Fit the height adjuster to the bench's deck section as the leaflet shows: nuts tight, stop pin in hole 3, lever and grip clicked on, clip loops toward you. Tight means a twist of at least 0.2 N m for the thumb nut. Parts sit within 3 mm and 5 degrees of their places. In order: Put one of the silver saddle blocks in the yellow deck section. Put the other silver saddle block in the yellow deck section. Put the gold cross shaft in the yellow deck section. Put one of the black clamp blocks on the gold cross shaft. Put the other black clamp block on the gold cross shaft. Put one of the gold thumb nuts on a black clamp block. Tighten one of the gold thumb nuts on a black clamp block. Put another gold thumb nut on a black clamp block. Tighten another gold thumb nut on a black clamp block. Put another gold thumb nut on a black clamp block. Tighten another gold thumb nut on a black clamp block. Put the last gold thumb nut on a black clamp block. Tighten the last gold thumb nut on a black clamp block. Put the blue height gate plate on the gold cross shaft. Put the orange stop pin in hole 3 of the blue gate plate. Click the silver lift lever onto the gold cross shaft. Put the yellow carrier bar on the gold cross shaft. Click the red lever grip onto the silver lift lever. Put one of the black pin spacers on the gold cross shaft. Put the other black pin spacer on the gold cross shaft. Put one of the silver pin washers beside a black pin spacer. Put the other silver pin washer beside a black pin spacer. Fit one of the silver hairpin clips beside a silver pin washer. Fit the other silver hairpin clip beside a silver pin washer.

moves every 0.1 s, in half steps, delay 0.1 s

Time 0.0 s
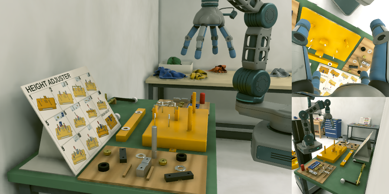C515 R551528503500600500448500415160t500407658i593500658m500593658r407500658e609495532

hold
R500494500
R500480500e500482500
R500466500e500464500
R500460500e502454502
R500466500e502462502
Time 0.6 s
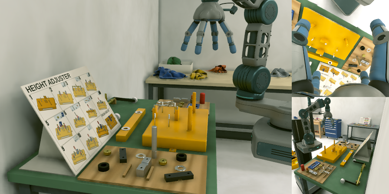C515 R551522503500600500448500415160t500407658i593500658m500593658r407500658e609489532

R500480500e502478502
hold
hold
hold
B504500507
B513500522
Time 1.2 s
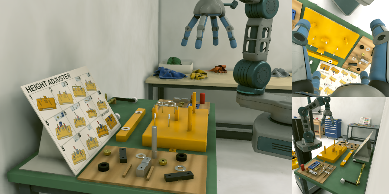C515 R551520503500600500448500415160t500407658i593500658m500593658r407500658e608487532

B523501541
B530501554
B532502557
R500500498 B529501551
B521501538
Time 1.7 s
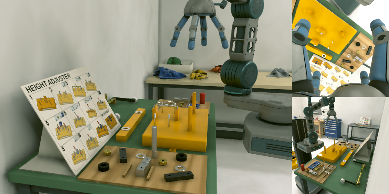C515 R537520491500600500465500406160t500407658i593500658m500593658r407500658e588487531

B511500519
R504498501
hold
hold
hold
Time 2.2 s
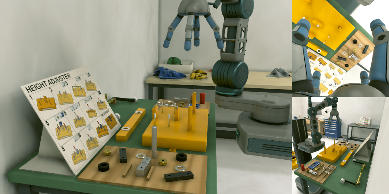C515 R535520489500600500468500405160t500407658i593500658m500593658r407500658e585487530

R500500502
hold
hold
hold
R500502498
R489510481500506500500
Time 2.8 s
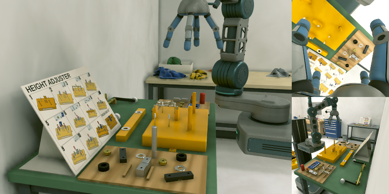C515 R535520489500600500468500405160t500407658i593500658m500593658r407500658e585487531

R472530446498514502500
R453558400497526505500
R445584361495536505500
R450602338492542503500
R465612331490544503500
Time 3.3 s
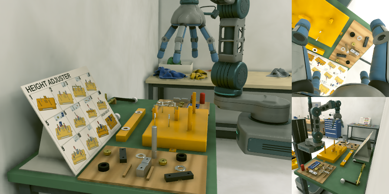C515 R526533466498600498448497414160t500407658i593500658m500593658r407500658e573487516

R483608347488540504500
R498588379490532503500
R503558425492520501500
R503526465494510501500
R502506490
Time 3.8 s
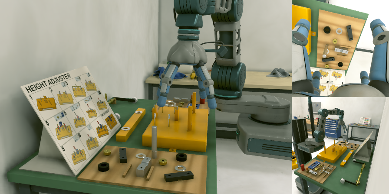C515 R522555435496600494426493433160t500407658i593500658m500593658r407500658e565490500

R502500500
hold
hold
R492506499500488502500t500509500i491500500m500491500r509500500
R484512498502478502500t500512500i488500500m500488500r512500500
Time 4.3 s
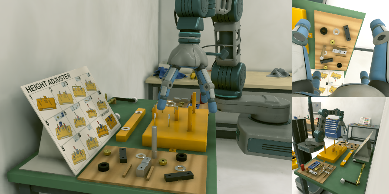C515 R522556435495600492427491433160t500407658i593500658m500593658r407500658e565490500

R478516499502474502500t500511500i489500500m500489500r511500500
R478516499502474502500t500511499i490500499m500490499r510500499
R480516501502472502500t500511500i489500500m500489500r511500500
R480516499502472502500t500511500i489500500m500489500r511500500
R480516499502472502500t500512500i489500500m500488500r511500500
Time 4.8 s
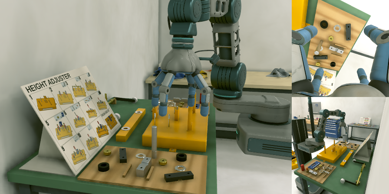C515 R516560435496600494447492415126t500428658i573500658m500573658r427500658e562491497

R478516499500472502500t500512500i489500500m500489500r511500500
R478516499500472502500t500511500i489500500m500489500r511500500
R478516499502474502500t500512500i489500500m500489500r511500500
R480516499502474502500t500512500i489500500m500489500r511500500
R480516499502472502500t500512500i488500500m500488500r512500500
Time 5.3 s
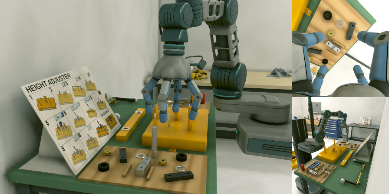C515 R511564434496600494468493405095t500445658i559500658m500559658r441500658e558493494

R480516501503472504500t500512500i488500500m500488500r512500500
R480516499503474504500t500512500i488500500m500488500r512500500
R479516497502474502500t500512500i487500500m500487500r513500500
R478516499502472502500t500506500i487500500m500487500r513500500
R478516499500472502500i497500499m500497499r503500499
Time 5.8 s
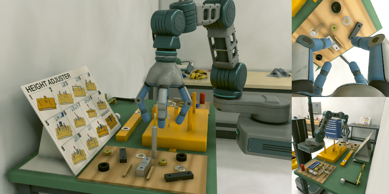C515 R506569434496600495493495400058t500464658i541500658m500541658r459500658e555495491

R480516499500472502500t500509497i488500496m500488496r512500496
R480518499502474502500t500501499i498500499m500498499r502500499
R480518499502474502500t500507497i487500496m500487496r513500496
R480520499502474500500t500511496i480500493m500480493r520500493
R482522501502474500500t500515494i476500490m500476490r524500490
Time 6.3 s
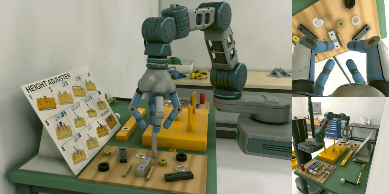C515 R500574434497600496520497402033t500473654i526500654m500525654r474500654e551498489

R482526499502476500500t500493503i508500504m500509504r492500504
R482528499502476502500m500517507
R484530498502478502500
R486532498502480500500e482522490
R488536500504484497500
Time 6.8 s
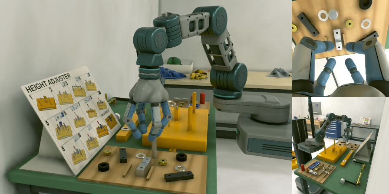C515 R496580434497600497539498408046t500467657i532500657m500532657r468500657e546503486

R490538501504486497500
R492540499
R496536499502496500500
R498524502
hold
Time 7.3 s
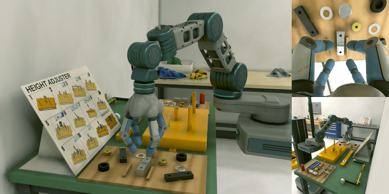C515 R493590433499600500547500412048t500466657i533500658m500533657r467500658e543507483

R500500500500500500500
hold
hold
R502516502
R502532502
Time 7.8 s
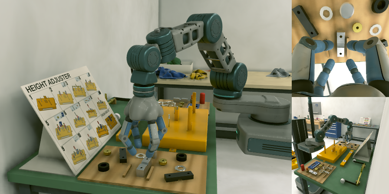C515 R493592434499600500547500412048t500466657i533500658m500534657r467500658e543507483

R500546500
R500548500
R502542502
R500530502
R500516500
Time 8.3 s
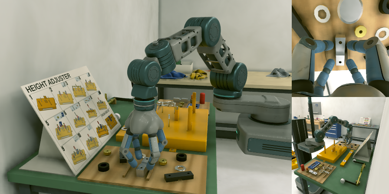C515 R494602434500600500547500412048t500466657i533500658m500534657r467500658e541510481

hold
hold
Rt500505500i495500500m500496500r505500500
hold
Rt500505500i495500500m500495500r505500500
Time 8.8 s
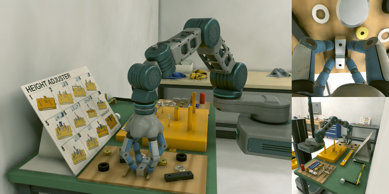C515 R494603434500600500547500412042t500470657i530500658m500531657r470500658e541510481

Rt500505500i495500500m500495500r505500500
Rt500505500i499500500m500496500r506500500
Rt500505500m500495500r506500500
Rt500502499i493500497m500496498r505500498
Rt500506497i484500494m500488495r512500494
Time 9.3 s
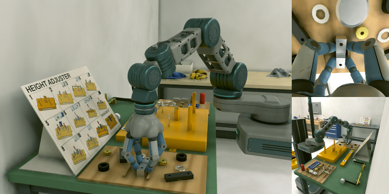C515 R494603434500600500547500412033t500475657i529500658m500527657r474500658e541510481

Rt500509495i479500491m500483492r516500491
Rm500484493
Rt500509496i479500490m500483492r517500492
Rt500509496i477500489m500481491r518500491
R496498499t500510496i476500489m501480491r519500491
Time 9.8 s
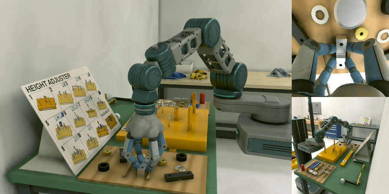C515 R494603434500600500547500412030t500477656i528500658m500526657r476500657e541510481

R496490499
R496480499
R498464498
R500454500t500506497i484501493m501486494r513501494
R500450500i483501492m501485493r514501494
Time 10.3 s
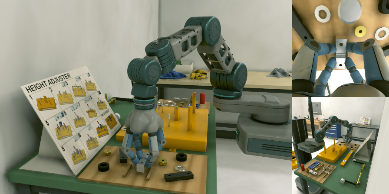C515 R494597433499600500547500412030t500477656i527500657m500526657r476500657e542508482

R500458500t500508496i481501491m501483492r516501492
R500476500t500510496i479501490m501481491r518501491
R500492500i478501490m501480491r519501491
Ri478501490m501480491r519501491
Ri478501489m501480490r519501491
hold
R502486500
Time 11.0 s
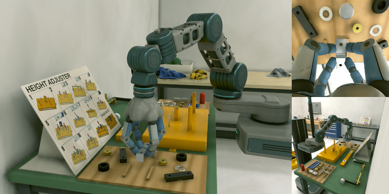C515 R493591434499600500547500412030t500477656i526500657m500526657r476500657e543506483

R502464500498500502500
R500434502495500505500i478501490m501480491r519501491
R501408506491502507500i478501490m501480491r519501491
R505404519491512507500i478501490m501480491r519501491
R513424545492528503500i478501489m501480490r519501491
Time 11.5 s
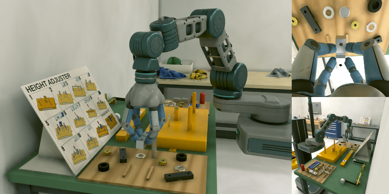C515 R494574435495600495544498410030t500476656i526500657m500525657r476500657e548500489

R516456566496540499500i478501489m501480490r519501491
R517484576497546496500i478502489m501480490r519502491
R517500576499546496500i478502489m501480490r519502491
R519506576499546494500i478502489m501480490r519502491
R520508578501548494500i478502489m501480490r519502491
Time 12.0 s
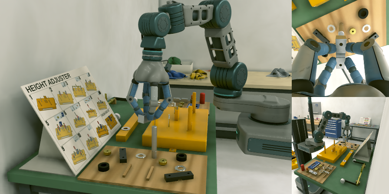C515 R498569452494600494510495401030t500476656i526500657m500525657r476500657e557493504

R518508578501548494500i478502489m501480490r519502491
R517506576501546494500i478502489m501480490r519502491
R517506576501546494500i478502489m501480490r519502491
R517508576501546496500i478502489m501480490r519502491
R519508576501548496500i478502489m501480490r519502491e525496547
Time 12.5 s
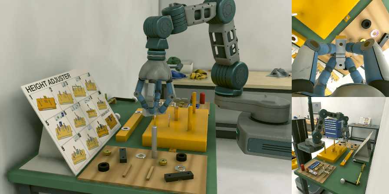C515 R503571474497600497463496407030t500476656i526500657m500525657r476500657e564490516

R519508576501548496500i478502489m501480490r519502491
R518506578501546496500i478502489m501480490r519502491
R517506576501546496500i478502489m501480490r519502491
R517508576501548496500i478502489m501480490r519502491
R517506570502544498500i478502489m501480490r519502491
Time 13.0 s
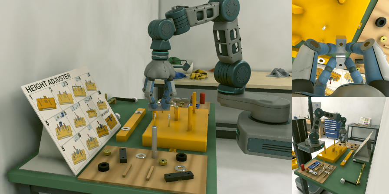C515 R507573492499600499430498428030t500476656i526500657m500525657r476500657e571489526

R514504556502534498500i478502489m501480490r519502491
R510502537502522498500i478502489m501480490r519502491
R505502518502510498500i478502489m501480490r519502491
Ri478502489m501480490r519502491
Ri478502489m502480490r519502491
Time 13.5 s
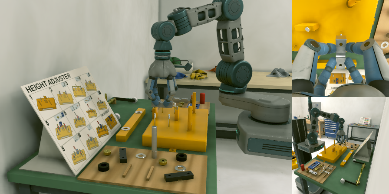C515 R510574503500600500416500446030t500476656i526500657m500525657r476500657e574488530

Ri478502489m502480490r519502491
R500502500i478502489m502480490r519502491
R500514498500502500500i478502489m502480490r519502491
R500528498i478503489m502480490r519503491
R500532498i478503489m502480490r519503491
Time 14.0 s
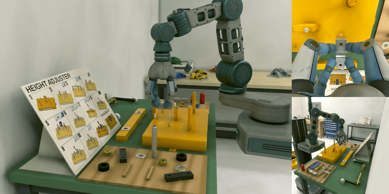C515 R510578502500600500416500446030t500476656i526500657m500525657r476500657e573488529

R500528500t500509496i478503489m502480490r519503491
R500520500i478503489m502480490r519503491
R502514502i478503489m502479490r519503491
R502508500i478503489m502479489r519503491
R500502500i478503489m502479489r519503491
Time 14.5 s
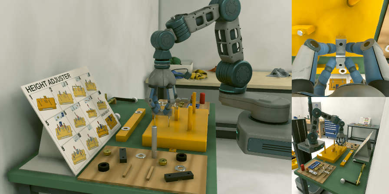C515 R510583502500600500416500446030t500476656i526500657m500525656r476500657e571489529

R500500500i478503489m502479489r519503491
Ri478503489m502480490r519503491
Ri478503489m502480490r519503491
R500508500i478503489m502480490r519503491
R500524500i478503489m502480490r519503491
R500540500i478503489m502480490r519503491
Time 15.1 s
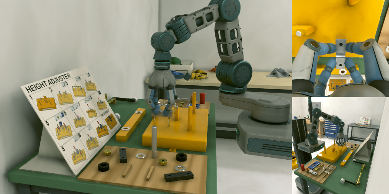C515 R510586502500600500416500446030t500476656i526500657m500525656r476500657e570489528

R500546500i478503489m502480490r519503491
R500540500i478503489m502480490r519503491
R502528500i478503489m502480490r519503491
R502516500i478503489m502480490r519503491
R502506500i478503489m502480489r519503491
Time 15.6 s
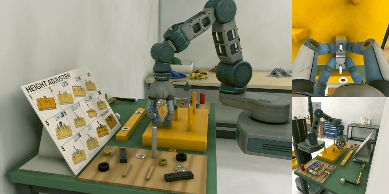C515 R510594502500600500416500446030t500476656i526500657m500525656r476500657e566491527

Ri478503489m502480489r519503491
Ri478503489m502480490r519503491
Ri478503489m502480490r519503491
R500500500t500507498i483502493m501484493r514502494
Rt500502499i494501498m500495498r505501498
Rt500499500i501500500m500501500r499500500
Rt500497500i503500500m500503500r497500500
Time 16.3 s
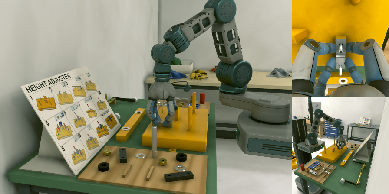C515 R510594502500600500416500446033t500475656i528500658m500527657r474500657e566491527

Rt500495500i505500500m500505500r495500500
Rt500492500i506500499m500507500r492500500
Rt500492501i506500500m500507501r492500500
Rt500496501i503500500m500503501r496500500
R500496502
R500478502
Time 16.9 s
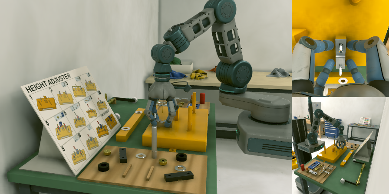C515 R510594502500600500416500446049t500466657i534500657m500534657r466500657e566491527

R500452502
R503420504
R508402513
R520412538500502500500
R534434564502504500500t500493500i506500500m500506500r494500500
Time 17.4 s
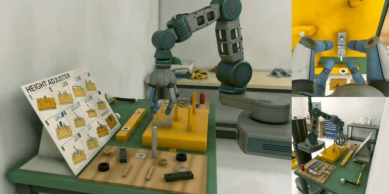C515 R511577504500600500416499446048t500466657i534500657m500534658r466500657e576487531

R543458583502506500500t500482500i518500500m500518500r482500500
R547474586t500473500i526500500m500527500r473500500
R547484586500504500500r478500500
R547486586500506500500
R547486588502506500500
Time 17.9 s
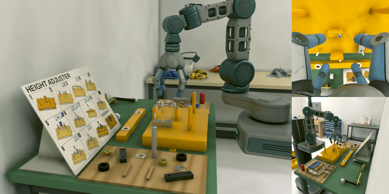C515 R523568525499600500413499450099t500440658i558500658m500558658r441500657e594486541

R545486586502504500500
R545486586502504498500
R547486586502506498500i501500500
R547486586502506500500
R547484586
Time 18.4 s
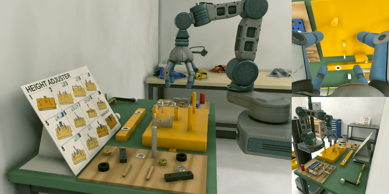C515 R536564551499600501411499454104t500438657i561500657m500561658r439500657e608487544

R545486586500504500500
R545486586502506500500
R545486586502506500500e526500508
R547484586502506500500
R547486586502506500500
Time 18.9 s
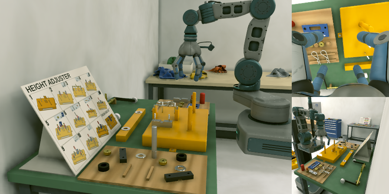C515 R548560573498600501409499458104t500438657i561500657m500561658r439500657e616487545

R545486584
R545486584502504500500
R545486584502506502500
R539488571
R528490554502504500500
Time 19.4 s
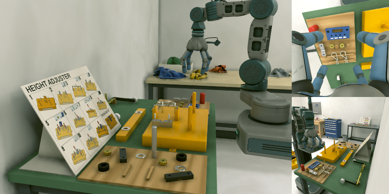C515 R559557593497600501408498462104t500438657i561500657m500561658r439500657e617487548

R515494530
hold
hold
hold
hold
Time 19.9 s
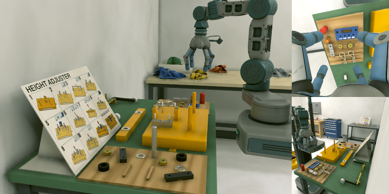C515 R562556599498600502407499463104t500438657i561500657m500561658r439500657e616487549

R491516509500498500500t500512500i488500500m500488500r512500500
R481536521498496498500
R467560537498494498500t500512500i488500500m500488500r512500500
R459574549500492500500t500512500i488500500m500488500r512500500
R455584553500490500500t500512500i488500500m500488500r512500500
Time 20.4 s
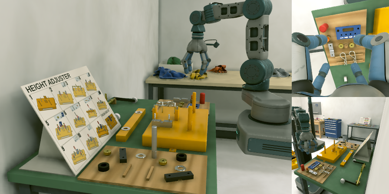C515 R556567606499600500409499459076t500453658i548500658m500548658r452500657e608488556

R452586556500490500500t500512500i488500500m500488500r512500500
R452586556502492500500t500501500i498500500m500498500r502500500
R455582551502492500500t500505499i492500498m500492498r507500498
R463566540502492500500t500504500i495500500m500495500r505500500
R474546530r504500500
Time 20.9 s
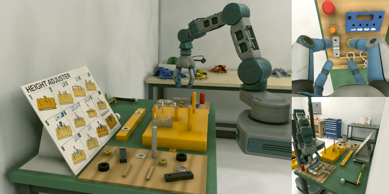C515 R545586618500600499412500452055t500463657i537500657m500537657r462500657e591495571

R486522516t500499500i501500500m500501500r500500501
Rt500506498i492500497m500491497r508500498
R500500500t500501500i499500500m500499500r501500500
R500500500500500500500i500500501
R500500500
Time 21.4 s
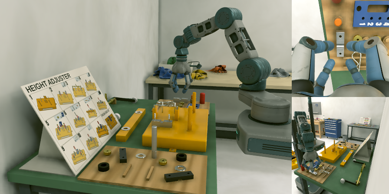C515 R543591621500600500413500451044t500468657i531500656m500531656r468500656e589497573

hold
R502508498t500499500
R502522500m500501500
R502538500
R502548500
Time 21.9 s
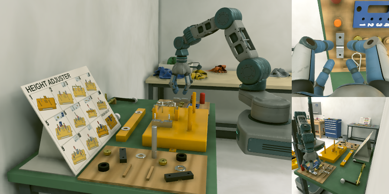C515 R543594621500600500413500451048t500466657i533500658m500533657r466500657e588498574

R502546500
R500536500
R502522500
hold
R500502500
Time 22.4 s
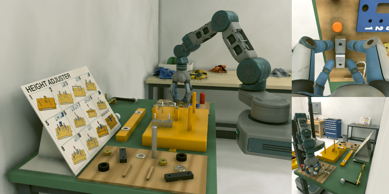C515 R544603621500600500413500451048t500466657i533500658m500534657r466500657e586500576

hold
Rt500505500i495500500m500495500r504500500
hold
Rt500505500i495500500
Rt500505500i495500500m500495500r504500500
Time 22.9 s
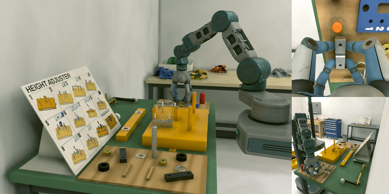C515 R543603621500600500413500451039t500471657i529500658m500529657r470500657e586500576

Rt500505500i495500500m500495500r504500500
Rt500501500i495500500m500495500r504500500
Rt500499500i500500499m500501500r504500501
Rt500506498i492500497m500493497r506500498
Rt500512495i484500493m500485493r514500494
Rt500516493i477500489m500478490r520500490
Rm500479490
Rt500513494
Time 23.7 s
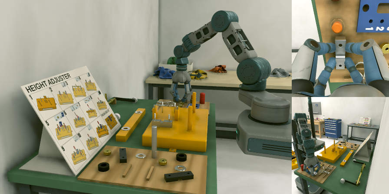C515 R543603621500600500413500451030t500475657i525500657m500525657r475500657e586500576

R500494500
R500486500
R500472500
R500458500e519492491
R500452500e519490489
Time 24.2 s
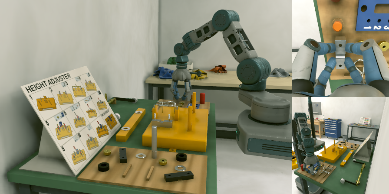C515 R543598621500600500413500451030t500475657i525500657m500525657r475500657e588499575

R502454500
R498466498
R498484498
hold
hold
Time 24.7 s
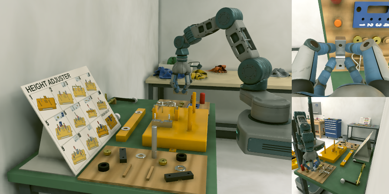C515 R543591621500600500413500451030t500475657i525500657m500525657r475500657e590497573

hold
R495494481500498500500
R488490457
R477482427
R472478407500498500500
R468476396
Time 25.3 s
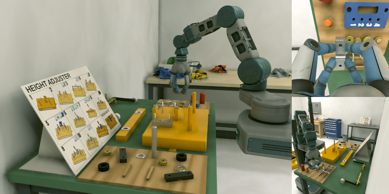C515 R540589610500600500413500450030t500475657i525500657m500525657r475500657e591493566

R468476392
R468476392498498500500
R468476392
R468476392498498498500
R468476392
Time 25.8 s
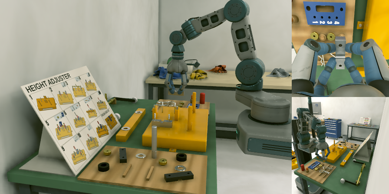C515 R531582579500600500414500449030t500475657i525500657m500525657r475500657e592488553

R468476392498498500500
R468476392500496500500
R468476394
R467478400
R476482419498498500500m501480491r519499491
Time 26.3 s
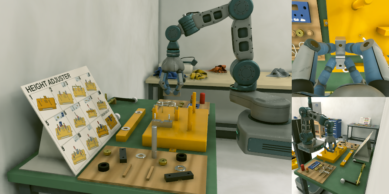C515 R523576554500600501415500447030t500475657i525500657m500525657r475500657e591487545

R484486444m501480491
R492492471m501480491
R497498490m501480490r519499490
Rm501480490
Rt500512495i479499490m501480490
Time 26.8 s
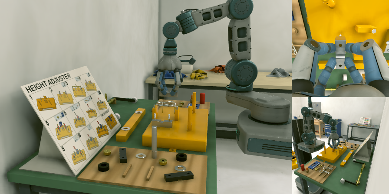C515 R520574543500600500415500447030t500475657i525500657m500525657r475500657e589487543

Ri479499490m502480491
Ri479499490m502480491r518499491
R500502500i479499490m502480491r518499491
R500514500i479499490m502480491r518499491
R500528500i479499490m502480491r519499491e491504507
R500532500i479499490m502480491r519499491
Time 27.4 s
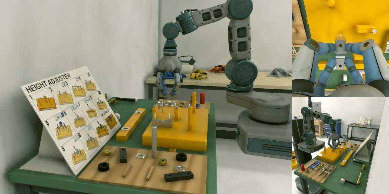C515 R520576543500600500415500447030t500475657i525500657m500525657r475500656e588487543

R502528502i479499490m502480490r519499490
R502522500i479499490m502480490r519499490
R500516500i479499490m502480490r519499491
Ri479499490m502480490r518499491
R500502500i479499490m502480490r519499491
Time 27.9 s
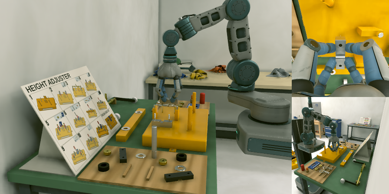C515 R520583543500600500415500447030t500475657i525500657m500525657r475500656e586488544

Ri479499490m502480490r519499490
Ri479499490m502480490r519499490
Ri479499490m502480490r519499491
R500508500i479499490m502480490r519499491
R500524500i479499490m502480490r519499491
R500538500i479499490m502480490r519499490
R500546500i479499490m502480490r519499490
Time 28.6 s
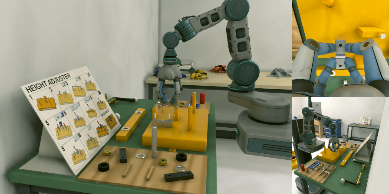C515 R520586543500600500415500447030t500475657i525500657m500525657r475500656e584488544

R500542500i479499490m502480490r519499491
R502530500i479499490m503480490r519499491
R502516500i479499490m503480490r519499491
Ri479499490m503480490r519499491
Ri479499490m503480490r519499490
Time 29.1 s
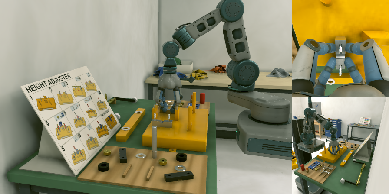C515 R521594543500600500415500447030t500475657i525500657m500525657r475500656e581489544

Ri479499490m503480490r519499490
Ri479499490m503480490r519499490
R500502500t500509496i484499493m502485493r514499493
Rt500503499i495500498m501495498r505500498
Rt500499500i501500500m500501500r499500500
Rt500497500i503500500m500503500r497500500
Rt500495500i505500500m500505500r495500500
Rt500493500i508500500m500508500r493500500
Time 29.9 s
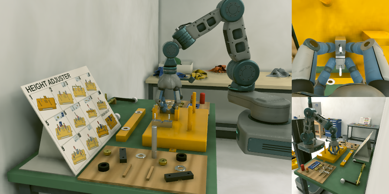C515 R521594543500600500415500447035t500473657i528500657m500527657r472500657e581489544

Rt500493500i507500500m500508500r492500500
Rt500496500i504500500m500504500r497500500
R500496498t500499500i503500500
R500476498r501500501
R498450500
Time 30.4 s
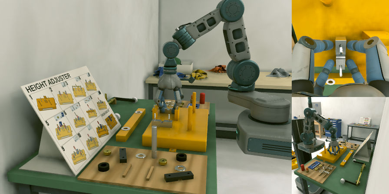C515 R521593543500600500415500447049t500466657i534500657m500534657r466500657e582489544

R495420505
R485404510500500502500i499500500
R460424528501500504500
R434458546503500506500t500504501i496500501m500496501r504500500
R417490555503500508500i496500501
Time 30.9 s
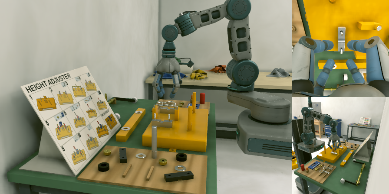C515 R515575547497600500415498447048t500466657i534500657m500534657r466500658e584488544

R417506555501500510500t500501500i499500500m500499500r501500500
R419512554502500512500t500504499i492500498m500493498r508500498
R419514554504502512500t500501500i498500500m500499500r501500500
R419516554504502512500i499500500
R419516554504500512500
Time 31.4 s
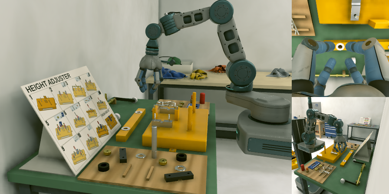C515 R494576561489599502415492447038t500471657i528500657m500528657r472500657e568493548

R419516554504500512500m500501500
R417514555504500514500e445538524
R417514555504500514500
R419514556504500514500
R419516554504500512500
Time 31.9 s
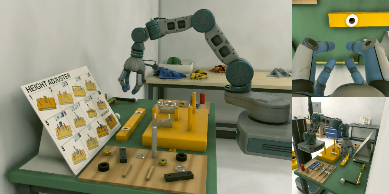C515 R470580577479598505417484447040t500470658i530500658m500530657r471500658e552503554

R417516553504500512500
R417516555504500512500
R421516554504500512500
R432514546502500512500
R447510536501502510500
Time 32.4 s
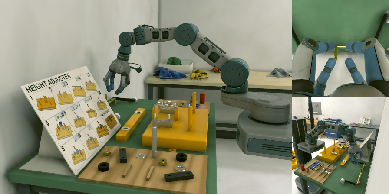C515 R452583589472596507418479446040t500470658i530500658m500530657r471500658e536519559

R469504521
hold
R498500500
hold
hold
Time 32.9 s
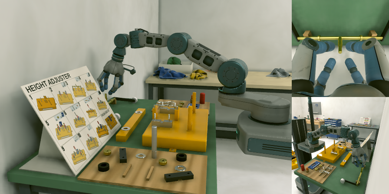C515 R446584593468595507419477447040t500470658i530500658m500530657r471500658e533524560

hold
R498516500
R494534501500498500500
R490548501
R486550504
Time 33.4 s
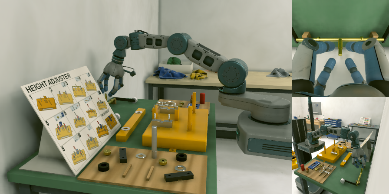C515 R445590593468595507419477446040t500470658i530500658m500530657r471500658e532526561

R486544504
R488532502
R494516501
hold
hold
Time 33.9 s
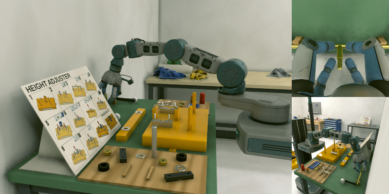C515 R443597594468595507419477446040t500470658i530500658m500530657r471500658e530531561

Rt500506500i495500500m500495500r505500500
hold
Rt500506500i495500500m500495500r505500500
Rt500506500i495500500m500495500r505500500
Rt500506500i495500500m500495500r505500500
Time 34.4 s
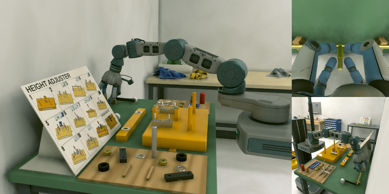C515 R443597594468595507419477446027t500477658i524500658m500524657r476500658e530531561

Rt500506500i495500500m500495500r505500500
Rt500506500i495500500m500495500r505500500
Rt500506500i495500500m500495500r505500500
Rt500506500i495500500m500495500r505500500
Rt500500499i495500500m500495500r505500500
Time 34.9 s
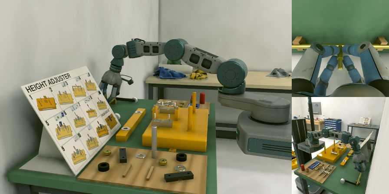C515 R443597594468595507419477446013t500485658i517500658m500518657r483500658e530531561

Ri495500500m500497500r505500500
Rt500507497i494500497m500493497r507500497
Rt500518492i480500488m500480488r520500488
Rt500525486i468500477m500468478r532500477
Rt500526483i465500473m500464473r536500472
Ri466500474r535500473
R500496498
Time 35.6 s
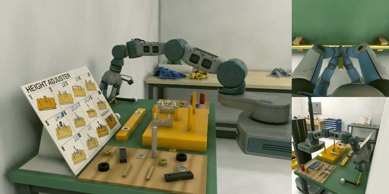C515 R443597594469595507419477446007t500488657i513500657m500515657r487500657e530531561

R504486497
R510472497
R518446497
R524428496
R525420494e528460500
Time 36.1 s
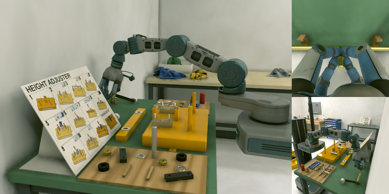C515 R446586593468594507419477446006t500488657i513500657m500514657r487500657e533524560

R523432494500500500500
R514458498
hold
hold
hold
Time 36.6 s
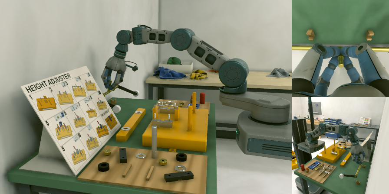C515 R448579592468594507419476446007t500488657i513500657m500514657r487500657e536519560

hold
R502496498500500498500
R502492498
R504470497
R508446497i466499474m500466475r533499475
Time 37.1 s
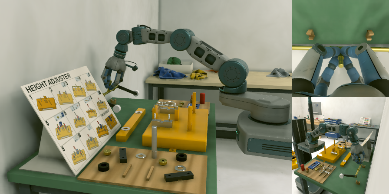C515 R449577592468594507419477446007t500488657i513500657m500514657r487500657e536519560

R532426485499500496500
R562420471499500494500
R591428456499500492500
R605444448499500490500
R609458445498498488500
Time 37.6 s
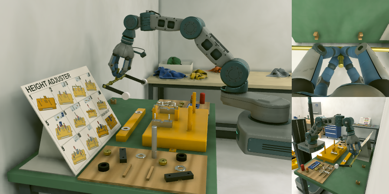C515 R468559583472596507418480446006t500488657i513500657m500514657r487500657e551502555

R609458445496498488500
R609456445496500488500e596454478
R609456445496500488500
R609458445496500488500t500524485i465499474r533499475
R606460440496498488500
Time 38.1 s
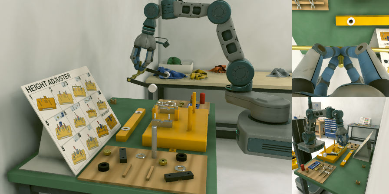C515 R493550570478597505417485446007t500488657i513500657m500514657r487500657e577490548

R594466423497498490500i465499473r533499475
R579472407497500492500
R556482389495500495500
R539490379495498497500
R526498375496498499500
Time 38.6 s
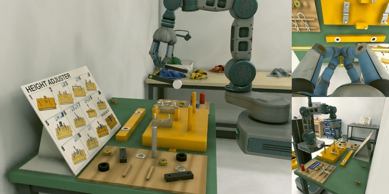C515 R512544546481598503417486446007t500488657i513500657m500514657r487500657e596486541

R520510378495498497500
R516536401495498491500
R510564430496500484500i465499473m501466475r533499475
R504580461497500478500i465499473m501466475r533499475
R501582482497500478500i465499473m501466475r533499475
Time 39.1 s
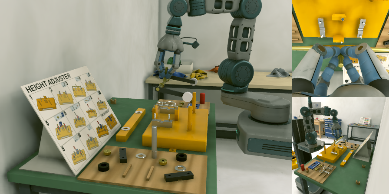C515 R516556523489599501417492445007t500488657i513500657m500514657r487500657e593486539

R499572494497500480500i465499472m501466475r533499475
R500554500498500484500i465499472m501466475r533498475
R500528502i465498472m501466475r533498475
R500508500499498496500i465498472m501466475r533498475
Ri465498472m501466475r533498475
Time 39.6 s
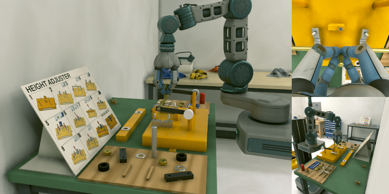C515 R516569523500600500416500445007t500488657i513500657m500514657r487500656e585487537

R500496500500500498500i465498472m501466475r533498475
Ri465498472m501466475r533498475
R504506501498498498500i465498472m501466475r533498475
R506520501496492499500i465498472m501466475r533498475
R508534501498490498500i464498472m501466475r533498475
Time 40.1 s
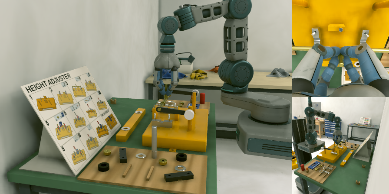C515 R516572523500600499418499442007t500488657i513500657m500514657r487500656e585487537

R504544499i464498472m501466475r533498475
R502546500i464498472m501466475r533498475
R500540500497500496500i464498472m501466475r533498476
R500530500497500494500i464498472m501466475r533498476
R498518500499500494500i464498472m501466475r533498476
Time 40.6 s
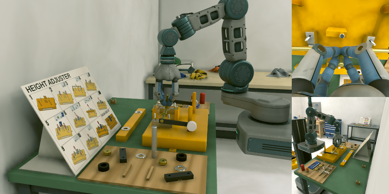C515 R516582523501600498419500441007t500488657i513500657m500514657r487500657e580487537

R498512500499500492500i464498472m501466475r533498476
R496508501497500490500i464498472m501466475r533498476
R496506503496500488500i464498472m502466475r533498476
R498506502498500488500i464498471m502467475r533498475
R500508500499500492500i464498472m502467476r533498476
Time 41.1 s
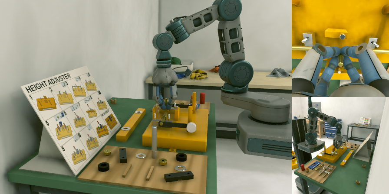C515 R516585523508600496419505441006t500488657i513500657m500514656r487500656e574488536

R502506500499500494500i464498472m502467476r533498476
Ri464498472m502467476r532498476
Ri464498471m502467476r532498476
Ri464498471m502467476r532498476
Rt501524485i464498471m502467476r532498476
Rt501524485i464498471m502467476r532498476
R502502500500500500500t501524485i464498471m502467476r532498476
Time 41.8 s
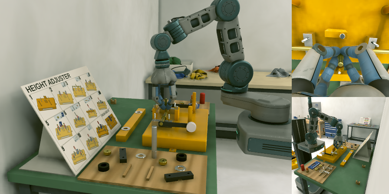C515 R516585523510599496419506441006t500488657i513500657m500514656r487500656e573489536

R502500500502502502500t501524485i464498471m502467476r532498476
R502496500503502504500t501524485i464498471m502467476r532497476
R500494500503502504500t501524485i464498471m502467476r532497476
R500494500503502504500i464498471m502467477r532497476
R500496498503502504500i464498470m502467476r532497476
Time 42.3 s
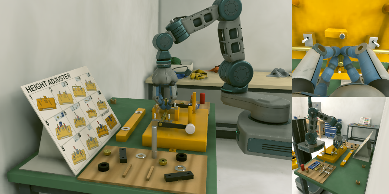C515 R516585523505600498418503443006t500488657i513500657m500514656r487500656e576488536

R500500498i464498470m502467476r532497476
R502502500500502500500t501524484i464498470m502467476r532497476
R502502500t501524484i463497470m502467476r532497476
Rt501524484i463497470m502467476r532497476
Ri463497470m502467476r532497476
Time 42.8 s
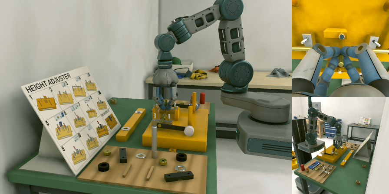C515 R516586523504600498417503444006t500488657i513500657m500514656r487500656e576488536

Ri463497470m502467476r532497476
Ri463497470m502468476r532497476
R500500500500500502500t500513493i479498487m501482490r518498490
Rt500499500i501500500m500499500r501500500
Rt500498500i502500500m500502500r498500500
Rt500496500i504500500m500504500r496500500
R502500500500500498500t500489499i509500499m500510499r490500499
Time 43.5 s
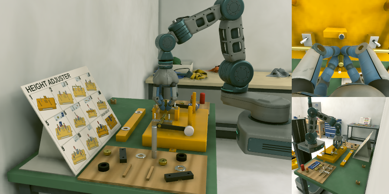C515 R516586523503600499417502444012t500485658i516500657m500517657r485500657e577488536

Rt500489500i510500500m500512500r488500500
Rt500493500i507500500m500506500r493500500
Rm500501501r497500501
R500488500
R500466500e514500510
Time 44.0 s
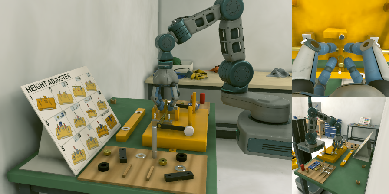C515 R516585523504600499417502444030t500475657i525500657m500525657r475500657e577488536

R495440495500504500500e517500508
R490418485500508500500i499500500
R474422463500520500500
R457448440502534500500
R444476423502542500500t500491500i509500500m500510500r491500500
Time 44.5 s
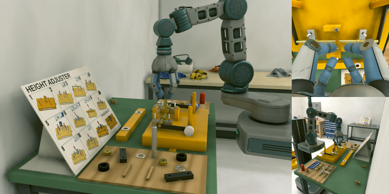C515 R512569518503600498412502453030t500475657i524500657m500524657r475500658e577488534

R439492416502546500500
R441500416502546500500m500508500
R443504417502546502500
R445512417500546502500
R452520420500544502500
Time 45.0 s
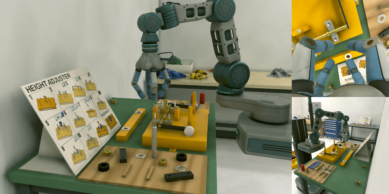C515 R496568494503600499400503497048t500466657i533500657m500534658r466500658e560491520

R457530426500540502500
R461538427501536504500
R463544431501536504500
R468548434500534502500
R468548436500532502500
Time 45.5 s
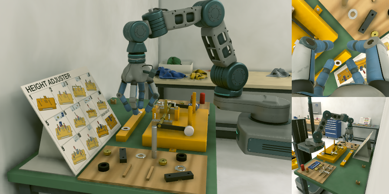C515 R486577477502600500404502528048t500466657i534500657m500534658r466500658e547496506

R470548436500532502500
R470550436500532502500
R471550438500532502500
R471544444501528504500
R477536453501524504500
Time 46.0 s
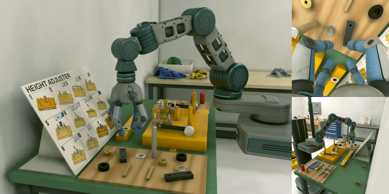C515 R478590460501600500416501555048t500466657i534500657m500534658r466500658e537504492

R485522470498516502500
R494510487
hold
hold
hold
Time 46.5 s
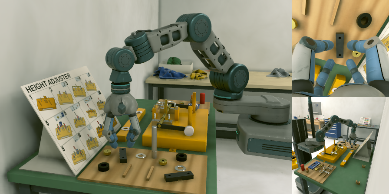C515 R476594455500600500422500562048t500466657i534500657m500534658r466500658e535506489

R500524502
R503548504e490516501
R502556502e488522500
R500546500
R500526500
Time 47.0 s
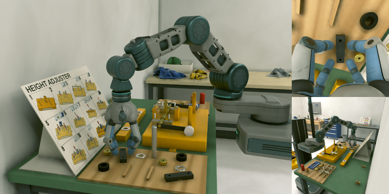C515 R476603455500600500422500562048t500466657i534500657m500534658r466500658e533510489

hold
hold
Rt500505500i496500500m500495500r505500500
hold
Rt500505500i496500500m500495500r505500500
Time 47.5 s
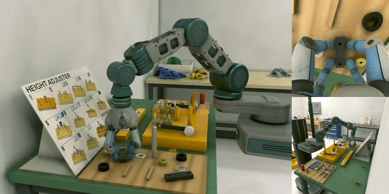C515 R476605455500600500422500562044t500469658i532500657m500532658r468500658e533510489

Rt500505500i496500500m500495500r505500500
Rt500505500i496500500m500495500r505500500
Rt500505500i496500500m500495500r505500500
Rt500502499i498500499m500497499r503500499
Rt500504497i493500497m500492496r507500496
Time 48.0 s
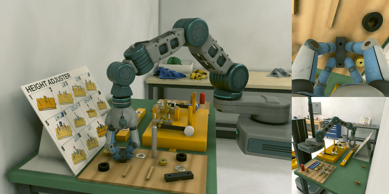C515 R476605455500600500422500562033t500474658i528500658m500527658r473500658e533510489

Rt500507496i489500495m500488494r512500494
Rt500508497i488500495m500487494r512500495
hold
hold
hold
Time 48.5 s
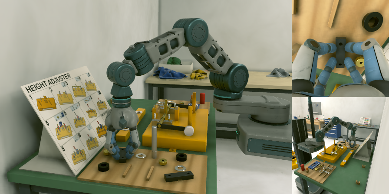C515 R476605455500600500422500562031t500475657i527500657m500526657r474500657e533510489

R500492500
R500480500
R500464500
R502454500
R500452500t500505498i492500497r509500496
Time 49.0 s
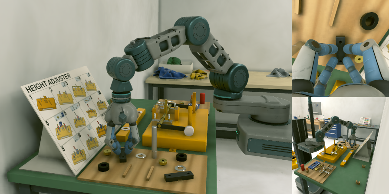C515 R476597455500600500422500562014t500482655i517500653m500515653r484500653e534508490

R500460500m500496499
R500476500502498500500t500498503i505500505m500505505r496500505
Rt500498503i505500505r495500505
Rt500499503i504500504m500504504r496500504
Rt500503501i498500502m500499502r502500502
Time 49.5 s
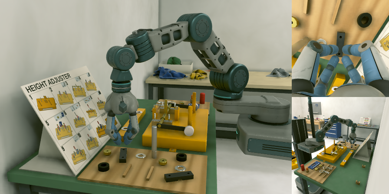C515 R476593455500600500421500561018t500481657i520500657m500519657r481500657e535506490

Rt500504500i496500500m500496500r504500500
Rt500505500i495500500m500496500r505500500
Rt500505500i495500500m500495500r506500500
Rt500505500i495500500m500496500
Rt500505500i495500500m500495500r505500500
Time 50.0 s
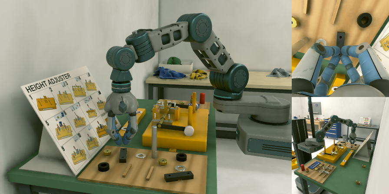C515 R476593455500600500421500561005t500488658i514500658m500513657r488500658e535506490

Rt500505500i495500500m500495500r506500500
Rt500500499i502500500m500502500r499500500
Rt500483500i514500499m500515499r485500498
Rt500481500i521500499m500522499r478500499
Rt500481500r481500499
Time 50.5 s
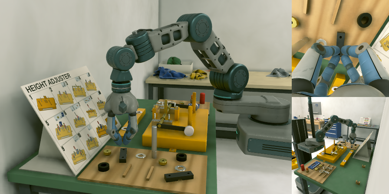C515 R476593455500600500421500561034t500473658i527500658m500527658r474500658e535506490

Rt500490499m500511500
hold
Rr498500500
hold
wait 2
R502502502500510500500
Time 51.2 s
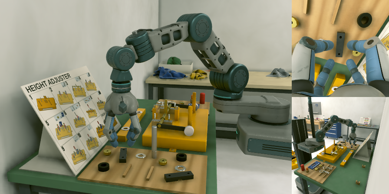C515 R476593455500600500421500562048t500466657i534500658m500534658r466500658e535506490

R502506502498518500500
hold
R500502502500504500500
hold
hold
R500524500
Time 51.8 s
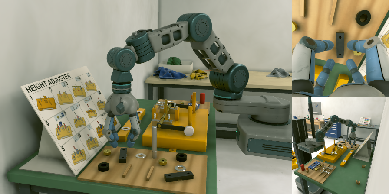C515 R476594455500600500426500568048t500466657i534500658m500534658r466500658e536506490

R500548500500502500500
R500556500
R500546500500500500500
R502528502
hold
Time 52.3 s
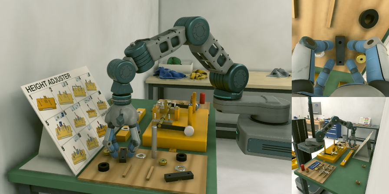C515 R476605455500600500427500568048t500466657i534500658m500534658r466500658e533510488

hold
Rt500505500i495500500m500495500r505500500
hold
Rt500505500i495500500m500495500r505500500
Rt500505500i495500500m500495500r505500500
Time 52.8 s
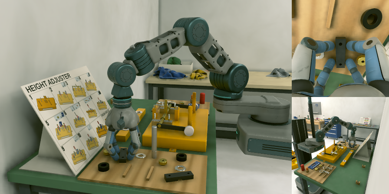C515 R476605455500600500427500568039t500471657i529500658m500530658r471500658e533510489

Rt500505500i495500500m500495500r505500500
Rt500502500i495500500m500495500r505500500
Rt500502499i496500498m500496498r504500498
Rt500505497i492500496m500492496r508500496
Rt500508496i488500494m500488494r512500494
Ri488500495m500488495
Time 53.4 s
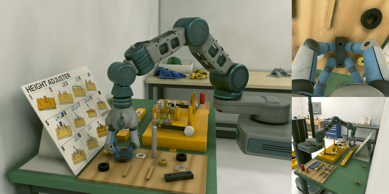C515 R476605455500600500427500568032t500474657i526500657m500526657r474500657e533510489

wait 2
R500498500
R500490500
R500480500
R500464500
R500454500
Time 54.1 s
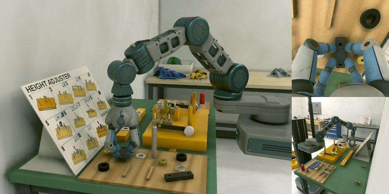C515 R476602455500600500427500568032t500475657i526500657m500526657r475500657e534508489

R500452500
R500460500
R500476500
hold
hold
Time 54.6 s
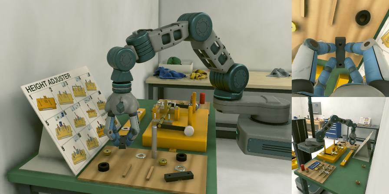C515 R476593455500600500427500568032t500475657i526500657m500526657r475500657e536506490

hold
R506492515500490500500
R515484532500478500500
R524472553500466500500
R532466566500456500500
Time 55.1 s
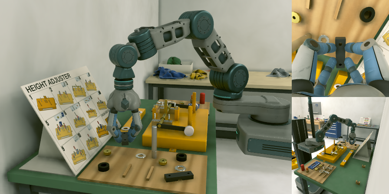C515 R480589463499600500415500553032t500475657i526500657m500526657r475500657e539502495

R535462574500450498500
R538460577500448498500
R538460577502446500500
R540462577502446500500
R543468572502448498500
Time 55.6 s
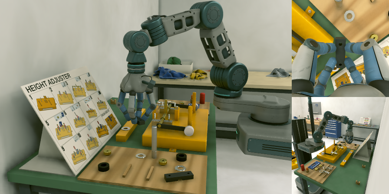C515 R490579483499600500400499508032t500475657i526500657m500526657r475500657e552494510

R546476566500448498500
R551482559500450498500
R557486554502450498500
R560492550502452500500
R557496544500454500500
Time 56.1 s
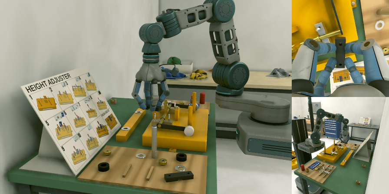C515 R502576496499600500406499467032t500475657i526500657m500526657r475500657e567489523

R550498535500462498500
R538500525502472498500
R520500513502484498500
R507500505
hold
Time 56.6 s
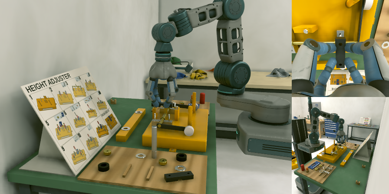C515 R511575502500600500415500447032t500475657i526500657m500526657r475500657e574488528

hold
hold
R500516500
R498532500500502500500
R498536500
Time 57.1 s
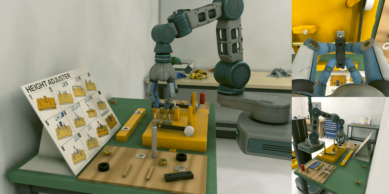C515 R510579502500600500415501448032t500475657i526500657m500526657r475500657e573488527

R500528500
R502522500
R500516500
R500508500
R500502500
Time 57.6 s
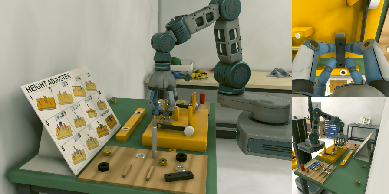C515 R510584502500600500414500448032t500475657i526500657m500526657r475500657e571489527

hold
hold
R500514500
R500528500
R502528500
R502520500
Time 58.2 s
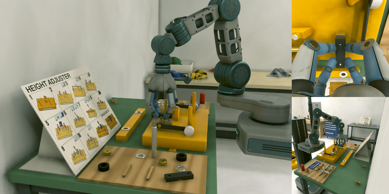C515 R510589502500600500415501448032t500475657i526500657m500526657r475500657e569489526

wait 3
Rt500504499i491500497m501491497r508500497
Rt500501500i497500499m500497499r503500499
Rt500499500i501500500m500501500r499500500
R500502500t500497500i503500500m500503500r497500500
Rt500495500i505500500m500505500r495500500
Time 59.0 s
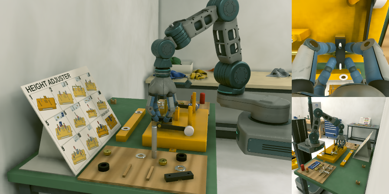C515 R510590502500600500415500448035t500473657i527500657m500527657r473500657e568489526

Rt500493500i507500500m500507500r493500500
Rr494500500
Ri503500500m500503500
R500496500r499500500
R500478500
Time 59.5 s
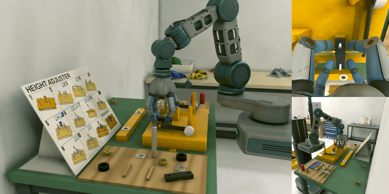C515 R511590502500600500415500448049t500466657i534500657m500534657r466500657e568489526

R501456496
R504442469500494500500
R505440437500488500500
R509458408500484500500
R510478391500484500500
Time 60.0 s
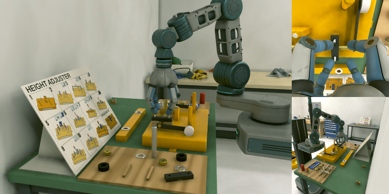C515 R512577490500600500418500442049t500466657i534500657m500534657r466500657e572488523

R511490385500482500500e473508455
R509492383500480500500
R512492387500480498500
R511492385498482500500
R511492385498482500500
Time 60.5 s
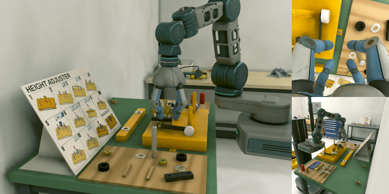C515 R514575460500600501429500429049t500466657i534500657m500534657r466500657e564490509

R512492387498482500500
R509492385500482500500
R510496387500482500500
R511514395500482500500
R509540410498484500500
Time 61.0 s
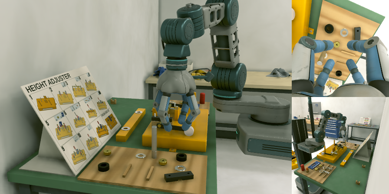C515 R517574434500600501440501420049t500466657i534500657m500534657r466500657e558494488

R505568439498488500500
R503584465
R500578488
R502560498
R500532502
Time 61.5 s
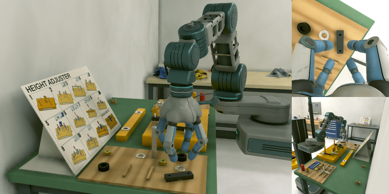C515 R518592422501600501446501416049t500466657i534500657m500534657r466500657e554500478

hold
hold
hold
R500526502
R501550504500498502500
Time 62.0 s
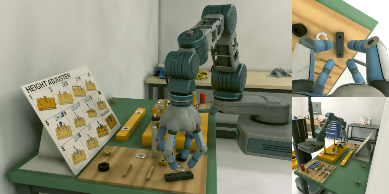C515 R518594422500600500446500416049t500466657i534500657m500534657r466500657e554501477

R501556504
R500544502
R500526500
hold
hold
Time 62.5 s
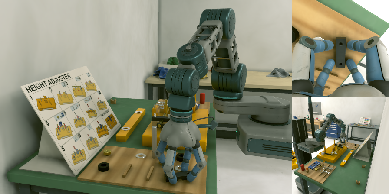C515 R518605422499600500447500415049t500466657i534500657m500534657r466500657e552504475

Rt500504500i495500500m500495500r504500500
hold
Rm500495500r504500500
Rt500504500i495500500m500495500r504500500
Ri495500500m500495500r504500500
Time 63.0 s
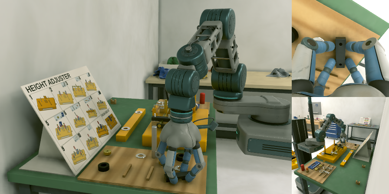C515 R518605422499600500447500415037t500471657i528500657m500528658r471500657e552504475

Rt500504500m500495500r504500500
Rt500499500i499500500m500499500r501500500
Rt500502499i495500498m500495498r505500498
Rt500505498i490500496m500490496r510500496
Rt500508497i488500495m500488495r512500495
Rm500489495
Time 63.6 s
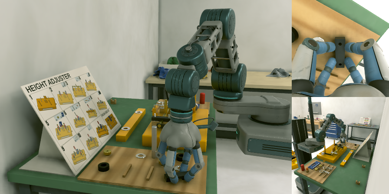C515 R518605422499600500447500415033t500473657i525500657m500525657r474500657e552504475

hold
R500498500
R500490500
R500480500
R500466500
R500454500
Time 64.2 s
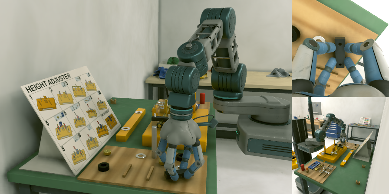C515 R518600422499600500447500415032t500473657i525500657m500525657r474500657e553502476

R500452500
R500460502
R500476500
hold
hold
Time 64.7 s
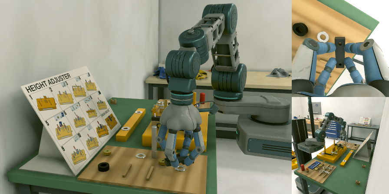C515 R518593422499600500447500415032t500473657i525500657m500525657r474500657e555500478

hold
hold
R507488521500502500500
R517476544500506500500
R527460573500508500500
R534448592500510498500
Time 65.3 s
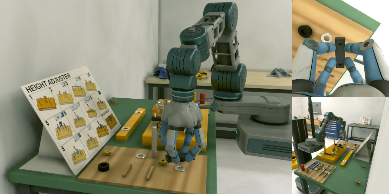C515 R521589430499600500444500417032t500473657i525500657m500525657r474500657e558496486

R535442602500512498500
R538442606500512498500
R538442606502510500500
R538442606502512500500
R538442606502512498500
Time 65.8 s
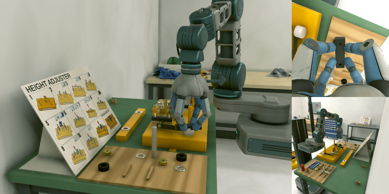C515 R530575455499600499437499423032t500473657i525500657m500525657r474500657e573488514

R534444608502512498500i490499496m499490496r511499496
R523452612502512498500i490499496m499490496r511499496
R509462618502512498500i490499496m499490496r511499496
R494476622502514498500i490499496m499490496r511499496
R482486622502514498500i490499496m499490496r511499496
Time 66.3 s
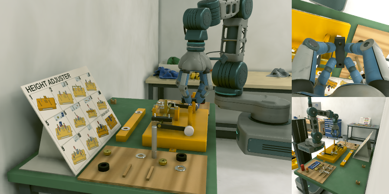C515 R536563484499600499429499430032t500473657i525500657m500525657r474500657e589487535

R472494621502514498500i490499496m499490496r511499496
R468498622502514500500i490498496m499490496r511498496e525496521
R466500622502514500500i490498496m499490496r511498496
R466500622502512500500i490498496m499490496r511498496
R465500620502512500500i490498496m499490496r511498496
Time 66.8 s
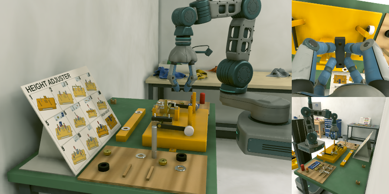C515 R527562519500600499420500440032t500473657i525500657m500525657r474500657e595487540

R467506618502512502500i491498496m499490496r511498495
R471528605502512502500i491498496m499490496r511498495
R474552585502510502500i491498496m499490496r511498495
R483564551i491498496m499490496r511498496
R491558524i490498496m499490496r511498496
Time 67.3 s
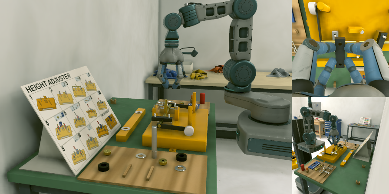C515 R520571542501600499415500447032t500473656i525500657m500525657r474500657e590487542

R499534506502502502500i490498496m499490496r511498496
R500512500i491498496m499490496r511498495
R500502500i491498496m499490496r511498495
Ri491498496m499490496r511498495
Ri491498496m499490496r511498495
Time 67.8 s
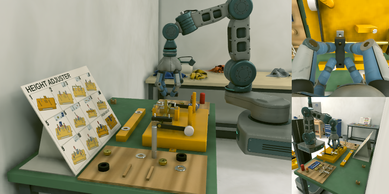C515 R520576543500600500415500448032t500473656i525500657m500525657r474500657e589487542

Ri491498496m499490496r511498495
R500502500i491498496m499490495r511498495
R500516500i491498496m499490495r511498495
R500530500i491498496m499490495r511498495
R500534500498500500500i491498496m499490496r511498496
R500528500i491498496m499490496r511498495
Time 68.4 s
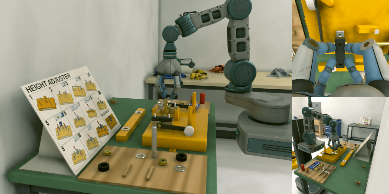C515 R520580543500600500415500448032t500473656i525500657m500525657r474500657e587487542

R500522500i491498496m499490496r511498495
R500516500i491498496m499490496r511498495
R500508500i491498496m499490496r511498495
R500502500i491498496m499490496r511498495
Ri491498496m499490496r511498495
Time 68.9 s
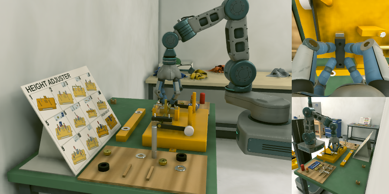C515 R520584543500600500415500448032t500473656i525500657m500525657r474500656e585488542

Ri491498496m499490496r511498495
Ri491498496m499490496r511498495
R500506500i491498496m499490496r511498495
R500520500i491498496m499490496r511498495
R500528500i491498496m499490496r511498495
R502526500i491498496m499490496r511498495
R502516500i491498496m499490496r511498495
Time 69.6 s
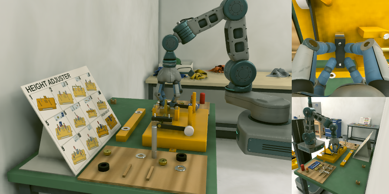C515 R520589543500600500415500448032t500473656i525500657m500525657r474500656e583488542

R502506500i491498497m499490497r511498496
Ri491498497m499491497r511498496
Ri491498496m499490496r511498496
Ri491498496m499490496r511498496
Rt500505498i493498497m499493497r508498497
Rt500502499i498499499m500498499r503499499
Rt500499500i501500500m500501500r499500500
Rt500497500i503500500m500503500r497500500
Rt500495500i505500500m500505500r495500500
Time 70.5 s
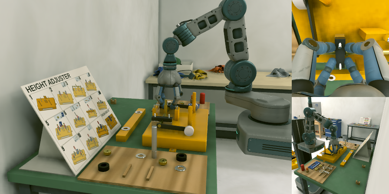C515 R520590543500600500415499448037t500471656i527500657m500528657r472500657e583488542

Rt500493500i509500500m500509500r493500500
Rt500494501
Rt500497501i504500500m500504500
R500496500
R500474500
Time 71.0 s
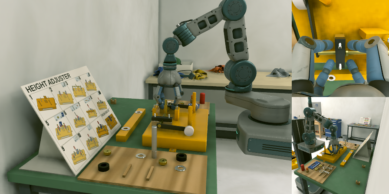C515 R520590543500600500415500448051t500465657i535500657m500535657r465500657e583488542

R501450504
R507434523
R517434548500498498500
R527468573
R531510588t500505500i496500500m500495500r504500500
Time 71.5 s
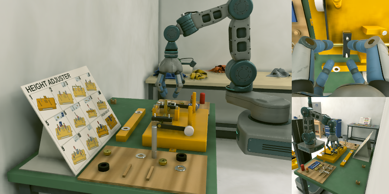C515 R524577554500600499415500447050t500465657i535500657m500535657r465500657e591487544

R534534594
R534538594502498500500t500505500m500495500
R534538592t500503500i496500500m500496500r504500500
R534540590t500501500i499500500m500498500r501500500e501510536
R534540590t500504499i494500499m500494498r506500499
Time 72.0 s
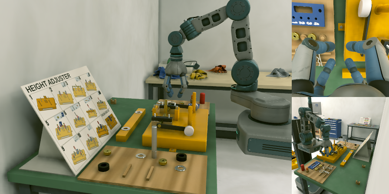C515 R533587579500600499416500446038t500471657i530500657m500529657r470500657e592488552

R533538588t500502500i499500500m500498500r501500500
R528530577t500504498i494500498m500494498r505500498
R521524558t500499501i501500501m500502501r499500501
R513514532502498502500i501500501r499500501
Rt500498501
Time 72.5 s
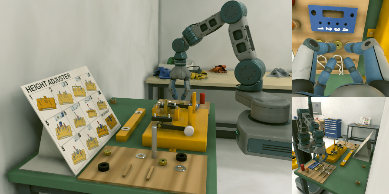C515 R539594594500600500416500446034t500473657i527500657m500526657r472500657e590491560

Rt500499500
hold
hold
R498524498500504500500t500498500i502500500m500502500r499500500
R496546499500508500500
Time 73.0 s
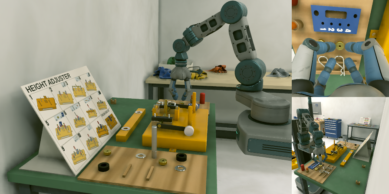C515 R539595594500600500415500447037t500472657i528500657m500528657r472500657e590491560

R498554498
R500546500r499500500
R502528500
hold
hold
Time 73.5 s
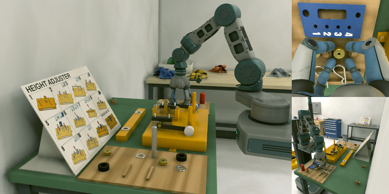C515 R538605594500600500414500449040t500470658i530500657m500529657r470500657e585494563

Rt500505500i495500500m500495500r505500500
hold
Rt500505500i495500500m500495500r505500500
Rt500505500i495500500m500495500r505500500
Rt500505500i495500500m500495500r505500500
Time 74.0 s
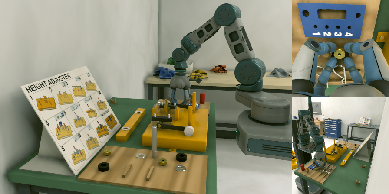C515 R538605594500600500414500449029t500476658i524500657m500524657r476500657e585494563

Rt500505500i495500500m500495500r505500500
Rt500506500i495500500m500495500r505500500
Rt500501499i499500499m500499499r501500499
Rt500505497i492500496m500492496r508500496
Rt500510494i485500492m500485492r514500492
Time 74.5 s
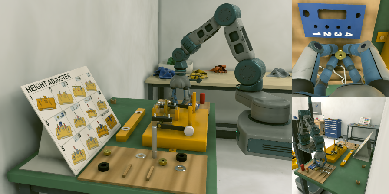C515 R538605594500600500414500449022t500479658i521500657m500521657r479500657e585494563

Rt500513494i482500491m500481491r518500491
Rt500512494m500482491
R500498500t500511495
R500490500
R500480500
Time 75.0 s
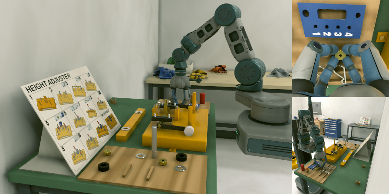C515 R538604594500600500414500449019t500481657i520500657m500520657r481500657e585493563

R500466500
R500454500
R500452500
R500460500
R498478500
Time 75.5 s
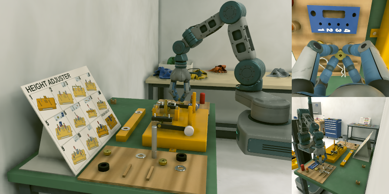C515 R538593594500600500414500449019t500481657i520500657m500520657r481500657e590491559

R498492500
hold
hold
R498496488500486500500
R494492475500468500500
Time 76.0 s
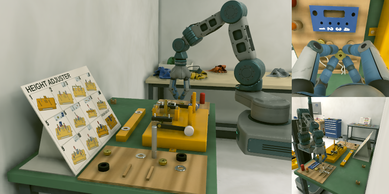C515 R538593593500600500416500446019t500481657i520500657m500520657r481500657e591491559

R492486457500448500500
R488482445500434500500
R487480439500426498500
R485480438500422498500
R486480435500422500500
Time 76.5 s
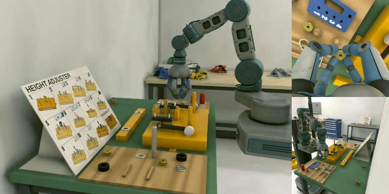C515 R535588577500600500467500406019t500481657i520500657m500519657r481500657e593489553

R487480437500422500500
R487480437500422500500
R485482438498422500500
R487480437498422500500
R487480437500424498500
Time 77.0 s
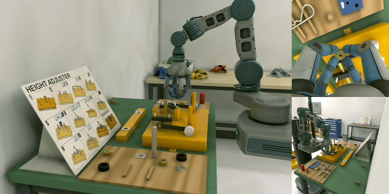C515 R532583563500600500530500405019t500481657i520500657m500519657r481500657e596488549

R487480437500424500500
R485482438500422500500
R487480439500424500500
R487480441500428500500
R489486451498440500500
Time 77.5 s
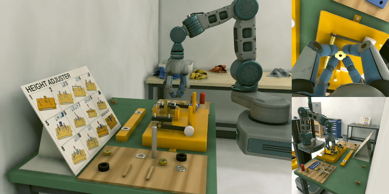C515 R528578546500600501584501446019t500481657i520500657m500519657r481500657e596487545

R493490465498456500500
R495494482500478498500
hold
R500500500500500500500
hold
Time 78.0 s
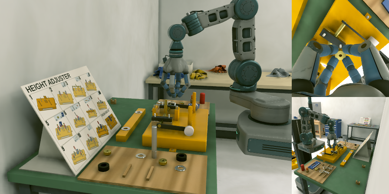C515 R527577542500600500593500464019t500481657i520500657m500519657r481500657e595487545

hold
R500516500500494500500
R500530502500488500500
R500534502500490500500
R500528502
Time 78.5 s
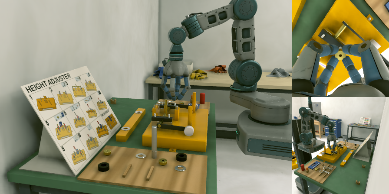C515 R527582542500600500595500470019t500481657i520500657m500519657r481500657e593488545

R502524500
R502520500500508500500
R500512500498548500500
R500504500498594500500
R500502502500618500500
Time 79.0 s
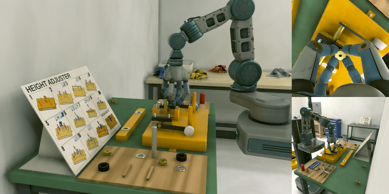C515 R527585542500600499580500440019t500481657i519500657m500519657r481500657e592488545

R500502500500624500500e501502504
R500502500500624500500
R502502502500624500500
R500502500500624498500
R500502502498624498500
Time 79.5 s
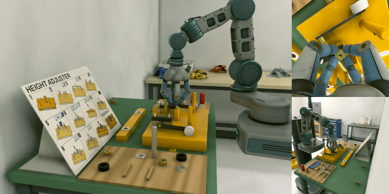C515 R527585542500600500482500402019t500481657i519500657m500519657r481500657e592488545

R500502502498624500500
R500502500500624500500
R500502500500624498500
R500502500500624498500
R500502500500622500500
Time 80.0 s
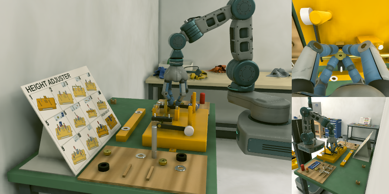C515 R527585542500600500402500483019t500481657i519500657m500519657r481500657e591487543

R500502500500622500500
R500502502498624500500
R500502502498624500500e500500500
R500502500500624500500
R500502500500624500500
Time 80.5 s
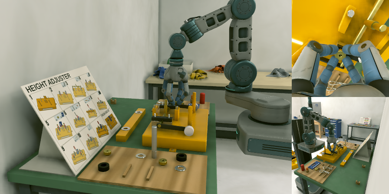C515 R527586542499600500432500573019t500481657i520500657m500519657r481500657e591487542

R500502500498624500500
R500502502498624500500
R500502502498622500500
R500502500500622498500
R500502500500624498500e497500494
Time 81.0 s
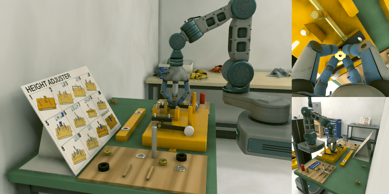C515 R527586542500600500535500594019t500481657i519500657m500519657r481500657e591487539

R500502500500624500500
R500502502500624500500t500510495i483500491m501482490r516500492
R500502500500616500500
R500502500500574500500
R500502502500528500500
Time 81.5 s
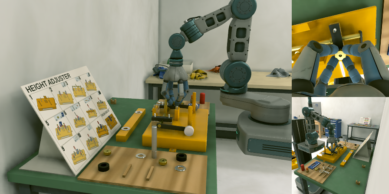C515 R527586542500600500597500524019t500481657i519500657m500519657r481500657e591487537

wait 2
Rt500505498i491500496m500491496r508500496
Rt500500501i501500500m500499500r501500500
Rt500498500i502500500m500502500r498500500
Rt500496500i504500500m500504500r496500500
R500502500t500493499i507500500m500507500r493500500
Rt500493500i507500500m500508500r492500500
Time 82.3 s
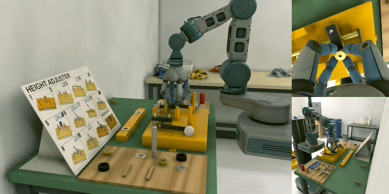C515 R527586542500600500598500522028t500476657i524500657m500523657r476500657e591487536

Rm500505500r495500500
hold
R500498500500474500500
R500498502500426500500
R500498502500392500500
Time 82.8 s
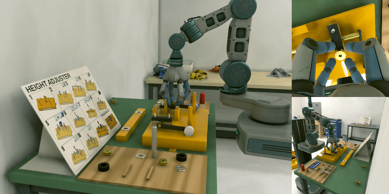C515 R527586542500600500585500553038t500471657i529500657m500528657r471500657e591487537

R500498500500380500500
R500500500500378500500
R500500500500378500500
R500500500500378502500
R502500500500378500500
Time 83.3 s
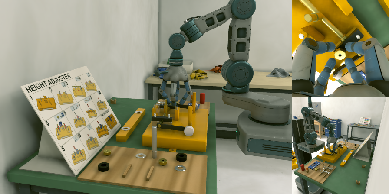C515 R527585542500600500490500600038t500471657i529500657m500528657r471500657e591487540

R500500500500378500500
R498500500500378500500
R500500500500378500500
R502500500500378500500
R500500500500378500500
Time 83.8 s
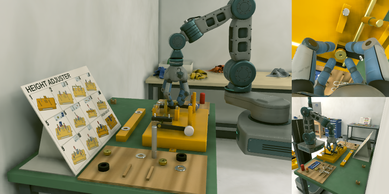C515 R527585542500600500407500536038t500471657i529500657m500528657r471500657e591487542

R500500500500378500500
R500500500500378500500
R500500500500378500500
R500500500502378502500
R500500500502378502500
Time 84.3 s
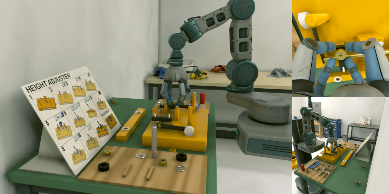C515 R527586542499600500426500432038t500471657i529500657m500528657r471500657e592487543

R500500500500378500500
R500500500500378500500
R500500500500380500500
R500498500502378500500
R500500500502378500500
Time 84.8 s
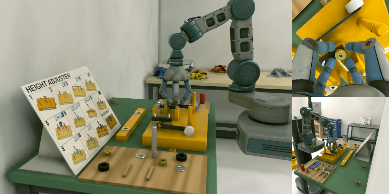C515 R527585542500600500528500404038t500471657i529500657m500528657r471500657e591488544

R500500500500378502500
R500500500500378502500
R500500500500378500500
R500500500500404500500t500511500i489500500m500489500r511500500
R500500500500452500500
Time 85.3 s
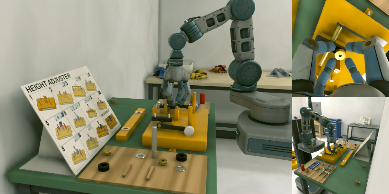C515 R527586542500600499595500469028t500476658i524500657m500524657r476500657e592488545

Rt500511500i489500500m500490500r511500500
Rt500503498i495500497m500494497r506500497
Rt500509494i487500492m500486491r515500491
Rt500515490i478500486m500476485r524500484
Rt500513492i482500489m500480488r521500487
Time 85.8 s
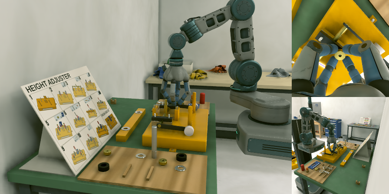C515 R527586542500600500595500470021t500480656i519500656m500520656r479500657e591488545

Rm500481489r521500488
R500498500500526500500t500512494
R500498500500572500500i483500491
R500498500500608500500t500513494i482500490m500480489r522500488e503502504
R500498500500622500500t500515493i479500488m500477487r525500486
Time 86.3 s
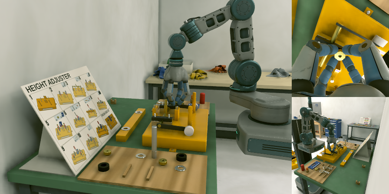C515 R527586542500600500565500424020t500480656i519500655m500520656r479500656e592488545

R500498500500624500500t500517491i476500485m500474484r528500483
R500498500500622500500i475500485m500472483r529500482
R500498500500622500500
R500498500500622500500
R498498502500622498500
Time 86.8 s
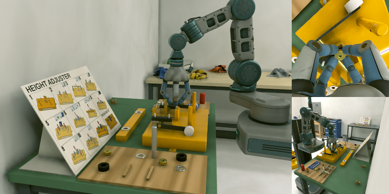C515 R527586542499600500471500404020t500481656i519500655m500520656r480500656e592488544

R500498502500622500500
R500496502500622500500
R500496502500624500500
R500498502498624500500e498500502
R500498502498622500500
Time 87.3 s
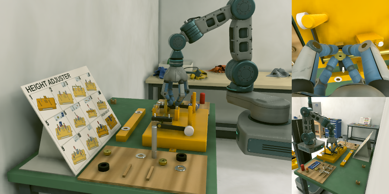C515 R527586542500600500401500483020t500480656i519500655m500520656r480500656e591487543

R500496502498622500500
R500498502500622498500
R502496502500622500500
R502496502500622500500
R502498502500622500500
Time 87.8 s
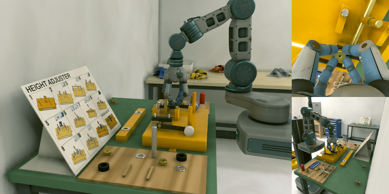C515 R527586542500600500440500580020t500480656i519500656m500520656r480500656e591487542

R502498502498622500500
R502496502498622500500
R502496502500622498500e501500496
R502498500500624498500
R502496500500624500500
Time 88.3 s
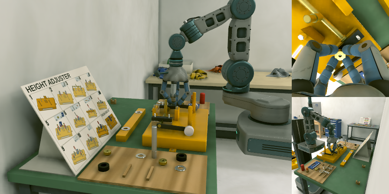C515 R527586542500600500555500583020t500480656i519500655m500519656r480500656e591487540

R502496500500622500500
R502496500500622500500
R502496500500596500500t500509496i487500493m499485492r515500492
R502496500500548500500t500501500i501500500m500501500r501500500
Rt500498500i502500500m500502500r498500500
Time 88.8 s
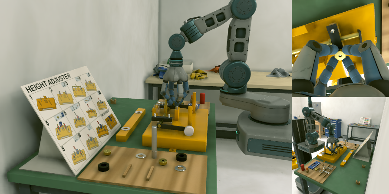C515 R527586542500600500598500522022t500479657i520500656m500521656r478500657e591487536

Rt500496500i504500500m500504500r496500500
R500498500t500497499
R500500500500500500500m500503500
Rt500498500i503500500m500503500r498500500
R500500500t500497501i504500501m500504501r497500501
Rt500497501i504500501r497500501
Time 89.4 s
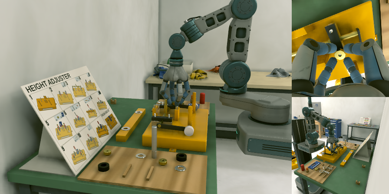C515 R527586542500600500598500522031t500475656i524500656m500525656r475500656e591487536

Rt500497501i503500501m500503501
Ri502500501
hold
Rr499500500
R500500500500492500500
R500500500500450500500e502500514
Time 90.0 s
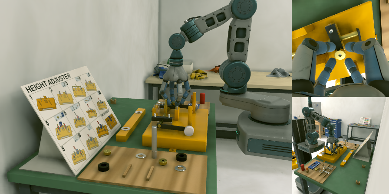C515 R527586542500600500596500528037t500472657i528500657m500528657r472500657e591487536

R500500500500406500500
R500500502500384500500
R500500500500378500500
R500500498500378502500
R500500500500378502500
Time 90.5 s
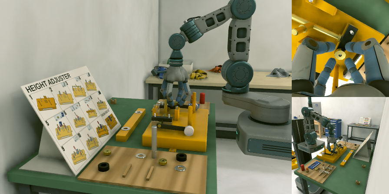C515 R527586542500600500524500597037t500471657i528500657m500528657r472500657e591487540

R500500500500378500500
R500500500500378500500
R500500502500378500500
R500500500500378500500
R500500500502378500500
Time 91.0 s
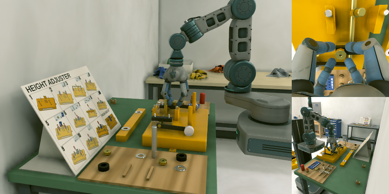C515 R527586542500600500423500564037t500471657i528500657m500528657r472500657e591487542

R500498500500378500500
R500498500500378500500
R500500500500378500500
R500500500500378500500
R500500500500378500500
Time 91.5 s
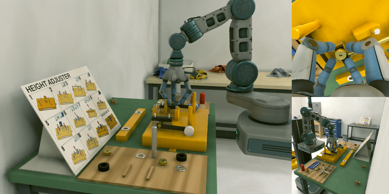C515 R527586542500600499408500460037t500471657i528500657m500528657r472500657e591487543

R500500500502378502500
R500500500502378502500
R500500500500380500500
R500500500500380500500
R500500500500378500500
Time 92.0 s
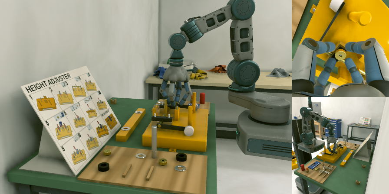C515 R527586542500600499494499400037t500471657i528500657m500528657r472500657e591488544

R500500500502378500500
R500500500502378500500
R500500500500378502500
R500500500500378502500
R500500500500386500500t500505500i495500500m500495500r505500500
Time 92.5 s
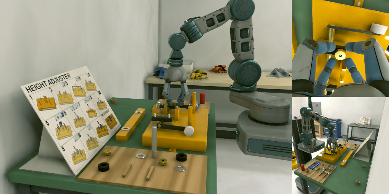C515 R527586542500600500587500450037t500472657i528500657m500528657r472500657e592488545

R500500500500426500500t500511500i489500500m500489500r511500500
Rt500511500i489500500m500489500r511500500
Rt500502499i495500498m500495498r505500498
Rt500507495i487500493m500487493r514500492
Rt500515490i477500485m500476485r525500484
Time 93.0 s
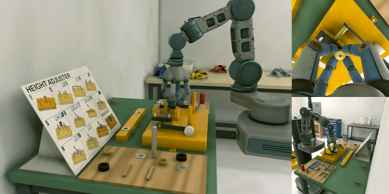C515 R527586542500600500595500470022t500479657i520500657m500520657r479500657e592488545

Rt500513493i480500489m500480489r522500488
Rr520500489
R500498500500508500500i482500490
R500498500500548500500
R500498500500594500500
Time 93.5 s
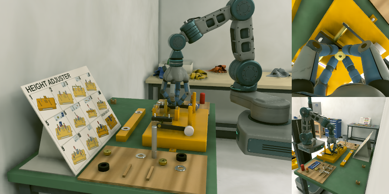C515 R527586542500600499590500457020t500480655i519500656m500519656r480500656e591488545

R500498500500618500500t500512494i480500489m500479488r522500488e503500504
R500498500500622500500t500514493i477500487m500476486r525500486
R500498500500622500500t500516491i474500484m500473483r527500483
R500498500500622500500t500517491i473500483m500472483r529500482
R500496500500622500500
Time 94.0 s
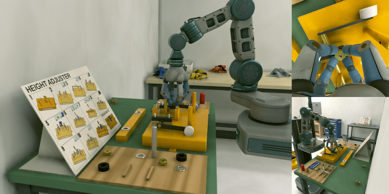C515 R527586542499600500494500400019t500481655i519500656m500519656r480500656e592488545

R500496502500622500500
R500498502500624498500
R500496502498624500500
R500496502498622500500
R500496502500622500500
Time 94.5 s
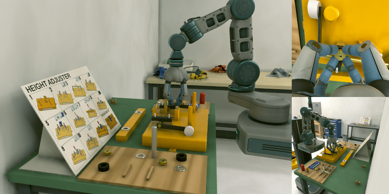C515 R527586542499600500413499451019t500481655i519500656m500519656r480500656e591487544

R500498502500622498500
R500496502500622500500e500500500
R500496502500622500500
R500496502500624500500
R500498502498624500500
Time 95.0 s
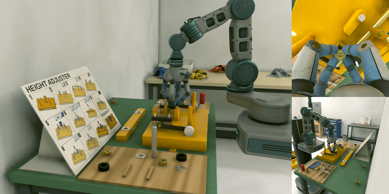C515 R527586542500600500425500566019t500481655i519500656m500519656r480500656e591487543

R502496502498622500500
R502496502500622500500
R502498502500622500500
R502496502500622500500
R502496502498622500500e501500496
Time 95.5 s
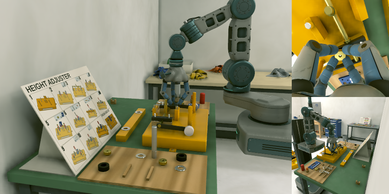C515 R527586542499600500514500599019t500481655i519500656m500519656r480500656e591487540

R502496502500622500500
R502496502500622500500
R502498500500622500500
R502496500500614500500t500513494i479499488m499479488r522499488
R502496500500574500500t500504498i493500496m500492496r508500496
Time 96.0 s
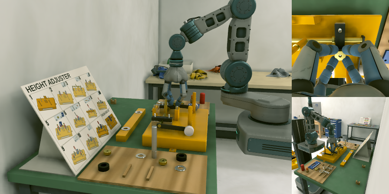C515 R527586542500600500594500534019t500480656i519500656m500519656r480500656e591487537

Rt500499500i501500500m500501500r499500500
R500496500500504500500t500497500i503500500m500503500r497500500
Rt500496500i504500500m500504500r496500500
hold
Ri504500500m500504500r497500500
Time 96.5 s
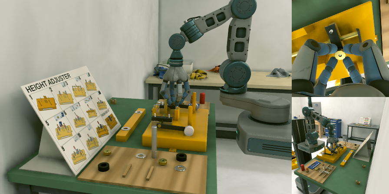C515 R527586542500600500598500522029t500476656i523500656m500524656r476500656e591487537

Rt500497501i504500501m500504501r497500501
Rt500497501i504500501m500504501r497500501
Rt500497501i503500501m500503501r497500501
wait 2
R502500500500452500500t500499500i501500500m500501500
R500500500500402500500e503502520
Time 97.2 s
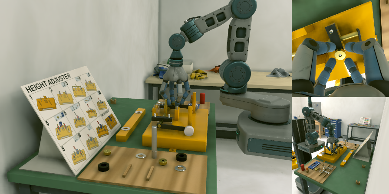C515 R527586542500600500594500534037t500472657i528500657m500528657r472500657e591487537

R500500500500380500500
R500500502500378500500
R500500500500378500500
R500500500500378500500
R500500500500378500500
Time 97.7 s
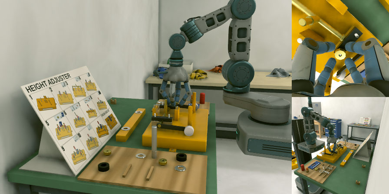C515 R527586542500600500513500599038t500471657i528500657m500529657r472500658e591487541

R500500500500378500500
R500500500500378500500
R500500500500378500500
R500500500500378500500
R500500500500378500500
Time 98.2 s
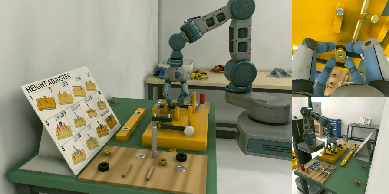C515 R527586542500600500411500546038t500471657i528500657m500529657r472500658e591487542

R500500500500378500500
R500500500500378500500
R500498500500378502500
R500500500500378502500
R500500500502378500500
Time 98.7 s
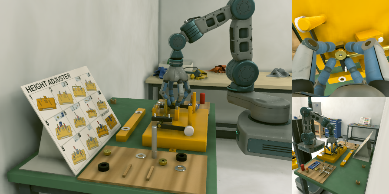C515 R527586542499600499413499450038t500471657i528500657m500529657r472500658e592487544

R500500500502378500500
R500500500500378500500
R500500500500378500500
R500500500502378500500
R500500498502378502500
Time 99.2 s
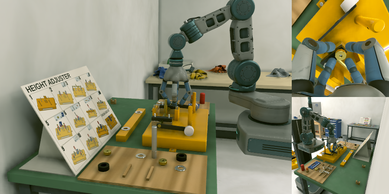C515 R527586542500600500506500400038t500471657i528500657m500529657r472500658e591488544

R500500500500380502500
R500500500500380500500
R500500500500378500500
R500498500500386500500t500505500i495500500m500494500r506500500
R502498500500426500500t500511500i488500500m500488500r512500500
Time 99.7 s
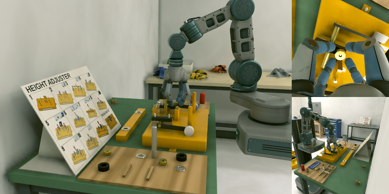C515 R527586542500600499594500465033t500474657i526500657m500526657r474500658e591488545

R500500500t500511500
Rt500503499i495500498m500495498r505500498
Rt500507496i487500493m500487493r515500492
Rt500515491i476500485m500476485r526500484
Rt500516491i476500485m500475485r527500484
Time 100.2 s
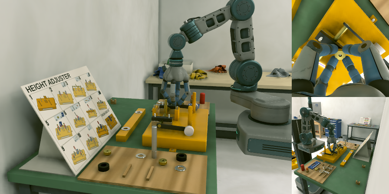C515 R527586542500600499595500470019t500481656i519500656m500519656r481500657e591488545

Rt500512494i481500489m500481489r521500488
R500498502500508502500t500511494
R500498500500548500500
R500498500500594500500t500512494i480500489m500479488r523500487
R500498500500618500500t500514492i477500486m500477486r526500484
R500498502500622500500t500516491i474500484m500474484r528500482e501502504
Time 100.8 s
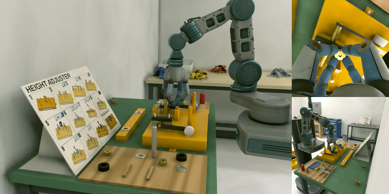C515 R527586542499600500565500424019t500481656i519500656m500519656r481500657e592488544

R500498502500622500500t500517491i473500483m500472483r530500481
R500498502500622500500t500517491
R500498502500622498500
R500498502500622498500
R500498502500622500500
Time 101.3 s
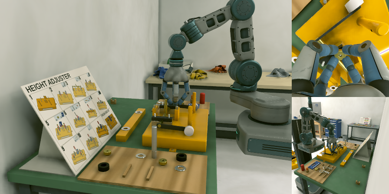C515 R527586542500600500472500404018t500481655i519500656m500519656r481500657e591488544

R500498502500624500500
R500498502500624500500
R500498502500622500500
R502498502498622500500
R502498502498622500500
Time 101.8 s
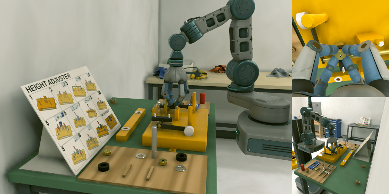C515 R527586542499600500402499483018t500481655i519500656m500519656r481500657e591487543

R500498502500622498500e498500502
R502498502500622498500
R502498502498622500500
R502498502498624500500
R502498502500622500500
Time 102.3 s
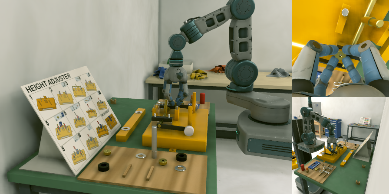C515 R527586542500600500440500580018t500481655i519500656m500519656r481500657e591487542

R502498500500622500500
R502498500500622500500
R500498500498622500500
R500498500498622500500
R500498500500622500500
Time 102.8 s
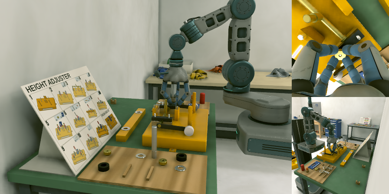C515 R527586542500600500545500589018t500481656i519500656m500518656r481500657e591487540

R500498500500622500500e501500492
R500498500500614500500t500513494i479500488m499479488r523500487
R500498502500574500500t500504498i493500496m500492496r508500496
Rt500499500i501500500m500501500r499500500
R500498500500504500500t500497500i503500500m500503500r497500500
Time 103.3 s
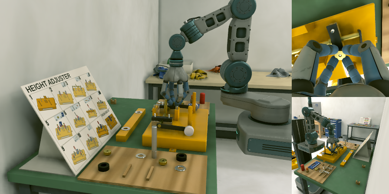C515 R527586542500600500598500522020t500480656i519500656m500519656r480500657e591487537

Rt500495500i505500500m500505500r496500500
Rt500493500i508500500m500508500r493500499
Rt500495501i507500501m500507501r493500500
Rt500497501r495500500
Rr498500501
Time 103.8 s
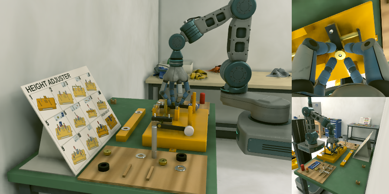C515 R527586542500600500598500522037t500472657i528500657m500528657r471500657e591487537

hold
hold
R500500500500452500500
R500500500500402500500t500499500
R500500502500380500500
R500500500500378500500
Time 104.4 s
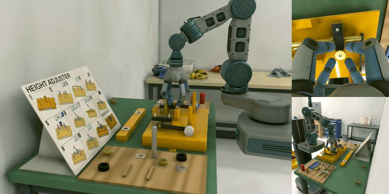C515 R527586542500600500571500570038t500471657i528500657m500528657r471500658e591487539

R500500500500378502500
R500500500500378502500
R502500500500378500500
R500500500502378500500
R500500500500378500500
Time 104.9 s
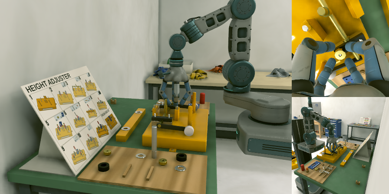C515 R527586542500600500480500598038t500471657i528500657m500528657r471500658e591487541

R500500500500378500500
R500500500500378500500
R500498500500378500500
R500498500500378500500
R500500500500378500500
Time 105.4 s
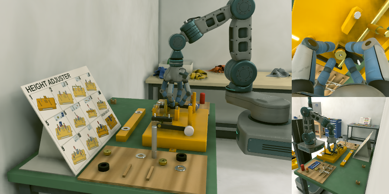C515 R527586542500600500403500525038t500471657i529500657m500528657r471500658e591487543

R500500500502378500500
R500500500502378502500
R500500500500378500500
R500500500500378500500
R500500500500378500500
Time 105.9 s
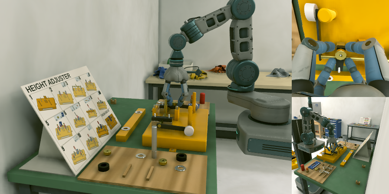C515 R527586542500600500443500418038t500471657i529500657m500528657r471500658e591487544

R500500500500378502500
R500500500502380500500
R500500500502380500500
R500500500500378500500
R500500500500378500500
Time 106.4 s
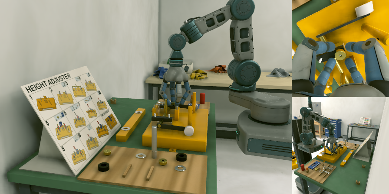C515 R527586542500600500548500412038t500471657i529500657m500528657r471500658e591488544

R500500500500378502500
R500500500500386502500t500505500i495500500m500495500r506500500
R500500500500426500500t500511500i489500500m500489500r512500500
R500500500t500511500i489500500m500488500r512500500
R500500500500496500500t500502499i496500498m500496498r505500498
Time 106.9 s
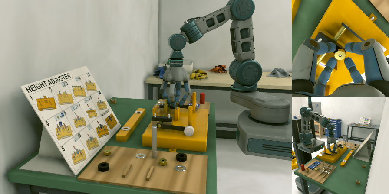C515 R527586542500600500595500470025t500478657i522500657m500522658r478500658e591488545

Rt500505496i489500494m500488493r513500493
Rt500512492i480500488m500479487r523500486
Rt500514493i479500488m500478487r524500486
hold
R500498500500508500500t500510495i482500490m500481490r521500488
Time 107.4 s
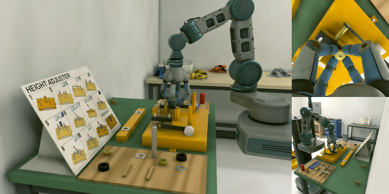C515 R527586542500600500595500470020t500480655i519500656m500519656r480500657e591488545

R500498500500550500500
R500498500500594500500e505502503
R500498500500616500500t500511494i481500489m500480489r522500487
R500498502500622500500t500513493i478500487m500477487r525500485
R500498502500624500500t500515492i475500485m500474485r528500483
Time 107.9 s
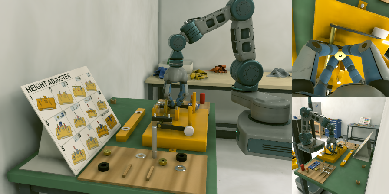C515 R527587542500600500556500417020t500480655i519500656m500519656r480500657e591488545

R500496502500624500500t500516492i474500484m500473483r529500482
R500498502500622500500
R500498502500622498500r529500481
R500496502500622500500
R500498502500622500500
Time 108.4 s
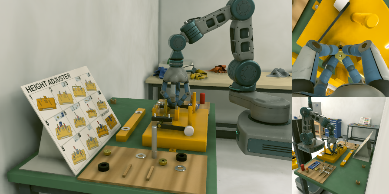C515 R527587542500600500451500413019t500481655i519500656m500519656r481500656e591488544

R500496502500624500500
R500496502498624500500e500500502
R500498502498622500500
R502496502498622500500
R500496502500622498500
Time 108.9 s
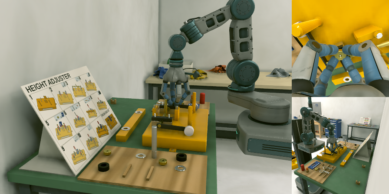C515 R527587542499600500400499505019t500481655i519500656m500519656r481500656e591487543

R500496502500622498500
R502496502500624500500
R502496502500624500500
R502496502500624500500e502500500
R500496500500624500500
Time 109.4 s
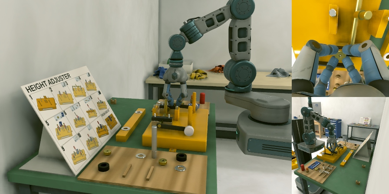C515 R527587542500600500470500596019t500481655i519500656m500519655r481500656e591487542

R502496500500622500500t500513493i477500486m500477486r525500485
R500498500500624500500t500514492i475500484m500475485r526500484
R500498500500624500500t500515492i473500484m500474484r527500483
R500498500500616500500
R500498500500576500500t500516492
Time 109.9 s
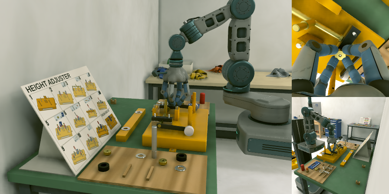C515 R527587542500600500563500578019t500480655i519500656m500519655r481500656e590487539

R500498500500532500500
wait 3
Ri473499483r528499483
hold
R500496502
hold
hold
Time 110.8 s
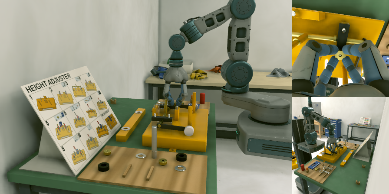C515 R527586542500600500578500563020t500480655i520500656m500519656r481500656e590487539

Rt500508496i485499492m500486493r515499492
Rt500501500i501500500m500501500r501500500
Rt500498500i502500500m500502500r498500500
R500498500t500496500i504500500m500504500r496500500
Rt500494500i507500500m500507500r492500500
Rt500492501i508500501m500508501r491500500
Rt500495501i506500501
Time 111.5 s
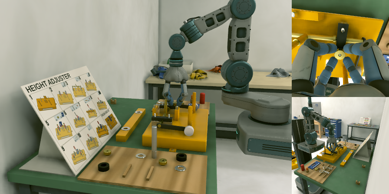C515 R527586542500600500579500561034t500472656i527500657m500526656r473500657e591487539

Rm500504501r497500501
R500488500
R500466500t500499501
R503446508500492502500
R507438521500474500500
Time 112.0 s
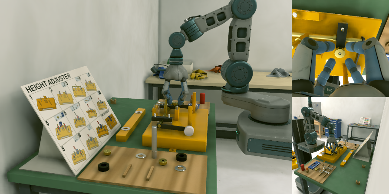C515 R527580543499600500578501563041t500469658i530500657m500530657r470500658e594487539

R510452537500456500500
R511484547500444500500
R514508551502440498500t500501500
R514516553502440498500
R512516553500440500500
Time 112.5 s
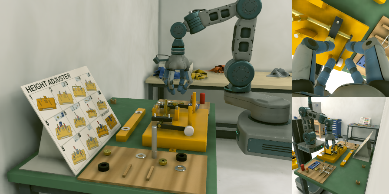C515 R530575553500600500545500589041t500470658i530500657m500530657r470500658e597487542

R514516553500438502500
R514516553500438500500
R514516551502438500500
R514518551502440500500
R514516551500440500500
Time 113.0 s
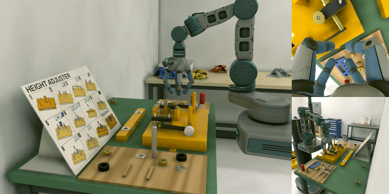C515 R533580566500600500491500600040t500470658i530500657m500530657r470500658e597487547

R514516551500440500500
R514516551502438500500e500506526
R514516551502438502500
R514516553500440502500
R512518551500440500500
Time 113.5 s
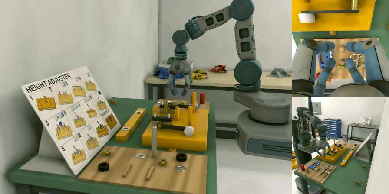C515 R537584580500600500440500580040t500470658i530500657m500530657r470500658e596488553

R512518551502438500500
R514516551502438500500
R514516551500440500500
R514516551500440500500
R514516553502438500500
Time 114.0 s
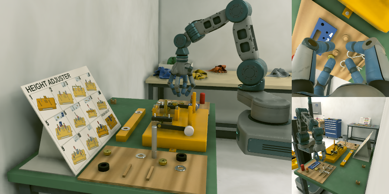C515 R540589593500600499407500536040t500470658i530500657m500530657r470500658e594491560

R514516551502438500500
R514518551500440500500
R513516547500446500500
R512512539502456502500
R506506523502470502500
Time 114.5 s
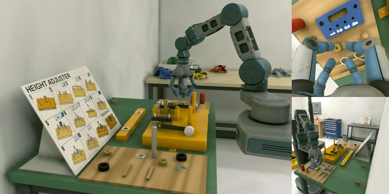C515 R544593607500600500402500481040t500470658i530500657m500530657r470500658e593494567

R501502510500486500500
hold
hold
hold
R500526500502500500500
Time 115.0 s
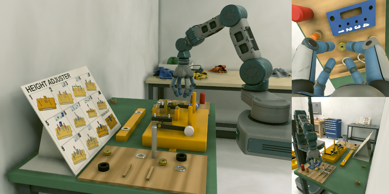C515 R544593608500600499403500475040t500470658i530500657m500530657r470500658e593494568

R500550500
R500556498
R500546498
R500528500
R502510500
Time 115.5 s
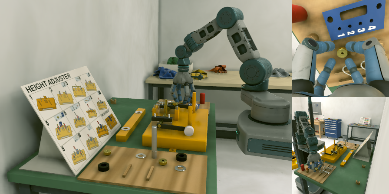C515 R544604608500600500403500474040t500470658i530500657m500530657r470500658e589497571

hold
Rt500506500i496500501m500496501r506500500
hold
Rt500506500i495500500m500495500r506500500
Rt500506500i494500500m500494500r506500500
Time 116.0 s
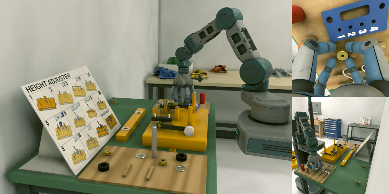C515 R544605608500600500403500474032t500475658i527500658m500527658r474500658e589497571

Rt500506500i494500500m500494500r506500500
Rt500506500i494500500m500494500r506500500
Rt500506500i497500500m500497500r506500500
Rt500503498i495500498m500495498r504500498
Rt500507496i488500494m500488494r510500494
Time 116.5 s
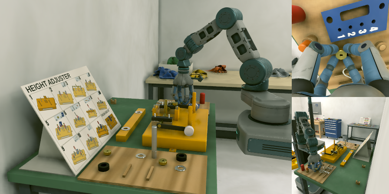C515 R544605608500600500403500475022t500481659i522500659m500523659r480500659e589497570

Rt500509494i484500492m500484492r514500492
Ri486500493r513500493
hold
Rt500508496r512500494
R500492500
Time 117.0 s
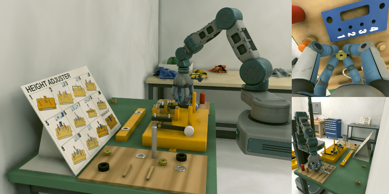C515 R544605608500600500403500474020t500482657i521500658m500521658r481500657e589497571

R500480500
R498464500
R498454500
R500454500
R502460500
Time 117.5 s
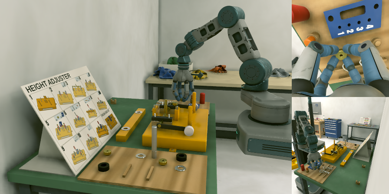C515 R544597608500600500403500474020t500482657i521500658m500521658r481500657e592495568

R500476500
hold
R500500500
hold
hold
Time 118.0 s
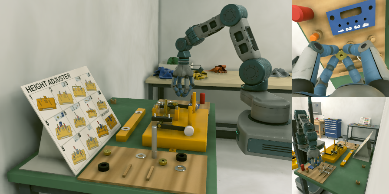C515 R544593608500600500403500475020t500482657i521500658m500521658r481500657e593494567

hold
hold
R500502500
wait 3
R494496487500486500500
R486492472500468500500
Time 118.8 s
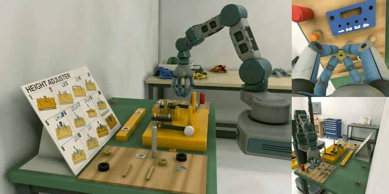C515 R544593607500600500404500471020t500482657i521500658m500521658r481500657e593494567

R475486453500448500500e505496481
R469482440500432500500i485500493m501485493r513500494
R468482434500426500500t500510496i483500492m501483492r515500493
R467484430500424500500t500511495i482500490m501481490r516500491
R465482430500424500500i481500490m501480490r517500491
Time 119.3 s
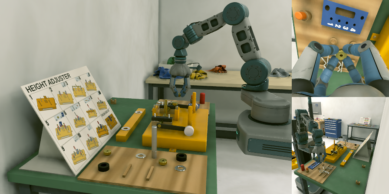C515 R536589592500600501436500423020t500482657i521500658m500521658r481500657e593492560

R468482432500424500500
R466482432498424500500
R466482432498424500500
R466482432500422500500
R468482432500422500500
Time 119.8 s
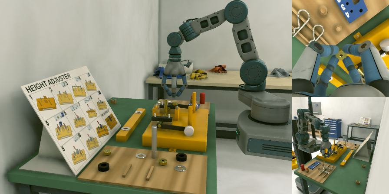C515 R527584573500600500509500400019t500482657i520500657m500521658r482500657e591491554

R468482432500424500500
R466482434500424500500
R466482432500424500500
R466482432500424500500
R468482432500424500500
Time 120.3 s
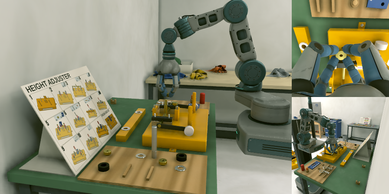C515 R519580557500600500566500424019t500482657i520500657m500521658r482500657e587490549

R468484436500428500500
R474486447500440500500
R482490462500458500500
R491494481498478500500
hold
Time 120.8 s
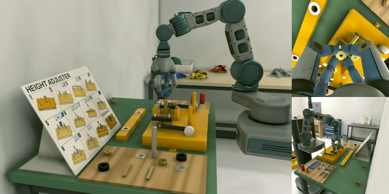C515 R513576545500600500593500462019t500482657i520500657m500521658r482500657e582491546

Rt500508497i486500494m501486493r511500495
Rm501486493
R500500500500500500500m501485493
Ri486500493m501485493
hold
R500508500502496500500
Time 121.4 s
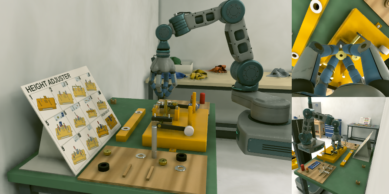C515 R513577545500600500593500463020t500482658i521500658m500521658r481500657e582491546

R500524502502490500500
R500534502500490500500
R502532502
R502524500t500509495i484500492m501484492r514500493
R502522500t500510495m501483491r515500493
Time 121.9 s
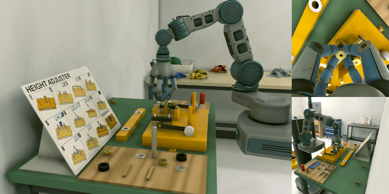C515 R513583545500600500595500468020t500482658i521500658m500521658r481500657e580492546

R500516500500526500500e496508503
R500508500500574500500i483500491m501482491r515500492e498506502
R502502502500608500500t500511494i481500490m501481490r517500491e502502502
R502502500500622500500m501481490
R502502500500624500500m501481490
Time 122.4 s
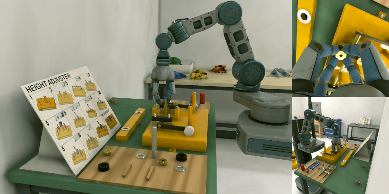C515 R513585545500600500555500416019t500482657i520500657m500520657r481500657e580492546

R502502500500624500500t500511495m501481490
R502502498500622498500
R502502498498624498500
R502502498498624500500
R500502498500622500500
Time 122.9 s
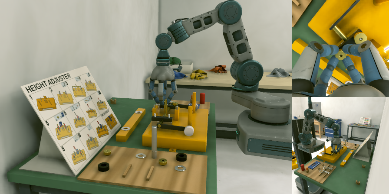C515 R513585545500600500449500414019t500482657i520500657m500520657r481500657e580491546

R500502498500622500500
R500502498500622500500
R500502498500622500500e498502500
R498502498498622500500
R498502498498624500500
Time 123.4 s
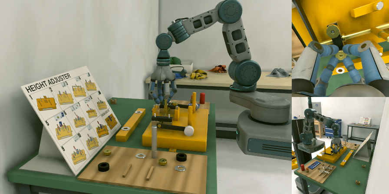C515 R514586545500600501400500496019t500482657i520500657m500520657r481500657e579491545

R498502498500624500500
R498502498500622500500
R498502500500622502500
R498502500500622502500
R498502500500622500500
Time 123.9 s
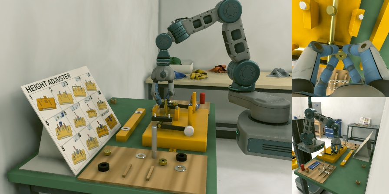C515 R514586545500600501452500588019t500482657i520500657m500520657r481500657e579490544

R498502500498622500500e498502502
R498502500500624500500
R498502502500624502500
R498502502500622500500
R498502502500622500500
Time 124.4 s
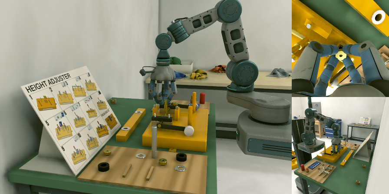C515 R513586545500600500557500582019t500482657i520500657m500520657r481500657e578490543

R500502502500622500500
R500502502500596500500i482499491r518499491
R500502502500550500500i481499491r518499491
Ri481499491m500482491r518499491
Ri481499490r518499491
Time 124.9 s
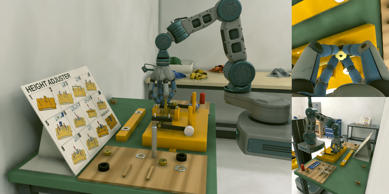C515 R513586545500600500598500519019t500482657i520500657m500520657r481500657e578489542

Ri481499490r518499491
Rt500509496i486499493m500486493r513499493
Rt500503499i495500498m500495498r505500498
Rt500499500i501500500m500501500r499500500
Rt500497500i503500500m500503500r497500500
Rt500495500i505500500m500505500r495500500
Rt500490500i509500500m500509500r491500500
Ri506500500m500506500
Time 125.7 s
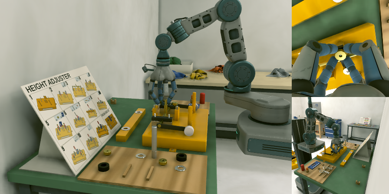C515 R513586545500600500598500519031t500476657i526500658m500526657r476500657e578489542

Rt500495500m500503500r495500500
R500498500500492500500t500499500
R500498500500450500500
R500498500500406500500e506504511
R502498502500382500500
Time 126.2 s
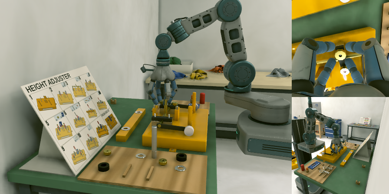C515 R513586545500600500586500551039t500471657i529500658m500529657r471500657e578489543

R502498502500378500500
R500500498500378500500
R500500498500378500500
R500500502500378500500
R500500500500378500500
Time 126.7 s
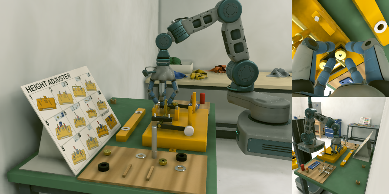C515 R514585545500600500493500600039t500471657i529500658m500529657r471500657e579490544

R500500500500378500500
R500500500500378500500
R500500500500378500500
R498500500500378500500
R500500500500378500500
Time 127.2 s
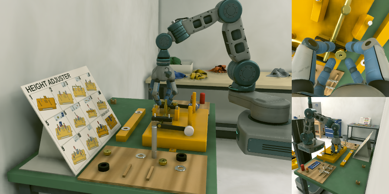C515 R513585545500600500404500527039t500471657i529500658m500529657r471500657e579490545

R500500500500378500500
R500500500502378500500e503508506
R500500500502378500500
R502500500500378500500
R500500500500378500500
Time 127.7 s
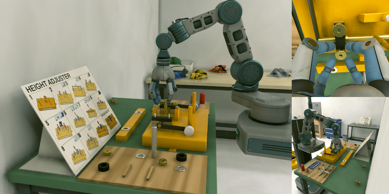C515 R514585545500600500425500434039t500471657i529500658m500529657r471500657e580492546

R500500500500380500500
R500500500500380500500
R500500500502378500500
R500500500502378500500
R500500500500378500500
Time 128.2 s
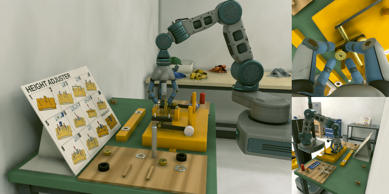C515 R514585545500600500535500406039t500471657i529500658m500529657r471500657e580492546

R500500500500378500500
R500500500500378500500
R500500498500386500500t500506500i494500500m500494500r506500500
R500500500500428500500t500512500i488500500m500488500r512500500
R500500500500472502500t500512500i488500500m500488500r512500500
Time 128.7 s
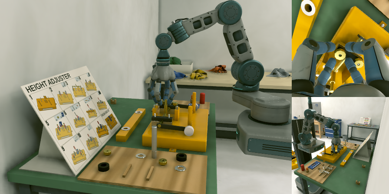C515 R513586545501600500594500466029t500476658i524500658m500525658r476500658e580492546

Rt500505498i491500497m500492497r508500497
Rt500511493i482500490m500482490r518500490
Rt500518489i472500482m500472482r528500482
Rt500519489i470500481m500471482r530500481
Ri471500481
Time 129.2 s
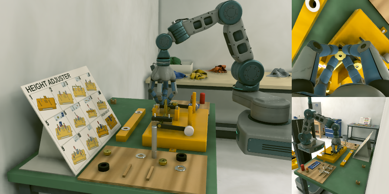C515 R513586545500600500595500468019t500481656i519500657m500519656r481500657e580492546

R500498500500508500500m500472482
R500498500500548500500
R500498500500594500500e502504502
R500498500500618500500
R500498500500622500500
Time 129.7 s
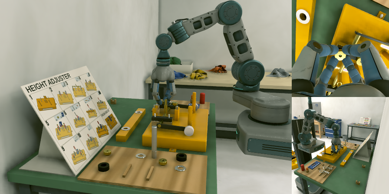C515 R513586545500600500563500422018t500481656i519500657m500519656r481500657e580492546

R500498500500622500500
R500498500500622500500
R500498500500622500500
R500498500500622500500
R500498502500622500500
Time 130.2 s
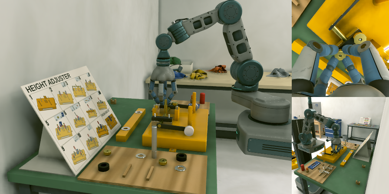C515 R513586545500600500459500409018t500481656i519500657m500519656r481500657e580491545

R500498502500622500500
R500498502500622500500e500502502
R500498500500624500500
R500498502500624500500
R500498502498622500500
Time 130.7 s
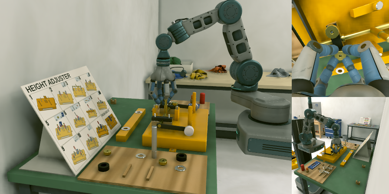C515 R513586545500600501400500496018t500481656i519500657m500519656r481500657e579491545

R500498502498622500500
R500498502500622500500
R500498500500622500500
R500498500500622500500
R500498502500622500500
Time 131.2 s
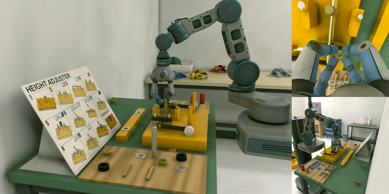C515 R513586545500600500452500588018t500481656i519500657m500519656r481500657e579490544

R502498500500622500500e504500501
R502498500500622500500
R502498502500622500500
R500498500500622500500
R502498500500622502500
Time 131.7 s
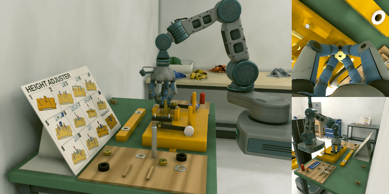C515 R513586545500600500565500576018t500481656i519500657m500519656r481500657e578490544

R502498500500622502500
R500496500500614500500t500513493i478499487m500478487r523499487
R500496500500574500500t500505498i492500496m500492496r508500496
Rt500499500i501500500m500501500r499500500
R500496500500504500500t500497500i503500500m500503500r497500500
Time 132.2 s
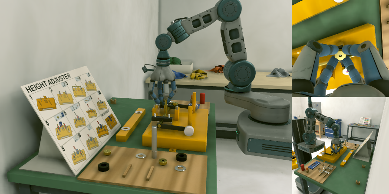C515 R513586545500600500598500519022t500479656i520500657m500521657r479500657e578489542

Rt500495500i505500500m500505500r495500500
R500498500500500500500t500492500i508500500m500508500r493500500
Rt500494501
hold
hold
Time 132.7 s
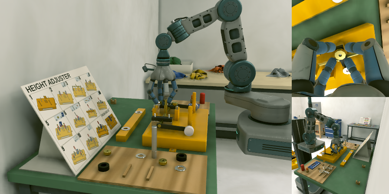C515 R513586545500600500598500519038t500471657i528500657m500529657r472500657e578489542

hold
R500500500500450500500
R500500500500402500500
R500500500500380500500e504506512
R500500500500378500500
R502500502500378500500
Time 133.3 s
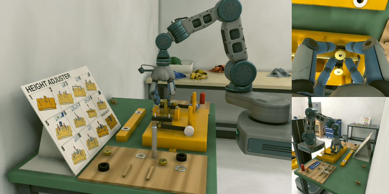C515 R513586545500600500565500576038t500471657i529500657m500529657r472500657e579490544

R500500500500378500500
R500500500500378500500
R500500500500378500500
R500500500500378500500
R500500500500378500500
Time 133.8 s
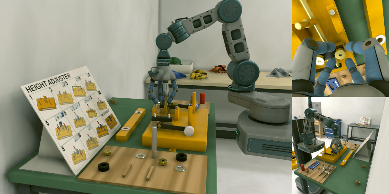C515 R513586545500600500451500587038t500471657i529500657m500529657r472500657e579490545

R500500500502378500500
R500500500502378500500
R500500500500378500500
R500500500500378500500
R500500500500378500500e503508506
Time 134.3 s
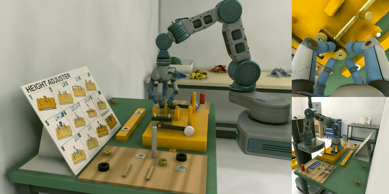C515 R513586545500600500400500506038t500471657i529500657m500529657r472500657e579491545

R500500500502378500500
R500500500502378500500
R500500498500378500500
R500500500500378498500
R500500502500380500500
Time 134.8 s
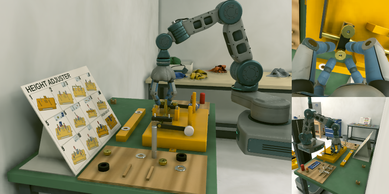C515 R513586545500600500450500413038t500471657i529500657m500529657r472500657e580492546

R500500500500380500500
R500500500502378500500
R500500500502378500500
R500500500500378500500
R500500500500378500500
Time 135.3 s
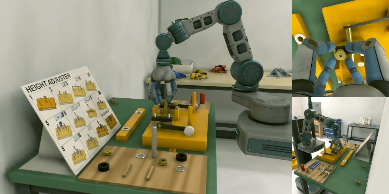C515 R513586545500600500564500423038t500471657i529500657m500529657r472500657e579492546

R500500500500386500500t500505500i495500500m500495500r505500500
R500500498500426500500t500511500i489500500m500489500r511500500
Rt500511500i489500500r511500500
Rt500502499i497500499m500497499r503500499
Rt500507495i489500494m500489494r512500493
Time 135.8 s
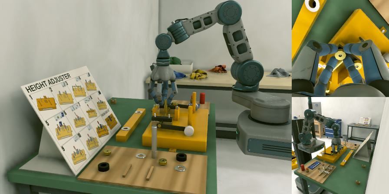C515 R513586545500600500595500468023t500479658i521500658m500522658r479500658e580492546

Rt500515491i477500486m500477486r524500485
Rt500520489i471500482m500471482r530500481
hold
R500498500500508502500t500518490m500473484
R500496500500548502500r528500483
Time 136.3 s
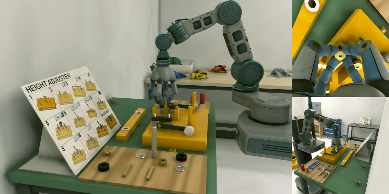C515 R513586545500600500594500467020t500481656i519500656m500520656r481500656e580492546

R500496500500592500500e503506504
R500498500500618500500
R500496500500622500500
R500498500500622500500
R500498500500622500500
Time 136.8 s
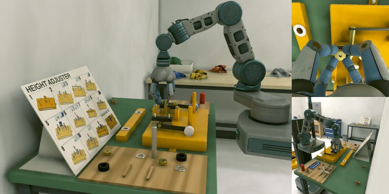C515 R513586545500600500535500406019t500481656i519500656m500519656r481500656e580492546

R500496500500622502500
R500496500500622500500
R500498500500622500500
R500498500500622500500
R500496500500622500500
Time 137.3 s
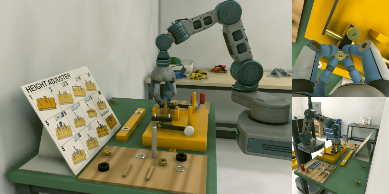C515 R513586545500600501424500435019t500481656i519500656m500520656r481500656e579491545

R500496500500622500500
R500498500500624500500
R500498500500624502500e504502501
R500496500500622502500
R500496502498622500500
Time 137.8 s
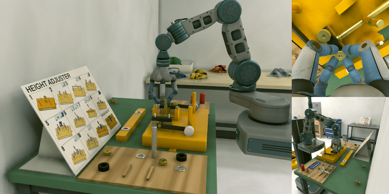C515 R513586545500600501408499539019t500481656i519500656m500520656r481500656e579491545

R500498500498622500500
R500496500500622500500
R500496500500622500500
R500496500500622500500
R500496500500622500500
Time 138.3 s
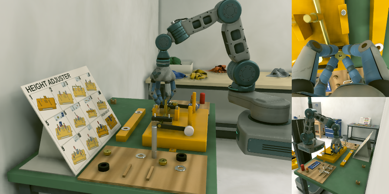C515 R513586545500600500483500599019t500481656i519500656m500519656r481500656e579490544

R500496502500622500500
R500496502500622500500e502500502
R500496500500622502500
R502496500500622502500
R500496500500614500500t500513494i479499488m500479489r522499488
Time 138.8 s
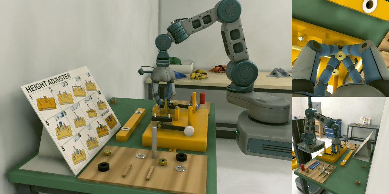C515 R513586545500600500587500550019t500481656i519500656m500519656r481500656e579490543

R500496500500574500500t500504498i493500497m500493497r508500497
Rt500499500i501500500m500501500r499500500
R500496500500504500500t500497500i503500500m500503500r497500500
Rt500496500i504500500m500504500r496500500
Rr497500499
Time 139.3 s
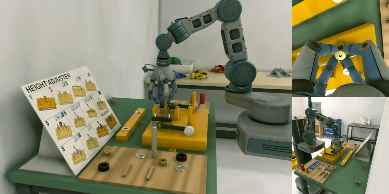C515 R513586545500600500598500519025t500478656i522500656m500523656r478500657e578489543

hold
Rt500497500i503500500m500503500r497500500
Rt500497501i504500501m500503501r497500501
Rt500497501m500503501r497500501
Rt500498501r497500501
Rm500502501
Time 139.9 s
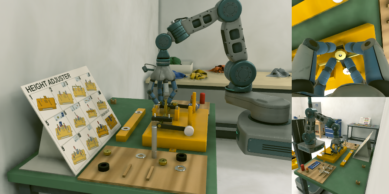C515 R513586545500600500598500520036t500472657i528500657m500528657r472500657e578489543

Ri501500500
Rt500499500m500501500
R502500500500474500500
R500500500500428500500
R500500500500392500500
R500500500500380500500
R500500500500378500500
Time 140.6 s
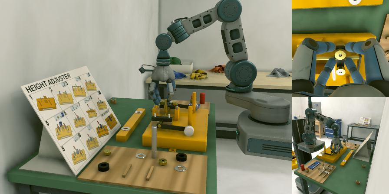C515 R513586545500600500573500569038t500471657i528500657m500528657r471500657e579490543

R500500502500378500500
R500500500500378500500
R500500500500378500500
R500500500500378500500
R500500500500378500500e503506508
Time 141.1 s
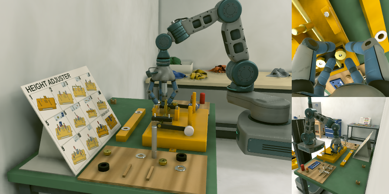C515 R513586545500600500471500596038t500471657i528500657m500528657r471500657e579490544

R500500500500378500500
R500500500500378500500
R500500500500378500500
R500500500500378500500
R500498500500378500500
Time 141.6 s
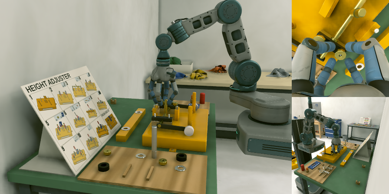C515 R513586545500600500401500517038t500471657i528500657m500528657r471500657e579491545

R500500500500378500500
R500500500502378500500
R500500500502378500500
R500500500500378500500
R500500500500378500500
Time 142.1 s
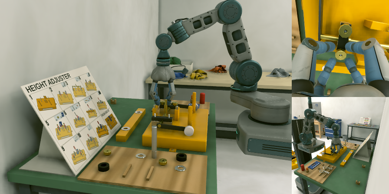C515 R513586545500600500450500413038t500471657i528500657m500528657r471500657e579491545

R500500500500378500500
R500500500500378500500e505508505
R500500500500378500500
R502500500500378500500
R500500498500378502500
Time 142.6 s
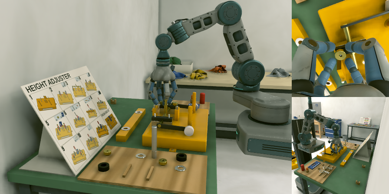C515 R514586545500600500546500411038t500471657i528500657m500528657r471500657e580493546

R498500500500378502500
R500498502500406500500t500511500i489500500m500488500r511500500
R500500500500452500500
Ri492500500m500492500r508500500
Rt500505498i491500496m500491496r509500496
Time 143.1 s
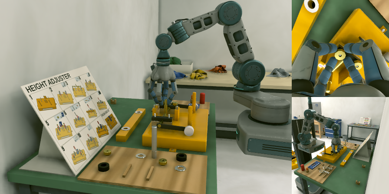C515 R513586545500600500595500468023t500479658i521500658m500521658r479500658e580492546

Rt500512492i480500488m500479487r520500488
Rt500519487i470500480m500469479r531500480
hold
Rt500518490i472500482m500471482r528500482
R500498500500526500500m500472482
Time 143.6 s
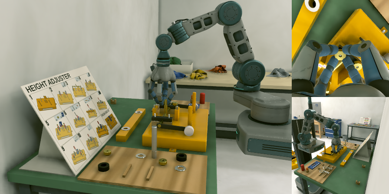C515 R513586545500600500595500468019t500481655i519500656m500519656r481500657e580493546

R500498500500574500500
R500498500502608500500
R500498500502620500500
R500498500500622500500
R500498500500624500500
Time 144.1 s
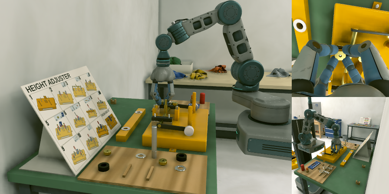C515 R513586545500600500545500411019t500481655i519500656m500519656r481500656e579492546

R500498500500622500500e502502502
R500498500500622500500
R500496502500622500500
R500498502500622500500
R500498500500622500500
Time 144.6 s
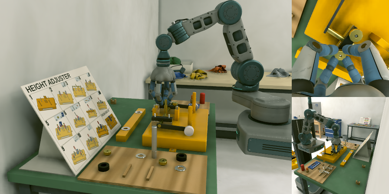C515 R513586545500600500440500420019t500481655i519500656m500519656r481500656e579492546

R500496502500624500500
R500498500500624500500
R500498500500622500500
R500496502500622500500e500502502
R500496502500622500500
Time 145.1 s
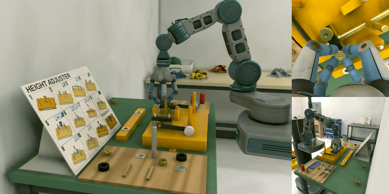C515 R513586545500600501404500529019t500481655i519500656m500519656r481500656e579491545

R502498502500622500500
R500498500498622500500t500517491r528500482
R500496500498622500500
R502496500500622500500
R500498500500622500500
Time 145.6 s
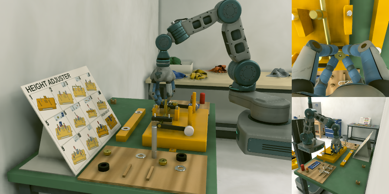C515 R513586545500600500472500596019t500481656i519500656m500519656r481500656e579490544

R500498500500622500500
R502496500500622500500
R500496500500622500500e504500499
R500498500500622502500
R500496500500622502500
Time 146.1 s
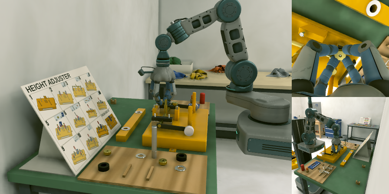C515 R513587545500600500573500568019t500481656i519500656m500519656r481500656e578490543

R500496500500596500500t500509496i485500492m500485492r515500492
R500496500500550500500t500501500i499500500m500501500r499500500
Rt500498500i502500500m500502500r498500500
Rt500496500i504500500m500504500r496500500
Rt500494500i507500500m500506500r494500500
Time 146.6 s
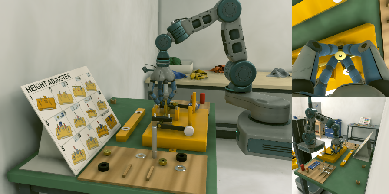C515 R513586545500600500598500519025t500478656i522500657m500522657r478500657e578489543

Rt500493501i507500500m500507500r494500500
Rt500496501m500505500
hold
hold
Rt500499500
hold
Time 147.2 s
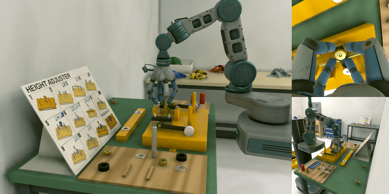C515 R513586545500600500598500520038t500471657i529500657m500529657r472500657e578489543

hold
R500500500500450500500
R500500500500402500500
R500500500500380500500
R500500500500378500500
R500500500500378500500
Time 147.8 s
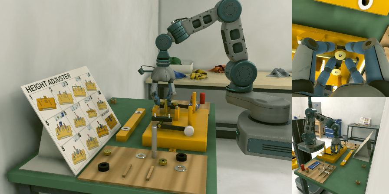C515 R513586545500600500556500583038t500471657i529500657m500529657r472500657e578490543

R500500502500378500500
R500500500500378500500
R500500500500378500500e503506510
R500500500500378500500
R502498502500378500500
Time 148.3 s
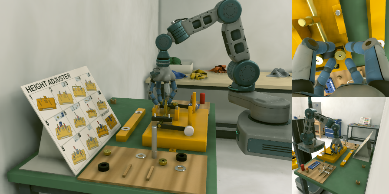C515 R513586545500600500451500587038t500471657i529500657m500529657r472500657e579491545

R500500500500378500500
R500500498500378500500
R500500500500378500500
R500500500502378500500
R500500500502378500500
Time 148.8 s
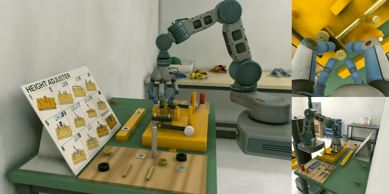C515 R514586545500600500400500495038t500471657i529500657m500529657r472500657e579491545

R500500500500378500500
R500500500500378500500
R500500500500378500500
R500500500502378500500
R500500500502380500500e503510504
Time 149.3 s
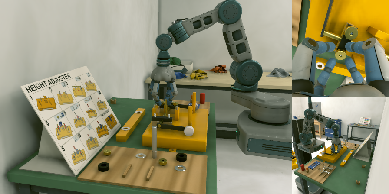C515 R514586545500600500460500408038t500471657i529500657m500529657r472500657e579491545

R500500500500380500500
R502498500500378500500
R498498500500378500500
R498500500500378500500
R500500500500378500500
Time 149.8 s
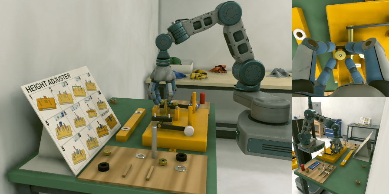C515 R513586545500600500564500423038t500471657i529500657m500529657r472500657e580493546

R500500500500386502500t500505500i495500500m500495500r505500500
R500500500500426502500t500511500i489500500m500489500r511500500
Rt500511500
Rt500502499i497500499m500497499r503500499
Rt500506496i489500494m500488494r512500494
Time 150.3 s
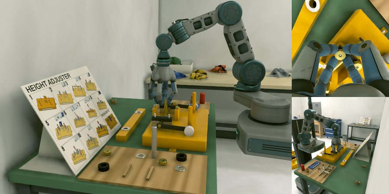C515 R513586545500600500595500468023t500479657i521500657m500521657r479500657e580492546

Rt500512493i481500489m500480488r521500488
Rt500513493i480500489m500479488r522500488
hold
R500498500500508500500t500511495i482500490m500481490r520500489
R500498500500548500500
R500498500500594500500
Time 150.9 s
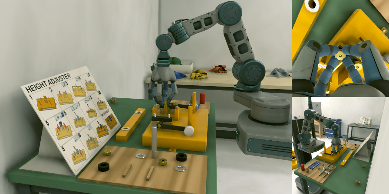C515 R513586545500600500593500462019t500481655i519500656m500519656r480500656e580492546

R500498500500618500500t500512494i480500489m500479489r522500488
R500498500500622500500t500514492i478500487m500476486r525500485
R500498500500622500500t500516491i475500485m500474484r527500483
R500498500500622500500t500517491i473500484m500472483r529500482e500504502
R500498500500622500500
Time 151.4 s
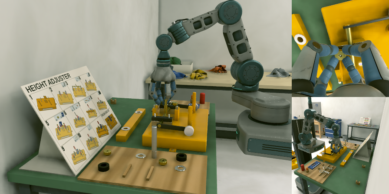C515 R513586545500600500502500400018t500481655i519500656m500519656r481500656e580492546

R500498500500622500500r528500482
R500498500498624500500
R500498500498624500500
R500498502500622500500
R500498500500622498500
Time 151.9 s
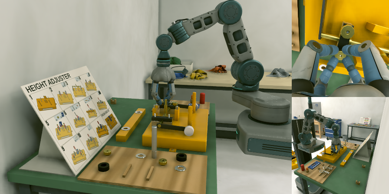C515 R513586545500600500417500445018t500481655i518500656m500519656r481500656e579491545

R500498502500622500500
R500498502500622500500
R500498502500622500500
R500498502500622500500
R500498502500622500500e502502502
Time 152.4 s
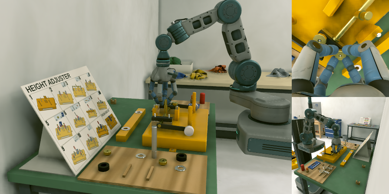C515 R513587545500600500413500549018t500481655i519500656m500519656r481500656e579490545

R500498502500624500500
R502498502500624502500
R502498502500624502500
R502498502500622500500
R500498502500622500500
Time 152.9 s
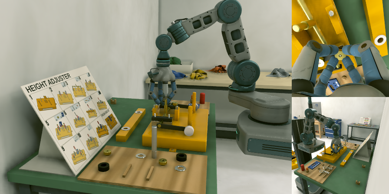C515 R513587545500600500505500600018t500481655i519500656m500519656r481500656e579490544

R500498500500624500500
R502498500500618500500
R500498500500578500500
hold
hold
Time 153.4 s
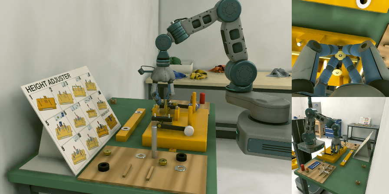C515 R513586545500600500579500561019t500481656i519500656m500519656r481500656e578489543

Rt500517491i472500482m499471482
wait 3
R500498502
hold
hold
Rt500509496i485500492m500485492r515500492
Rt500501500i501500500m500501500r501500500
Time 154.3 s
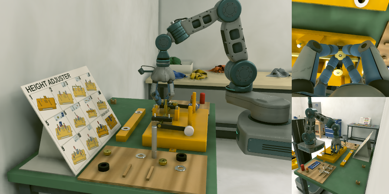C515 R513586545500600500579500562020t500480656i519500656m500520656r480500656e578489543

Rt500498500i502500500m500502500r498500500
R500498500t500496500i504500500m500504500r496500500
Rt500495500i506500500m500506500r494500500
Rt500493500i506500500m500506500r494500500
Rt500496501i505500501m500505501
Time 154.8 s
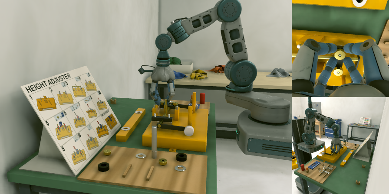C515 R513586545500600500580500559035t500472657i527500657m500527657r473500657e578489543

hold
R500488500
R500464500
R500432498r500500501
R499404494t500499500e529496502
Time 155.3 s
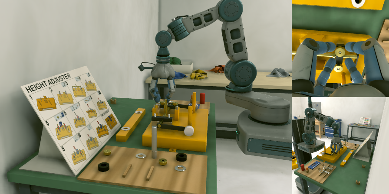C515 R513579545500600500580500559037t500472657i528500658m500528657r471500657e581488543

R487408478500492500500
R470440450500478500500
R455482426500470498500t500501500i499500500
R451510418500468498500
R454524422500468500500
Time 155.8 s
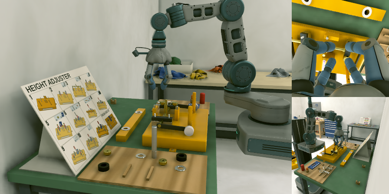C515 R504567530500600500566500575037t500472657i528500657m500528657r471500658e576489539

R454528424500468500500
R454530424500468500500
R454528424500468500500
R454528424498468500500
R454528424498468500500
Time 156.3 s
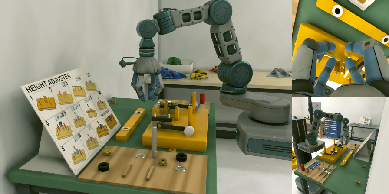C515 R492575510501600500542499591037t500472657i528500657m500528657r471500658e561493529

R454528424500470502500
R454528424500470502500
R454528424498470502500
R454528424498468500500
R454528424500468502500
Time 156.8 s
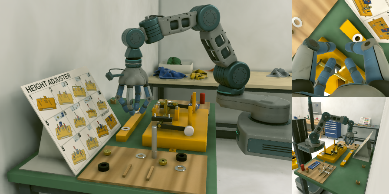C515 R481581492501600500517500598037t500472657i528500657m500528657r471500658e547499516

R454528424500468502500e450540451
R454528424500470502500
R454528424498470500500
R454528422498468500500
R454528424500468502500
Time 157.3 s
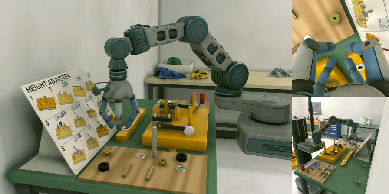C515 R469589471501600500489500599037t500472657i528500657m500528657r471500658e533511502

R459526431500472502500
R465522444500478502500
R476514463498484502500
hold
R500500498
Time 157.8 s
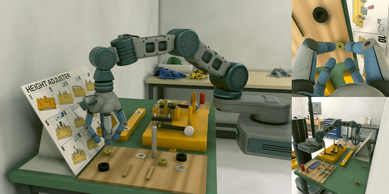C515 R462593459500600500471500596037t500472657i528500657m500528657r471500658e526519491

hold
R500500500
R500504500
R500524500
R502548502
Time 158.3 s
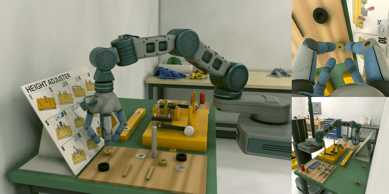C515 R462597459500600500471500596037t500472657i528500657m500528657r472500658e526519491

R502556502
R502548502
R500526500
hold
R500500500
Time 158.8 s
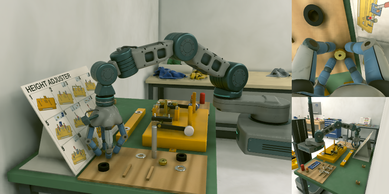C515 R462605459500600500471500596037t500472657i528500657m500528657r471500658e525522491

Rt500505500i495500500m500495500r506500500
hold
Rt500505500i495500500m500495500r506500500
Rt500505500i495500500m500495500r506500500
Rt500505500i495500500m500495500r506500500
Rt500505500i495500500m500495500r506500500
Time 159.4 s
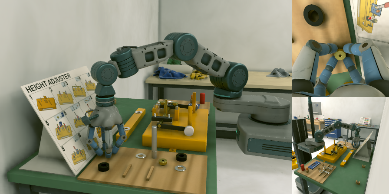C515 R462605459500600500471500596024t500479658i521500658m500522657r479500658e525522491

Rt500501500i499500500m500499500r502500499
Rt500505497i492500496m500493496r509500495
Rt500509495i485500492m500486493r516500492
Rt500512493i481500489m500482490r520500489
Ri482500490
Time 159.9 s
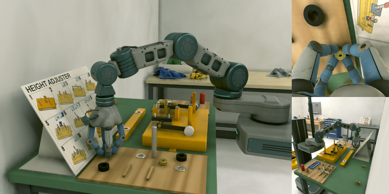C515 R462605459500600500471500596019t500481657i519500657m500520657r481500658e525522491

Rt500511495
R500498500
R500490500r519500490
R500480500
R500466500
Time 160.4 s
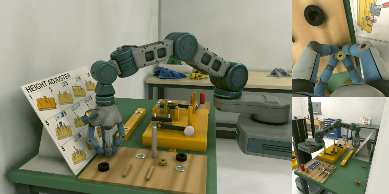C515 R462603459500600500471500596019t500481657i519500657m500519657r481500658e525521491

R500454500e507488503
R500452500e504490501
R500458500e504490499
R500474500e502494500
Re500500500
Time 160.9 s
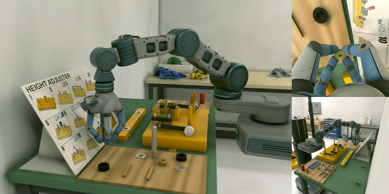C515 R462593459500600500471500596019t500481657i519500657m500519657r481500658e526519492

hold
hold
hold
hold
R505498505500484500500
R512496512500464500500
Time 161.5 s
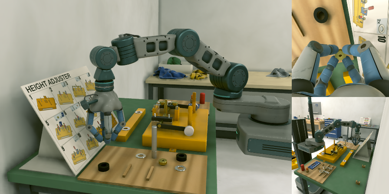C515 R463593460500600500464500593019t500481657i519500657m500519657r481500658e526519492

R519492521500442500500
R524488529500426500500
R529488530500418500500
R529488530502414500500
R529488530502412500500
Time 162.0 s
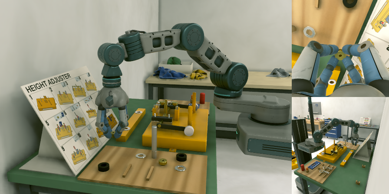C515 R470590467499600500412499548019t500481657i519500657m500519657r481500658e532513499

R529488530500412500500
R529488532500414498500e525486535
R529488532502414498500e525490531
R529488530502414500500
R529488530500414500500
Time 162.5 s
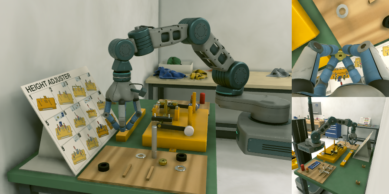C515 R476587474499600500402499479019t500481657i519500657m500519657r481500658e540508507

R529488530500414498500
R527488530502412498500
R529488530502412500500
R529488530500414500500
R529488532500414500500
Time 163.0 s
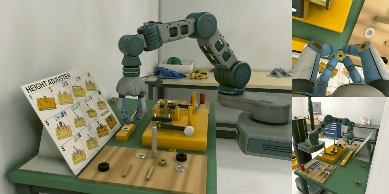C515 R484584482499600500446499416019t500481657i519500657m500519657r481500658e547503514

R529488530502414498500
R529488530502414498500
R527488530500412500500e528490526
R527488530500412500500e528494526
R529488530502414500500
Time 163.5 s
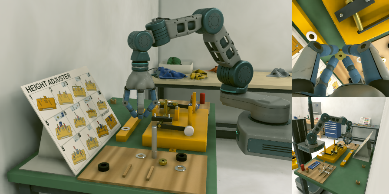C515 R491581490500600500522500402019t500481657i519500657m500519657r481500658e555500521

R529488530502414500500
R529490530500414498500
R529488530500414498500
R529488530500414500500
R529488530500414500500
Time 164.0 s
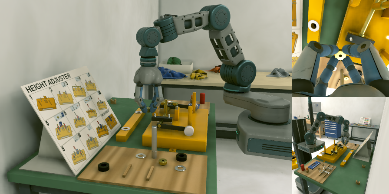C515 R499579498500600500584500446019t500481657i519500657m500519657r481500658e563496527

R526488528502418500500
R520490523502434500500
R515494516500452500500
R509498509500474498500
hold
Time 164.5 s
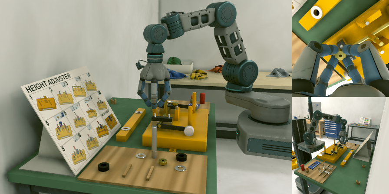C515 R504577503500600500600500496019t500481657i519500657m500519657r481500658e568494531

R500500500500498500500
hold
hold
R500514500500492500500
R500528500500484500500
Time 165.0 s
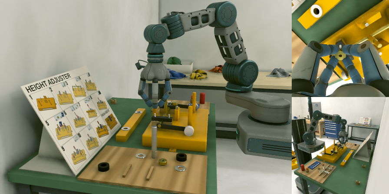C515 R504579503500600500600500501019t500481657i519500657m500519657r481500658e568494530

R500532502500488500500
R500528502
R500524502
R500520500500508500500
R500512500500548500500
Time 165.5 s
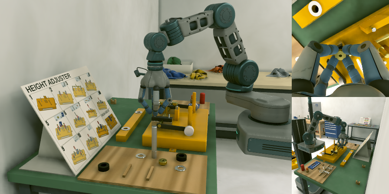C515 R504585504500600500600500498019t500481657i519500657m500519657r481500658e566496530

R500504500500594502500e502504500
R500500500500618502500
R500500500498622500500
R500500500498622498500
R500500500500622500500
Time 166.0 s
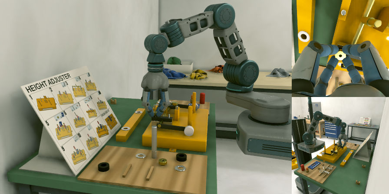C515 R504585504500600500557500418019t500481657i519500657m500519657r481500658e567496530

R500500500500622500500e500504500
R500500500500622500500
R500500500498622500500
R500502500498622500500
R500500500498622500500
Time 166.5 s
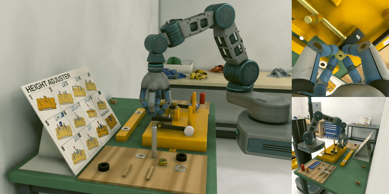C515 R504586504499600500453500412019t500481657i519500657m500519657r481500658e567496530

R500500500498622498500
R498500500498622498500
R500500500500622500500e500508500
R500500500500622500500
R500500500498622500500
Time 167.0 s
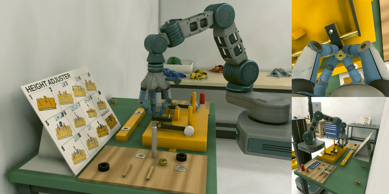C515 R504586504499600500400499503019t500481657i519500657m500520657r481500658e567496530

R498500500498622500500
R500500500500622500500
R500500502500624500500
R500500502498622500500
R500500502498622500500
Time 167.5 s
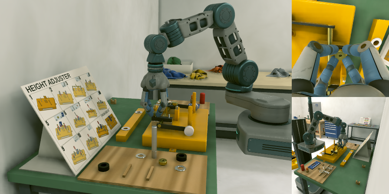C515 R504586504500600500458500591019t500481657i519500657m500519657r481500657e566495530

R500500500500622500500
R500500500500622500500
R500500502500622500500e502502502
R500500502500622500500
R500500500500614500500
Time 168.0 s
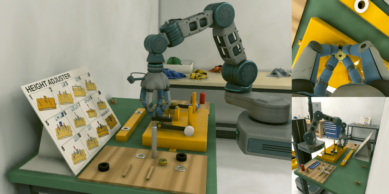C515 R504586504500600500562500578019t500481657i519500657m500519657r481500657e566495530

R500500500500574500500
Ri482499491m500484492r519499490
R500500500500504500500i482499491r519499490
Ri482499491r519499490
Ri482499491r519499490
Ri482499491r519499490
Ri482499491r519499490
R500502502i482499491r519499490
Ri482499491r519499490
Ri482499491r519499490
Ri482499491r519499490
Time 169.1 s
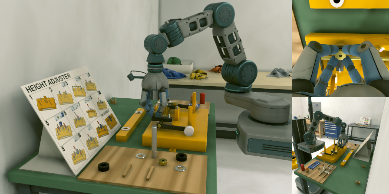C515 R504586504500600500584500554023t500479657i521500657m500521657r479500658e566495530

Ri482499491r519499490
Ri482499491r519499490
Rt500505498i491499496m500492497r510499496
Rt500501500i501500500m500501500r501500500
Rt500498500i502500500m500502500r498500500
Rt500496500i504500500m500504500r496500500
Rt500492500i508500500m500508500r491500499
Rt500491500r491500499
Rt500494500m500505500r494500499
Rt500498500r498500500
R500498498500474500500
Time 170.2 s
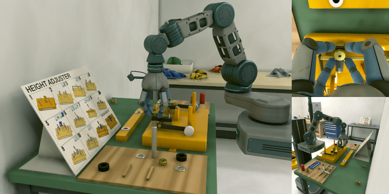C515 R504586504500600500583500556039t500471657i529500657m500529657r470500657e566495530

R500496498500428500500
R500498500500392500500r501500500
R500500502500380500500
R500500502500378500500
R500498500500378502500e505506503
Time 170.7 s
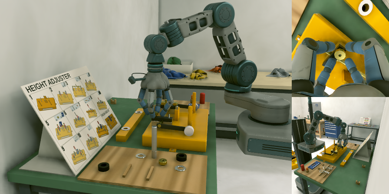C515 R504586504500600500511500599039t500471657i529500657m500529657r471500657e566495530

R500500500500378502500
R502500500500378500500
R500500500502378500500
R500500500502378500500
R500500500500378500500
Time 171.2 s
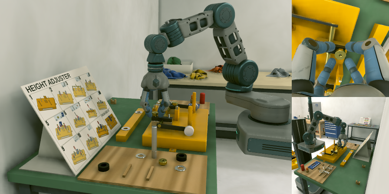C515 R504586504500600500410500544039t500471657i529500657m500529657r471500657e567495530

R500500498500378500500
R500500498500378500500
R500498500502378500500e498506498
R500500502502378500500
R500500500500378500500
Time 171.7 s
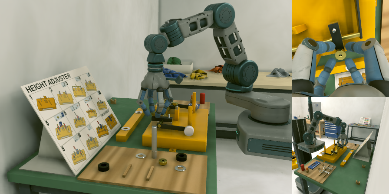C515 R504586504500600500420500440039t500471657i529500657m500529657r471500657e566496530

R500500500500378500500
R500500500502378500500
R500500500502378502500
R500500500500378500500
R500500500500378500500e500506502
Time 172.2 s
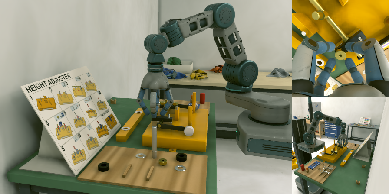C515 R504585504500600500508500400039t500471657i529500657m500529657r471500657e566495530

R500500500500378500500
R502500500502378502500
R500500500500378502500
R500500498500378500500
R500500500500378500500
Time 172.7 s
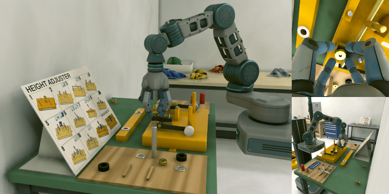C515 R504586504500600500593500462039t500471657i529500657m500529657r471500657e566496530

R500500500502404502500t500512500i488500500m500489500r511500500
R500500500500452502500
R500500500500488500500t500511500i489500500m500489500r511500500
R500500502t500504497i493500496m500493496r507500496
Rt500511492i481500488m500482489r518500489
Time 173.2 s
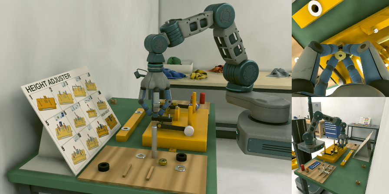C515 R504586504500600500600500505022t500480658i520500658m500521657r479500658e566496530

Rt500518488i471500481m500472482r528500482
Rt500513493i479500488m500480489r521500488
Ri480500489m500481490r520500489
R500498500500526500500
R500498500500574500500e502506502
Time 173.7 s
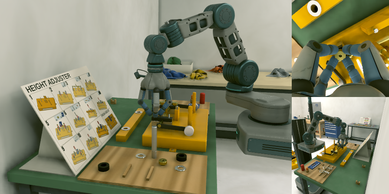C515 R504586504500600500600500498019t500481656i519500657m500519656r480500656e566496530

R500498500500608500500t500513494i479500488m500480489r521500488
R500498500500620500500t500515492i476500485m500476486r524500485
R500498500500622500500t500517491i473500483m500474484r527500483
R500498500500624500500t500518490i471500481m500472482r528500482
R500498500500622500500
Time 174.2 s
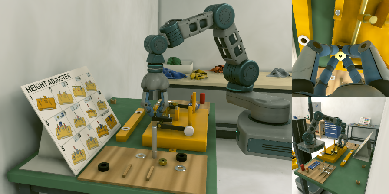C515 R504586504500600500548500412019t500481656i519500656m500519656r481500656e566496530

R500498500500622500500i472500482
R500498500500622500500
R500498500498622500500e503504504
R500496502498622500500
R500496502500622500500
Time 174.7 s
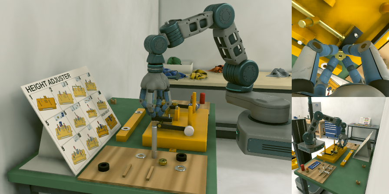C515 R504586504499600500443499418019t500481656i519500656m500519656r481500656e567496530

R500498500500622500500
R500496500500622500500
R500496502498622500500
R500498502498622500500
R500496502500624500500e502502502
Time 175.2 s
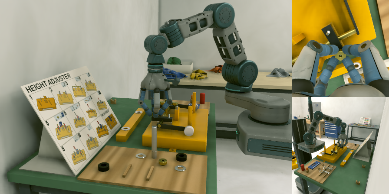C515 R504586504499600500401499514019t500481656i519500656m500519656r481500656e566495530

R500496500500624500500
R500496500498622500500
R500496502498622500500
R500496502500622500500
R500496500500622500500
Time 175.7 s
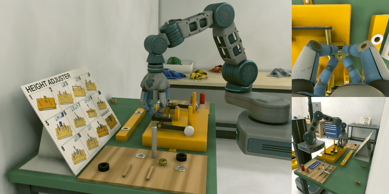C515 R504586504500600500479500598019t500481656i519500656m500519656r481500656e566495530

R500496500500622500500e502504502
R500496502498622500500
R500496502498622500500
R500498500500622500500t500517491i471499482m500473483r528499482
R500496500500596500500t500509496i485499492m500485492r515499492
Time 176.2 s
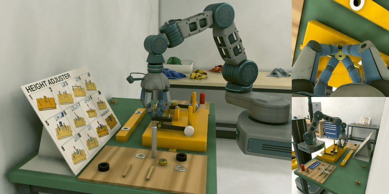C515 R504586504500600500577500564019t500481656i519500656m500519656r481500656e566495530

R500496500500550500500t500499500i501500500m500499500r499500500
Rt500498500i502500500m500502500r498500500
Rt500496500i504500500m500504500r496500500
Rt500494500i507500500m500506500r494500500
Rt500494501i507500500m500507500r494500500
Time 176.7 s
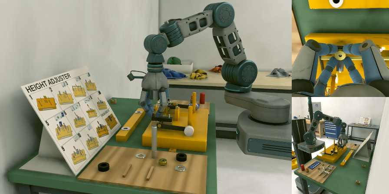C515 R503586504500600500584500554028t500476656i523500657m500524656r476500657e566495530

Rm500505501r495500501
Rt500498501i503500501
hold
Rt500499500
Rt500499500
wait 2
R500500500500450500500
R500500500500402500500
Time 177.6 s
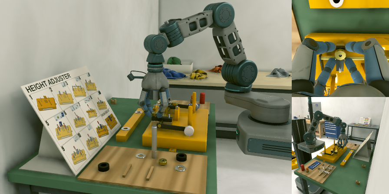C515 R504586504500600500582500557038t500471657i529500658m500529657r472500657e566495530

R500500500500380502500
R500500502500378502500
R502500502502378500500e500506500
R500500500502378500500
R500500500500378500500
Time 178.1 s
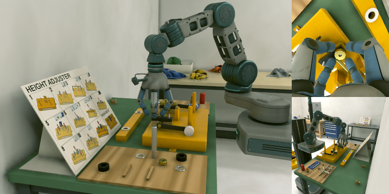C515 R504586504500600500489500599038t500471657i529500658m500529657r472500657e566495530

R500498500500378500500
R500500500500378500500
R500500500500378500500
R500500500500378500500
R500498500502378500500e504506501
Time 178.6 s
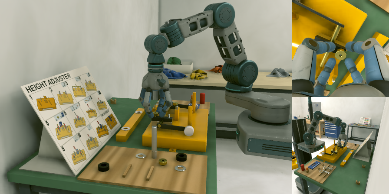C515 R504586504500600500406500534038t500471657i529500658m500529657r472500657e566495530

R500500500502378500500
R500500500500378500500
R500500500500378500500
R500500500502378500500
R500500500502378500500
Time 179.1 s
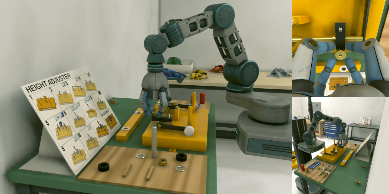C515 R504586504500600500428500431038t500471657i529500658m500529657r472500657e566496530

R500500500500378500500
R500500500500378500500
R500500500500378502500
R500500498500378502500e507506503
R500500500502378500500
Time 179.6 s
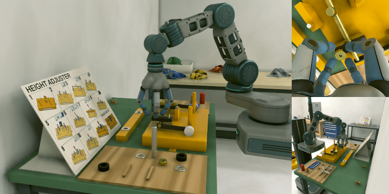C515 R503586504500600500529500404038t500471657i529500658m500529657r472500657e567496530

R502500502502380500500
R500500500500380500500
R500500500500378502500
R500498500500386502500t500505500i493500500m500494500r506500500
R500500498500426500500t500512500i487500500m500488500r512500500
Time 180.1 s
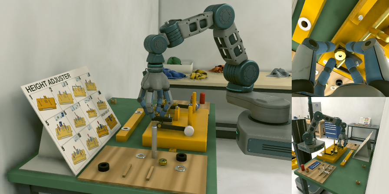C515 R504586504500600500598500483038t500471657i529500658m500529657r472500657e567496530

R500500500
R500500502500496500500t500505498i491500496m500492497r508500497
Rt500511493i481500489m500481489r519500489
Rt500519488i470500480m500470480r530500480
Rt500520488i469500480m500470480r531500480
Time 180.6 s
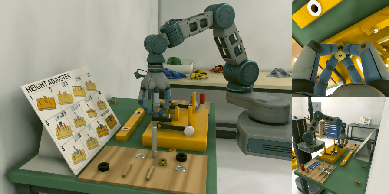C515 R504586504500600500600500505021t500480657i520500657m500520657r480500657e566496530

R500498500t500519490i470500481
R500498500500508500500t500518490m500471482
R500498500500548500500
R500498500500594500500
R500498500500618500500e502504502
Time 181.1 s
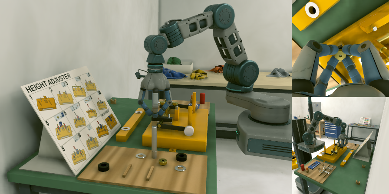C515 R504586504500600500598500482019t500480656i519500657m500519656r480500657e566496530

R500498500500622500500
R500498500500622500500
R500498500500622500500
R500498502500622500500
R500498502500624500500
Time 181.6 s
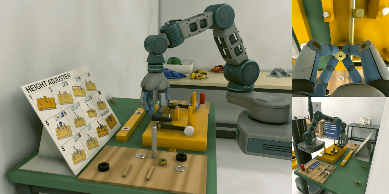C515 R504586504500600500518500402019t500481656i519500657m500519656r480500657e566496530

R500498500500624500500
R500498502500622500500
R500498502498622500500e503504504
R500498502498622500500
R500496502498622500500
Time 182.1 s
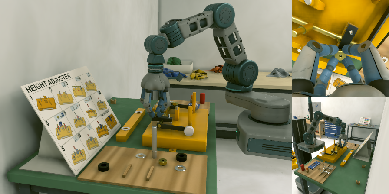C515 R504586504499600500426499432019t500481656i519500657m500519657r481500657e567496530

R500498500500622498500
R500498500500622500500
R500498502500622500500
R500496502498622500500
R500496502498622500500e503504504
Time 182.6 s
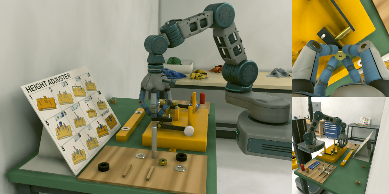C515 R504586504500600500411500545019t500480656i519500657m500519657r481500657e566495530

R500498502500622500500
R500498500500622500500
R500498500498624500500
R500496502498624500500
R500496502498622500500
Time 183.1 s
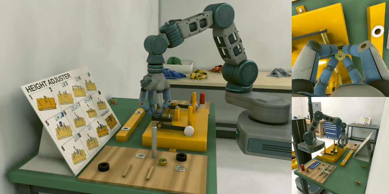C515 R504586504500600500501500600019t500480656i519500657m500519656r481500657e566495530

R500498500500622500500
R500496500500622500500e504500501
R500496500500614500500t500513493i477500487m500477487r523500487
R500496500500572500500t500505498i492500496m500492496r508500496
R500496500500528500500t500499500i501500500m500501500r499500500
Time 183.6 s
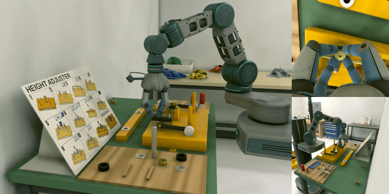C515 R504586504500600500581500558020t500480656i519500657m500519657r480500657e566495530

Rt500497500i503500500m500503500r497500500
Rt500495500i505500500m500504500r496500500
Rt500493500i508500500m500507500r493500500
Rt500495501i506500500
R500502500500500500500r496500500
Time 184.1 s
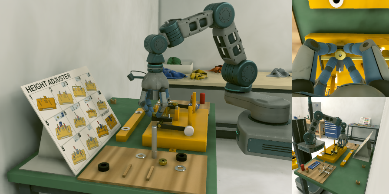C515 R504586504500600500584500554035t500472657i527500657m500527657r473500657e566495530

Rt500499501
hold
hold
R502500500500450500500
R502500500500402500500
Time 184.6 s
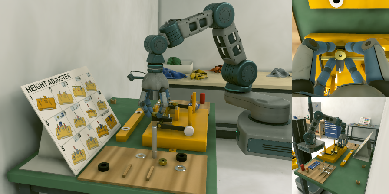C515 R504586504500600500577500564038t500471658i528500657m500529657r471500657e566495530

R500500500500380500500
R500500500500378500500
R500500500500378500500
R500498502500378500500e503506504
R500498502500378502500
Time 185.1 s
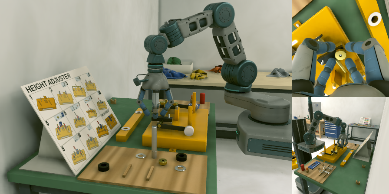C515 R504586504500600500478500598038t500471658i528500657m500529657r471500657e566495530

R500500500500378502500
R500500498502378500500
R498500500502378500500
R500500500500378500500
R500500500500378500500
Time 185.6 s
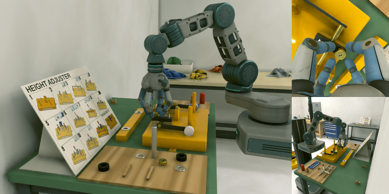C515 R504586504500600500403500524038t500471658i528500657m500529657r471500657e566495530

R500500500502378500500
R500500500502378500500e504504501
R500500500500378500500
R500500500500378500500
R500500500502378500500
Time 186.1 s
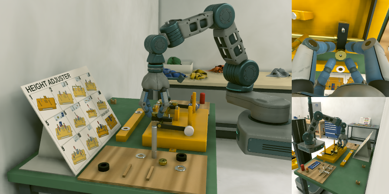C515 R504586504500600500436500424038t500471658i528500657m500529657r471500657e566496530

R500500500502378500500
R500500502500378500500
R500500500500378500500
R500500500500378502500e502508502
R502500498500378502500
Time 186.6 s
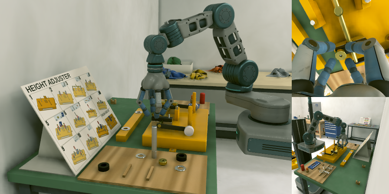C515 R503586504500600500540500408038t500471658i528500657m500529657r471500657e566496530

R502498502502380500500
R500498500502378500500
R498500500500378500500
R500500500500386500500t500506500i495500500m500495500r505500500
R500500500500428502500t500512500i489500500m500489500r511500500
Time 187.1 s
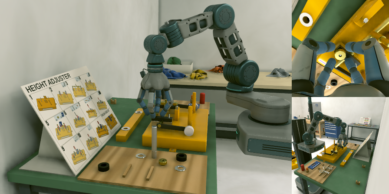C515 R504586504500600500600500499033t500474658i526500657m500527657r473500657e566496530

R500500498500472502500i489500500m500489500r511500500
Rt500506500i495500500m500495500r504500500
Rt500502499i499500500
Rt500510495i488500494m500487494r512500494
Rt500517490i476500486m500476486r524500486
Rt500522487i469500480m500468479r531500480
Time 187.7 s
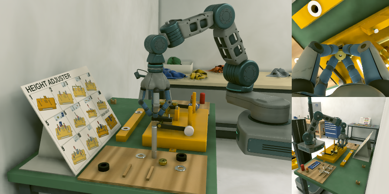C515 R503586504499600500600501505019t500482657i519500657m500520657r481500657e566496530

Rm500469480r530500481
hold
R502498500500508500500
R502498500500548500500
R502498500500594500500
R502500500500618500500
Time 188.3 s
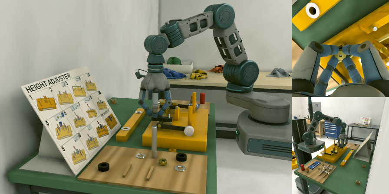C515 R503586504499600500596501471018t500482657i519500657m500519657r481500656e566496530

R502500500498622500500e500506502
R500498500498622500500
R500498500498622500500
R500500500500622498500
R500498500500622498500
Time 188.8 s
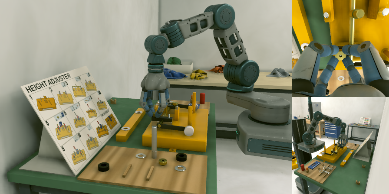C515 R504586504500600500517500401018t500482657i519500657m500519657r481500656e566496530

R500498500500622500500
R500498500500622500500
R500498500498624500500e503502504
R500498500498624500500
R500498500500622500500
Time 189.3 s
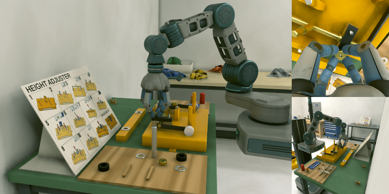C515 R504586504500600500419500441018t500482657i519500657m500520657r481500656e566496530

R498498500500622500500
R498498500498622500500
R500498500498622500500
R498498502500622500500e502502502
R498498502500622500500
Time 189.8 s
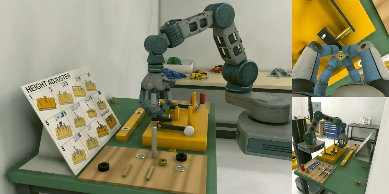C515 R504586504500600500406500535018t500482657i519500657m500519657r481500656e566495530

R500498502500622500500
R500498502498622500500
R500498502500624500500
R500498502500624500500
R500498502500622500500e505504503
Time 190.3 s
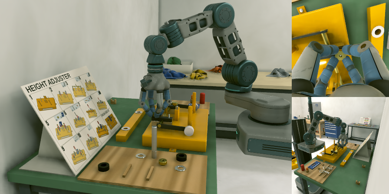C515 R504586503500600500490500599018t500482657i519500657m500519657r481500656e566495529

R500498502500622500500
R500498502500622500500
R502498502500614500500t500516492i477500487m500476486r523500487
R502498502500574502500t500505497i492500496m500491496r508500496
Rt500499500i501500500m500501500r499500500
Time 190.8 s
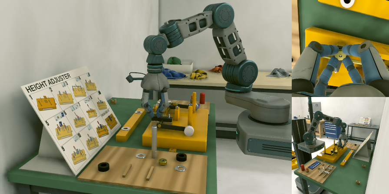C515 R503586504500600500581500559018t500482657i519500657m500519657r481500656e566495530

R502498502500504500500t500497500i503500500m500503500r497500500
Rt500496500i505500500m500505500r495500500
Rt500491500i509500500m500509500r491500500
R500500500t500491499i507500500m500507500r493500500
Rt500495500m500504500r496500500
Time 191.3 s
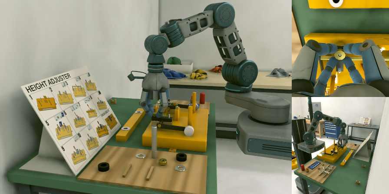C515 R504586504499600500584500554037t500472657i527500657m500528657r472500657e566495530

hold
hold
hold
R500500500500452500500
R500500500500402500500
R500500500500380500500
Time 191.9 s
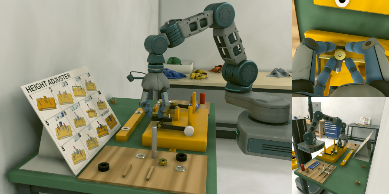C515 R504586504500600500552500585039t500471657i529500657m500529657r471500657e566495530

R500500500502378500500
R500500500502378500500
R500500500500378500500e503508504
R500500500500378500500
R500498500500378500500
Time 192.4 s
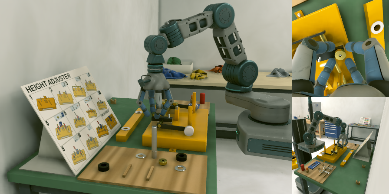C515 R504586504500600500457500590039t500471657i529500657m500529657r471500657e566496530

R500500498500378500500
R500500500500378500500
R500500502500378500500
R500500500502378500500
R500500498502378500500
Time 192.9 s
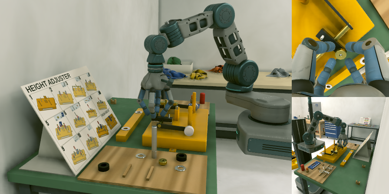C515 R504586504500600500400500491039t500471657i529500657m500529657r471500657e566495530

R500500500500378500500
R500500500500378500500
R500500500500378502500e502506502
R500500498500378502500
R502500502502378500500
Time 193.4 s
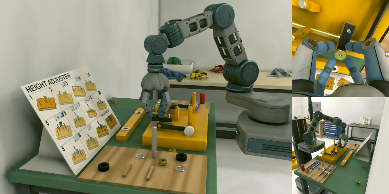C515 R504586504500600500464499407039t500471657i529500657m500529657r471500657e566496530

R500500500502378500500
R500500498500378500500
R500498500500378500500
R500498500500378502500
R500500500500378502500
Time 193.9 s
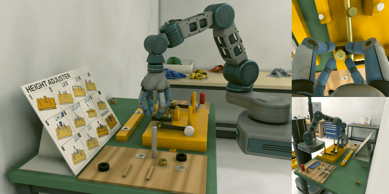C515 R504586504500600500559500419039t500471657i529500657m500529657r471500657e566496530

R500500500502378500500e502506500
R500500502502378500500
R500500500500386500500t500506500i495500500m500495500r504500500
R500500500500428500500t500512500i489500500m500488500r511500500
R500500500500472502500t500512500i489500500
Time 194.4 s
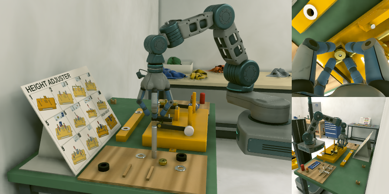C515 R504586504500600500600500503029t500476658i525500657m500525657r475500657e566496530

Rt500505500i496500500m500495500r509500500
Rm500498499r500500499
Rt500509495i487500494m500486493r512500494
Rt500517491i476500487m500475486r523500487
Rr522500488
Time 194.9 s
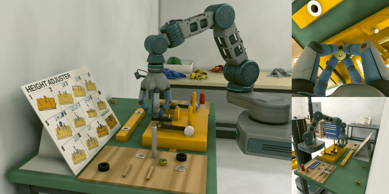C515 R504586504499600500600501505020t500481657i519500657m500520657r480500657e567496530

hold
Rt500516491i478500487r522500487
R500500500500508500500m500476486
R500500500500550500500i477500487m500475486r523500487
R500500500500594500500t500516491i477500486m500475485
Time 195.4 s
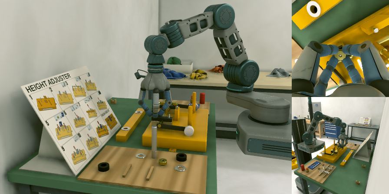C515 R504586504499600500600501491019t500481657i519500657m500520657r480500656e566496530

R500500500500616500500t500518491i475500485m500473484r525500486
R500500500498622500500t500520489i472500482m500470481r528500483
R500500500498624500500i471500481m500469480r529500482e500504502
R500498500500622500500
R500498500500622500500
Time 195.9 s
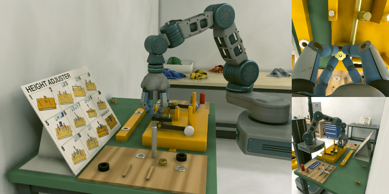C515 R504586504499600500538500408019t500481657i519500656m500519657r481500656e566496530

R500500500498622500500
R500498500498622500500
R500498500500622498500
R500498500500624498500e498506500
R500498500498624500500
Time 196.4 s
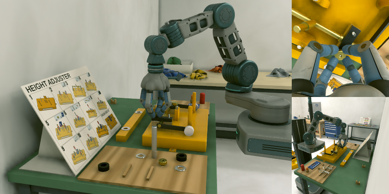C515 R504586504500600500434500425019t500481657i519500656m500519657r481500656e566496530

R500498502498622500500
R500500502500622500500
R500498502500622500500
R500498502498622500500
R500498502498622500500
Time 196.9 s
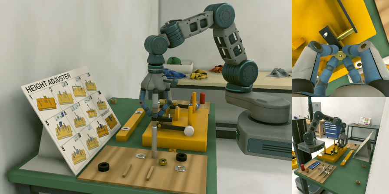C515 R504587504500600500403500525018t500481657i519500656m500519657r481500656e566495530

R500498502500624500500
R500498502500624500500e502504502
R500498502498624500500
R500498502498624500500
R500500502500624500500
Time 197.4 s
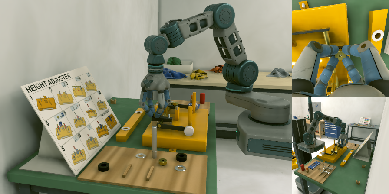C515 R504587504500600500490500599018t500481657i519500656m500519657r481500656e566496530

R500500502500624500500
R500498502498618500500
R500498502500578500500
hold
hold
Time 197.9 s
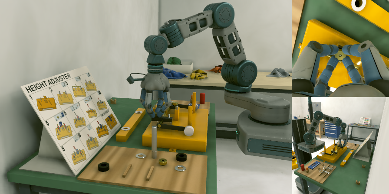C515 R504586504500600500551500586019t500481657i519500657m500519657r481500656e566495529

hold
Rt500511495i484500492m500484492r515500492
Rt500501500i500500501m500501500r499500500
Rt500498500i502500500m500502500r498500500
Rt500496500i504500500m500504500r496500500
Rt500493499i507500499m500507500r493500500
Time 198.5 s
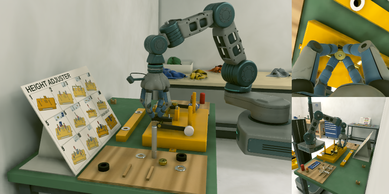C515 R504586504500600500553500585025t500477658i522500657m500522657r477500657e566495529

Rt500492500i508500500m500507500r492500500
Rt500495500i505500500r495500500
hold
R502490498
R501468496
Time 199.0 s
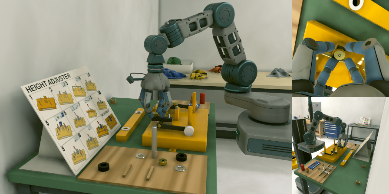C515 R504585504500600500553500585039t500471657i528500657m500529657r471500657e566495530

R502454484498488500500
R502454459498466500500
R503464437500448502500t500502499i497500499m500497499r502500499
R505476424500438502500t500506498i491500497m500490497r509500497
R504484420498436502500t500502499i496500499m500496499r503500499
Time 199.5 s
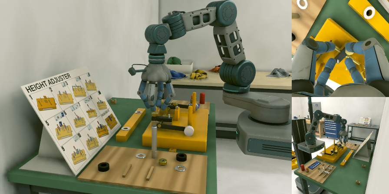C515 R504576492498600499523501597034t500473656i526500656m500526657r473500656e567493526

R505486422498436502500t500506498i490500497m500490496r510500497e485512470
R504486420500436502500t500497502i505500502m500505502r496500502
R507488422500436502500t500497502
R506488420500434502500
R505488422498434502500
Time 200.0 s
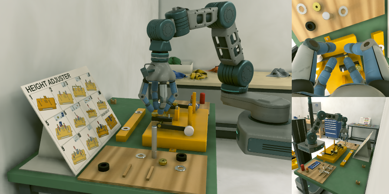C515 R506572471498600498464501593035t500472658i526500657m500526657r473500657e563495517

R507486422498436502500
R505486422499436504500
R504492420501436504500
R505500424501438504500
R504522433502444502500
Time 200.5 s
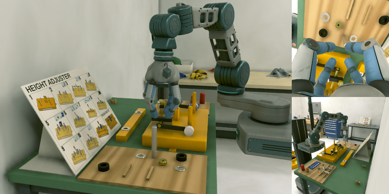C515 R507570449496600496416499554036t500472658i528500657m500527658r472500657e559497505

R504550445502454500500
R502574461504468497500
R501588480504484497500
R501584492504494497500
R502570498e485528482
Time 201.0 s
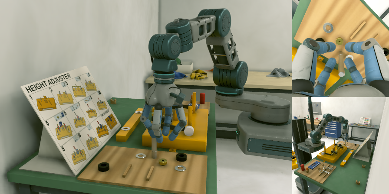C515 R508590442500600500406500535036t500472658i528500657m500527658r472500657e553504495

R500544500502500500500
R500520502
hold
hold
hold
hold
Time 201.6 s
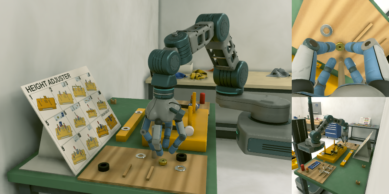C515 R508594442500600501407500535036t500472658i528500657m500527658r472500657e552506494

R500524502
R500546502498500500500
R500554502
R500544500
R500526500
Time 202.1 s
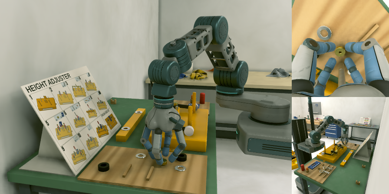C515 R508604442500600500406500535036t500472658i528500657m500527658r472500657e551509493

R500508500
hold
Rt500505500i496500500m500495500r504500500
hold
Rt500506500i495500500m500495500r504500500
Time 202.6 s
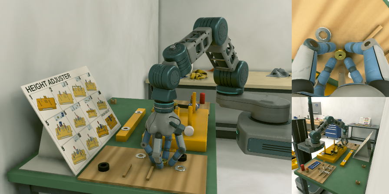C515 R508605442500600500406500535030t500476658i525500657m500524658r475500657e551509492

Rt500506500i495500500m500495500r504500500
Rt500506500i495500500m500495500r504500500
Rt500501499i495500500m500499499r504500500
Rt500503499i499500500m500497499r501500500
Rt500507496i492500496m500490495r507500496
Rt500512495i486500492m500483492r514500493
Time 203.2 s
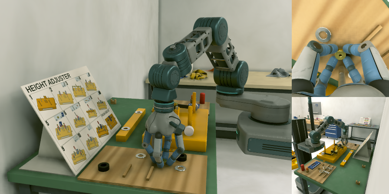C515 R508605442500600500407500535023t500480658i521500658m500522658r478500657e551509493

Rt500514493i482500490m500480490r518500491
Rt500513494i483500491
Ri484500492
hold
R500490500
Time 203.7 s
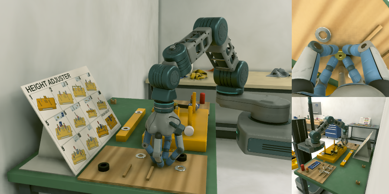C515 R508605442500600500407500535020t500481657i519500657m500521657r479500657e551509493

R500480500
R500466500
R500454500
R500452500
R502460500
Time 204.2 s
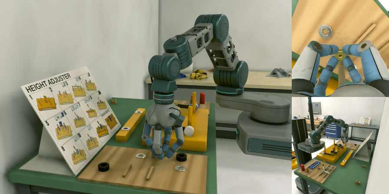C515 R508596442499600499407500536020t500481657i519500657m500521657r479500657e552506494

R502476500
hold
hold
hold
R500474500
R500446502500498500500
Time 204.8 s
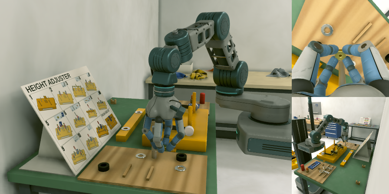C515 R508593442500600500407500535020t500481657i519500657m500521657r479500657e553505495

R501416506500490500500
R502406512500478500500
R503426522500458500500e514484524
R505460536500438500500e515492532
R506488542502428500500
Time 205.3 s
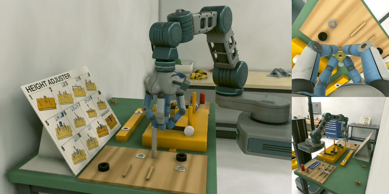C515 R509573446499600499401499514020t500481657i519500657m500521657r479500657e557500501

R506498540502428500500
R506502540502428500500
R506502540500428500500
R508502539500428500500
R508504539502428500500
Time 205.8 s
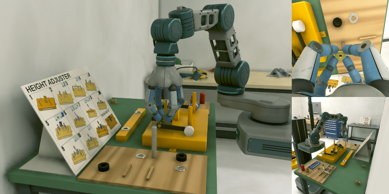C515 R510573456500600499413499450020t500481657i519500657m500521657r479500657e561497509

R508504539502426500500
R506502540500426500500
R506502540500428500500t500511495i484501492m499480490r517501491
R506504540502428500500
R506502540502428502500i484501492m499480490r517501491
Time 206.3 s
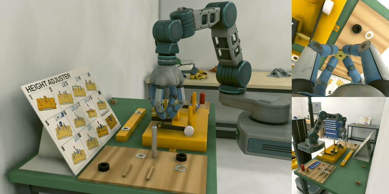C515 R512574467500600499462499407020t500481657i519500657m500521657r479500657e565495515

R506502540500428502500i484501492m499480490r517501492
R508502541500428500500i484501492m499480490r517501492
R506502542502428500500i484501492m499480490r517501492
R506504540502428500500i484501492m499480490r517501491
R506504540502428500500i484501492m499480490r517501491
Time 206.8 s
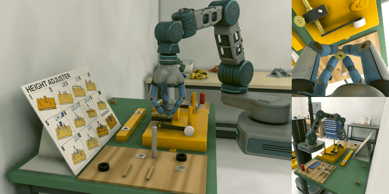C515 R514575478500600500533500406020t500481657i519500657m500521657r479500657e569493522

R506502540500428500500i484501492m499480490r517501491
R506502540500428500500i484501492m499480490r517501491
R508502539502428500500i484502492m499480490r517501491
R508502539502426500500i484502492m499480490r517502491
R506502540500426500500i484502492m499480490r517502491
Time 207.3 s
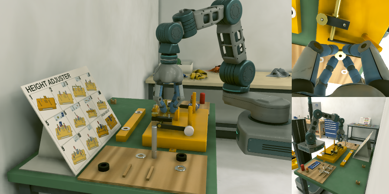C515 R515576489500600500584500446020t500481657i519500657m500521657r480500657e573491527

R506504540500428500500i484502492m499480490r517502491
R506504540500428500500i484502492m499480490r517502491e519502521
R506502538500430500500i484502492m499480490r517502491
R505500534500440500500i484502492m499480490r517502491
R504500526500452500500i484502492m499480490r517502491
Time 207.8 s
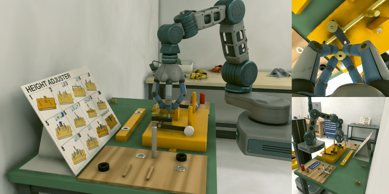C515 R517576498500600500600500501020t500481657i519500657m500521657r480500657e577491532

R502502514502472500500i484502492m499480490r517502491
Ri484502492m499480490r517502491
Ri484502492m499480490r517502491
R502500500i484502492m499480490r517502491
Ri484502492m499480490r517502491
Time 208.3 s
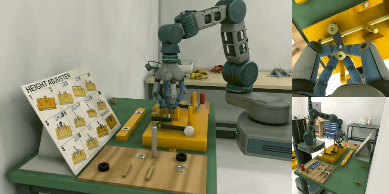C515 R517577500500600501598500518020t500481657i519500657m500521657r480500657e578491533

R500508500i484502492m499480490r517502491
R500526502498500502500i484502492m499480490r517502491
R502534502i484502492m499480490r517502491
R502530502i484502492m499480490r517502491
R500522500i484502492m499480490r517502491
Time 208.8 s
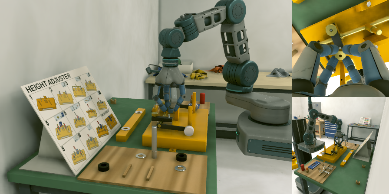C515 R518582501500600500598500518020t500481657i519500657m500521657r480500657e577491532

R500520500i484502492m499480490r517502491
R502516500500526500500i484502492m499480490r517502491
R502508500500572500500i484502492m499480490r517502491
R502502500500608498500i484502492m499481490r516502492
R502502500500622498500i484502492m499481490r516502492
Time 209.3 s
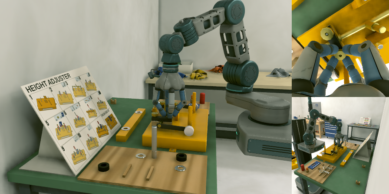C515 R517585501499600500599501485020t500481657i519500657m500520657r480500656e576492532

R502502500500624500500i484502492m499481490r516502492
R502502500500624500500i484502492m499481490r516502492
R502502500498624500500i484502492m499481490r516502492
R502502500498624498500i484502492m499481490r516502492
R500502500500622498500i484502492m499481490r516502492
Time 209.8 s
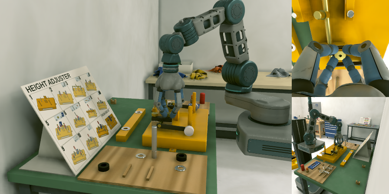C515 R517585501499600500520500402020t500481657i519500657m500520657r480500657e576491532

R500502500500622498500i484502492m499481490r517502491
R500502500500622500500i484502492m499481490r517502492
R500502500500624500500i484502492m499481490r516502492
R500502500500624500500i484502492m499481490r516502492
R500502502498622500500i484502491m499481490r517502491
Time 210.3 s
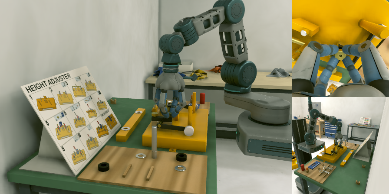C515 R517585500499600500421500439020t500481657i519500657m500520657r480500657e576491531

R500502502498622500500i484502491m499481490r517502491
R500502502498624498500i484502492m499481490r516502492
R500502502500624498500i484502492m499481490r516502492
R500502502500622500500i484502492m499481490r516502492
R502502502500622500500i484502492m499481490r516502492
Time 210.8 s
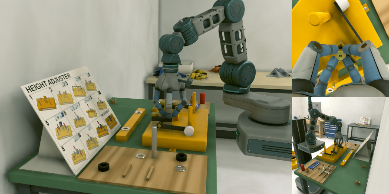C515 R517586500500600500410500543020t500481657i520500657m500520657r480500656e576490531

R502502502500622500500i484502492m499481490r516502492
R502502502500622498500i484502492m499481490r516502492
R502502502498624500500i484502492m499481490r516502492
R502502502498624500500i483502492m499481490r516502492e503514510
R502502502500622500500i484502492m499481490r516502492
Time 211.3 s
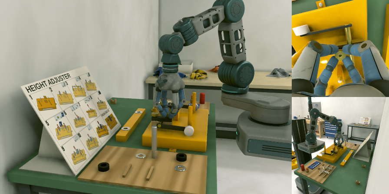C515 R517586500499600500487500599020t500481657i520500657m500520657r480500656e576491531

R502502502500622500500i484502492r516502492
R502504502500622498500i483502492r516502492
R502502502498596500500i483502492r516502492
R502502502500550500500i483502492r516502492
Ri484501492r516501492
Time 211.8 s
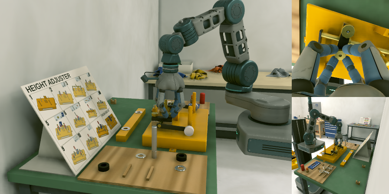C515 R517586500499600500575501566020t500480657i520500657m500520657r480500656e576491532

Ri483501492r516501492
Ri483501492r516501492
Rt500509496i487501494m500486493r512501494
Rt500503499i496500498m500495498r504500498
Rt500499500i501500500m500501500r499500500
Rt500497500i503500500m500503500r497500500
Rt500495500i505500500m500505500r495500500
Rt500492499i508500500m500508500r491500500
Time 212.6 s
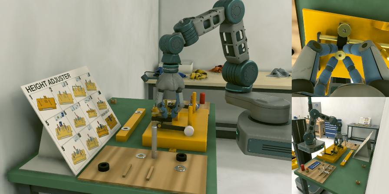C515 R517586501500600500576500565029t500476658i524500657m500524657r476500657e576491531

Rt500492499i506500500m500506500r494500500
Rt500496500r497500501
R500500498500492500500
R500498500500450500500t500501500
R500496500500406500500t500501500
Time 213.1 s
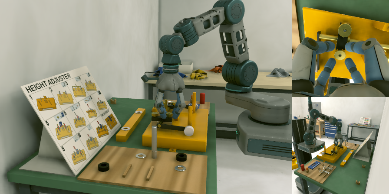C515 R518586501500600500566500575039t500470657i529500657m500528657r471500657e576491531

R500496500500382500500
R500498500500378500500
R500500500500378500500
R500502500500378500500
R500502500500378500500
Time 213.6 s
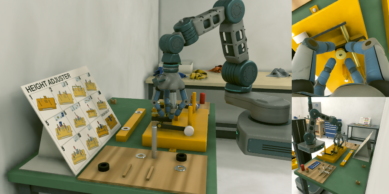C515 R518585500500600500465500593038t500471657i529500657m500529657r471500658e576491532

R500500500502378500500
R500500500502378500500
R500500500500378500500
R500500500500378500500
R500500502500378502500
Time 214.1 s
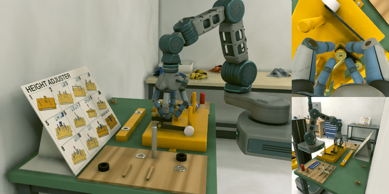C515 R518586500500600500400500499038t500471657i529500657m500529657r471500658e576491531

R500500500500378502500
R500498500502378500500
R500498500502378500500e500508502
R500500498500378500500
R502500502500378500500
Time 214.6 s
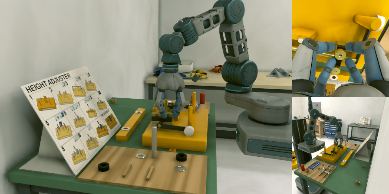C515 R518585501500600499456499410038t500471657i529500657m500529657r471500658e576491532

R498500500502378500500
R498502500502378502500
R502500500500380502500
R502500500500380500500
R500500498500378500500
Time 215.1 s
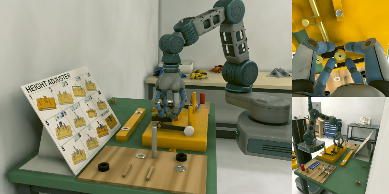C515 R518585501500600500551500414038t500471657i529500657m500529657r471500658e576491532

R498500500502378500500
R500498502500378502500
R500500500500378502500
R500500500500386502500t500506500i495500500m500495500r506500500
R500500500500426500500t500512500i489500500m500489500r512500500
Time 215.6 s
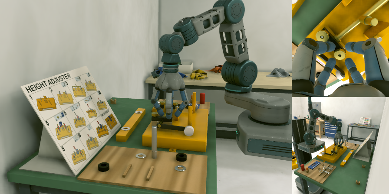C515 R517585501500600500600500506036t500472657i528500657m500528657r472500658e576491532

R500500500t500512500i489500500m500489500
R500500500500496500500t500503499i496500499m500495499r505500498
Rt500509494i487500492m500487492r515500491
R502502500t500516489i476500484m500476484r526500483
Rt500515492i480500488m500480488r522500487
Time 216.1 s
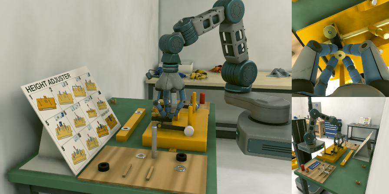C515 R517586500500600500598500519020t500480656i520500656m500519656r480500657e576491532

Rt500512493i482500490m500483490r520500489
R502498500500508500500t500512494
R502498500500550500500t500514493i479500489m500480489r522500487
R500498500500594500500t500513493i481500489m500481489r521500488
R500498500500618500500t500515492i478500487m500478487r524500486e503506504
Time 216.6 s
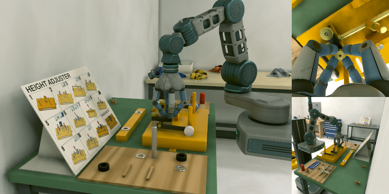C515 R517586500500600500599500485020t500480656i520500656m500519656r481500656e576491531

R500498500500622500500t500517491i475500485m500476485r527500483
R502498502500622500500t500518490i474500484m500474484r528500482
R500498502500622498500
R500498502500624498500
R502498502500624500500
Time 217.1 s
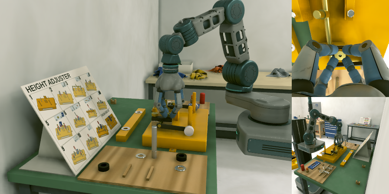C515 R517586500500600500519500402019t500480656i519500655m500519656r481500656e576491531

R502498502500622500500
R502498502500622500500
R502498502498622498500
R502498502498622498500
R502498502500622500500
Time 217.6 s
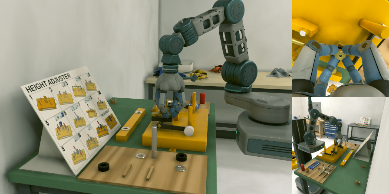C515 R517586500500600499428499430019t500480655i519500655m500519656r481500656e576491531

R502498502500622500500
R502498502500622498500e503504504
R502498502498622498500
R502498502498622500500
R502498502500622500500
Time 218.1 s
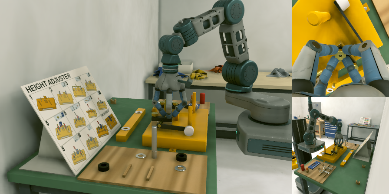C515 R517586500499600500410499543019t500480655i519500655m500519656r481500656e576491531

R502498500500622498500
R502498500498622500500
R502498500498622500500
R502496500498622500500t500517491i474499484r528499482
R502498500500622500500
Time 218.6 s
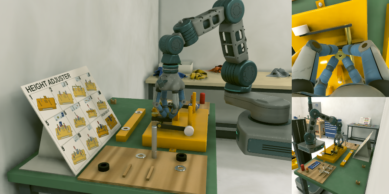C515 R517586501500600500487500599019t500480655i519500656m500519656r481500656e576491531

R502498500500622500500i474499484r528499482
R502496500500622500500i474499484r528499482e503506504
R502496500498614500500t500513494i480499489m500480489r522499488
R502496500498574500500t500504498i493500497m500493497r508500496
Rt500499500i501500500m500501500r499500500
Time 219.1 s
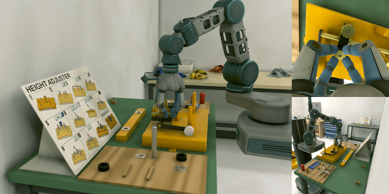C515 R517586501500600500575500567020t500480656i520500656m500519656r481500656e576491532

R502498500500504500500t500497500i503500500m500503500r497500500
R502498500t500496500i504500500m500504500r496500500
hold
Rt500499500
Rt500499500i502500500m500503500r497500500
Rt500498501i503500501m500504501r496500501
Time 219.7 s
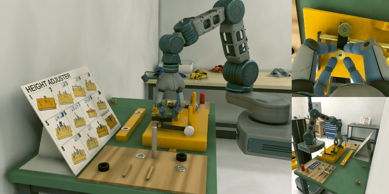C515 R518586500500600500576500565031t500475656i526500656m500525656r474500657e576491532

Rt500497501i503500501
Rt500497501i503500501m500503501r497500501
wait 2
R500500500500452500500
R500500500500402500500
R500500500500380500500
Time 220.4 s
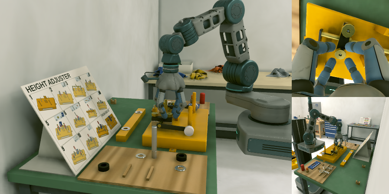C515 R518586500500600500540500592037t500472657i528500657m500528657r472500658e576491532

R500500500500378502500
R500500500500378502500
R500498500502378500500
R500498500502378500500
R498500500500378500500
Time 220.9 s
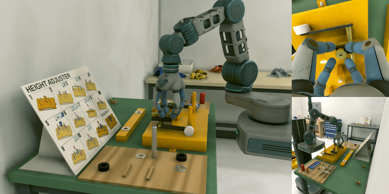C515 R518586500500600500445500583037t500472657i528500657m500528657r472500658e576491531

R500500500500378500500
R500500500500378500500
R500500500500378500500
R500500500500378500500
R500500500502378502500
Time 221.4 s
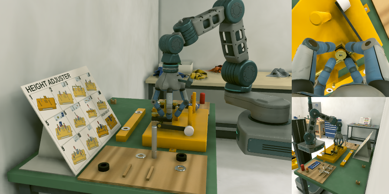C515 R517586501500600499401500488037t500472657i528500657m500528657r472500658e576491532

R500500500502378502500e502508502
R500500500502378500500
R502500502500378500500
R500500500500378500500
R500500500500378500500
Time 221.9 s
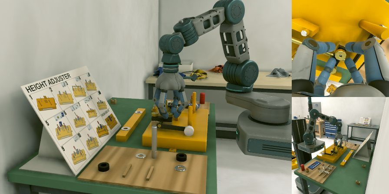C515 R517586501500600500466499406037t500472657i528500657m500528657r472500658e576491532

R500500500502378500500
R500500498502378502500
R500500498500378502500
R500500500500378500500
R500500502500378500500
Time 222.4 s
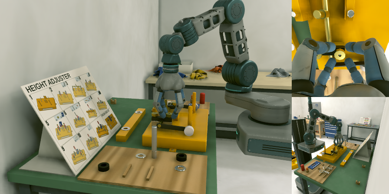C515 R518586500500600500569500428037t500472657i528500657m500528657r472500658e576491532

R500500500500378502500
R500498500500378502500
R500500500502386502500t500505500i495500500m500495500r506500500
R500500500502428500500t500511500i489500500m500489500r512500500
R500500500500472500500t500511500i489500500m500489500
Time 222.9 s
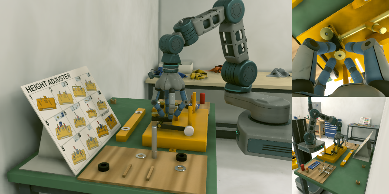C515 R517586500500600500599500516028t500476657i524500657m500524657r476500658e576491531

R500500500t500505498i492500497m500492497r509500496
Rt500510494i484500491m500484491r517500490
Rt500518488i473500482m500474482r528500481
Rt500519489i472500482m500473482r529500481
Rm500474483
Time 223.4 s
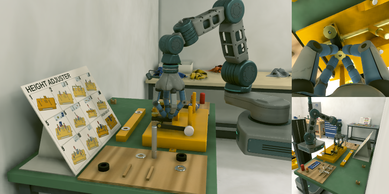C515 R517586500500600500598500518018t500481656i519500656m500518656r481500656e576491531

R500498500500508500500
R500498500500550500500
R500498500500594500500
R500498500500618500500e503506504
R500498502500622500500
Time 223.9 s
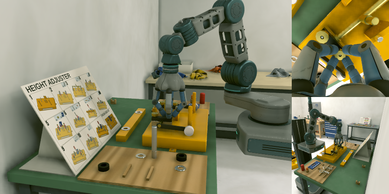C515 R517586500500600500593500463018t500481656i519500656m500518656r481500656e576491531

R502498502498622500500
R500498502498622498500
R502498502500622498500
R502498502500622500500
R502498502500622500500
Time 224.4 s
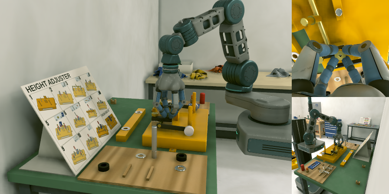C515 R517586500499600500498500400018t500481656i519500656m500518656r481500656e576491531

R502498502500622498500
R502498502500622498500
R502498502500622500500
R502498502498624500500
R502498502498624498500e503506506
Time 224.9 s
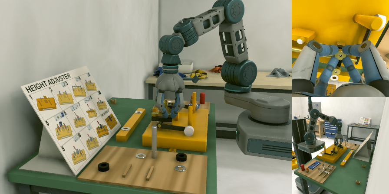C515 R517586500499600500415499448018t500481656i519500656m500518656r481500656e576491531

R502498502500622498500
R502498502500622500500
R502498502500622500500
R502498502498622500500
R502498500498622500500
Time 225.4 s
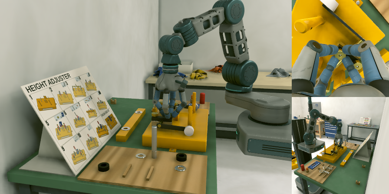C515 R517586501500600500415500553018t500481656i519500656m500518656r481500656e576491531

R502498500498622500500
R502498500500622500500
R502498500500622498500
R502498500500622500500
R502498500498622500500
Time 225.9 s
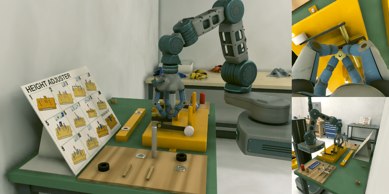C515 R517586501500600500509500600018t500481656i519500656m500518656r481500656e575491531

R502498500498622500500
R502498500500614500500t500513493i479499487m499480488r522499487e502504502
R502496500500574500500t500505498i493500497m500493497r508500497
Rt500499500i501500500m500501500r499500500
R500498500500504500500t500497500i503500500m500503500r497500500
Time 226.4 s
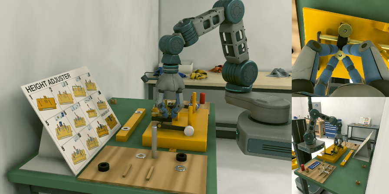C515 R517586500500600500576500565021t500479656i520500657m500519656r480500657e576491531

Rt500496500i504500500m500505500r495500500
Rt500493500i507500500m500507500r492500500
Rm500507501
Rt500496501i504500501
Rt500499501i502500501
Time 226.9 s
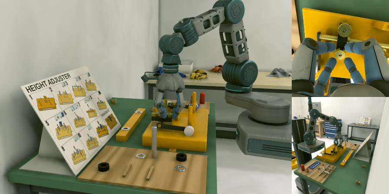C515 R517586500500600500576500565037t500471657i528500657m500528657r472500657e576491531

hold
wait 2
R500500500500450500500
R500500500500402500500r500500501
R500500500500380500500
R500500500500378500500
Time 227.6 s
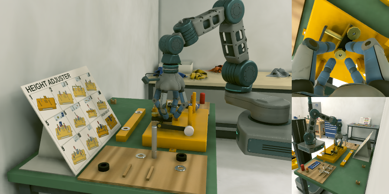C515 R517586500500600500530500595037t500471657i529500658m500528657r471500658e576491531

R500500500500378500500
R500500500500378500500
R500500500500378502500
R500500500502378502500
R502500500502378500500
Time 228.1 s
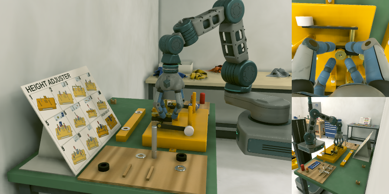C515 R517586500499600500428500569037t500471657i529500658m500528657r471500658e576491531

R500500500502378500500
R500500502500378500500
R500498502500378500500
R500500500500378500500
R500500498502378500500e500506500
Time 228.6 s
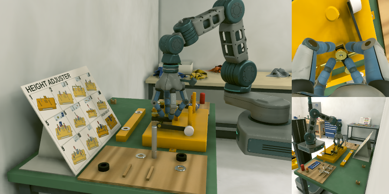C515 R517586501500600499410500456037t500471657i529500658m500528657r471500658e576490531

R500500498502378500500
R500500500500378500500
R500500500500378500500
R500500500500378502500
R500498500500378502500
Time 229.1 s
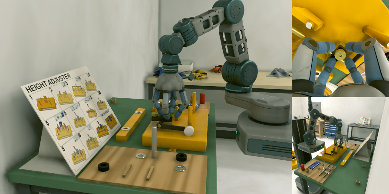C515 R517586500500600499499499400037t500471657i529500658m500528657r471500658e576491532

R500500500500378502500
R500500500502378500500
R500500500502378500500
R500500500500378500500
R500500500500378502500
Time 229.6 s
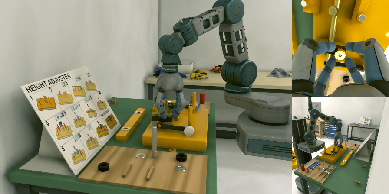C515 R517586500500600500584500445037t500471657i529500658m500528657r471500658e575491531

R500500500500378502500
R502500500500386502500t500506500i494500500m500496501r507500500
R500500502500428500500t500512500i488500500m500489501r513500500
hold
R500500500500496500500t500502500i494500500m500494500r506500500
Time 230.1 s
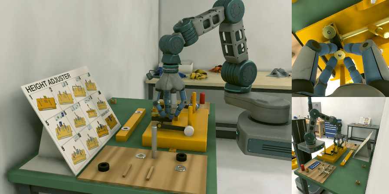C515 R517586501500600499598500518023t500479658i521500658m500521658r479500659e576491531

Rt500505497i494500497m500494497r508500496
Rt500513493i482500490m500483490r520500489
Rt500521489i472500483m500473484r530500482
Rt500523487i468500479m500470480r534500478
Rm500470481
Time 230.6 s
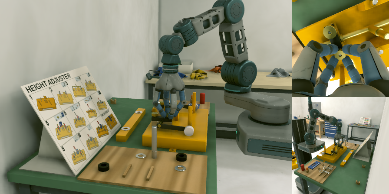C515 R517586500500600499598500518019t500480657i519500657m500519657r481500658e576491531

hold
R500498500502508500500
R500498500500550500500e500508502
R502498500500594500500
R502498500500616500500
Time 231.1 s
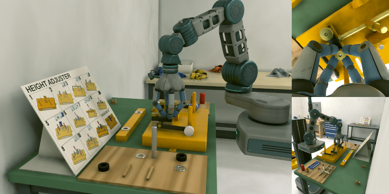C515 R517586500500600500597500474019t500480657i519500657m500519657r481500658e576492532

R500500500500622500500
R502498502500624500500
R502498502500622500500
R500498502500622498500
R502498502500622500500
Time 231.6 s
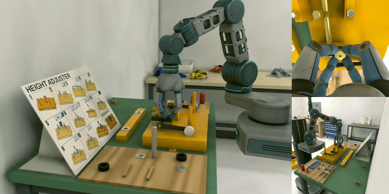C515 R517586500500600500531500405019t500481657i519500657m500519657r481500658e576491531

R502498502500622500500
R502498502498622500500
R502498502498622498500
R502498502500622498500e500506502
R502498502500622498500
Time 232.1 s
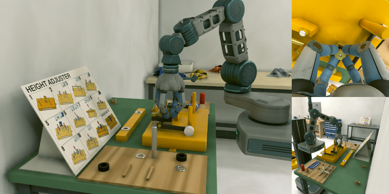C515 R517586500500600500429500430019t500481657i519500657m500519657r481500658e576491531

R502498502500624500500
R502498502498622498500
R502498502498622500500t500520489i469499480r533499478
R502498502498622500500
R502498502500622498500
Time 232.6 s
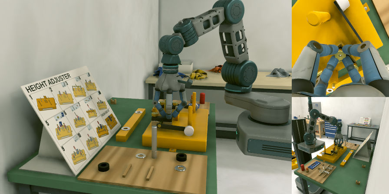C515 R517586500499600500406499533019t500481657i519500657m500519657r481500658e576491531

R502498500500622498500
R502498500500622500500
R502498502498622500500
R502498500498622500500
R502498500500622500500i469499480r533499479e505504503
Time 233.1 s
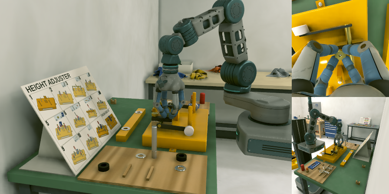C515 R517586500500600500487500599019t500481657i519500657m500519657r481500658e575491531

R502498500500622500500i469499480r533499479
R502498500498622500500i469499480r533499479
R502498500498614500500t500516492i475499485m500477486r526499485
R502498500500574500500t500505498i491500496m500492496r509500496
R502498500500530500500t500499500i501500500m500501500r499500500
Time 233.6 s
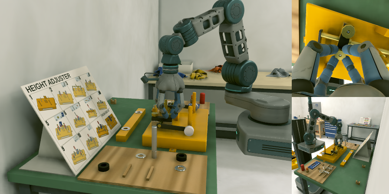C515 R517586500500600500575500567020t500480657i519500657m500519657r481500658e576491531

Rt500497500i503500500m500503500r497500500
Rt500495500i504500500m500505500r495500500
Rt500492499i508500499m500509499r491500499
Rt500493500m500507500
Rt500497500i505500500r496500500
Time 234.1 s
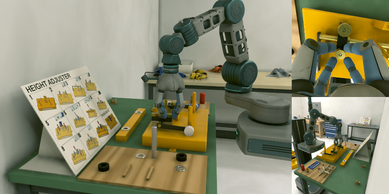C515 R518586500500600500576500565037t500471657i527500657m500527657r472500657e576491531

Rr499500500
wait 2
R500500500500450500500
R500500500500402500500
R500500500500380500500
R500500500500378500500
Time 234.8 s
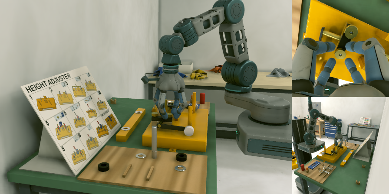C515 R518586500500600500541500591038t500471657i529500657m500528657r471500658e576491531

R500500500500376502500
R500500500502378502500
R500500500502378500500
R500500500502378500500
R500500502500378500500
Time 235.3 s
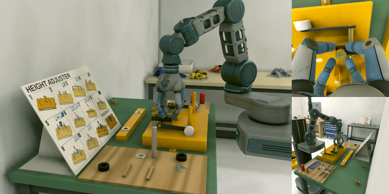C515 R517586500500600500428500569038t500471657i529500657m500528657r471500658e576491531

R500498502500378500500
R500498500500378500500
R500500498500378500500e500506502
R500500500502378500500
R500500502502378502500
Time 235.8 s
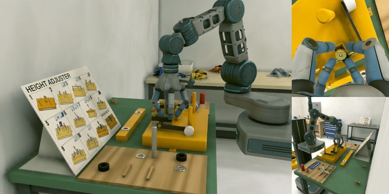C515 R518586500500600500403500477038t500471657i529500657m500528657r471500658e576491532

R498500498500378502500
R500500498500378500500
R500500500502378500500
R500500500502378500500
R500500500500378500500
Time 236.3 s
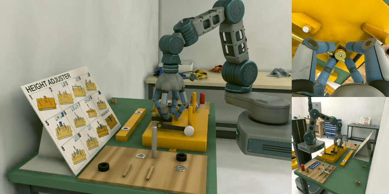C515 R517586500500600500488500401038t500471657i529500657m500528657r471500658e576491531

R500500500500378500500
R500500500500380502500
R500500500502380502500
R502500500502378502500
R500500500500378500500
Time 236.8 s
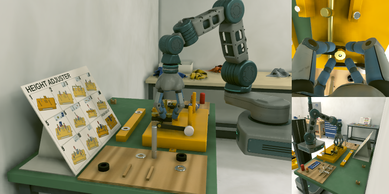C515 R517586500500600500583500445038t500471657i529500657m500528657r471500658e576491531

R500500500500378500500
R500500502500386500500t500505500i494500500m500495500r506500500e500504502
R500500500500426502500t500511500i488500500m500489500r512500500
Rt500511500i488500500m500489500r512500500
R500500500500496500500t500502499i495500498m500496498r505500498
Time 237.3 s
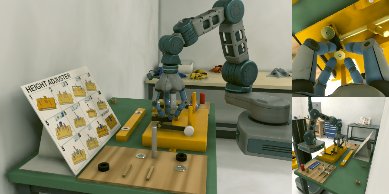C515 R517586500499600500598501518025t500478657i522500658m500522657r478500658e576491532

Rt500507495i488500492m500489493r513500492
Rt500515491i476500485m500478486r524500485
Rt500519489i471500482m500473483r529500481
Ri472500483
R500496500500508500500i473500483m500475485
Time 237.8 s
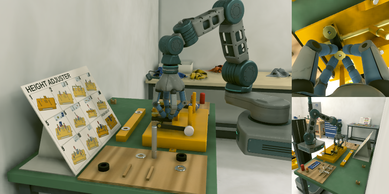C515 R517587500500600500598500519020t500480655i520500656m500519655r481500656e576491531

R500496500500550500500t500517491r527500483
R500496500500594500500
R500496500500618500500
R500496500500622500500
R500496502500622500500
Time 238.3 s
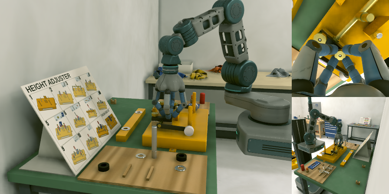C515 R517587500500600500583500444020t500480655i520500656m500519655r481500656e575491531

R500496502500624500500e503506504
R500496502500624500500
R502496502498622500500
R502496502498622500500
R502496502500622498500
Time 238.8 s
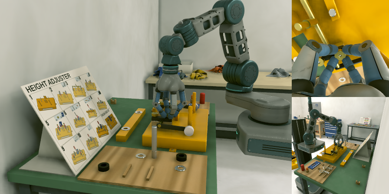C515 R517587500499600500487499401020t500480655i519500656m500519655r481500656e576491532

R502496502500622498500
R502496502500622498500
R502496502500622500500
R502496502500622500500
R502496502498624500500
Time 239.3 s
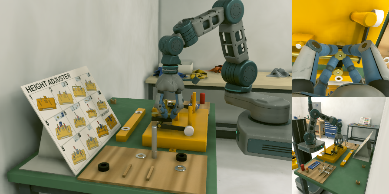C515 R517587500499600500405499468020t500480655i520500656m500519655r481500656e575491531

R502496502498624500500
R502496502498622498500e501506504
R502496502500622498500i473499483r527499483
R504496499500622500500i473499483r528499483
R502496500500622500500i473499483r527499483
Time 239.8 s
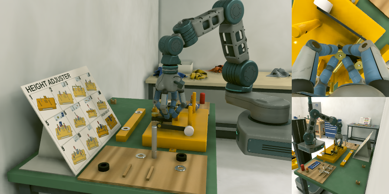C515 R517587501500600500422500562020t500480655i520500656m500519655r481500656e575491531

R502496500498624500500i473499483r528499483
R502496500498624500500i473499483r528499483
R502498500500624500500i473499483r527499483
R500498500500616500500i473499483r526499483
R500498500500576500500i473499483r526499483
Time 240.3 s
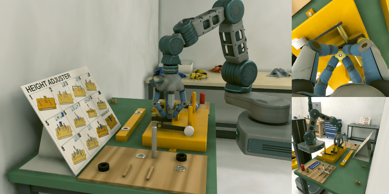C515 R517587500500600500520500598019t500481655i520500656m500519655r482500656e575491531

Ri473498483r526498483
Ri473498483r526498483
Ri473498483r526498483
Ri473498483r526498483
Ri473498483r526498483
Rt500515492i473498483r526498483
R500496500i473498483r526498483
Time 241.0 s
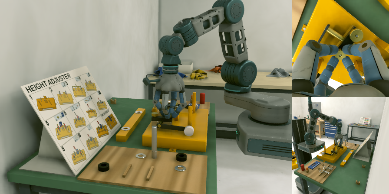C515 R517587500500600500539500592019t500481655i520500656m500519655r481500656e575491531

Ri473498483r526498483
Ri473498483r526498483
Ri473498483r526498483
Ri473498483r526498483
Ri473498483r527498483
Rt500508496i485499492m500487493r514499492
Rt500501500i499500500m500501500r500500499
Rt500498500i502500500m500502500r498500500
Rt500496500i504500500m500504500r496500500
R502498502t500493500i507500500m500506500r492500500
Rt500491501i508500501m500508501r491500501
Rt500494501i506500501r493500501
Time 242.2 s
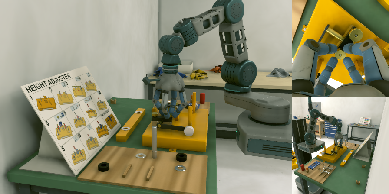C515 R517586501500600500541500591031t500474656i525500656m500525656r475500656e576491531

Rt500497501m500504501
R500488500t500499501
R500464500
R499434506500496500500
R497412521500488500500
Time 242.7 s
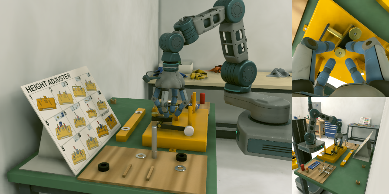C515 R517581501500600500541500591041t500469657i530500657m500530657r470500657e578490533

R494418543500474500500
R491448572500456500500
R487476591502444500500t500488500i513500500m500513500r487500500
R486494599502440502500t500476500i525500500m500525500r475500500
R488498599502440502500t500472500i529500500m500529500r472500500
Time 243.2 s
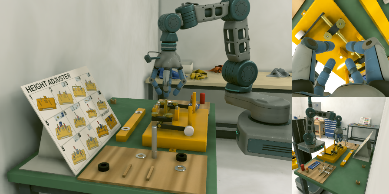C515 R515567520499600500502500600063t500458658i540500657m500540657r459500657e584488539

R488500599502440502500r480500500
R488500597502440502500m500511500
R488502597502440502500
R488500597502442502500e496512529
R490502597504442501500
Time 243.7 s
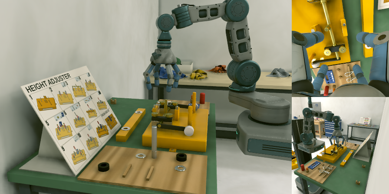C515 R512567543498600500455499589102t500439657i560500657m500560657r440500657e585490546

R499506591504440501500
R512512583502440502500
R529520575502442500500
R546526564502446500500
R554530553502448500500
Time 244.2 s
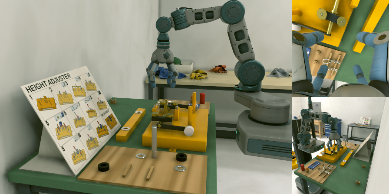C515 R515570565497600500416498554102t500439657i560500657m500560657r440500657e588491552

R559532544502452500500
R563534541502454500500
R563534541502454498500
R563534541502454498500
R562534539502456498500
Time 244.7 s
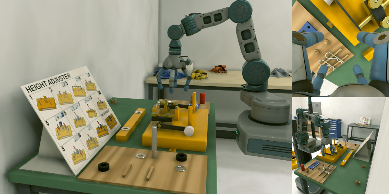C515 R531579577498600500401498512102t500439657i560500657m500560657r440500657e598490555

R564534539502456498500
R564534539502454498500
R563534541502454500500
R563534541500454500500
R558530536500460498500
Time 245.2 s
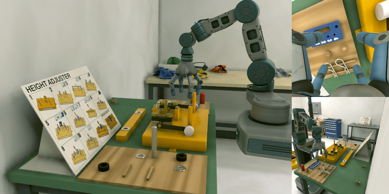C515 R549589588499600500406499467102t500439657i560500657m500560657r440500657e606490557

R547526529502466498500
R531518520502478500500
R515508508500490500500
hold
hold
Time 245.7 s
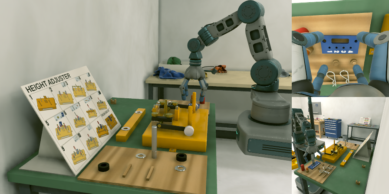C515 R557593593500600499413499451102t500439657i560500657m500560657r440500657e609491559

hold
hold
R498516500502502500500
R498532502
R498546502500502500500
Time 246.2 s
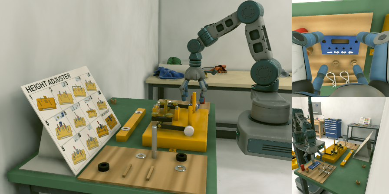C515 R556596593500600500412500452102t500439657i560500657m500560657r440500657e607491559

R500548500
R500542500
R500530500e491512509
R500516500
hold
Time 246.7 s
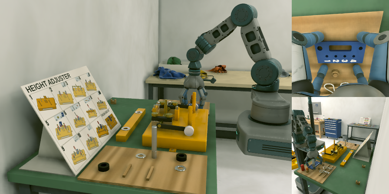C515 R556605593500600500412500452102t500439657i560500657m500560657r440500657e603494563

hold
Rt500506500i494500500m500494500r506500500
Rt500512500i488500500m500488500r512500500
Rt500512500i488500500m500488500r512500500
Rt500512500i488500500m500488500r512500500
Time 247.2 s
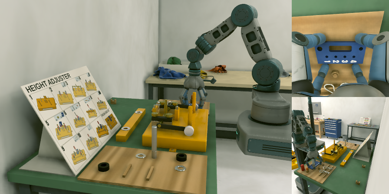C515 R556605593500600500412500452086t500447658i553500657m500553658r447500658e603494562

Rt500503499i494500499m500495499r506500499
Rt500511497i482500496m500482496r518500496
Rt500519495i471500492m500470491r530500491
Rt500521495i468500491m500468491r532500490
Ri472500493m500474493r526500493
Rt500517497i473500493m500475493r526500493
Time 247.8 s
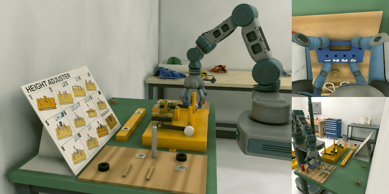C515 R556604593499600500412500452072t500454656i546500656m500545656r455500656e603494562

R500506500t500518496i472500492m500473492r527500492
R500500500i471500491m500472491r528500491
R500488500t500519495i470500490m500471490r529500490
R502470500
R500454500
R500452500
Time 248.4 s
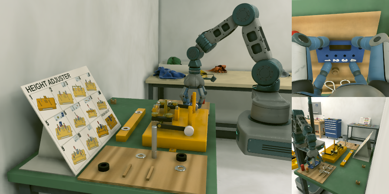C515 R556600593500600500412500452071t500454656i546500657m500545657r455500657e606492560

R498458500
R500474500
hold
hold
hold
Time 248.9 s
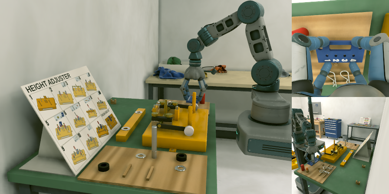C515 R556593593500600500412500452071t500454656i546500657m500545657r455500657e608491559

hold
hold
R500500500
hold
R500500500
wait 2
R484490490500510500500
R467476479500520500500
R444462464500530500500
R428452454500538502500
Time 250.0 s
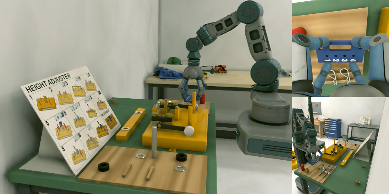C515 R550589589500600500407500464071t500454656i546500657m500545657r455500657e606491557

R420448449500542502500
R420446449500544502500
R420446449498544500500
R419446447498544502500
R419446447498544502500
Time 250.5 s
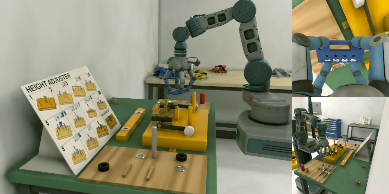C515 R529575575499600501400499503071t500454656i546500657m500545657r455500657e596490554

R421446447498546502500
R428450440498548502500
R439458428498550500500
R461468415498552500500e475502479
R484480405498552500500e493500479
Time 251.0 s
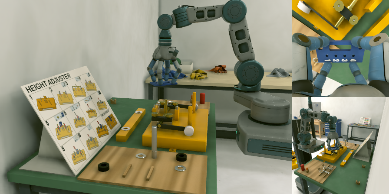C515 R512563558498600500411498546071t500454656i546500657m500545657r455500657e585491549

R505488400498552500500
R515496397498550498500
R517506398498548498500
R516516407498544498500
R514528431498532498500
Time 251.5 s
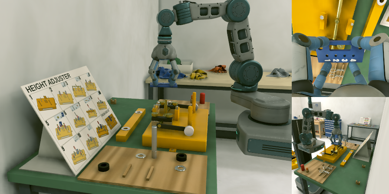C515 R515563534499600500437499578071t500454656i546500657m500545657r455500657e587489542

R508536458500518498500
R504526483500508498500
R501510496
hold
hold
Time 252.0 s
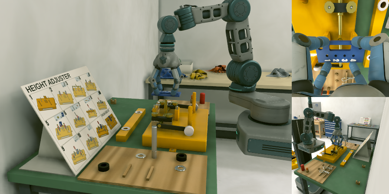C515 R516569526500600501448500585071t500454656i546500657m500545657r455500657e585489541

hold
R500514502498500500500
R500528502
R500530502
R500524500
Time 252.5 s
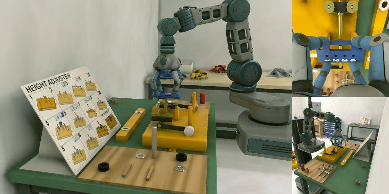C515 R516572527500600500448500585071t500454656i546500657m500545657r455500657e584489541

R500526500
R500530502
R500524500
R500514500
R500510500500500502500
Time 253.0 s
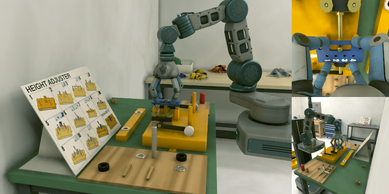C515 R516579526500600500447500585071t500454656i546500657m500545657r455500657e583490541

R500512500
hold
R500512500
hold
hold
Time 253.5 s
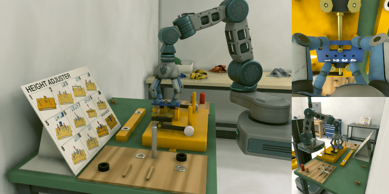C515 R516579527499600499447500585071t500454656i546500657m500545657r455500657e583490541

R500504500
R500496500
R500488500
R500482500
R500486500
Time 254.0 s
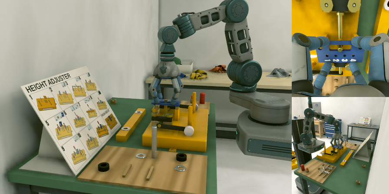C515 R516577527499600499447500585071t500454656i546500657m500545657r455500657e584490541

hold
R500498500
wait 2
R500508500
R500514500502502498500
R500514500
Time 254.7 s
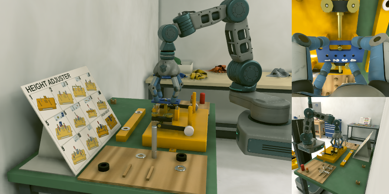C515 R516578527500600500448500585071t500454656i546500657m500545657r455500657e583490541

R500510498
R502510500
R502512500
R500512500500500500500
hold
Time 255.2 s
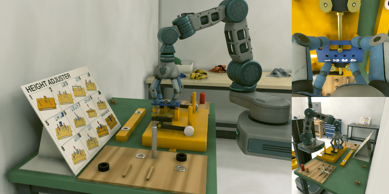C515 R516579526500600500448500586071t500454656i546500657m500545657r455500657e583490541

hold
R500504500
R500496500
R500488500
R502482500
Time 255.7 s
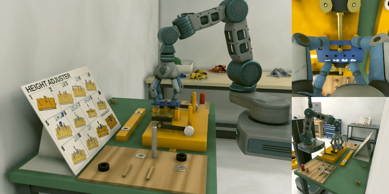C515 R516578527500600500448500586071t500454656i546500657m500545657r455500657e583490541

R500486500
R500494500
hold
hold
R500506498
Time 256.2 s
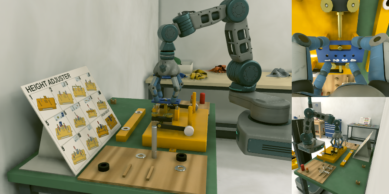C515 R516577527500600500448500586071t500454656i546500657m500545657r455500657e584490541

R500514498500498500500
R500516500
R500512500
R500510500
R500510500
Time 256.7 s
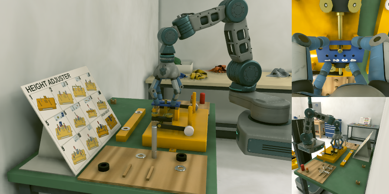C515 R516580526500600500448500585071t500454656i546500657m500545657r455500657e582490541

hold
hold
hold
R500508500
R500516500
R500512500
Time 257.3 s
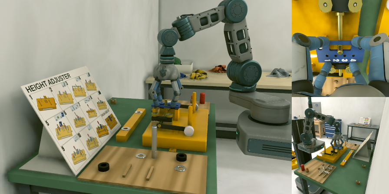C515 R516582526500600500448500585071t500454656i546500657m500545657r455500657e582490540

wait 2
R500502500t500517496i473500492m500475492r526500492
Rt500505499i488500497m500490497r511500497
Rt500493501i505500501m500507501r493500501
Rt500488501i512500501m500513501r487500501
Rt500486501i514500501m500516501r484500501
Rt500492500i513500500m500513500r486500500
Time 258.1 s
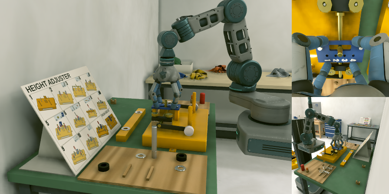C515 R516583526500600500447500585087t500446657i552500657m500552657r448500657e581490540

Rt500498500i505500500m500505500r495500500
Ri501500500m500501500r501500500
R500486500i498500500m500498500r502500500
R500464500
R503436506
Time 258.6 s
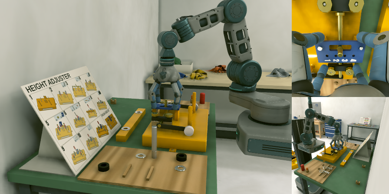C515 R516581526500600500448500585099t500441657i559500658m500559657r441500657e583490541

R506412513
R517420536500498500500
R532456566500494500500
R541492587500492498500t500512500i488500500m500488500r512500500
R544514591500492498500
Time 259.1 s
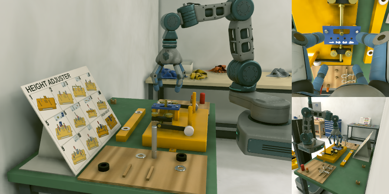C515 R522566539499600500444500583093t500444657i557500658m500556657r443500657e593488545

R542522589502494500500t500512500i488500500m500488500r512500500
R543524589502494500500t500512500i488500500m500488500r512500500
R543524587500492500500t500512500i488500500m500488500r512500500
R543526587500492500500t500512500i488500500m500488500r512500500
R541524587502494500500t500512500i488500500m500488500r512500500e523506521
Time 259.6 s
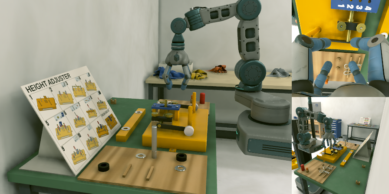C515 R532571559499600499439500579057t500462657i539500658m500539657r461500658e602488549

R541524587502494500500t500511500i488500500m500488500r512500500
R543524587500494500500t500502499i496500499m500496499r504500499
R541524587500492500500t500509497i486500495m500486495r514500495
R541524587502492500500t500502499i496500499m500497499r503500499
R543524587502494500500t500509497i487500495m500487495r513500495
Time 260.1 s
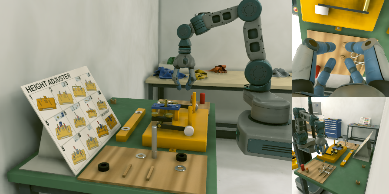C515 R543578582500600499434500575029t500476656i524500655m500524655r476500655e605489555

R541524587502494500500t500499502i502500503m500502503r498500503
R541524587502494500500t500502500i495500499m500495499r505500499
R541524587502492500500t500496502i506500503m500506503r494500503
R543524587500492500500t500498501m500504502r497500502
R538522579500494500500r496500502
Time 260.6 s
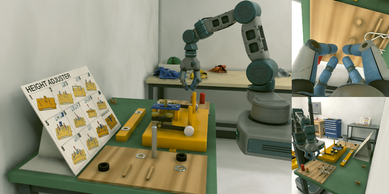C515 R554584605500600500429500571025t500477656i521500656m500521656r478500656e605492564

R530518566502496500500i502500501
R518512542
R509506519502498500500
hold
hold
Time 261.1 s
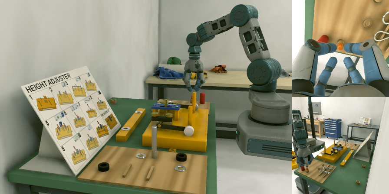C515 R560588618500600500427500568030t500476657i525500657m500524658r476500657e605494569

hold
hold
R498524498
R498548498
R498554498e492518517
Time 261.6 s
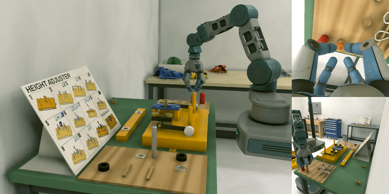C515 R559592617500600500427500568030t500476657i525500657m500524658r476500657e603495570

R500544500e494516515
R502526500500502502500
hold
hold
Rt500505500i495500500m500495500r505500500
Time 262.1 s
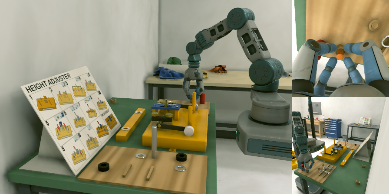C515 R559599617500600500428500569030t500476657i525500657m500524658r476500657e603497572

hold
Rt500505500i495500500m500494500r505500500
Rt500505500i495500500m500494500r505500500
Rt500505500i495500500m500495500r505500500
Rt500505500i495500500m500494500r505500500
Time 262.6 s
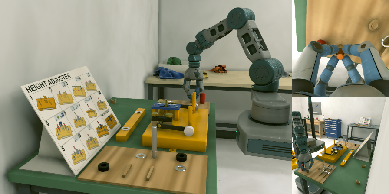C515 R559599617500600500428500569016t500482657i518500658m500517658r482500658e603497572

Rt500505500i495500500m500497500r505500500
Rt500501499i499500499m500498499r502500499
Rt500508495i488500493m500487492r512500493
Rt500515491i478500486m500476485r523500486
Rt500520488i471500481m500470480r529500480
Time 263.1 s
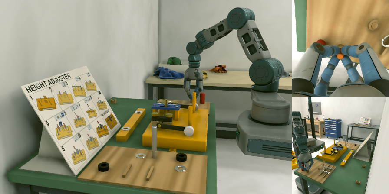C515 R559599617500600500428500569010t500486657i515500657m500515657r485500657e603497572

Rt500519489
Rt500518489i473500482r528500481
R500492500r528500482
R500480500
R500464500
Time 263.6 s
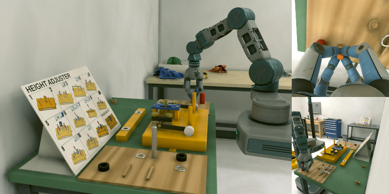C515 R559597617500600500428500569009t500486656i514500657m500514657r486500657e603497571

R500454500
R500454500
R500460500
R500476500
hold
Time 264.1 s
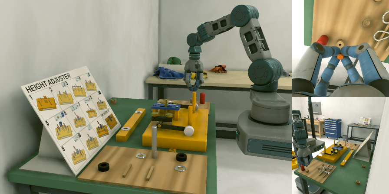C515 R560587617499600500428500569009t500486656i514500657m500514657r486500657e606494568

hold
hold
R491496483500490500500
R481492464500480500500
R469488442500468500500
R461484427500458500500
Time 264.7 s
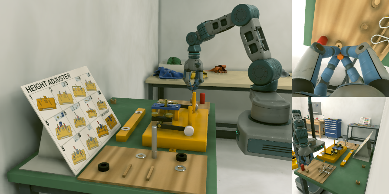C515 R557586613499600500421500562009t500486656i514500657m500514657r486500657e605493565

R457480415500452500500
R457480413500452498500
R455480414500452498500
R455482414498450500500
R455480414498450500500
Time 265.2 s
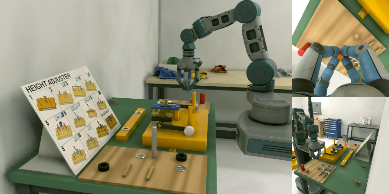C515 R544580588500600500402500518009t500486656i514500657m500514657r486500657e604490556

R457480413500452500500
R455482412500452500500
R455482414498450500500
R455480414498450498500
R455480414500452498500
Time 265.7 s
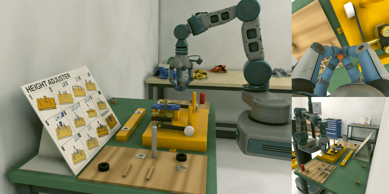C515 R534576568500600500402500478009t500486656i514500657m500514657r486500657e600489551

R455480414500452500500
R455482414500450500500
R455482414498450500500
R455482414498452500500
R457484415500452500500
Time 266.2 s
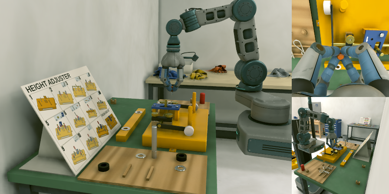C515 R522571545500600500422500438009t500486656i514500657m500514657r486500657e591489546

R460490421500456500500e459510480
R467502438500466500500e467512485
R480512461498476500500
R491512481498488502500
R497506492
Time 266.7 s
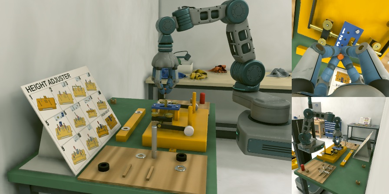C515 R514571529500600500445500416009t500486656i514500657m500514657r486500657e583491542

hold
hold
hold
R500514502
R501528504t500517490
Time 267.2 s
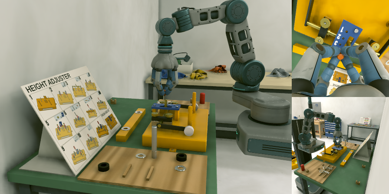C515 R514571529500600500445500416009t500486656i514500657m500514657r486500657e584491542

R500530502
R500522500
R502518500
R500514500
R500508500
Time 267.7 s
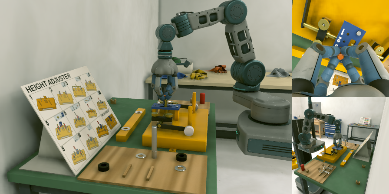C515 R514577529500600500445500416009t500486656i514500657m500514657r486500657e582492542

hold
Rt500514493i477501486m500474484r524501485
Ri477501486r524501485
Ri477501486r524501485
R500504500t500515492i477501486r524501485
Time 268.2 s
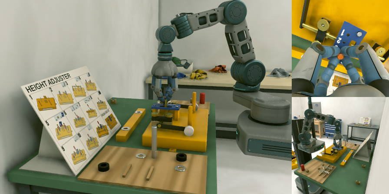C515 R514578529500600500445500416009t500486657i514500657m500514657r485500657e582492542

R500514500
R500518500
R500516500
R500512500
hold
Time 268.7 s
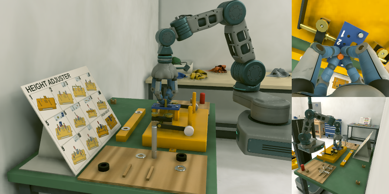C515 R514581529500600500445500416009t500486657i514500657m500514657r485500657e581492542

hold
Rt500512494i481501490m500479488r520501489
Rt500504498i493500497m500493497r507500497
Rt500499500i501500500m500501500r499500500
Rt500497500i503500500m500503500r497500500
Rt500495500i505500500m500505500r495500500
Rt500493500i507500500m500507500r493500500
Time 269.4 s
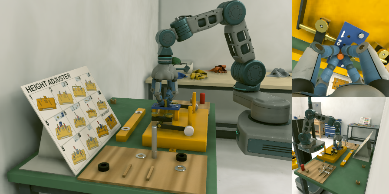C515 R514582529500600500445500416016t500483657i517500657m500518658r482500657e581492542

hold
Rr497500500
R500496500m500501500
R500476500
R499452496
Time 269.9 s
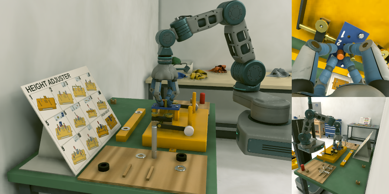C515 R514580529500600500445500416027t500477657i523500657m500523658r477500657e582492542

R494436473500504500500
R490436445500510500500
R486458419500514498500
R484486405500514498500t500494500i506500500m500506500r494500500
R483504399500516500500
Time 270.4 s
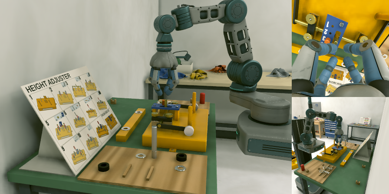C515 R511568511500600500437500422032t500474657i526500657m500525658r475500657e579491537

R483508399500516500500
R483506401500516500500
R482508404500516500500
R484508403500516500500
R483508401498516500500e460520451
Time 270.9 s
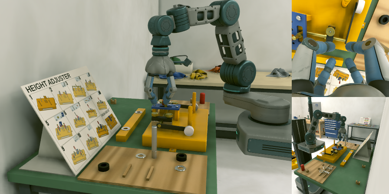C515 R507570488500600501427501432039t500471657i529500657m500529658r471500658e568493525

R483508401498516500500e460522447
R484508403498516500500e460524445
R483506401500516500500
R484506405500514502500
R486506419498512502500
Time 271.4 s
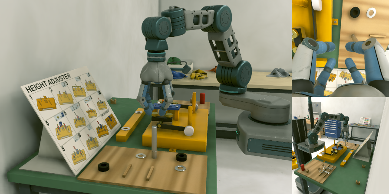C515 R503572462500600501418501443039t500471657i529500657m500529658r471500658e557499509

R489506439498510500500
R495502466498506500500
hold
hold
hold
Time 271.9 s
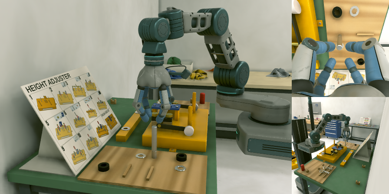C515 R501572454500600500415500447039t500471657i529500657m500529658r471500658e554501503

hold
R500524500
R502548502
R503566504
R503570504
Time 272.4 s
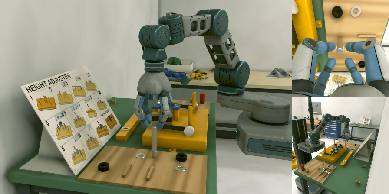C515 R502583454500600500415500447039t500471657i529500657m500529658r471500658e553503503

R502574502
R500572500
R500562500
R500546500
R500524500
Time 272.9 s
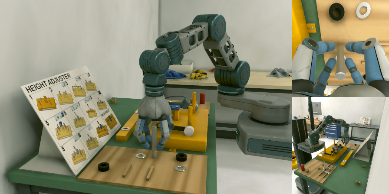C515 R502598454500600500415500447039t500471657i529500657m500529658r471500658e551507501

hold
hold
Rt500504500i496500500m500494500r505500500
hold
Rt500504500i496500500m500494500r505500500
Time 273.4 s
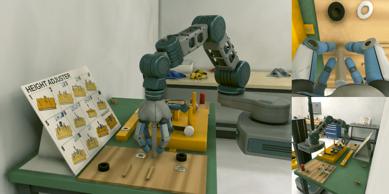C515 R502599454500600500415500447031t500474657i526500657m500524658r475500658e551508501

Rt500504500i496500500m500494500r505500500
Rt500504500i496500500m500494500r505500500
Rt500504500i496500500m500494500r505500500
Rt500504500i495500500m500494500r505500500
Rt500504500i495500500m500494500r505500500
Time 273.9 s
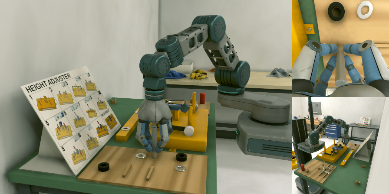C515 R502599454500600500415500447018t500480657i521500657m500517658r481500658e551507501

Rt500504500i495500500m500494499r505500500
Rt500504500i495500500m500499499r505500500
Rt500499500i495500500r501500500
Rt500504498i493500497m500490496r508500496
Rt500514492i480500487m500475486r522500486
Rt500522487i469500478m500466477r533500477
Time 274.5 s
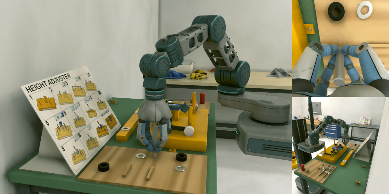C515 R502599454500600500415500447012t500482657i516500658m500514658r485500658e551508501

Rt500517491i475500484m500473483r527500483
Rm500473483
hold
R502488500
R502476500
R500456500
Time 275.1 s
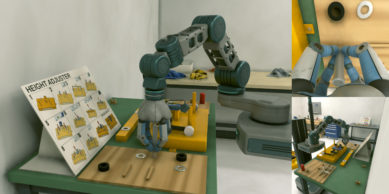C515 R502597454500600500415500447010t500484656i515500657m500513657r486500657e551507501

R500442502
R500438500
R500448500e507494507
R500470500t500519489i472500481m500470480r530500480
Rt500521488i469500479m500467477r533500477
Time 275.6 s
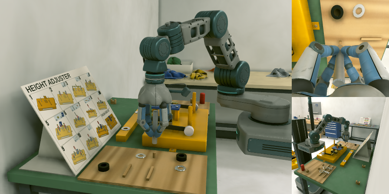C515 R502584454500600500415500447010t500484656i515500657m500513657r486500657e553504503

Rt500523485i466500475m500464473r536500473
hold
Rt500523486
R502494512
R507486531500500502500
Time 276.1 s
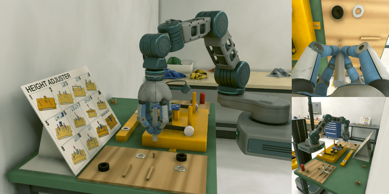C515 R502584454500600500415500447009t500484656i515500657m500513657r486500657e553503503

R513476561
R517464590
R520458608500500500500
R523456614
R525456614500500502500
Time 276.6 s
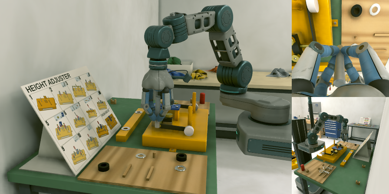C515 R506574478498600499415498447009t500484656i515500657m500513657r486500657e565496520

R523454612
R523454614
R521454614500500500500
R521458614
R523462614
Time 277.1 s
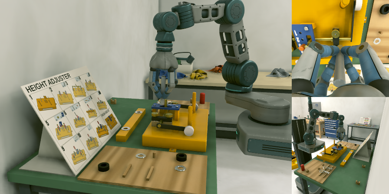C515 R511564504497600499415496447009t500484656i515500657m500513657r486500657e581490536

R518482594502500498500
R511506563503500493500
R505518532503500493500
R502514512
hold
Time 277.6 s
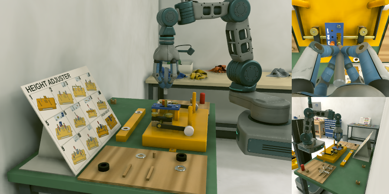C515 R515563522500600500415500447009t500484656i515500657m500513657r486500657e585489541

Rt500518490i472500481m499471480r529500480
Rt500515492i475500484m499474483r526500483
Rm499474483
Rm499474483
R500508498
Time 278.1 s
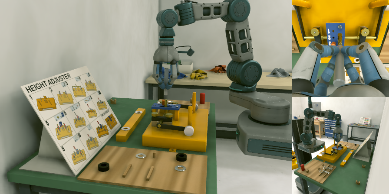C515 R515563523500600500415500447010t500483656i515500657m500513657r486500657e585489540

R500522498
R500530500
R500526500
R502516500t500517491i473499482m499472482r528499481
R502508500t500516492i475499484m499474484r527499483
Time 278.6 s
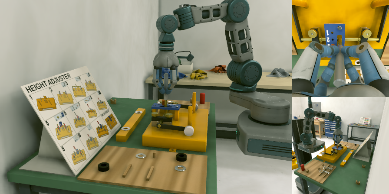C515 R515569522500600500415500447010t500484656i515500657m500513657r486500657e584490540

Ri475499484m499474484
Ri475499484m499474484
hold
R500500500i475499484m499474484r527499483
R500510500i475499484m499474484r527499483
R500522500i475499484m499474484r527499483
R500524500i475499484m499474484r527499483
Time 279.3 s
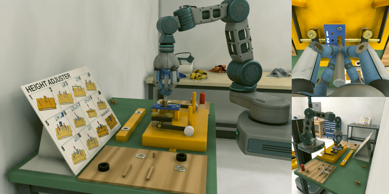C515 R515571522500600500415500447010t500483656i515500657m500513657r486500657e583490540

R500518500i475499484m499474484r527499483
R500512500i475499484m499474484r527499483
R500508500i475499484m499474484r527499483
Rt500518490i472499481m499471480r530499480
R500502500t500520488i469499477m499467476r533499476
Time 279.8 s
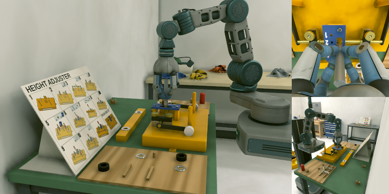C515 R515574522500600500415500447010t500484656i515500657m500513657r486500657e583490540

R500498500t500522486i466499474m499465473r536499473
R500492500t500522487i466499474m499465474r536499473
Rt500520489i469499478m499468477r533499477
Rt500521488i467499476m499466476r534499475
Rt500522487i466499474m499465474r536499473
Ri466499474m499465474r536499473
Ri466499474m499465474r536499473
Rt500512494i481499489m499481489r520499489
Rt500499500i500500501m500500501r499500500
Rt500498500i502500500m500502500r498500500
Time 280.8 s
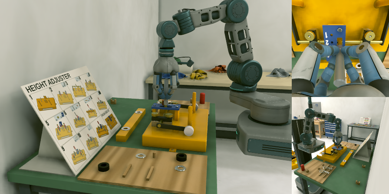C515 R515573522500600500415500447011t500483657i516500657m500513658r485500658e583490540

Rt500496499i504500499m500504499r496500499
Rt500490500i510500499m500514499r488500499
Rt500485500i514500499m500517499r485500499
Rt500491501i511500501m500513500r488500500
Rt500497501m500506500r494500501
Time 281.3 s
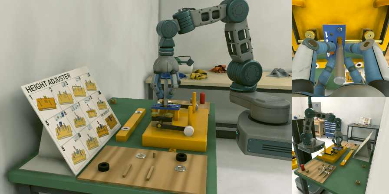C515 R515573522500600500415500447041t500468657i529500657m500529657r471500657e583490540

Ri502500501r499500501
hold
R500488500t500488500i513500500m500513500r487500500
R500464500t500483500i517500500m500517500r483500500
R482452505t500486500
R451460511e461512496
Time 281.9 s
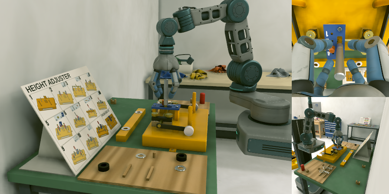C515 R515568522500600500415500447066t500456658i542500658m500542658r458500658e583490540

R424478517e434524494
R410492521502502498500
R418506520500518500500
R434524518500544502500
R452534517501568504500
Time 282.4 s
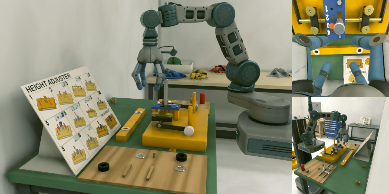C515 R496565527501600500411500455075t500453658i547500658m500547657r453500658e565496539

R464538515499580506500
R470540513499586506500
R474540516499586504500
R472540514497586505500
R472542514496584503500
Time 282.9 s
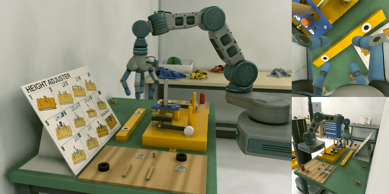C515 R486576531497600500406497535075t500453658i547500658m500547657r453500658e559499539

R474544514496582503500e474518504
R475550512498578500500e474526504
R481552511498562498500e470524502
R487548506499540494500e467522499
R492536503499520494500
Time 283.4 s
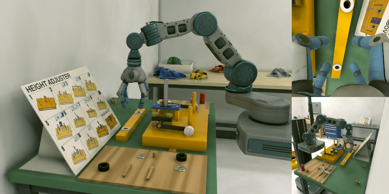C515 R481587534498600500441499580075t500453658i547500658m500547657r453500658e551505539

R498516500500508498500
hold
R500500500
hold
R500504500
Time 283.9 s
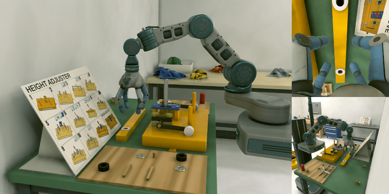C515 R480591534500600500446500584075t500453658i547500658m500547657r453500658e549506539

R502518502
R502536502
R500554502
R500560502
R500552502
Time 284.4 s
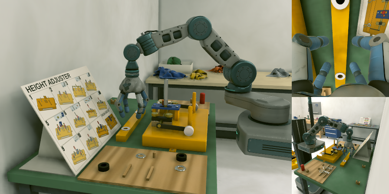C515 R480601535500600500445500584075t500453658i547500658m500547657r453500658e547509539

R500536500
R502518500
hold
hold
R500500500t500505500i495500500m500495500r506500500
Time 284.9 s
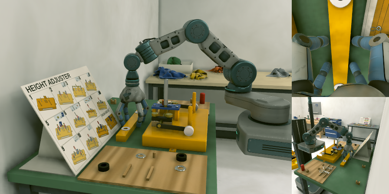C515 R480606535500600500445500584075t500453658i547500658m500547657r453500658e546510539

hold
Rt500506500i495500500m500495500
Rt500506500i495500500m500495500r506500500
Rt500506500i495500500m500495500r506500500
Rt500506500i495500500m500495500r506500500
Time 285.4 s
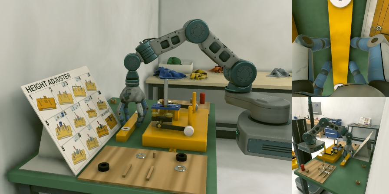C515 R480606535500600500445500584061t500461658i541500658m500541657r460500658e546510539

Rt500500499i495500500m500495500r501500500
Rt500505498i493500498m500493498r508500498
Rt500516494i478500492m500479492r523500491
Rt500525490i466500484m500466484r536500483
Rt500527489i462500481m500463482r539500480
Rt500525489
R498496500m500464482
R498488500
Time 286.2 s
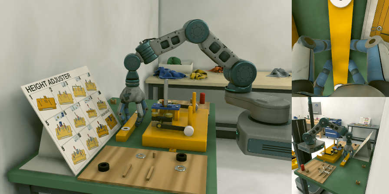C515 R480606535500600500445500584052t500465656i536500657m500536657r465500657e545510539

R500474500
R500452500
R500436500
R500432500
R502440500
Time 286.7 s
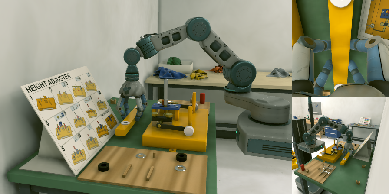C515 R480597535500600500446500584052t500465656i536500657m500536657r465500657e548506539

R502464500
R500486500
hold
hold
hold
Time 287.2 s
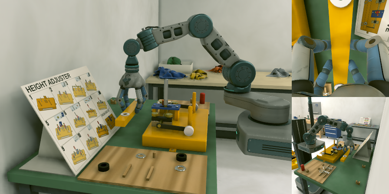C515 R480591535500600500445500584052t500465656i536500657m500536657r465500657e549505539

R502476500501500506500
R502454500500500512500
R504426499499500520500
R504408501500500524500
R504398499498500527500e572466511
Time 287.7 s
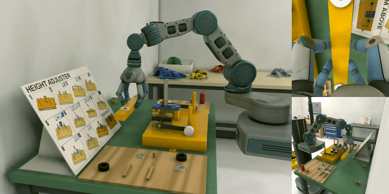C515 R480578535487599500446493584052t500465656i536500657m500536657r465500657e559499540

R504396499498500529500e570472512
R506396501498500529500
R508398499498500529500
R523404493498500525500
R547412487495500521500
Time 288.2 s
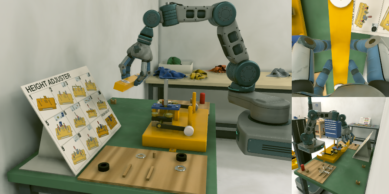C515 R481555535464593498449482584052t500465656i536500657m500536657r465500657e578491542

R580438478494500513500
R607466470494498503500
R618488464493498497500
R618496464493500493500
R620498466493500491500
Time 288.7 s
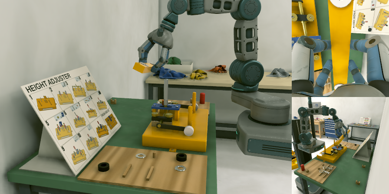C515 R504544528458590493450483585052t500465656i536500657m500536657r465500657e605487546

R620498466493500491500
R620498464493498491500
R614504465494498489500e573508532
R593522472499500482500
R569540478502500475500
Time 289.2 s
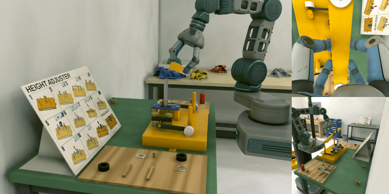C515 R534545519465593489449491585051t500465656i536500657m500536657r465500657e625489554

R538554484506498471500
R515560492510498470500
R504560497512500470500
R498558498510500470500
R498548498509500476500
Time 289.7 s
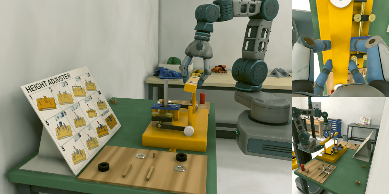C515 R542561516489599496447498585051t500465656i536500657m500536657r465500657e612487549

R500536498508500483500
R502518500505500491500
hold
R500496500500500500500
hold
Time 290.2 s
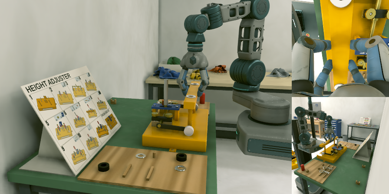C515 R542568516500600500447500585051t500465656i536500657m500536657r465500657e606487546

R500496500
R502500502
R502510502
R500516500t500524490i463499481m500464481r537499480
R500516500
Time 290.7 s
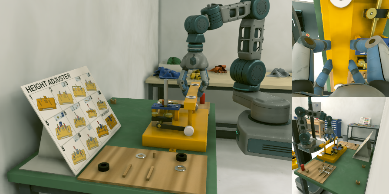C515 R542570516500600500447500585051t500465656i536500657m500536657r465500657e606487546

R502510500
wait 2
Ri463499481r537499480
Ri463499480r537499480
R500498500i463499480r537499480
R500514500i463499480r537499480
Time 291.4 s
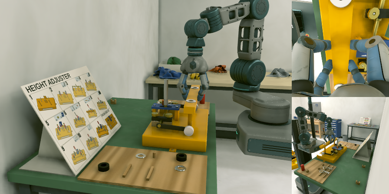C515 R542572516500600500447500585051t500465656i536500657m500536657r465500657e605487546

R500530500i463499481r537499480
R500542500i463499481r537499480
R500546500i463499481r537499480
R500538500i463499481r537499480
R500526500500500498500i463499480r537499480
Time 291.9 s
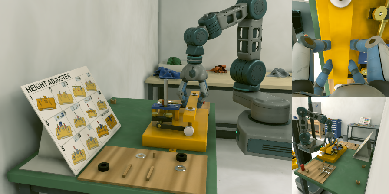C515 R542583516500600500447500585051t500465656i536500657m500536657r465500657e601487544

R498514500497500496500i463499480r537499480
R498510500497500494500i463498480r537499480
Ri463498481r537498480
Ri463498481r537498480
Rt500523491i463498481m499464481r537498480
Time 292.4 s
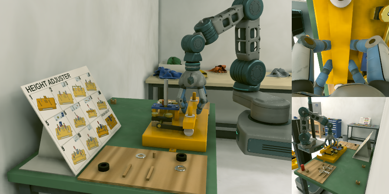C515 R542586516503600499447502585051t500465656i536500657m500536657r465500657e598488543

Ri463498481m499464481r537498480
Ri463498481m499464481r537498480
R500500500t500512496i480499492m500480492r520499492
Rt500501500i501500500m500501500r501500500
Rt500498500i502500500m500502500r498500500
Rt500496500i504500500m500504500r496500500
Rt500491500i508500500m500508500r491500500
Rt500490500i509500500m500509500r490500500
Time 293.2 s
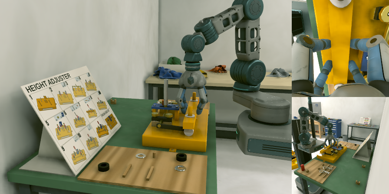C515 R542586516503600499447502585062t500460657i541500657m500541657r460500657e599488543

Rt500493500m500506500
Rt500498500i502500500r497500500
R500486500
R500464500r501500500
R500434502
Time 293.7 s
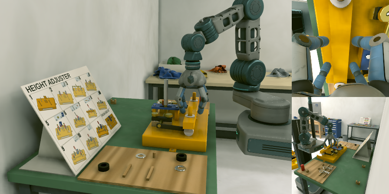C515 R542583516503600499447502585074t500453657i547500657m500547657r453500657e600487544

R503408504500498500500
R509402523500490500500
R520420556500478500500
R533450584500470500500t500511500i489500500m500489500r512500500
R539478597502464500500
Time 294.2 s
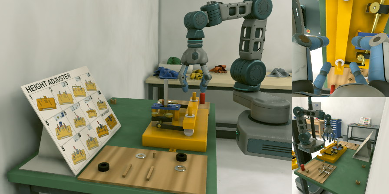C515 R547562529502600498434502575064t500459657i542500657m500542657r458500658e613487548

R539496601502460500500t500511500i489500500m500489500r512500500
R539502601502460500500t500502499i496500499m500496499r505500498
R537508602500462500500t500510497i484500495m500484495r517500494
R535516598500462500500t500502500i497500499m500497499r504500499
R530522595502464500500t500510497i484500495m500485495r516500495
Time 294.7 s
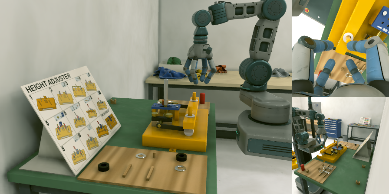C515 R555563553501600498413502550039t500470655i528500655m500528654r474500654e626488547

R528526591502466500500t500498502i504500503m500504503r494500503
R525530587502468502500t500505499i492500498m500493498r507500498
R525532585502468502500t500495503i508500504m500507504r490500504
R525532583502468500500i506500502
R523532584502468500500m500507503
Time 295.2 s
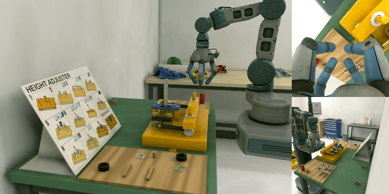C515 R562571575501600499402501522040t500469657i528500657m500529656r471500657e625487546

R523532586502470502500i504500501
R525532585502470502500r499500500e486504528
R525534583502470502500e485508535
R523534584502468500500
R521532584502468500500
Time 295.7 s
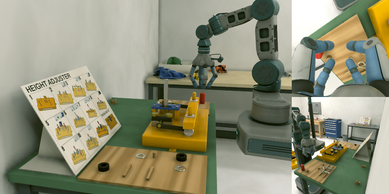C515 R568580599501600499400501491045t500468658i532500657m500532658r468500657e619488554

R523532584502468502500
R523530575502472502500
R519526562502478502500
R510518541502484500500
R505508519
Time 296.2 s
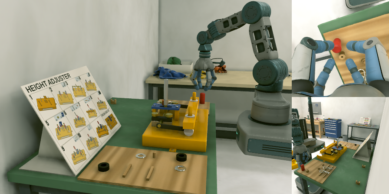C515 R573586614500600499404500472045t500468658i532500657m500532658r468500657e615492564

hold
hold
hold
R500524500
R498548500502502500500
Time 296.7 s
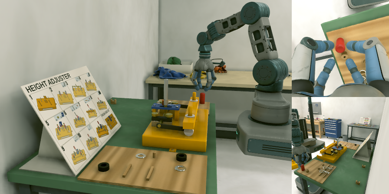C515 R573589615500600500404500471045t500468658i532500657m500532658r468500657e615492565

R498566500
R500570498
R500562498
R500546500
R500526500
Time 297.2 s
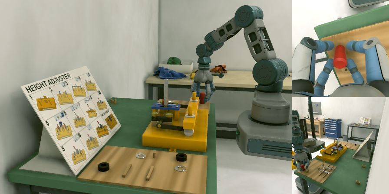C515 R573604615500600500404500472045t500468658i532500657m500532658r468500657e610496570

hold
hold
Rt500506500i495500500m500495500r505500500
hold
Rt500506500i495500500m500495500r505500500
Rt500506500i495500500m500495500r505500500
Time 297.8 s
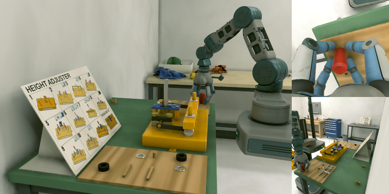C515 R573605615500600500404500472035t500473658i528500657m500528658r472500657e609496570

Rt500506500i495500500m500495500r505500500
Rt500506500i495500500m500495500r505500500
Rt500506500i495500500m500495500r505500500
Rt500506500i495500500m500494500r505500500
Rt500501499i495500500m500499499r501500500
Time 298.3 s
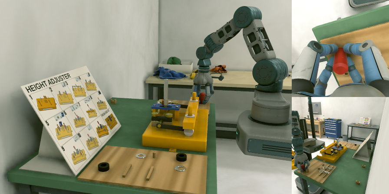C515 R573605615500600500404500472023t500480659i522500658m500523658r478500658e610496570

Rt500507496i492500496m500491495r508500496
Rt500517491i479500488m500476487r522500488
Rt500525486i467500478m500465478r534500478
Rt500526484i465500475m500462475r536500475
Ri466500476m500463475r535500476
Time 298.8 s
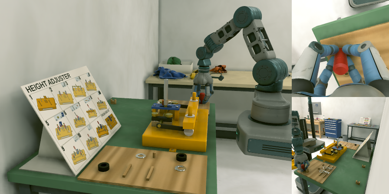C515 R573605615500600500404500472019t500482657i519500657m500521657r480500657e609496570

R500498500
R500490500
R500476500
R500456500
R500442500
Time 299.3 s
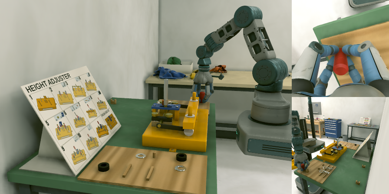C515 R573600615500600501404500472019t500483657i519500657m500521657r480500657e611494568

R500442500
R500450500
R500470500
hold
hold
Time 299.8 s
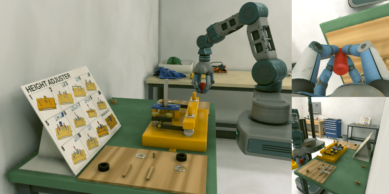C515 R573590615500600501404500472019t500483657i519500657m500521657r480500657e614492565

hold
R489490481500498502500
R476480459498496502500e511494478
R460468435499494504500e513490468
R449460419499494504500e512486460
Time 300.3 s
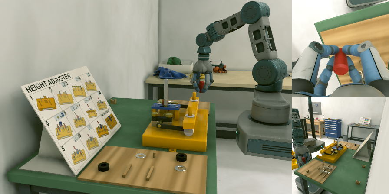C515 R567585605498600500405498469019t500483657i519500657m500521657r480500657e616491561

R442454408499492504500
R439454404499492504500
R441454404499492506500
R441454404497492507500
R441452406497492507500
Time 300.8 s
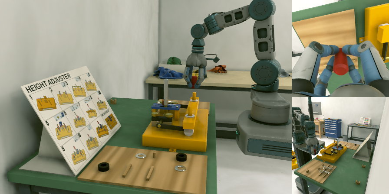C515 R551573580493600500408493463019t500483657i519500657m500521657r480500657e618488551

R440452406497492505500
R439452404499490504500
R441454404499490504500
R441454406499492506500
R441454406497492507500
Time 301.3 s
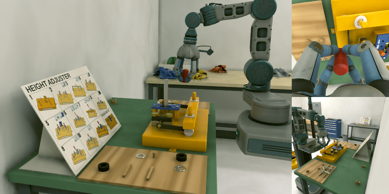C515 R536560555488599499411489456019t500483657i519500657m500521657r480500657e615487548

R441454404497492507500t500524486m499463475
R439454404499492506500
R439454404499492504500
R442456408500492502500
R448472419501492494500
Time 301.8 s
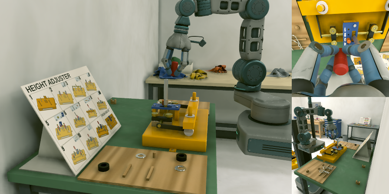C515 R520548530486599497415486449019t500483657i519500657m500521657r480500657e603487546

R455490432504494483500
R471506458505496479500
R487514482503498481500
R498510498502500490500
R500504502
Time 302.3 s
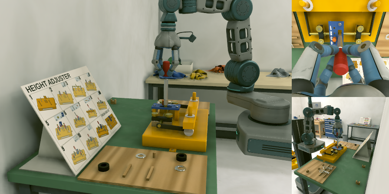C515 R516550523500600500415500447019t500483657i519500657m500521657r480500657e586488540

hold
hold
hold
R500510500
R500518500
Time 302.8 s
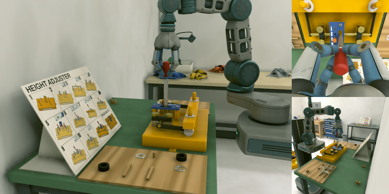C515 R516550523500600500415500447019t500483657i519500657m500521657r480500657e586488540

R500518500
R502516500
Ri466501476m499463475r535501476
hold
hold
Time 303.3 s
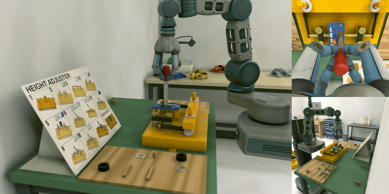C515 R516554523499600500415500447019t500483657i519500657m500521657r480500657e586488540

R500518500
R500536500
R500540500i466501476m499463475r535501475e494510503
R500532502i466501476m499463475r535501475
R500524502498500500500i466501476m499463475r535501475
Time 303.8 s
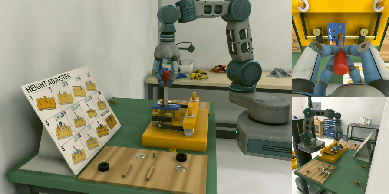C515 R516561523500600500415500447019t500483657i519500657m500521657r480500657e586490541

R500516500i466501476m499463475r535501476
R500508500i466501476m499463475r535501476
R500504500i466501476m499463475r535501476
R500500500i466501476m499463475r535501476
R500494500i466501476m499463475r535501476
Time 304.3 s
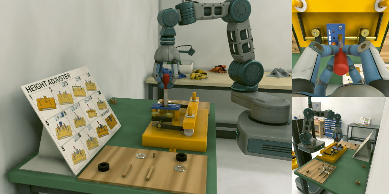C515 R516562523500600500415500447019t500483657i519500657m500521657r480500657e586490541

Ri466501476m499463475r535501476
R500494500i466501476m499463475r535501476
Ri466501476m499463475r535501476
Ri466501476m498463475r535501476
Ri466501476m498463475r535501476
Rt500512494i481501490m499480490r519501490
Rt500501500i499500500m500501500r499500500
Rt500498500i502500500m500502500r498500500
Rt500496500i504500500m500504500r496500500
Rt500489499i510500499m500509499r490500499
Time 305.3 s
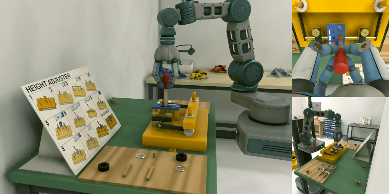C515 R516561523500600500415499447025t500479658i522500657m500524658r477500657e586490541

Rt500480499i520500500m500518500r481500500
Rt500484500i515500500m500513500r486500500
hold
hold
hold
R499496490t500492500i509500500m500509500r491500500
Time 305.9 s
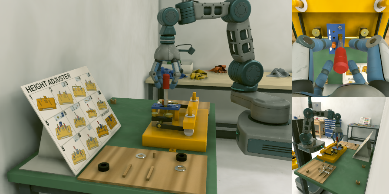C515 R516561523500600500415500447058t500461657i539500657m500539657r461500657e586490541

R494488475
R489488451i507500500
R482494430
R481500416t500499500
R487506411
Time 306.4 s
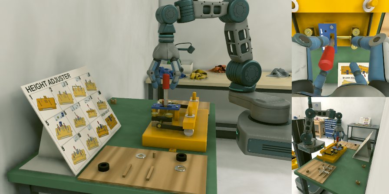C515 R513560509500600500415500447075t500453657i547500657m500547658r453500657e580490536

R498514405t500512500i488500500m500488500r511500500
R511526399
R523536394t500512500i488500500m500488500r511500500
R527538393i495500500m500494500r504500500
R527538393t500503500i496500500m500496500r504500500
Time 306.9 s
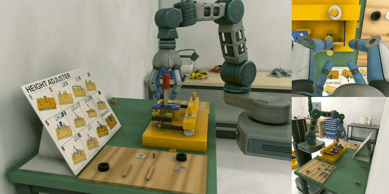C515 R515566485500600500415500448051t500466658i535500657m500536658r463500657e573492525

R527540393i499500500r501500500
R525542395t500505498i492500497m500492497r508500498
R523548399t500501500i499500500m500499500r503500500
R520560416t500504499i494500498m500494498r505500499e477528443
R515578439t500498501i502500501m500503501r499500501
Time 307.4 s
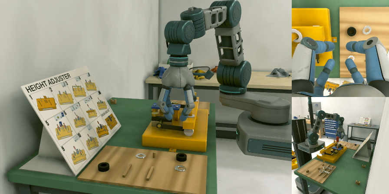C515 R522577458500600500415500447041t500470657i530500656m500530657r469500656e567496510

R509580464i502500501
R506568483m500503501
R501546496
hold
hold
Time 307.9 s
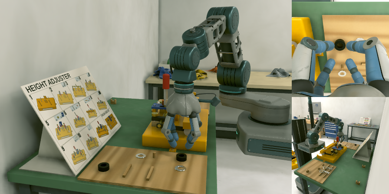C515 R523594451500600500415500447044t500468657i532500657m500532657r468500657e564501504

R500500500
hold
R500504500
R500524502
R502546502
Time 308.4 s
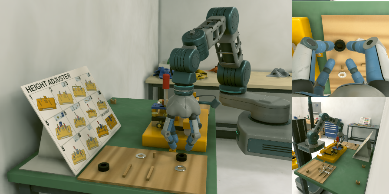C515 R523597451500600500415500447044t500468657i532500657m500532657r468500657e563501504

R502554500
R502546500
R500526502500500500500
hold
hold
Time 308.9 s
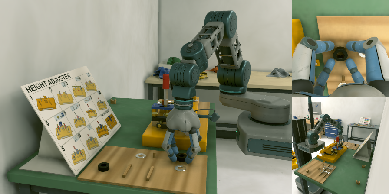C515 R524605451500600500415500447044t500468657i532500657m500532657r468500657e561504501

Rt500505500i495500500m500496500r504500500
hold
Rt500505500m500496500r504500500
Rt500505500i495500500m500496500r504500500
Rt500505500i495500500m500496500r504500500
Rt500505500m500496500r504500500
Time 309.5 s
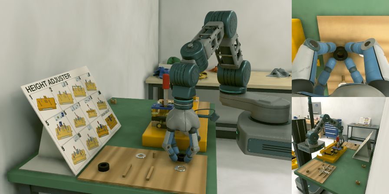C515 R524605451500600500415500447033t500475658i526500657m500527657r473500657e562504501

Rt500500499i501500500m500501500r504500500
Rt500503499i497500499m500497499r502500499
Rt500506497i491500496m500491496r507500496
Rt500508497i488500495m500489496r509500496
Ri490500496
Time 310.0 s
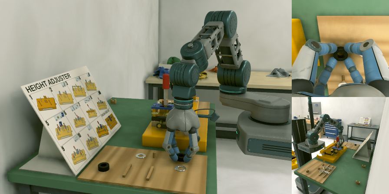C515 R524605451500600500415500447029t500477657i524500657m500525657r476500657e562504501

Rt500506498
hold
R500492500
R500480500
R500466500
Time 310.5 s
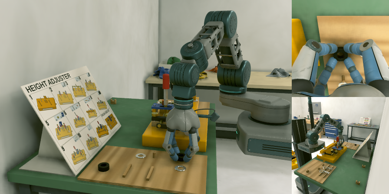C515 R524603451500600500415500447029t500477657i524500657m500525657r476500657e562503502

R500456500
R500454498
R500460500
R500476500
hold
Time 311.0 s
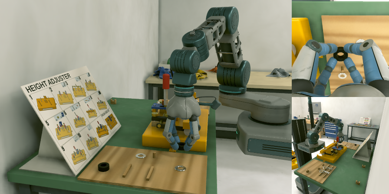C515 R524593451500600500415500447029t500477657i524500657m500525657r476500657e564500504

R500498500
hold
hold
R500480502
R501460506
R508442527
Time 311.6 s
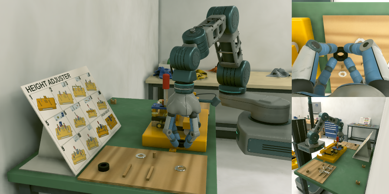C515 R524590451500600500415500447029t500477657i524500657m500525657r476500657e565498506

R518434552
R525434575
R527442587t500507497i488500495m501488495r510500496
R530446593t500508496i487500494m501487494r511500495
R530448593t500509496r512500495
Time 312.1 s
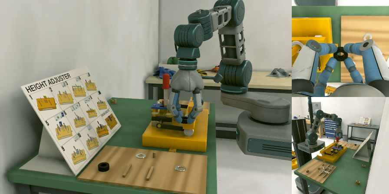C515 R529574468499600499415499447028t500477657i524500657m500525657r476500657e577491523

R530452593i487500494
R527462587m501487494
R520488566m501487494
R514512542
R507516517
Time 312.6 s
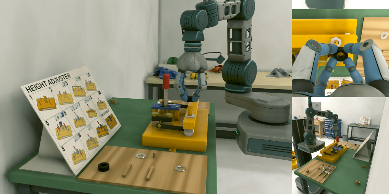C515 R535566488499600499415499447028t500478657i524500657m500525657r476500657e589488536

hold
R500500500
hold
hold
R498514502
R498528502
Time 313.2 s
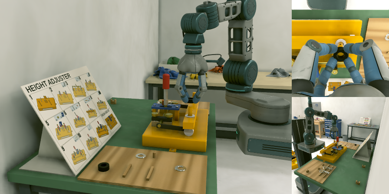C515 R536569490500600500415500447028t500478657i524500657m500525657r476500657e589488536

R500530502
R500520500
R500510500
R500504500
hold
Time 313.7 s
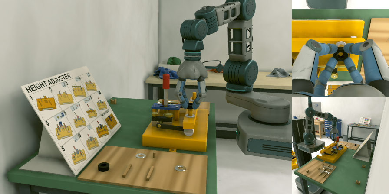C515 R536573490500600500415500447028t500478657i524500657m500525657r476500657e588488535

hold
hold
R500518500
R500536500
R500536500e497508490
R500524500
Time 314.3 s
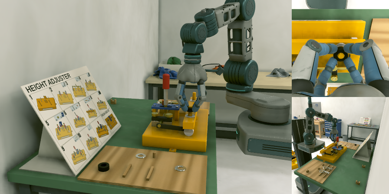C515 R536578490500600500415500447028t500478657i524500657m500525657r476500657e587489534

R502512502
R500506500
hold
hold
Rt500504498i493500497m501493497r506500497
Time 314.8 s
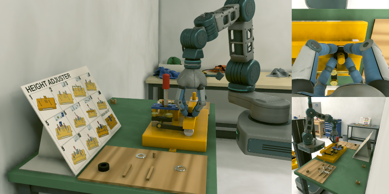C515 R536580490500600500415500447028t500478657i523500657m500525657r476500657e587489534

Rt500499500i499500500m500499500r499500500
Rt500498500i502500500m500502500r498500500
Rt500496500i504500500m500504500r496500500
Rt500493500i506500500m500506500r494500500
Rt500493500i506500500m500506500
Rt500496500m500503500
Ri502500500
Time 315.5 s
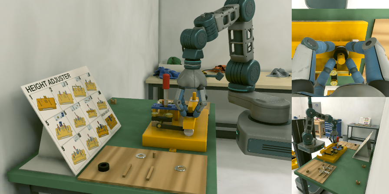C515 R536581490500600500415500447044t500469657i531500657m500532657r469500657e587489533

R500486500
R500464500
R491442493
R475424481
R455438466
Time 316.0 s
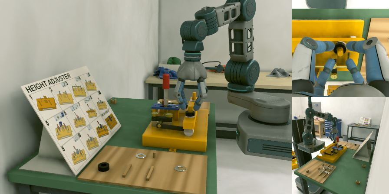C515 R534569488500600500415500447044t500469657i531500657m500532657r468500657e588488534

R434478451
R423514443t500499500i501500500
R418530441
R422534441
R423536443
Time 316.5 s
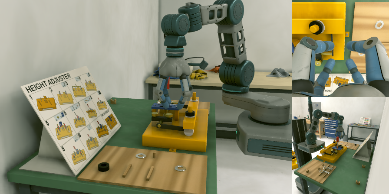C515 R515571475501600500415501447045t500468657i532500657m500532657r468500657e569493520

R423536443
R423536443
R423534443
R423534443e430550440
R423536443
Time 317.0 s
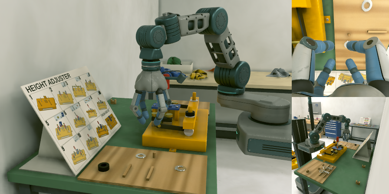C515 R493580458501600500415501447045t500468657i532500657m500532657r468500657e550503505

R423536443
R422536441
R420536441
R423536443
R423536443
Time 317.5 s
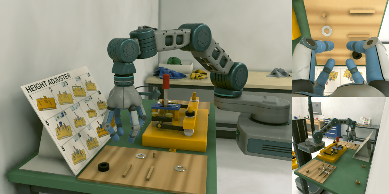C515 R473589443501600500415501447045t500468657i532500657m500532657r468500657e533518487

R429532446
R441526456
R461518471
R482508487
hold
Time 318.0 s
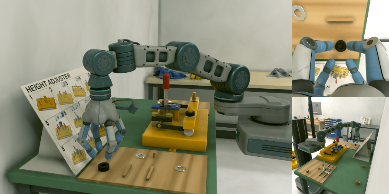C515 R463594435501600500415501447045t500468657i532500657m500532657r468500657e523530474

hold
hold
R500526502
R503550504
R503558504
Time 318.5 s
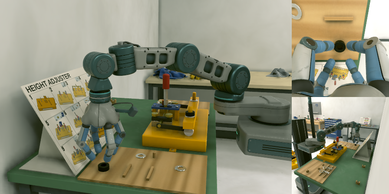C515 R463599436500600500415500447045t500468657i532500657m500532657r468500657e523531475

R502546500e499520504
R500526500
R500510500
hold
Rt500504500i496500500m500496500r504500500
hold
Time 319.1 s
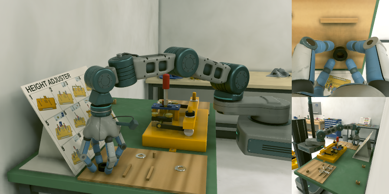C515 R463605436500600500415500447045t500468657i532500657m500532657r468500657e523533476

Rt500504500i496500500m500496500
Rt500504500i496500500m500496500r504500500
Rt500504500i496500500m500496500r504500500
Rt500504500i496500500m500496500
Rt500504500i496500500m500496500r504500500
Rt500501500i499500500m500499500r501500500
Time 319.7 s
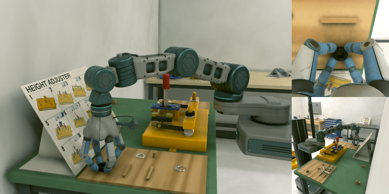C515 R463605436500600500415500447031t500475658i525500658m500526658r474500657e523533476

Rt500503498i494500497m500494497r506500497
Rt500507497i489500495m500488495r511500495
Rt500509496i487500494m500486494r513500494
hold
R500498500
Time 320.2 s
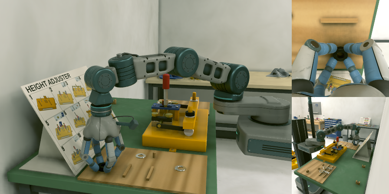C515 R463605436500600500415500447029t500476657i524500657m500524657r476500657e523533476

R500490500t500507497
R500480500
R500466500
R500456500
R500454500
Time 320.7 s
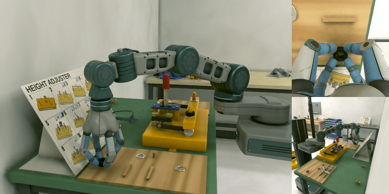C515 R463597436500600500415500447029t500476657i524500657m500524657r476500657e523531475

R500458500
R500476502
hold
R500500500
hold
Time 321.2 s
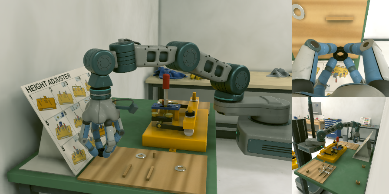C515 R463593436500600500415500447029t500476657i524500657m500524657r476500657e524529475

hold
R522490511
R546480525
R573466544e555440569
R591460555
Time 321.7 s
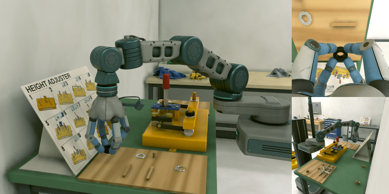C515 R474589442499600500415499447028t500476657i524500657m500524657r476500657e530521483

R604456559500500500500
R608454561
R608454561
R608456561
R608456561500500498500
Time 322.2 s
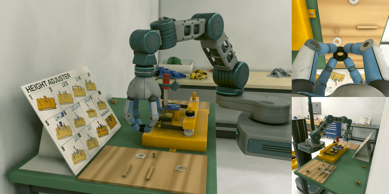C515 R501577458498600500415498448028t500476657i524500657m500524657r476500657e553502504

R608454561
R606454561
R606456561
R605458565500500498500
R600460572
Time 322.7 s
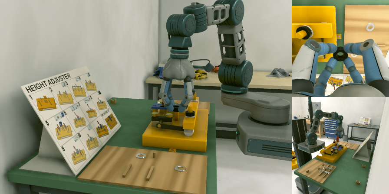C515 R529566474497600499415497448028t500476657i524500657m500524657r476500657e578491524

R582466589500500500500
R562476606502498500500
R544488619502500502500
R531496625502500502500
R525498628503500504500e588500546
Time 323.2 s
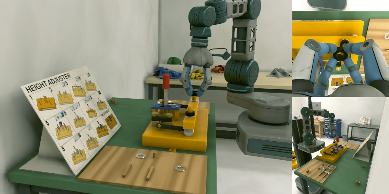C515 R542562503494600499415495447028t500476657i524500657m500524657r476500657e601487545

R521498628505500503500
R523498628505500503500
R519502625503500504500
R518508621502500500500
R516516611501500496500
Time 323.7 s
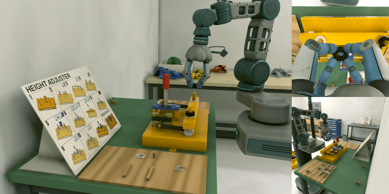C515 R548563536492600500415493447028t500476657i524500657m500524657r476500657e622488550

R509526575500500488500
R504530538500502486500
R500520512501500490500
R500508502501500496500
hold
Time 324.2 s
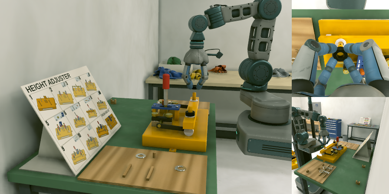C515 R549568543500600500415500447028t500476657i524500657m500524657r476500657e619487548

hold
hold
R498514500
R498528498
R498528498
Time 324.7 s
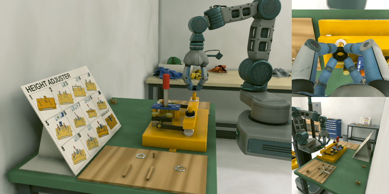C515 R548571543500600500415500447028t500476657i524500657m500524657r476500657e618487548

R500520500
hold
R500504500
hold
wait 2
R500518500
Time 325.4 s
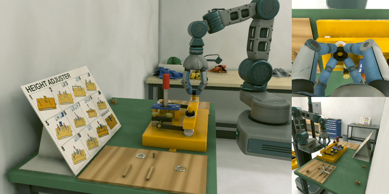C515 R548573543500600500415500447028t500476657i524500657m500524657r476500657e617487548

R500536500
R500536500
R500524500
R502512500
hold
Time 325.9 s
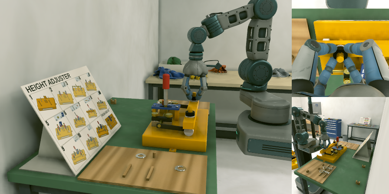C515 R548580543500600500415500447028t500476657i524500657m500524657r476500657e615487548

R500500500
hold
hold
Rt500504499i494500498m500493497r506500498
Rt500500501i501500500m500501500r501500500
Rt500498500i502500500m500502500r498500500
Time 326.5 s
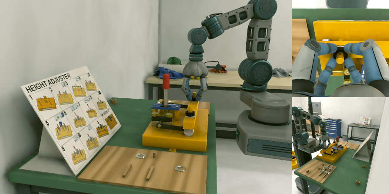C515 R548580543500600500415500447029t500476657i524500657m500524657r476500657e615487548

Rt500496500i504500500m500504500r496500500
Rt500494500i506500500m500506500r494500500
Rt500494500m500506500r494500500
Rm500504500
hold
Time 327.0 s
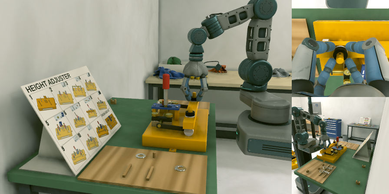C515 R548580543500600500415500447043t500469657i531500657m500531657r469500657e615487548

R500488500
R500468500
R499440492
R495416479
R490420449
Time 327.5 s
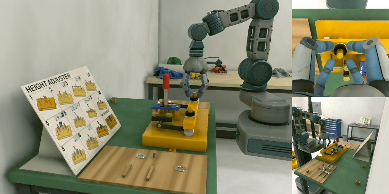C515 R548571542500600500415500448045t500468657i532500657m500532657r468500657e618487548

R485448413
R482476390t500502499i497500499m500497499r502500499
R480494380t500505499i492500498m500492498r507500498
R482500379t500501500i498500500m500498500r502500500
R482500379t500503499i494500498m500494498r506500498
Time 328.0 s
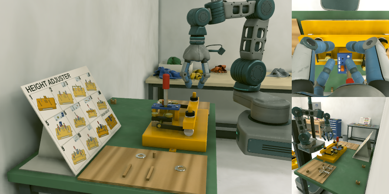C515 R544562514500600501415500448037t500471656i527500656m500527656r472500656e607487548

R482500379t500498501i504500501m500504501r497500501
R482502379t500498501
R475508386r496500502e432506439
R462516394i503500501
R448528411
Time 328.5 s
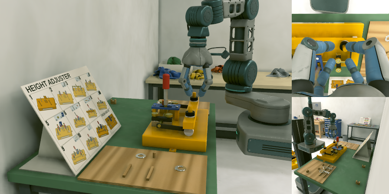C515 R538563487500600501415501448042t500469657i530500657m500531657r469500657e588488534

R433540427
R425548444
R425550457
R424552463
R422552467
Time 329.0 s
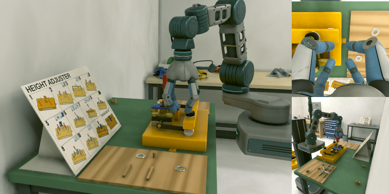C515 R521574470501600501415501447043t500469657i531500657m500531657r469500658e569494518

R422552467
R422552467
R422552465
R422552467
R429548470
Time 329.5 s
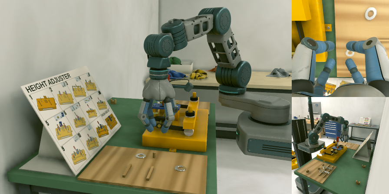C515 R499588460501600501415501447043t500469657i531500657m500531657r469500658e552504505

R442540476
R461524486
R481510497
R494502501
hold
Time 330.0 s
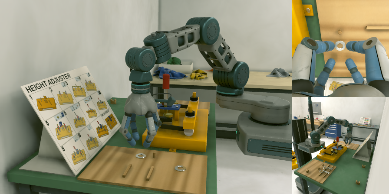C515 R491594456500600500415500447043t500469657i531500657m500531657r469500658e545509500

hold
R500524502e498512500
R500548502e493520497
R498556502e494524499
R500546500
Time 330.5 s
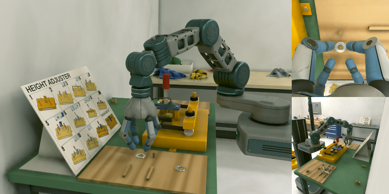C515 R491602456500600500415500447043t500469657i531500657m500531657r469500658e544513499

R500526502
R500510500
hold
Rt500506500i494500500m500495500r506500500
Rt500512500i488500500m500489500r512500500
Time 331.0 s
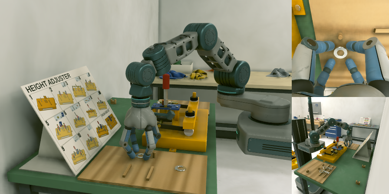C515 R491605457500600500415500447041t500470658i530500657m500530657r470500658e543514499

Rt500512500i488500500m500489500r512500500
Rt500511500i488500500m500489500r512500500
Rt500505500i495500500m500496500r506500500
Rt500504500i495500500m500496500r505500500
Rt500502499i498500499r503500499
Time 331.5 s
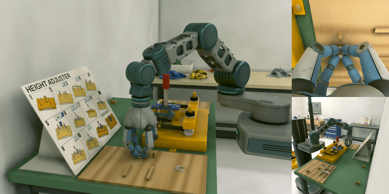C515 R491605457500600500415500447014t500484657i516500657m500517657r484500658e543514499

Rt500505498i493500497m500494498r507500497
Rt500507496i489500494m500490495r511500494
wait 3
R500500500
R500488500
R500472500
R500456500
R502450500
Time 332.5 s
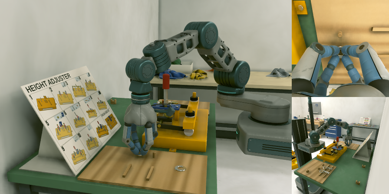C515 R491600457500600500415500447014t500484657i516500657m500517657r484500658e544512500

R500464500
hold
hold
hold
hold
R518486513
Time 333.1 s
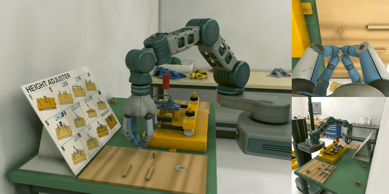C515 R491595456500600500415500447014t500484657i516500657m500517657r484500658e545510500

R538472527
R561452545
R577442557
R586436564
R591434565
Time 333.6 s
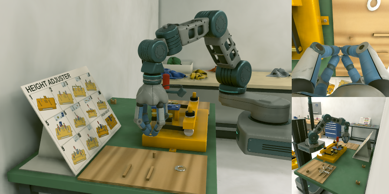C515 R506583468499600500415499448014t500484657i516500657m500517657r484500658e561499513

R591434565
R591434565
R589436566
R586444562
R568472549
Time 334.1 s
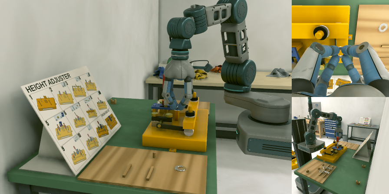C515 R530567485499600500415499447014t500484657i516500657m500517657r484500658e584489532

R545500534
R523510517
R507506505
hold
hold
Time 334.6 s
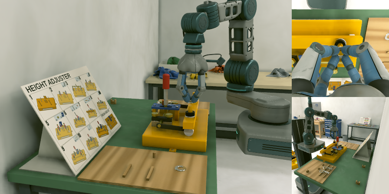C515 R536568490500600500415500447014t500484657i516500657m500517657r484500658e590488536

hold
R500514500
R500528500
R500530500
R500524500
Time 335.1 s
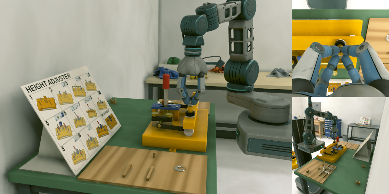C515 R536572490500600500415500447014t500484657i516500657m500517657r484500658e589488535

R500524500
R500526500
R500518500
hold
hold
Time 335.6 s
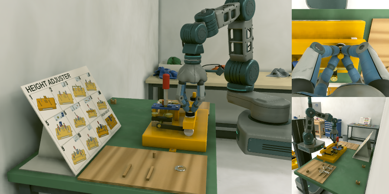C515 R536577490500600500415500447014t500484657i516500657m500517657r484500658e588488534

hold
Rt500505497i491500495m500492495r509500495
Rt500497499i500500498m500501498r500500498
Rt500489500i510500500m500510500r490500500
Rt500486501i514500501m500513501r486500501
R500500500i513500501r487500501
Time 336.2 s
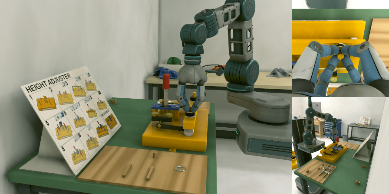C515 R536577490500600500415500447030t500475657i523500657m500524657r477500657e588488534

hold
Rt500498500
Ri501500500r499500500
R500488500
R500468500
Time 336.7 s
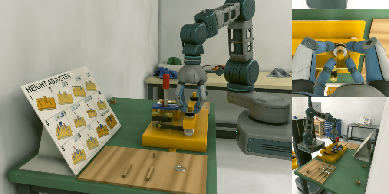C515 R536576490500600500415500447041t500470658i531500657m500530657r469500658e588488534

R496454486
R488452461
R482474436e466512465
R478510422
R478538418t500499500i501500500m500501500r499500500
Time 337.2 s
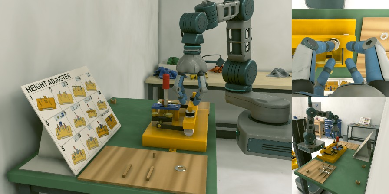C515 R533568480500600500415500447041t500469658i531500657m500530657r469500658e582490529

R476548419
R478550418
R480548420
R478548420
R478548420
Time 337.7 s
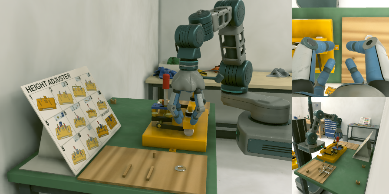C515 R527580459500600501415501447043t500469658i531500657m500531658r469500658e569496511

R478548420
R478548418
R479544426e469540440
R483536442
R491522465
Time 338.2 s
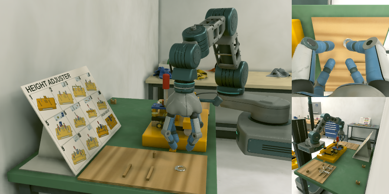C515 R522592439500600501415501447043t500468658i531500657m500531658r469500658e559505494

R496510484
hold
hold
R500500500
hold
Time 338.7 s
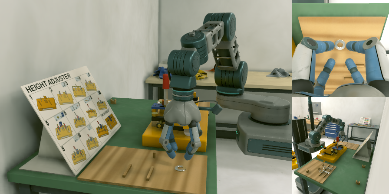C515 R521594436500600500415500447043t500468658i531500657m500531658r469500658e559506493

R500512500
R502536502
R502552502
R500552502
R500538502
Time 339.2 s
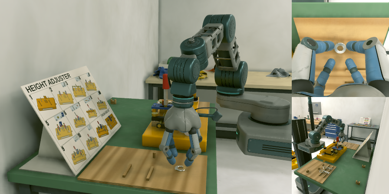C515 R521603436500600500415500447043t500468658i531500657m500531658r468500658e557509491

hold
hold
hold
Rt500512500i488500500m500488500r512500500
hold
Rt500513500i488500500m500488500r513500500
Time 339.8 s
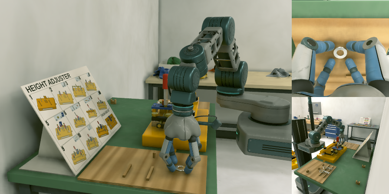C515 R521605436500600500415500447027t500477658i524500658m500523658r476500658e557509490

Rt500502499i498500499m500497499r503500499
Rt500505498i493500497m500493497r507500497
R500502500t500508497i489500495m500488495r512500495
Rt500508497r511500495
hold
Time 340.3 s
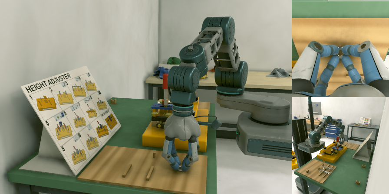C515 R521605436500600500415500447013t500484657i517500656m500516656r484500656e557509490

R500494500
R500480500
R500462500
R500448500
R500454500
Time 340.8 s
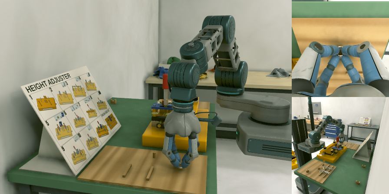C515 R521600436500600500415500447013t500484657i517500656m500516657r484500656e558506492

R500476500
hold
hold
R507488517
R515472536
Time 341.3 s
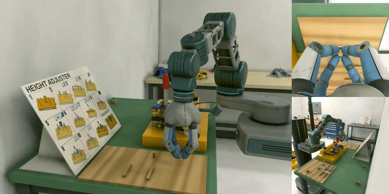C515 R521595437500600500415500447013t500484657i517500656m500516657r484500656e559505494

R525452561
R532438578
R535432586
R536430590
R536430592
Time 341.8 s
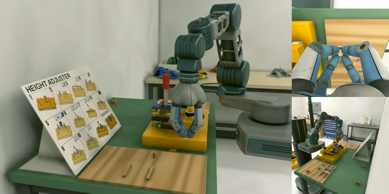C515 R528581454499600500415499447013t500484657i517500656m500516657r484500656e571494513

R538430591
R536434596
R533444600
R530458607
R527472613
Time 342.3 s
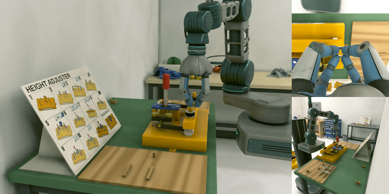C515 R537565479499600499415499447013t500484657i517500656m500516657r484500656e588488534

R524486618
R520494618
R518498619
R518498619
R520500620
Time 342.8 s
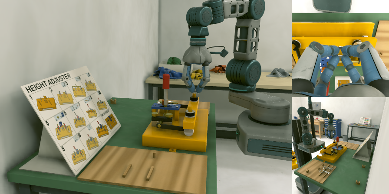C515 R543562510500600499415499447013t500484657i517500656m500516657r484500656e607487547

R520502618
R519506616
R516510607
R512524579
R505532548
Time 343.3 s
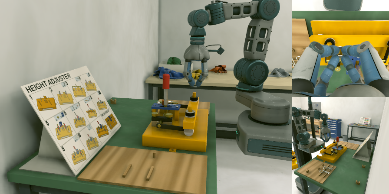C515 R548563539500600499415499447013t500484657i517500656m500516657r484500656e619488548

R501524520
hold
R500500500
hold
R500500500
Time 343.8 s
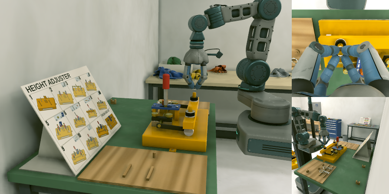C515 R549567543500600500415500447013t500484657i517500656m500516657r484500656e619488548

R500508500
R500522500
R500530498
R500526498
R500524500
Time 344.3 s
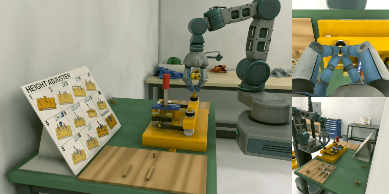C515 R548572543500600500415500447013t500484657i517500656m500516657r484500656e618487548

R500528500
R500524500
hold
hold
hold
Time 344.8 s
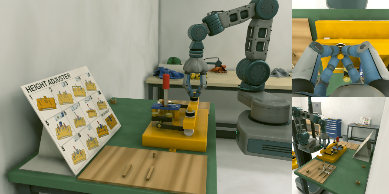C515 R548577543500600500415500447013t500484657i517500656m500516657r484500656e616487548

Rt500504498i494500497m500493496r506500497
Rt500497499i502500499m500502498r498500499
Rt500489501i511500501m500511500r489500501
Rt500486501i514500501m500514501r486500501
Ri512500502r488500502
hold
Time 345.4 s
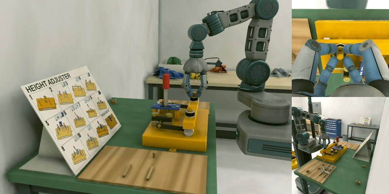C515 R548577543500600500415500447038t500471657i528500657m500528657r472500657e616487548

hold
Rr499500500
R500488500
R500464500
R500446500
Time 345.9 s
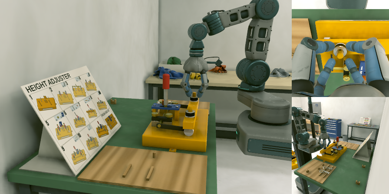C515 R548572543500600500415500447042t500469657i530500658m500530657r470500658e618487548

R500440500
R500454500
hold
R500496500
hold
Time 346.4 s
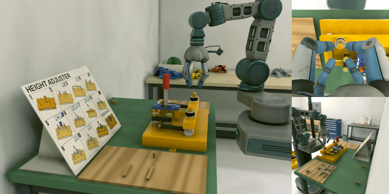C515 R549564543500600500415500447042t500469657i530500658m500530657r469500658e620488548

hold
B496500500
B484500500
B468500499
B456500497
B451500497
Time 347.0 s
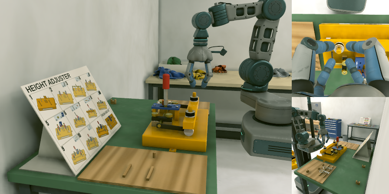C515 R557564539500600500415500447042t500469657i530500658m500530657r469500658e631488544

B454501497
B464501498
B479500500
R494502501
hold
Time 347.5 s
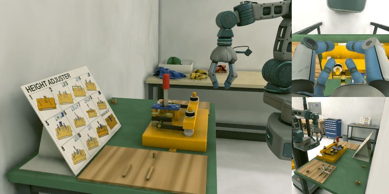C515 R576564534500600500415500447042t500469657i530500658m500530657r469500658e647488539

hold
hold
R489504520500498502500t500494500i506500500m500507500r494500500 B500500500
R472512543500496502500i507500500r493500500
R456518569503494504500t500495500
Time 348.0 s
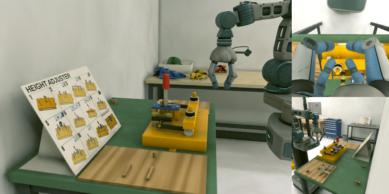C515 R572565538499600500416499446050t500465657i534500658m500535657r466500658e644487538

R444524589505492503500
R438526600505490505500r499500500
R435526605505490505500
R435526605505490507500
R434526603507490507500
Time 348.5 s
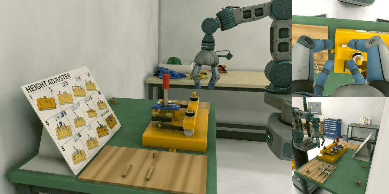C515 R558571561496600502420498440055t500463657i537500658m500537657r463500658e626488542

R434526603507490507500
R435526605507490505500
R435528605505490505500
R434528603505490507500
R434528603507490507500
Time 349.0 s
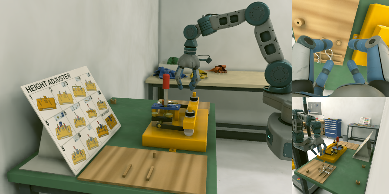C515 R539579590491599505427497432055t500463657i537500658m500537657r463500658e607496554

R436528600507490505500
R442540587502492498500
R454550572495494491500
R470548543492496485500
R485536518492498487500
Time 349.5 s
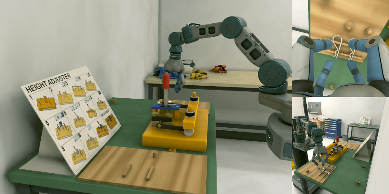C515 R527589610496600502432499427055t500463657i537500658m500537657r463500658e587512567

R494518503497500492500
hold
R500502500
hold
hold
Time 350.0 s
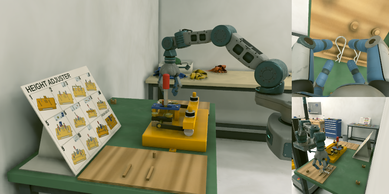C515 R526592611500600500432500427055t500463657i537500658m500537657r463500658e584516568

R500516502
R500534502e501516508
R500548502
R500552502
R500546500
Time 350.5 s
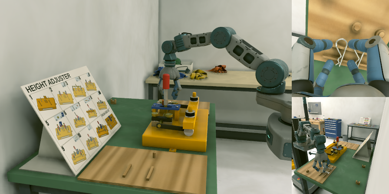C515 R526601611500600500431500427055t500463657i537500658m500537657r463500658e583519570

R500534500
R502516500
hold
hold
Rt500505500i494500500m500494500r505500500
Rt500511500i488500500m500488500r511500500
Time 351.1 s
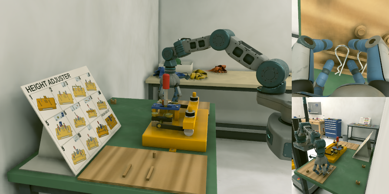C515 R527605611500600500431500427054t500463657i537500657m500537657r464500657e583520570

Rt500511500i488500500r512500500
Rt500512500i488500500m500488500r512500500
Rt500502499i497500499m500497499r503500499
Rt500503498i493500497m500493497r506500497
Rt500504497i491500495m500491495r508500495
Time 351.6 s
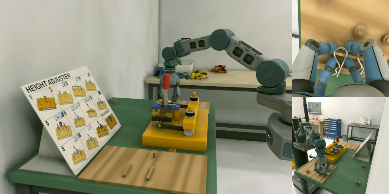C515 R527605611500600500432500427033t500474657i527500658m500527658r474500658e583520570

hold
Ri493500497
R500492500
R500482500
R500466500
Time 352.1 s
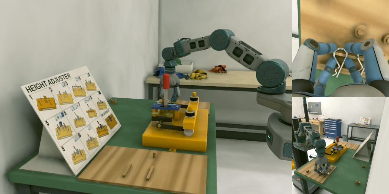C515 R527604611500600500431500427032t500475657i526500657m500526657r474500657e583520570

R500456500
R500456500
R500462500
R500478500
R500492500
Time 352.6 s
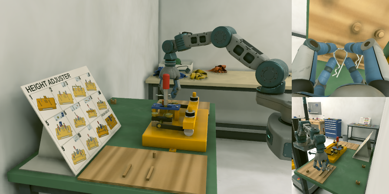C515 R527594611500600500432500427032t500475657i526500657m500526657r474500657e584517569

hold
hold
hold
R511492482
R527482462500498500500
R543468437t500503499i495500498m499494498r506500498
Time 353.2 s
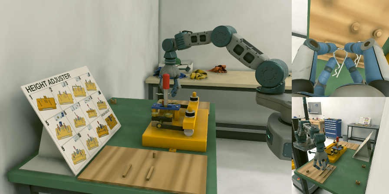C515 R529592608500600500432500427032t500475657i526500657m500526657r474500657e587513567

R555462419t500502499m499495498r505500498
R561458408498498500500m499494498r506500498
R565456403498498500500t500503498i493500497m499493497r507500497
R565456403498498500500m499492497r508500497
R563456406498498500500t500504499m499492497
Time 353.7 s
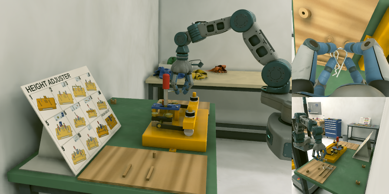C515 R543583587498600501433500426032t500475656i526500657m500526657r474500657e607495553

R563456406498498500500m499492497e586466455
R565456403m499492497
R565456403498498498500m499492497
R563458404498496498500
R563460406
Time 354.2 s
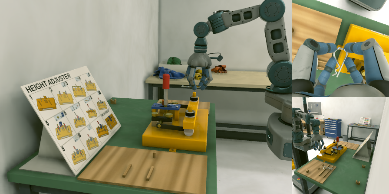C515 R561571560497600501434499425032t500475657i526500657m500526657r474500657e631488541

R563466408498498498500
R554500417497498496500
R541540433497498494500
R522558460
R510554484497500494500
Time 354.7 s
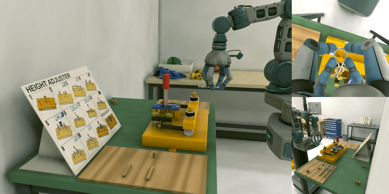C515 R573572542498600501435500424032t500475657i526500657m500526657r474500657e643487538

R503532495
hold
Rt500503499i495500499m499493498r506500498
Rt500502499i497500499m499495498r505500498
Rm499495498
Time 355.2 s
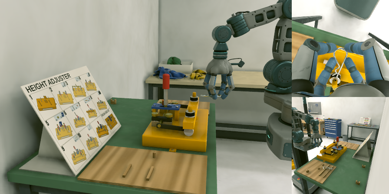C515 R574578541501600500435500424032t500475657i526500657m500526657r474500657e641487538

R496500501i496500498m499495498
R490502501m499495498
R484504502500498502500
R482506503
R486504502i496500499m499494498
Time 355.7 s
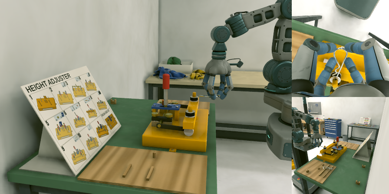C515 R571579541500600500436500423033t500474657i527500657m500526657r474500657e638487538

R488502504
R490500503
R490500501
R492500501
hold
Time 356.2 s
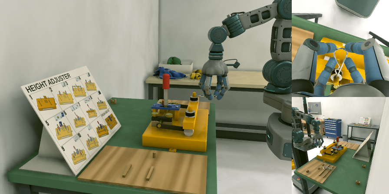C515 R568579542500600500436500423033t500474657i527500657m500526657r474500657e635487538

hold
Ri495500498m499494497
Rm499494497r506500498
Ri494500498m499493497
R492500501t500503499m499493498
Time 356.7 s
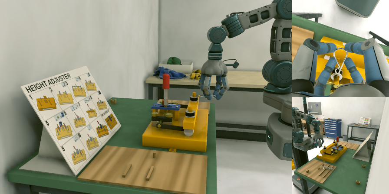C515 R568579542500600500436500423032t500474657i526500657m500526656r474500657e635487538

R486500504m499494498
R488500502m499494498
Rt500502499i496500498m499495498r505500498
R500498500t500501500i499500500m500498500r502500500
Rt500499500i501500500m500501500r499500500
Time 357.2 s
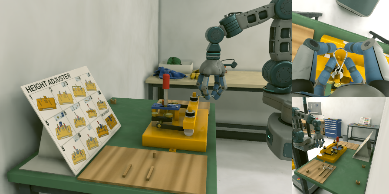C515 R566579542500600500436500423033t500474657i527500657m500527657r474500657e634487538

Rt500497500i503500500m500503500r497500500
Rt500496500i504500500m500504500r496500500
Ri503500500
Rt500498500
Rt500498500i501500500r498500500
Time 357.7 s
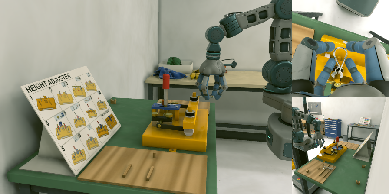C515 R566579543500600500436500423042t500469657i531500657m500531657r470500657e634487538

R500498500i501500500m500501500
R502486500500502502500i501500500m500501500
R504474499501504504500t500505500i494500500m500494500r505500500
R512478496501508508500t500510500i489500500m500488500r511500500
R518490495502512512500t500510500i488500500r511500500
R521498495502514514500t500511500i489500500m500490500r511500500
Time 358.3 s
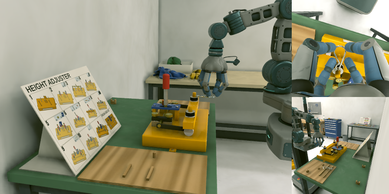C515 R569575542493600501431496428024t500478657i521500657m500521657r478500657e641487538

R521500495502516514500t500502499i496500498m500496498r504500498
R521502495502516514500t500503500i496500500m500496500r504500500
R521502495500516516500t500501500i497500499m500497499r503500499
R523502494500514516500t500505499i493500498m500493498r507500498
R521502495500514516500t500499500i500500501m500499500r499500500e550504509
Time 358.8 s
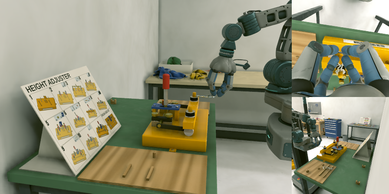C515 R574575541479598505423487438011t500484656i514500656m500514656r486500656e655489539

R521502495500514514500t500502499i496500498m500496498r503500498e546500507
R521504495500514514500t500500502i503500502m500503502r498500502e543500504
R518510495500512512500t500501500i498500499m500499500r502500500e532502499
R510516497499508508500t500503498i494500497m500494497r506500497e518498497
R504524499499504504500t500500501i502500501m500502501r499500501
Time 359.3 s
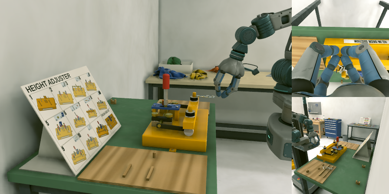C515 R578577540470595507419479446009t500485656i513500656m500513656r486500656e664489540

R500526500t500499501
R500516500
hold
hold
R490500501
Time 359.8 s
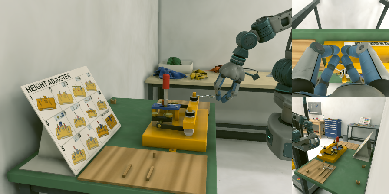C515 R578581540469595507418478447013t500484657i516500657m500516657r484500657e663489540

R482500503
R482500503e480494491
R488498504e486494490
R490494503
R488494502r498500501
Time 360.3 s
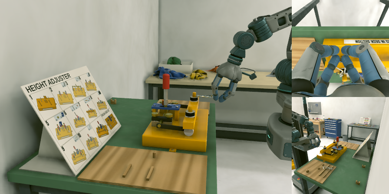C515 R575580541470595507418478447013t500484657i516500657m500516657r486500657e659488538

R488496502r497500501
R486498502
R482498503r496500502
R480498503
R481498505m500502501r495500502
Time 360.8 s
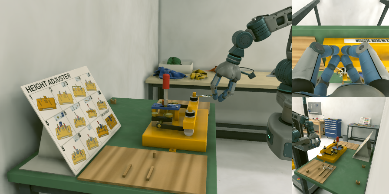C515 R574580541471595507418479447012t500484657i516500657m500515657r486500656e658487538

R481498507r494500503
R478496503m500503502
Rm500505502r493500503
R477496495m500506503
R476498491m500507503r492500503
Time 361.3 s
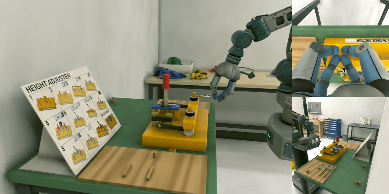C515 R574580541471595507418479447010t500484657i516500657m500513656r487500656e658487538

R477498495m500508504r491500504
R478498501r490500504
R493502505m500504502
R505500507m500499499r502500499
R505498503m500497498r504500498
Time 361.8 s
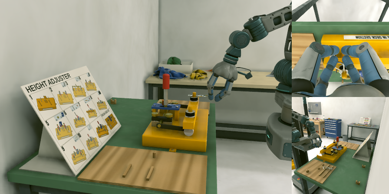C515 R571580542469595507418478447016t500484657i516500657m500519659r479500659e656487538

R500500498r505500498
R499500492
R499500492
R499500494
hold
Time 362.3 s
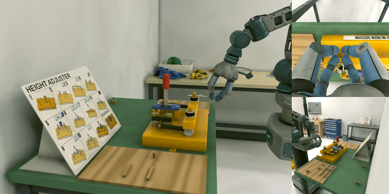C515 R571580540469595507418478447014t500484657i516500657m500517657r483500658e656487539

R500500498
hold
hold
R497500507
R495502509
R493502509
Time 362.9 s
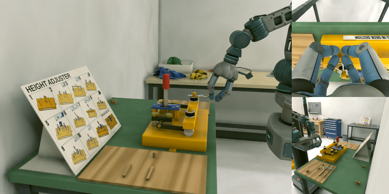C515 R571580541469595507418478446014t500484657i516500657m500517657r483500658e656487538

R493500505
R492498503
R492498501
hold
hold
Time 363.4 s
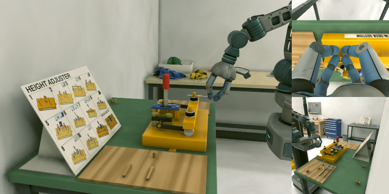C515 R569580542470595507418478447014t500484657i516500657m500517657r486500656e654487538

Rm500499500
hold
Rr497500502
Rr496500502
hold
R504490499
R516472498r495500502
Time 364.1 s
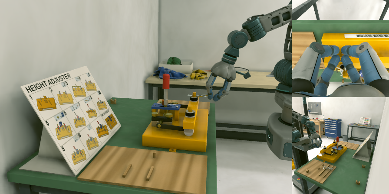C515 R570579542469595507418478447013t500484657i516500657m500516657r484500658e655487538

R520440499
R509408505500498498500r499500500
R483414523499496494500r502500499
R455454549501494490500
R437500568500492488500t500488500i512500500m500513500r490500499
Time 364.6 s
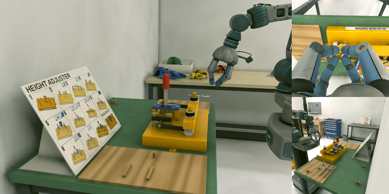C515 R568562546472596506419480444013t500484657i516500657m500516657r483500658e657488538

R434528572500492488500t500479500i521500500m500521500r480500500
R438540572501492490500
R440542570501492490500
R440544570501492490500
R437544568501490490500
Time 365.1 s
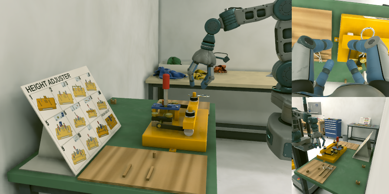C515 R552572565483598503422488438054t500463657i536500657m500536657r463500658e631489543

R437544568501492490500
R438544570501492492500
R438544570501492492500e411546543
R438544570501492490500
R439544568499492490500
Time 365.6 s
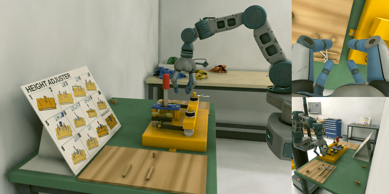C515 R535584584493600501427496432055t500463657i537500657m500537657r463500658e605499554

R437544568499490490500
R443542563501492492500
R453534551501494494500
R469522533501496496500
R486510516
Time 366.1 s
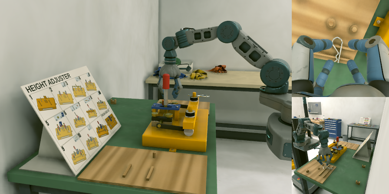C515 R524592597500600499431500427055t500463657i537500657m500537657r463500658e586513563

hold
hold
hold
R498516498
R498534498
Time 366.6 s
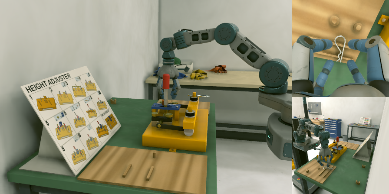C515 R523593597500600500431500427055t500463657i537500657m500537657r463500658e585514563

R498548500
R500552500
R500544500
R500532500
R500516500
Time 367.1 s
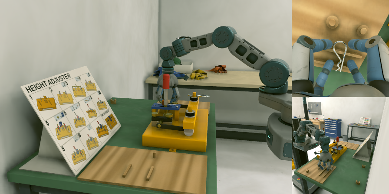C515 R523605597500600500431500427055t500463657i537500657m500537657r465500657e583517564

hold
Rr497500500
Rt500511500i488500500m500488500r511500500
hold
Rt500512500i488500500m500488500r511500500
R500502500t500501500i497500500m500499500r502500500
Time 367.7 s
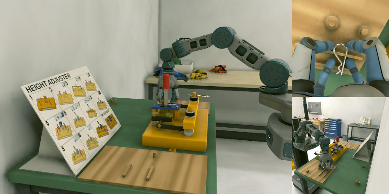C515 R523605597500600500431500427037t500472658i529500658m500528658r473500657e583518564

Rt500503499i495500498m500495498r505500498
Rt500505497i491500496m500491496r509500496
hold
hold
R500496500i493500497
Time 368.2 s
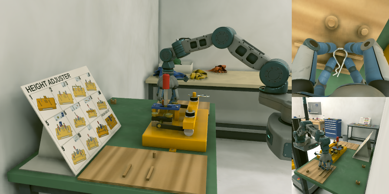C515 R523605597500600500431500427030t500475656i524500656m500524657r476500656e583518564

R500488500t500504499i496500498m500495498
R500474500m500495498
R500462500i498500500
R500456500t500501500r502500500
R500458500t500499503i503500504m500503504r497500504
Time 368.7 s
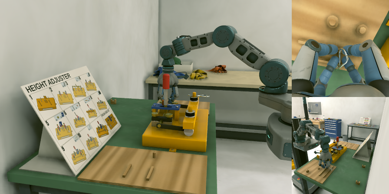C515 R523599597500600500431500427018t500479655i518500654m500517654r482500654e584515563

R500470500t500499503i502500504m500503504r498500504
R500486500t500501502m500502503r498500503
R500496500t500502499i497500499m500498499r503500499
Rt500502500i499500500m500499500r500500499
Rr499500500
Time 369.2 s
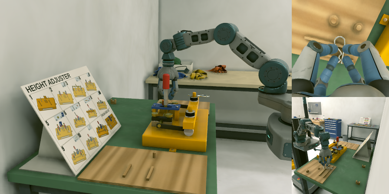C515 R523594597500600500431500427019t500480657i519500657m500519657r482500657e585514563

Rt500494501i507500501m500506501r493500501
Rt500482500i518500500m500518500r482500501
hold
hold
hold
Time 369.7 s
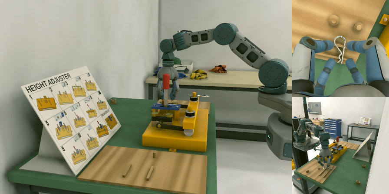C515 R523594597500600500431500427052t500464658i535500657m500535657r465500658e585514563

Ri502500500
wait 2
R504502499497506507500
R508506497494512513500
R514506496493518519500
R515508494491520522500
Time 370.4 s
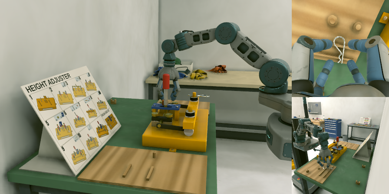C515 R524595597494600498427494431055t500463658i537500657m500537657r463500658e590511564

R515508492487520524500
R513510494487520522500
R513518494487518520500
R509526495490514516500
R506528497493508509500
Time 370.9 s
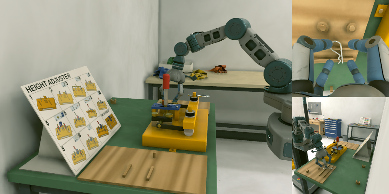C515 R527599595474596491419473447055t500463658i537500657m500537657r463500658e600508567

R502524498
R497516496
R493506493
R490502489
R490502489
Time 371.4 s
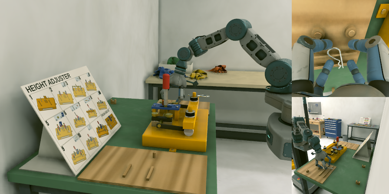C515 R526603594472596490419471449055t500463657i537500657m500537657r463500658e599509568

R493502491
R493498491
R497490494
R502480500
R503470506503496495500
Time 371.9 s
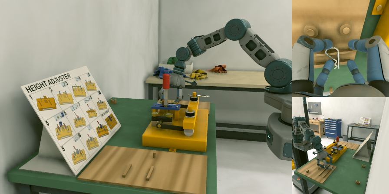C515 R525601592473596490419472448055t500463657i537500657m500537657r463500658e599508566

R497468509506490489500
R491476509510484484500
R492488511511480480500
R492492511513480478500
R491492509511480478500
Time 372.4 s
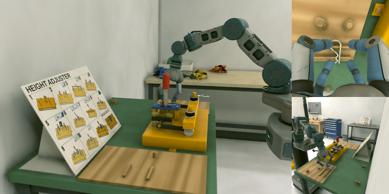C515 R524595595487599495424487436055t500463657i537500657m500537657r463500658e592510564

R493492507509480478500
R495494509508484483500
R495496505506490489500
hold
R500500500
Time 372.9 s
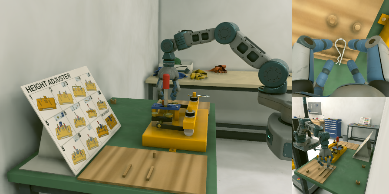C515 R523594596500600500432500427055t500463657i537500657m500537657r463500658e585513562

hold
hold
R500524500500502500500
R502548500
R500556500
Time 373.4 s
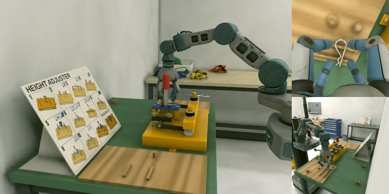C515 R523600596500600500431500428055t500463657i537500657m500537657r463500658e584514563

R500546500
R500528498
hold
hold
Rt500506500i494500500m500495500r506500500
Rt500512500i488500500m500489500r512500500
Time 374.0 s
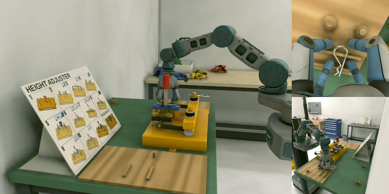C515 R523605596500600500431500428055t500463657i537500657m500537657r464500657e583516563

Rt500512500m500489500r512500500
Rt500512500i488500500m500489500r512500500
Rt500505500i495500500m500494500r505500500
Rt500502498i496500498m500497498r504500498
Rt500504497i492500496m500492496r509500495
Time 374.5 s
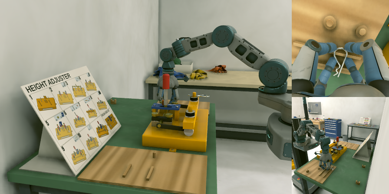C515 R523605596500600500431500428033t500475658i526500658m500528658r474500659e583516563

Rt500505497i491500495m500490495r510500495
Rm500491496
hold
R500500500
R500492500
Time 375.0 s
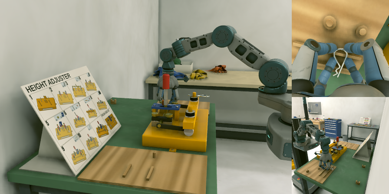C515 R523605596500600500431500428032t500475657i525500657m500527657r475500657e583516563

R500482500
R500468502e508498501
R500458500e508494499
R502456500
R500462500
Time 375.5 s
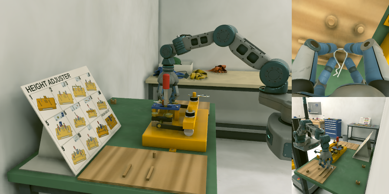C515 R523598596500600500431500428032t500475657i525500657m500527657r475500657e585514563

R500478500
R500492500
hold
hold
Ri493501498m499491497r510501496
R505494491
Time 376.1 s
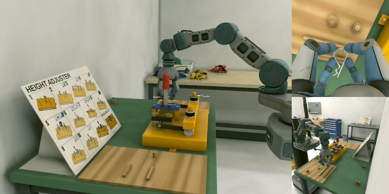C515 R523594596500600500431500428032t500475657i525500657m500527657r475500657e585513562

R517482475
R534466455
R549452436
R557444423
R562440414498498500500
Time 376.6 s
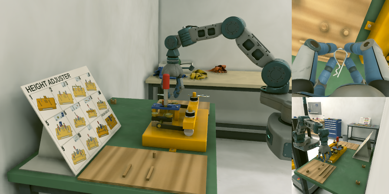C515 R531586586499600501431500428032t500475657i526500657m500527657r475500657e597502555

R562438414i492501497m499491497r510501496
R562438414i492501496m499491496r510501495
R562438414i492501496m499491496r510501495
R562440412t500504499i493501497m499491496r510501496
R557446405
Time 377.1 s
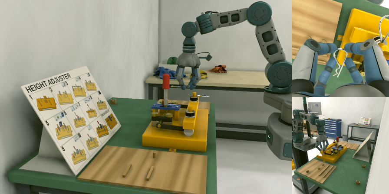C515 R549569561499600501432499427032t500475657i525500657m500527657r475500657e618490543

R545458396i493501497m499491496r510501496
R534472388498498498500t500504498i493501497m499491496r510501496
R523484381i493501497m499492496r510501496
R516492378i493501497m499492497r510501496
R512498377500498498500i493501498m499491497r510501496
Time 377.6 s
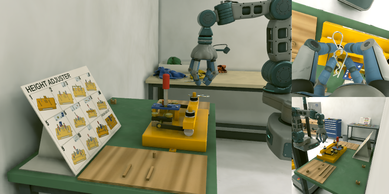C515 R557562535498600501432499427032t500475657i525500657m500527656r475500657e630487537

R510500377i493501498m499491497r510501496
R510500375i493501498m499491497r510501496
R510502377i493501498m499491497r511501496
R508506379498498500500i493501497m499491497r511501496
R508526394i493501497m499491496r510501496
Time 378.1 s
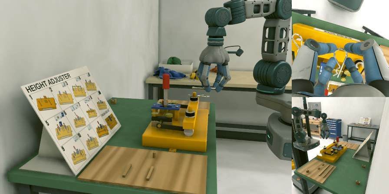C515 R560563500499600501433500426032t500475657i526500657m500527657r475500657e624487534

R506556416t500503499i493501497m499491496r510501496
R504570445i493501497m499491496r510501496e471508470
R502566473i493501497m499491496r510501496
R503548491i493501497m499491497r510501496
Ri493501497m499491497r510501496
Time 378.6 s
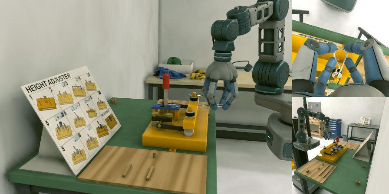C515 R561576487499600501433500426032t500475657i525500657m500527657r475500657e617488527

R498506500i493501498m499491497r510501496
R500500502498500500500i493501498m498491497r510501496
Ri493501497m498491496r510501496
R500500500i493501497m498491496r510501496
R500500500i493501497m498491496r510501496
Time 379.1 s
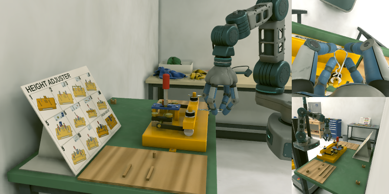C515 R561578487499600500433499426032t500475657i525500657m500527657r475500657e617489528

R494500501i493501497m498491497r510501496
R486500502500498498500i493501497m498491497r510501496
R484502502i493501497m498491497r510501496
R486504504i493502497m498491496r510502496
R488504504i493502497m498491496r510502496
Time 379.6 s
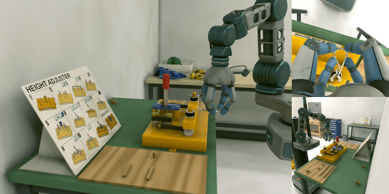C515 R559578488500600500434500425032t500475657i526500657m500527657r475500657e615489527

R490502503i493502497m498491496r510502496
R490500501i493502498m498491497r510502496
R490498501i493502498m498491497r510502496
Ri493502498m498491497r510502496
Ri493502497m498491496r510502496
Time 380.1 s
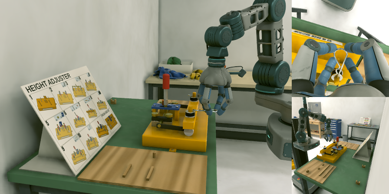C515 R556579488500600500434500425032t500475657i526500657m500527657r475500657e613489526

Ri493502497m498491496r510502496
Ri493502497m498491496r510502496
Ri493502497m498491497r510502496
R496500503i493502497m498491497r510502496
R488500504i493502497m498491497r510502496
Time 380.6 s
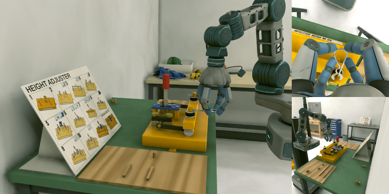C515 R556579488499600500434500425032t500475657i525500657m500527657r475500657e613489526

R486498504i493502497m498491496r510502496
Ri493502497m498491496r510502495
R498500500t500502500i497501499m499495498r505501498
Rt500501500i500500501m500500501r501500500
Rt500498500i502500500m500502500r498500500
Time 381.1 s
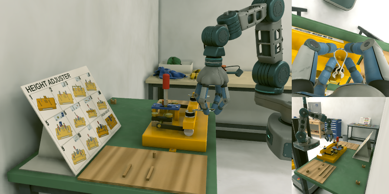C515 R554579489500600500434500425033t500475657i526500657m500527657r474500657e612489526

Rt500496500i504500500m500504500r496500500
Rt500495499i504500499m500504499r496500499
Rt500496500r497500500
Rt500497500i502500500m500501500r497500500
Ri502500500
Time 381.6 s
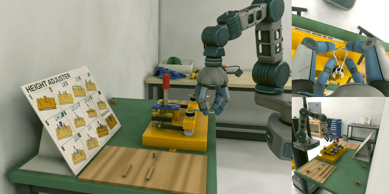C515 R554579489499600500434500425043t500469657i531500657m500532657r470500657e612489526

R502492500500502500500
R502476500500502502500
R506474497501504506500t500511500i489500500m500489500r512500500
R516484496501508510500
R521496495504512514500t500512500i489500500m500489500r512500500
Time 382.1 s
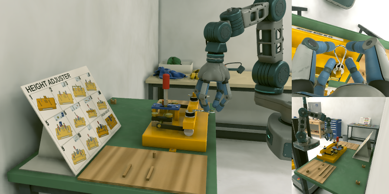C515 R556575489494600501430497428026t500478657i523500657m500523657r478500658e615489527

R521500495504514514500t500501499i499500499m500498499r502500499
R521502495502514514500t500504498i494500497m500494497r506500497
R519502495502514516500t500503500i496500500m500496500r504500500
R521502495502514516500t500502501i498500501m500498501r503500501
R521502493500514516500t500502502i499500502m500499502
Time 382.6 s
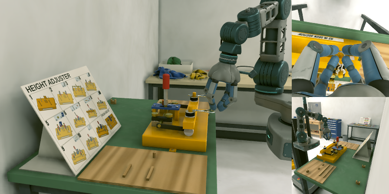C515 R561575487482598504423489437016t500483657i518500656m500518657r483500657e622487530

R521502493500514514500t500500501i501500500m500501500r501500500
R521502495500514514500t500504498i494500497m500494497r506500497
R518508495500512514500t500501499i498500500m500498500r501500500e502498512
R514516498499508510500m500499501r499500501e493500509
R506522499501504506500t500499501e490500501
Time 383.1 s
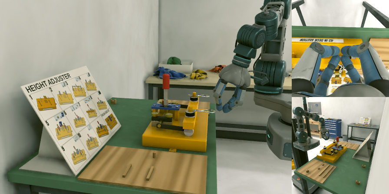C515 R565577486471595507419479446012t500485657i516500657m500515657r485500657e624487534

R502526500500502502500e489500494
R500520500
R500510500
R500502500
hold
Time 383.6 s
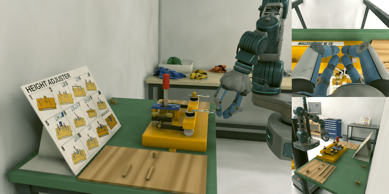C515 R565581486470595507419478446013t500484657i516500657m500516657r484500658e622487533

hold
R490500501
R482500505
R482500503
R488498502
R490496501
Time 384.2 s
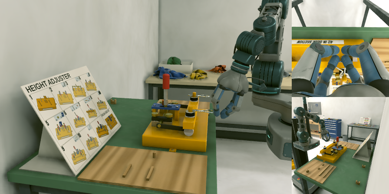C515 R563581487470595507419478446013t500484657i516500657m500516657r485500657e622487531

R490494503
R488494504
R486496502r497500501
R484500502m500502501r496500501
R482500503
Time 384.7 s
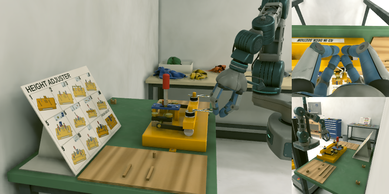C515 R562580487471595507419479446010t500484657i516500657m500514656r488500656e622487531

R482500505m500504502r493500503
R481500507m500505502r492500503
R481500505r491500504
R484500500m500506502r491500504
R495500495m500503501r497500502
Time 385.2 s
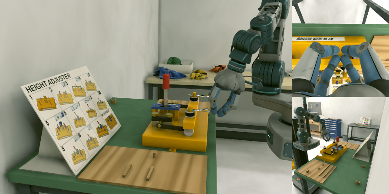C515 R559580488470595507418478446014t500484657i516500657m500517658r481500658e621487531

R501500492m500499500r502500499
R499500496r504500498
R500500502
R501500508
R503500508r501500500
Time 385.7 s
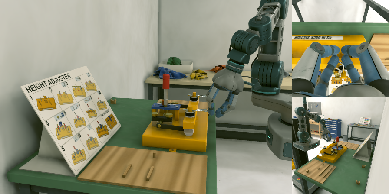C515 R559580487470595507419478446013t500484657i516500657m500517658r483500657e621487531

R500500502
R499500496
R499500492
R499500492
hold
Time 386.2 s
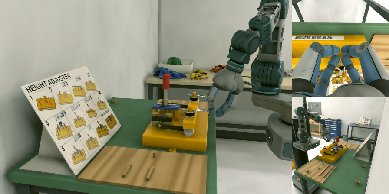C515 R559580487470595507419478446013t500484657i516500657m500517658r484500657e621487530

hold
hold
R497500505
R495500509
R493500509
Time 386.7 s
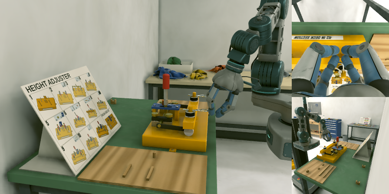C515 R558580488470595507419478446013t500484657i516500657m500517658r484500657e621487530

R493500505
R492500503
R492500501
hold
hold
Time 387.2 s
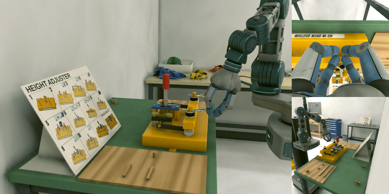C515 R557580488470595507419478446013t500484657i516500657m500516658r486500657e620487530

Rr497500501
R500498500
R510488501
R520474499m500500499r496500502
R521460503r498500501
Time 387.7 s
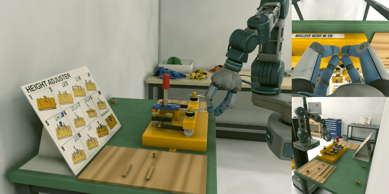C515 R559576488470595507419478446013t500484657i516500657m500516657r483500658e622487532

R515452506r501500500
R513452516498500498500
R516458526497500496500t500494500i506500500m500506500r495500499
R521462533497500494500t500482500i518500500m500518501r482500500
R523466535495500495500t500473500i529500500m500529501r471500500
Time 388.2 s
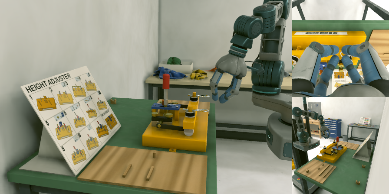C515 R564566493472596505418479446025t500477657i522500657m500522657r478500657e628488541

R521468535495500497500t500470500i536500500m500536500r464500500
R524468537497500496500t500472500i529500500m500529500r471500500
R523466535497500494500
R523466535495500495500
R522468537495500495500
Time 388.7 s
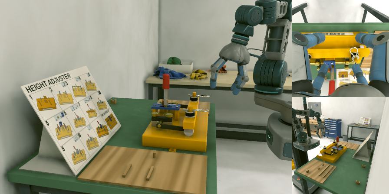C515 R570557502475597500418479447099t500441658i559500658m500559658r441500658e639490549

R524468537495500495500
R523468535
R523468535497500496500
R521468535497500494500
R521470535495500495500
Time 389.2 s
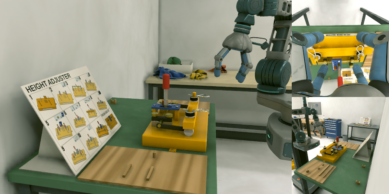C515 R576548512479598497417480447100t500440658i560500658m500560658r440500658e649492552

R521470533495500495500
R519474530
R509486519
R503496506500500498500
hold
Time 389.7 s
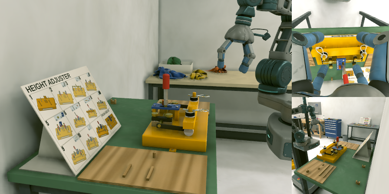C515 R580543518481598494417481448100t500440658i560500658m500560658r440500658e655494552

hold
hold
hold
hold
hold
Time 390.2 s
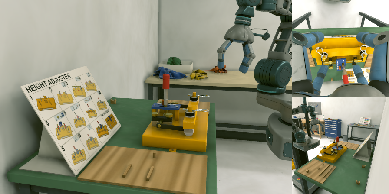C515 R580543518482598494417481448100t500440658i560500658m500560658r440500658e654494552

hold
hold
hold
hold
hold
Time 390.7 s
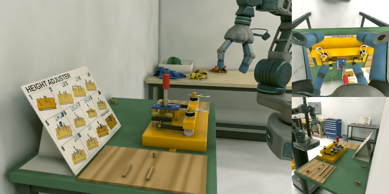C515 R580543518482598494417481448100t500440658i560500658m500560658r440500658e654494552

hold
hold
hold
hold
hold
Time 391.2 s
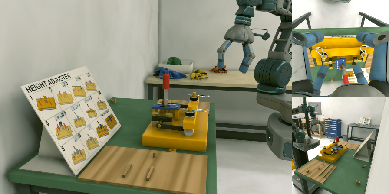C515 R580543518482598494417481448100t500440658i560500658m500560658r440500658e654494552

done
